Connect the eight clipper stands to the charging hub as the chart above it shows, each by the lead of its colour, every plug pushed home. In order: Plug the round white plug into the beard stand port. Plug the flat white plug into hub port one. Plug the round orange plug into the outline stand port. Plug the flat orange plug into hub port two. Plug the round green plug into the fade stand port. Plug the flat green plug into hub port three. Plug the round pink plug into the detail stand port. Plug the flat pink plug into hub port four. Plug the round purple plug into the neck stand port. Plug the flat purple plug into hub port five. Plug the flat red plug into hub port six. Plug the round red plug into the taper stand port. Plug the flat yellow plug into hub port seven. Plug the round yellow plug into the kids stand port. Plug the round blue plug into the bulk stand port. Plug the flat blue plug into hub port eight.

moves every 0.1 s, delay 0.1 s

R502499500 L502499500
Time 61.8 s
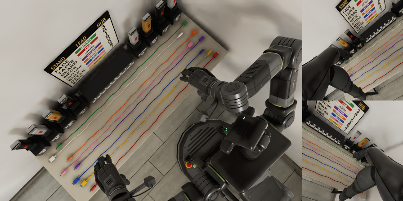C581 R539705298500600500433501575096t515488623i521606624m504606625r487607622l472604602e616682324 L467705224500600500566500425096t515512623i521394624m504394625r487393622l472396602e485721163

Rm500498500
Ri498500500m500481499r500489501l500498501
Ri496500500m500456485r500458494l502476507 L501498500
Ri495500500m502444462r502436467l506446496
Rm502457456r503447447l507438468
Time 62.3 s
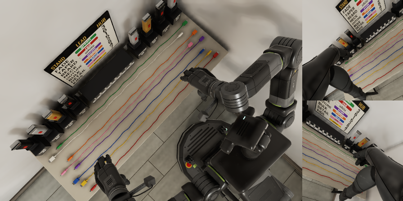C581 R539705298501600500433501575081t515488623i518606624m504563611r488565615l474579609e616682324 L467705224500600500566500425096t515512623i521394624m504394625r487393622l472396602e485721163

Ri498500500m502481467r502475452l504461454
Rl501488464
Rm500499493l501500483
Ri499499500m500500496r500500498l501500495
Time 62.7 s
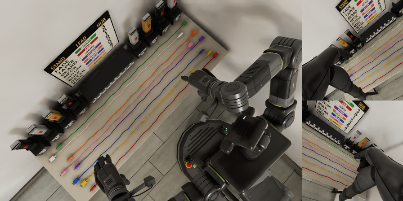C581 R539705298500600500433501575072t515488623i516605624m506544577r490540567l478539563e616682324 L467705224500600500566500425096t515512623i521394624m504394625r487393622l472396602e485721163

Rt500503501i500497501l501500496
Rt500510503i500490503m500500497r500501498
Rt500503501i500496501m500500499r500500499
Rt500499500i500502500
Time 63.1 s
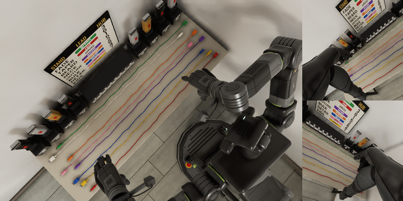C581 R539705298500600500433501575062t515494625i515598626m506544574r490540566l479539559e616682324 L467705224500600500566500425096t515512623i521394624m504394625r487393622l472396602e485721163

hold
hold
hold
hold
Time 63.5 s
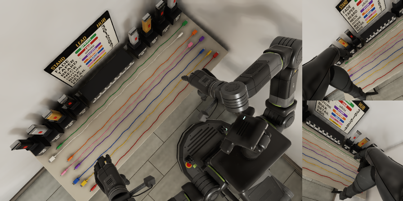C581 R539705298500600500433501575069t515490624i515603624m506544574r490540566l479539559e616682324 L467705224500600500566500425096t515512623i521394624m504394625r487393622l472396602e485721163

hold
hold
R503498500
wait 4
Lm500502500
Li498500500m500519499r500511501l500502501
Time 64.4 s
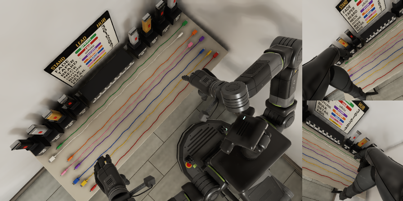C581 R539705298500600500433501575069t515490624i515603624m506544574r490540566l479539559e616682324 L467705224500600500566500425096t515512623i521394624m504394625r487393622l472396602e485721163

Li496500500m500544485r500542494l502524507
Li495500500m501556462r502564467l506554496
Li496500500m502543456r503553448l507562468
Lm502519467r502525453l504539454
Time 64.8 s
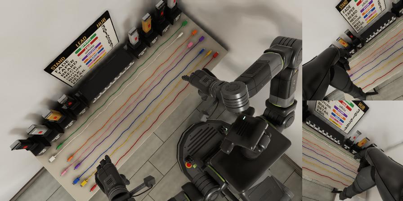C581 R539705298500600500433501575069t515490624i515603624m506544574r490540566l479539559e616682324 L467705224500600500566500425077t515512623i517395624m505446601r488448605l476435606e485721163

Lr501504475l501512464
Lm501501493l501500485
Lm500500496r500500497l501500497
Lt500498501i500502501l501501497
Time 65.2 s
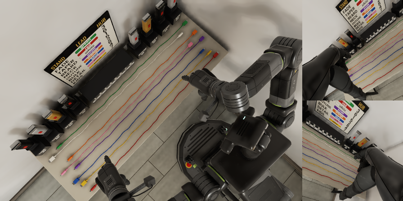C581 R539705298500600500433501575069t515490624i515603624m506544574r490540566l479539559e616682324 L467705224500600500566500425072t515512623i515395624m506456577r490460568l478461563e485721163

Ll500499497
Ll500500498
Ll500500498
hold
hold
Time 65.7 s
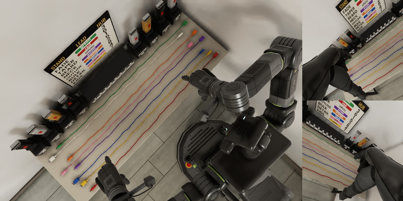C581 R539705298500600500433501575069t515490624i515603624m506544574r490540566l479539559e616682324 L467705224500600500566500425068t515510624i515397625m506456575r490460566l478461560e485721163

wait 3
L503498500
hold
L503497500
hold
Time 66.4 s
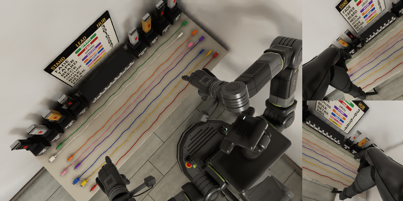C581 R539705298500600500433501575069t515490624i515603624m506544574r490540566l479539559e616682324 L467705224500600500566500425068t515510624i515397625m506456575r490460566l478461559e485721163

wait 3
R502497499 L502497499
R503491498e497497500 L503492498e502494497
R504484497501500501500e497491500 L504484498501500501500e503487496
R504478497e498484498 L504477498e503480496
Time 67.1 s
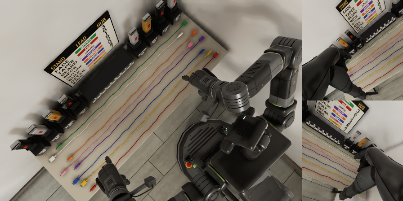C581 R539704298501600499433501575069t515490624i515603624m506544574r490540566l479539559e616682324 L467704224500600500566500425068t515510624i515397625m506456575r490460566l478461559e485720163

R504475498e499481497 L504474498e502477499
R502470500e499479495 L502470499e501475503
R501470500e500478494 L501470500e501474504
R501474500e501478494 L501473500e502476502
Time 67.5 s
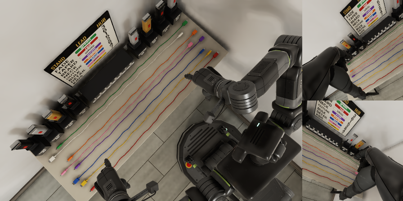C581 R540692297500600500433499575069t515490624i515603624m506544574r490540566l479539559e616672322 L469692223500600501566501425068t515510624i515397625m506456575r490460566l478461559e486708163

R501477500e502478495 L501476500500500501500e503478500
R501477500e503478495 L502476500e503478499
R501477500e503478495 L502477500e503478498
R501478501e503479496 L502478501e503478498
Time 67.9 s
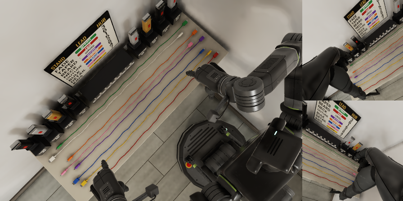C581 R540684297500600500433500575069t515490624i515603624m506544574r490540566l479539559e617665321 L468684223499600501566501425068t515510624i515397625m506456575r490460566l478461559e487701163

R501476501e502478495 L501476501e503477500
R501476501e502478495 L500475501e502477501
R501477500e502478495 L501476501e502477501
R501477501e502479496 L501477501e502478501
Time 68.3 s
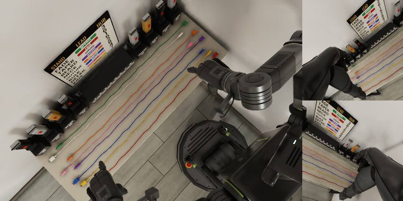C581 R540673297500600500433500575069t515490624i515603624m506544574r490540566l479539559e618654318 L468674223499600501566501425068t515510624i515397625m506456575r490460566l478461559e488689163

R501477501e502479496 L501477501500500500500e502479501
R501478501e501479496 L501478501e501479502
R501478501e501479496 L501477501e501479503
R500479502e500480497 L500479501499500500500e502479502
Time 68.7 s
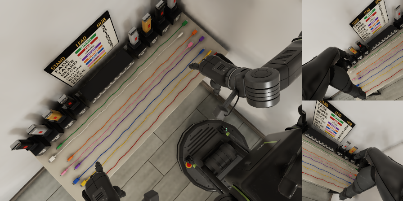C581 R539665298500600500433500575069t515490624i515603624m506544574r490540566l479539559e619646317 L468665223499600501566501425068t515510624i515397625m506456575r490460566l478461559e489681164

R500483502499500500500e500482499 L500483501e503481497
R500490501e499488500 L501489502e502487496
R501496501 L501495501500500500500
hold
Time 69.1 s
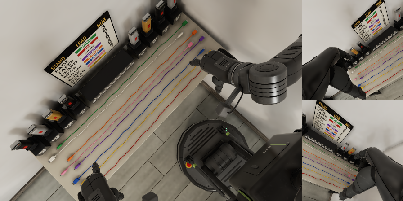C581 R539659298500600499433500575069t515490624i515603624m506544574r490540566l479539559e619641317 L468660224500600500566500425068t515510624i515397625m506456575r490460566l478461559e490675164

hold
hold
hold
L502498500
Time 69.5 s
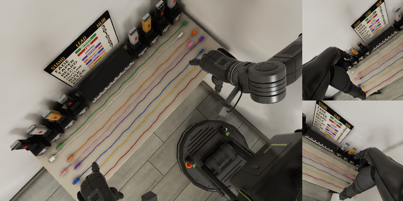C581 R539660298500600499433501575069t515490624i515603624m506544574r490540566l479539559e619641317 L467660224500600500566500425068t515510624i515397625m506456575r490460566l478461559e490675164

R502499500t500506501i500492501 Lt500494501i500504501
R502502500t500512501i500486501 L501502500t500488501i500509501
R502504500t500513499i500485495e502498499 L502504500t500487500i500511500
Rt500511496i500488490e502497498 Lt500489500e502500494
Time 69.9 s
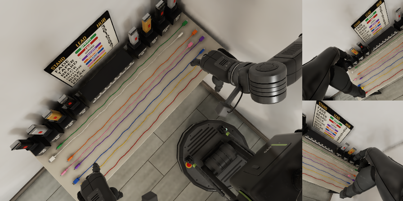C581 R539660298500600499433501575055t515498625i515593625m506544574r490540566l479539559e619641317 L467660224500600500566500425056t515502625i516406627m506456575r490460566l478461559e490676163

R502500500t500510490i501488483 Lt500490500
Rt501512484i501489487 L502498500t500487500i500505499
Rt501510486i501490492 Lt500488500i500511500
Rt501511491i501490498 Lt500490500i500513500
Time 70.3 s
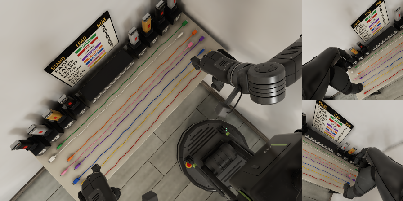C581 R539661298500600499433500575032t516513612i516576608m506544574r490540566l479539559e620641317 L468661224500600500566500425039t515488625i516412625m506456575r490460566l478461559e490676162

Rt500510497i501489500 Lt500491500i500512500
Rt501511499i501495500 Lt500492500i500512500
Rt501509499i501495500 Lt500495500
Ri500497500 L500500503t500493498i500510498m500500498r500500499
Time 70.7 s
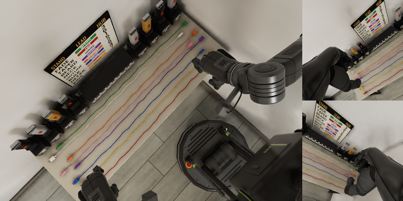C581 R539661298500600499433500575015t517525607i518566608m506544574r490540566l479539559e620641317 L467661224500600500566500425020t515477625i516428626m506456575r490460566l478461559e490676162

Rt499496499i500496499 L498502508499501502500t500499500i499502500m500500499r500499500
Rt499494500i500499500 L496505513499501503500t500497499i500503499e496505509
Rt500501500 L494508518498502504500t501488497i502512497m500500498r500499498l501500498e495507512
R501499501t501503500 L491511522498503506500t500499500i500501500m500500501r500501500l501500500e494509515
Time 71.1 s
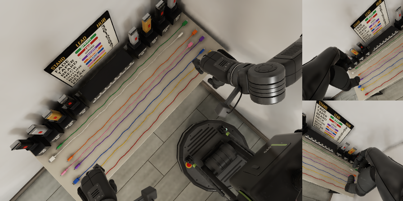C581 R539661298500600499433500575014t517524606i518564608m506544574r490540566l479539559e620640317 L466663227497600499566501425014t515474624i515433625m506456573r490459566l478461559e489677165

Rt501504500 L490514527498503507500t500494499i500505499m500501500r500500499e493513518
Rt500501499i500497499e499500499 L489518531498504508500t499507502i498493502m500500501r500500501l500500501e493516520
Rt500507497i501491496m500500498r500501498l500500498 L488522534498504508500t500504501m500500501l500500501e494519521
Rt500502500i499500500m500500501r500500501l500499500 L487526536498505509500e494523524
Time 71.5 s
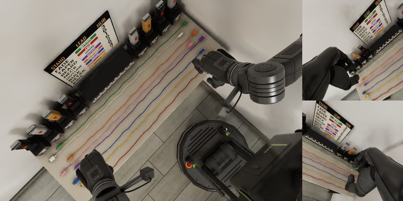C581 R539661298500600499433501575010t518529606i518563607m506544574r490540566l479539559e620640317 L461670239488599496561505421008t515470624i515437624m506457573r490460566l479461559e486683173

Rt500500501i500503501m500500501r500500501l500500501 L488530537498505509500e495528525
Rt500498502i499505502 L489535537498506509500e497534526
L489538537499505509500e499538525
L489542535500505508500e502542523
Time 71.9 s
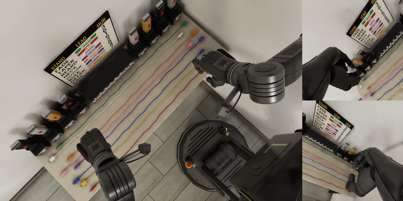C581 R539661298500600499433500575008t518530606i518563608m506544574r490540566l478539560e620640317 L455682254476597495554509417013t515473624i515434625m506456574r490459566l479461560e485695184

L490547532500504508500e505547522
L492550528500504508500e509549520
L493553523499503508500e514552516
L494556517499501507500e518554513
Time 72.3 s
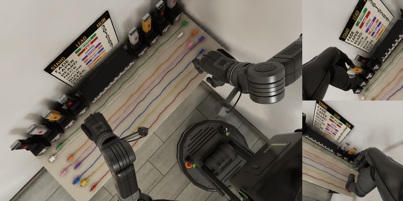C581 R539661298500600499433501575008t518530606i518564608m506544574r490540566l478539560e620640317 L450702266466594497548514414013t515473624i515434625m506456574r490459566l479461560e489715192

L495557510499500506500e522553509
L496558504498499505500e526552505
L496558498497498505500e529550502
L498557491496496505500e531547499
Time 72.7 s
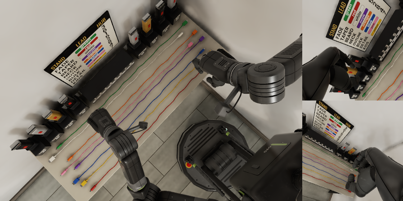C581 R539661298500600499433500575008t518530606i518564608m506544574r490540566l478539560e620640317 L447725270459591495547516413013t515473624i515434625m506456574r490459566l479461560e498735194

L499556486495495504500e533544496
L501553482495495504500e533539494
L502549478494495503500e533534492
L503545476494495503500e532529491
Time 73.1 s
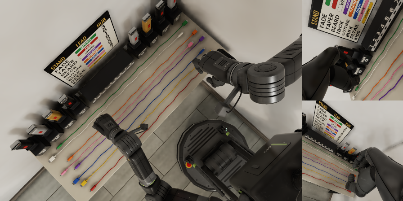C581 R539661298500600499433501575008t518530606i518564608m506544574r490540566l478539560e620640317 L446747263455588486552514416013t515473624i515434625m506456574r490459566l479461560e512752191

L503539476494496502500e529524492
L504535477494496502500e526520492
L505528479494496502500e522516493
L504521482495497501500e518511494
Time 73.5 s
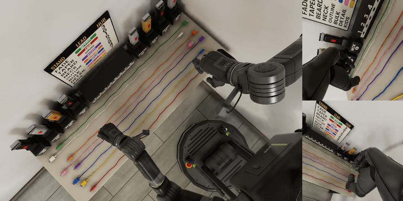C581 R539661298500600499433501575008t518530606i518564608m506544574r490540566l478539560e620640317 L447763253454585477557508418013t515473624i515434625m506456574r490459566l479461560e522760188

L504515487496498501500e513508496
L503508492e508505497
hold
hold
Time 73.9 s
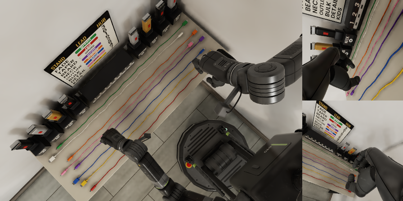C581 R539661298500600499433501575008t518530606i518564608m506544574r490540566l478539560e620640317 L448769248453584472558505419013t515473624i515434625m506456574r490459566l479461560e526762187

hold
B502502501
L501499500 B508509502
B517519505
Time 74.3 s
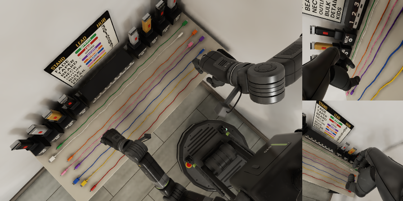C581 R539661298500600499433500575008t518530606i518564608m506544574r490540566l478539560e619640317 L448769248453584472559505419013t515473624i515434625m506456574r490459566l479461560e526762187

B526529508
B533537510
B538542511
B540545512
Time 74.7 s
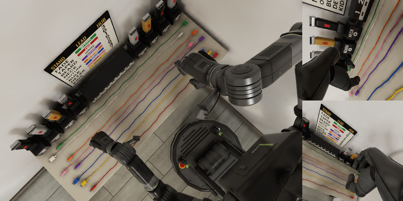C581 R522661297500600499432500573008t518530606i518564608m506544574r490540566l478539560e602640317 L432769245454584471560506420013t515473624i515434625m506456574r490459566l479461560e511762185

B540545512
B537542511
B533536510
B526529508
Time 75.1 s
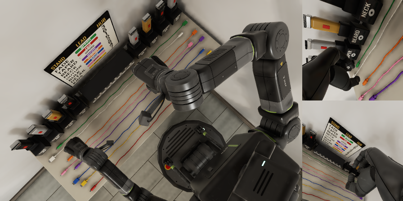C581 R489661293500600499429501570008t518530606i518564608m506544574r490540566l478539560e567640316 L402770237455584469563505423013t515473624i515434625m506456574r490459566l479461560e482762180

B517519505
B508509503
hold
hold
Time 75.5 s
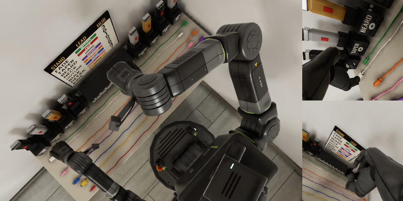C581 R479661291500600499428501569008t518530606i518564608m506544574r490540566l478539560e559640316 L392769234456584468565505424013t515473624i515434625m506456574r490459566l479461560e475762179

hold
hold
hold
hold
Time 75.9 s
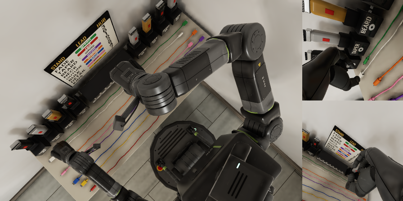C581 R480661291500600499428500569008t518530606i518564608m506544574r490540566l478539560e559640316 L393769234455584468564505424013t515473624i515434625m506456574r490459566l479461560e475762179

hold
hold
R502499500
R500500498499499501500
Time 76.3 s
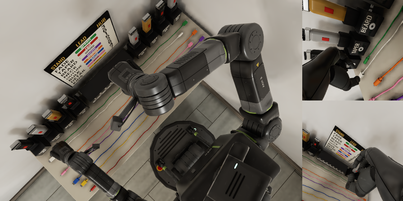C581 R480661291500600499428500569008t518530606i518564608m506544574r490540566l478539560e559640316 L392769234455584468564505424013t515473624i515434625m506456574r490459566l479461560e475762179

R497503495496499501500
R496506491492498502500
R493509487489497504500
R491511482485496505500
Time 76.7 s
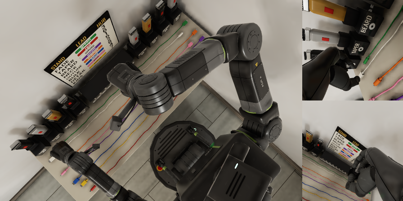C581 R477663288498600492426504568008t518530606i518564608m506544574r490540566l478539560e557643318 L392769234456584468564505424013t515473624i515434625m506456574r490459566l479461560e475762179

R490512478481495505500e496517511
R489512473476495506500e496520513
R490510468472495507500
R491507465468496507500
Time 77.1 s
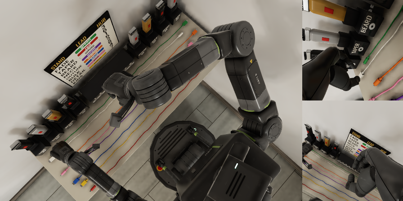C581 R472668278492593465422516560008t518530606i518564608m506544574r490540566l478539560e555651322 L392769234456584468564505424013t515473624i515434625m506456574r490459566l479461560e475762179

R493502463463497507500
R495495464459498506500e496537516
R498487466455499504500e499539516
R501478471451500503500e500543516
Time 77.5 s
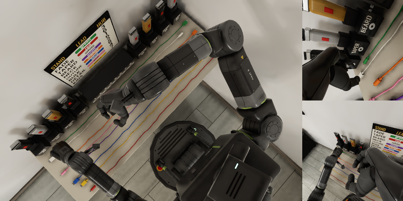C581 R468667262486563424417535544008t518530606i518564608m506544574r490540566l478539560e554666329 L392769234456584468564505424013t515473624i515434625m506456574r490459566l479461560e475762179

R504470480447501501500e502548515
R506464492444501499500e503553513
R507458507441502497500e506555511
R508456523438502495500e510556509
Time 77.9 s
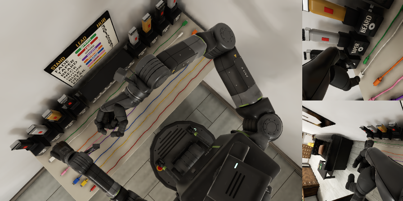C581 R469652254484496401417555511008t518530606i518564608m506544574r490540566l478539560e555685334 L392769234456584468564505424013t515473624i515434625m506456574r490459566l479461560e475762179

R509459541436502493500
R509465558435502492500
R509474574434502491500
R510488588432502491500
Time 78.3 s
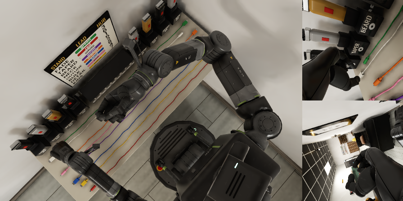C581 R472634273477424439422552465008t518530606i518564608m506544574r490540566l478539560e561706336 L392769234456584468564505424013t515473624i515434625m506456574r490459566l479461560e475762179

R512505599432502491500
R515522604432502492500
R519539604433502494500
R523556601434503495500e531551482
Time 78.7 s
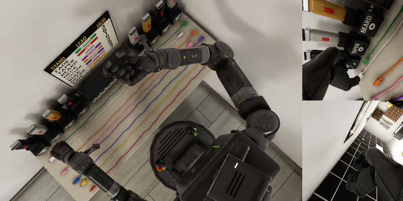C581 R476637315466409523425512435008t518530606i518564608m506544574r490540566l478539560e573727333 L392769234456584468564505424013t515473624i515434625m506456574r490459566l479461560e475762179

R527571593437505497500e534545481
R533582583438507498500e536539480
R539591572441509499500e537536479
R544595558444511499500e537531478
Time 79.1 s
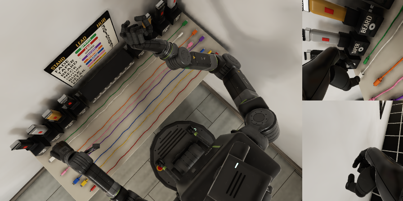C581 R486663349467451580421468448008t518530606i518564608m506544574r490540566l478539560e584740327 L393769234456584468564505424013t515473624i515434625m506456574r490459566l479461560e475762179

R549597545448514499500e537526478
R553594532453516498500e536521478
R557592522457518496500e536517478
R558584513462519495500e534513479
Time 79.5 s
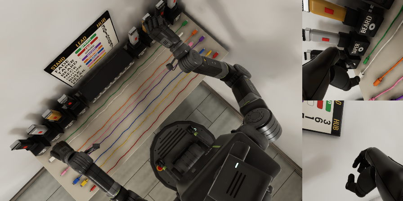C581 R508709370485524596415447500008t518530606i518564608m506544574r490540566l478539560e603752316 L393769234456584468564505424013t515473624i515434625m506456574r490459566l479461560e475762179

R559574506468519494500e532509481
R558566500473519492500e530506483
R556557496477517491500e527504485
R553548494480516490500e525501487
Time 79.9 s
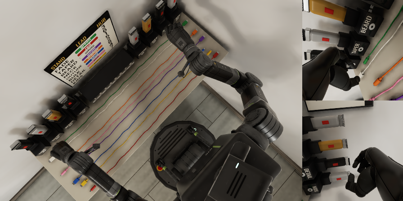C581 R532740371511562578417463541008t518530606i518564608m506544574r490540566l478539560e616755309 L393769234455584468564505424013t515473624i515434625m506456574r490459566l479461560e475762179

R549540492483514491500e522500488
R543531491486512491500e518499490
R537525491489510492500e515499492
R530519492491509493500e512498494
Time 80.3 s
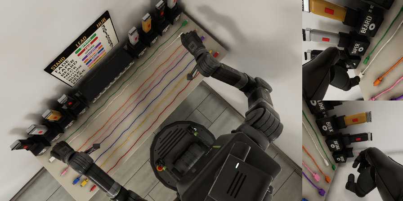C581 R552756367531575559423483561008t518530606i518564608m506544574r490540566l478539560e624754304 L393769234455584468564505424013t515473624i515434625m506456574r490459566l479461560e475762179

R523515493493507494500
R517509495495505496500
R510505497
R504501498499501499500
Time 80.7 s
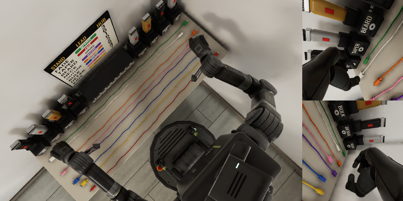C581 R561761364540577549428494569008t518530606i518564608m506544574r490540566l478539560e628754302 L393769234455584468564505424013t515473624i515434625m506456574r490459566l479461560e475762179

hold
R499499500
hold
hold
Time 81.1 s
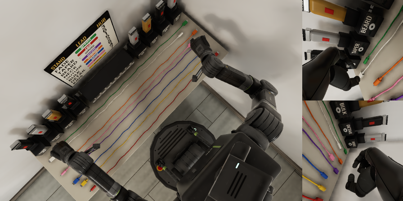C581 R561761364541577549428494569008t518530606i518564608m506544574r490540566l478539560e627754302 L393769234455584468564505424013t515473624i515434625m506456574r490459566l479461560e475762179

hold
hold
R499500500
R498500499
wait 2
R500499500
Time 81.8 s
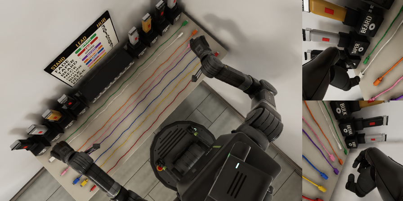C581 R561762364541577549428495569008t518530606i518564608m506544574r490540566l478539560e627754302 L393769234455584468564505424013t515473624i515434625m506456574r490459566l479461560e475762179

hold
R497501504 L498500497
R491505512 L494501493
R482510521 L487503489
R473516530 L480506486
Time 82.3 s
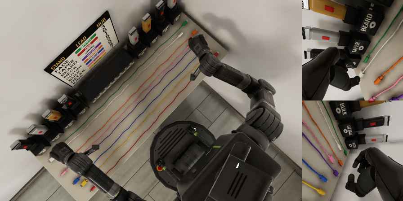C581 R558764368541577548428495569008t518530606i518564608m506544574r490540566l478539560e623755304 L391770232455584468564505424013t515473624i515434625m506456574r490459566l479461560e474762177

R468521536 L475509485
R467524538 L474512487
R470524534 L475512490
R475522528 L479510494
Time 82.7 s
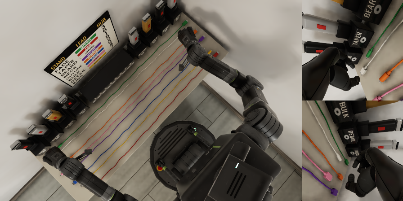C581 R545773383542577548428495570008t518530606i518564608m506544574r490540566l478539560e610756309 L380774227456584468565505424013t515473624i515434625m506456574r490459566l479461560e471760175

R481519521 L484509498
R487516514501500500500 L490508501
R493512507 L494505502
hold
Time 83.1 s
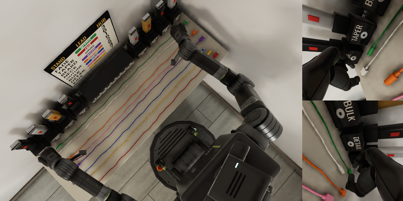C581 R540780389542577548428495570008t518530606i518564608m506544574r490540566l478539560e604756311 L376778227456584468564505424013t515473624i515434625m506456574r490459566l479461560e469758176

hold
R501499500
hold
hold
hold
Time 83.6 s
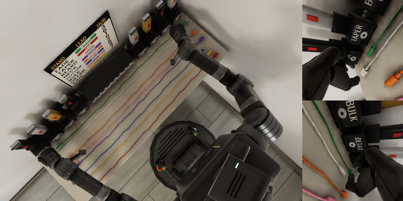C581 R539780390542577549428495570008t518530606i518564608m506544574r490540566l478539560e603757310 L375778227455584468564505424013t515473624i515434625m506456574r490459566l479461560e469758177

hold
L500499499
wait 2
L500499500
hold
R500500500 L500500500
R500507501500499500500 L501506501
R500515502500498501500 L502513502500501500500
R500519501 L503517502
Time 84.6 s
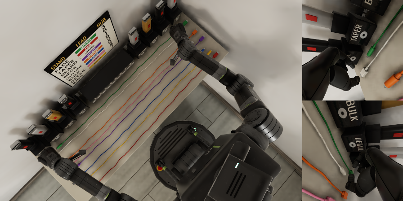C581 R539782390541577549428495569008t518530606i518564608m506544574r490540566l478539560e603757310 L375780228456584468564505424013t515473624i515434625m506456574r490459566l479461560e470759177

R500518500 L502515501
R500513500 L501511500
R501508500 L500507499
R501503500 L500503499
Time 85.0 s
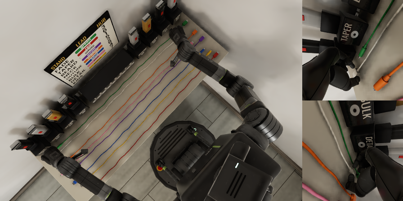C581 R539789390540577549427494568008t518530606i518564608m506544574r490540566l478539560e603758308 L375785228455584469564505423013t515473624i515434625m506456574r490459566l479461560e471760177

L501502499
hold
R500501499t500502500i500497500 Lt501498500i500502500
Rt501504500i501495500 Lt501496500i500504500
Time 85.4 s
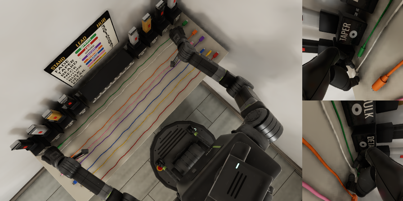C581 R539789390540577549427494568008t517531606i518564608m506544574r490540566l478539560e603758308 L375786228455584469564506423012t514472624i515434625m506456574r490459566l479461560e471760177

hold
Ri501495500 Lt501496500i500504500
R500501500t500502501i500495500 Lt501496500i500504500
Ri500495500 Li500504500
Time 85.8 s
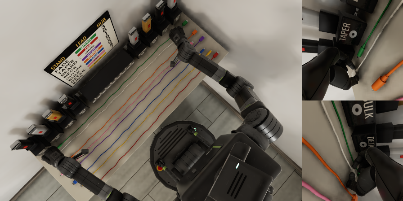C581 R539789390540577549427494568002t517534606i519559608m506544574r490540566l478539560e603758308 L376786228455584469564505423008t513470624i515438625m506456574r490459566l479461560e471760177

Rt500501499i500497498r500500499l501500499 Lt502496500i501505500
Rt502508495i502491494m500500497r500500497l501500497 Lt502495499i501506498
Rt503515491i504486490 Lt503483494i503516493m500500497r500500497l500500498
Rt503516491i503485490m500500497r500500497 Lt505472489i505526488l501500497
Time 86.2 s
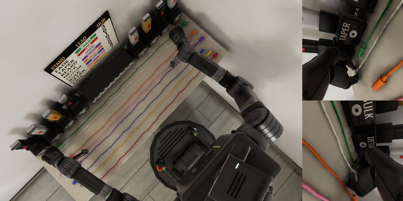C581 R539789390540577549427494568001t517535606i518558608m506544574r490540565l479539559e603758308 L376786228455584469564505423006t513469624i516440626m506456574r490459566l479461560e471760177

Rt503518490i504483490m500500497r500500497l501500497 Lt505469487i505526487m500500497r500500497
Rm500500497 Lt506470487m500500497r500500497l501499497
Rm500500497r500500497 Li505526487m500500497r500500497
Ri504483489m500500497r500500497l500500498 Lm500500497l500500498
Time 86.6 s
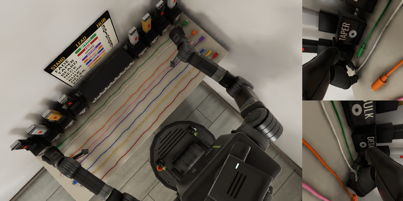C581 R539789390540577549427494568001t517535606i518557608m506544569r490540561l479539555e603758308 L376786228455584469564505423003t513467624i516442625m506456570r490460562l479461556e471760177

Lm500500497r500500497l500500498
Rm500500497r500501497l500500498
R500497497 L503496501m500500497r500499497l500499498
R499489493m500500497l500501498 L509487504
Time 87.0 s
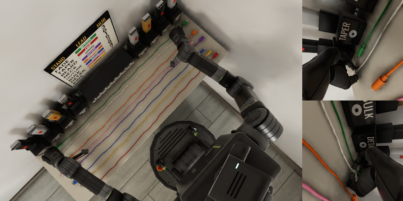C581 R539789390540577549427494568001t517535606i518557608m506544566r490540558l479540553e603758308 L376786228455584469564505423003t513467624i517442625m506456567r490460559l479460554e471760177

R495481487500497500500t502516490i503485490m500501498r500501499 L516480508500504500500t506474489i504524489m500500497r500499498l500499498
R490477480499492500500t502512493i503489493m500501498r500501499 L522478511500511500500t505482494i502516494m500500497r500499498
R485478473499487499500t501508496i501492496m500501498l500501499 L526481513500516500500t505487496i501511496
R481479468499485499500r499501499 L528484517500519500500t504485495i502513495m500499498r499499499l500499499
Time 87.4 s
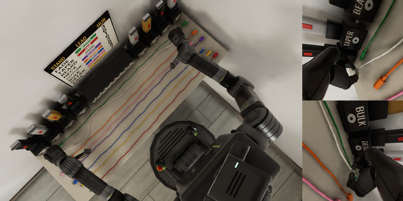C581 R536783384537578551423495563000t517536605i524556608m506545563r490541557l478541551e605758308 L382779232452584473556505418004t514467624i516441625m507456564r490458557l478459551e472760173

R478482466499484499500t502507497l500501499e507497503 L531486520500520500500t504482494i503516494r499499499
R476484465499484500500t503510495i501490494r499502499 L534488523500520500500t503479493i504520492
R474486463499484500500t502509495i502491495 L536489526500520500500t503477491i504523490r500499500
R473487462499485500500i502492495 L537491529500520500500t503474489i504526488
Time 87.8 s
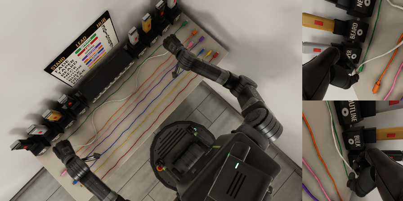C581 R526776371525578558411496544001t518534606i518557608m506545562r490542556l478542550e607757309 L395774240446583486532505405004t515467624i518441625m507455562r490458556l478458551e473760168

R473489462499485500500m500500501 L538493531500520500500t504472488i502528486e501500500
R472490462499486500500 L538494532500520500500t507472488i502528486e500501503
R472491462499486499500 L538495533500520500500t507475490i503525489e499500506
R472492462499486499500 L537497533500520500500t507483494i502517493r500499499e497500507
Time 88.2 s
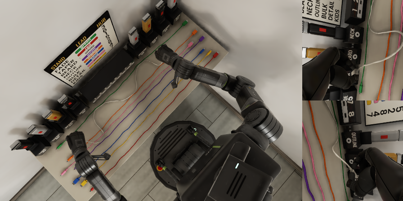C581 R514772356514578561403497526001t518535606i519557608m506545563r490543556l478542550e602758309 L410771253444583501505505400003t512466624i516441625m507455562r490457556l478458551e473760168

R472492463500486500500 L536498534500520500500t506486496i502513496
R472494462500486500500 L535500534500520499500t505488496i500512496
R472494463499485500500 L532500534500520499500t503487496
R471495463499485499500 L529503533500520500500i502513495
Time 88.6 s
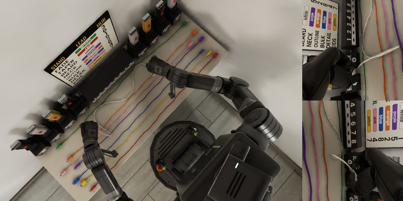C581 R504769343504578562400498509001t518535606i519557608m506545563r490543556l478542550e598759308 L423771266446583514481504402004t516467624i516440625m507455562r490456555l478458551e471759171

R472496464499484499500 L526504532501520500500t501484495i503516494
R472496465500483499500 L522506531501520500500t501481493i503519492
R474497468499483500500 L517507529500520500500t502478492i504521491e494496519
R477498471499483500500 L513508526500520500500t502481493i503518493
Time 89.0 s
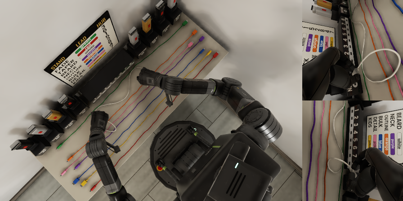C581 R490768327490578561401499484001t518535606i519557608m506545563r490543556l478542550e588759308 L434773281453583530452504412004t516467624i516441625m507455562r490456555l478458551e468758179

R481498477499484500500 L509508523501518500500t502478492i503521491
R486499483500486499500 L504509518501516500500t504476490i500524489
R490500490500489500500 L499509515500512500500t505477491i504522490
R493501493500493500500 L496509513t504481493i503518493
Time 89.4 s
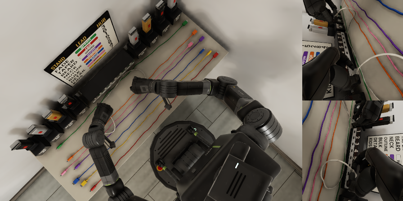C581 R482767319478579557407500464001t518535606i519557608m506545563r490543556l478542550e585757310 L437777290461583541432504426004t514467624i516441625m507455562r490456555l478458551e465755186

R496500496500496500500 L496507510t503488496i501512495
L498504505i502512496
hold
hold
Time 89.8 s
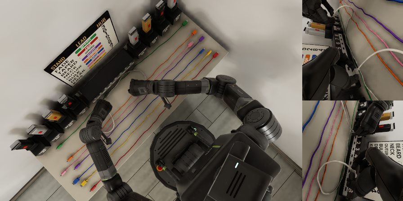C581 R480768317475579556409501459001t518535606i519557608m506545563r490543556l478542550e584757310 L436780293463583541430504428005t515467624i516441625m507455562r490456555l478458551e465755189

hold
hold
hold
hold
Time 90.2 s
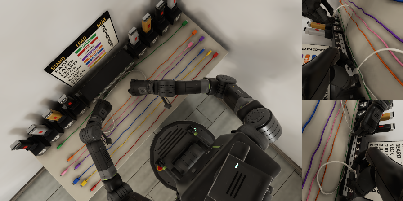C581 R480768317475579556409500459001t518535606i519557608m506545563r490543556l478542550e584757310 L436780293462583541430504428004t515467624i516440625m507455562r490456555l478458551e465755189

hold
hold
hold
L499497501501501500500
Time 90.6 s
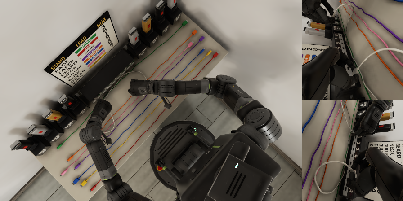C581 R480768317475579556409500459001t518535606i519557608m506545563r490543556l478542550e584757310 L436780293462583541430504428004t515467624i516440625m507455562r490456555l478458551e465755189

L498496503503501500500
L498496504
L499497503
L499498502
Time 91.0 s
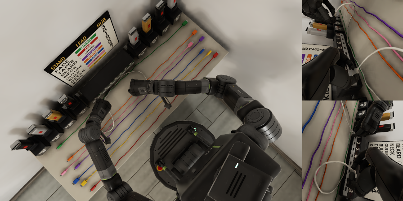C581 R480768317475579556409500459001t518535606i519557608m506545563r490543556l478542550e584757310 L435779294463582544430506429004t515467624i516440625m507455562r490456555l478458551e464754190

L499499501t501488496i502513495
L498499502
L498499502
L498499502
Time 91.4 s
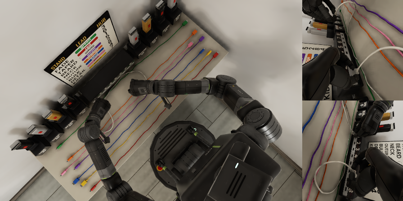C581 R480768317475579556409500459001t518535606i519557608m506545563r490543556l478542550e584757310 L434779295463582544430506429005t515468624i516441625m507455562r490456555l478458551e464754191

L498499502
L497499502t501485496i502514496
L497500502t501482494i503517494
L497500501t501479493i504520492
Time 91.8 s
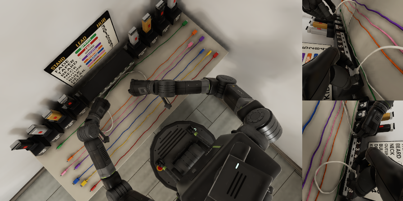C581 R480768317475579556409500459001t518535606i519557608m506545563r490543556l478542550e584757310 L434779296463582544430506429004t515467624i516440625m507455562r490456555l478458551e464754192

L497499501t501477491i504524489
Lt502474490i504526488
Lt502472488i502528486
hold
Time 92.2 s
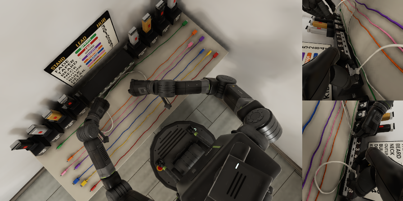C581 R480768317475579556409500459001t518535606i519557608m506545563r490543556l478542550e584757310 L433780296463582544430506429004t515467624i518441625m507455562r490456555l478458551e464754192

hold
L497499502502500499500t504472488
L495499503504500497500
L494499503504500497500
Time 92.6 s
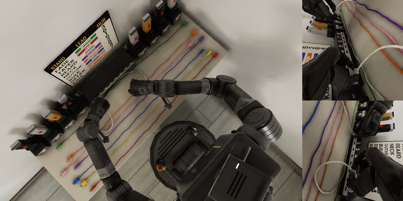C581 R481768317475579556409500459001t518535606i519557608m506545563r490543556l478542550e584757310 L433779296465582546430509430003t515467624i516441625m507455562r490456555l478458551e464754192

hold
L495500503
L494500504
hold
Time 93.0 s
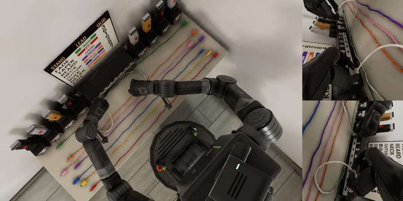C581 R481768317475579556409500459001t518535606i519557608m506545563r490543556l478542550e584757310 L433780296467582547430511430003t516466624i516441625m507455562r490456555l478458551e464754192

L493499504
L492500505
Lt501472488
L492500505t502472488
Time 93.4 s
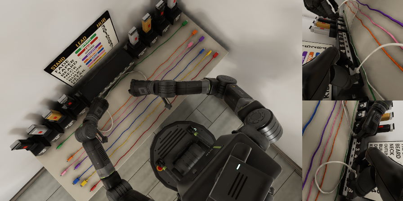C581 R481768317475579556409500459001t518535606i519557608m506545563r490543556l478542550e584757310 L433779296467582547429511430003t517466624i516441625m507455562r490456555l478458551e464753192

L491500505
L491500505
L491500505
hold
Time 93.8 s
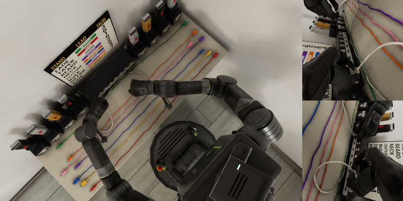C581 R481768317475579556409500459001t518535606i519557608m506545563r490543556l478542550e584757310 L432779297467582547429511430003t518466623i516441625m507455562r490456555l478458551e464753193

L491501505
L491501505
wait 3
L494500503
L496500502
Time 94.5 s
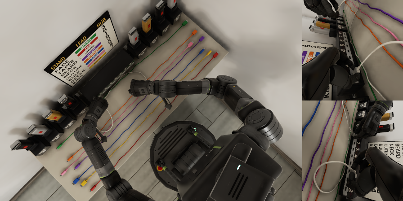C581 R481768317475579556409500459001t518535606i519557608m506545563r490543556l478542550e584757310 L432779297467582547429511430003t519466623i516441625m507455562r490456555l478458551e463753193

L497500502
L497500502
L496500502
L495500503
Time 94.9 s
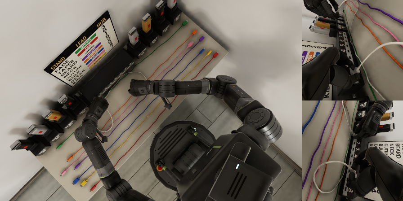C581 R480768317475579556409500459001t518535606i519557608m506545563r490543556l478542550e584757310 L432779297466582547430511430003t518466623i516441625m507455562r490456555l478458551e464753192

L494500503
L493500504
hold
L492500504
hold
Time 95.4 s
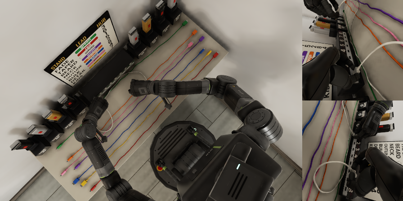C581 R481768317475579556409500459001t518535606i519557608m506545563r490543556l478542550e584757310 L432779297467582547429511430003t518466623i516441625m507455562r490456555l478458551e464753193

L491500505
L491501505
hold
L490501505
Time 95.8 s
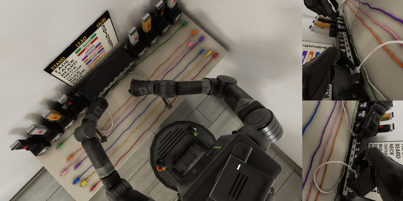C581 R481768317475579556409500459001t518535606i519557608m506545563r490543556l478542550e584757310 L432779297467582547429511430003t519466623i516440625m507455562r490456555l478458551e463753193

hold
hold
hold
hold
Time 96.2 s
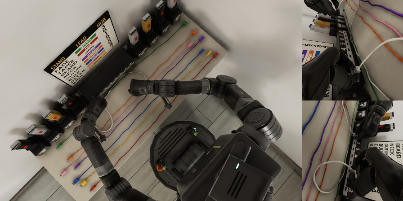C581 R481768317475579556409500459001t518535606i519557608m506545563r490543556l478542550e584757310 L431779298467582547429511430003t518466623i516440625m507455562r490456555l478458551e463753194

hold
hold
L497500500t500486495i502515494
L498500499t500499500i500501500
Rt502509495i500493496 L499500498t500501500i500499500
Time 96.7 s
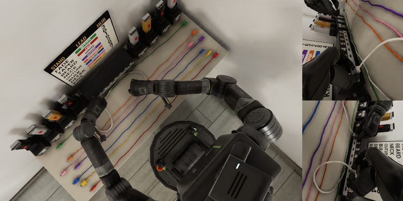C581 R481768317475579556409500459001t518535606i519557608m506545563r490543556l478542550e584757310 L431779298466582547429511430003t518466623i516440625m507455562r490456555l478458551e463753194

L501499497t500502500i500499500
L503497495t500502500i500499500
L505493493t500503500i500499500
L506486491t499505500i500497499m500501504r500502504l500501503
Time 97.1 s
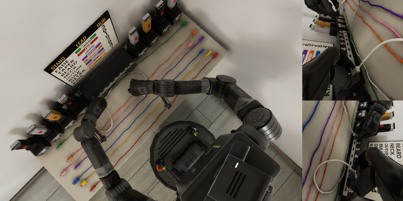C581 R480768317476579556409500459002t518534606i518557608m506545563r490543556l478542550e584757310 L431779297466581547430511430007t518468624i515436626m507455562r490456555l478458551e463753192

L506481490t498505500i500496499r500501503
L506479491t498504501i500497500m500501508r500502507l501502506
L506482493t498502501m500500504r500501503l501501503
L504488496r500503504l500500502
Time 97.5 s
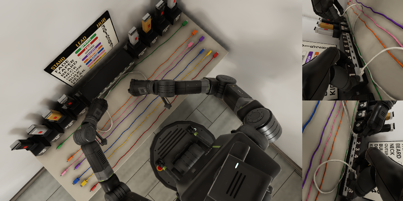C581 R480768317475579556409500459002t518534606i518557608m506545563r490543556l478542550e584757310 L433773294466581547430511430013t517473624i515433625m507456567r490458559l478460554e462753189

L502495498t499500500m500500502r500502503l500500502
hold
Lr500500502
Lm500500502l500500502
R500499498 L503498497500498500500r500499501
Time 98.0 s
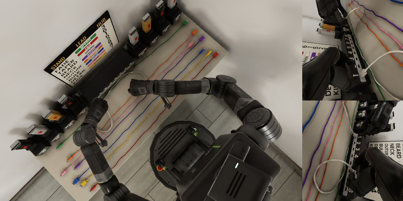C581 R480768317476579556409500459002t518534606i518557608m506545563r490543556l478542550e584757310 L433770293466581547430511430014t515473624i515432626m507457571r490461565l478460558e462752188

R499499497 L506496494499496500500m499500502r500499501
R496499494 L509495489499492501500m499500502l501501501
R494498491 L511494487499487501500r500500501
R492498490 L511494484498483501500
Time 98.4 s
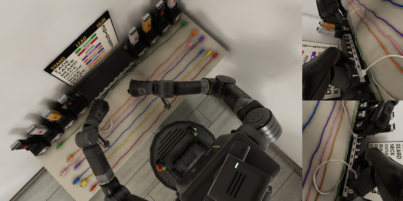C581 R479768316475579556409500459002t518534606i518557608m506545563r490543556l478542550e582757309 L436769290462582543436510424014t515473624i515432626m506457573r490460566l478461560e464755184

R491498490 L511493483498481501500m500500501
R491499490 L511493482498481501500
R491499489 L511494481498481500500e518513493
R492499490 L509494480498481500500e519513495
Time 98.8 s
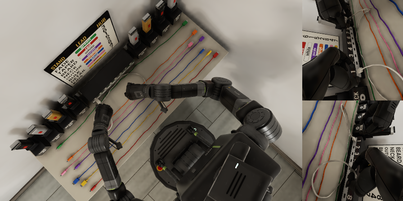C581 R475768312476579556409501459002t518534606i518557608m506545563r490543556l478542550e578758307 L439767282452582530457507410014t515473624i515432626m506457574r490460566l479461560e470759179

R491499490 L509495478498481500500
R491498490 L509494477497481500500
R491499489 L509494475497482500500
R492499490 L508494473498481500500
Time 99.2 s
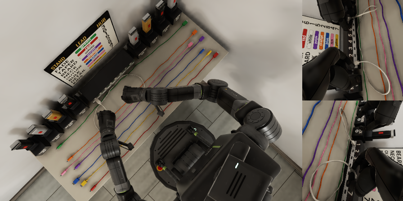C581 R471768308475579556409500460002t518534606i518557608m506545563r490543556l478542550e573758305 L442765273446583514482505402014t515473624i515432626m506457574r490460566l479461560e477763177

R492499490 L507495472498481500500
R491498490 L507495471497481500500
R491499490e490498499 L507495470497481499500
R492499491e492495503 L506496472498483499500
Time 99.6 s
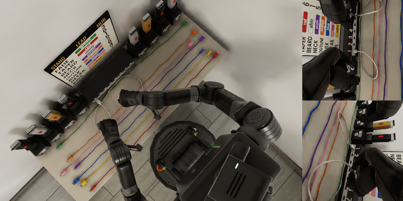C581 R468768304476579556409501460002t518534606i518557608m506545563r490543556l478542550e570758303 L444764262445583500504503400014t515473624i515432626m506457574r490460566l479461560e481765175

R494499493t500509495e494494505 L504497476498487499500
R496499495e496496504 L502498484498492500500
Re499498503
R500500500499500500500 L501499499
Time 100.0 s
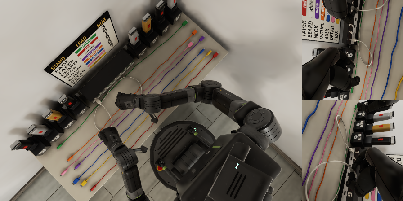C581 R465768301475579556409500460001t518534606i518557608m506545563r490543556l478542550e567756304 L446763252447584488523501403014t515473624i515432626m506457574r490460566l479461560e486767173

hold
hold
hold
hold
B500501504
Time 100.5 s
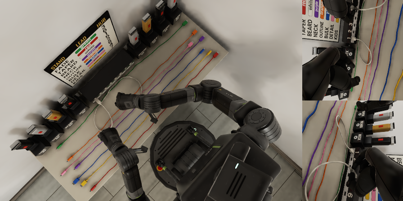C581 R465768301476579556409500460001t518535606i518557608m506545563r490543556l478542550e567756305 L446763252447584487523500403014t515473624i515432626m506457574r490460566l479461560e486767173

B501503516
B502506532
B502508548
B503510558
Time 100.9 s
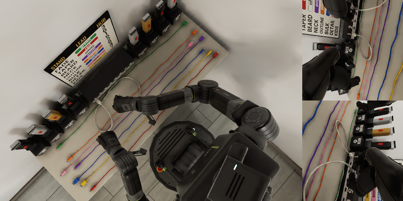C581 R458768294472579554411500454001t518535606i518557608m506545563r490543556l478542550e558756304 L443763243448584484530500405014t515473624i515432626m506457574r490460566l479461560e488767166

B503512565
B503513567
B503512565
B503510556
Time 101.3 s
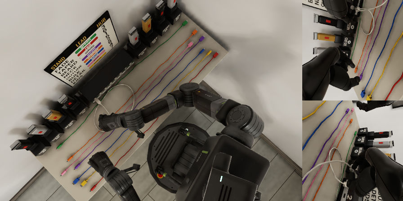C581 R441768270462579547422500437001t518535606i518557608m506545563r490543556l478542550e536756299 L435763217452584474548500412014t515473624i515432626m506457574r490460566l479461560e495767150

B502507544
B501505528
B500502512
hold
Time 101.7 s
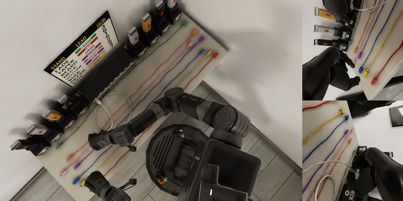C581 R433768254457579543430500429001t518535606i518557608m506545563r490543556l478542550e526756295 L433763201455584469558500418014t515473624i515432626m506457574r490460566l479461560e499767143

hold
R501499501
hold
hold
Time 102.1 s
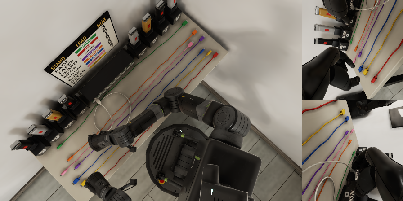C581 R433768255457579543430500429001t518535606i518557608m506545563r490543556l478542550e527756295 L434763201455584469557500418014t515473624i515432626m506457574r490460566l479461560e499767143

R491501499
R480503498
R466508499
R458512501
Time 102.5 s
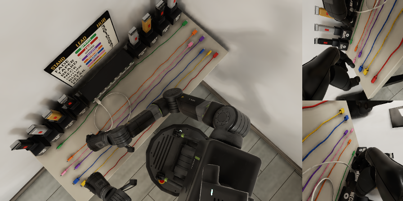C581 R428769254457579543430500429001t518535606i518557608m506545563r490543556l478542550e522754293 L434763201455584469557500418014t515473624i515432626m506457574r490460566l479461560e499767143

R455518507i502491495
R458521512500500501500t500512493i502490494
R465521516t501513492i503488493
R473519516t501515491i503486492
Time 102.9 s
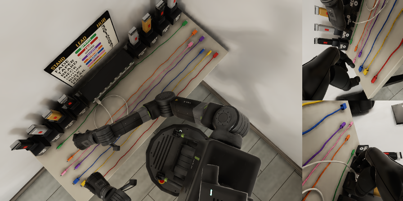C581 R411777257457579543430501429001t517535606i518557608m506545563r490543556l478542550e514749289 L433763201455584469557500418014t515473624i515432626m506457574r490460566l479461560e499767143

R481515514t502517490i503485490
R488510510t503518489i504483489
R495505506
R499501503t502514492i502487492
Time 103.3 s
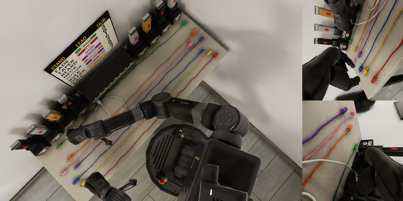C581 R404782262457579543430500429001t516535606i519557609m506545563r490543556l478542550e512747288 L433763201455584469557500418014t515473624i515432626m506457574r490460566l479461560e499767143

Rt502510494i502491494m500500499
Rt501508495i501492495
Rt502508496
R500499501498501499500
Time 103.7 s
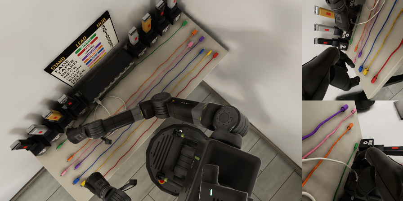C581 R403783262457579543430500429001t516535606i518557609m506545562r490543556l478542550e512747288 L433763201455584469557500418014t515473624i515432626m506457574r490460566l479461560e499767143

R499500503496503496500
R497500504495504495500
R497500503
R498500503
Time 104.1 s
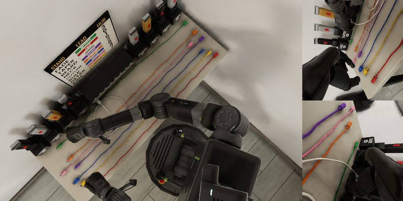C581 R403783263461583541428500431001t517535606i518557608m506545562r490543556l478542550e510746287 L433763201455584469557500418014t515473624i515432626m506457574r490460566l479461560e499767143

R499499502
R499498503
R498498503
R498498504
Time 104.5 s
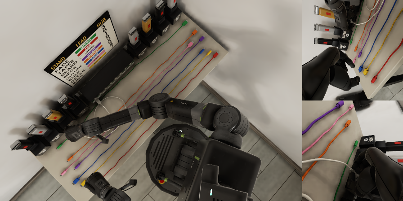C581 R402784264462583540427500432001t517535606i518557608m506545562r490543556l478542550e509745287 L433763201455584469557500418014t515473624i515432626m506457574r490460566l479461560e499767143

R498498504t501510495i502490495m500500501
R497499505t501512493i502489493
R497499505t501514492i503487492
R497499506t501516491i503486491
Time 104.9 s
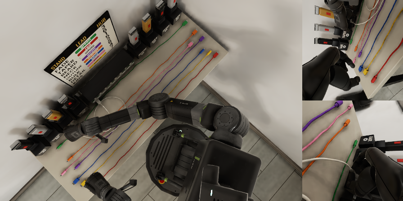C581 R401783265462583540427500431001t518535606i518557608m506545563r490543556l478542550e508744287 L434763201455584469557500418014t515473624i515432626m506457574r490460566l479461560e499767143

Rt501518490i504484490
Rt501518489i504483489
hold
hold
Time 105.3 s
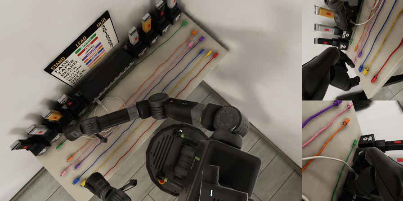C581 R400783265462583540427500431001t519535606i518557608m506545563r490543556l478542550e508744287 L433763201455584469557500418014t515473624i515432626m506457574r490460566l479461560e499767143

hold
R499499504504500496500
R499499505507500493500
R499498506503500498500
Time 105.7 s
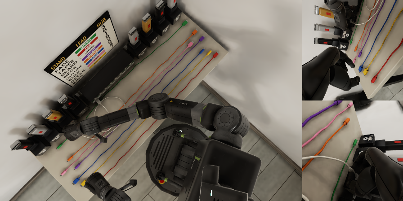C581 R400783265464583541427502431001t519535606i518557608m506545563r490543556l478542550e507743287 L434763201455584469557500418014t515473624i515432626m506457574r490460566l479461560e499767143

R499499507495501505500
R499499508490501510500
R499499508491501509500
R498499507498500503500
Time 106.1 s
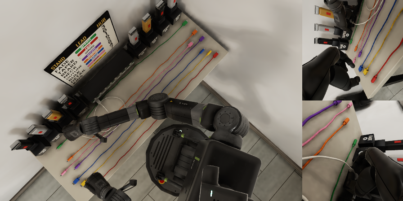C581 R400783265460584537427495432001t519535606i518557608m506545563r490543556l478542550e510745288 L434763201455584469557500418014t515473624i515432626m506457574r490460566l479461560e499767143

R497500506506500496500
R497500506510500491500
R497500507510501491500
R497500508503501497500
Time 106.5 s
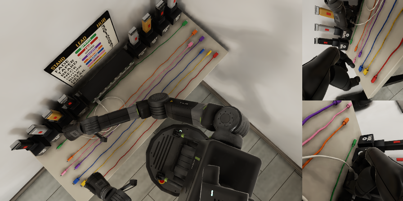C581 R400783265463583541427502431001t520535606i518557608m506545563r490543556l478542550e507743287 L434763201455584469557500418014t515473624i515432626m506457574r490460566l479461560e499767143

R498500508495501505500
R499499509490500509500t498519488
R498500509491500509500
R498500508498501503500
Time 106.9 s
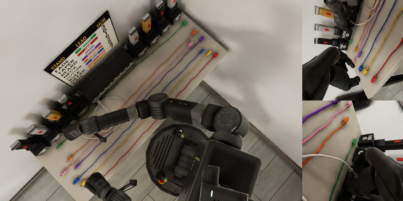C581 R400783266460584537427496431001t520534606i519557607m506545563r490543556l478542550e509745288 L434763201455584469557500418014t515473624i515432626m506457574r490460566l479461560e499767143

R497500507505501497500
R497499506506500495500
hold
hold
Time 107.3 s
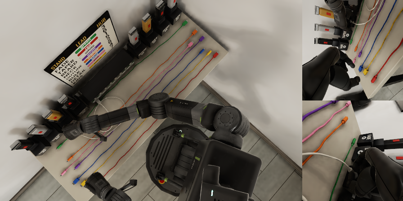C581 R399783266462584540427499431001t518535606i519557607m506545563r490543556l478542550e508743287 L434763201455584469557500418014t515473624i515432626m506457574r490460566l479461560e499767143

hold
R498500506505501496500
R498500505508501493500
R498500505503500498500
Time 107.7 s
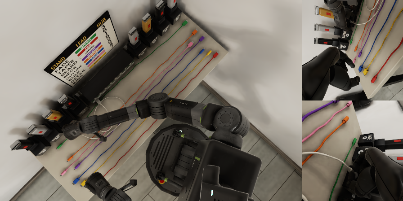C581 R399783266465583543427504432001t518535607i519556607m506545563r490543556l478542550e505741286 L434763201455584469557500418014t515473624i515432626m506457574r490460566l479461560e499767143

R499500505495500505500
R500499506490500510500
R499499506491500509500
R498500506498500503500
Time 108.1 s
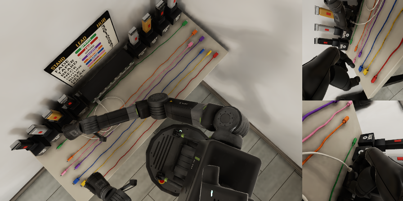C581 R400783266461584539427498432001t518535607i519556607m506545563r490543556l478542550e508744287 L434763201455584469557500418014t515473624i515432626m506457574r490460566l479461560e499767143

R497500505505500495500
R497500504510501491500
R498500504510501491500i503484491
R498500505503500497500
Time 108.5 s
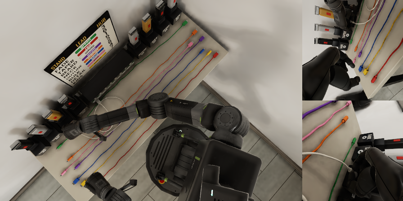C581 R399783267465583543427504432001t517535607i519556607m506545563r490543555l478542550e506741286 L434763201455584469557500418014t515473624i515432626m506457574r490460566l479461560e499767143

R499500505495500504500
R499500506490500509500
R499501506491500509500
R499501506497500503500
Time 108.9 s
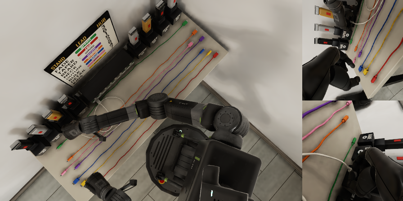C581 R399783267460583537427496432001t517535606i519557608m506545563r489543555l478542550e509745288 L434763201455584469557500418014t515473624i515432626m506457574r490460566l479461560e499767143

R498501505504501496500
R498500505506501495500
hold
R499501505501500499500
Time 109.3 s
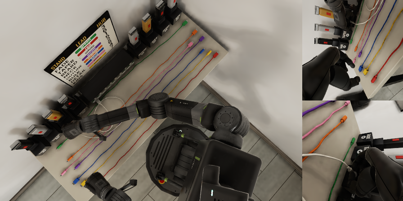C581 R399783267462583540427499432001t517535606i519557608m506545563r489543555l478542550e508743287 L434763201455584469557500418014t515473624i515432626m506457574r490460566l479461560e499767143

hold
hold
R500501504t500510494i501491495
R501501503t501500500i500499500
R502501502t500499500i500501500
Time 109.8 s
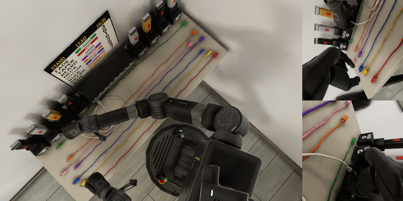C581 R399783267462583540427499431001t517535606i519557609m506545563r489543555l478542550e508743287 L434763201455584469557500418014t515473624i515432626m506457574r490460566l479461560e499767143

R503500501t500498500i500502500
R505497499t500497500i500503500
R506493497t500496500i500503500
R507486494t500495500i499507499m500499504r500498504l501498502
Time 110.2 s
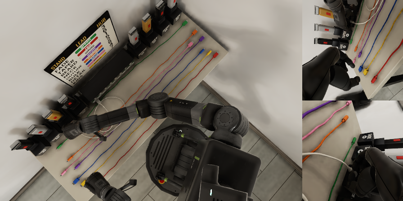C581 R400783267462583540427500432003t517533606i519559609m506545563r489543556l478542550e508744287 L433763201455584469557500418014t515473624i515432626m506457574r490460566l479461560e499767143

R508481492t501497500i499505499m500499506r500499504l501498505
R509479492m500500506r500498507l500499504
R508482494m500500506r500500504l500499506
R505488497t500501500m500500505r500500504
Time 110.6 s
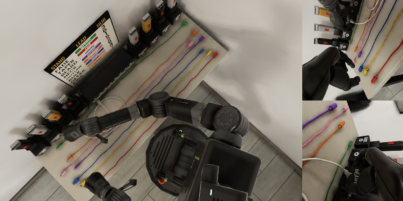C581 R403776264462583540427500432010t518529606i518564608m506544569r490541561l478540555e509744289 L433763201455584469557500418014t515473624i515432626m506457574r490460566l479461560e499767143

Rm500499504r500500502l501499504
Rm500500503r500500502l501500502
Rr500500502
Rm500500501
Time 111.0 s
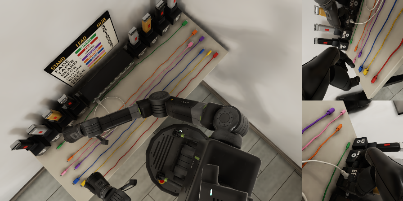C581 R403774263462583540427500432009t518530606i518564608m506544574r490541565l479539559e509744289 L433763201455584469557500418014t515473624i515432626m506457574r490460566l479461560e499767143

R506497498r500499501
R514494493501499501500
R527492489502499502500
R540490486502498502500
R548490486502498502500
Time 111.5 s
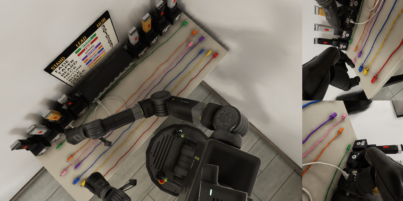C581 R410772260460582541428500431009t518530606i518564608m506544574r490540566l479539559e515749291 L433763201455584469557500418014t515473624i515432626m506457574r490460566l479461560e499767143

R552491488502498502500
R548493491502499502500
R538495495502499501500
R525496497
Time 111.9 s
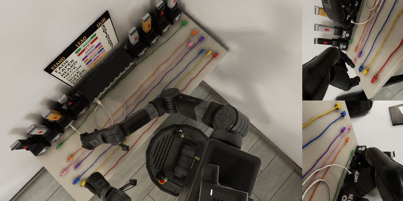C581 R429768255457580542430499429009t518530606i518564608m506544574r490540566l479539559e526755295 L434763201455584469557500418014t515473624i515432626m506457574r490460566l479461560e499767143

R512498499
hold
hold
hold
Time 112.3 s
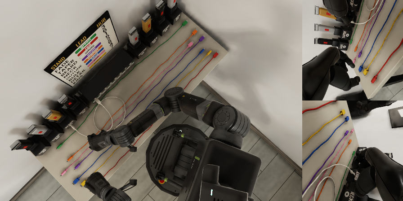C581 R433768255457579543430500429009t518530606i518564608m506544574r490540566l479539559e527756296 L433763201455584469557500418014t515473624i515432626m506457574r490460566l479461560e499767143

B500500499
B500498491
B499496477
B498494461
B498491447
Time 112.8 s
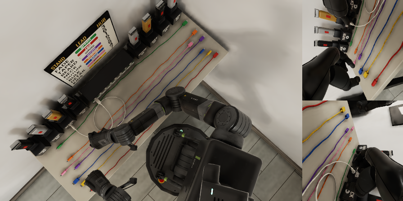C581 R436768261459579545427500432009t518530606i518564608m506544574r490540566l479539559e533756298 L434763207454584471554500416014t515473624i515432626m506457574r490460566l479461560e496767148

B498489437
B497489433
B497489433
B497490437
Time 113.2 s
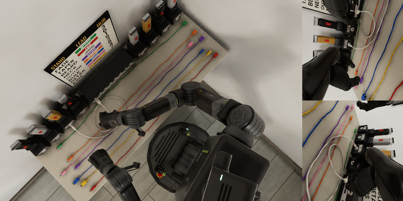C581 R451768286468579552415500447009t518530606i518564608m506544574r490540566l479539559e554756304 L438763234449584480537500407014t515473624i515432626m506457574r490460566l479461560e487767164

B498491448
B499493459
B499496475
hold
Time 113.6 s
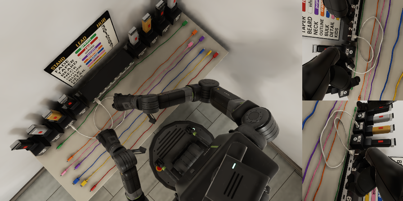C581 R465768303476579556408500460009t518530606i518564608m506544574r490540566l479539559e568756306 L445763253447584487523500403014t515473624i515432626m506457574r490460566l479461560e484767175

hold
hold
hold
hold
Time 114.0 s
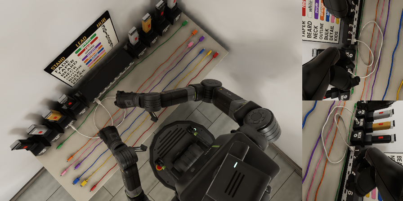C581 R465768303476579556408500461009t518530606i518564608m506544574r490540566l479539559e568756306 L445763254447584488522500402014t515473624i515432626m506457574r490460566l479461560e484767175

hold
Lt499502501i499497501
Lt500512502i499486502
Lt499525502i499474501
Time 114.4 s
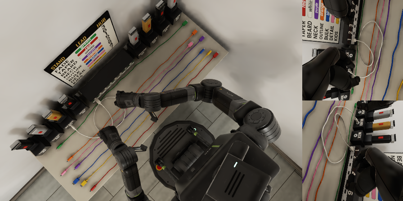C581 R466768303476579556408500461009t518530606i518564608m506544574r490540566l479539559e568756306 L445763254447584488522500402016t515475625i515430626m506457574r490460566l479461560e484767175

Lt500533499i500470498
Lt500528496i501475496
hold
hold
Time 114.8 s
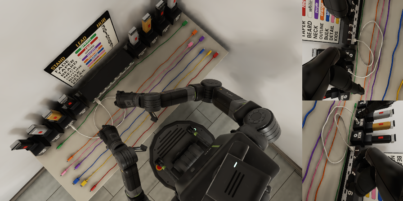C581 R466768303476579556408500461009t518530606i518564608m506544574r490540566l479539559e568756306 L445763254447584488522500402062t515505625i515400625m506457574r490460566l479461560e484767175

hold
hold
Lt500498501i499502501
hold
Li500502501
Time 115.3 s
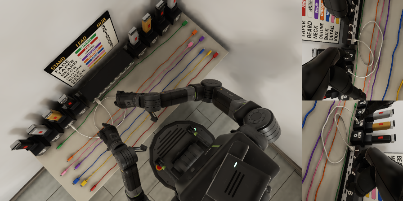C581 R466768303476579556408500461009t518530606i518564608m506544574r490540566l479539559e568756306 L445763254447584488522500402071t515512623i515395624m506457574r490460566l479461560e484767175

hold
hold
hold
hold
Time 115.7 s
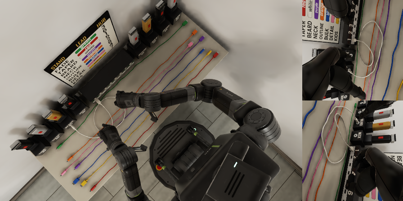C581 R466768303476579556408500461009t518530606i518565608m506544574r490540566l479539559e568756306 L445763254447584488522500402068t515510624i515398625m506457574r490460566l479461560e484767175

Rt500499501i499500501
Rt500495506i498506508
Rt500483515i497520516
Rt500472517i497533515
Rt499467511i500533507
Rt499475503
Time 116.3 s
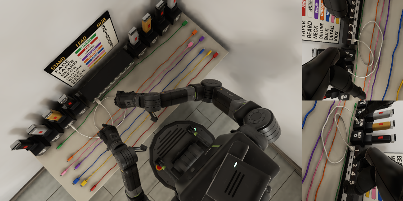C581 R466768303476579556408500461052t518504624i514597625m506544574r490540566l479539559e568756306 L445763254447584488522500402068t515510624i515398625m506457574r490460566l479461560e484767175

Rt498486500i501509499
Rt498493499
hold
Rt499502500i499497501
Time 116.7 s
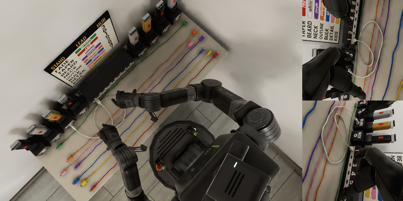C581 R466768303476579556408500461071t515489623i516606624m506544574r490540566l479539559e568756306 L445763254447584488522500402068t515510624i515398625m506457574r490460566l479461560e484767175

Rt500501501i500498501
hold
hold
hold
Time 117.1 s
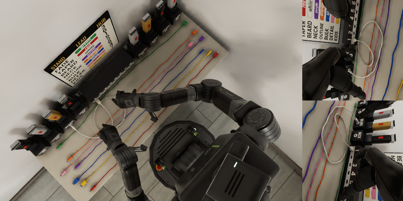C581 R466768303476579556408500461069t515489623i515604624m506544574r490540566l479539559e568756306 L445763254447584488522500402068t515510624i515398625m506457574r490460566l479461560e484767175

hold
R503499501499503498500t500505501i500496501 L499499500499498499500t500497501i499504501
R507499503498506495500t500511501i500491501 L497500499499497498500t500491501i499510501
R513498509496511493500t500513501i500488501 L493501496498495498500t500488500i500511500
R519498517494514491500 L488502493498493497500t500489499
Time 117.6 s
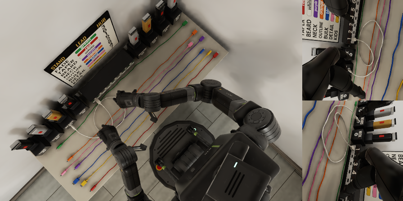C581 R467768304483581556406504466057t515498626i516595627m506544574r490540566l479539559e566756305 L444763253449585486525499403058t515505625i515406627m506457574r490460566l479461560e483767176

R527499527493516490500t500506499e503493512 L483502491497492497500t500492495
R534499534493516490500t499509500i499495499e511493517 L480503489498492497500t500491490i500505491
R539500540494516492500t500511500i500491500 L477504488498492498500t501488483i501511483
R541500540494515494500t500510500i500490500 L477504488499493498500t501490486i501511483
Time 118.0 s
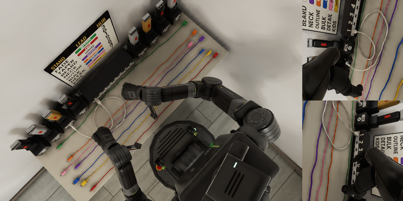C581 R480768315505587549402513486043t515508625i515588626m506544574r490540566l479539559e570754310 L437765249454586478535494406040t515491618i515415622m506457574r490460566l479461560e481766177

R541501541495514495500t500509500i500491500 L477504488499494499500t501489491i501509489
R541500542496513496500t500509500i500490500 L477504488499494499500t501490497i501510497
R541501543497513497500t500509500i500488500 L477505487499494500500t501488499i501511500
R541501543498512498500t500509500i500493500 L477505487500495501500t501491500i501510500
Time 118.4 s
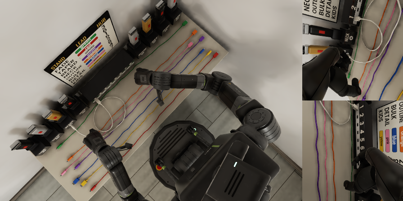C581 R496769331519589541402519503025t515520625i515575626m506544574r490540566l479539559e582753315 L428767244458587472543492410020t517478606i517428608m506457574r490460566l479461560e479765175

R541501542498512498500t500504499i500493499 L478505487500495501500i501505500
R541502541499511499500t500500499 L478505487500495501500t500498500i500501500
R540502542499511500500t500504498i500491498m500500499 L478506488500495502500t500503499i501505498m500500499r500500499l500500499
R541502543500511501500t500501500i500499500m499500500 L477506488500495503500t500504500i500502500m500499500r499500500l500499500
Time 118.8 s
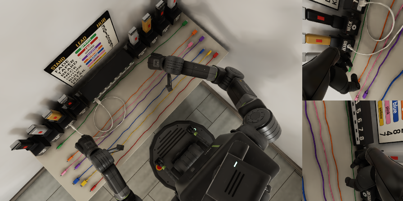C581 R513770347526590535404521519015t515525624i515567625m506544574r490540566l479539559e595750319 L419769239459586470549493413010t517470607i518435608m506457574r490460566l479461560e477764172

R541502542501511501500t500504499i500496499m500500499 L477506488500495503500t500499500r499500500l500499500
R541503542502511501500t501511498i502490497m500500497r500500498l500501498 L477506487500495503500t500494498i500504498m500500499r500500499l500500499
R541504542503511502500t500499500i500501500m500500501r500500501l500500501 L478507487500494504500t500499500i500499500m500500501r501500500l500501500
R540504541504511502500t500504500i500497500m500500499r500500499l500500499 L478508488500494505500t500499499i500502499
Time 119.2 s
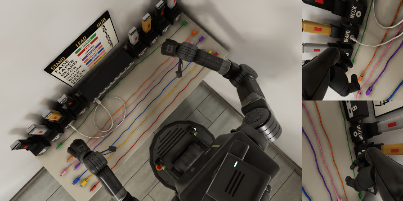C581 R530771364530590532408519533004t516532623i516559623m506543572r490540565l479539558e609747320 L409772234458584466555494417007t517469605i518438607m506457573r490460565l479461559e477763170

R540505541506512502500t499494502i498508502m500500502r500500501l500500501 L479509488500494506500t500501501i499498501m500500501r500500501
R540506541507514503500 L480510488500494506500i500499501
R538507539509515503500 L483510490501493507500
R536508536510515503500 L485509491501493507500
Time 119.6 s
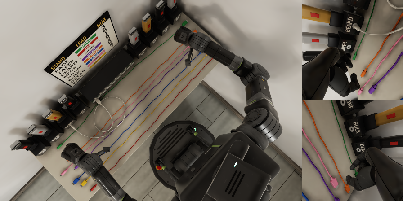C581 R544773378532589533413513548010t515529624i515564625m506543574r490540565l478539559e617745319 L402775230456582463562498421008t517470606i518437607m506457574r490460566l478461560e477763169

R527508527510514502500 L489508494500494506500
R518507518509512502500 L493507496500496505500
R508507509507509501500 L497507498500497504500
R505506505505506500500 L498506499
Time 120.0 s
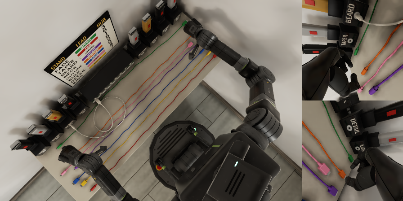C581 R556777391536585538425502566012t515527624i515566625m506543574r490540566l478539559e622747315 L397779227452578460568505427008t517470606i518437608m506457574r490460566l478461560e480764169

R502503502503503500500 L499504499500499501500
hold
hold
hold
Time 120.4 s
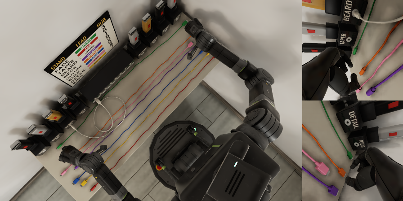C581 R557778392537584539427500569012t515527624i515566625m506543574r490540566l478539559e621748314 L396780227451577459569506428008t517470606i518437608m506457574r490460566l478461560e481765169

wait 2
R499500499
hold
R499499500
hold
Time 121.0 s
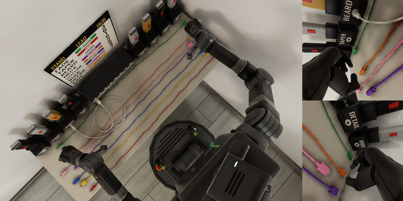C581 R557778391537584539427500569012t515527624i515566625m506543574r490540566l478539559e621748314 L396780227451577459569506428008t517470606i518437608m506457574r490460566l478461560e481765169

hold
hold
R500506500 L499507500499500500500
R500513502501500500500 L499515500
R500518501 L499520500
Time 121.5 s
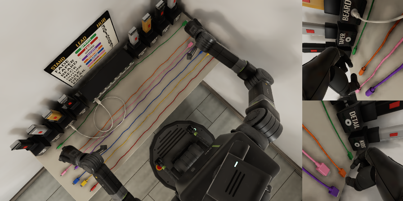C581 R557780392537584539427500569012t515527624i515566625m506543574r490540566l478539559e621748314 L396782227451577458569505428008t517470606i518437608m506457574r490460566l478461560e481765169

R500516501 L499518500
R499512499 L500513500
R500508499 L501509500
hold
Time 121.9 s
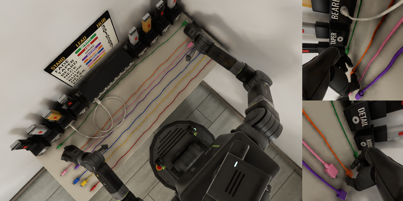C581 R557786392537584540427500569012t514527624i515566625m506543574r490540566l478539559e620750312 L396789227451577458569505428008t517470606i518437608m506457574r490460566l478461560e483766169

R500501500
Rt501499500
Rt501505500i500496500 Lt500496501i500505500
hold
hold
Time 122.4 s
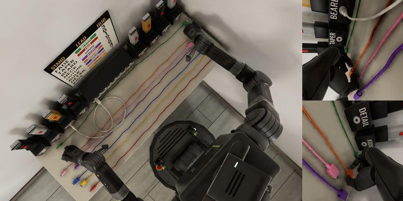C581 R557786392537584540427500569011t514528624i515565625m506543574r490540566l478539559e620750312 L396789227451577458569505428006t517468606i518438608m506457574r490460566l478461560e483766169

Rt501505500i500495500 L499501499t501497500i501505500
Rt501505500i501495500 Li501505500
Ri501495500 Lt501501500i500503500
Rt501505498i501494498 Lt501496497i501506496m500500499r500500499l501499499
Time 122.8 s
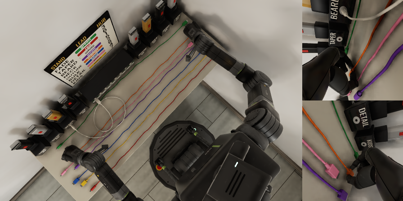C581 R557786392537584540427499569005t514533625i515563626m506543574r490540566l478539559e620750312 L396789227451577459569505428001t517465607i519442608m506457574r490460566l478461560e483766169

Rt502516494i503483494m500500498r500500498l501500498 Lt502489493i502512492m500500497r500500497l501499498
Rt503526489i505472488m500500497r500500497 Lt503483490i504516489l501500497
Rt504529487i506470486l501501497 Lt503484491m500500497r500500497l501500497
Rm500500497r500500497 Lt503482490i504517489m500500497r500500497
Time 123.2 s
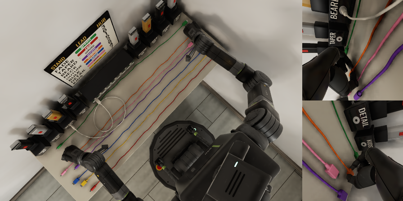C581 R557786392537584541427499569002t514535624i516561625m506544572r490540564l479540558e620750312 L396789227451577459569505428001t517466606i518443607m506457571r490460564l479461557e483766169

Rm500500497r500500497l501500498 Lm500500497r500500497l501500498
Rm500500497l500500498 Lm500500497r500500497l500500498
Ri506470486m500500497r500500497l500500498
Lm500500497r500500497l500500498
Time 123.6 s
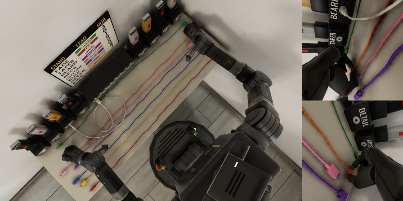C581 R557786392537584540427499569002t514536624i515561625m506544568r490540560l479540554e620750312 L396789227451577459569505428001t517465606i518443608m506457567r490460560l479461554e483766169

R500500499m500500497r500501497l500501498 L500500500
R496493494 L502493501m500500497r500499498l500499498
R490485488499499500500m500500497r500501498l500501498 L504485503500501499500
R482479481498494500500t504525490i505473488m500500497r500501498l500501498 L505480505500505497500t502486492i503514492m500499498r500499499
R476480474497488500500t503517494i504480492 L505481506500509494500t501490495i502509495m500499498r499499498l500499499
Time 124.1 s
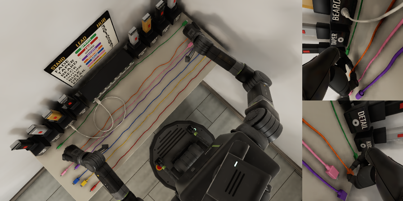C581 R555784390537584540427500568002t514536624i515561625m507544565r490541558l478541552e620750312 L397787228451577459569505428001t517466606i518443608m506457564r491460558l479460552e482766169

R471482468496483499500t502512496i502485495m500501498r500501499 L506484506499511492500t501492496i502508496
R466485464495481499500r500502499 L506486507499512491500m500499499r499499499l500499499
R463487462495481499500t503516495i502483494 L507488507499512491500r500498499l500499499
R462489460495482499500t503519493i504480492 L507488508498513491500t501491495i501509495
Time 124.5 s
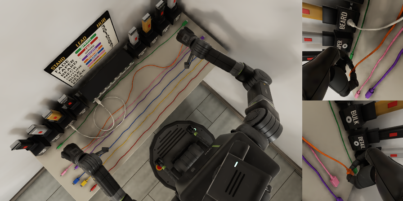C581 R544777379529586543415503552003t514534624i515561625m507545562r490542556l478542551e619749314 L400780231454581464558498419001t517466606i520443608m506456562r490459556l478459551e477763168

R461490459496484499500t503518494i503482493 L507488509498513492500t501492496i500508495
R461492460497485499500t502513496i501486495 L508489509498513492500t501491496i500509495
R460493460498485499500 L509489510498513493500t501492496i501508495
R460494460498485500500 L511490511497514493500
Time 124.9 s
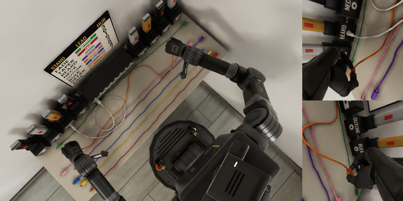C581 R525773361520587544404507528004t514534624i516561625m507545562r490543555l478542551e609751316 L403776235457585470540489409002t517466606i518443608m506455562r490457555l478458550e470758167

R460495460498485500500 L511490512497515495500
R460495460499486500500 L511491512498515496500
R460496461499486500500 L511492512498515497500
R460497461500486500500 L512492512499515497500
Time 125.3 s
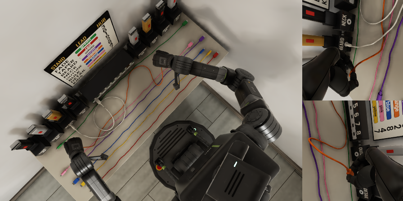C581 R509771345511588546401508509004t514534624i516560625m507545562r490543555l478542551e597753316 L407772240457587476520483404002t517466606i519443608m506455562r490457555l478458550e466755168

R460498461500486500500 L512492512499515499500
R459498461500486501500 L512493512500515500500
R459499461500485502500 L511494512501515501500
R459500462500485502500 L511495512502515501500
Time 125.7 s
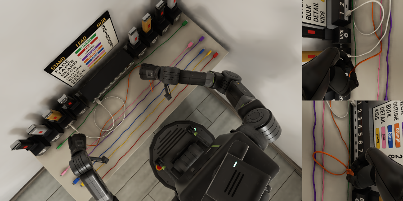C581 R492771330502588547401508489004t514534624i516560625m507545562r490543555l478542551e584755313 L412770245454587484499482402002t517466606i519443608m506455562r490457555l478458550e463754168

R459500463501485502500 L511495511503515502500
R459501464501485503500t503516495i503485495 L510496510504515503500
R459502464501483503500t503519493i503482493 L509497508505515503500e504501494
R459503465501482504500t503522492i503479492 L508497508506514503500
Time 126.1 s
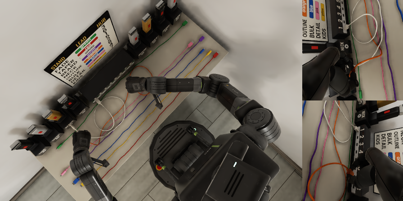C581 R476771317491588548404506471004t514534624i516560625m507545562r490543555l478542551e574754311 L415768249450586496482485403002t517466606i519443608m506455562r490457555l478458550e463753166

R458504468501482505500t504524490i504476490 L507497508506514503500
R459507471501481506500t504527488i505474488 L507498507506514503500
R463508476501481506500t505530486i506471486 L506498506507513503500
R467509482500481506500t505529487 L505499505508513503500
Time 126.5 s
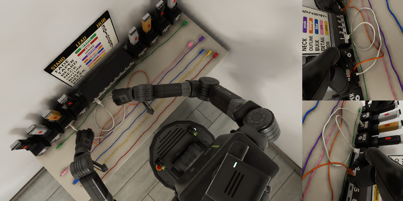C581 R456774303473585544416501446003t515535624i515560625m507545562r490543555l478542551e561752307 L418768253447584515461492408002t517466606i519443608m506455562r490457555l478458550e465753163

R474508489500483506500 L504499504507512503500
R480508495500486505500 L503499503506510502500
R484509501499492504500 L502500503504507501500
R487508504 L501500503503504501500
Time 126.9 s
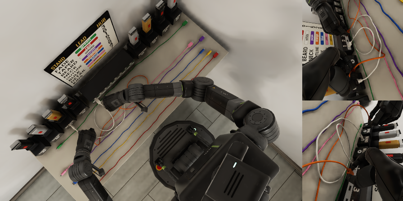C581 R445778299459583537429497429003t515535624i516560625m507545562r490543555l478542551e555749306 L419768256448580530448499415002t517466606i519443608m506455562r490457555l478458550e466753160

R493505503t503522492i504478491
R498501501t502514495i502486495
Rt502513496
hold
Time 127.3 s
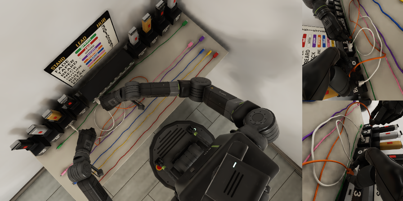C581 R442780300457583536430495429003t515534624i515561625m507545562r490543555l478542551e554748306 L419768256448579533446500416002t517466606i519443608m506455562r490457555l478458550e466753160

hold
hold
hold
R502499501 L502499501
R503499501
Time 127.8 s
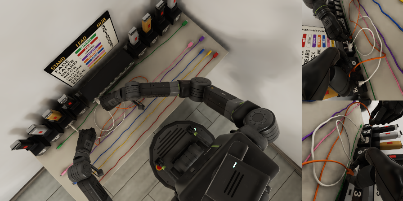C581 R442780300457583536430495429004t515534624i515561625m507545562r490543555l478542551e554748306 L419768256448579533446500416002t517466606i519443608m506455562r490457555l478458550e466753160

hold
L501498500
L501498500
hold
R500499501
R498499504500499499500
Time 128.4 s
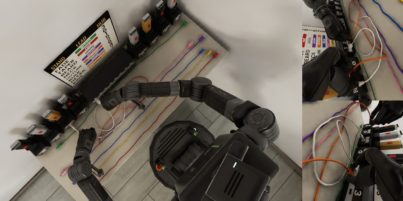C581 R442780300457583536430495429004t515534624i515561625m507545562r490543555l478542551e554748306 L419768257448579533446500416002t517466606i519443608m506455562r490457555l478458550e466753160

R497499504
R498499503
R499499502
R499498502
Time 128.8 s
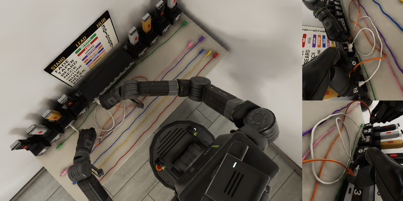C581 R441780301458583536431496428004t515534624i515561625m507545562r490543555l478542551e553747306 L419768257448579533446500416002t517466606i519443608m506455562r490457555l478458550e466753160

R499498502
R499498503
R499499503
R499499503
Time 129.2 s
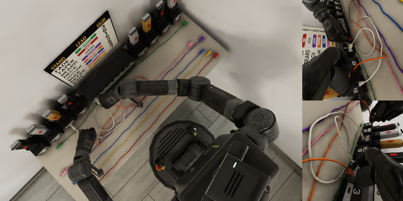C581 R440780302458583536431496428004t515534624i516560625m507545562r490543555l478542551e552747306 L419768257448579533446500416002t517466606i519443608m506455562r490457555l478458550e466753160

R498500504t501517494i503484494
R498500505t501521492i503481493
Rt501523491i504478491
Rt501526489i505476489
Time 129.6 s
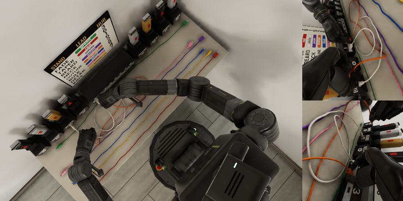C581 R440780302458584535431496428003t516534624i516560625m507545562r490543555l478542551e552746306 L419768256448579533446500416002t517466606i519443608m506455562r490457555l478458550e466753160

R499500504t501528488i505473488
Rt501530487i505471487
hold
hold
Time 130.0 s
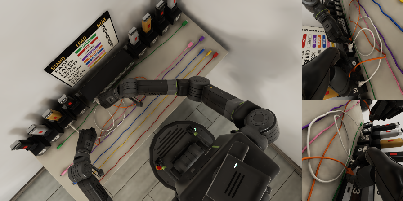C581 R440780303458583536431496428003t516535624i517560625m507545562r490543555l478542551e551746306 L419768256448579533446500416002t517466606i519443608m506455562r490457555l478458550e466753160

R499500506
R499500507
R499500508
hold
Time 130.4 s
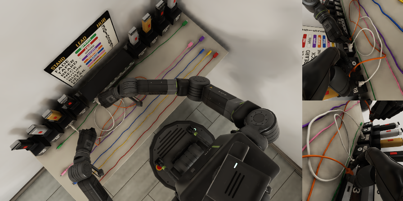C581 R440780303458584535431496428003t516535624i518560626m507545562r490543555l478542551e551746307 L419768256448579533446500416002t517466606i519443608m506455562r490457555l478458550e466753160

R498500508
hold
R497500508
R497500509
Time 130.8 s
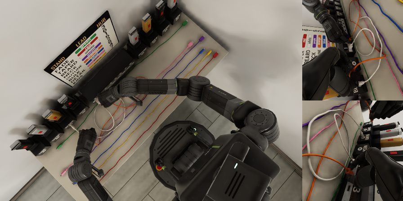C581 R440780304458584535431496428003t516535624i518560626m507545562r490543555l478542551e551745307 L419768256448579533446500416002t517466606i519443608m506455562r490457555l478458550e466753160

R496500509
R496500509
R496501509
hold
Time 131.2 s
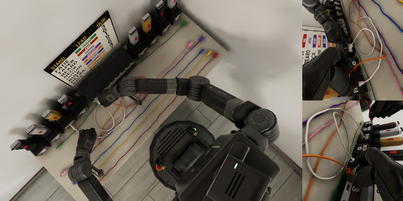C581 R439780304458584535431496428002t516535624i518560626m507545562r490543555l478542551e551745307 L419768256448579533446500416002t517466606i519443608m506455562r490457555l478458550e466753160

R498501509
R497501510
hold
hold
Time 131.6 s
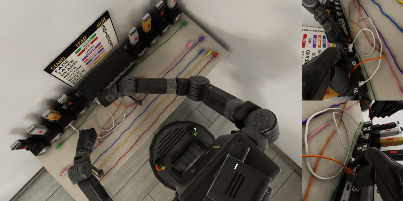C581 R439780304458584535431496427002t516535624i518561626m507545562r490543555l478542551e550745307 L419768256448579533446500416002t517466606i519443608m506455562r490457555l478458550e466753160

R497502510
Rt502528487i503470485
hold
hold
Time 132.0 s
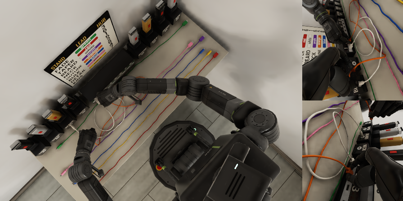C581 R439780304458584535431495427002t517536624i518561626m507545562r490543555l478542551e550745307 L419768256448579533446500416002t517466606i519443608m506455562r490457555l478458550e466753160

R500502508t500515495i501484494
R502501505t500499500i501500500
R504501504501501500500i501500500
R505500502t500497500i501500500
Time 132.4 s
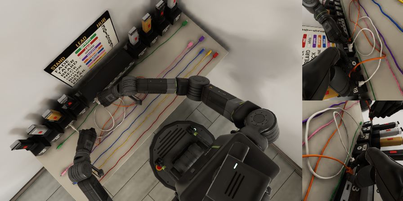C581 R439780305458583535431496428004t517536624i518565626m507545562r490543555l478542551e551745307 L419768256448579533446500416002t517466606i519443608m506455562r490457555l478458550e466753160

R506498499t500497500i500499499
R508494497t500496500i500500499
R510487495t499493501i498502499m500499504r500498504l500499503
R510481493m500499506
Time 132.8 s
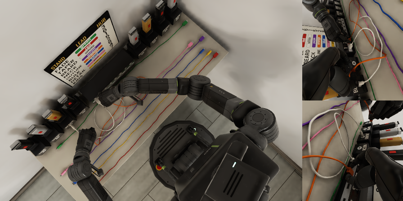C581 R442778304458583536431496428010t517531624i518568626m507545563r490543556l478542551e553746308 L419768257448579533446500416002t517466606i519443608m506455562r490457555l478458550e466753160

R509479493i497501499r500498507l501498506
R508482494t499498500i499500500m500500506r500500504l501499503
R505488497i499499500m500500506r500500504
R503494499t499499500m500500502l500500502
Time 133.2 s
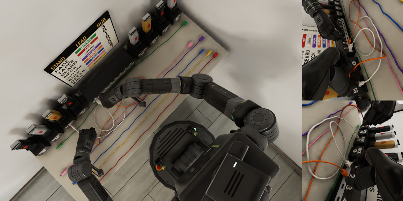C581 R444772302458583536431496428014t516527624i515569625m507544570r490541562l479540556e554746309 L419768257448579533446500416002t517466606i519443608m506455562r490457555l478458550e466753160

Rm500500502r500500502
Rm500500502r500500502
Rl500500501
R504498499500501500500r500499501l500500501 L504498503
R509496499500504500500r500499501 L509498508
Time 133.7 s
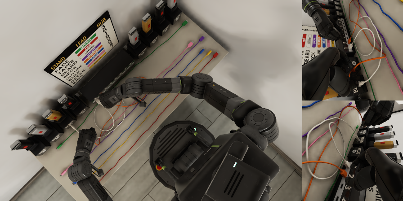C581 R444771301458583536431496428014t515526624i515568626m507543574r490541565l478540558e555746310 L419768257448579533446500416002t517466606i519443608m506455562r490457555l478458550e466753160

R516495500500508500500 L516499515
R522495501500513500500l501499501 L522499522
R526494503500518500500e516516492 L526499526e506510520
R529494505500520499500e516517490 L528498527e507511523
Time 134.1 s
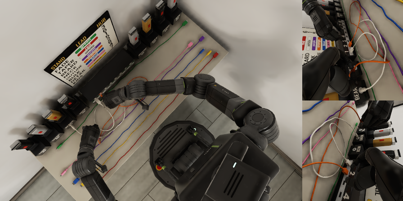C581 R451770302463583541422496438014t515526624i515568626m507543574r490540566l479539559e560750308 L425768263448579533446500416002t517466606i519443608m506455562r490457555l478458550e467756166

R532494509501520499500 L527498527e507510523
R536494512501519499500 L527499527e506508523
R539494514500519499500 L527499528500501500500e507508524
R543494517500519499500 L528498528
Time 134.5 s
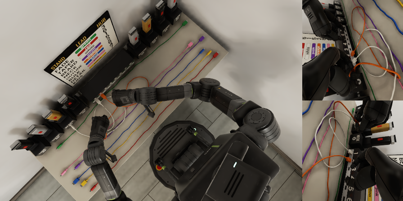C581 R464767305476584550408497461014t515526624i515568626m507543574r490540566l479539560e568756306 L436768274448579533446500416002t517466606i519443608m506455562r490457555l478458550e470760175

R545495520500519499500 L528499528
R547495522500519499500 L527499527
R548495523500518499500 L527499527
R548496523501517499500 L527499527
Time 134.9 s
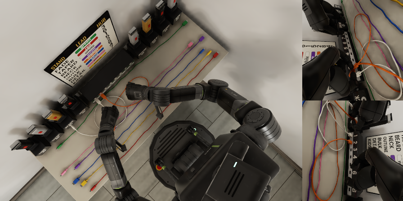C581 R483765313490584554401498486014t515526624i515568626m507543574r490540566l479539560e580759306 L446768285449579533445500416002t517466606i519443608m506455562r490457555l478458550e473762185

R548496524500516499500 L527499527
R547497525500515499500 L527499527e515505527
R547497525500514498500 L527499527e510502525
R547497526500513498500 L527499527e502497522
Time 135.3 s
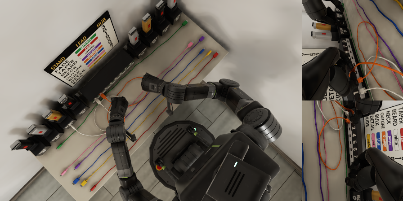C581 R500764322501584554400498505014t515526624i515568626m507543574r490540566l479539560e590760307 L456768294449579533445500416002t517466606i519443608m506455562r490457555l478458550e477764193

R547497526500513499500 L526499527e495493519
R546497526500513499500 L526498527e492491520
R541497523500511499500 L523499523e490490517
R532497518500509499500 L518499518e488490513
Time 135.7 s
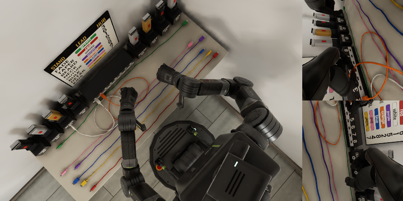C581 R521763333513584553403499525014t515526624i515568626m507543574r490540566l479539560e608757308 L468768307448579533445499416002t517466606i519443608m506455562r490457555l478458550e476760203

R520498512 L511499511e491492509
R509499505500503500500 L505500504e495496504
R502499500 Le498499500
hold
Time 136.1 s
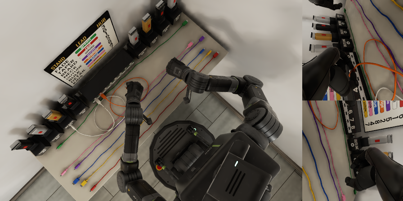C581 R529763337516584551405499531014t515526624i515568626m507543574r490540566l479539560e613756308 L472768311448579533446499416002t517466606i519443608m506455562r490457555l478458550e473758206

hold
hold
hold
R499499499 L499499499t502491495i501507496
L498500499
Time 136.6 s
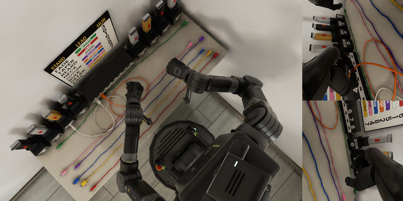C581 R529763337517584551405500531014t515526624i515568626m507543574r490540566l479539560e613756309 L472768311449579533445500416002t517466606i519443608m506455562r490457555l478458550e473758205

hold
R499500499
hold
hold
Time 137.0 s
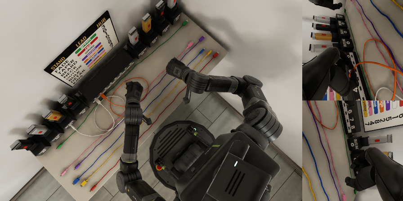C581 R529763337517584551405500531014t515526624i515568626m507543574r490540566l479539560e612756308 L472768311449579533445500416002t518466606i518443608m506455562r490457555l478458550e473758205

B500500499
B500500489
B500499471
B499498455
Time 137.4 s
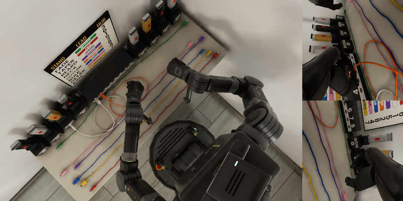C581 R533763338519584551406500535014t515526624i515568626m507543574r490540566l479539560e616756306 L475768314450579535442500418002t518466606i518443608m506455562r490457555l478458550e473758209

B499498447
L501498499 B499498449
B500498459
B500499477
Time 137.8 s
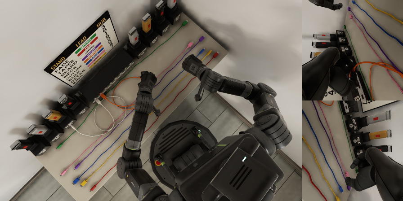C581 R552763341526584547412499548014t515526624i515568626m507543574r490540566l479539560e629756297 L492768326456579542431500428002t518466606i518443608m506455562r490457555l478458550e473758222

hold
hold
hold
hold
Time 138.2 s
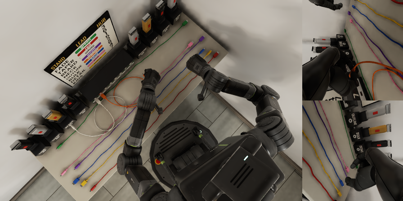C581 R554763341526584547413500549014t515526624i515568626m507543574r490540566l479539560e630756296 L493768326456579543430500429002t518466606i518443608m506455562r490457555l478458550e473758223

hold
L505500508e498495508
L511502518e498491517
L515507531e506490527
L515512540
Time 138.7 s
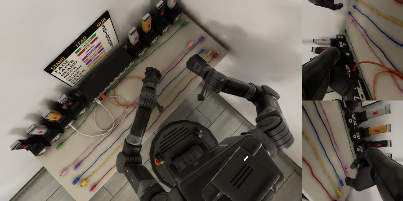C581 R554763341526584547413500549014t515526624i515568626m507543574r490540566l479539560e630756297 L495769331456579543430500429002t518466606i518443608m506455562r490457555l478458550e474756229

L509517544t501490495i502508496
L502521543t501488493i502510494
L494522536t501487492i502512493
L489520528t501485491i502514491
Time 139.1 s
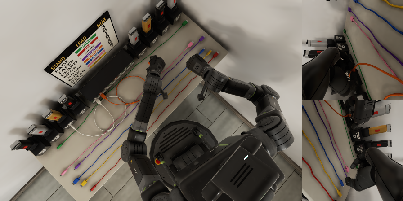C581 R554763341526584547413500549014t515526624i515568626m507543574r490540566l479539560e630756297 L499776348456579542430499429002t518466606i519443608m506455562r490457555l478458550e480751241

L488516518t502484490i502515490
L490511512t503483490i499516489
L493506505i501517488
L497501501t504487493i502514491
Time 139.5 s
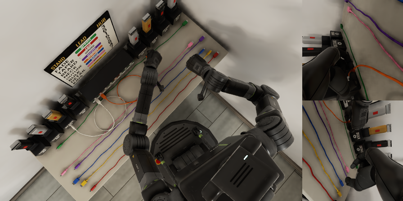C581 R554763341526584547413500549014t515526624i515568626m507543574r490540566l479539560e630756297 L495783356456579542430499429001t516465606i519443609m506455562r490457555l478458550e481749244

Lt503491495i501510494r500499499
Lt503492496i501508495r500499500
hold
hold
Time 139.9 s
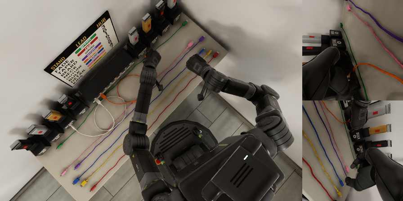C581 R554763341526584547413500549014t515526624i515568626m507543574r490540566l479539560e630756297 L494783356456579543430500429001t517466606i518443609m506455562r490457555l478458550e481749244

L498499501499498498500
L497498502498497497500e497492506
L497498503
L497498502499499499500e494492505
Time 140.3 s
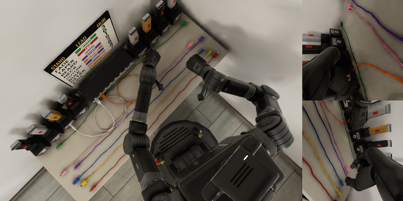C581 R554763341526584547413500549014t515526624i515568626m507543574r490540566l479539560e630756297 L494783357457581541431500427002t518466606i518443608m506455562r490457555l478458550e481748245

L497499501e496495503
L496498501
L497499501
L497499502
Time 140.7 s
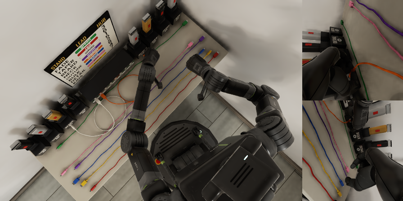C581 R554763341526584547413500549014t515526624i515568626m507543574r490540566l479539560e630756297 L492783358457581539432500427002t518466606i518443608m506455562r490457555l478458550e479745247

L497498502
L496498502
L496498502t500489494i502509494
L495499502t500488493i502511493
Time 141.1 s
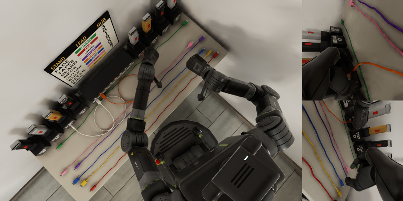C581 R554763341526584547413500549014t515526624i515568626m507543574r490540566l479539560e630756296 L492783359458581539432500427002t519466606i518443608m506455562r490457555l478458550e480744248

Lt500486492i503513492
Lt500484491i503514492
Lt500482489i503516490
hold
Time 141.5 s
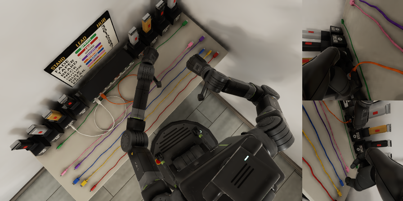C581 R554763341526584547413500549014t515526624i515568626m507543574r490540566l479539560e630756296 L492783359457581540432500427002t519466606i518443608m506455562r490457555l478458550e480744248

L497499500
Lt500482489i503517489
L498499501498500502500
L497499501494500506500e497486511
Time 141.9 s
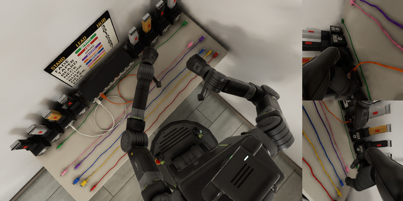C581 R554763341526584547413500549014t515526624i515568626m507543574r490540566l479539560e630756297 L491783359457581540432500427001t519465606i519443608m506455562r490457555l478458550e480744248

L495498501
L494498501501500499500
L493498501508500493500
L493498501511500490500
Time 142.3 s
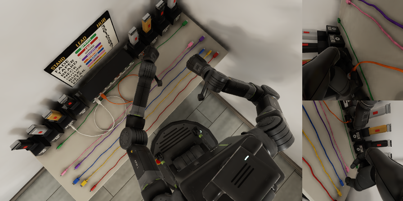C581 R554763341526584547413499549014t515526624i515568626m507543574r490540566l479539560e630756297 L492783359456582537432497427001t519465606i518443608m506455562r490457555l478458550e478742249

L493499501
L494500502499500501500
L495500503493500507500
L495500503490500510500e502481518
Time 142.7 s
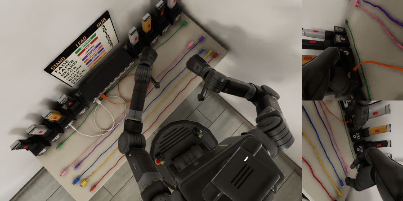C581 R554763341526584547413499549014t515526624i515568626m507543574r490540566l479539560e630756297 L491782359461581543432506427001t519465606i518443608m506455562r490457555l478458550e477744247

L495499502493499507500e497482514
L494499502500499500500e492491503
L493499501507500494500e490503491
L493499501511500490500
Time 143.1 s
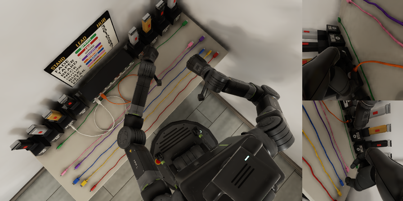C581 R554763341526584547413500549014t515526624i515568626m507543574r490540566l479539560e630756297 L491782360455581537432496427001t519465606i519444608m506455562r490457556l478458550e475739250

L493499501
L494500502500500501500
L494500503495500506500
hold
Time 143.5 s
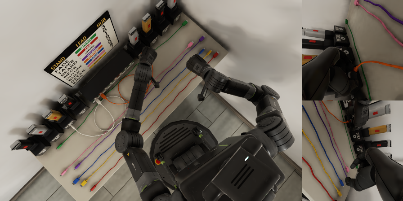C581 R554763341526584547413499549014t515526624i515568626m507543574r490540566l479539560e630756296 L491782360460581542432504427001t519465606i519444608m506455562r490457556l478458550e475740249

hold
hold
L495500501495499504500
L496499500493499507500
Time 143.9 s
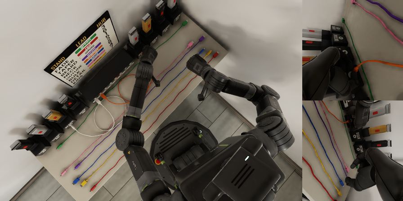C581 R554763341526584547413500549014t515526624i515568626m507543574r490540566l479539560e630756296 L490782360458581540432500427001t519465606i519444608m506455562r490457556l478458550e476739250

L496499500497500503500
L495499500505500496500
L495499500510500491500
L494499500510500491500
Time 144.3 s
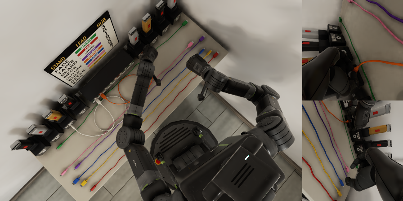C581 R554763341526584547413500549014t515526624i515568626m507543574r490540566l479539560e630756297 L490782360457581539432499427001t519465606i519444608m506455562r490457555l478458550e475740249

L495499501503500498500
L496500502495500505500t499482489
L496500502491499510500
L496500502491499509500
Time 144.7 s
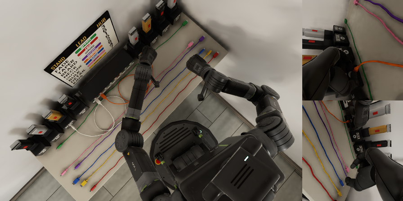C581 R554763341526584547413499549014t515526624i515568626m507543574r490540566l479539560e630756296 L490782360459582541432503427001t519465606i519444608m506455562r490457556l478458550e475740249

L495499501497500503500
L494499501505500495500
L493499501510500491500
L493499501510500491500
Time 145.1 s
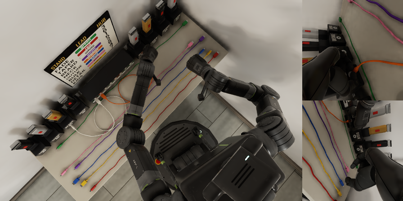C581 R554763341526584547413499549014t515526624i515568626m507543574r490540566l479539560e630756296 L490782360458582539432500427000t517465606i519444608m506455562r490457556l478458550e475740249

L494500501503500498500
L495501502496499505500
L496500502495499506500
L496500501497500503500
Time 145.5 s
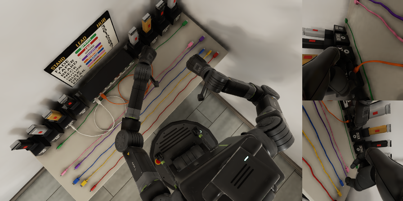C581 R554763341526584547413499549014t515526624i515568626m507543574r490540566l479539560e630756296 L490782360458581541432502427000t516465606i519445607m506455562r490457556l478458550e475740249

hold
hold
L497500500t501486492i503512493
L498500499t500495498i501504498
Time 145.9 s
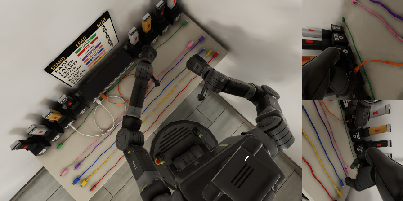C581 R554763341526584547413500549014t515526624i515568626m507543574r490540566l479539560e630756296 L490782360458582540432500427000t516465606i519444607m506455562r490457556l478458550e475739250

L499500498t500501500i500499500
L500499497t500502500
L502497495t500503500i500498500
L504493493t500504500i500497500
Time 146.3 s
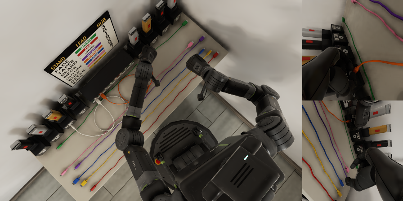C581 R553763341526584547413500549014t515526624i515568626m507543574r490540566l479539560e630756297 L490782360458581540432500427002t516466606i519443608m506455562r490457556l478458550e475740249

L506486492t500506501i499493500m500501502r500501501l500501501
L508481492t501503500m500501506r500501502l501503503
L508479492m500500507r500502506l500501504
L506481493m500500506r500501504l501502504
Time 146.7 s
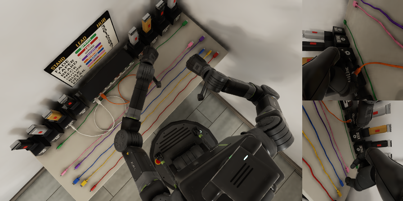C581 R554763341526584547413500549014t515526624i515568626m507543574r490540566l479539560e630756297 L492777357458581540432500427009t517471607i518437608m506456566r490458557l478460552e473740247

L503487495m500500506r500502507l501501505
Lm500501505l501501504
Lm500500502r500501505l500500503
Lm500500502
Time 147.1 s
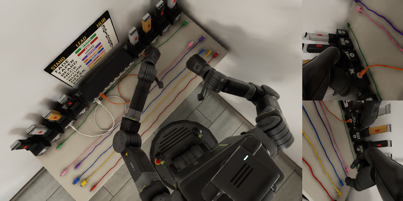C581 R554763341526584547413500549014t515526624i515568626m507543574r490540566l479539560e630756296 L494773356457581540432500427009t517470606i518436608m506457573r490460564l479461558e472740247

Ll500500501
Ll500500501
hold
L501498499
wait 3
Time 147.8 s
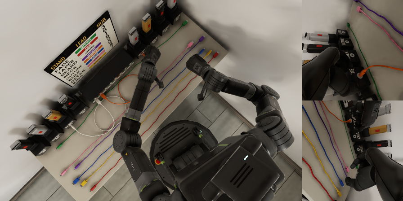C581 R554763341526584547413500549014t515526624i515568626m507543574r490540566l479539560e630756296 L494773356457581540432500427009t517470606i518436608m506456574r490460566l478461559e472740247

L497504501502500501500
L495510504503501503500t500499500
L493514505503502504500
L494513505503502504500
L495514503
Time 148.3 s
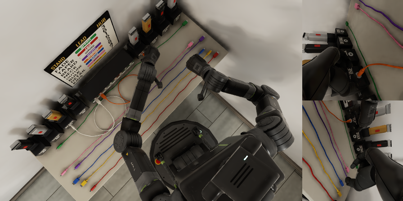C581 R554763341526584547413500549014t515526624i515568626m507543574r490540566l479539560e630756296 L492776358456579542431500428009t517470606i518436608m506456574r490460566l478461559e473740247

L497514501
L498511500501500500500
L499508500
L500504500
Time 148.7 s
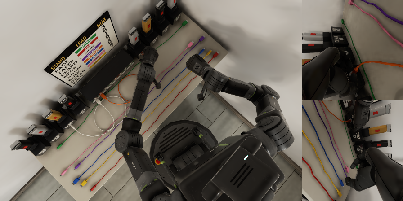C581 R554763341526584547413500549014t515526624i515568626m507543574r490540566l479539560e630756296 L491782359454577544430500428008t517470606i518436608m506456574r490460566l478461559e475742247

L500502499
hold
hold
Lt500498500i500503500
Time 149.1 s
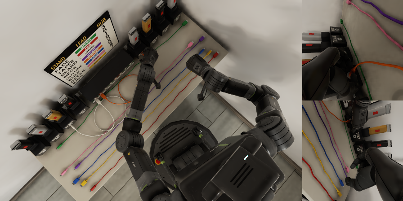C581 R554763341526584547413500549014t515526624i515568626m507543574r490540566l479539560e630756296 L491783359454577544430500428008t517470606i518436608m506456574r490460566l478461559e475742247

Lt500496500i500505500
Lt500496500
Lt500497500i500505500
Lt500501500i500505500
Lt500503500i501505500
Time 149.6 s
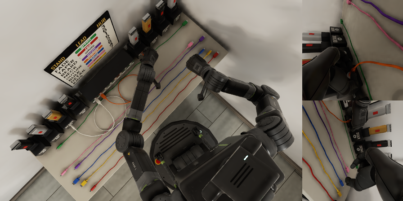C581 R554763341526584547413500549014t515526624i515568626m507543574r490540566l479539560e630756296 L491783359454577544430500428002t517466606i518441608m506456574r490460566l478461559e475742247

Lt501499499i501503499
Lt501492496i501507495m500500497r500500497l501499498
hold
Lm500500497l501499497
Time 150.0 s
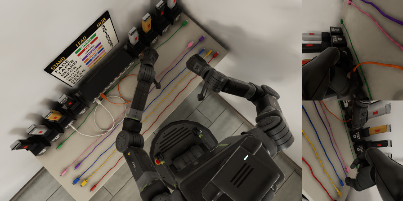C581 R554763341526584547413500549014t515526624i515568626m507543574r490540566l479539560e630756296 L491783359454577544430500428001t518466606i518443608m506456573r490460565l479461558e475742247

Lt501491496i502509495m500500497r500500497
Li502510495m500500497l500500498
Lm500500497r500500497l500500498
Lm500500497r500500497l500500498
L500498498m500500497l500499498
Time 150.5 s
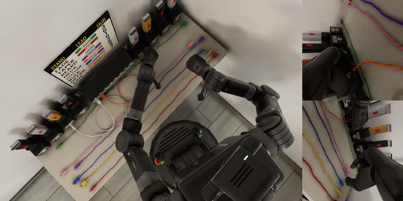C581 R554763341526584547413500549014t515526624i515568626m507543574r490540566l479539560e630756296 L491783359454577544430500428001t518466606i519443608m507456568r490460560l479460555e475742247

L501497498m500500497r500499497l500499498
hold
L500497499t501489495i502511493m500500497l500499498
L499498500t501487493i502513491m500499498r499499498
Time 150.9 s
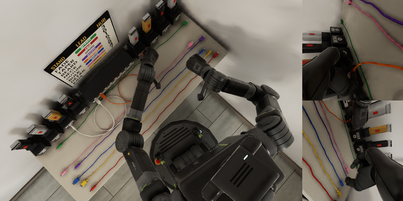C581 R554763341526584547413500549014t515526624i515568626m507543574r490540566l479539560e630756296 L491783359454577544430500428001t517466606i518443609m507456565r491459558l479459552e475742247

L498498501t501486492i503515490
L498498501m500499499r499499499
Lt501484491i501516489r500498499
Lt502482490i502517488
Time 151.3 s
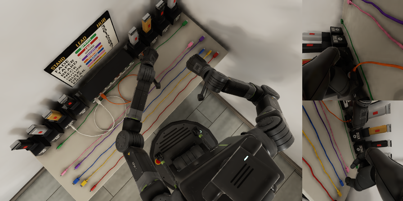C581 R554763341526584547413500549014t515526624i515568626m507543574r490540566l479539560e630756296 L491783359454577544430500428001t517466606i520444608m507455563r490458556l478458551e475742247

Lt503481489i503518487
hold
hold
L497498501496500504500
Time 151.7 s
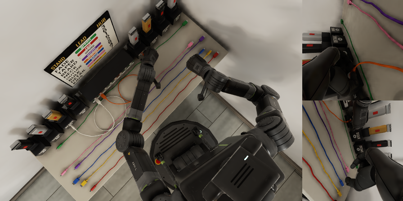C581 R554763341526584547413500549014t515526624i515568626m507543574r490540566l479539560e630756296 L491783359454577544430500428002t518466607i519444608m507455563r490457556l478458551e475742247

L497497502493500507500
L496497502498500502500
L495498501506499495500
L494499500510499491500
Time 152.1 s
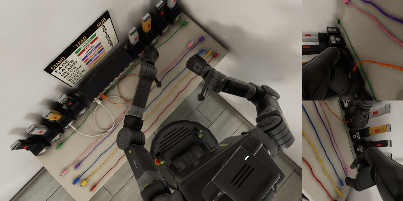C581 R554763341526584547413499549014t515526624i515568626m507543574r490540566l479539560e630756296 L491782360453577543430497428002t519466607i519444608m507455563r490457556l478458551e476741248

L494499500510500491500
L494499501503500497500
L495499502495500505500
L496499503491500510500
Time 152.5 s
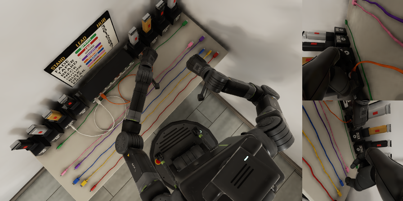C581 R554763341526584547413499549014t515526624i515568626m507543574r490540566l479539560e630756296 L491782360458577547430506429002t520466607i519444608m507455563r490457556l478458551e474743246

L496499502491500510500
L495499502498499503500t499480488i504517489
L494499501505499495500
L493499501510500491500
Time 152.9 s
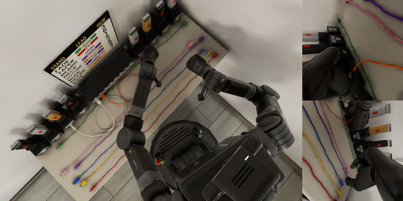C581 R554763341526584547413499549014t515526624i515568626m507543574r490540566l479539560e630756296 L491782360453577543430497428002t520466607i519444608m507455563r490457556l478458551e476740249

L493499501510500491500
L493499502503500498500
L493499504496499504500
L494498504495499505500
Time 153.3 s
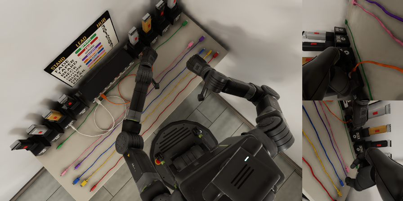C581 R554763341526584547413499549014t515526624i515568626m507543574r490540566l479539560e630756296 L490782360457577547430504429002t520466607i519444608m507455563r490457556l478458551e475742247

L493498503497500503500
hold
hold
hold
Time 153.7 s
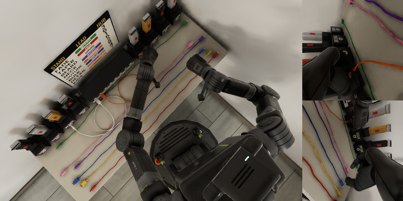C581 R554763341526584547413499549014t515526624i515568626m507543574r490540566l479539560e630756296 L490782360455577544430500429002t520466607i519444608m507455563r490457556l478458551e475741248

L495499501t499489494i502509495
L497499500t501500500i500501500
L499498498t500501500i500499500
L501498496t500502500i499498500
L503496495t500503500i500497500
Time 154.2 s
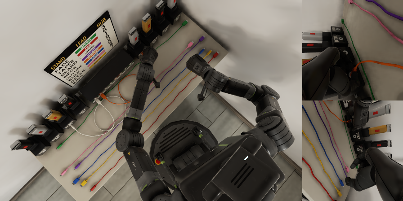C581 R553763341526584547413500549014t515526624i515568626m507543574r490540566l479539560e630756297 L490782360454577545430500429003t520467607i519443608m507455563r490457556l478458551e475741247

L505492494t500503500i500497500
L507486492t499504500i499494500m500501504r500502504l500502502
L507481491t498501500m500501506r500501503l501502503
L507480492i499496500m500500507r500502507l501502506
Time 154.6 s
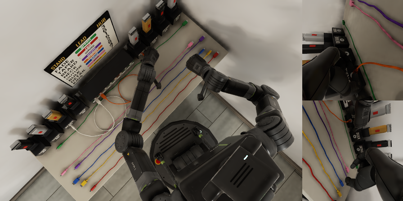C581 R554763341526584547413500549014t515526624i515568626m507543574r490540566l479539560e630756297 L492779358454577545430500429009t520471607i518439608m507456564r490458558l478459552e474742246

L506482493m500500506r500500504
L504488495t499499499m500500505r500500504
Lm500501504r500500502l500500502
L500498499m500500502r500500502l500500502
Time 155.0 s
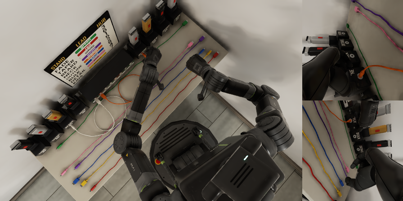C581 R554763341526584547413500549014t515526624i515568626m507543574r490540566l479539560e630756296 L495773356455577545430500429010t518471607i518436608m507456571r490459563l479461557e473742246

Lm500500502
Lr500501502
L501497494e495499497
L503494485
L503491472500500499500
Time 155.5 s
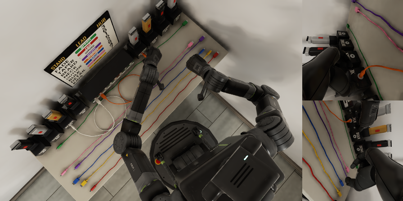C581 R554763341526584547413500549014t515526624i515568626m507543574r490540566l479539560e630756296 L495773355454577544430500428009t518470606i518436608m507456574r490459566l479461559e472742245

L501491460499500499500
L498491451
L495492448498500499500
L493494453
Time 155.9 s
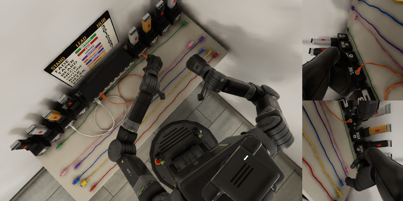C581 R554763341526584547413500549014t515526624i515568626m507543574r490540566l479539560e630756296 L495769341455578544430500429009t518470606i518436608m507456574r490460566l479461559e465745236

L493496463499499499500
L495498476
L497499489499500499500
hold
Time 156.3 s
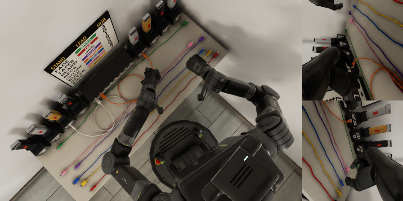C581 R554763341526584547413500549014t515526624i515568626m507543574r490540566l479539560e630756296 L493768326456579543430500428009t518470606i518436608m507456574r490460566l479461559e459748224

hold
L500499499
B500500501
B500500511
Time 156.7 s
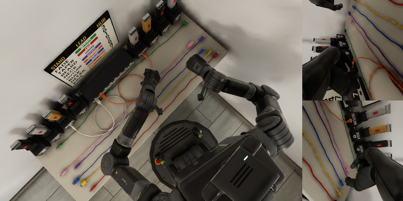C581 R554763341526584547413500549014t515526624i515568626m507543574r490540566l479539560e630756297 L493768325456579543430500428009t518470606i518436608m507456574r490460566l479461559e459747224

B500500528
B501500544
B501500553
B500500553
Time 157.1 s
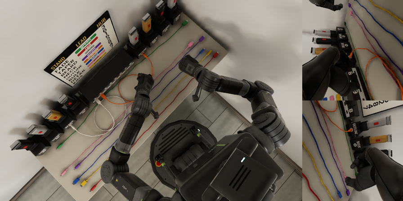C581 R539763340521584550408500539014t515526624i515568626m507543574r490540566l479539560e620756305 L480768317452579537439500421009t518470606i518436608m507456574r490460566l479461559e459747212

B500500544
B500500528
hold
hold
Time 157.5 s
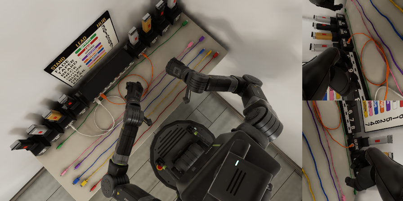C581 R528763337516584552405500530014t515526624i515568626m507543574r490540566l479539560e612756310 L472768309449579533446500416009t518470606i518436608m507456574r490460566l479461559e460747203

hold
hold
hold
hold
Le509508500
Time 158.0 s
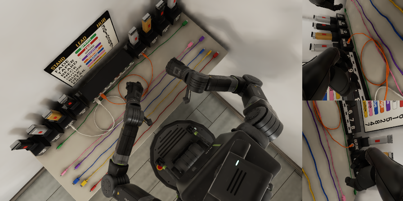C581 R528763337516584551405500530014t515526624i515568626m507543574r490540566l479539560e613756310 L472768310449579533446500416009t518470606i518436608m507456574r490460566l479461559e460747203

Le520518501
Le529525502
Le532525504
Le534523505
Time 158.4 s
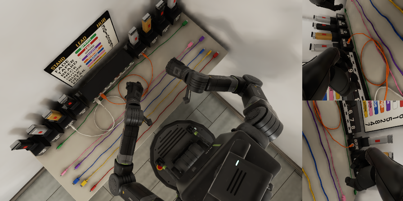C581 R528763337516584551405500530014t515526624i515568626m507543574r490540566l479539560e613756310 L472768310449579533446500416009t518470606i518436608m507456574r490460566l479461559e469756204

Le531518505
hold
hold
hold
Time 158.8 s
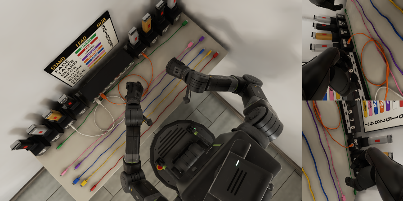C581 R528763337516584551405500530014t515526624i515568626m507543574r490540566l479539560e613756310 L472768310449579533446500416009t518470606i518436608m507456574r490460566l479461559e477760205

hold
hold
R500499501498501499500i500499500 L497499497497499501500t499505501i499495500
R501499503496502498500 L493499493493498501500t499509502i499490500e489492505
R502499509493503496500 L482500484488497502500t499509501
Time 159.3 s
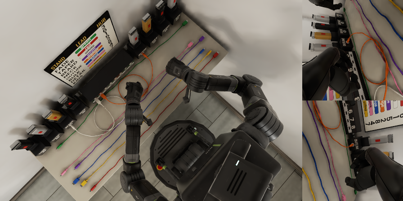C581 R529763338517585550405501531014t515526624i515567626m507543574r490540566l479539560e612756310 L471768309448580530447497415013t517472607i517433608m507456575r490460566l479461559e477760205

R504500515490503496500 L471501474485496502500
R506500523489504496500 L464501467486496502500t500502499
R509501529490505496500 L462500464488496502500
R511502532492505496500 L461500463490496503500
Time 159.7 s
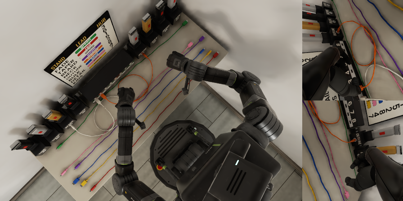C581 R531764346525590536407512536014t515526624i515567626m507543574r490540566l479539560e609753314 L458769296444582511452478415024t517480607i516426608m507456575r490460566l479461559e467754202

R511503533493504497500 L460501464492497503500
R511503534495504498500 L460502463493497502500
R511503534497504499500 L460502463494498502500
R512503534498503499500 L460502463496498503500
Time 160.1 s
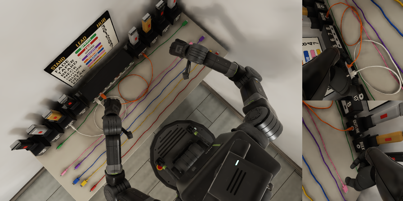C581 R536766359530592527410518540014t515526624i515567626m507543574r490540566l479539560e610750318 L441770282441581500456468416024t517480607i516426608m507456575r490460566l479461559e460751192

R512504534499503500500 L459502463497498503500
R511504533500503501500 L459502464498498503500e492493470
R510504533502503501500 L459502465498499503500
R510504533503503501500 L459503464499499504500
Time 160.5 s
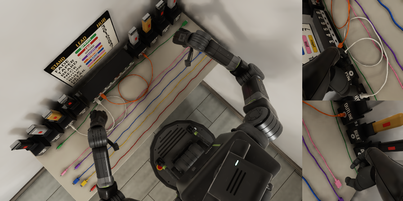C581 R541768373530592525412518544014t515526624i515567626m507543574r490540566l479539560e611747320 L425771268438578496460464416024t517480607i516426608m507456575r490460566l479461559e456748180

R509505533504502502500 L458503464500499505500
R509506532505502502500 L458504465501499505500
R509507533507502502500 L457504466502500505500
R507508533509503503500 L457504467503500505500
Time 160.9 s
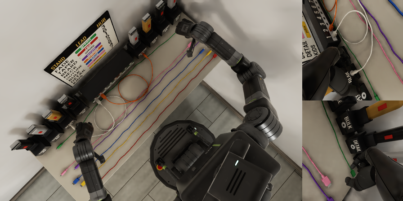C581 R544770387529591529413513547014t515526624i515567626m507543574r490540566l479539560e612746321 L407772254433574497463462415024t517480607i516426608m507456575r490460566l479461559e454743167

R506509532510503503500 L456505467504500506500
R503510529511503504500 L456507469505500508500
R501510526512503504500 L456508472507501509500
R498509520511503503500 L460508479508501510500e506500487
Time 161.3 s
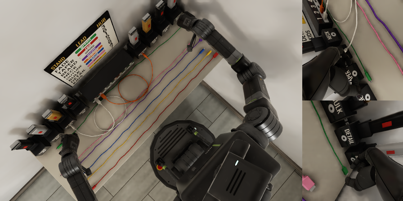C581 R546775399527587541415502552014t515526624i515567626m507543574r490540566l479539560e612747320 L389775242426567502466465413024t517480607i517426608m507456575r490460566l479461559e455739157

R497507514509502502500 L467508486508501509500
R495506509506502502500 L477509495506501507500
R496505507504501501500 L485507500503500505500
R497503504 L493504502
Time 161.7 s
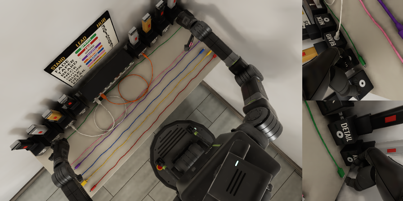C581 R545777404526584547416496554014t515526624i515567626m507543574r490540566l479539560e611749319 L379778239420560508468469410024t517480607i517426608m507456575r490460566l479461559e456740155

L498501501501500501500
hold
hold
hold
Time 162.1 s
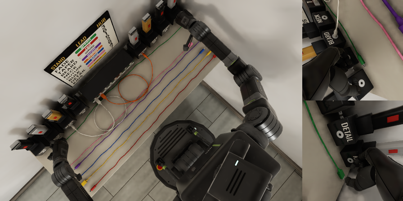C581 R544778405526584548416495554014t515526624i515567626m507543574r490540566l479539560e609749319 L378779240419559508468470410024t517480607i517426608m507456575r490460566l479461559e456741156

L499505501t499502500i500499500
L497511503499500500500
L498515503
L499514501
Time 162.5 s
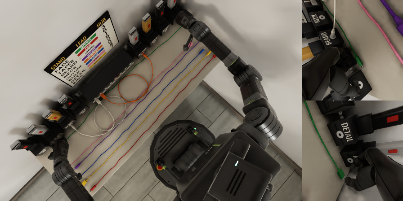C581 R544778405526584548416495554014t515526624i515567626m507543574r490540566l479539560e609749319 L377782241420559508468469410026t516481607i516425608m507456575r490460566l479461559e456742158

L500511499
L502506499
L505502495
L509500492
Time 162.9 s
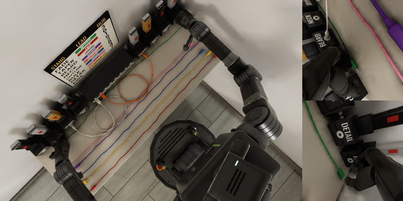C581 R544778405526584548416495554014t515526624i515567626m507543574r490540566l479539560e609749319 L377786240419559508468469410026t516482607i516425608m507456575r490460566l479461559e457743158

L511499489
L511499489
L511499489
L510498490
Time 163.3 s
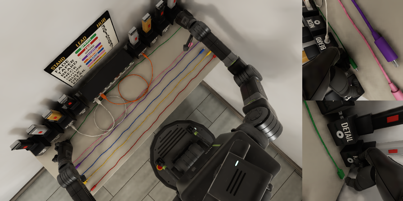C581 R544778405526584548416495554014t515526624i515567626m507543574r490540566l479539560e609749319 L381786236419559508468469410026t516482607i516425608m507456575r490460566l479461559e459743152

L507493493
L503488497500499500500t500497500i500503500
L501489500502493498500t501491500i501509500
L500492500504487496500t501492500i500504500
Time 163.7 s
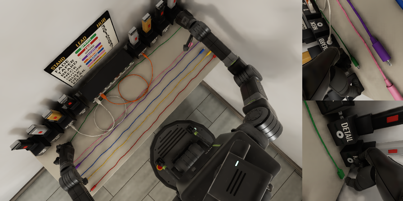C581 R544778405526584548416495554014t515526624i515567626m507543574r490540566l479539560e609749319 L383783234420559506471470409022t516479607i517428608m507456575r490460566l479461559e460742150

L502494501506483495500t501496499i501504498m500500498r500500499l500500499
L503494501506483496500t500504500i500502500m499500500r500500501l500500501
L504495502506483496500t500501500i500505500
L503495502506483496500t500499500i500504501m500500501r500500501l500500501e512519517
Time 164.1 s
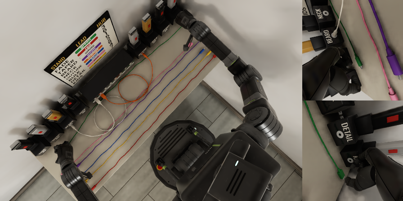C581 R544778405526584548416495554014t515526624i515567626m507543574r490540566l479539560e609749319 L384781234424564493491479403017t517477607i517433608m506456574r490460566l479461560e463747154

L504496502506483497500t500496500i500504500e513520519
L504497503506482497500t500495500i500502500e512518519
L505498503506483497500e511516519
L504497503506483498500t501498499i501503499r500500499
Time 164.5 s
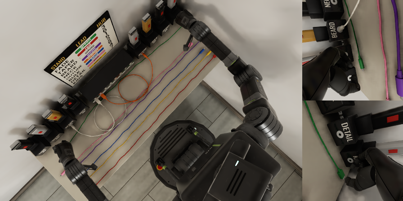C581 R544778405526584548416495554014t515526624i515567626m507543574r490540566l479539560e609749319 L386780235430569481514487402010t517472607i518436608m506456574r490460567l478461560e468754161

L504498503506483498500t501493497i502509496m500500497r500500497l501500497
L504499503507483498500t500499500i500501500m499500500r500500499l501500500
L503499503507483499500t500500501i499497501m500500501r500500501
L503500503507483499500i499495502m500500502l500500501
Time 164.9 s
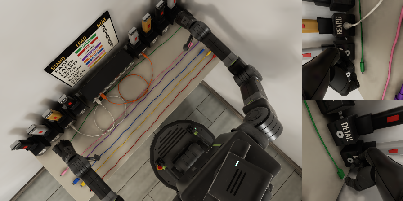C581 R544778405526584548416495554014t515526624i515567626m507543574r490540566l479539560e609749319 L387780236437573473533494406004t518468605i519440606m506456573r490460565l479461559e472759167

L502500503507483500500
L501500503507483500500
L500500501506486500500
L500500501504490500500
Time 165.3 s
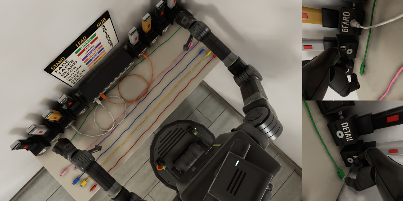C581 R544778405526584548416495554014t515526624i515567626m507543574r490540566l479539560e609749319 L388781237445577467556504417008t518470607i518437608m506456574r490460566l479461559e478764178

L500500500502495501500
L500499500501498501500
L500499499
hold
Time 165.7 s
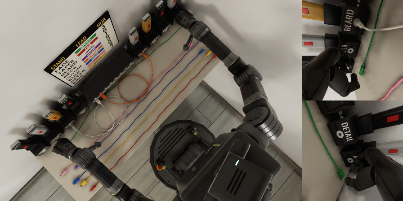C581 R544778405526584548416495554014t515526624i515567626m507543574r490540566l479539560e609749319 L388781237447577466560506420008t518470607i518437608m506456574r490460566l479461559e479764179

hold
R501506500500499500500 L499507502499497500500
R502514501500498501500 L498514505499494500500
R502518501 L499518505500495500500
R501516501 L500516502
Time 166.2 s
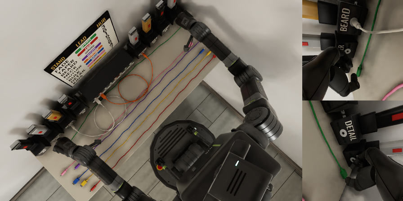C581 R545782405525584548415494553014t515526624i515567626m507543574r490540566l479539560e610750318 L388785238449577462564505423008t518470607i518437608m506456574r490460566l479461559e480765183

R500512499 L500513500
R500507498 L500509499500500500500
R500503499
Rt501500500
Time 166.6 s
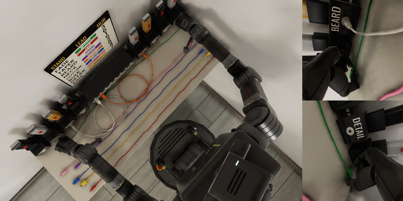C581 R544786405525584549415494553013t514527624i515567626m507543574r490540566l479539560e610751317 L388789238449577462564505424008t517469606i518437608m506456574r490460566l479461559e481765184

Rt501500500
Rt501503500i500497500 Lt501498501i500503500
Rt501505500i500494500 Lt501496501i501505500
hold
Rt502505500i501494500 Li501505500
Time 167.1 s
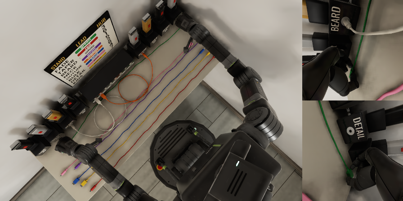C581 R545786405525584549415494553010t513529624i515563626m507543574r490540566l479539560e609751317 L388789238449577462564505424004t517467606i518440608m506456574r490460566l479461559e481766184

Rt502505500i501494500 Lt501498500i500505500
Rt502505500i501496500 Lt501499498i500503498m500500499r500500499
Rt503511497i502489496m500500499r500500499l500500499 Lt502492495i502508495m500500497r500500497l500500498
Rt504522492i504479491m500500497r500500497l500500497 Lt503485491i503514491
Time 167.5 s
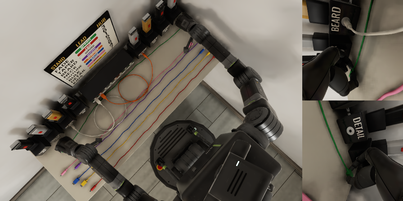C581 R545786405525584549415494553006t513530625i516559626m507544574r490540566l479539559e609751317 L388789238449577462564505424001t517466606i519443607m506456573r490460565l479461559e481766184

Rt505532486i505471485 Lt503483491i503514491m500500497r500500497l501500497
Rm500500497r500500497 Lt503482490i503516490m500500497r500500497
Rt507530487i503471485m500500497r500500497l501501497 Lm500500497r500500497l501499498
Rm500500497 Lm500500497r500500497l500500498
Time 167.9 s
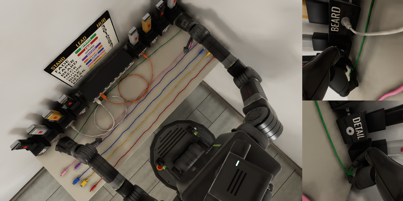C581 R544786405524584549415494553002t510533624i517558625m507544570r491540562l479539556e609751317 L388789238449577462564505424001t517466606i518443607m506456569r490460562l479461556e481766184

Rt511530487m500500497r500500497 Lm500500497r500500497l500500498
Rm500500497r500500497l500500498
R499496496 L501496498m500500497r500499497l500499498
R497488490m500500497r499501497l500500498 L504487497
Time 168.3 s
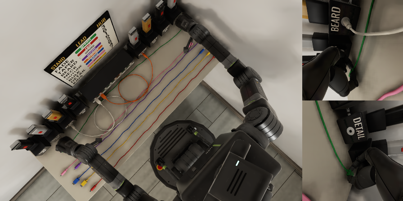C581 R544786405524584549415494553003t511533624i516557625m507544567r491540559l479540554e610751317 L388789238449577462564505424001t517466606i518443607m506456567r491460559l479460554e481766184

R491481480500497500500t509528489i505475489m500500497l500501498 L504480496499503498500t503483490i503515491m500500497l500499498
R484477470500491500500t508520493i503483493 L503480495497509495500t502487493i502511494m500499497r499499498l500499498
R477480461500485499500t507515496i502487496m500501498r500501499 L502483494496513493500t501491495i501507496
R473482457500482499500t505517495i502485495l500501499 L501486494495515492500r499499499
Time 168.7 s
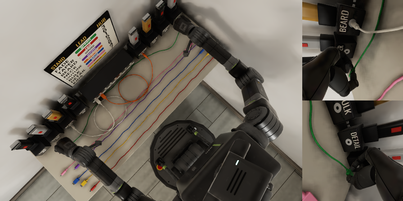C581 R540779397521584551411494546004t514532624i516558625m507544564r490541557l479541551e612751316 L389783237449578464559501419001t517466607i518443607m506456563r490459557l478459551e479764181

R470486455500482500500t504520493i503482493r500502499 L500488493494516492500r500498499l500499499
R469488455500484500500t503523492i504478491 L499489493494516492500t502489494i502509495
R468491455500485500500t503525490i505475489 L499490492494516493500t501487493i502511494
R466491454500485500500t502523491i503477490 L498490492493516494500t501488494i502510495
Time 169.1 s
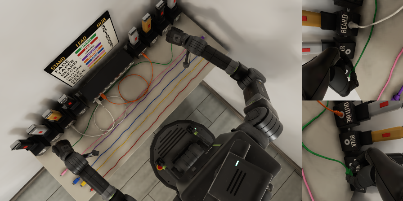C581 R525774377508583555402495522004t515532624i517559626m507545563r490543556l478542551e613751315 L389778235450581469537487408002t517466606i518443607m506455562r490457555l478458550e469758173

R466493455500486500500t502515495i501485494r500501499e485508496 L497491491493516494500t501490495i502508496
R466494456500487500500i503486495 L496492491493516495500t501491495
R466495457500487500500 L496494491493517496500
R466495457500487500500i502486495 L496495491493517497500
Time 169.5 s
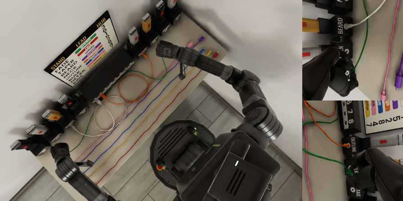C581 R511771360498583556400495503005t515532624i517559626m507545563r490543555l478542551e607754314 L388775231448581472514475404001t517465606i520443608m506455562r490457555l478458550e463752168

R465496456499487500500 L495496491493517498500
R465497457500487500500 L495498492493517499500t502492496
R464498457500487500500 L494498492494517500500
R465499458500487500500 L494499493495517501500
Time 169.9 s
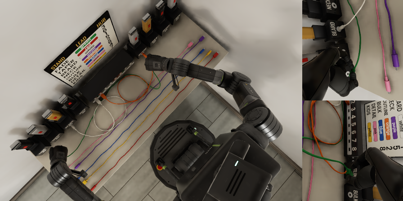C581 R498771345489583555401496487005t515532624i516559626m507545563r490543555l478542551e600756313 L385774229444579476493467406001t517465606i520443608m506455562r490457555l478458550e459748166

R464499459500486500500 L494500493495518502500
R464500460500486500500 L493502494496518502500
R463501460500486501500 L492502495497518502500
R463502461500486501500 L492503497497517503500
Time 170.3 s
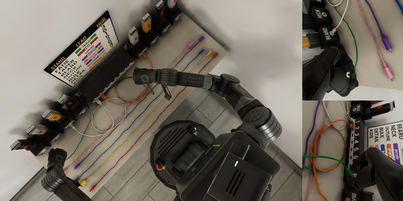C581 R482771328480583552405496469005t515532624i516559626m507545563r490543555l478542551e588757312 L382775226437577486472461413001t517465606i520443608m506455562r490457555l478458550e457744162

R462503462500484500500 L492504498498518504500e497496500
R461504463500483500500t502516495i503484494e466497492 L492505499498518504500
R461506466500482500500t502519493i503481492 L491507501499518504500
R462509471500481501500t503522492i504478491 L491508502499518504500
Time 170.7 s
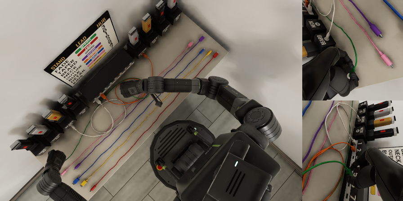C581 R464773311468583545416497446005t514532624i516558626m507545563r490543555l478542551e572756308 L377778226432573502451456425001t517465606i520443608m506455562r490457555l478458550e455742162

R466509479500482501500t504525490i505475489 L491507503500517503500
R474509488499484501500t504528488i505473487 L492506504500515503500
R481509495499488501500t505531486i506471485 L493507506500510502500
R486509501t505531487 L492508507500505502500
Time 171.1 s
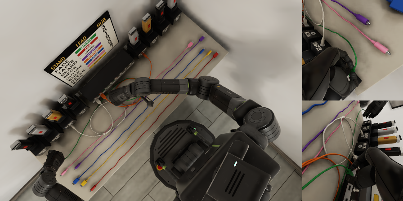C581 R451777305458583537429496429004t513533624i516558625m507545563r490543555l478542550e562752309 L374781229431570515439454436001t517465606i520443608m506455562r490457555l478458550e453741165

R490507503t506530487 L494507506
R495503503500500500500t506523492i504477490 L497503503
Rt505515496i502485495m500501499
Rt506514496i502486495
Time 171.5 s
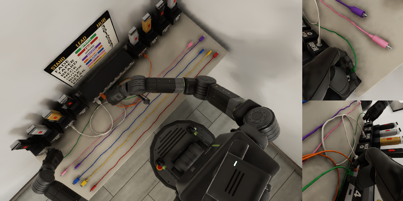C581 R448780306458583536430496428004t512532624i516558625m507545563r490543555l478542550e560751308 L372783230430570516438453437001t517465606i520443608m506455562r490457555l478458550e452741167

hold
Ri502487495
hold
R502499500
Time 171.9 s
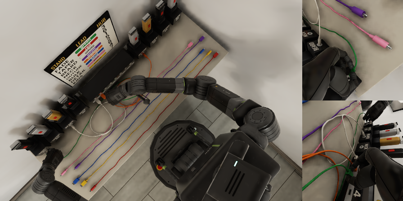C581 R448780306458583536430496428005t515532624i516558625m507546562r490543555l478542550e560751308 L372783230430570516438453437001t517465606i520443608m506455562r490457555l478458550e452741167

R502499501 L502498501
Rt502515495m500499501
hold
hold
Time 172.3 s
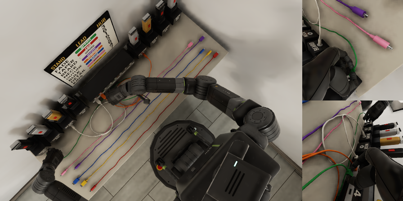C581 R449780306458583536430496428005t514532624i516558625m507545563r490543555l478542551e560751308 L372783230430570516438453437001t517465606i520443608m506455562r490457555l478458550e452741167

hold
hold
R499499502500500501500 L500497501
R497499503 L499497502
R497499503499500501500 L498497503
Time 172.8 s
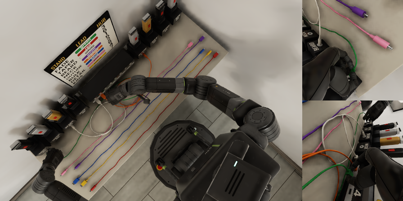C581 R448780307457583537430496428005t514532624i516558625m507545563r490543555l478542551e560750308 L372783231430570516438453437001t517465606i520443608m506455562r490457555l478458550e452741168

R498498502 L498498503
R499499502 L498498502
R499499502 L499498502
R499499502 L499498503
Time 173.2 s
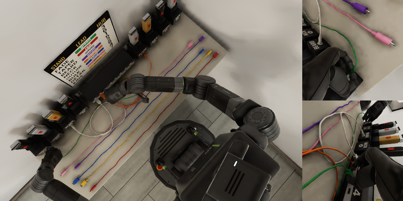C581 R447780308457583536430494428005t514532624i516558625m507545563r490543555l478542551e559750309 L370783232430570516438453437001t517465606i520443608m506455562r490457555l478458550e451740170

R499499502 L499498503
R499499503 L498498503
R499499503 L498498503t502490495i501509495
R498499504t502517495i503484494 L497498504t502488494i501511494
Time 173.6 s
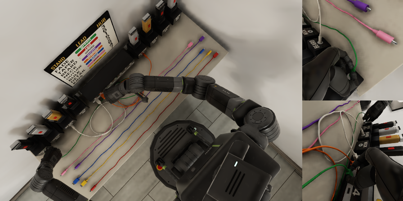C581 R446780308457583536431495428005t514532624i516558625m507545563r490543555l478542551e558749309 L370783232430570516438453437001t518466606i520443608m506455562r490457555l478458550e451740171

R498500505t501520494i503481493 L497498504t502486492i501512492
Rt501523492i504478491 Lt501484491i501514491
Rt501525490i504475489 Lt501483490i502516490
Rt502527489i506472487 Lt501482490i501516489
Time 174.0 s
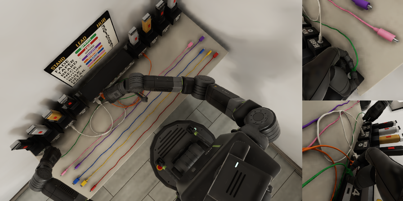C581 R446780309457583535431494428004t515532624i516559626m507545563r490543555l478542550e558749309 L369782233430570516438453437001t520465606i521443608m506455562r490457555l478458550e450739172

Rt502530487i505470485 L499499503
hold
hold
R499500506500500501500 L498498503496500505500
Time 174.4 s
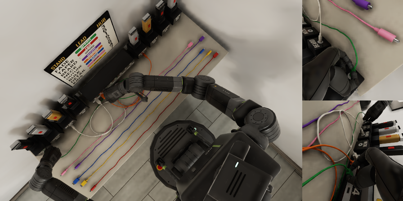C581 R446780309457583535431494428004t514533624i516558626m507545563r490543555l478542550e558749309 L369783233430570516438453437001t519465606i519443608m506455562r490457555l478458550e450739172

R499500508 L497498504494500507500
R499500509 L496498504498500503500
R498501509500501501500 L496498504505499496500
L495497504510499491500
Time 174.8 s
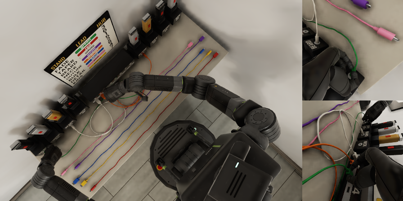C581 R446780309456583535431494428003t514533624i517559626m507545563r490543555l478542550e558749309 L369783233428568514440449439001t520465606i519443607m506455562r490457555l478458550e450739172

R497501509 L495497504510500491500
L495498504503500498500t499482489i503516490
R497501510 L496499505495500505500
R497501510 L497499505491500510500
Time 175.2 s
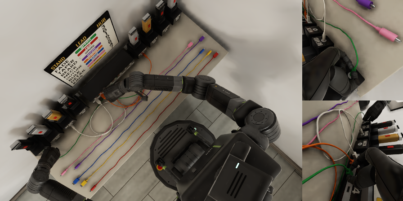C581 R446780310456583534431493428003t514533624i517559626m507545563r490543555l478542550e558749309 L369782233433572519437458435001t520465606i519443607m506455562r490457555l478458550e449739173

R496501511 L497499505491500510500
L496499505498500503500
R496501511 L496499505505500495500
R497501509 L495498505510500491500
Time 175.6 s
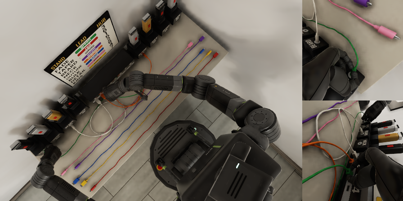C581 R445780311456583535431493428003t514534624i517559626m507545563r490543555l478542551e557748309 L368782233427567513441447439001t520465606i519443607m506455562r490457555l478458550e450739173

R497501509 L495498505510500491500
R497501510 L495498505503500498500
R497501510 L497499505496500505500
L497499505494500506500
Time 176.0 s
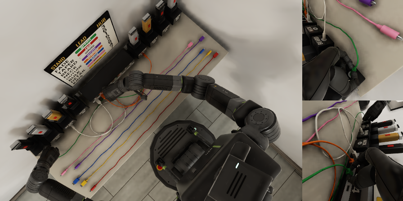C581 R445780311456583534431493428003t515534624i517559626m507545563r490543555l478542550e557748309 L368782234433572519437458435001t520465606i519443607m506455562r490457555l478458550e449738174

hold
hold
hold
R500501508t501515495i502483494 L499499503t499490495i501509495
R502501506t499500500i500499500 L500499501t500500501i500501500
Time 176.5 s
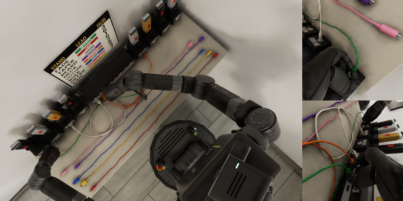C581 R445780311456583534431493428003t515534624i517559626m507545563r490543555l478542550e557748309 L368782234430570516438453437001t520465606i519443607m506455562r490457555l478458550e449738174

R503501505t500499500i500501500 L501498500t500501500i500499500
R504500503t500498500i500501499 L503497499t500502500i500498500
R506497500t500497500i500500499 L505496498t500503500i500497500
R508493497t500496500i500499499 L509493498t500503500i500497500
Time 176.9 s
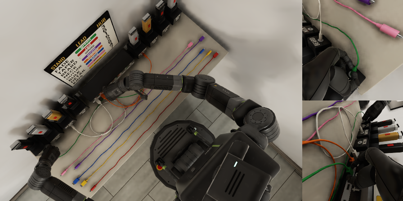C581 R445780311456583535430493429006t515533624i516564627m507545563r490543555l478542551e558749309 L368782234430569517438453437003t520467607i519442608m506455562r490457555l478458550e449739173

R510486494t500494500i499503499m500499504r500498504l500499503 L512487498t499504500i499495500m500501504r500502504l500502503
R511481493m500498507r500499503 L515482498t499502500m500501506r500501503l500501503
R511480494i499503499m499499509r500498507l501498506 L515481498t498501500r500502507l501502506
R508482495i499501500r500499504l500499503 L514484499m500500506r500501504l501501503
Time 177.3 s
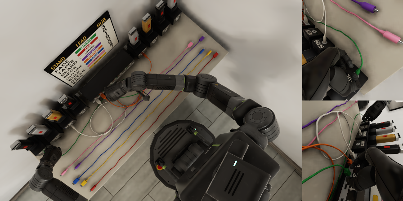C581 R449775309456582536430493429013t514527624i516567625m507543568r490542558l478541553e561749311 L373777233430569516439453437009t519471607i518437608m506456567r490458558l478459553e451739167

R505488497t501500501m499501504r500499502 L508489500i499499500m500500506l501502504
Ri500499500m500500502r500500502l500500502 Lr500500502l501501503
R501498500m500500502 Lm500500503r500500502
Lr500500502l500500502
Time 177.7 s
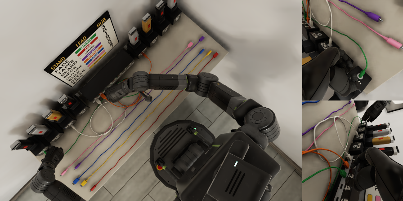C581 R450771308456583535430493429014t515526625i515568625m506543573r490541562l478540557e561749311 L375774233430570516439453437009t518470607i518436608m506457573r490459563l479461558e451739166

Rr500500502l500500502 Lr500500502
Lr500500502l500500501
Rr500500502
Rr500499501l501500501
R501499499r500499501
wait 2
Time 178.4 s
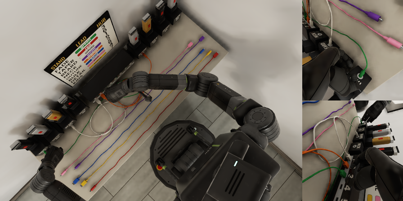C581 R450771308456582535430493429014t515527625i515568625m506543574r490540566l479540560e561749311 L375774233430570516439453437009t518471607i518436608m507457574r490459566l479461559e451739166

hold
R505498500500503502500 L503497499501497499500t500499500i500501500
R509497500500507504500 L505496497502493499500
R515497501500512506500 L506495494503488498500
R520496505501515508500 L507495493504485497500
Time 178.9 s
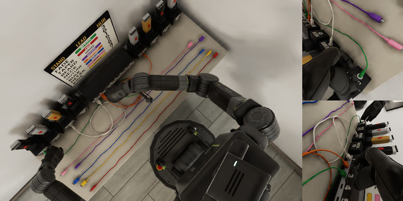C581 R451771308455581537428492432014t515527625i515568625m506543574r490540566l479540560e563751311 L376774233430570514441455433009t518470606i518436608m507457574r490459566l479461559e452739165

R526497509502517509500 L507496493505483497500
R531498514502518509500 L507496492505483498500
R536499519502519508500 L507497492505483498500
R540499523503519507500 L507497491505483498500
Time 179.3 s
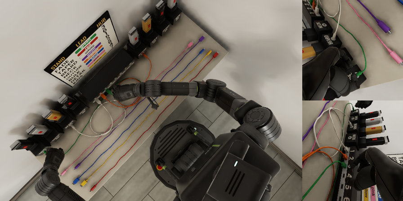C581 R463770312457575550414483452014t515527625i515568625m506543574r490540566l479540560e579761303 L378772229431572502458462418008t518470606i518436608m507457574r490459566l479461559e456742160

R543499526503519506500 L507498491506483498500
R545499529503519505500e536514478 L507498491506483499500e513511494
R546500531502518503500e534511479 L508498491506483499500
R547501531502517502500 L508499491505483499500
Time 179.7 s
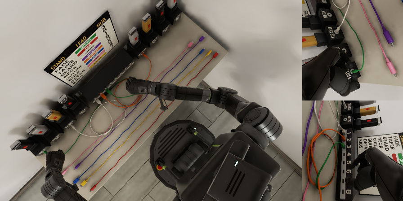C581 R480769323466570563406477474014t515527625i515568625m506543574r490540566l479540560e593767295 L381772225434574492478470407008t518470606i518436608m507457574r490459566l479461559e461746157

R546501532502517501500 L507499490505483500500
R546501533502516500500 L506500490505483500500
R545501534501516499500 L506500491506483500500
R545502534500515499500 L506501491506482501500
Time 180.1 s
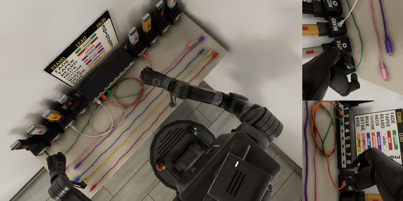C581 R499769336479568570403476495014t515527625i515568625m506543574r490540566l479540560e605768291 L383772220438576482500478403008t518470606i518436608m507457574r490459566l479461559e466750156

R544503534499515499500 L506502491505482501500
R545503534498516498500 L506502491505483501500
R545503535497516497500 L506502492505483502500
R543503535496516497500 L505504493505483502500
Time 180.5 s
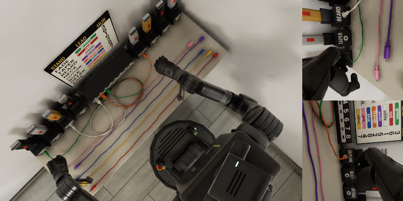C581 R518771349496570572404478516014t515527625i515568625m506543574r490540566l479540560e613766289 L386773216442577474524486404008t518470606i518436608m507457574r490459566l479461559e472755156

R543503536495517496500 L504503493505483503500
R542504536494517496500 L504504493505483503500e518516514
R539505533493517496500 L504505494504483503500
R536505531492518496500 L504506495504482503500
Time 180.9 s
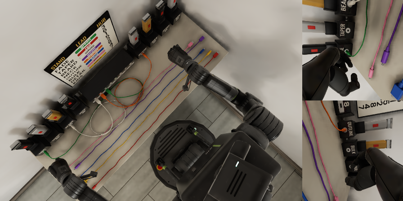C581 R533772361512574567408483536014t515527625i515568625m506543574r490540566l479540560e616765291 L387775213446577468543493410008t518470606i518436608m507457574r490459566l479461559e477760159

R530505527490518496500 L503506496504482504500
R524506523490517497500 L502506496504483504500
R517506517491515498500 L501506497503486503500
R511505512493512498500 L501505498503488503500
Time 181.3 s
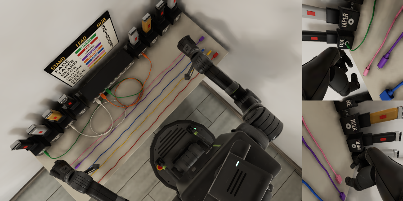C581 R548775372532581549421494561014t515527625i515568625m506543574r490540566l479540560e611765295 L389778210452577459566502425008t518470606i518436608m507457574r490459566l479461559e485766168

R506504507495509499500 L501505499502491502500
R503504504496506499500 L501505500501494502500
R502503502 L500503500500497501500
hold
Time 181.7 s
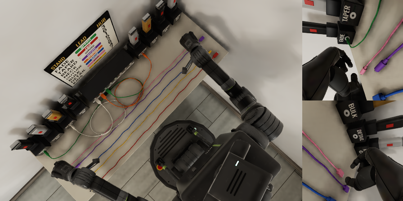C581 R551777374538584539428500570014t515527625i515568625m506543574r490540566l479540560e608765297 L389780210454577456574505433008t518470606i518436608m507457574r490459566l479461559e488768172

hold
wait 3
R499500501 L499500500
hold
hold
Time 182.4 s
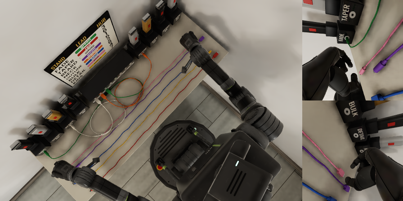C581 R551778375538584539428500570014t515527625i515568625m506543574r490540566l479540560e608765297 L389781210455577456574505433008t518470606i518436608m507457574r490459566l479461559e488768172

hold
R500507499 L500507501500502500500
R500515499500499501500 L500514501500503500500
R500519499 L500519501
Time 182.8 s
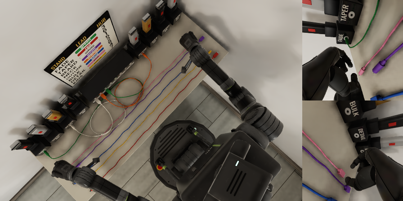C581 R550780375538584539428500569014t515527625i515568625m506543574r490540566l479540560e608765296 L389783210454577456573505432008t518470606i518436608m507457574r490459566l479461559e488768171

R501517499 L500517500
R500513500 L500514500
R500509500 L500509500
hold
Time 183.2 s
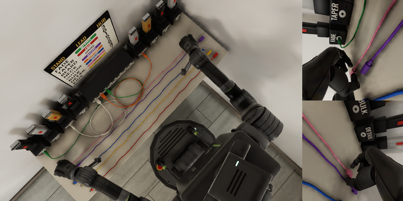C581 R550786374537584540428499569014t514526625i515568625m506543574r490540566l479540560e609766294 L389789210453577457572505431008t518469606i518436608m507457574r490459566l479461559e490768171

hold
hold
Rt501506500i500496500 Lt500496500i500505500
Li501505500
Ri500495500 Li501505500
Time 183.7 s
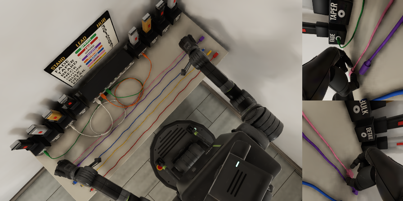C581 R550786374537584540428500569011t513528625i515565625m506543574r490540566l479540560e609766294 L389789210453577457572505431004t517467606i518439608m507457574r490459566l479461559e490768171

Rt502507499i500495500 Li501505500
Rt502507499i500495500 Lt501498500
Rt502507499i500495500 Lt501503500i500501500
R500502501t502504500i500495500 Lt501496497i501506496m500500499r500500499l500500499
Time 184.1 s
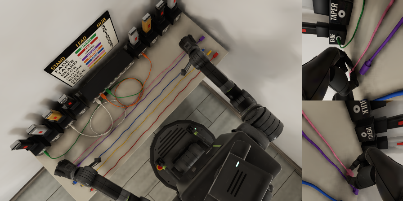C581 R551786374537584540428500569006t513531625i515561626m506543574r490540566l479540560e609766294 L389789210453577457572506431001t517465606i519442608m507457574r490459566l479461559e490768171

Rt503513496i502489496m500500499r500500499l500500499 Lt501489493i502512492m500500497r500500497l501500497
Rt504526491i504477490m500500497r500500497l500500497 Lt502483491i503515490
Rt506535485i506469484 Lm500500497r500500497
Rm500500497r500500497 Lt503482491i504517490m500500497r500500497l501500497
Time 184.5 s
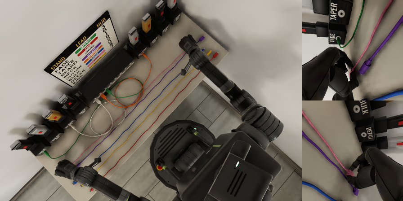C581 R550786374537584540428499569003t512532625i516558625m506543572r490540564l479540558e609766294 L389789210453577457572505431001t517465605i518443607m507456571r490459563l479461557e490768171

Rm500500497r500500497l501501498 Lm500500497
Rm500500497l501501498 Lt502482490m500500497r500500497
Rm500500497r500500497l501501498 L500501500m500500497r500500497l500500498
Rm500500497r500500497l500500498
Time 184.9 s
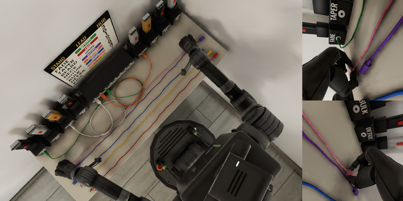C581 R551786375537584540428499569003t512533624i516558625m506544569r490540561l479540555e609766294 L389789210453577457572506431001t517465606i518443608m507456568r491460560l480461554e490768171

R499501499 L500500500m500500497r499499497l500499498
R496493496m500500497r500501497l500500498 L502495502
R491485491499499500500 L504488505500501500500
R484479485500493500500t506530488i504473488m500500497l500501498 L508481510500504500500t502486492i503514491m500499498r500499499l500499499
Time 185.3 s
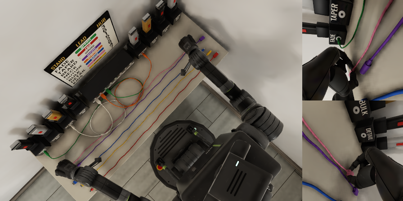C581 R549783373537584540427499569002t511533624i517558625m506544565r491541557l479541553e608766294 L390787211453577457572505431001t517465606i518443608m507456564r490459557l479460552e490768171

R479480479500487500500t506522492i503480492m500501498r499501499 L511479513500507500500t502491495i502509494m500499498r500499498
R475483475500482500500t506516495i502485495m500501498 L514480516499510500500t502492496i502508495r500499499
R472485473501480500500r499501499l500501499 L516483518499512499500m500499499r500499499l500499499
R468487470501480500500t506517495i500483494r500502499 L517485521500513499500t501492496
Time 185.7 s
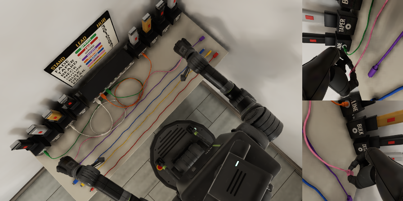C581 R539776364527584547414499551003t511534624i518559626m506545563r490542556l478542551e608765295 L395780217448577463563505423001t518465606i519443608m507455562r490458556l478459551e489768169

R465488467500480501500t505516495i500484494 L519486523500514499500
R462490465500480501500 L520487525500514499500
R460492465500480501500t505518494i502482493 L521488525500513499500
R459493465500481500500t505516495i503484494 L521489526500513499500
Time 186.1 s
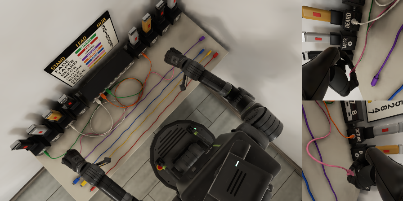C581 R523772351513583554403498526004t511533624i516559626m506545563r490543556l478542551e605765297 L403775227443578473548504412001t518465606i519443608m507455562r490457556l478458550e488767166

R458494465500481500500t505519494i504481493 L522490528500513499500
R457495465500482501500t504516495i503484494 L522491528500513499500
R457497465500482501500 L523492529499513499500
R457498466500482501500t504519494i501481492 L523492529499513499500
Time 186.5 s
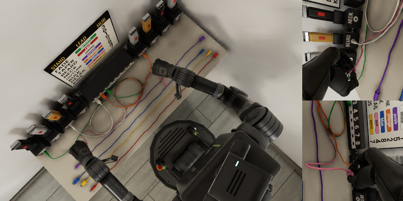C581 R505771337499583556400498501003t511533624i517559626m506545563r490543556l478542551e596765298 L411771239440578483531503405001t517465606i519443608m507455562r490457556l478458550e486766167

R457499467499481501500t505518494i502483493 L523493528500513499500e497500508
R456500468499480501500t505521493i503480492 L522494528500513499500e498501508
R456501469500480501500t506524491i503477490 L521494528500513500500
R457503471500480501500t506527490i503474488e472496501 L521495527500513500500
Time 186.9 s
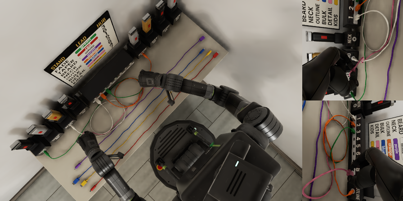C581 R487771324484583553403498474003t510534624i519558626m506545563r490543556l478542551e586764300 L420769250438578493514502401001t517465606i519443608m507455562r490457556l478458550e485766171

R458504473500480501500t507529488i502472486 L520496525499513499500
R460505477500480501500t509532486i504469484 L518497523499514499500
R462506481500480501500 L516497522500514499500
R465507486499480501500 L514498520500513499500
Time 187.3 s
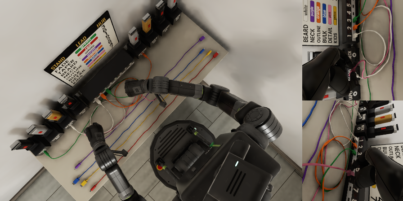C581 R470773314470583547414498449002t509534624i516558626m506545562r490543556l478542551e575761302 L428768260438579504495501400001t517465606i519443608m507455562r490457556l478458550e482765173

R469508490499481501500e482482520 L513499517500513500500
R475509495499483501500e486482521 L510500513499512500500
R482509501500486501500 L507499509500510500500
R485509503499491501500 L504499508500507499500
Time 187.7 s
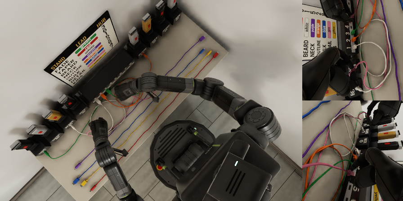C581 R459777311460583539427497432002t509534624i516558626m506545562r490543556l478542551e569756307 L431768265440579512481500402001t517465606i519443608m507455562r490457556l478458550e479764174

R488508505 L503500506500504500500
R493506503t510525491i505476490 L502500504500502500500
R498502502t509517495i503484494m500501499
Rt509516495i503485494m500501500
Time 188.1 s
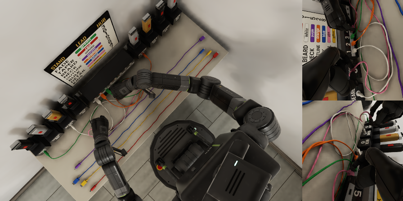C581 R455780313458583536430496428003t510533624i516559626m506545562r490543556l478542551e565753309 L432768268441579515475500403001t517465606i519443608m507455562r490457556l478458550e477763174

Rt507516495
Rt504517495
hold
hold
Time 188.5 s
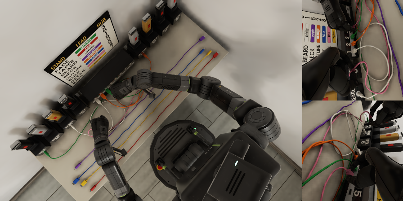C581 R455780313458583536430496428004t513533625i517559626m506546562r490543556l478542551e565753309 L432768268441579515475500403001t517465606i519443608m507455562r490457556l478458550e477763174

R502498500 L502498499
hold
Rt503517495
L501499500
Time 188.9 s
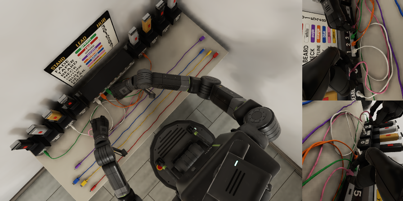C581 R455780313458583536430496428004t513533625i517559626m506546562r490543556l478542551e565753309 L432768268441579515475500403001t517465606i519443608m507455562r490457556l478458550e477763174

hold
hold
R501500502497503502500e504498503
R501500503495506503500t502517495e506498506
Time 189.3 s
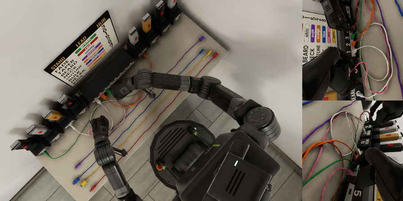C581 R455780313457583536430494429004t512533625i517559626m506546562r490543556l478542551e566753309 L432768268441579515475500403001t517465606i519443608m507455562r490457556l478458550e478763174

R501500503496505502500
R500499501498502501500
hold
hold
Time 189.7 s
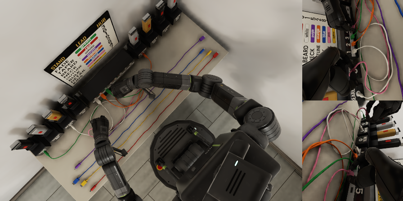C581 R455780314457584534427490433004t510533625i517559625m506546562r490543556l478542551e567753310 L432768268441579515475500403001t517465606i519443608m507455562r490457556l478458550e478763174

hold
R502499500
hold
R502499501
R500499502
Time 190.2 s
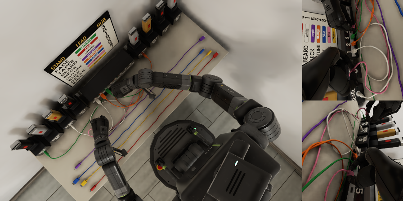C581 R455780314457584534427490433004t510533625i517559625m506546562r490543556l478542551e567753310 L432768268441579515475500403001t517465606i519443608m507455562r490457556l478458550e478763174

R499499503
R498498502
R499498502
R499499502
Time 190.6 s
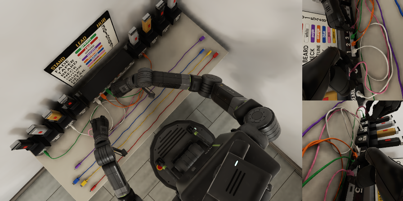C581 R454780315457584534427490433004t510533625i517559625m506546562r490543556l478542551e566752310 L432768268441579515475500403001t517465606i519443608m507455562r490457556l478458550e478763174

R499500502
R498499502
R498499503t505518494i502483494
R498499504t505522492i502480492
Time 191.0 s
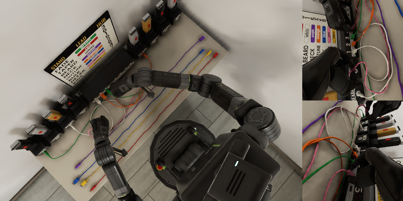C581 R454780315457584534427490433004t510533625i517558625m506546562r490543556l478542551e566752310 L432768268441579515475500403001t517465606i519443608m507455562r490457556l478458550e478763174

Rt506525491i503478491
Rt506527489i505475488
Rt506530488i505472487
Rt506533486i506469485
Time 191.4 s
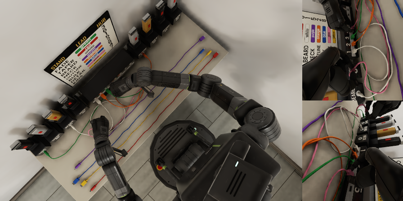C581 R453780316457584534427490433004t511533624i516558625m506546562r490543556l478542551e565752311 L432768267441579515475500403001t517465606i519443608m507455562r490457556l478458550e478763174

Ri506470485
R498500503500501501500
R497500505498501502500
R497500506498500503500
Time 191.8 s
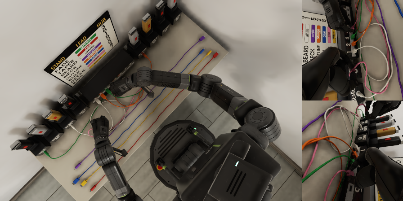C581 R453780316457584534427490433003t510533625i517557625m506546562r490543556l478542551e565752311 L433768267441579515475500403001t517465606i519443608m507455562r490457556l478458550e478763174

R497499506499500502500
hold
R496499506
R496500506
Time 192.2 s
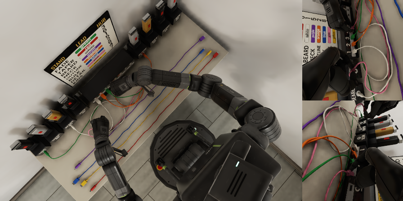C581 R453780316456584532427487433004t510533625i517557625m506546562r490543556l478542551e566752311 L433768267441579515475500403001t517465606i519443608m507455562r490457556l478458550e478763174

R495500507
hold
R495499508
R495499508
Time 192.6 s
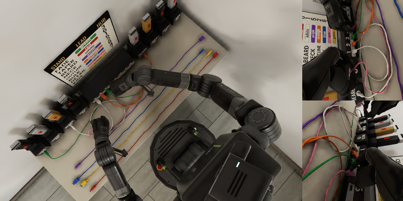C581 R453780316456584532427487433004t510533625i517557625m506546562r490543556l478542551e565752311 L433768267441579515475500403001t517465606i519443608m507455562r490457556l478458550e478763174

R494499509t508534485
R494500509
R494500510
hold
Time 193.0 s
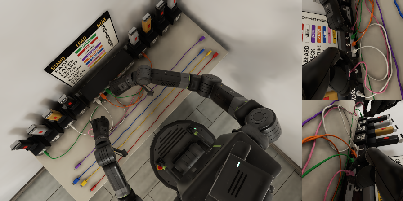C581 R452780317456584532427487433004t511533625i517557625m506546562r490543556l478542551e565751311 L433768267441579515475500403001t517465606i519443608m507455562r490457556l478458550e478763174

R496501509
R496501510
hold
hold
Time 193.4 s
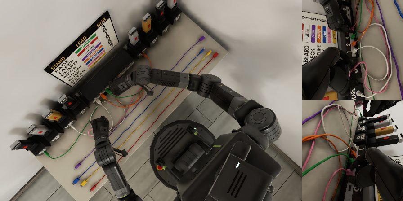C581 R452780317455584532427487433003t513533625i517558625m506546562r490543556l478542551e564751311 L433768267441579516475500403001t517465606i519443608m507455562r490457556l478458550e478763174

hold
R499502507t503517495i502484494
R502502505t499500500i500499500
R503501503t500499500i500501500
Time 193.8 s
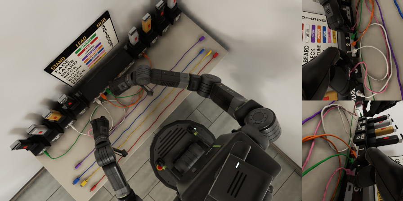C581 R452780317455583532427487433004t513533625i517560626m506546562r490543556l478542551e565751311 L433768267441579515475500403001t517465606i519443608m507455562r490457556l478458550e478763174

R505500502t500498500
R506497499t500497500i500500499
R508493498t500496500i500500499
R510487496t501493500i499504499m500498503r500498504l500498503 Lt502492496
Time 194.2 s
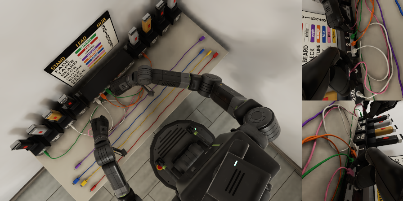C581 R454779317455583533427487433009t513531625i517564626m506546562r490543556l478542551e567752311 L432768268441579515475500403001t517465606i519443608m507455562r490457556l478458550e477763174

R511481495t502495500i499504499m500499506l500499503
R511480494r500498507l500499503
R509482495i499501500m500500506l501498505
R506489497t501500500m500501504l501498505
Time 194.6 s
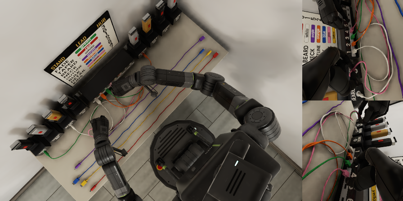C581 R457773315455583533427487433015t514526625i516568625m506544568r490541561l478541554e569752312 L432768268441579515475500403002t518465606i519443608m507455562r490457556l478458550e477763174

Rm500500502r500500502
Rm500500502r500500502
Rm500500502r500500502l500500501
Rr500500502l500500501
Rm500500502
R502498499 L502499501
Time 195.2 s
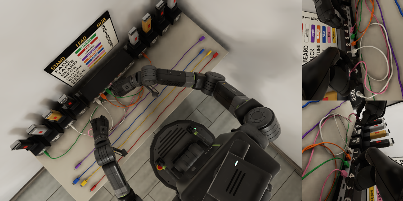C581 R458771314455583533427487433015t515526625i515568625m507544573r490541566l478539559e570752313 L432768268441579515475500403002t518465606i519443608m507455562r490457556l478458550e478763174

R506496497500503500500 L505499505
R513494495501507499500m500499501 L511499510
R520493494501512499500 L518499517
R526492495502517498500 L523498522e511506522
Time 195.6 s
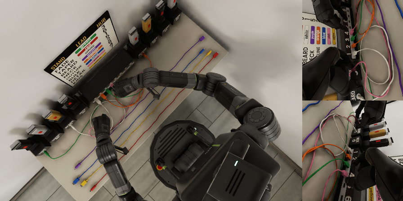C581 R462770313459584537421488440015t515526625i515568625m507543574r490541566l478539559e573754312 L436768271441579515475500403002t518465606i519443608m507455562r490457556l478458550e479764177

R532491497502520497500 L525498525e512506525
R536490499502521497500 L525498525e512506525
R540491501502520497500 L524499525
R544492503501520497500 L524499525
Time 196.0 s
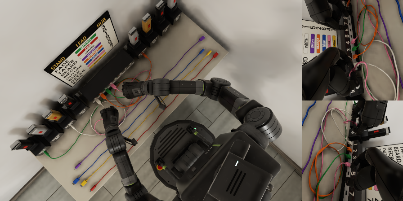C581 R476766312474584548407493463015t515526625i515568625m507543574r490541566l478539559e580759307 L445768281441579515475500403002t518465606i519443608m507455562r490457556l478458550e484767187

R548493507501521497500 L525499525e501498519
R552493509501521496500 L525499525e496496517
R554493511501520496500 L525499525e491494516
R553494512501518496500 L524499524e487492516
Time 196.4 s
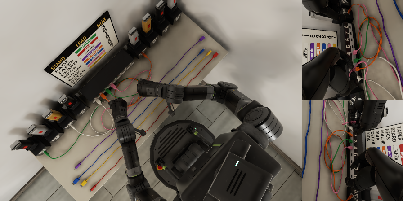C581 R497764315491584554401496490015t515526625i515568625m507543574r490541566l478539559e590762303 L455768291441579515475500403002t518465606i519443608m507455562r490457556l478458550e483766195

R545496511500515497500 L520499520e486491513
R533497508500511497500 L514499514e493494510
R518498504 L507499507e499498506
Le501500503
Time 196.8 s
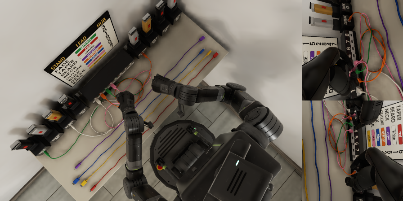C581 R511763319502584554400499505015t515526625i515568625m507543574r490541566l478539559e598763303 L462768298440579515475500403002t518465606i519443608m507455562r490457556l478458550e480763199

L500500500
hold
hold
hold
hold
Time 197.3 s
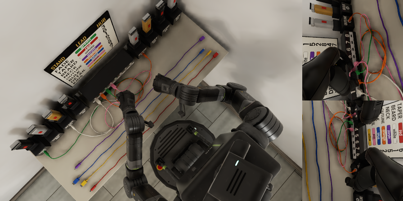C581 R512763319503584554400500505015t515526625i515568625m507543574r490541566l478539559e598763303 L462768298441579515475500403002t518465606i519443608m507455562r490457556l478458550e480763199

R499499499
hold
hold
R500500500
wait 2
B500499497
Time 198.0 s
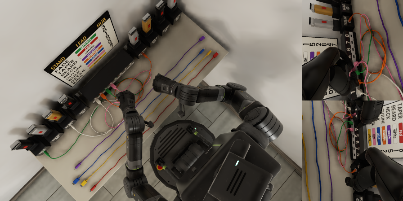C581 R511763319503584554400500505015t515526625i515568625m507543574r490541566l478539559e597763303 L462768298441579515475500403002t518465606i519443608m507455562r490457556l478458550e480763199

B501496487
B503492472
B504487458
B505484446
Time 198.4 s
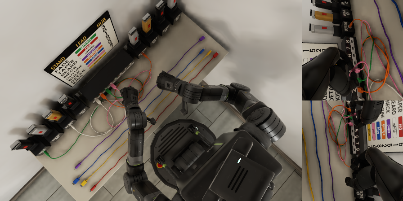C581 R520763325507584554401500513015t515526625i515568625m507543574r490541566l478539559e605763303 L469768308442579520468501405002t518465606i519443608m507455562r490457556l478458550e480763208

L501500501 B505481437
B505479430
B505478428
B506479428
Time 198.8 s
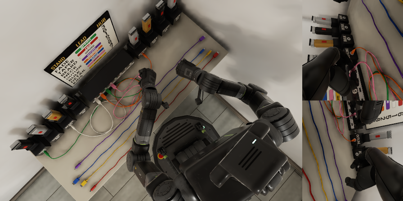C581 R548763339518584551405500533015t515526625i515568625m507543574r490541566l478539559e626763299 L494768332447579531449500414002t518465606i519443608m507455562r490457556l478458550e485763232

B506480432
B505482439
B504484448
B503488460
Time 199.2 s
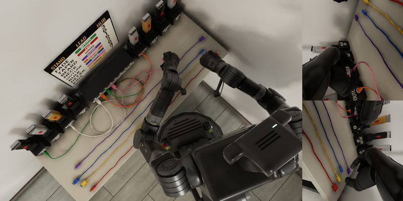C581 R575763346527584547413500550015t515526625i515568625m507543574r490541566l478539559e645763292 L521768350454579540434500425002t518465606i519443608m507455562r490457556l478458550e493763253

B502492474
B501497488
hold
L498499499
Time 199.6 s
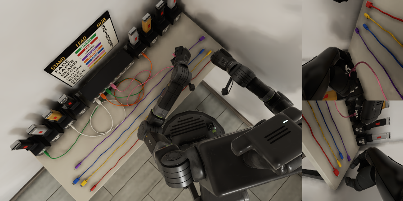C581 R582763347529584546416500554015t515526625i515568625m507543574r490541566l478539559e649763290 L529768353456579543431500428002t518465606i519443608m507455562r490457556l478458550e496763258

hold
hold
hold
L504500510e497494510
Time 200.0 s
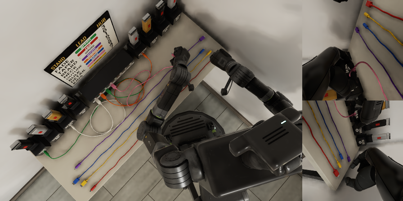C581 R582763347529584546416500554015t515526625i515568625m507543574r490541566l478539559e649763290 L528768353456579543431500428002t518465606i519443608m507455562r490457556l478458550e496763258

L507502523e494487522
L508507539e491478535
L508511549t501491496i501509495m500500501e492473540
L502516554t501489494i501510493e500475538
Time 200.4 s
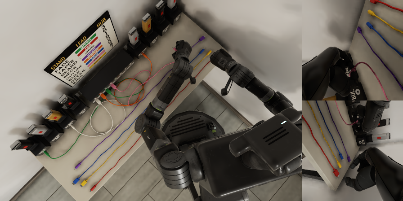C581 R582763347529584546416500554015t515526625i515568625m507543574r490541566l478539559e649763290 L531771366455579542431500428002t518465606i519443608m507455562r490457556l478458550e493756270

L496520552t501487493i502512492e508480531
L491522543t501485492i503514491
L488520533t502484491i504515490
L487517522t502482489i504517488
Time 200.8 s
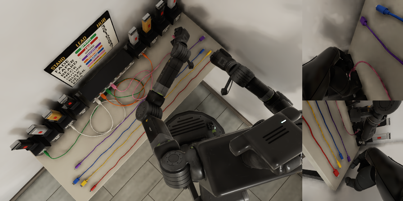C581 R582763347529584546416500554015t515526625i515568625m507543574r490541566l478539559e649763290 L529779385455579542431499428002t518465606i518443608m507455563r490457556l478458550e496749280

L489512514
L493506507i504517489
Lt501486492i503513492m500500499r500499500
Lt501491495i502509495l500499500
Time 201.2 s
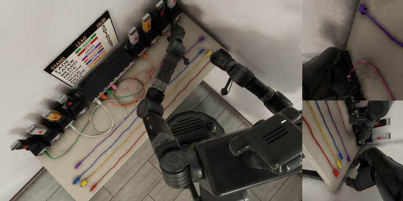C581 R582763347529584546416500554015t515526625i515568625m507543574r490541566l478539559e649763290 L526783389456579542431500428002t518465606i518443608m507455563r490457555l478458550e497748282

Lt500492496i501508495
L499499499
L498499499500501500500
L496499500501502500500
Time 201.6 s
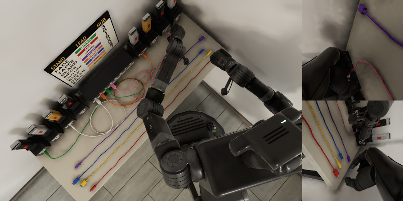C581 R582763347529584546416500554015t515526625i515568625m507543574r490541566l478539559e649763290 L526783389456579543430500428002t518465606i518443608m507455562r490457556l478458550e497748281

L495498501501503501500
L496498502
L497499502
L498499502
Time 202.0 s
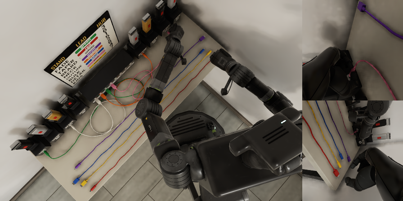C581 R582763347529584546416500554015t515526625i515568625m507543574r490541566l478539559e649763290 L524783389457578544428500430002t518465606i518443608m507455562r490457556l478458550e495747282

L497498502
L497498502
L497498502
L496498502t500491495i502509495m500500501l500501500
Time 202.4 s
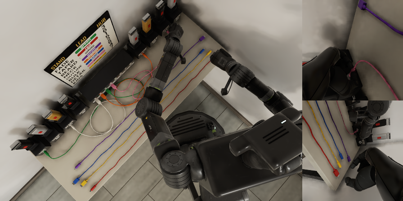C581 R582763347529584546416500554015t515526625i515568625m507543574r490541566l478539559e649763290 L523783390457578544428500430002t518466606i518443608m507455562r490457556l478458550e495747282

L495498502t500489494i502510494
L495499503t501487493i503512493
L495499503t501485492i503514492
Lt500484490i503515490
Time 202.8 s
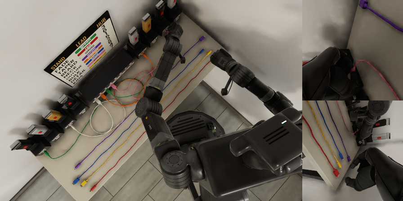C581 R582763347529584546416500554015t515526625i515568625m507543574r490541566l478539559e649763290 L523782391457578545428500430002t519466606i518443608m507455563r490457556l478458550e495746283

L496500501t501482489i504516489
Lt500482489
hold
L496500501499499500500
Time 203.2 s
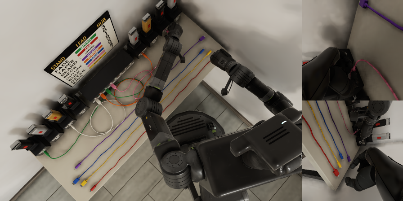C581 R582763347529584546416500554015t515526625i515568625m507543574r490541566l478539559e649763290 L523782391457578545428500430002t519465606i518443608m507455563r490457556l478458550e495746283

L496500501496499504500
L495500502493500506500
L494500502498500502500
L493500502505500495500
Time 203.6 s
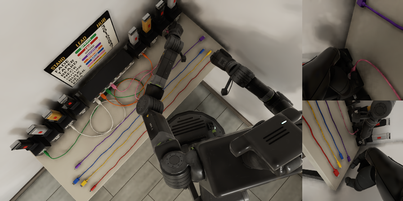C581 R582763347529584546416500554015t515526625i515568625m507543574r490541566l478539559e649763290 L523782391453579541428494430002t519466606i518443608m507455563r490457556l478458550e497744285

L492500501510499491500
L492500501510499491500
L493500502503500498500
L493501503495500505500
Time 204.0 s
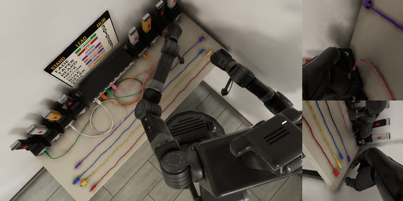C581 R582763346529584546416500554015t515526625i515568625m507543574r490541566l478539559e649763290 L523782391461578548429507430002t519466606i519443607m507455563r490457556l478458550e494748281

L494500504490500510500
L494500504490499510500
L493500504497499503500
L492500503505499495500
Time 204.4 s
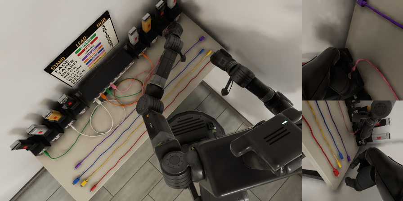C581 R583763347529584546416500554015t515526625i515568625m507543574r490541566l478539559e649763290 L523782392453579540429493430002t520466606i519443607m507455563r490457556l478458550e497744286

L491500502510500491500
L490500502510500492500
L491500503503500498500
L494500503496499504500
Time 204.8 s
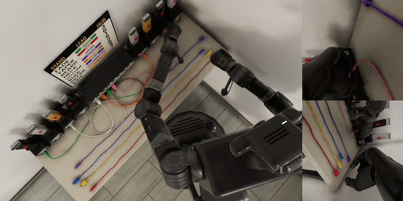C581 R582763347529584546416500554015t515526625i515568625m507543574r490541566l478539559e649763290 L522783392461578549428507431002t519466606i519443607m507455563r490457556l478458550e494747281

L495500503494499505500
hold
L494499502499500501500t498482488i503516490
hold
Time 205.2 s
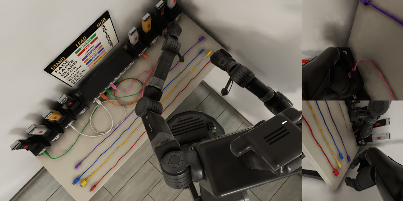C581 R582763347529584546416500554015t515526625i515568625m507543574r490541566l478539559e649763290 L522783392457579544429500430002t520466606i519443607m507455563r490457556l478458550e495745284

hold
L496500500t499486492i502513493
L497500499t499495498i500505498
L499499498t501501500i499500500
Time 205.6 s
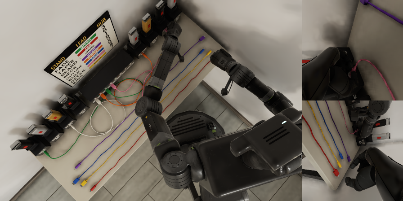C581 R582763347529584546416500554015t515526625i515568625m507543574r490541566l478539559e649763290 L521783392457579544428500430002t519466606i519443607m507455563r490457556l478458550e495745283

L499498497t501502500i500499500
L501496496t501503500i500498499
L504493494t500503500i500497499
L507486492t500504500i500496499
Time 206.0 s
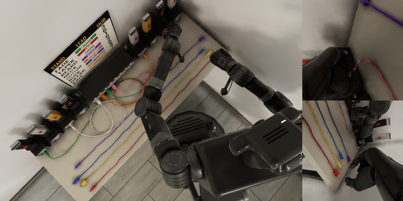C581 R582763347529584546416500554015t515526625i515568625m507543574r490541566l478539559e649763290 L522781391457579544429500430005t520468606i519441607m507455563r490457556l478458550e495746283

L508481492i500495500m500501503r500501502l500501501
L507479492t499501500m500501506r500504504l501502505
L506482493t498500500i499498501r500501505l501501504
L503488495m500500506r500501503l501502504
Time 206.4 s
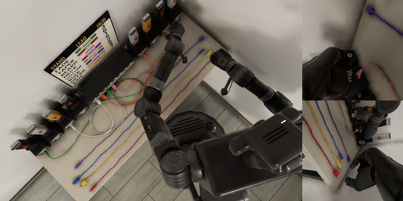C581 R582763347529584546416500554015t515526625i515568625m507543574r490541566l478539559e649763290 L525775389457579544429500430010t519471606i518436607m507456567r490459558l478460553e494746282

Lm500500505r500500506l501501504
L500498499m500501505
Lr500501505l500499503
Ll500500502
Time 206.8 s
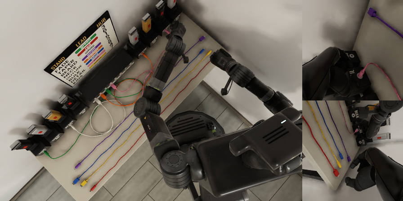C581 R582763347529584546416500554015t515526625i515568625m507543574r490541566l478539559e649763290 L525773388457579544429500430009t518470606i518436608m507457574r490460565l479461558e494746283

hold
L500499498
L503497492
L507494483
L509492471500499500500
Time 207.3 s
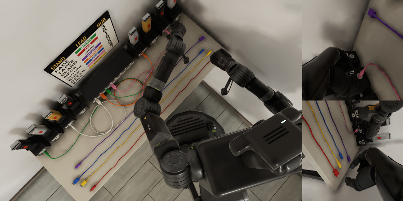C581 R582763347529584546416500554015t515526625i515568625m507543574r490541566l478539559e649763290 L526773386457579544429500430009t518470606i518436608m507457574r490460566l479461559e493747281

L509491462
L507492456500498500500
L504492454
L502494454499499500500
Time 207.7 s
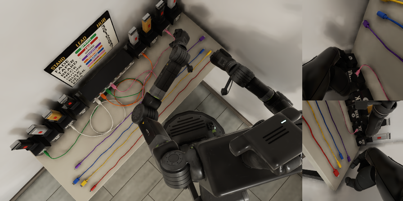C581 R582763347529584546416500554015t515526625i515568625m507543574r490541566l478539559e649763290 L529770371456579544430501429009t518470606i518436608m507457574r490460566l479461559e489753272

L501495456499499500500
L500496463
L499497473
L499498485
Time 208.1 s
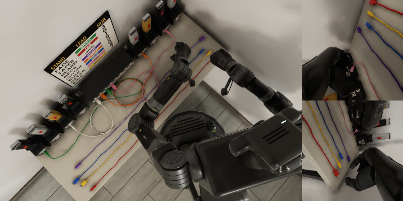C581 R582763347529584546416500554015t515526625i515568625m507543574r490541566l478539559e649763290 L530768355456579543430501428009t518470606i518436608m507457574r490460566l479461559e485757263

L500499494
hold
hold
hold
B500501503
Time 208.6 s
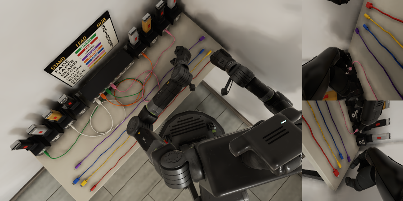C581 R582763347529584546416500554015t515526625i515568625m507543574r490541566l478539559e649763290 L529768353456579543431500428009t518470606i518436608m507457574r490460566l479461559e485757263

B499504513
B497509528
B495513543
B494516554
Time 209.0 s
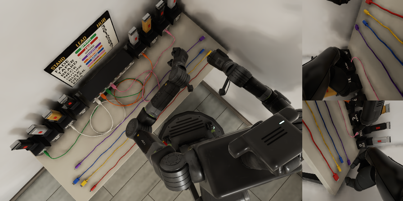C581 R576763346527584547414500550015t515526625i515568625m507543574r490541566l478539559e645763292 L523768350454579541434499425009t518470606i518436608m507457574r490460566l479461559e482757258

B493519563
B492521569
B492522571
B492522572
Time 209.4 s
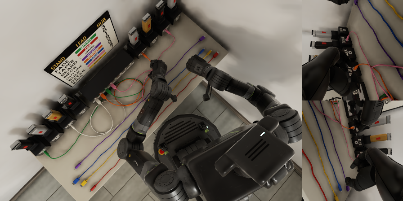C581 R545763338517584552405500531015t515526625i515568625m507543574r490541566l478539559e621763300 L492768331447579530451500413009t518470606i518436608m507457574r490460566l479461559e471757229

B492521569
B493518562
B494515552
B496512539
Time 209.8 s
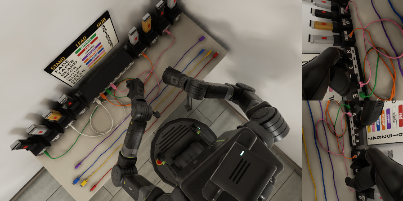C581 R518763324506584554401500512015t515526625i515568625m507543574r490541566l478539559e601763302 L468768306442579519469500405009t518470606i518436608m507457574r490460566l479461559e468757204

B498508526
B499503512
hold
hold
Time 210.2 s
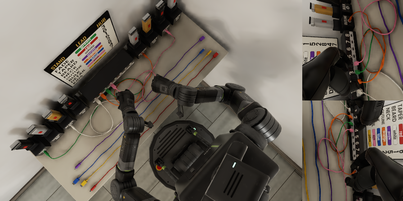C581 R510763318503584554400500505015t515526625i515568625m507543574r490541566l478539559e596763302 L461768297441579515475500403009t518470606i518436608m507457574r490460566l479461559e467757197

hold
hold
hold
R501499501498502498500t500501500i500499500 L500499496498497499500t500499500
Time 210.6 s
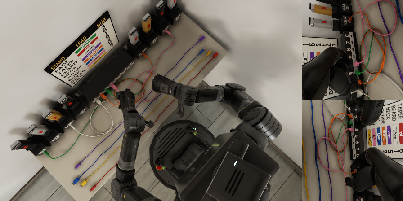C581 R510763319503584554400500505015t515526625i515568625m507543574r490541566l478539559e596763302 L461768298440579515475500403009t518470606i518436608m507457574r490460566l479461559e467757198

R502499505496505496500 L500499492496494497500
R506499511493509495500 L497499485494489495500
R511500517492511494500 L491500477492486494500
R518501524491513493500 L483502468491484493500
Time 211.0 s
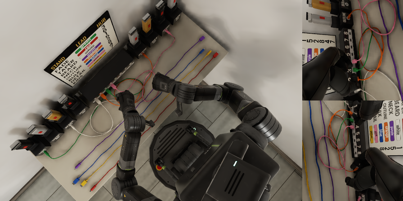C581 R512763321510586549401505511013t515527625i515567625m507543574r490541566l478539559e593763303 L461768295443582507483496402008t518470606i518436608m507457574r490460566l479461559e468757199

R523502531491513493500 L476502461492483492500
R527502536491513494500 L472502456493483493500
R530503538493513496500 L469502454495484494500
R532504539495513497500 L468503454496485496500
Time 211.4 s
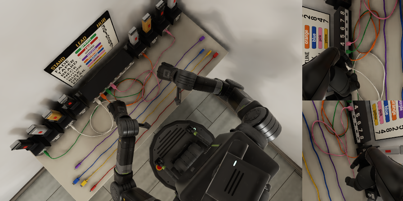C581 R522764334526591533406517529013t515527625i515567625m507543574r490541566l478539559e595760307 L451769277453587484507485401008t518470606i518436608m507457574r490460566l479461559e466757191

R532504538496512498500 L467503454498486497500
R532504538498511499500 L467503454499486499500
R533505539499510499500 L466504453500487500500
R533505539501510500500 L466505454500487501500
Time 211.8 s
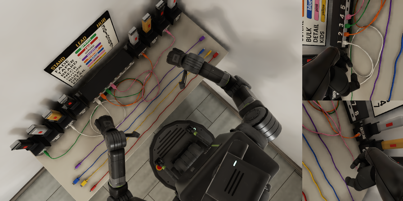C581 R536766349533591524412520543013t515527625i515567625m507543574r490541566l478539559e604758310 L438771259461588473525482405008t518470606i518436608m507457574r490460566l479461559e464755176

R533506538502510500500 L465505454501487502500
R533507538504510501500 L465505454501487504500
R533507537505510501500e520498496 L466506454502487506500
R533508537507511501500 L466507456502486508500
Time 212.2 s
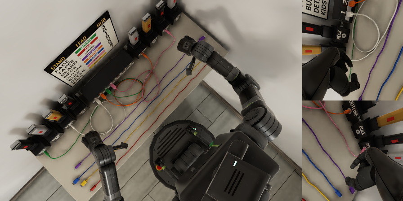C581 R549769364535591522419518555013t515527625i515567625m507543574r490541566l478539559e613756309 L424773240463587468542485411008t518470606i518436608m507457574r490460566l479461559e465752160

R532509536509511501500 L467508457502485510500
R529511533511511501500 L470509462502485512500
R525512528513512500500 L476509468502485513500
R518511520512511500500 L483509477501487512500
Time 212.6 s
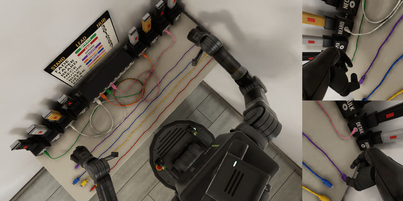C581 R562773378538589527428510569013t515527625i515567625m507543574r490541566l478539559e619756306 L411777224458583463561495421008t518470606i518436608m507457574r490460566l479461559e469751149

R510509512510509499500 L489508485500489510500
R505507507508506499500 L493507492500492507500
R502507503505504499500 L496506496500495505500
R501504501503502500500 L498504498500497503500
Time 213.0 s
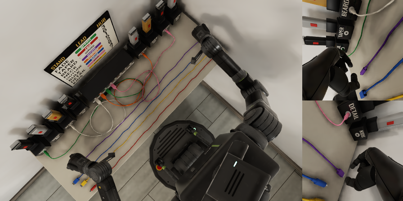C581 R566777383542584533437501577013t515527625i515567625m507543574r490541566l478539559e619758302 L407779218454578458571504430008t518470606i518436608m507457574r490460566l479461559e473753149

L500502500
R500500500
hold
hold
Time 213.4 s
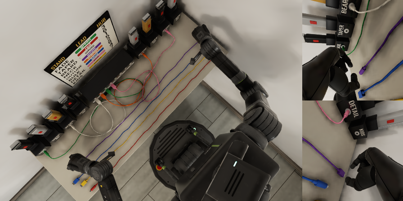C581 R566777383542584534437500578013t515527625i515567625m507543574r490541566l478539559e619758302 L406780218453577457573506431008t518470606i518436608m507457574r490460566l479461559e473754149

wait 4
R500507501500499500500 L498507501499502500500
R501515502500498500500 L498515501499504500500
R501520501 L498519500
R500518500500499500500 L499518500500502500500
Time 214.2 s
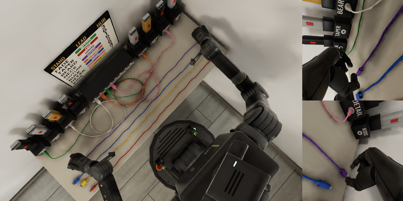C581 R567782383542584535436500577013t515527625i515567625m507543574r490541566l478539559e620759300 L406785218452577458570505429008t518470606i518436608m507457574r490460566l479461559e474754148

R500513500 L500514500
R500508500 L500509500
R500504500
hold
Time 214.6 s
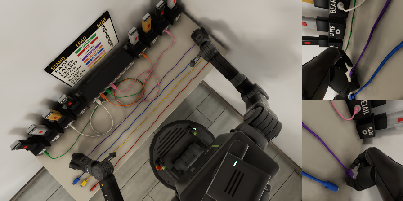C581 R567786383542584535436500577013t514527624i515567625m507543574r490541566l478539559e620760299 L406789218451577458570505428008t517469606i518436608m507457574r490460566l479461559e475755148

hold
Rt501503500i500497500 L500501501t500499501i500503500
Rt501505500i500495500 Lt500496501i500505500
Li501505500
Rt501506500i501493500 Li501505500
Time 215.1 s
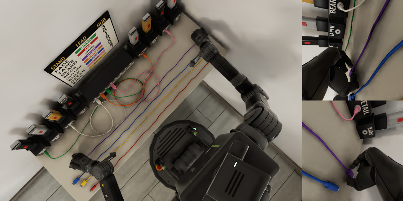C581 R567786383542584535436499577012t514528625i515566626m507543574r490541566l478539559e620760299 L406789218451577458570505428006t516468606i518438608m507457574r490460566l479461559e475755148

Rt501505500i501493500 Lt501498500i501505500
Rt501505500i501492500 Li500505500
Rt500505500i501491499 Lt501499498i500503498
Rt501507498i502489497 Lt502492495i502508495m500500498r500500498l500499498
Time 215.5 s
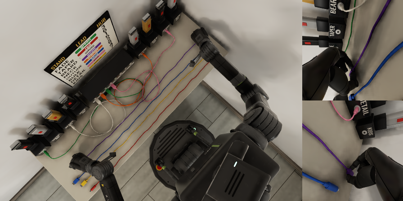C581 R566786383541584536436499577005t514533625i515562627m507543574r490541566l478539559e620760299 L406789218451577458570505428001t517466607i518443608m507457574r490460566l479461559e475755148

Rt502519493i504478491m500500497r500500498l500501498 Lt503485491i503514490m500500497r500500497l501500497
Rt504529487i506469485r500500497l501500497 Lt503484490i503515490m500500497l501499497
Rt504531485i506467483m500500497l501501497 Lt503482490i503517490m500500497r500500497l501499497
Rt504531486i507467484m500500497r500500497l501501498 Lm500500497r500500497
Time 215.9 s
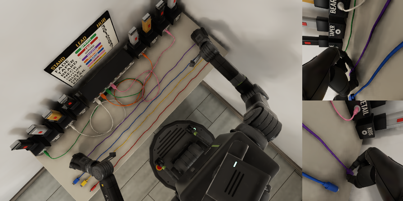C581 R566786384541584536436499577002t515535624i515560626m507543572r490541564l479539557e620760299 L406789218451577458570505428001t517465605i519443607m507457571r490460563l479461556e475755148

Rm500500497r500500497l501500498 Lm500500497l500500498
Rm500500497l500500498 Li504517489m500500497r500500497l500500498
Rm500500497r500500497l500500498
Lm500500497r500500497l500499498
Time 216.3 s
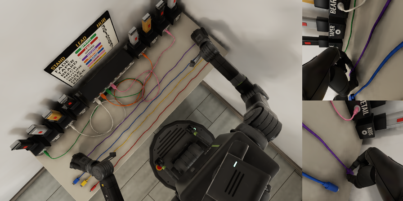C581 R567786384541584536436499577002t514535624i515560626m507544568r490540561l479540555e620760299 L406789218451577458570505428001t517465606i518443608m507457567r491460560l479460554e475755148

R498498497m500500497r500501497l500501498 L501496502
R494490494 L503487505
R487482488499496500500m500500497r500501498l500501498 L505480509500503498500t502484490i503515490m500499498r499499499l500499499
R481479483500490500500t503524491i505474489r499501498l500501498 L506480510500509494500t501488493i502511493m500499498r499499498l500499498
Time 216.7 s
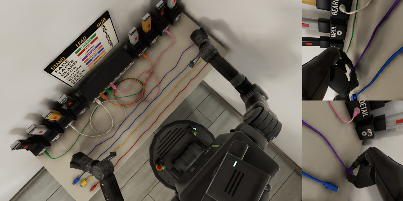C581 R565784382542584535436500576002t514535624i515560626m507544565r490541558l479541553e620760299 L407786220452577458569505428001t517466606i518443608m507457565r491460558l479459552e475755149

R476482478500484500500t502515495i503482494m500501498 L506484511499514491500t501492496i502508496m500499498
R472485475500481500500r499501499 L507487513499516490500m500499498r500499499
R468487472500480500500m500501499r500501499 L507487515498516491500t501491495i502509495m500499499r500498500
R466488471501481500500t502517494i503481493 L508489517498516491500t501492496i501508496r500498500
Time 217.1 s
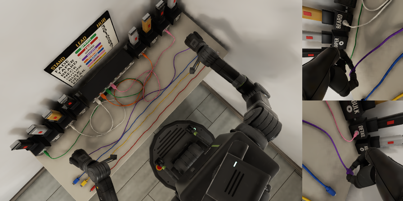C581 R553776372531584545418500558003t514534624i515561626m507545563r490542556l478542551e622758300 L410780225454582467553495415001t517466606i520443608m507455562r490459556l478458550e468749147

R463489469500481501500t502515495i503482494 L508490519497517491500
R461491467500480501500 L509491521497517491500i501508495r500499499
R458492466500480501500 L509492522497517492500t501490495i501510494
R457493465500481500500 L510493524497518494500t501491496i501509495
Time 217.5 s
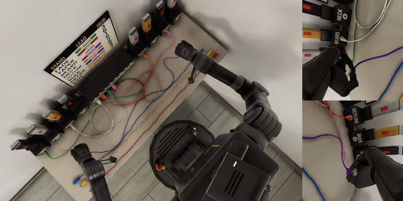C581 R539773361520583552407499537003t515534624i515561626m507545563r490543556l478542551e620758302 L413777233456586473534487407002t517466606i519443608m507455562r490457556l478458550e463746149

R457494466500482501500 L510493526498519495500t501492496i501508495
R457496467500482501500 L510495527498519496500t501490495i502509495
R457497467500482501500 L510496527498519497500t501489494i502510494l500500501
R456497467500482501500 L510497528499519499500t502487493i503512492
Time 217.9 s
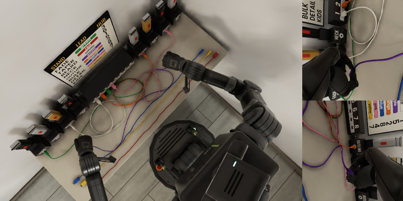C581 R521771348506583555401498513003t515534624i515560626m507545563r490543556l478542551e613759304 L417775243456588481508482402002t517466606i519443608m507455562r490457556l478458550e458744155

R456498467500482501500t503519493i504479492 L510498528501519500500t502485492i503514491
R456499468500481501500t502516495i503482494 L509500527502519501500t502483490i503515489
R456501470500481500500t502519494i503479492 L508501526503518502500t503482489i504517488
R456501471500481501500t502517495i502481493e469500502 L506502526504518502500
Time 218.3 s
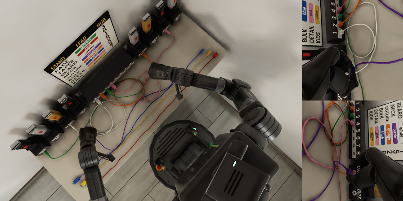C581 R500771334490583555401498484003t515534625i515560626m507545563r490543556l478542551e599760307 L421774256451587495479483404001t517465606i519443608m507455562r490457555l478458551e455744163

R456502472499480501500t503520493i504478492e469499501 L505503525505518502500t503481489i503518488
R457503473499480501500t504523491i505475490e470497503 L503503523506518503500
R459505476500480501500t504526489i505472488 L503505521507518503500
R461506480500480501500t504529487i506470486 L502506520507518503500
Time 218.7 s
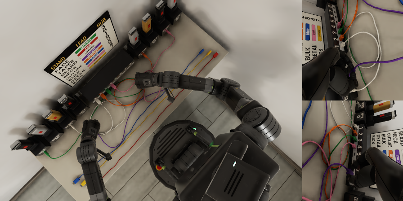C581 R482772323475583550409498458003t515534625i515560626m507545563r490543556l478542551e586759308 L422776266449585514456489411001t516465607i519443608m507455562r490457555l478458551e454744166

R465507485499480501500t504532486i507467484 L500506519508518502500
R468507489499480501500t504531486 L499507519509517502500
R474508494499482501500 L497507516509515501500
R479508498500484502500 L496507513508513501500t503483490i503516488
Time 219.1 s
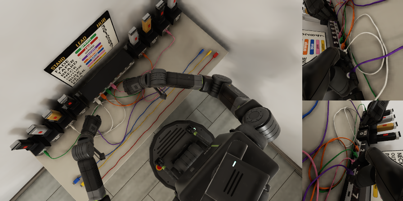C581 R468776318462583541423497436003t515535624i515560626m507545563r490543556l478542551e577755312 L422779274453581535437497423001t516465606i519443609m507455562r490457555l478458551e454745169

R484508501500489501500 L495507511505510501500t503487493i502513492l500500499
R486508504 L494508511503505501500t502491495i501509494
R490507504t504528488i506470486 L495507509t502491496
Rt503520493i504478491m500500499 Lt502491496i501509494l501500500
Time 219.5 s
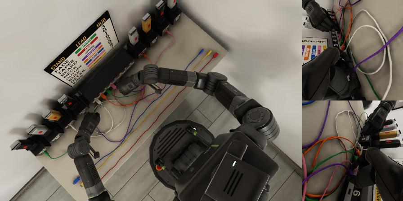C581 R462779319458583537430496429003t515535624i515560626m507545563r490543556l478542551e572753313 L420782279456579543430500428002t516466607i518443609m507455562r490457555l478458550e454745172

Rt502515495i503483494
Rr500501500
hold
L500499500
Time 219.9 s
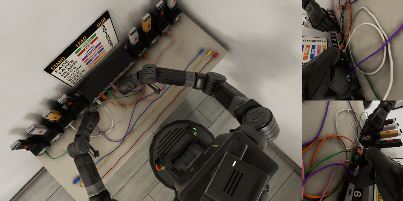C581 R461780319458583537430496429004t515534625i516560626m507545562r490543556l478542551e571753313 L419783279456579543430500428002t517466607i519444608m507455562r490457555l478458550e454746174

hold
R501499501
R502499501
hold
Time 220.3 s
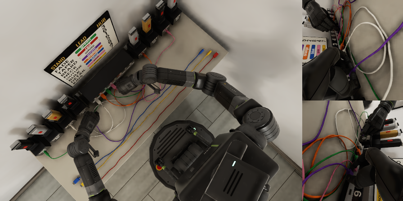C581 R461780319458583537430496429004t515534625i516560626m507545562r490543556l478542551e571753313 L419783279456579543430500428002t517466607i519444608m507455562r490457555l478458550e454746174

hold
hold
R499499503498499501500 L500498502499500499500
R498499505497499502500 L499497504498499498500
R498498505 L499496505498499498500
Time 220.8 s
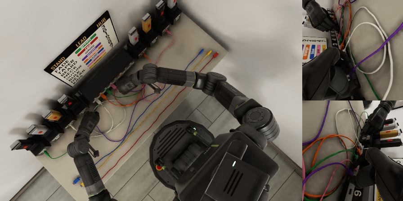C581 R461780320457583536430495428004t515534625i516560626m507545562r490543556l478542551e571752313 L419783280457580542430500428002t517466607i519444608m507455562r490457555l478458550e454746175

R499499503499500500500 L499498504
R499498502499500500500 L499498503
R499498502 L498499502
R499498502 L498498502
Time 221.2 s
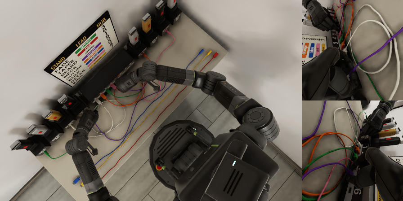C581 R460780321457583534431493428004t515534625i516560626m507545562r490543556l478542551e571752313 L418783281458581541431500428002t517466607i519444608m507455562r490457555l478458550e453745177

R498499502 L498498502
R498500503 L498498503t501489494i501510494
R498500503 L497498503t501487493i502511493
R498500504t502518494i503482493m499500501 L497498504t501485492i503513492
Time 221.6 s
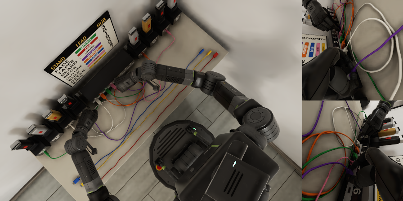C581 R459780322457584533431493428004t516534625i516560626m507545562r490543556l478542551e569751313 L417783282458581541431500428002t518466607i518444608m507455562r490457555l478458550e453745178

R498500504t502521492i504478491 L496498504t501483491i503514491
R498500504t502524491i504476490 Lt501482489i503516490
Rt501527489i503473488 Lt502480488i504517489
Rt502529487i502470485 Lt501480488
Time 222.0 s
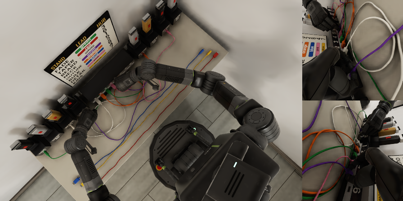C581 R459780322457584534431493428003t517534625i518560626m506545563r490543556l478542551e569751314 L417782282458581541431500428002t518466607i519444608m507455562r490457555l478458550e453745179

Rt502532485i505468484
R499500503
R499500504t502531486 L497499503498500503500
R498500506 L497499504494500507500
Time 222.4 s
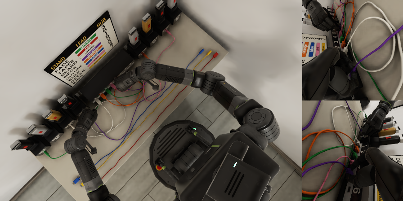C581 R459780322457584533431493428003t517535624i516560626m506545563r490543556l478542551e569751314 L417783282458581540431500428002t518466607i519444608m507455562r490457555l478458550e453745179

R498500507 L496498504
R498500507 L495498504502500498500
R497500507 L494498504508500492500
R497500508 L494499504511499490500
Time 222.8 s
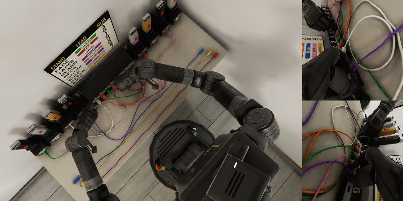C581 R459780323456584533431493428003t517535624i516560626m506545563r490543556l478542551e569751314 L416782282456581539431497428002t519466607i519444608m507455562r490457555l478458550e452745180

R497501508 L494499504
R496501509 L495499505499500502500
R496501509 L495499505493500508500
R496501510 L495499506490500511500
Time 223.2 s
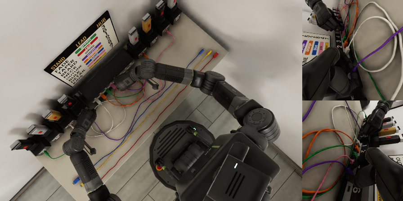C581 R458780323457584533431493428003t517535624i516560626m506545563r490543556l478542551e568751314 L416782282461581544431506428002t519466607i519444608m507455562r490457555l478458550e453745180

R496501510
R496501511 L494499505501499499500
R495501511 L494500504508499492500
L495499503511500490500
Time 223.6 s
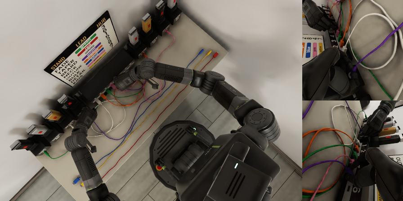C581 R458780323457584533431492428002t517535624i516560626m506545563r490543556l478542551e568750314 L416782283454581538431495428002t520466607i519444607m507455562r490457555l478458550e452744181

R496501511 L495499503
R496501511 L496500504499500502500
L496500505494499506500
Lt499480487
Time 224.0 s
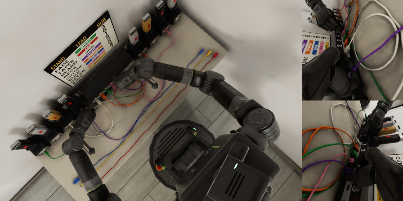C581 R457780324457584533431493428002t518535624i516561626m506545563r490543556l478542551e567750314 L415782283460581543431504428002t520466607i519444607m507455562r490457555l478458550e452745181

hold
hold
R499502507t500516495i502482494 L498499503t499489494i502509495
R501501505t500501500i500499500 L499499502t501500500i500501500
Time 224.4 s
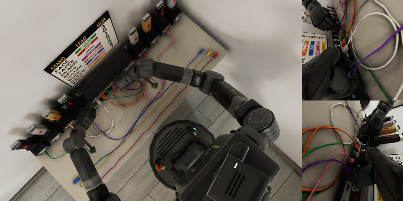C581 R458780324456584533431493428002t518535624i516561626m506545563r490543556l478542551e567750314 L415782283458581541431500428002t520466607i519444607m507455562r490457555l478458550e452744181

R502501504t500499500i500501500 L500499500t500501500i500499500
R504500502t500498500i500501500 L502498499t500502500i499498500
R506497499t500497500i500500499 L504496497t500503501i500497500
R508493497t500496500i500500499 L507492496t500504501i500497500
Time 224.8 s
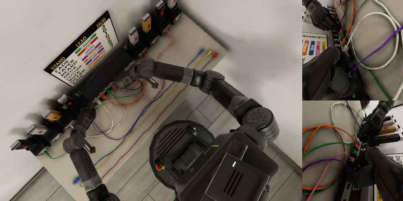C581 R458780324456584533431492428006t518534624i516565627m506545563r490543556l478542551e569751314 L415782283457581541431500427004t520468607i518443607m507455562r490457555l478458550e452744179

R509486495t499493500i500504498m500498503r500498504l500499503 L509485493t499504500i499494500m500501504r500501504l501502502
R511481493t498494500m500497505r500499503 L509480492t498501499m500502507l500502505
R510480493i499502499m500499507r500498507l501498506 L508479492m500501508r500502507l500501504
R508482494i499500500m500500506r500500504l500499504 L507482494m499501507r500501504l500501506
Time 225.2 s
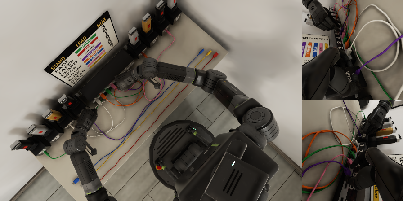C581 R461774322456583534431493428013t516527624i516569625m506542567r490542559l478541553e572750316 L418777280457581541431500427010t519471607i518437607m507456567r490458559l478460553e451743175

R505489497t499499500i499498500m500500503r500500504l500500503 L505488496t499499499m499500505
Ri500498500m500500502r500500502l500500502 L503494499500501500500r500500502l501501504
Rm500500502r500500502 Lm500500502r500500502
hold
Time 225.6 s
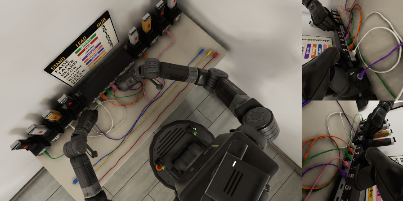C581 R463771321457583534430493428014t516526624i515568625m506542571r490542563l478540557e572750316 L420773279457581541431500427009t518470606i518436607m506457573r490459563l479461558e451742174

R501498500m500500502r500499501l500500501 Lr500500502l500500501
Rm500501502r500499501 L501499500
hold
R501498500r500499501 L502499500r500501501
Rl501499501
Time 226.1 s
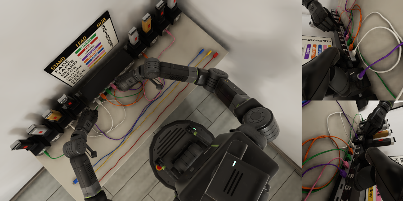C581 R463771321457584534431493428014t515526624i515568625m506543574r490541565l478540559e572750316 L419773279458581541431500428009t518470606i518436607m506457574r490459565l479461560e451742174

Rr500500501
R501498499
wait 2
R504499499500503502500t500505500i500495500 L503498497502497500500
R509498498501507504500 L504497494504493500500
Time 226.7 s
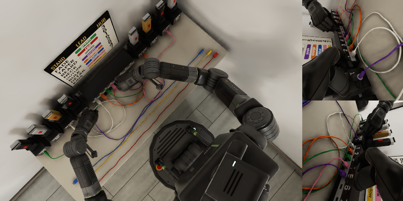C581 R463770321456583534430493429014t515526624i515568625m506543574r490540566l479539560e573750316 L420773279457581541431500428009t518470606i518436607m506457574r490460566l479461560e451742173

R517497498501512506500i500495500 L506497490506489501500
R523496500501516508500t499504500i500495500 L506497486508486502500
R530497503501518509500t499500500i500498500e535523479 L507498482509485502500
R536498505502518509500t500508498i501491498m500500499r500500499l500500499e538523474 L506497478509484502500
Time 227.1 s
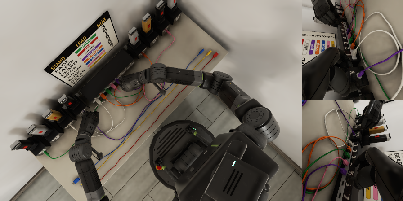C581 R470770321456579543420487442005t515532624i515561626m506543574r490540566l479539560e584757310 L421772274450576541443507418009t518470606i518436607m506457574r490460566l479461560e456745163

R542498508503518508500t500501500i500499500m500500501r499500500l500501500 L506498476509484503500
R547498511503519507500t501506498i501493498m500501500r500500499l500500499 L506498473508483503500
R551498513503519506500t501512496i502488495m500500497r500500497l500500498 L507499470507483503500
R554499515503519505500t501500500i500499500m500501500r501500500l500499500 L507499467506483503500
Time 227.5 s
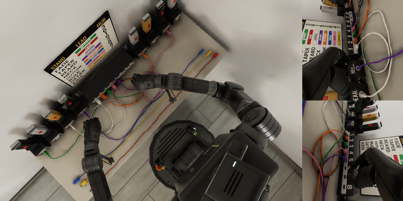C581 R487769325460573556410479463000t515536623i516556624m506544574r490540566l479539559e601764299 L423771264439570537463516409009t518470606i518436607m506457574r490460566l479461560e467750151

R554500516503518503500t500503499i500498499m500500499r500500499l500500499 L506499464505483504500
R554500516502517502500t500497501i500503501m500500497r500500498l501501498e540504466 L505500462505482504500
R553500517502516501500t499496502i499506502m500500501r499500501l500500501 L504501460504481503500
R554501518501516500500l500500502 L504502458502481502500
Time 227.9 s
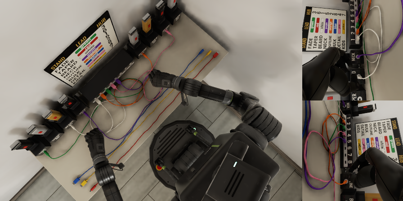C581 R509768331471569566404475484000t516539623i517553623m506544571r490540563l479539557e618766287 L425771249429565527484522404009t518470606i518436607m506457574r490460566l479461560e487757143

R553501519501516499500r500500502l500500502 L504502457501481502500
R552502519500515499500r500500501 L504503457500481502500
R552502519499515498500 L504504456499480500500
R552502520499516497500 L503504456498481499500
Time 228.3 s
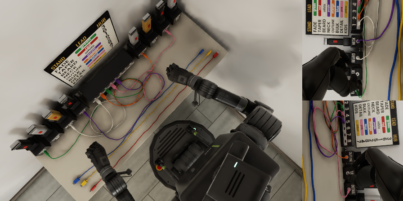C581 R531768338486569571403476504002t515534625i516559626m506544574r490540566l479539559e631762277 L426772231422563509509524403009t518470606i518436607m506457574r490460566l479461560e509761140

R551503520498516497500 L503505458498481498500
R551504520496516497500 L502506460497481497500
R550503521495516496500 L502506463497482495500
R550504521494517495500e510495489 L502506466497482494500e523503511
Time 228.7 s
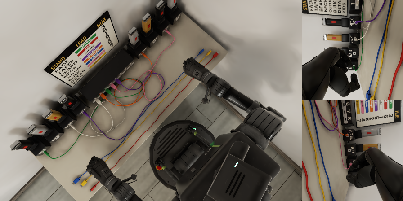C581 R552769345503572570406479526002t515534625i516559626m506544574r490540566l479539559e640758270 L427773213425565487534521408009t518470606i518436607m506457574r490460566l479461560e524763143

R546504520493518495500 L501507469497482493500e512502507
R543505519491519496500 L500507472498482492500e504501504
R536505517490518496500 L500507477498483492500e496502503
R529506515490517496500 L500507481498484492500e491503503
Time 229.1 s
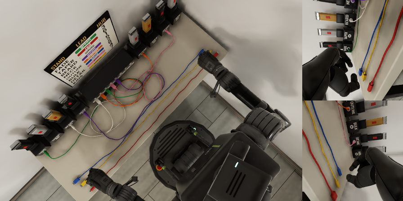C581 R570771351521577561412487546002t515534625i516559626m506544574r490540566l479539559e641757269 L428776201435570471554515417009t518470606i518436607m506457574r490460566l479461560e527763145

R520505511491515497500 L499506487499486492500e488504503
R512504508492513498500 L499505492500488493500e490505507
R507505505494509499500 L499506495500491495500
R504505503496506499500 L499506497500494497500
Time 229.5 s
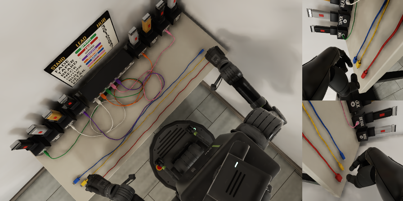C581 R580773355535583543425498566002t515534625i516559626m506544574r490540566l479539559e636760274 L429779194451576458572507431009t518470606i518436607m506457574r490460566l479461560e523765147

R502504502 L500503498500497498500
L500501500
hold
hold
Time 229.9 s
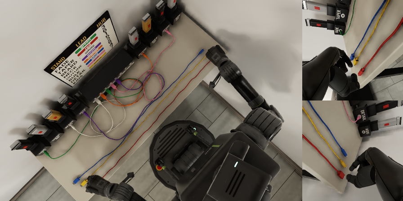C581 R581775356537584540427500569002t515534625i516559626m506544574r490540566l479539559e636760274 L429780193455577456574506433009t518470606i518436607m506457574r490460566l479461560e523766149

R499499500
hold
L497500501
R499500500500501500500
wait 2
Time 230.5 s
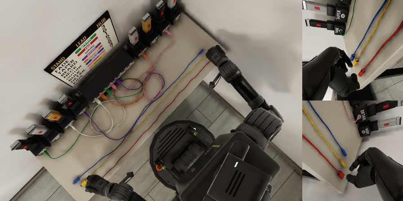C581 R581775356538584540428500569002t515534625i516559626m506544574r490540566l479539559e635761274 L428780194455577456574506433009t518470606i518436607m506457574r490460566l479461560e522766149

R499499501
hold
R503506505500499500500t500495500i499505500 L497505498499501500500
R509518512500497500500t500492500i499508500 L493512494499503500500
R511520514 L493514493499503500500
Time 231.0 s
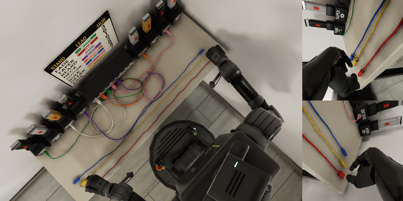C581 R583778358537584540427500568007t515531625i515563626m506544574r490540566l479539559e637760273 L427783192454577456573505432009t518470606i518436607m506457574r490460566l479461560e522765147

R506512509500498500500i500504500 L495508496
R501503503 L498502499
hold
R499504500 L499503500
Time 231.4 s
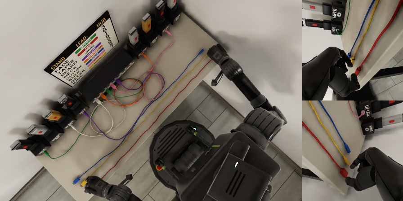C581 R584781360536584541426500567013t515527625i515566626m506544574r490540566l479539559e638759273 L426784191453577456572505431009t518470606i518436607m506457574r490460566l479461560e522764146

R499511500 L499510500
R499515500 L499514501
R499512500 L500512501
R499507501 L500507501
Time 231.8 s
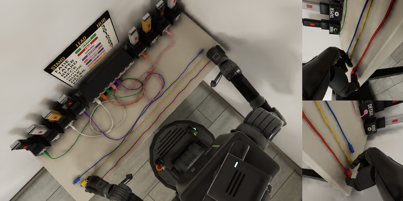C581 R584785360536584541426500567014t515527625i515566626m506544574r490540566l479539559e638760271 L426789191453577456572505431009t518470606i518436607m506457574r490460566l479461560e524764146

hold
hold
Lt501500501
Rt501506500i500495500 Lt501496501i501505500
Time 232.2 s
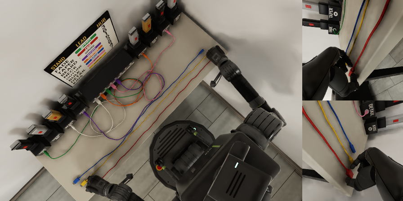C581 R584786360536584541426499567014t514526625i515566625m506544574r490540566l479539559e637760271 L426789191453577456572505431008t517469605i518436607m506457574r490460566l479461560e524764146

hold
Rt501507500i500494500
Rt501506500i501493500 Lt501498500i500505500
Rt501506500i501493500 L499502500
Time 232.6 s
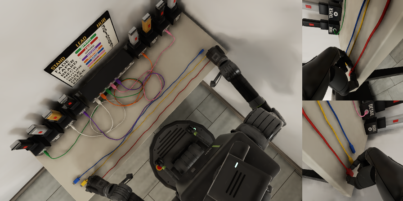C581 R584786360536584541425499567006t514532625i515563626m506544574r490540566l479539559e637760271 L426789192453577456572505431002t517466606i518440607m506457574r490460566l479461560e524765146

Rt501504499i501491499 Lt501498500i500505500
Rt502512496i503486495m500500499r500500499 Lt501499499i500503499
Rt503523491i505475489m500500497r500500497l500500497 Lt502492496i502508495m500500498r500499498l500500498
Rt504532485i506467483l501500497 Lt502485491i503514490m500500497r500500497l501500497
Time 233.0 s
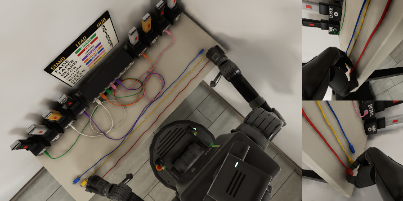C581 R584786360536584542425499567003t514534624i515561626m506544573r490540565l479539559e637760271 L426789192453577456572505431001t517466606i518442607m506457573r490460566l479461559e524765146

Rt504531486i506468484m500500497r500500497 Lt502484491i503515490m500500497
Rm500500497r500500497l501501498 Lt502483491i503517490m500500497r500500497l501499497
Ri506468484m500500497l500500498 Lm500500497r500500497
Rm500500497r500500497l500500498 Lt503483490m500500497l500500498
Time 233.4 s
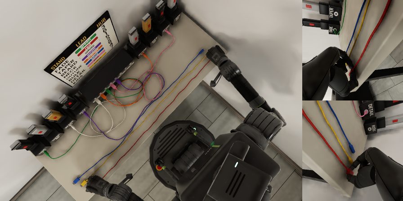C581 R584786360536584542425499567002t514535624i516560626m506544569r490540561l479540555e637760271 L426789192453577456572505431000t517465606i519442608m506457569r490460562l479460556e524765146

Rm500500497r500500497l500500498 L500502500m500500497r500500497l500500498
hold
R500501499m500500497r500501498l500501498 L500500500m500500497r500500497l500499498
R496494496 L500492503
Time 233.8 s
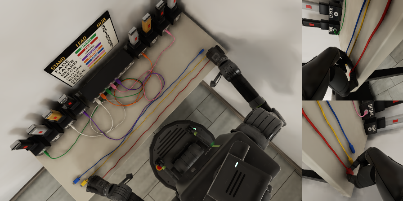C581 R584786360536584541426499567002t514535624i515560626m507544566r490540559l479540553e637760270 L426789192453577456572505431000t517465606i519443608m506457566r491460559l479460553e524765146

R490486493499499499500 L499483507500501499500
R481480490500494499500t504527488i505471486m500501497r500501498l500501499 L496480510500507496500t502486492i503513491m500499498r499499498l500499498
R475480487500488500500t503519493i504478491l500501498 L495483510499512492500t501491495i501509494m500499498
R469482485500484500500t502514495i502483494 L493486511498516489500i502509495
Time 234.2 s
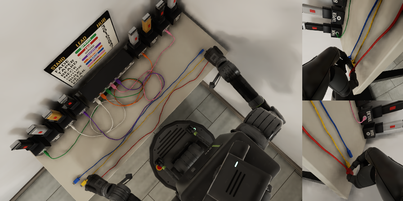C581 R578779356533584544420500561003t514535624i517560626m507545563r490541557l478541551e638759273 L425783195454579460567501425001t517465606i518443608m506456563r490459557l478459551e516764144

R466485483500482500500r499501499 L492488513497516489500t501492496i502508495m500499499r500498499l500499499
R462487482500481500500t504515495r499502500 L490489515497517489500t501490495i502510494
R459490481500481501500i502484494 L490490516497517490500t501488494i502511493
R455491480500482501500r500501500 L488490517496517490500t502486493i503513492r500499500
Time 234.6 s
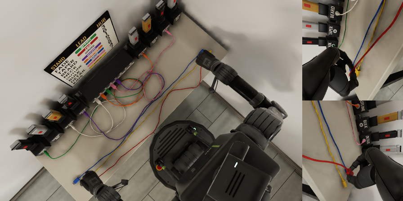C581 R563774349521583551408499539004t514534624i515560626m507545562r490543556l478542550e638758280 L422778201457584467547489412001t517465606i518443608m506455562r490458556l478458551e498759138

R453491480500482501500 L487491519495517491500t502487493i503512492
R452492480500483501500t502519494i503481493 L485492521496518492500i503513492
R452494481500483501500t502518494i503483494 L484493523496518494500t502485491i503514490
R452496481500483501500t503521493i504480493 L483495523496518495500t502483490i504516489
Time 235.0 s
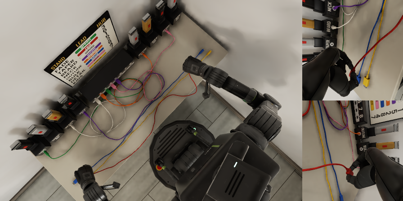C581 R543771342508583555401499516004t514534624i515560626m507545562r490543556l478542550e630759289 L417775209458586471523479405001t517465606i518443608m506455562r490457556l478458550e481753140

R452496482500483501500t503524491i504477490e469507518 L483496524496519497500t502482489
R452497482500484501500t504526490i504474489 L482497524497519498500t502481489i503518488
R451498482500484501500t505528488i502471486 L482498525498519499500
R451499483500484501500t509530486i499469483 L481499525500520501500
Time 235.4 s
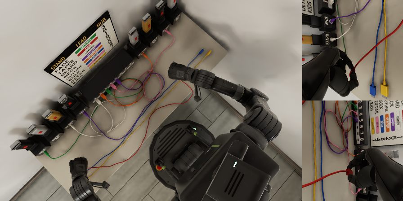C581 R523770334495583556400498493002t510536624i519560626m507545562r490543556l478542550e617762296 L410774219454586478497474404001t517465606i519443608m506455562r490457556l478458550e468748145

R452500484500483501500t511530487i503468484 L482500525501520502500
R452501485499483501500t511531486i506469485 L482501524502519502500
R452502486499483501500i506470485 L483502523503519503500e489499517
R451503487500482501500 L483503521504519503500
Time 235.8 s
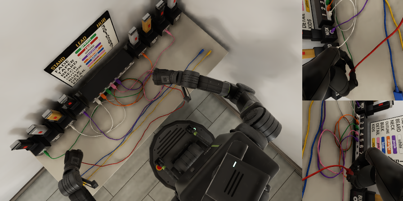C581 R503771328482583553404498471003t516534625i516559626m507545562r490543556l478542550e603762303 L402775229448585493472475407001t516465606i519443609m506455562r490457556l478458550e462746152

R452504488500481501500e463497510 L484504521505519504500
R454505490500481501500 L483505519506519504500
R457506492499481501500t502531485 L485506519507519503500t504484490i503517488
R461508496499481501500 L485506517507518503500t503486492i502514490
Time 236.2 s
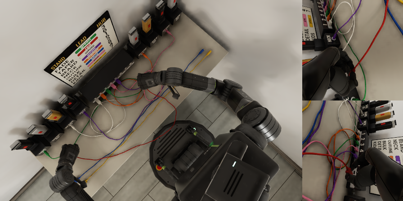C581 R483773324469583546415498447003t519534624i516559626m507545562r490543556l478542550e588760307 L395777237445582514449480416001t516465606i519443609m506455562r490457556l478458550e458746158

R466509499499482502500 L487507516507518503500t503490495i502511493
R473509502499484502500t501531486i506469485 L488507513507516502500t502492496i502509494
R479508504500487501500 L490507512506513502500
R485508506 L491508511i498509494
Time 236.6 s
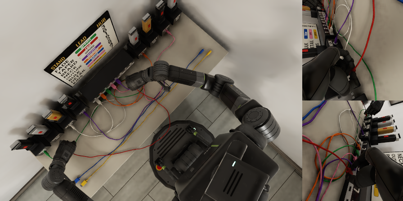C581 R472777324459583538427496431003t518534624i516560626m507545562r490543556l478542550e581757311 L391780243448579531434485426001t517465606i521443608m506455562r490457556l478458550e456745163

R488508506t500528488i505472487 L492508510501503501500
R493505504t499520493i504479492r500501499 L495504506
Rt498515495i502484494 L498500502
Rt500515495
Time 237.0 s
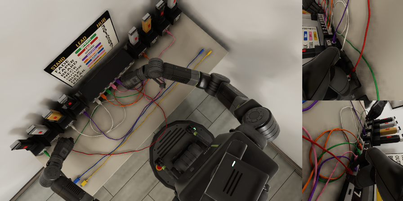C581 R467780326458583537430496429004t514534624i519560626m507545562r490543555l478542550e576755312 L387783247449578535431486429001t518466607i518443608m506455562r490457556l478458550e454745169

Rt503515495
Rt504516495
hold
hold
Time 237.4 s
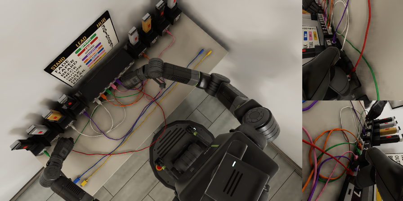C581 R467779326458583537430496429004t514533624i515560626m507545562r490544555l478542550e576755312 L388783247448578535431486429001t518466606i518444608m506455562r490457556l478458550e454745169

R502500500 L503498500
hold
R501500500
hold
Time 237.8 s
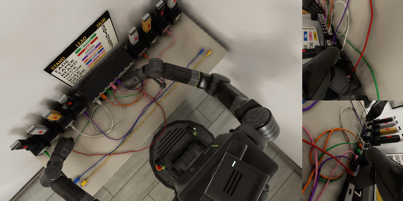C581 R467780326458583537430496429004t515533625i515560626m507545562r490544555l478542550e576755312 L388783247448578535431486429001t518465606i519444608m506455562r490457556l478458550e454745169

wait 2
R500499503500499500500 L500498501501500501500
R498498505 L499497503502500502500
R497498505 L498498504
R498498504 L498498503
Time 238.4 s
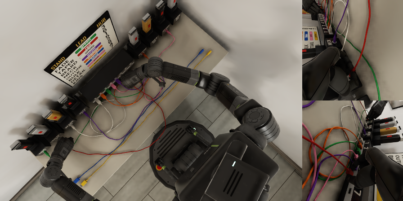C581 R466780327458583537431496428004t515533625i515560626m507545562r490544555l478542550e575754312 L387783248447577536431486429001t518465606i519444608m506455562r490457556l478458550e454746169

R499499502 L498498503
R499499502 L499498502
R499499502 L499498503
R499499502 L498498502
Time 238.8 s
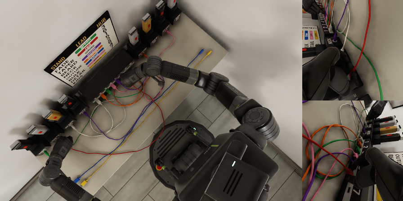C581 R465780328458583537431497428004t515533625i515560626m507545562r490544555l478542550e574754313 L386783249447577536431486429001t518465606i519444607m506455562r490457556l478458550e454745171

R499499502 L498498503
R498499503 L498498503t500489495i502509495
R498500504 L497498503t500487493i502511494
R498500504t501520493i503482493l500500501 L497498504t500485492i503513493
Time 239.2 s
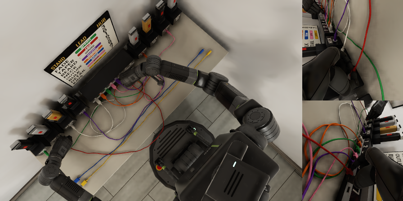C581 R465780328458583537431496428004t516533625i516560626m507545562r490544555l478542550e573753313 L386782249447577536431486429001t519465606i519444607m506455562r490457556l478458550e453745172

R499500504501500500500t501523492i504479492 Lt500483490i503514491
Rt501526490i504476490 L498499503t501482489i504516489
Rt502528488i505473488 Lt501481489i504517489
Rt502530486i503470485
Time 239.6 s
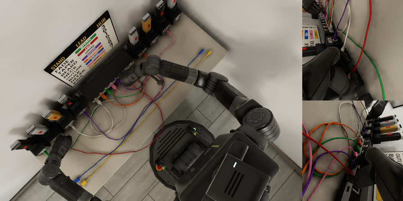C581 R465780329458583537431497428003t516534624i520559626m507545562r490544555l478542551e573753313 L385782249447577536431486429001t519465606i519444608m506455562r490457556l478458550e453745172

Rt503532485i502469484
Rt503531486
R499500503499500501500 L498499503499500501500
R499500505497500504500 L497499504495500505500
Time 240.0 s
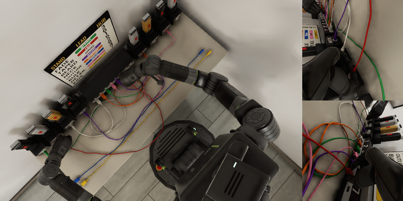C581 R465780329458583537431497428003t516534624i516560626m507545562r490544555l478542551e573753313 L385783249447577536431486429001t519466607i519444608m506455562r490457556l478458550e453745172

R499500507495500506500 L497499505494500507500
R498500508496501505500 L497498505499500502500
L496498504506500495500
R497500507 L495498504510500491500
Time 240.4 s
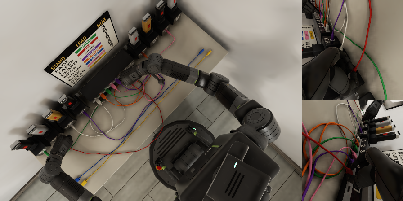C581 R465780329453582533431489428003t516534624i517560626m507545562r490544555l478542551e574754312 L385782250446577535431483429001t519466607i519444608m506455562r490457556l478458550e453744173

R497501508500500500500 L495498504509500492500
R496501508 L496498505502500498500
R496501509 L496499506495500505500t500481488
L496499507490500510500
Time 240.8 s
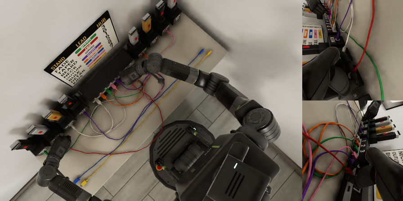C581 R464780329454583532432489428003t516535624i517560626m507545562r490544555l478542551e573753313 L385782250449577538431489429001t519466607i519444607m506455562r490457556l478458550e452744174

R496501510 L496500506491500509500
R495501510 L496499505498500502500
L496499505506500495500
R495501510 L495499505511499491500
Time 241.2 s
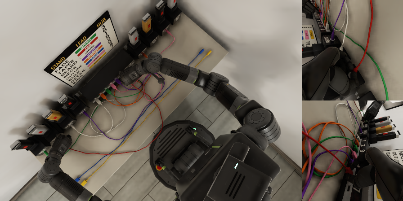C581 R464780330454583532432489428003t517535624i517560626m507545562r490544555l478542551e573753313 L384782250446577535431483429001t518465607i519444607m506455562r490457556l478458550e452744174

R495501511 L495499505510500492500
L495499506502500499500
R495501511 L496500506495500505500
L497500506
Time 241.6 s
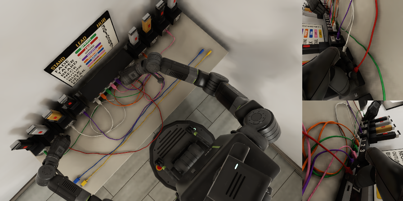C581 R464780330454583532432489428003t518535624i517560626m507545562r490544555l478542551e573753313 L384782250450577539431491429000t518465606i519445607m506455562r490457556l478458550e452744175

hold
L497500505499500501500
hold
hold
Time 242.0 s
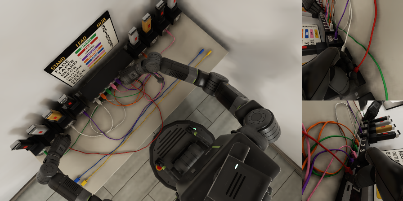C581 R464780330454583531432489428003t518535624i517560626m507545562r490544555l478542551e572753313 L384782251447577536431486429000t518465607i519445607m506455562r490457556l478458550e452744175

L497500504500500501500
R497501508 L497500504496500504500
R498501506 L498501504493500507500
R499501505 L498500504498500503500
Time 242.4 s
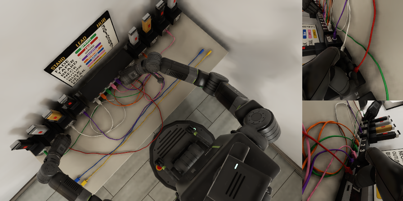C581 R464780330454583532432489428003t518535624i517560626m507545562r490544555l478542551e573753313 L384782251444576532432480430000t518465607i519445607m506455562r490457556l478458550e452744174

L497500503506500496500t499480487i503515491
L496500503510500491500
R497501507 L496500503510500491500
R496501508 L497500504503500497500
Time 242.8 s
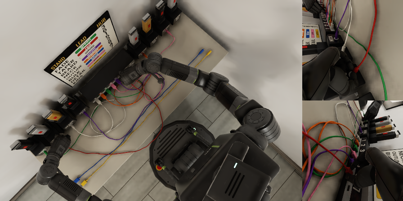C581 R464780330453583532431489428003t517535624i517560626m507545562r490544555l478542551e573753313 L384782250451577540431492428000t517465606i519444607m506455562r490457556l478458550e452744175

R496501509 L497500505495500505500
R496501509 L498500506490500510500
R496501510 L497501506490500510500
R495501510 L496500505497500503500
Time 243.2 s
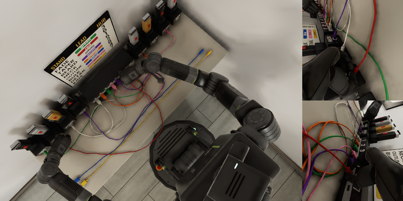C581 R464780330454583532432489428003t518535624i517560626m507545562r490544555l478542551e573753313 L384782250444576533432480430000t516465606i519444607m506455562r490457556l478458550e452744174

R495501511 L496500504505500495500
L495500504510500491500
R495502511 L495500505510500491500
R495502511 L495500506503500498500t503482488i503516489
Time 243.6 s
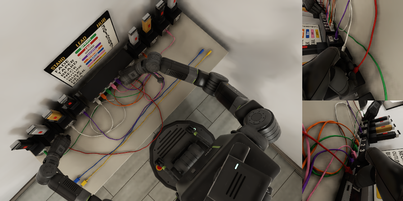C581 R464780330454583531432489428003t518535624i517560626m507545562r490544555l478542551e572753313 L384782250451578540430492429000t515464606i519444608m506455562r490457556l478458550e452743176

L496500507496500505500
R496502510 L498502504494500505500t504488494i502512493
Lt504491496i502510495m500500501l500500501
L499501500t503494498i501507497r500500501l501501501
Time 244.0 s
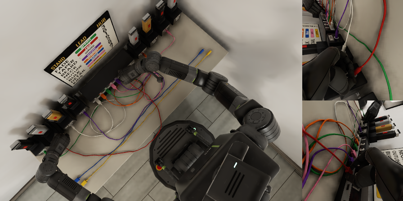C581 R463780331453583531432489428002t518536624i517561626m507545562r490544555l478542551e572753313 L383782252447577537431487429000t515458603i520449606m506455563r490457556l478458551e451743176

Lt503496499i501506498m500500503r500501502l501501502
Lt503499500i501503499m500501503r500501503l501501503
R498501509t500521492i503476491 Lt503500501i500502500m500501504r500501502l500500501
R500501507t500506498i501493498 L500501501t502503501i499497500m500501504r500501503l500500502
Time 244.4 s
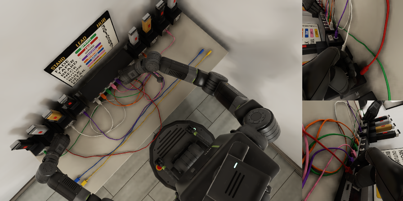C581 R463780331453583532432489428003t518535624i517561626m507545562r490544555l478542551e572753313 L383782251447577537431487429000t517459605i520449607m506456566r490458558l479459553e451743176

R502501504t500499500i500501500 L501501501t501507503i498491501m500500506r500503504l500500503
R503501502t500498500 L502500501t500510502i498488501m500500506r500501506l501502506
R505500500t500497500i500500499 L503499500t500509502i498490501m500500505r500500506
R506497498t500497500i500500499 L505496498r499499505
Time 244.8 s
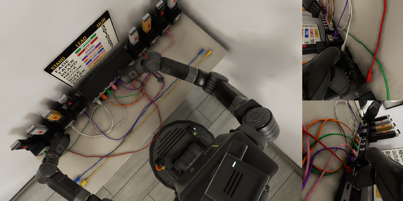C581 R464780331453582532431489428006t518534624i516565627m507545562r490544555l478542551e573753313 L383782251448577537431487429006t517468607i518438608m506456573r490461564l479461558e452743175

R508493496t499494500i499504499m500499502r500499502l500500501 L507492497t500502500
R510486495t498494501i499503499m500499506r500499504l501498503 L509484495r500499502l500500501
R512481494r500498507l501498506 L511480494t500500499r500500501
R511479494t498497500i499500499m500500506r500499504l501499503 L510479494r500499500
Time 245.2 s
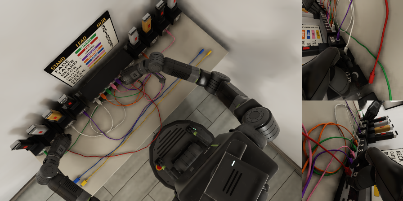C581 R467776330453582533431489428014t517527625i516568625m507544567r490542559l478540554e577753314 L386777250447577536431486429009t517470607i518436608m506457574r490460567l479461560e452743170

R508482495i499499500m500500506r500497504l500500502 L509482496r500500499
R505489498m500499505r500498504l500500502 L505489498
Rt499500500l500500502 L503495500
Ri500499500m499500502
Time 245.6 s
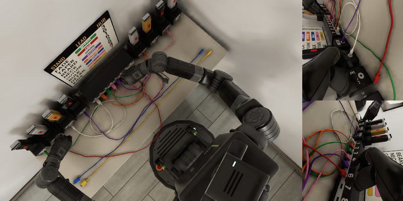C581 R469771328453582533431489428014t516526624i515568625m507543573r490540565l478540557e578753315 L388773248448577536431486429009t517470606i518436608m506457574r490460566l479461560e452743168

Rr500501501l501500502
hold
Rm500500501
Rl500499501 L502499499500499500500
R501499500 L503498496501497500500
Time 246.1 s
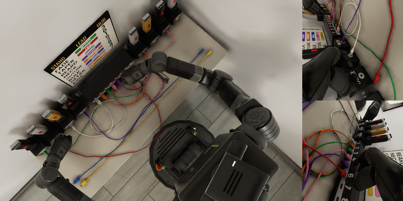C581 R469771328453582533431489428014t515526624i515568625m506543574r490540566l479540559e578753315 L388773248448577536431487429009t517470606i518436608m506457574r490460566l479461560e453743168

L504498493503494499500
L502500488505490497500
L499504485506486496500
L494508485506485496500
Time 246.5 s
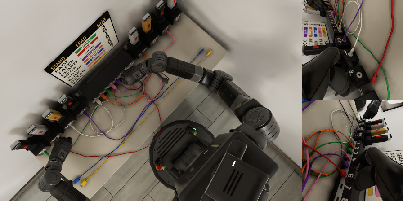C581 R469771328453582533431489428014t515526624i515568625m506543574r490540566l478539560e578753315 L388774244446577534440493420009t517470606i518436608m506457574r490460566l479461560e456745163

L491510488506485496500
L489511494506487497500
L489511499505489498500
L491509503504493499500
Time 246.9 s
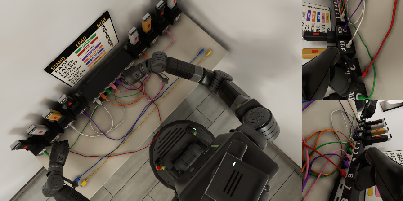C581 R469771328453582533431489428014t515526624i515568625m506543574r490540566l478539560e578753315 L384778241444577530456503410009t517470606i518436608m506457574r490460566l479461560e459748162

L494506504503495499500
L497502503
hold
hold
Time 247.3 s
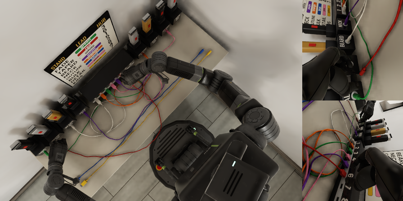C581 R469771328453582533431489428014t515526624i515568625m506543574r490540566l478539560e578753315 L382780242443577529460505409009t517470606i518436608m506457574r490460566l479461560e460749164

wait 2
L501506500
L501513500
L501518500499500500500
L501517500
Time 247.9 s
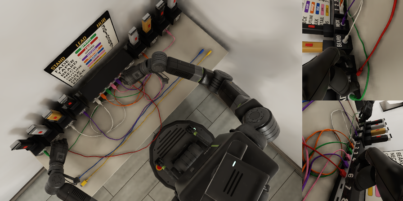C581 R469771328453582533431489428014t515526624i515568625m506543574r490540566l478539560e578753315 L382785242443577529460505409009t517470606i518436608m506457574r490460566l479461560e461751165

L502512500
L502507500
L501502500
L501500500
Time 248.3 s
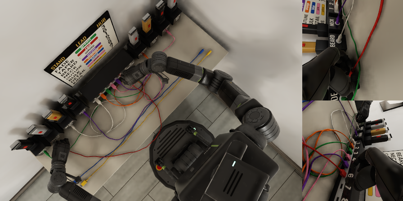C581 R469771328453582533431489428014t515526624i515568625m506543574r490540566l478539560e578753315 L382789242443577529460505409009t517470606i518436608m506457574r490460566l479461560e461751166

L501500500
Lt500498501i500503500
Lt501496501i501505500
Li501505500
Lt501497500i501505500
Lt501498500i501505500
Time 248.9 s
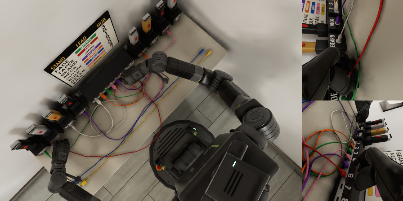C581 R469771328453582533431489428014t515526624i515568625m506543574r490540566l478539560e578753315 L382789242443577529460505409004t517467606i518440608m506457574r490460566l479461560e461751166

Li500505500
Lt500499499i500503498
Lt501492495i501509494m500500498r500500497l500500498
Lt502485491i503514490m500500497
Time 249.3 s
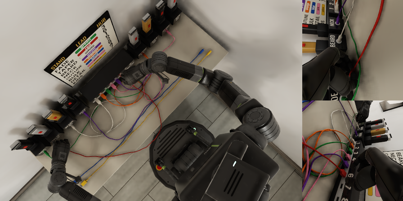C581 R469771328453582533431489428014t515526624i515568625m506543574r490540566l478539560e578753315 L382789242443577529460505409001t517466606i518443608m506457574r490460566l479461560e461751166

Lt503484491i504515490m500500497r500500497l501500497
Lt503482490i504517489m500500497r500500497l501499497
Lm500500497r500500497
Lm500500497r500500497l500500498
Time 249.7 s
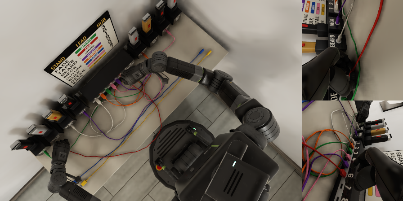C581 R469771328453582533431489428014t515526624i515568625m506543574r490540566l478539560e578753315 L382789242443577529460505409001t517466606i518443608m506456570r490460562l479460556e461751166

Lm500500497r500500497l500500498
hold
Lm500500497r500499497l500499498
L503495499500501500500
L507487497499502501500m500500497l500499498
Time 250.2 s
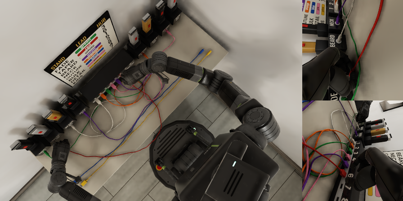C581 R469771328453582533431489428014t515526624i515568625m506543574r490540566l478539560e578753315 L382789242444577529459505409001t517466606i518443608m507456565r490459558l479459553e461751166

L512479496497506501500t502484491i503516490m500499498r499499498l500499498
L517475497494511502500t501488493i502512493m500499498
L518478500493515503500t500492496i501508496m500499498
L516485504492517504500r500498499
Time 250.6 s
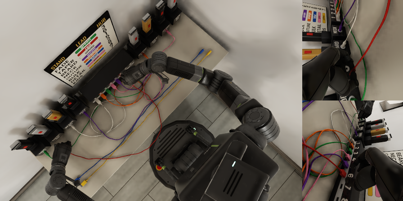C581 R469771328453582533431489428014t515526624i515568625m506543574r490540566l478539560e578753315 L387781241445578531448497415000t517465605i524445608m506455563r490458556l478458551e459748161

L511494508492516503500t502491496i496509494
L504502510493514503500t503493497i501508495
L498506511495510503500
L495508510497506502500m500500501
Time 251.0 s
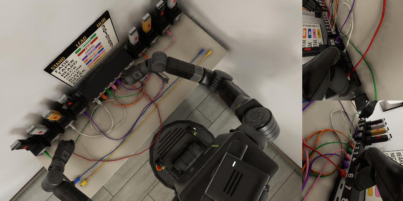C581 R469771328453582533431489428014t515526624i515568625m506543574r490540566l478539560e578753315 L390781244448578534434488426001t518466606i519443608m507455562r490457555l478458551e456746163

L495506508499503501500t501492496i501508495
hold
hold
hold
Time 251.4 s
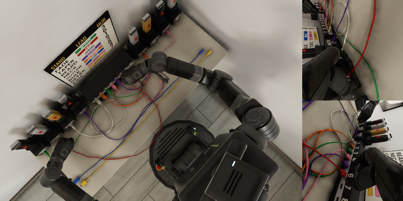C581 R469771328453582533431489428014t515526624i515568625m506543574r490540566l478539560e578753315 L388783247448578535431486429001t518466606i519443608m506455563r490457555l478458551e454745168

hold
L499499502498499499500
L498499504497499497500
L498498505
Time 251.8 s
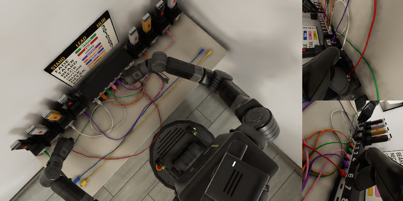C581 R469771328453582533431489428014t515526624i515568625m506543574r490540566l478539560e578753315 L387783247449580533432486428001t518466606i519443608m506455563r490457555l478458551e453744170

L498498503
L499499502
L499498502
L499498503
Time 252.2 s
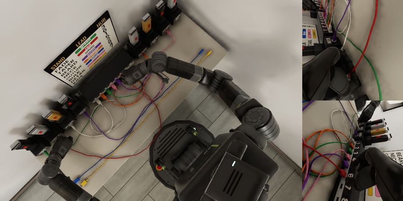C581 R469771328453582533431489428014t515526624i515568625m506543574r490540566l478539560e578753315 L386783248450580532432486428001t518466606i519443608m506455563r490457555l478458551e452744172

L498498503
L498499503
L498498503
L498497503t500490495i501510494
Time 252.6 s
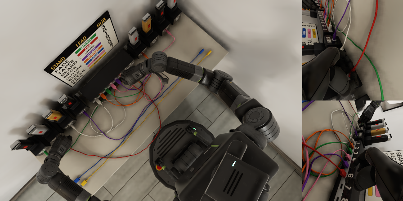C581 R469771328453582533431489428014t515526624i515568625m506543574r490540566l478539560e578753315 L386783249450581532431486429001t519466606i519444608m506455563r490457555l478458551e452743173

L497497503t500488494i501511493
Lt500486493i502513492
Lt500485491i503514491
Lt500483490i503516490
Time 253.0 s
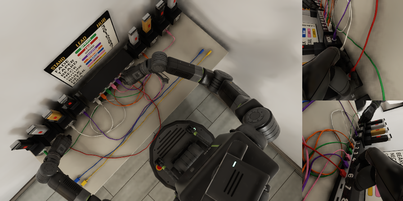C581 R469771328453582533431489428014t515526624i515568625m506543574r490540566l478539560e578753315 L385783250450581532431486428001t520465606i520444608m507455563r490457555l478458551e451743174

Lt500482490i502517489
hold
L498497502498500503500
L498497503494500507500
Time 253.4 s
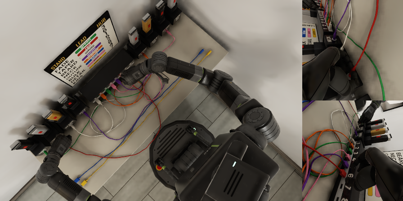C581 R469771328453582533431489428014t515526624i515568625m506543574r490540566l478539560e578753315 L385783250450580531431485429001t520465606i519443608m507455563r490457555l478458551e451743174

L497497503
L497497503502499499500
L496497503508499493500
L495496503511500490500
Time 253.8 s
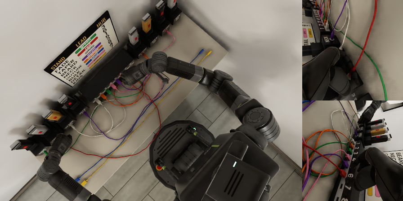C581 R469771328453582533431489428014t515526624i515568625m506543574r490540566l478539560e578753315 L385783250450581531432485428001t520465606i519443608m507455563r490457555l478458551e451743174

hold
L496497504500500502500
L497497504493499509500
L497497505490499511500
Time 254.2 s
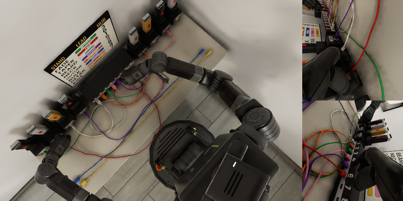C581 R469771328453582533431489428014t515526624i515568625m506543574r490540566l478539560e578753315 L385783250451581532431487429001t520465606i519443608m507455563r490457555l478458551e451743175

L496496504
L495496504502500499500
L494496503508500493500
L494496503511500491500
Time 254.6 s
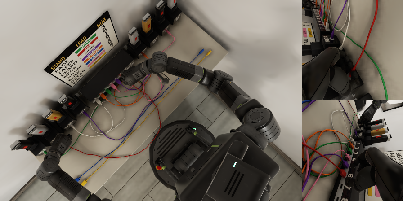C581 R469771328453582533431489428014t515526624i515568625m506543574r490540566l478539560e578753315 L385783250449581530432483429001t521465606i519443608m507455563r490457555l478458551e451742175

L494496504t498483490
L495497505500499502500
L497497504495499506500
hold
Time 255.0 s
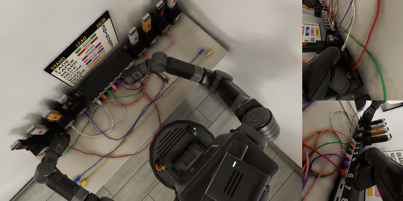C581 R469771328453582533431489428014t515526624i515568625m506543574r490540566l478539560e578753315 L384783251451581533431488428001t521465606i519443608m507455563r490457555l478458551e450742176

hold
hold
L499497501t498491495i501509495
L500497500t500500501i500501500
L502497499t500501500i500499500
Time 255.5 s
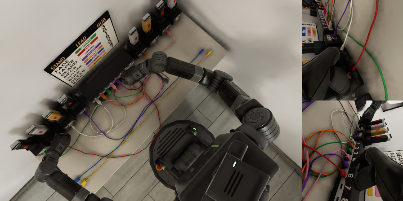C581 R469771328453582533431489428014t515526624i515568625m506543574r490540566l478539560e578753315 L384783251450581532431486428001t520465606i519443608m507455563r490457555l478458551e451742176

L503496498t500502500i500498500
L505494497t500502500i500498500
L507491496t500503501i500497500
L509485494t499505501i499494500m500501504r500502504l500501503
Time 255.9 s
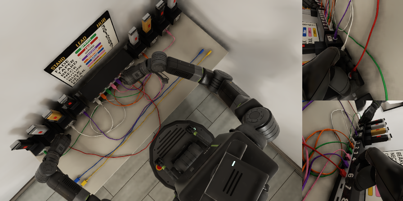C581 R469771328453582533431489428014t515526624i515568625m506543574r490540566l478539560e578753315 L385781250450580532432486428005t520468607i519441608m507455563r490457555l478458551e451743173

L511481494t498502500m500501506r500501503
L510479495m500500506r500502507l501502506
L509482496t498499499m500500506r500501504
L506488498m500500505l500500503
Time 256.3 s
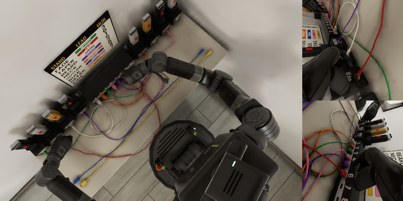C581 R469771328453582533431489428014t515526624i515568625m506543574r490540566l478539560e578753315 L388775248450580532432486428010t519470607i518436608m506456569r490459561l478460555e452742169

Lm500501504r500500502l500500502
Lr500500502l500500502
Lm500500501r500500502l501501502
Lm500500501r500500502
Rt500499500i500501500 Lr500500502
Rt499491502i499511502
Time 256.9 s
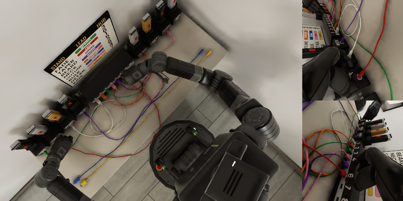C581 R469771328453582533431489428014t515526624i515568625m506543574r490540566l478539560e578753315 L389773247450580532432486428009t518470606i518435608m507457574r490459565l479461559e452742168

Rt500477502i500522502
Rt500469500i500533499
Rt501471497i501526497
Rt500481496i500516496
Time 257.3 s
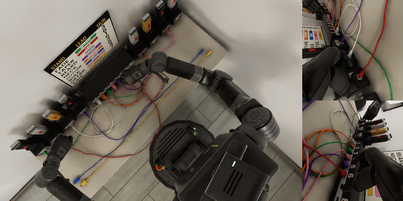C581 R469771328453582533431489428059t515497625i515600626m506543574r490540566l478539560e578753315 L389774247450580532432486428009t518470606i518435608m507457574r490459566l479461559e452742168

Ri500506498
Rt500496499
hold
Rt500502501i500497501
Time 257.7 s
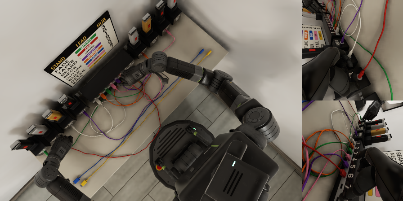C581 R469771328453582533431489428072t515488623i515606624m506543574r490540566l478539560e578753315 L389774247450580532432486428009t518470606i518435608m507457574r490459566l479461559e452742168

Ri500498501
hold
hold
hold
hold
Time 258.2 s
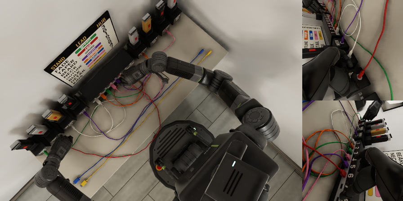C581 R469771328453582533431489428068t515490624i515603625m506543574r490540566l478539560e578753315 L389773247450580532432486428009t518470606i518435608m507457574r490459566l479461559e452742168

hold
Lt500504505i498495507
Lt500515515i497482516
Lt499530518i497468516
Lt498535512i499469509
Lt499528503
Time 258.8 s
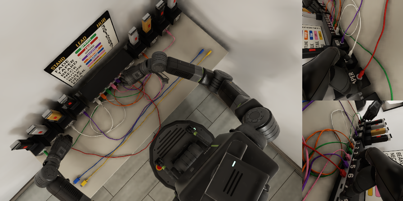C581 R469771328453582533431489428068t515490624i515603625m506543574r490540566l478539560e578753315 L389773247450580532432486428052t517497625i514405626m507457574r490459566l479461559e452742168

Lt498515498i501490498
hold
hold
Lt500497501i500503501
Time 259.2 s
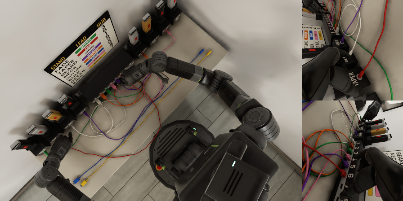C581 R469771328453582533431489428068t515490624i515603625m506543574r490540566l478539560e578753315 L389773247450580532432486428071t515512623i515395624m507457574r490459566l479461559e452742168

Lt500498501i500502501
hold
hold
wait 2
R504499499500503501500t500505501i500497501 L503497497501497500500t500496501i500503501
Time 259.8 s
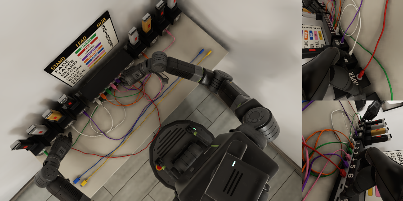C581 R469771328453582533431489428068t515490624i515603625m506543574r490540566l478539560e578753315 L389773247450580532432486428068t515510624i515397625m507457574r490459566l479461559e452742168

R508499498500507503500t500511501i500491501 L506495495502493500500t500490501i500509501
R515499498501512504500t500513500i500488501 L509494492504489500500t500487501i500512501
R521498500502516505500t500511496i500489498e524517481 L512493490505485500500t500490500i500510500
R527498503502519505500t500509491i500491491 L513494487506483500500i500509500
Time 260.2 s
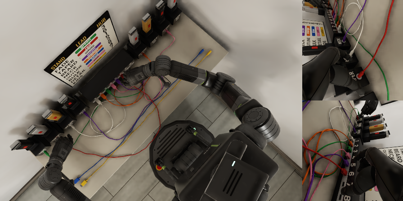C581 R474771328455580540422487439048t515504624i515590626m506543574r490540566l478539560e585757311 L392772244446579528443490419050t515498626i515409626m507457574r490459566l479461559e456744161

R531499505502519505500t501512483i501489484 L514494485506483500500i500510499
R536500507502519505500i501490484 L515495483505483500500t500513498i500510500
R540500509503519504500t501511490i501490490 L516495482505482500500i500510500
R545501511503519503500t501511496i501490496 L517496481505482501500t500510499i500512500
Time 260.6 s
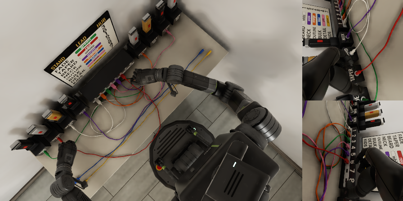C581 R488771331462576554410483461029t516516608i516577608m506543574r490540566l478539560e597764301 L397770237440577520464497407052t515506625i515421626m507457574r490459566l479461559e464748151

R547501513503519502500t501511499i501490500 L518497480504482501500i500512500
R549502514502519502500t501510499i501490500e531510467 L518497479503482501500i500513500
R550502516502519501500i500495500e529508465 L517498478503482500500t500499500i500510500
R551503516502519500500t500504500i500496500 L517499478502482500500t500488502i501507498m500500499r500500499
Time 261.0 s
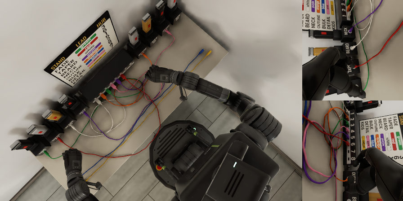C581 R508771336476573564403481485011t517529606i517565608m506543574r490540566l478539560e611767288 L404769228436576509488502401047t515508624i515435626m507457574r490459566l479461559e476752143

R550503517502518499500t499496499i501495498m500500499 L517499478502482500500t500497500i500503499m499500500r500501500
R550504517501518499500t499495500i500498500m500501500 L517500478501481500500t500494500i500503500
R550504517501518498500t500501500m500500501 L516500478501481499500t500493499i500501501r500500501
R549504518500518498500t501505499i501495498m500500499r500500499l501500499 L515501479500482498500t500490500
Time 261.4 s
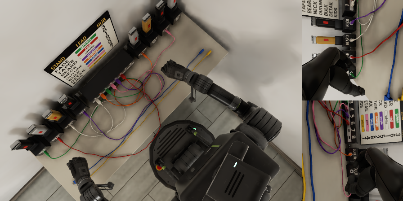C581 R529772343492572569402481509012t517526606i518563608m506544574r490540566l478539560e621767277 L410769218436576495514505401037t515500625i516440625m506457574r490460566l479461559e489758142

R549505518499519497500t501501500i500501500m500500501r500500501l501500500 L514502480500482498500t500490500i500501500e529515511
R547506518498519497500t500501500i500499500 L513502481500482498500t500489500
R545507517498520497500t500500501i499503501m500500501r500500501 L512503482500481497500t500488500
R541507516497519497500e494504479 L511504485500481496500t500487500
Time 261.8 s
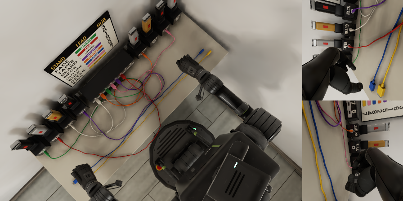C581 R549774349513573567407485534008t517530606i518562607m506544575r490540566l479539560e625767268 L416770209441579480538505408023t516486625i516441625m506457574r490460566l479461559e500764146

R537507514497519497500e489505483 L509505487500482496500t500486500
R532508513496519497500 L507505489500482496500t500487500
R526508511495519497500 L505505491500483496500t500487499
R518507508495516497500e487504502 L503505494500485496500t500489497i501511496m501500499r500500499l500500499
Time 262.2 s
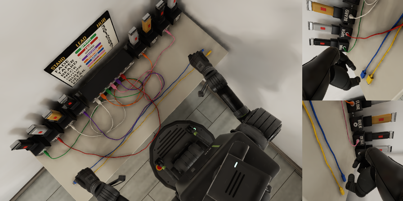C581 R562777353529575559417489555008t517530606i518563608m506543574r490540566l479539560e621768263 L419772204451581469557503418009t516472625i516441625m506457574r490460566l479461559e505767152

R512506506496514498500e494502508 L501506496500487496500t500498500i499500500m501500500r500501500l500500501
R507506504498510499500e497501506 L500506498500490497500t500499500i500501500r500501500l500499500
R504506503499507499500 L500505499500494498500t500490497i501507497m500500498r500500498l500499499
R501504501499503499500 L500503500500497499500t500500501i500497501m499500500r500499500l501500500
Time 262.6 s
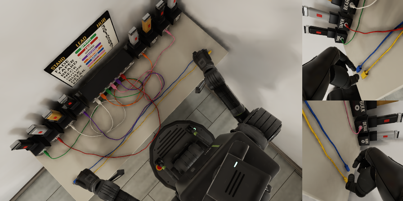C581 R568780355541577549428494569008t517530606i518563608m506543574r490540566l479539560e617770264 L420775202461584462571500429000t516465624i516445624m507457574r490460566l479461559e507770159

Lt499501501
Lm500500502r500500501l500501501
hold
hold
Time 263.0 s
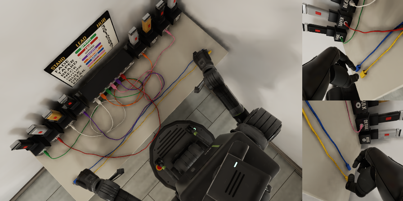C581 R568780355542577548429495570008t517530606i518563608m506543574r490540566l479539560e617770264 L421775202462584461571500430002t515466625i516441626m506457575r490460566l478461560e507770160

hold
hold
R498500502 L498500501
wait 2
L499500501
hold
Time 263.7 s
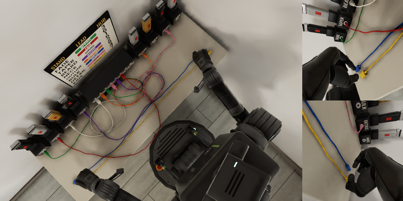C581 R567780355542577548429495570008t517530606i518563608m506543574r490540566l479539560e616770265 L420775202462584461571500430002t515466625i516441626m506457575r490460566l478461560e507770160

hold
L501510503
L502520506
L503524505
R499501501 L500521502
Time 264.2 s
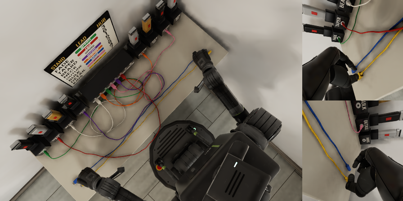C581 R567780355541577548429495570008t517530606i518563608m506543574r490540566l479539560e616770265 L421781204462584461571500430002t515466625i516441626m506457575r490460566l478461560e510770160

L494515495
L488508490
R500500501 L485503486
L485501485
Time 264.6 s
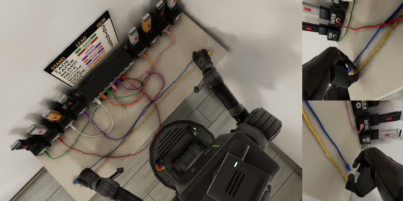C581 R567781355541577548429495570008t517530606i518563608m506543574r490540566l479539560e616770265 L417785200462584461571500430002t515466625i516441626m506457575r490460566l478461560e510769158

L485499485
R500501501 L486499485
R500501501 L485499486500499500500
L486499487t500502500i499498500
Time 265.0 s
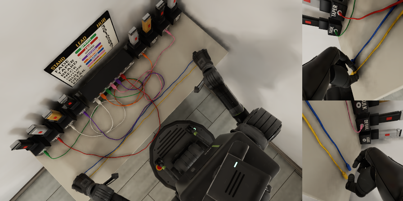C581 R568781355542577548429495570008t517530606i518563608m506543574r490540566l479539560e617770265 L412785194462584461572500430002t515466625i516441626m506457575r490460566l478461560e506768154

R500500501 L491495492t500507500i499492500
R500500501500499500500 L497490498
L498485499
R500501501 L496483497
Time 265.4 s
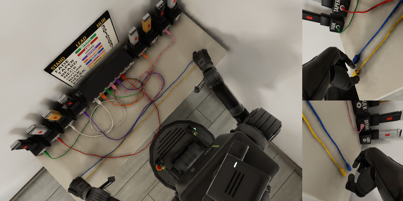C581 R568781355541577549428494569008t517530606i518563608m506543574r490540566l479539560e617770265 L409782192462584461572500430012t515472625i515434626m506457575r490460566l478461560e504767153

R500501501 L495486496
L495491496
L497495498
hold
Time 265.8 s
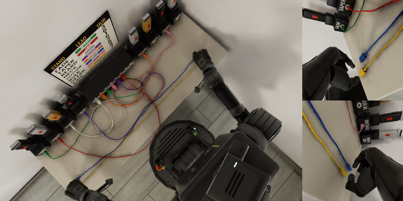C581 R568781355541577549428495569008t517530606i518563608m506543574r490540566l479539560e617770265 L408778190462584461572500431013t515473625i515433626m506457575r490460566l478461560e501766152

hold
hold
R500507503 L498507501499497500500
R501515504 L497514502499494501500
R501519503 L498517502500495500500
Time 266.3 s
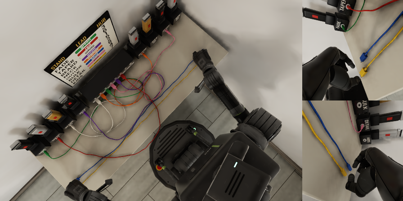C581 R568783356541577549428495569008t517530606i518563608m506543574r490540566l479539560e618770264 L407780190463584460574500432013t515473625i515433626m506457575r490460566l478461560e501767153

R501518502 L500516501
R500513501e504499498 L500512500
R499508500e506498503 L500508500
R499504500e505498504
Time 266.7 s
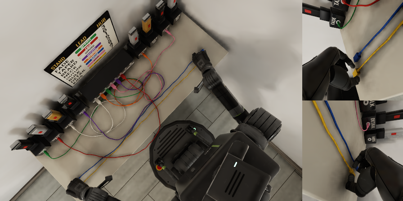C581 R568789356541577549428494569008t517530606i518563608m506543574r490540566l479539560e619769263 L407785190464584459576500435013t515473625i515433626m506457575r490460566l478461560e504768154

R499503501499500500500
hold
Rt502502501i500498501 Lt501496500i500504500
R500503501t502504501i501495501 Lt500494500i500506500
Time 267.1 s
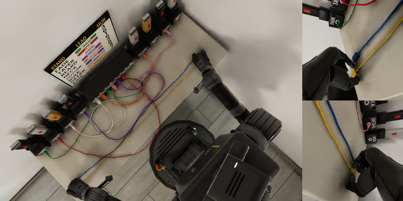C581 R568789356541577549428495569008t516531606i518563607m506543574r490540566l479539560e620769264 L407786190464584459576500435013t514473625i515433626m506457575r490460566l478461560e504768154

hold
Ri501495500 Lt501494500i501507500
Rt501502500i501494499 L500501501t501495500i501508500
Rt501502500 Lt501500500i501506500
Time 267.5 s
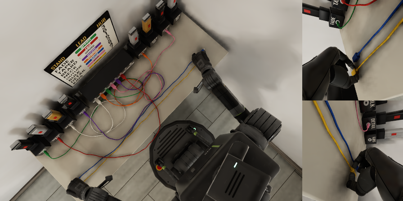C581 R568789356541577549428494569002t517534606i518560608m506543574r490540566l479539560e620769264 L407786190464584459576501435005t515467625i515437626m506457575r490460566l478461560e504768155

Rt501499500i500499500 Lt501489496i502514495m500500498r500500499l500499499
Rt501505497i501493496m500500499r500500498l500500499 Lt503477491i505524489m500500497r500500497l501500497
Rt502512493i502487492m500500497r500500497l500500497 Lt504468485i507531484m500500497l501499497
Rt503517490i504482489 Li504530485m500500497r500500497
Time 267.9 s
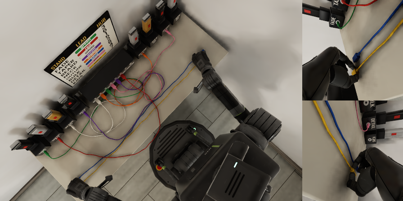C581 R568789356541577549428494569001t517535605i518558607m506543574r490540565l479539559e620769264 L407785190463583459576501435002t514466624i521441626m506457572r490460564l479461558e503768155

Rm500500497r500500497 Li499529485m500500497r500500497l501499497
Rm500500497r500500497l501501497 Lt511470487m500500497
Rt503517490m500500497 Li505528486m500500497r500500497
Rm500500497r500500497 Lm500500497r500500497l500500498
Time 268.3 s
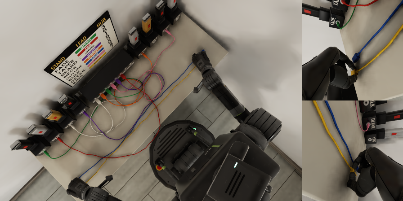C581 R568789356540577549428494569001t516535606i518558607m506543570r490540562l479539556e620769264 L407786190464584459576501435002t510466624i516441625m506456569r490460561l479460555e504768155

R501503501m500500497r500500497l500500498
Lm500500497r500499497l500500498
R501501501m500500497r500501497l500500498 L500500501
R499493501 L503493506
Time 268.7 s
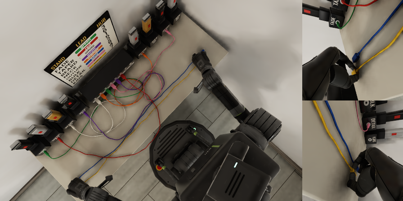C581 R568789356541577549428494569001t516535606i518558607m506543566r491540559l479540553e620769264 L407786190464584459576500435003t515467624i516441625m507456566r491460558l479460553e504768155

R497485502499500499500 L508485513500501500500i506528487m500499498r499499499l500499499
R496481505496495498500t503517491i504484490m500501498r499501499l500501499 L514480522500506501500t504474490i504521492m500499498
R496484506492490497500t502512493i502488493m500501498r499501499 L519482530500512501500t503482494i502513496m500499498r499499499l500499499
R496487508490487496500t502508496i502491496m500501498l500501499 L523484537500517500500t502484495r500499499l500499499
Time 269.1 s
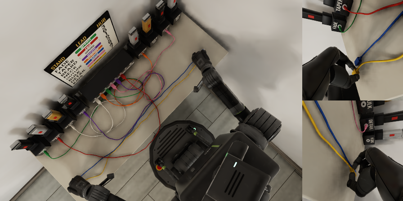C581 R567785356541578548427497568001t517535606i518557608m506544564r490541557l479540552e619769267 L410781195463584460574501432003t516466624i516441626m507455564r490459557l479459552e503768156

R495489508489487495500i502491495m500501499r500501499l500501499 L525487542500519500500t502486495i499516494r500498499
R495490510489486494500t502509495i502490495 L527489545500518500500t503484495i502517494e499501504
R495491511489486494500t501512494i502489494r500501499 L527490546500517500500e498502509
R495491512490486494500t501510495i501491495 L527491547500517500500t502485495i502515494e496503512
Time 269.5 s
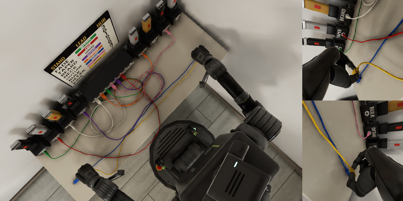C581 R565780359538582544416511553001t518535606i519557608m506545562r490542556l478541551e623765282 L420776211453583470556501417003t517466624i516439626m507455563r490457555l478458551e503768155

R494491513491486493500t501512494i501489494 L527493547500516500500t501485495
R493492514492486493500t502510495 L527495547501515500500t501484494i502517494
R492493516492486492500t502509495i502491494 L526495548501515500500t501485495i503515495
R492494517493485492500 L526496548501515499500
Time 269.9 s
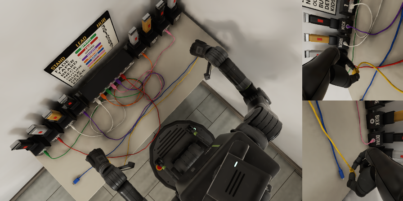C581 R563777365537584540409526531001t517535607i518557609m506545562r490543555l478542551e622758300 L432772232447583482534501406003t517466624i515439626m507455563r490457555l478458551e500770163

R492494518495485492500t501511494i502490494 L526496548501514499500t501484495i503517494
R492495518496484493500t501513493i502488493 L525497548501514500500t501481493i503520492
R491496519497484493500t501515492i503487492 L525498548500514500500t500486495i501516494e496504529
R491497520499483494500t502516490i502485490 L525498548500514500500t500484495i502517494e495502529
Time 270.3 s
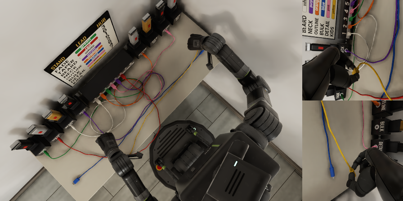C581 R560775371538583542408536512001t518535607i520557608m506545562r490543555l478542551e620753309 L442771249445583492517502401003t517466624i516439626m507455563r490457555l478458551e498771170

R490498520500483494500t503517490i498484489 L525498548501514500500t500486495i502515495e484498524
R490499520501483495500t504518489i503482487 L524499547501514500500t501484494i503517494e481497522
R490499520502483496500 L524500547501514499500t502480493i503520493e478495523
R490500519503483498500 L524500548501514499500t502478491i504523491e478493525
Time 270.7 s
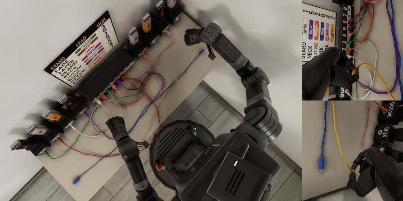C581 R557775380534580549411544490001t516535607i519557609m506545562r490543555l478542551e617748317 L452771269444583503498502400004t516466624i515439626m507455563r490457555l478458551e493771181

R490501518503482499500 L523500548501514499500t503475490i505525489e475490525
R490502518503482499500 L522501548501515500500t503472488i505528487e474488526
R491502518504482500500 L521502548501515500500t503470486i506531485e471484526
R491504517504482501500 L520503548501516499500e475483528
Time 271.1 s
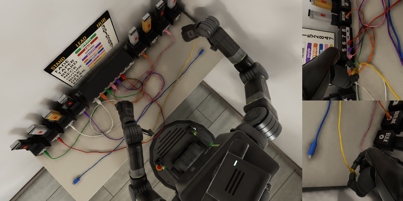C581 R552776389522577560418548468001t516535607i519557609m506545562r490543555l478542551e614744322 L463771292446583515476502403003t516465624i516440626m507455563r490457555l478458551e481765195

R491504516504483502500 L519504548501517499500e475481529
R491505515504483503500t504515491i503486490 L519505549502518499500e473477530
R491505514504483503500t504510495i502490494m500500499r500501499l500501500 L516506548502518499500e475475531
R491505513504482504500t503509495i501491494r500501500 L511507544501519499500
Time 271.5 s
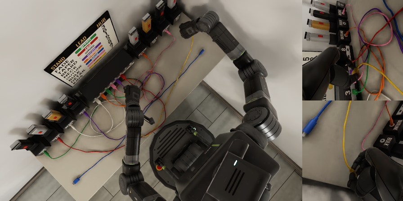C581 R548778396507574567425548454001t516535607i519557609m506545562r490543555l478542551e612743323 L471773309450583526457502410003t515465624i516440626m507455563r490457555l478458551e474759204

R491506512504483504500 L508508540501520499500
R492506511503485504500i502492495m500500501 L504508532502518499500
R492506509502488503500 L500508524502514499500
R492506509501493502500 L497508517501508499500
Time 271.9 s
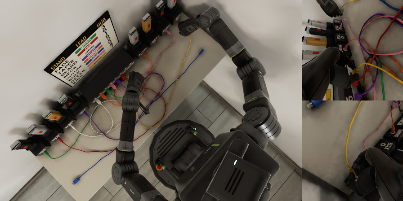C581 R544781402485571569436547439002t518534607i518557608m506545562r490543556l478543551e609742325 L475777328460583539434503425003t515465624i516440626m507455563r490457555l478458551e468750217

R492507508501497500500 L495507513
R494504505 L496504508t504474489i505528487
Lt502481493i503520492
Lt502486496i502515495
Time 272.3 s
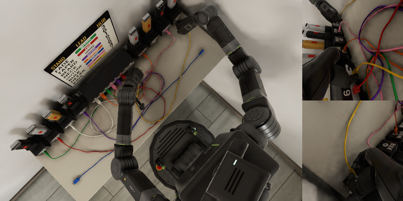C581 R541783405482570569439547437002t518534607i519556608m506545563r490543556l478543551e605741326 L473780333462583541430504428003t516465624i515440626m507455563r490457555l478458551e469748221

hold
hold
hold
hold
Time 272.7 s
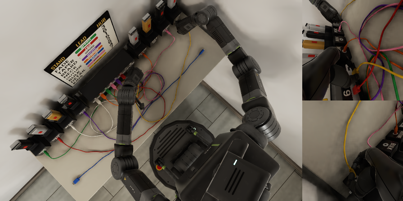C581 R541783405482570569439547437002t518534607i519556608m506545563r490543556l478543551e605741326 L473780333462583541430504428004t516466625i515440626m507455563r490457555l478458551e469748220

R501498497 L500499497
hold
hold
hold
hold
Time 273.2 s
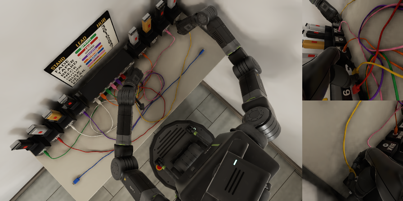C581 R541783405482570569439547437002t518534607i519556608m506545563r490543556l478543551e606741326 L473780332462583541431504428004t516466625i515440626m507455563r490457555l478458551e469748220

R497498501499500499500 L498497501500501501500
R494497503498501498500 L497495502500503501500
R494497503 L496496502
R495498502 L497498501
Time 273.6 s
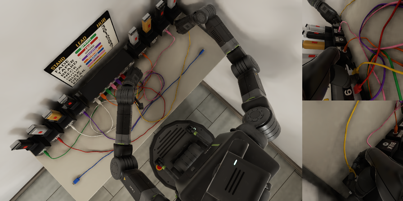C581 R540783406484571568439547436002t518534607i519556608m506545563r490543556l478543551e603740328 L472779333462583542429503430004t516466625i515440626m507455563r490457555l478458551e468747221

R497499501 L498498501
R497498501 L499498501
R497498501t500510494i501491495l501499500 L498498501
R497498502 L497499501
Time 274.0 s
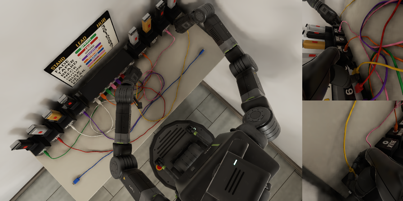C581 R539783407484572568439547436002t519534607i519556608m506545563r490543556l478542551e601740328 L472779334462583542429503430004t516466625i515440626m507455563r490457555l478458551e468746222

R496498502t500512493i502489494 L497499502t501485495
R496497502t500514492i502488493 L497500502
R495497503t500516491i502486491 L496500502t500483494i503517494
R495499502t500518490i499486490 L495500502t500480493i504520493
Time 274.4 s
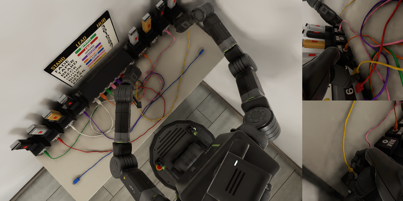C581 R538783408484571568439547437001t519534606i524555608m506545563r490544556l478542551e600739329 L471779335463583542429503430004t517466624i515440626m507455563r490457555l478458551e468746223

R495500501t501519489i498485490 Lt500478491i504523491
Ri500484489 Lt500475490i504526489
Lt500472488i504528487
Lt501470486i506531485
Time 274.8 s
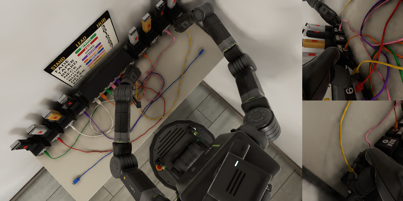C581 R538783407484572568439547436001t518534607i520556608m506545563r490544556l478542551e599739329 L471779335463583542429503430003t517465624i515440626m507455563r490457555l478458551e468746223

hold
R496498502503499498500 L496500501
R495499503507499495500 L494500501
L493500501
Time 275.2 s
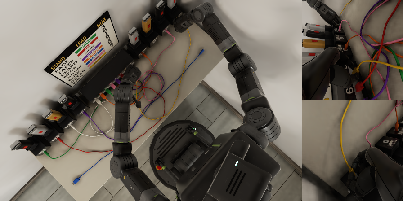C581 R538783408486570570441551438001t519534607i520556608m506545563r490544556l478542551e600739329 L471779335463583542428503430002t517465624i516440626m507455563r490457555l478458551e468746223

R495499503499500502500 L492500502
R495498504492500507500
R496498504489500510500 L493500503
R495498503 L492501503
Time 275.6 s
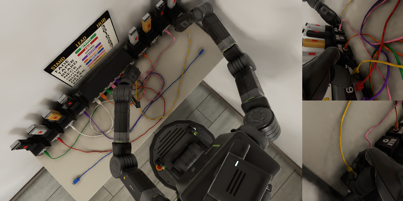C581 R537783408482573566438543435001t519534607i520556608m506545563r490544556l478542551e598738330 L470779335463583542428503430002t517465624i516439626m507455563r490457555l478458551e468745223

R495499502502500499500 L491501503
R494499502508500493500 Lt499471487
R494499502511500490500 L490500503
R494499502507500494500 L490501503
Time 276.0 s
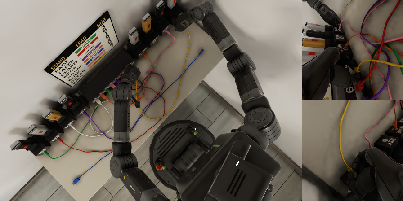C581 R537783408486570570440551438001t519534607i520556608m506545563r490544556l478542551e598739329 L470779335463583542428503431002t518464624i516439626m507455563r490457555l478458551e468745223

R495499503499500501500 L490501504
R495498504493500508500 L490502504
R495498504490500511500
R494498504 L491501503
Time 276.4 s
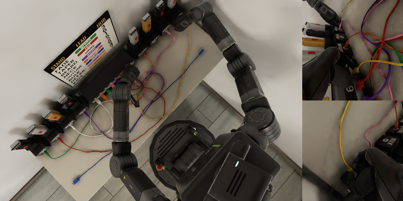C581 R537783408482573566438543435001t519534607i520556608m506545563r490544556l478542551e597738330 L469779336463583542428503431002t516465624i516439626m507455563r490457555l478458551e468745224

R494499504501500499500
R493499504506500495500
hold
hold
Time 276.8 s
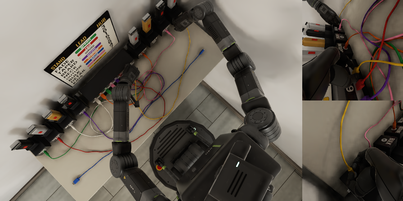C581 R537783409483571568439546436001t519534607i520556608m506545563r490543555l478542550e597738330 L469779336463583542428503431002t516465624i516439626m507455563r490457555l478458551e468744224

L491501503
hold
R494499504501501498500
R494500503504501495500 L493500502
R495500502507501493500 L495500501
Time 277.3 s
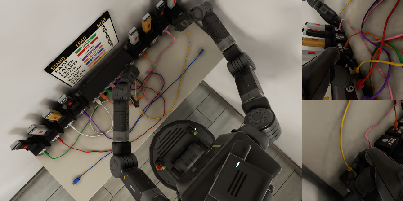C581 R537783409484570569440549437001t519534607i520556608m506545563r490543555l478542550e598738330 L469779336463583542428503431002t516465624i516439626m507455563r490457555l478458551e468744224

R495500502502501498500 L496500501
R495499502495500504500 L496500501
R496498503490500509500
R496498503490501509500 L494500502
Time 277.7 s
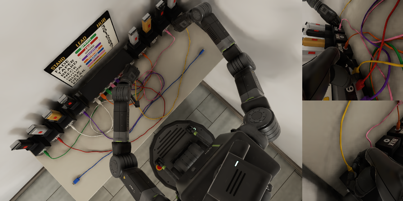C581 R537783409482572567439546435001t519534607i520556609m506545563r490544557l478542551e598738330 L469779336463583542428503430002t516465624i516439626m507455563r490457555l478458551e468745224

R495498503497501503500 L493500502
R494499504504501496500 L492500503
R494499503509501491500 Lt499471487i505532484
R494500503509502491500 L491501503
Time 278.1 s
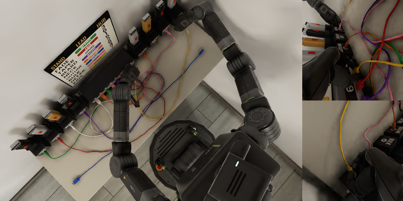C581 R537783409482571568440547436001t519534607i520556609m506545563r490544556l478542550e597738330 L469779336463583542428503430002t516465624i516439626m507455563r490457555l478458551e468745224

R495500504502501498500
R495499504494501505500 L491501504
R496499504490500509500 L490501504
R495498505490501509500
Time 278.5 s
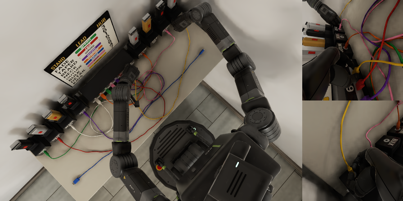C581 R536783409482571568439546435001t519534607i520556609m506545563r490544557l478542551e597738330 L469779336463583542428503431002t517465624i517440626m507455563r490457555l478458551e468744224

R495499505496501503500 L490501504
R494499505503502497500 L489501504t502471486
R494499505504502496500
hold
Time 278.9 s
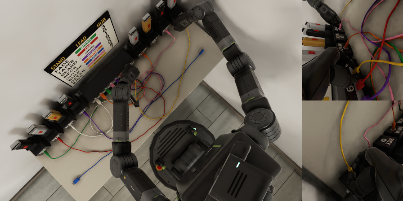C581 R536783409482571568439547436001t519534607i520556609m506545563r490544556l478541550e597738330 L469779336463583542428503431002t518465624i517439626m507455563r490457555l478458551e468744224

R494499505500501499500
hold
hold
R497500503t500511494i501491494 L493502501t500485495i501517494
R499500501t500501500i500499500 L495501499t499500500i500501500
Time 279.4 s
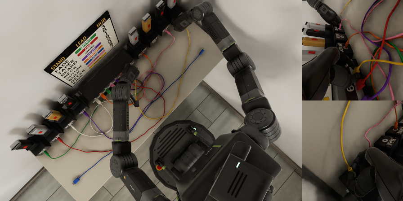C581 R536783409483571569440548436001t519534607i520556609m506545563r490544556l478541550e597738330 L469779336463583542428503431002t518465624i517439626m507455563r490457555l478458551e468744224

R501499499t500499500i500501500 L496501498t500501500i500499500
R502498497t500498500i500502500 L498500496t500502500i501499500
R503496495t500497500i500503500 L502497494t500503500i500500499
R503493491t500497500i500503500 L504493492t500504500i500500499
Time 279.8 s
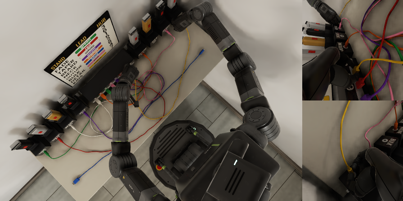C581 R536783408483571568439547436004t519532607i520557609m506545563r490544556l478541550e599739329 L468779336463583542429503430005t518465623i517435627m507455563r490457555l478458551e467745223

R503487487t499495500i499507500m500499504r500498504l500498502 L506487490t499509501i499497499m500501504r500502504l500501503
R503482485t499498499m500498507r500499504l500498505 L507481490t498510501i499497499m500501506
R502481485t499500499i498504499m500498507r500499504l500499504 L507479491t497508501i498498499r500502507l501502506
R501484487m500499507r500497504l501499506 L506481493t498502500m500500506r500500504l500501503
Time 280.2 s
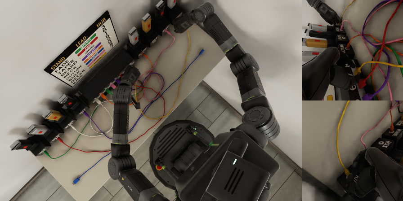C581 R538778404483571568439547436010t518528607i519564609m506544568r490542559l478539553e605739328 L471774332462583542429503430015t517474624i516432626m507456567r490459559l478459553e466745220

R500490492m500500505r500498504 L504488495i499501500m500500506r500500503
R500495496r500499504l501500504 Lm500500502r500500502l500500502
Rr500500502l500500502 Lt500499500m499500502r500500502
Rr500500502 L500499499m499500502r500500502
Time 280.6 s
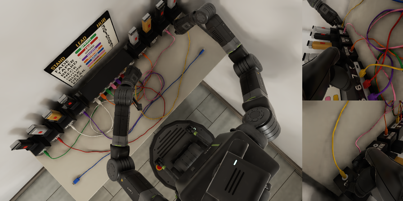C581 R538775401483571568439547436009t518529606i518564608m506543573r490540564l479539559e606739328 L472771331462583542429503430015t515474624i515432625m507456572r490459563l478460557e465745220

Rr500500502 Lr500500502l500500502
R501497498499502500500t499501500 L501498497501498500500t500498500i500503500r500501502l501501502
R503496496499504501500 L501498493503495500500t500499500i500501500l501500501
R505496494498508502500 L500498486505491501500l501500501
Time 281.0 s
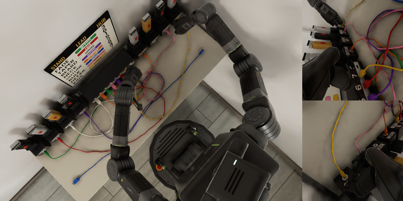C581 R538774401485572568437546437009t517530606i518564608m506543574r490540566l479539559e606739328 L472770330461582542431504428013t515473624i515434626m506457574r490460566l479461559e465746219

R507496492498512504500 L498498478508486501500
R508495490497514505500 L494497470509483501500
R509495489497515505500 L488498461509481502500
R509496488498515505500 L483498455509481503500
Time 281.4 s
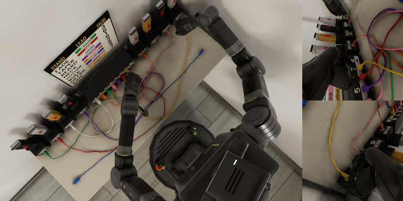C581 R542773397493574567425540448008t517530606i518564608m506543574r490540566l479539559e611741325 L469770319451577541447512416013t515473624i515433626m506457574r490460566l479461560e469755206

R509497487498515505500e512511487 L480499450508482503500
R510497486498515505500 L478500448506483503500
R511498485498515505500 L477500447505483503500
R512498484498515505500 L475500446504484502500
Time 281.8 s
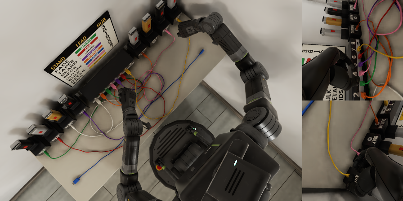C581 R546772392501575566413533464008t517530606i518564608m506543574r490540566l479539559e617746319 L460769299439571535468519407013t515473624i515433626m506457574r490460566l479461560e474763187

R512498484499515505500 L475501447503485502500
R512499484499516505500 L474501448502486502500
R512500484499516505500 L474501448501486502500
R512500484500515505500 L473501448500486501500
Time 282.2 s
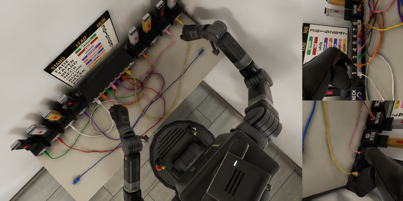C581 R551772386510577563405526483008t517530606i518564608m506543574r490540566l479539559e622750312 L450769278432568526486523404013t515473624i515433626m506457574r490460566l479461560e479764168

R512500484500515505500 L473502448500486501500
R511501483500515505500 L473502449500487500500
R511502483500515505500e502516475 L472502449499487500500
R511502484501515505500 L472502449498487499500
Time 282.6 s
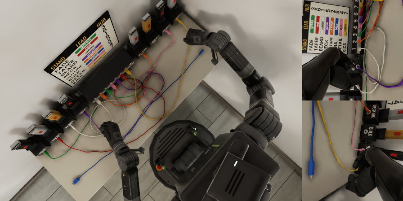C581 R556773379517578561402518503008t517530606i518564608m506543574r490540566l479539559e625755303 L439770257428568513504523403013t515473624i515433626m506457574r490460566l479461560e482760152

R511502485501515505500 L472502449498487498500
R510502486502515505500 L472502450498487498500
R510503486502516504500 L471503450497487497500
R509504487502516504500 L471503451497486496500
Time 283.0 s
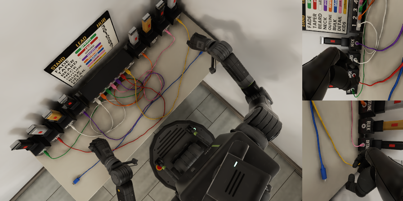C581 R561774373524578558404511525008t517530606i518564608m506543574r490540566l479539559e624761293 L428771236429571499521520404013t515473624i515433626m506457574r490460566l479461560e483753139

R508504488502515504500 L471503451497485495500
R507505489502515505500 L470504452497484494500
R507505491503515505500 L470505452496483493500
R506506492503515504500 L472506456496483492500
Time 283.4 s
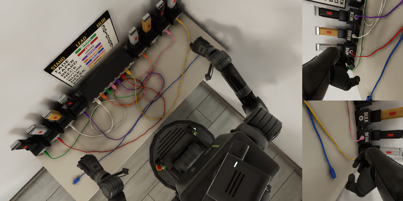C581 R565776368530578555410503544008t517530606i518564608m506543574r490540566l479539559e621766282 L416773216437576482543513410013t515473624i515433626m506457574r490460566l479461560e483747131

R505506493503515504500 L475506461497482490500
R503506495503514503500 L479506470498483490500
R502506497503512503500 L485505480498486491500
R501506498502510502500 L490505489498489494500
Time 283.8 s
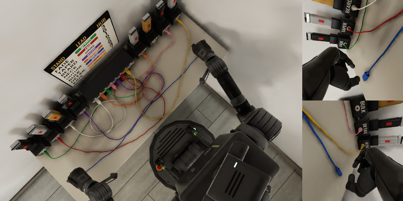C581 R567778366536577552420497561008t517530606i518564608m506543574r490540566l479539559e615770273 L408776203454582467562504422013t515473624i515433626m506457574r490460566l479461560e481745131

R501506499501507501500 L494504494499492496500
R500505500501504501500 L497504497500495497500
hold
hold
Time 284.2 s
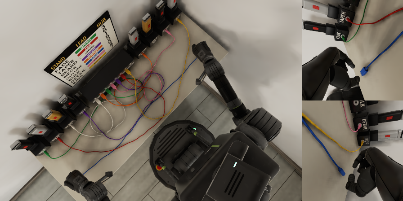C581 R567780365539577551425494566008t517530606i518564608m506543574r490540566l479539559e612771270 L407777201460584463569500427013t515473624i515433626m506457574r490460566l479461560e480746133

R500500501
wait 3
R500501502 L500500502
R500501503 L500500503
hold
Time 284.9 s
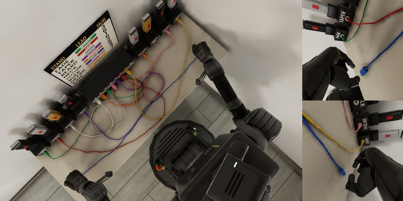C581 R567780365539577551425494566008t517530606i518564608m506543574r490540566l479539559e612771270 L407778201460584463568500427013t515473624i515433626m506457574r490460566l479461560e480746133

hold
hold
R500508502500499500500 L499507501499501500500
R500517502 L498514502
R500521502500499499500 L498518502
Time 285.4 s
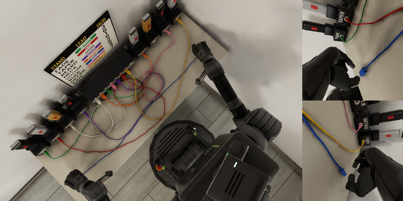C581 R567782366538577551424494565008t517530606i518564608m506543574r490540566l479539559e612771270 L407779201460584463568500427013t515473624i515433626m506457574r490460566l479461560e479747133

R500519501e506499496 L499516502
R500514501e506498499 L500512501
R500510501 L500508501
L500504501
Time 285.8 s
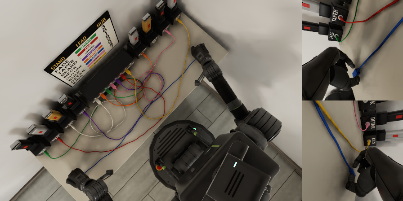C581 R567789366539577551424495565008t517531606i518564608m506543574r490540566l479539559e614770268 L406786201460584463568500427013t515473624i515433626m506457574r490460566l479461560e482749135

R500503500t501500501
Ri500499500 Lt500501500
Rt501501501i500497500 Lt500498500i500503500
Rt501504501i500495500 Lt500496500i500505500
Ri501495500
R500503501i501495500 Lt501496500i501506500
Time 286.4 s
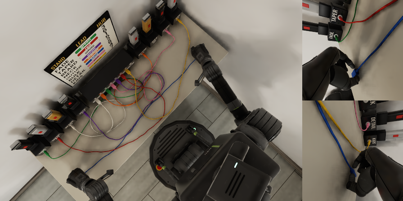C581 R567789366538577552424495565005t516533606i518562608m506543574r490540566l479539559e614770268 L406786202460584463568500427010t515471624i515435626m506457574r490460566l479461560e482749135

R500503501499500500500i500495500 Lt500496500i501507499
Rt501502500i500495500 Li501508499
Rt501499500i500495500 Lt500496500i501508499
Rt502501498i501496498r500500499 Lt501495499i501508498l500500499
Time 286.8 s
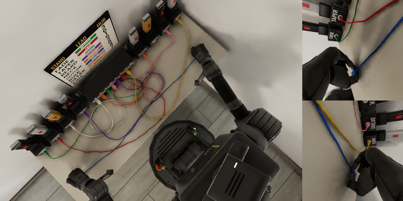C581 R567789366538577551424494565001t516535606i518558608m506543574r490540566l479539559e614770269 L406786202459584463568501427005t515468625i515438626m506457574r490460566l479461560e482749135

Rt502508495i502491494m500500498r500500497l500501498 Lt502483494i503519493m500500497r500500497l500500498
Rt502516491i503485490m500500497l501500497 Lt504472488i506529486l500500497
Rt502516491i503485490m500500497r500500497l501501497 Lt504470486i506530485r500500497
Rt502517491i503483490m500500497r500500497l501501498 Lt503470487i506531485m500500497r500500497l501500497
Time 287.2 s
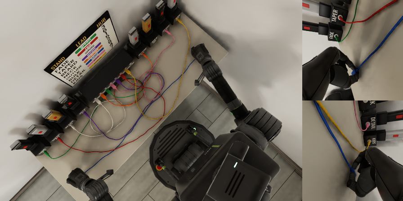C581 R567789366538577551424494565000t517535605i519558607m506543571r490540563l479539557e614770269 L406786202459584463568500427002t515466624i516440626m506456572r490460563l479460557e482749135

Rm500500497r500500497l501500498 Lm500500497r500500497
Rt503517490m500500497r500500497l500500498 Lr500500497l501499498
Rm500500497r500500497l500500498 Lt504470487m500500497r500500497l500500498
hold
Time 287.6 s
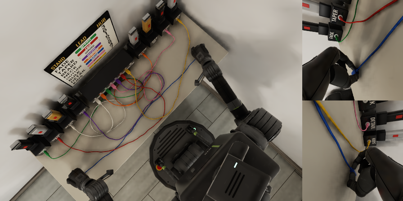C581 R567789366538577551424494565000t517535606i519557608m506543567r490540560l479540554e614770269 L406786202459584463568500427003t515466624i516440626m506456569r490460560l479460554e482749135

R499499499m500500497r500501497l500501498 L503497503m500500497r500499497l500500498
R497491498 L507489509
R494484497499497500500 L513482519500504500500t504473488i505528487m500500497l500499498
R491481498497492499500t502514493i502487492m500501498r499501498l500501498 L520479529500511500500t503481493i503520492m500500497r499499498
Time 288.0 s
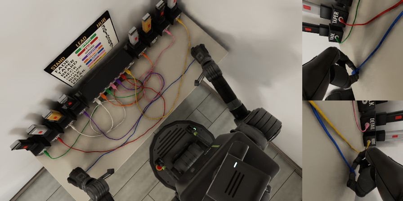C581 R566786365538577551423495564000t517535606i519557608m506543565r490541557l479541552e614770270 L409782205459584464567500425003t515466624i516440626m506456566r490459557l479460552e481749136

R489483498496487499500t501509495i501491494m500501498 L526481536500516500500t502486496i502515495
R488485499495485499500t501508496i501492495 L530484542500518500500m500499498r499499499l500499499
R487488498495484499500t502509495i502491495m500501499r500502499 L531487546500518500500r500498499
R485490499495484498500 L532489548500518500500t502485495
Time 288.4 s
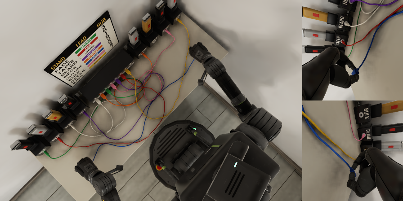C581 R561780364529580553412500548001t517535606i519557608m506544563r490542556l478542551e620767278 L420776221451583474548500412004t515467625i515440626m506455563r490458556l478459551e477750139

R484491499495484498500t501508496i501492495r500501500 L531491548501517500500
R483491499495484498500 L531493548501516500500
R482492499496484498500 L531494548501515500500t502484494i503517494
R481493499497484499500 L531495549501514500500t502485495i503515495
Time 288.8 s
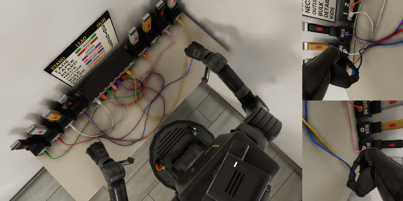C581 R554777364520582554404505528001t517535606i518557608m506545562r490543556l478542550e622763289 L433773240446583486527501404004t515466624i515440626m506455563r490457555l478458551e474755150

R480494500497484499500 L530495549501514500500
R479494500498484499500 L530496548500514500500
R478496500498484498500 L530497548500514500500
R478497500499484499500t501510495i502491495e493494519 L529498548501513500500
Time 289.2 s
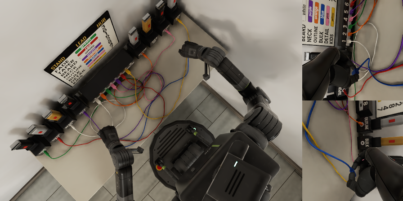C581 R545775364509584554400507506001t517534606i518557608m506545562r490543556l478542550e622759297 L445771260444583496508501400004t515466624i517440626m506455563r490457555l478458551e472760166

R477497501499484499500t501509495e491494518 L529498549501513500500t503483494i502519493
R476498500499483500500t501510495i502491494 L529499549501513499500t502486495i501516494
R477499501500483501500t501512494i502489493 L528499550501514499500t503482494i502518493
R478501502501483501500t502514493i503487492 L528500549501514500500t503479492i504521491
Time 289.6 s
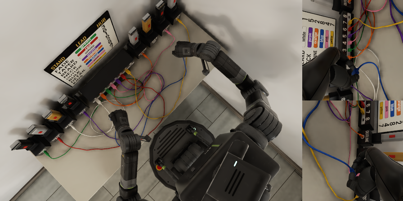C581 R537774364499584554401508486001t517535606i519557608m506545562r490543556l478542550e620757303 L456771277445583505493502400004t516467624i515440626m506455563r490457555l478458551e473762179

R477501502501484502500t502515491i503486490 L528500550501514500500t503476491i504524490
R478501503501484502500t502517490i503484489 L527501550501515500500t503473489i505526488
R478503503501484502500t503518489i504484489 L526502550501515499500t504471487i504529486
R479504503501484503500t503519489i504482488 L525503549501516499500t506470486i502531484e496489536
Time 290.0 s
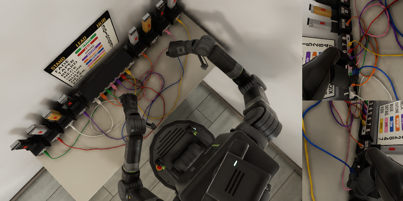C581 R526776366484583553408507462001t517535606i519557608m506545562r490543556l478542550e615754310 L468771301447583518471502404003t514466624i517441626m506455563r490457555l478458551e474761199

R479504504501484503500 L524504549501516499500i505530485e490483535
R480505505501483504500 L522505550502517500500
R481506505501484504500t502517490i503484489 L519507549502519500500
R483507505501484504500t503518489i504483488 L515508547501520499500
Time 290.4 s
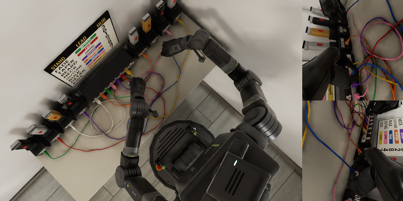C581 R518778368468581549419503442001t517535607i519557608m506545562r490543556l478542550e609753314 L478774322453583530449503414003t516466624i516441626m506455563r490457555l478458551e472754214

R485507506501485504500t502517490i503484489 L510509541501519499500
R487507506500488503500t502513493i502488492 L505509532501517499500
R488507506500492502500t501509496i501491495r500501499 L500509522502512499500
R489507506 L495508516
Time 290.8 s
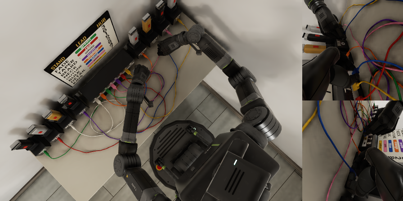C581 R512782371457579543429500429001t517535607i518557608m506545562r490543555l478542550e602751318 L481778336461583540431503427003t517466624i516441626m506455563r490457555l478458551e472747224

R492506505 L495507510
Rt501509495r500500501 L497503505t501477491i504523490
Lt500486495i502515494m500500499
Li501515495
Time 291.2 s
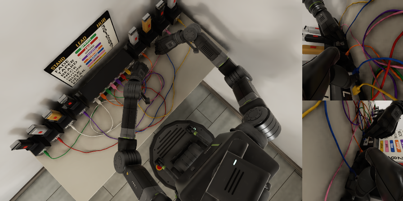C581 R509784372456579543430500429001t517535607i518557608m506545562r490544556l478542550e599751318 L480780339462583542430504428003t515466624i519440626m506455562r490457555l478458551e472746227

hold
Lt503486496m500500501
hold
R500498498 L500499498
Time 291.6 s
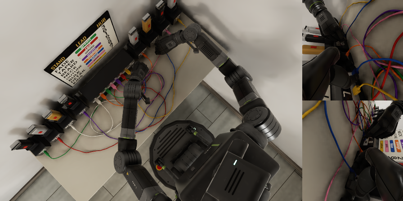C581 R510784372457579543430500429001t517535607i518557608m506545562r490544556l478542550e599751318 L480780339462583542430504428004t516467624i515440626m506455562r490457555l478458551e472746227

R500497497 L500499497
L500498497
hold
hold
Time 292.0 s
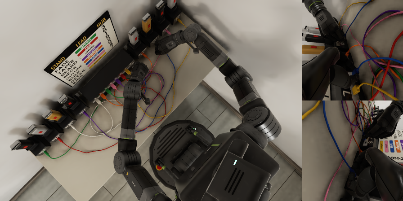C581 R510783372457579543430500429001t517535607i518557608m506545562r490544556l478542550e600751318 L480780339462583542430504428004t516467624i515440626m506455563r490457555l478458551e472746226

hold
R498499501499498500500 L498498500500501500500
R496498502499497499500 L496497502500503501500
R496498503499497499500 L495497503
R497498502
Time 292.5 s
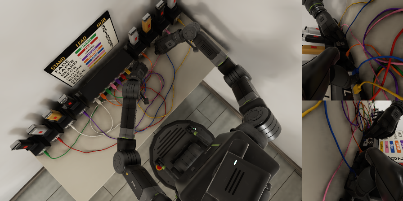C581 R509783373456580541432500427001t517535607i518557609m506545562r490544556l478542550e598750319 L479780339463583542429504430004t516467624i515440626m506455563r490457555l478458551e472746227

R498499501 L498498501
R497499501 L498498500
R497498502 L498498501
R497498502 L497499501
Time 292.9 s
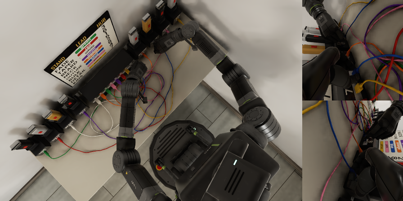C581 R508783374456580540432500426001t517534607i518557608m506545562r490544556l478542550e596749320 L478779340463582542429504430004t516467624i515440626m506455563r490457555l478458551e471744228

R497498501t501510495i502490494 L497499501
R496498502t501512494i503488493 L496500501
R496498502t501514493i503487492 L496500502t500484494i503517494
R496498503t501516491i503485490 L495500502t500481493i503520492
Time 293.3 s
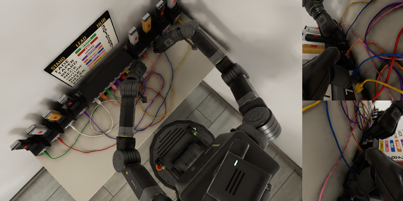C581 R507783374456580540432500426001t518534607i518557608m506545562r490544556l478542550e595749321 L478779341463583542428504430004t517466624i515440626m506455563r490457555l478458551e471744229

Rt501518490i504484489 Lt500478492i504523491
R497498502t501519489i504482488 Lt500476490i505526489
Lt501473489i506528487
Rt501519488 Lt501470487i506531485
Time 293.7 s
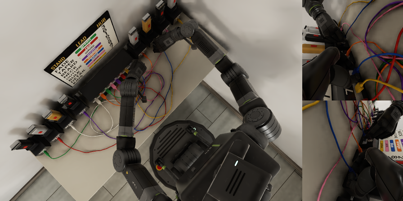C581 R507783375456580540432500426001t518535607i519557608m506545562r490544556l478542550e594749321 L477779341463583543428504430003t517466624i515440626m506455563r490457555l478458551e471744229

hold
R497498501503500498500 L495499501
R495498502507500494500 L493499501499500501500
R495497502 L492499501
R495497503499501502500 L492500501
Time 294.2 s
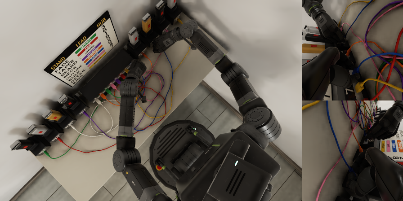C581 R506783375460580544433507426001t519534607i519557608m506545562r490544556l478542550e594748322 L477779341463583542428503430003t518465624i516440626m506455563r490457555l478458551e471743229

R496498504492501508500 L492501502500499501500
R496498505489500511500
L492501502
R495499504502500499500 L491502502t499471487
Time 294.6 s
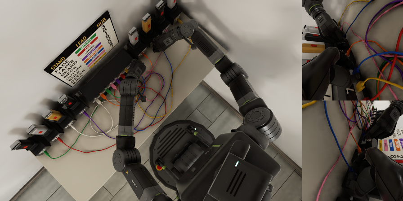C581 R506783375452580536433493427001t519534607i519557608m506545562r490544556l478542550e593749321 L477779341462583542428502430003t518465624i516440626m506455563r490457555l478458551e471743230

R494499503509501492500 L490502503
R494498504512501490500
L489501503
R495499504499500502500
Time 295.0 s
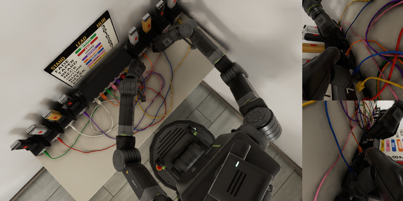C581 R506783375460580544432507427001t520534607i519556608m506545562r490544556l478542550e593748322 L476779342463583542428503430003t518465624i516440626m506455563r490457555l478458551e471742230

R496499504492500508500 L489502503
R496499505489500510500 L491502503
R495499505t498519488 L490501503
R494499504502500499500
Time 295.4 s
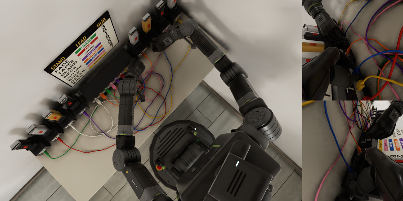C581 R506783376453580536432493427001t519534607i519556608m506545562r490544556l478542550e592748322 L476779342463583541428502430003t517465624i516440626m506455563r490457555l478458551e471742230

R495499503506500495500
hold
R496499502
R496499502501501500500
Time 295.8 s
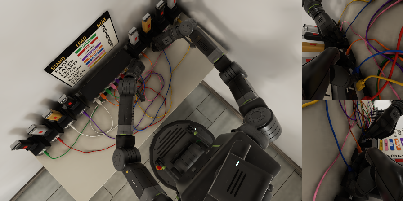C581 R505783376456580540432499426001t519534607i519556608m506545562r490544556l478542550e592748322 L476779342463583541428502430003t517465624i516440626m506455563r490457555l478458551e471742230

hold
hold
R497499501t500515491i503486491 L492501501t499478491i504525489
R498499500t500505498i501495498 L494501499t499492498i501509498
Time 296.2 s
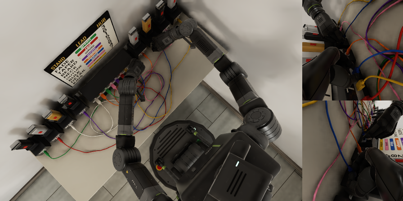C581 R505783376456580541432500427001t518535607i519556608m506545562r490544556l478542550e592748322 L476779342463583541428502430003t517465624i516440626m506455563r490457555l478458551e471742230

R499499499t500499500i500501500 L496500497t500501500i500499500
R501498498t500498500 L497499496i501499500
R502495496t500497500i500503500 L500497494t500502500i500499499
R505492494t500497501 L503493493t500503500i500500499
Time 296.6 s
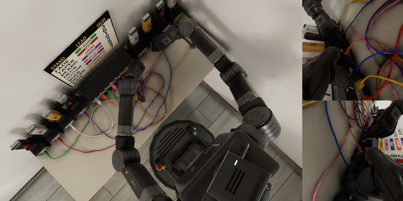C581 R505782376456580541432500427003t518533607i519557608m506545562r490544556l478542550e593748322 L475779341462583542429502430006t517466624i516435627m506455563r490457555l478458551e471743229

R507486492t500495500i499507500m500499502r500499501l500499501 L506487491t500507500i500498499m500500502r500501501l500501501
R509481491t500498500m500499506r500500503l500499503 L508481490t499508501i500498499m500499504r500501502
R508478492t500499499i499504500m500500507r500499504l501498506 L507479491i499497499m500500505r500501505l501502505
R506481493m500500506r500496505l500500504 L506481493t498503500i499499499m500502508r500501504l501501504
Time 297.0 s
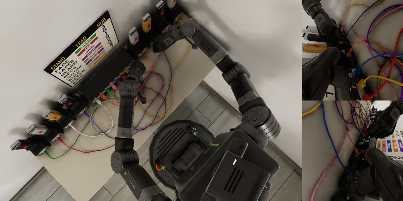C581 R508777373456580541432500427010t518529607i518564608m506544566r490543558l478541552e598748322 L478774338462582542429502430014t516473624i516433626m506455565r490458557l478459552e469743227

R504489495m500500506r500498506l500499502 L503488496t499500500i499500500m500502506r500501507
Rm500499505r500500503l500500502 Lm500500503l501502503
R500498499r500501503 Lm500500502r500501505l501501503
Rr500500502 Li500501500m500500502r500500502
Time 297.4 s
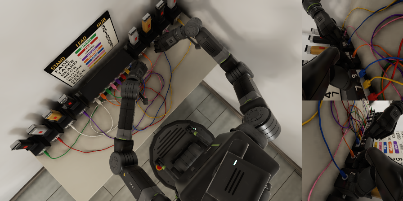C581 R509773372456580541432500427009t518530606i518564608m506543573r490541564l478540556e600748322 L479770337462583541429502430015t515474624i515431625m506456571r490459564l479461557e468743226

Rl500500502 L501498498m500500502r500500501
Lm500500502r500500501l500500501
Ll500500501
R501497497t499495500i499506500l501500501 L501496495t500506500i500495500
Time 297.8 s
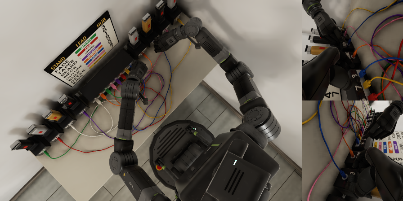C581 R509773372456580541432500427009t518530606i518564608m506543574r490541565l478540558e599748322 L479770337462583541429502430014t515474625i515432625m506457574r490460566l479461559e468743226

R504494495t499491501i499511500r500500501 L503490487500498500500t500510500i500491500
R508490492500502500500t498489501i499512500 L501485475499495500500i500492500
R511486488500505500500t499491500l500499501 L497483462499492501500
R513485486500507500500 L491483454500492501500
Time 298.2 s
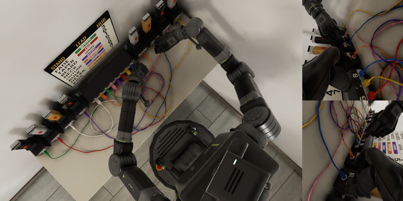C581 R511771370457580541431500428024t516520607i517575608m506543574r490541566l479540559e603748321 L479767331460583539432501427027t515482625i515424626m506457574r490460566l479461559e466745220

R514485485500507500500 L487485451500492500500
R515487485500507500500 L483488450499493500500
R515487485500506500500e518504491 L482489450499494500500
R516488485500506500500 L481490450499495500500
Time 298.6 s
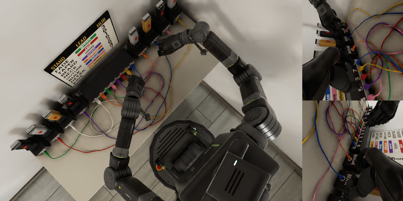C581 R517766365461580545424500435028t516517607i516577608m506543574r490541566l479539560e612749318 L473761312455582535440501420028t515483625i515423625m506457574r490460566l479461559e460748205

R516488484500506500500 L480491450499495500500
R516489484500506500500 L479491451499495500500
R515489483500505500500 L479492451499495500500
R515490485500505500500 L480493454499496500500
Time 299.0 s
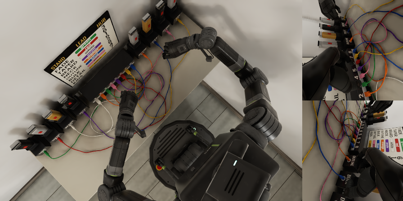C581 R523761359465580548419500442028t516517607i516577608m506543574r490541566l479539560e619749314 L465758292453582532445501416028t515483625i515423625m506457574r490460566l479461559e454747187

R513491487500504499500 L482494460499497500500
R510493490500503499500 L486495469499498500500
R507495492500502500500 L489496477
R505497495 L493498486500499500500
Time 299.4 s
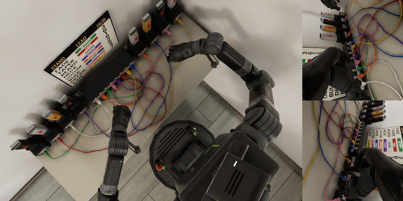C581 R528758354468580550416500446028t516517607i516577608m506543574r490541566l479539560e624749312 L459755278452583529448500414028t515483625i515423625m506457574r490460566l479461559e451743174

R502498498500501500500
hold
L499499500
hold
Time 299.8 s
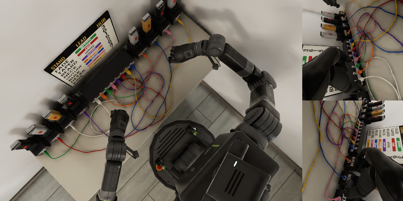C581 R529758353468580551415500447028t516517607i516577608m506543574r490541566l479539560e625749311 L458755275452583529449500414028t515483625i515423625m506457574r490460566l479461559e451742172

hold
hold
hold
hold
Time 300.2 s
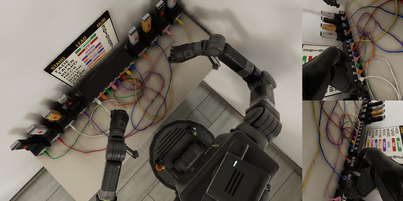C581 R529758353468580551415500447028t516517607i516577608m506543574r490541566l479539560e625749311 L457755275452583529449500414028t515483625i515423625m506457574r490460566l479461559e451742172

hold
hold
hold
hold
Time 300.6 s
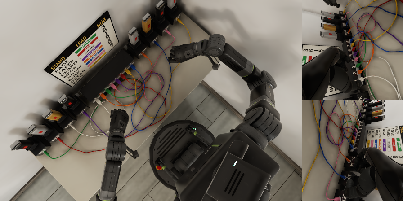C581 R529758353468580551415500447028t516517607i516577608m506543574r490541566l479539560e625749311 L457755275452583529449500414028t515483625i515423625m506457574r490460566l479461559e451742172

done
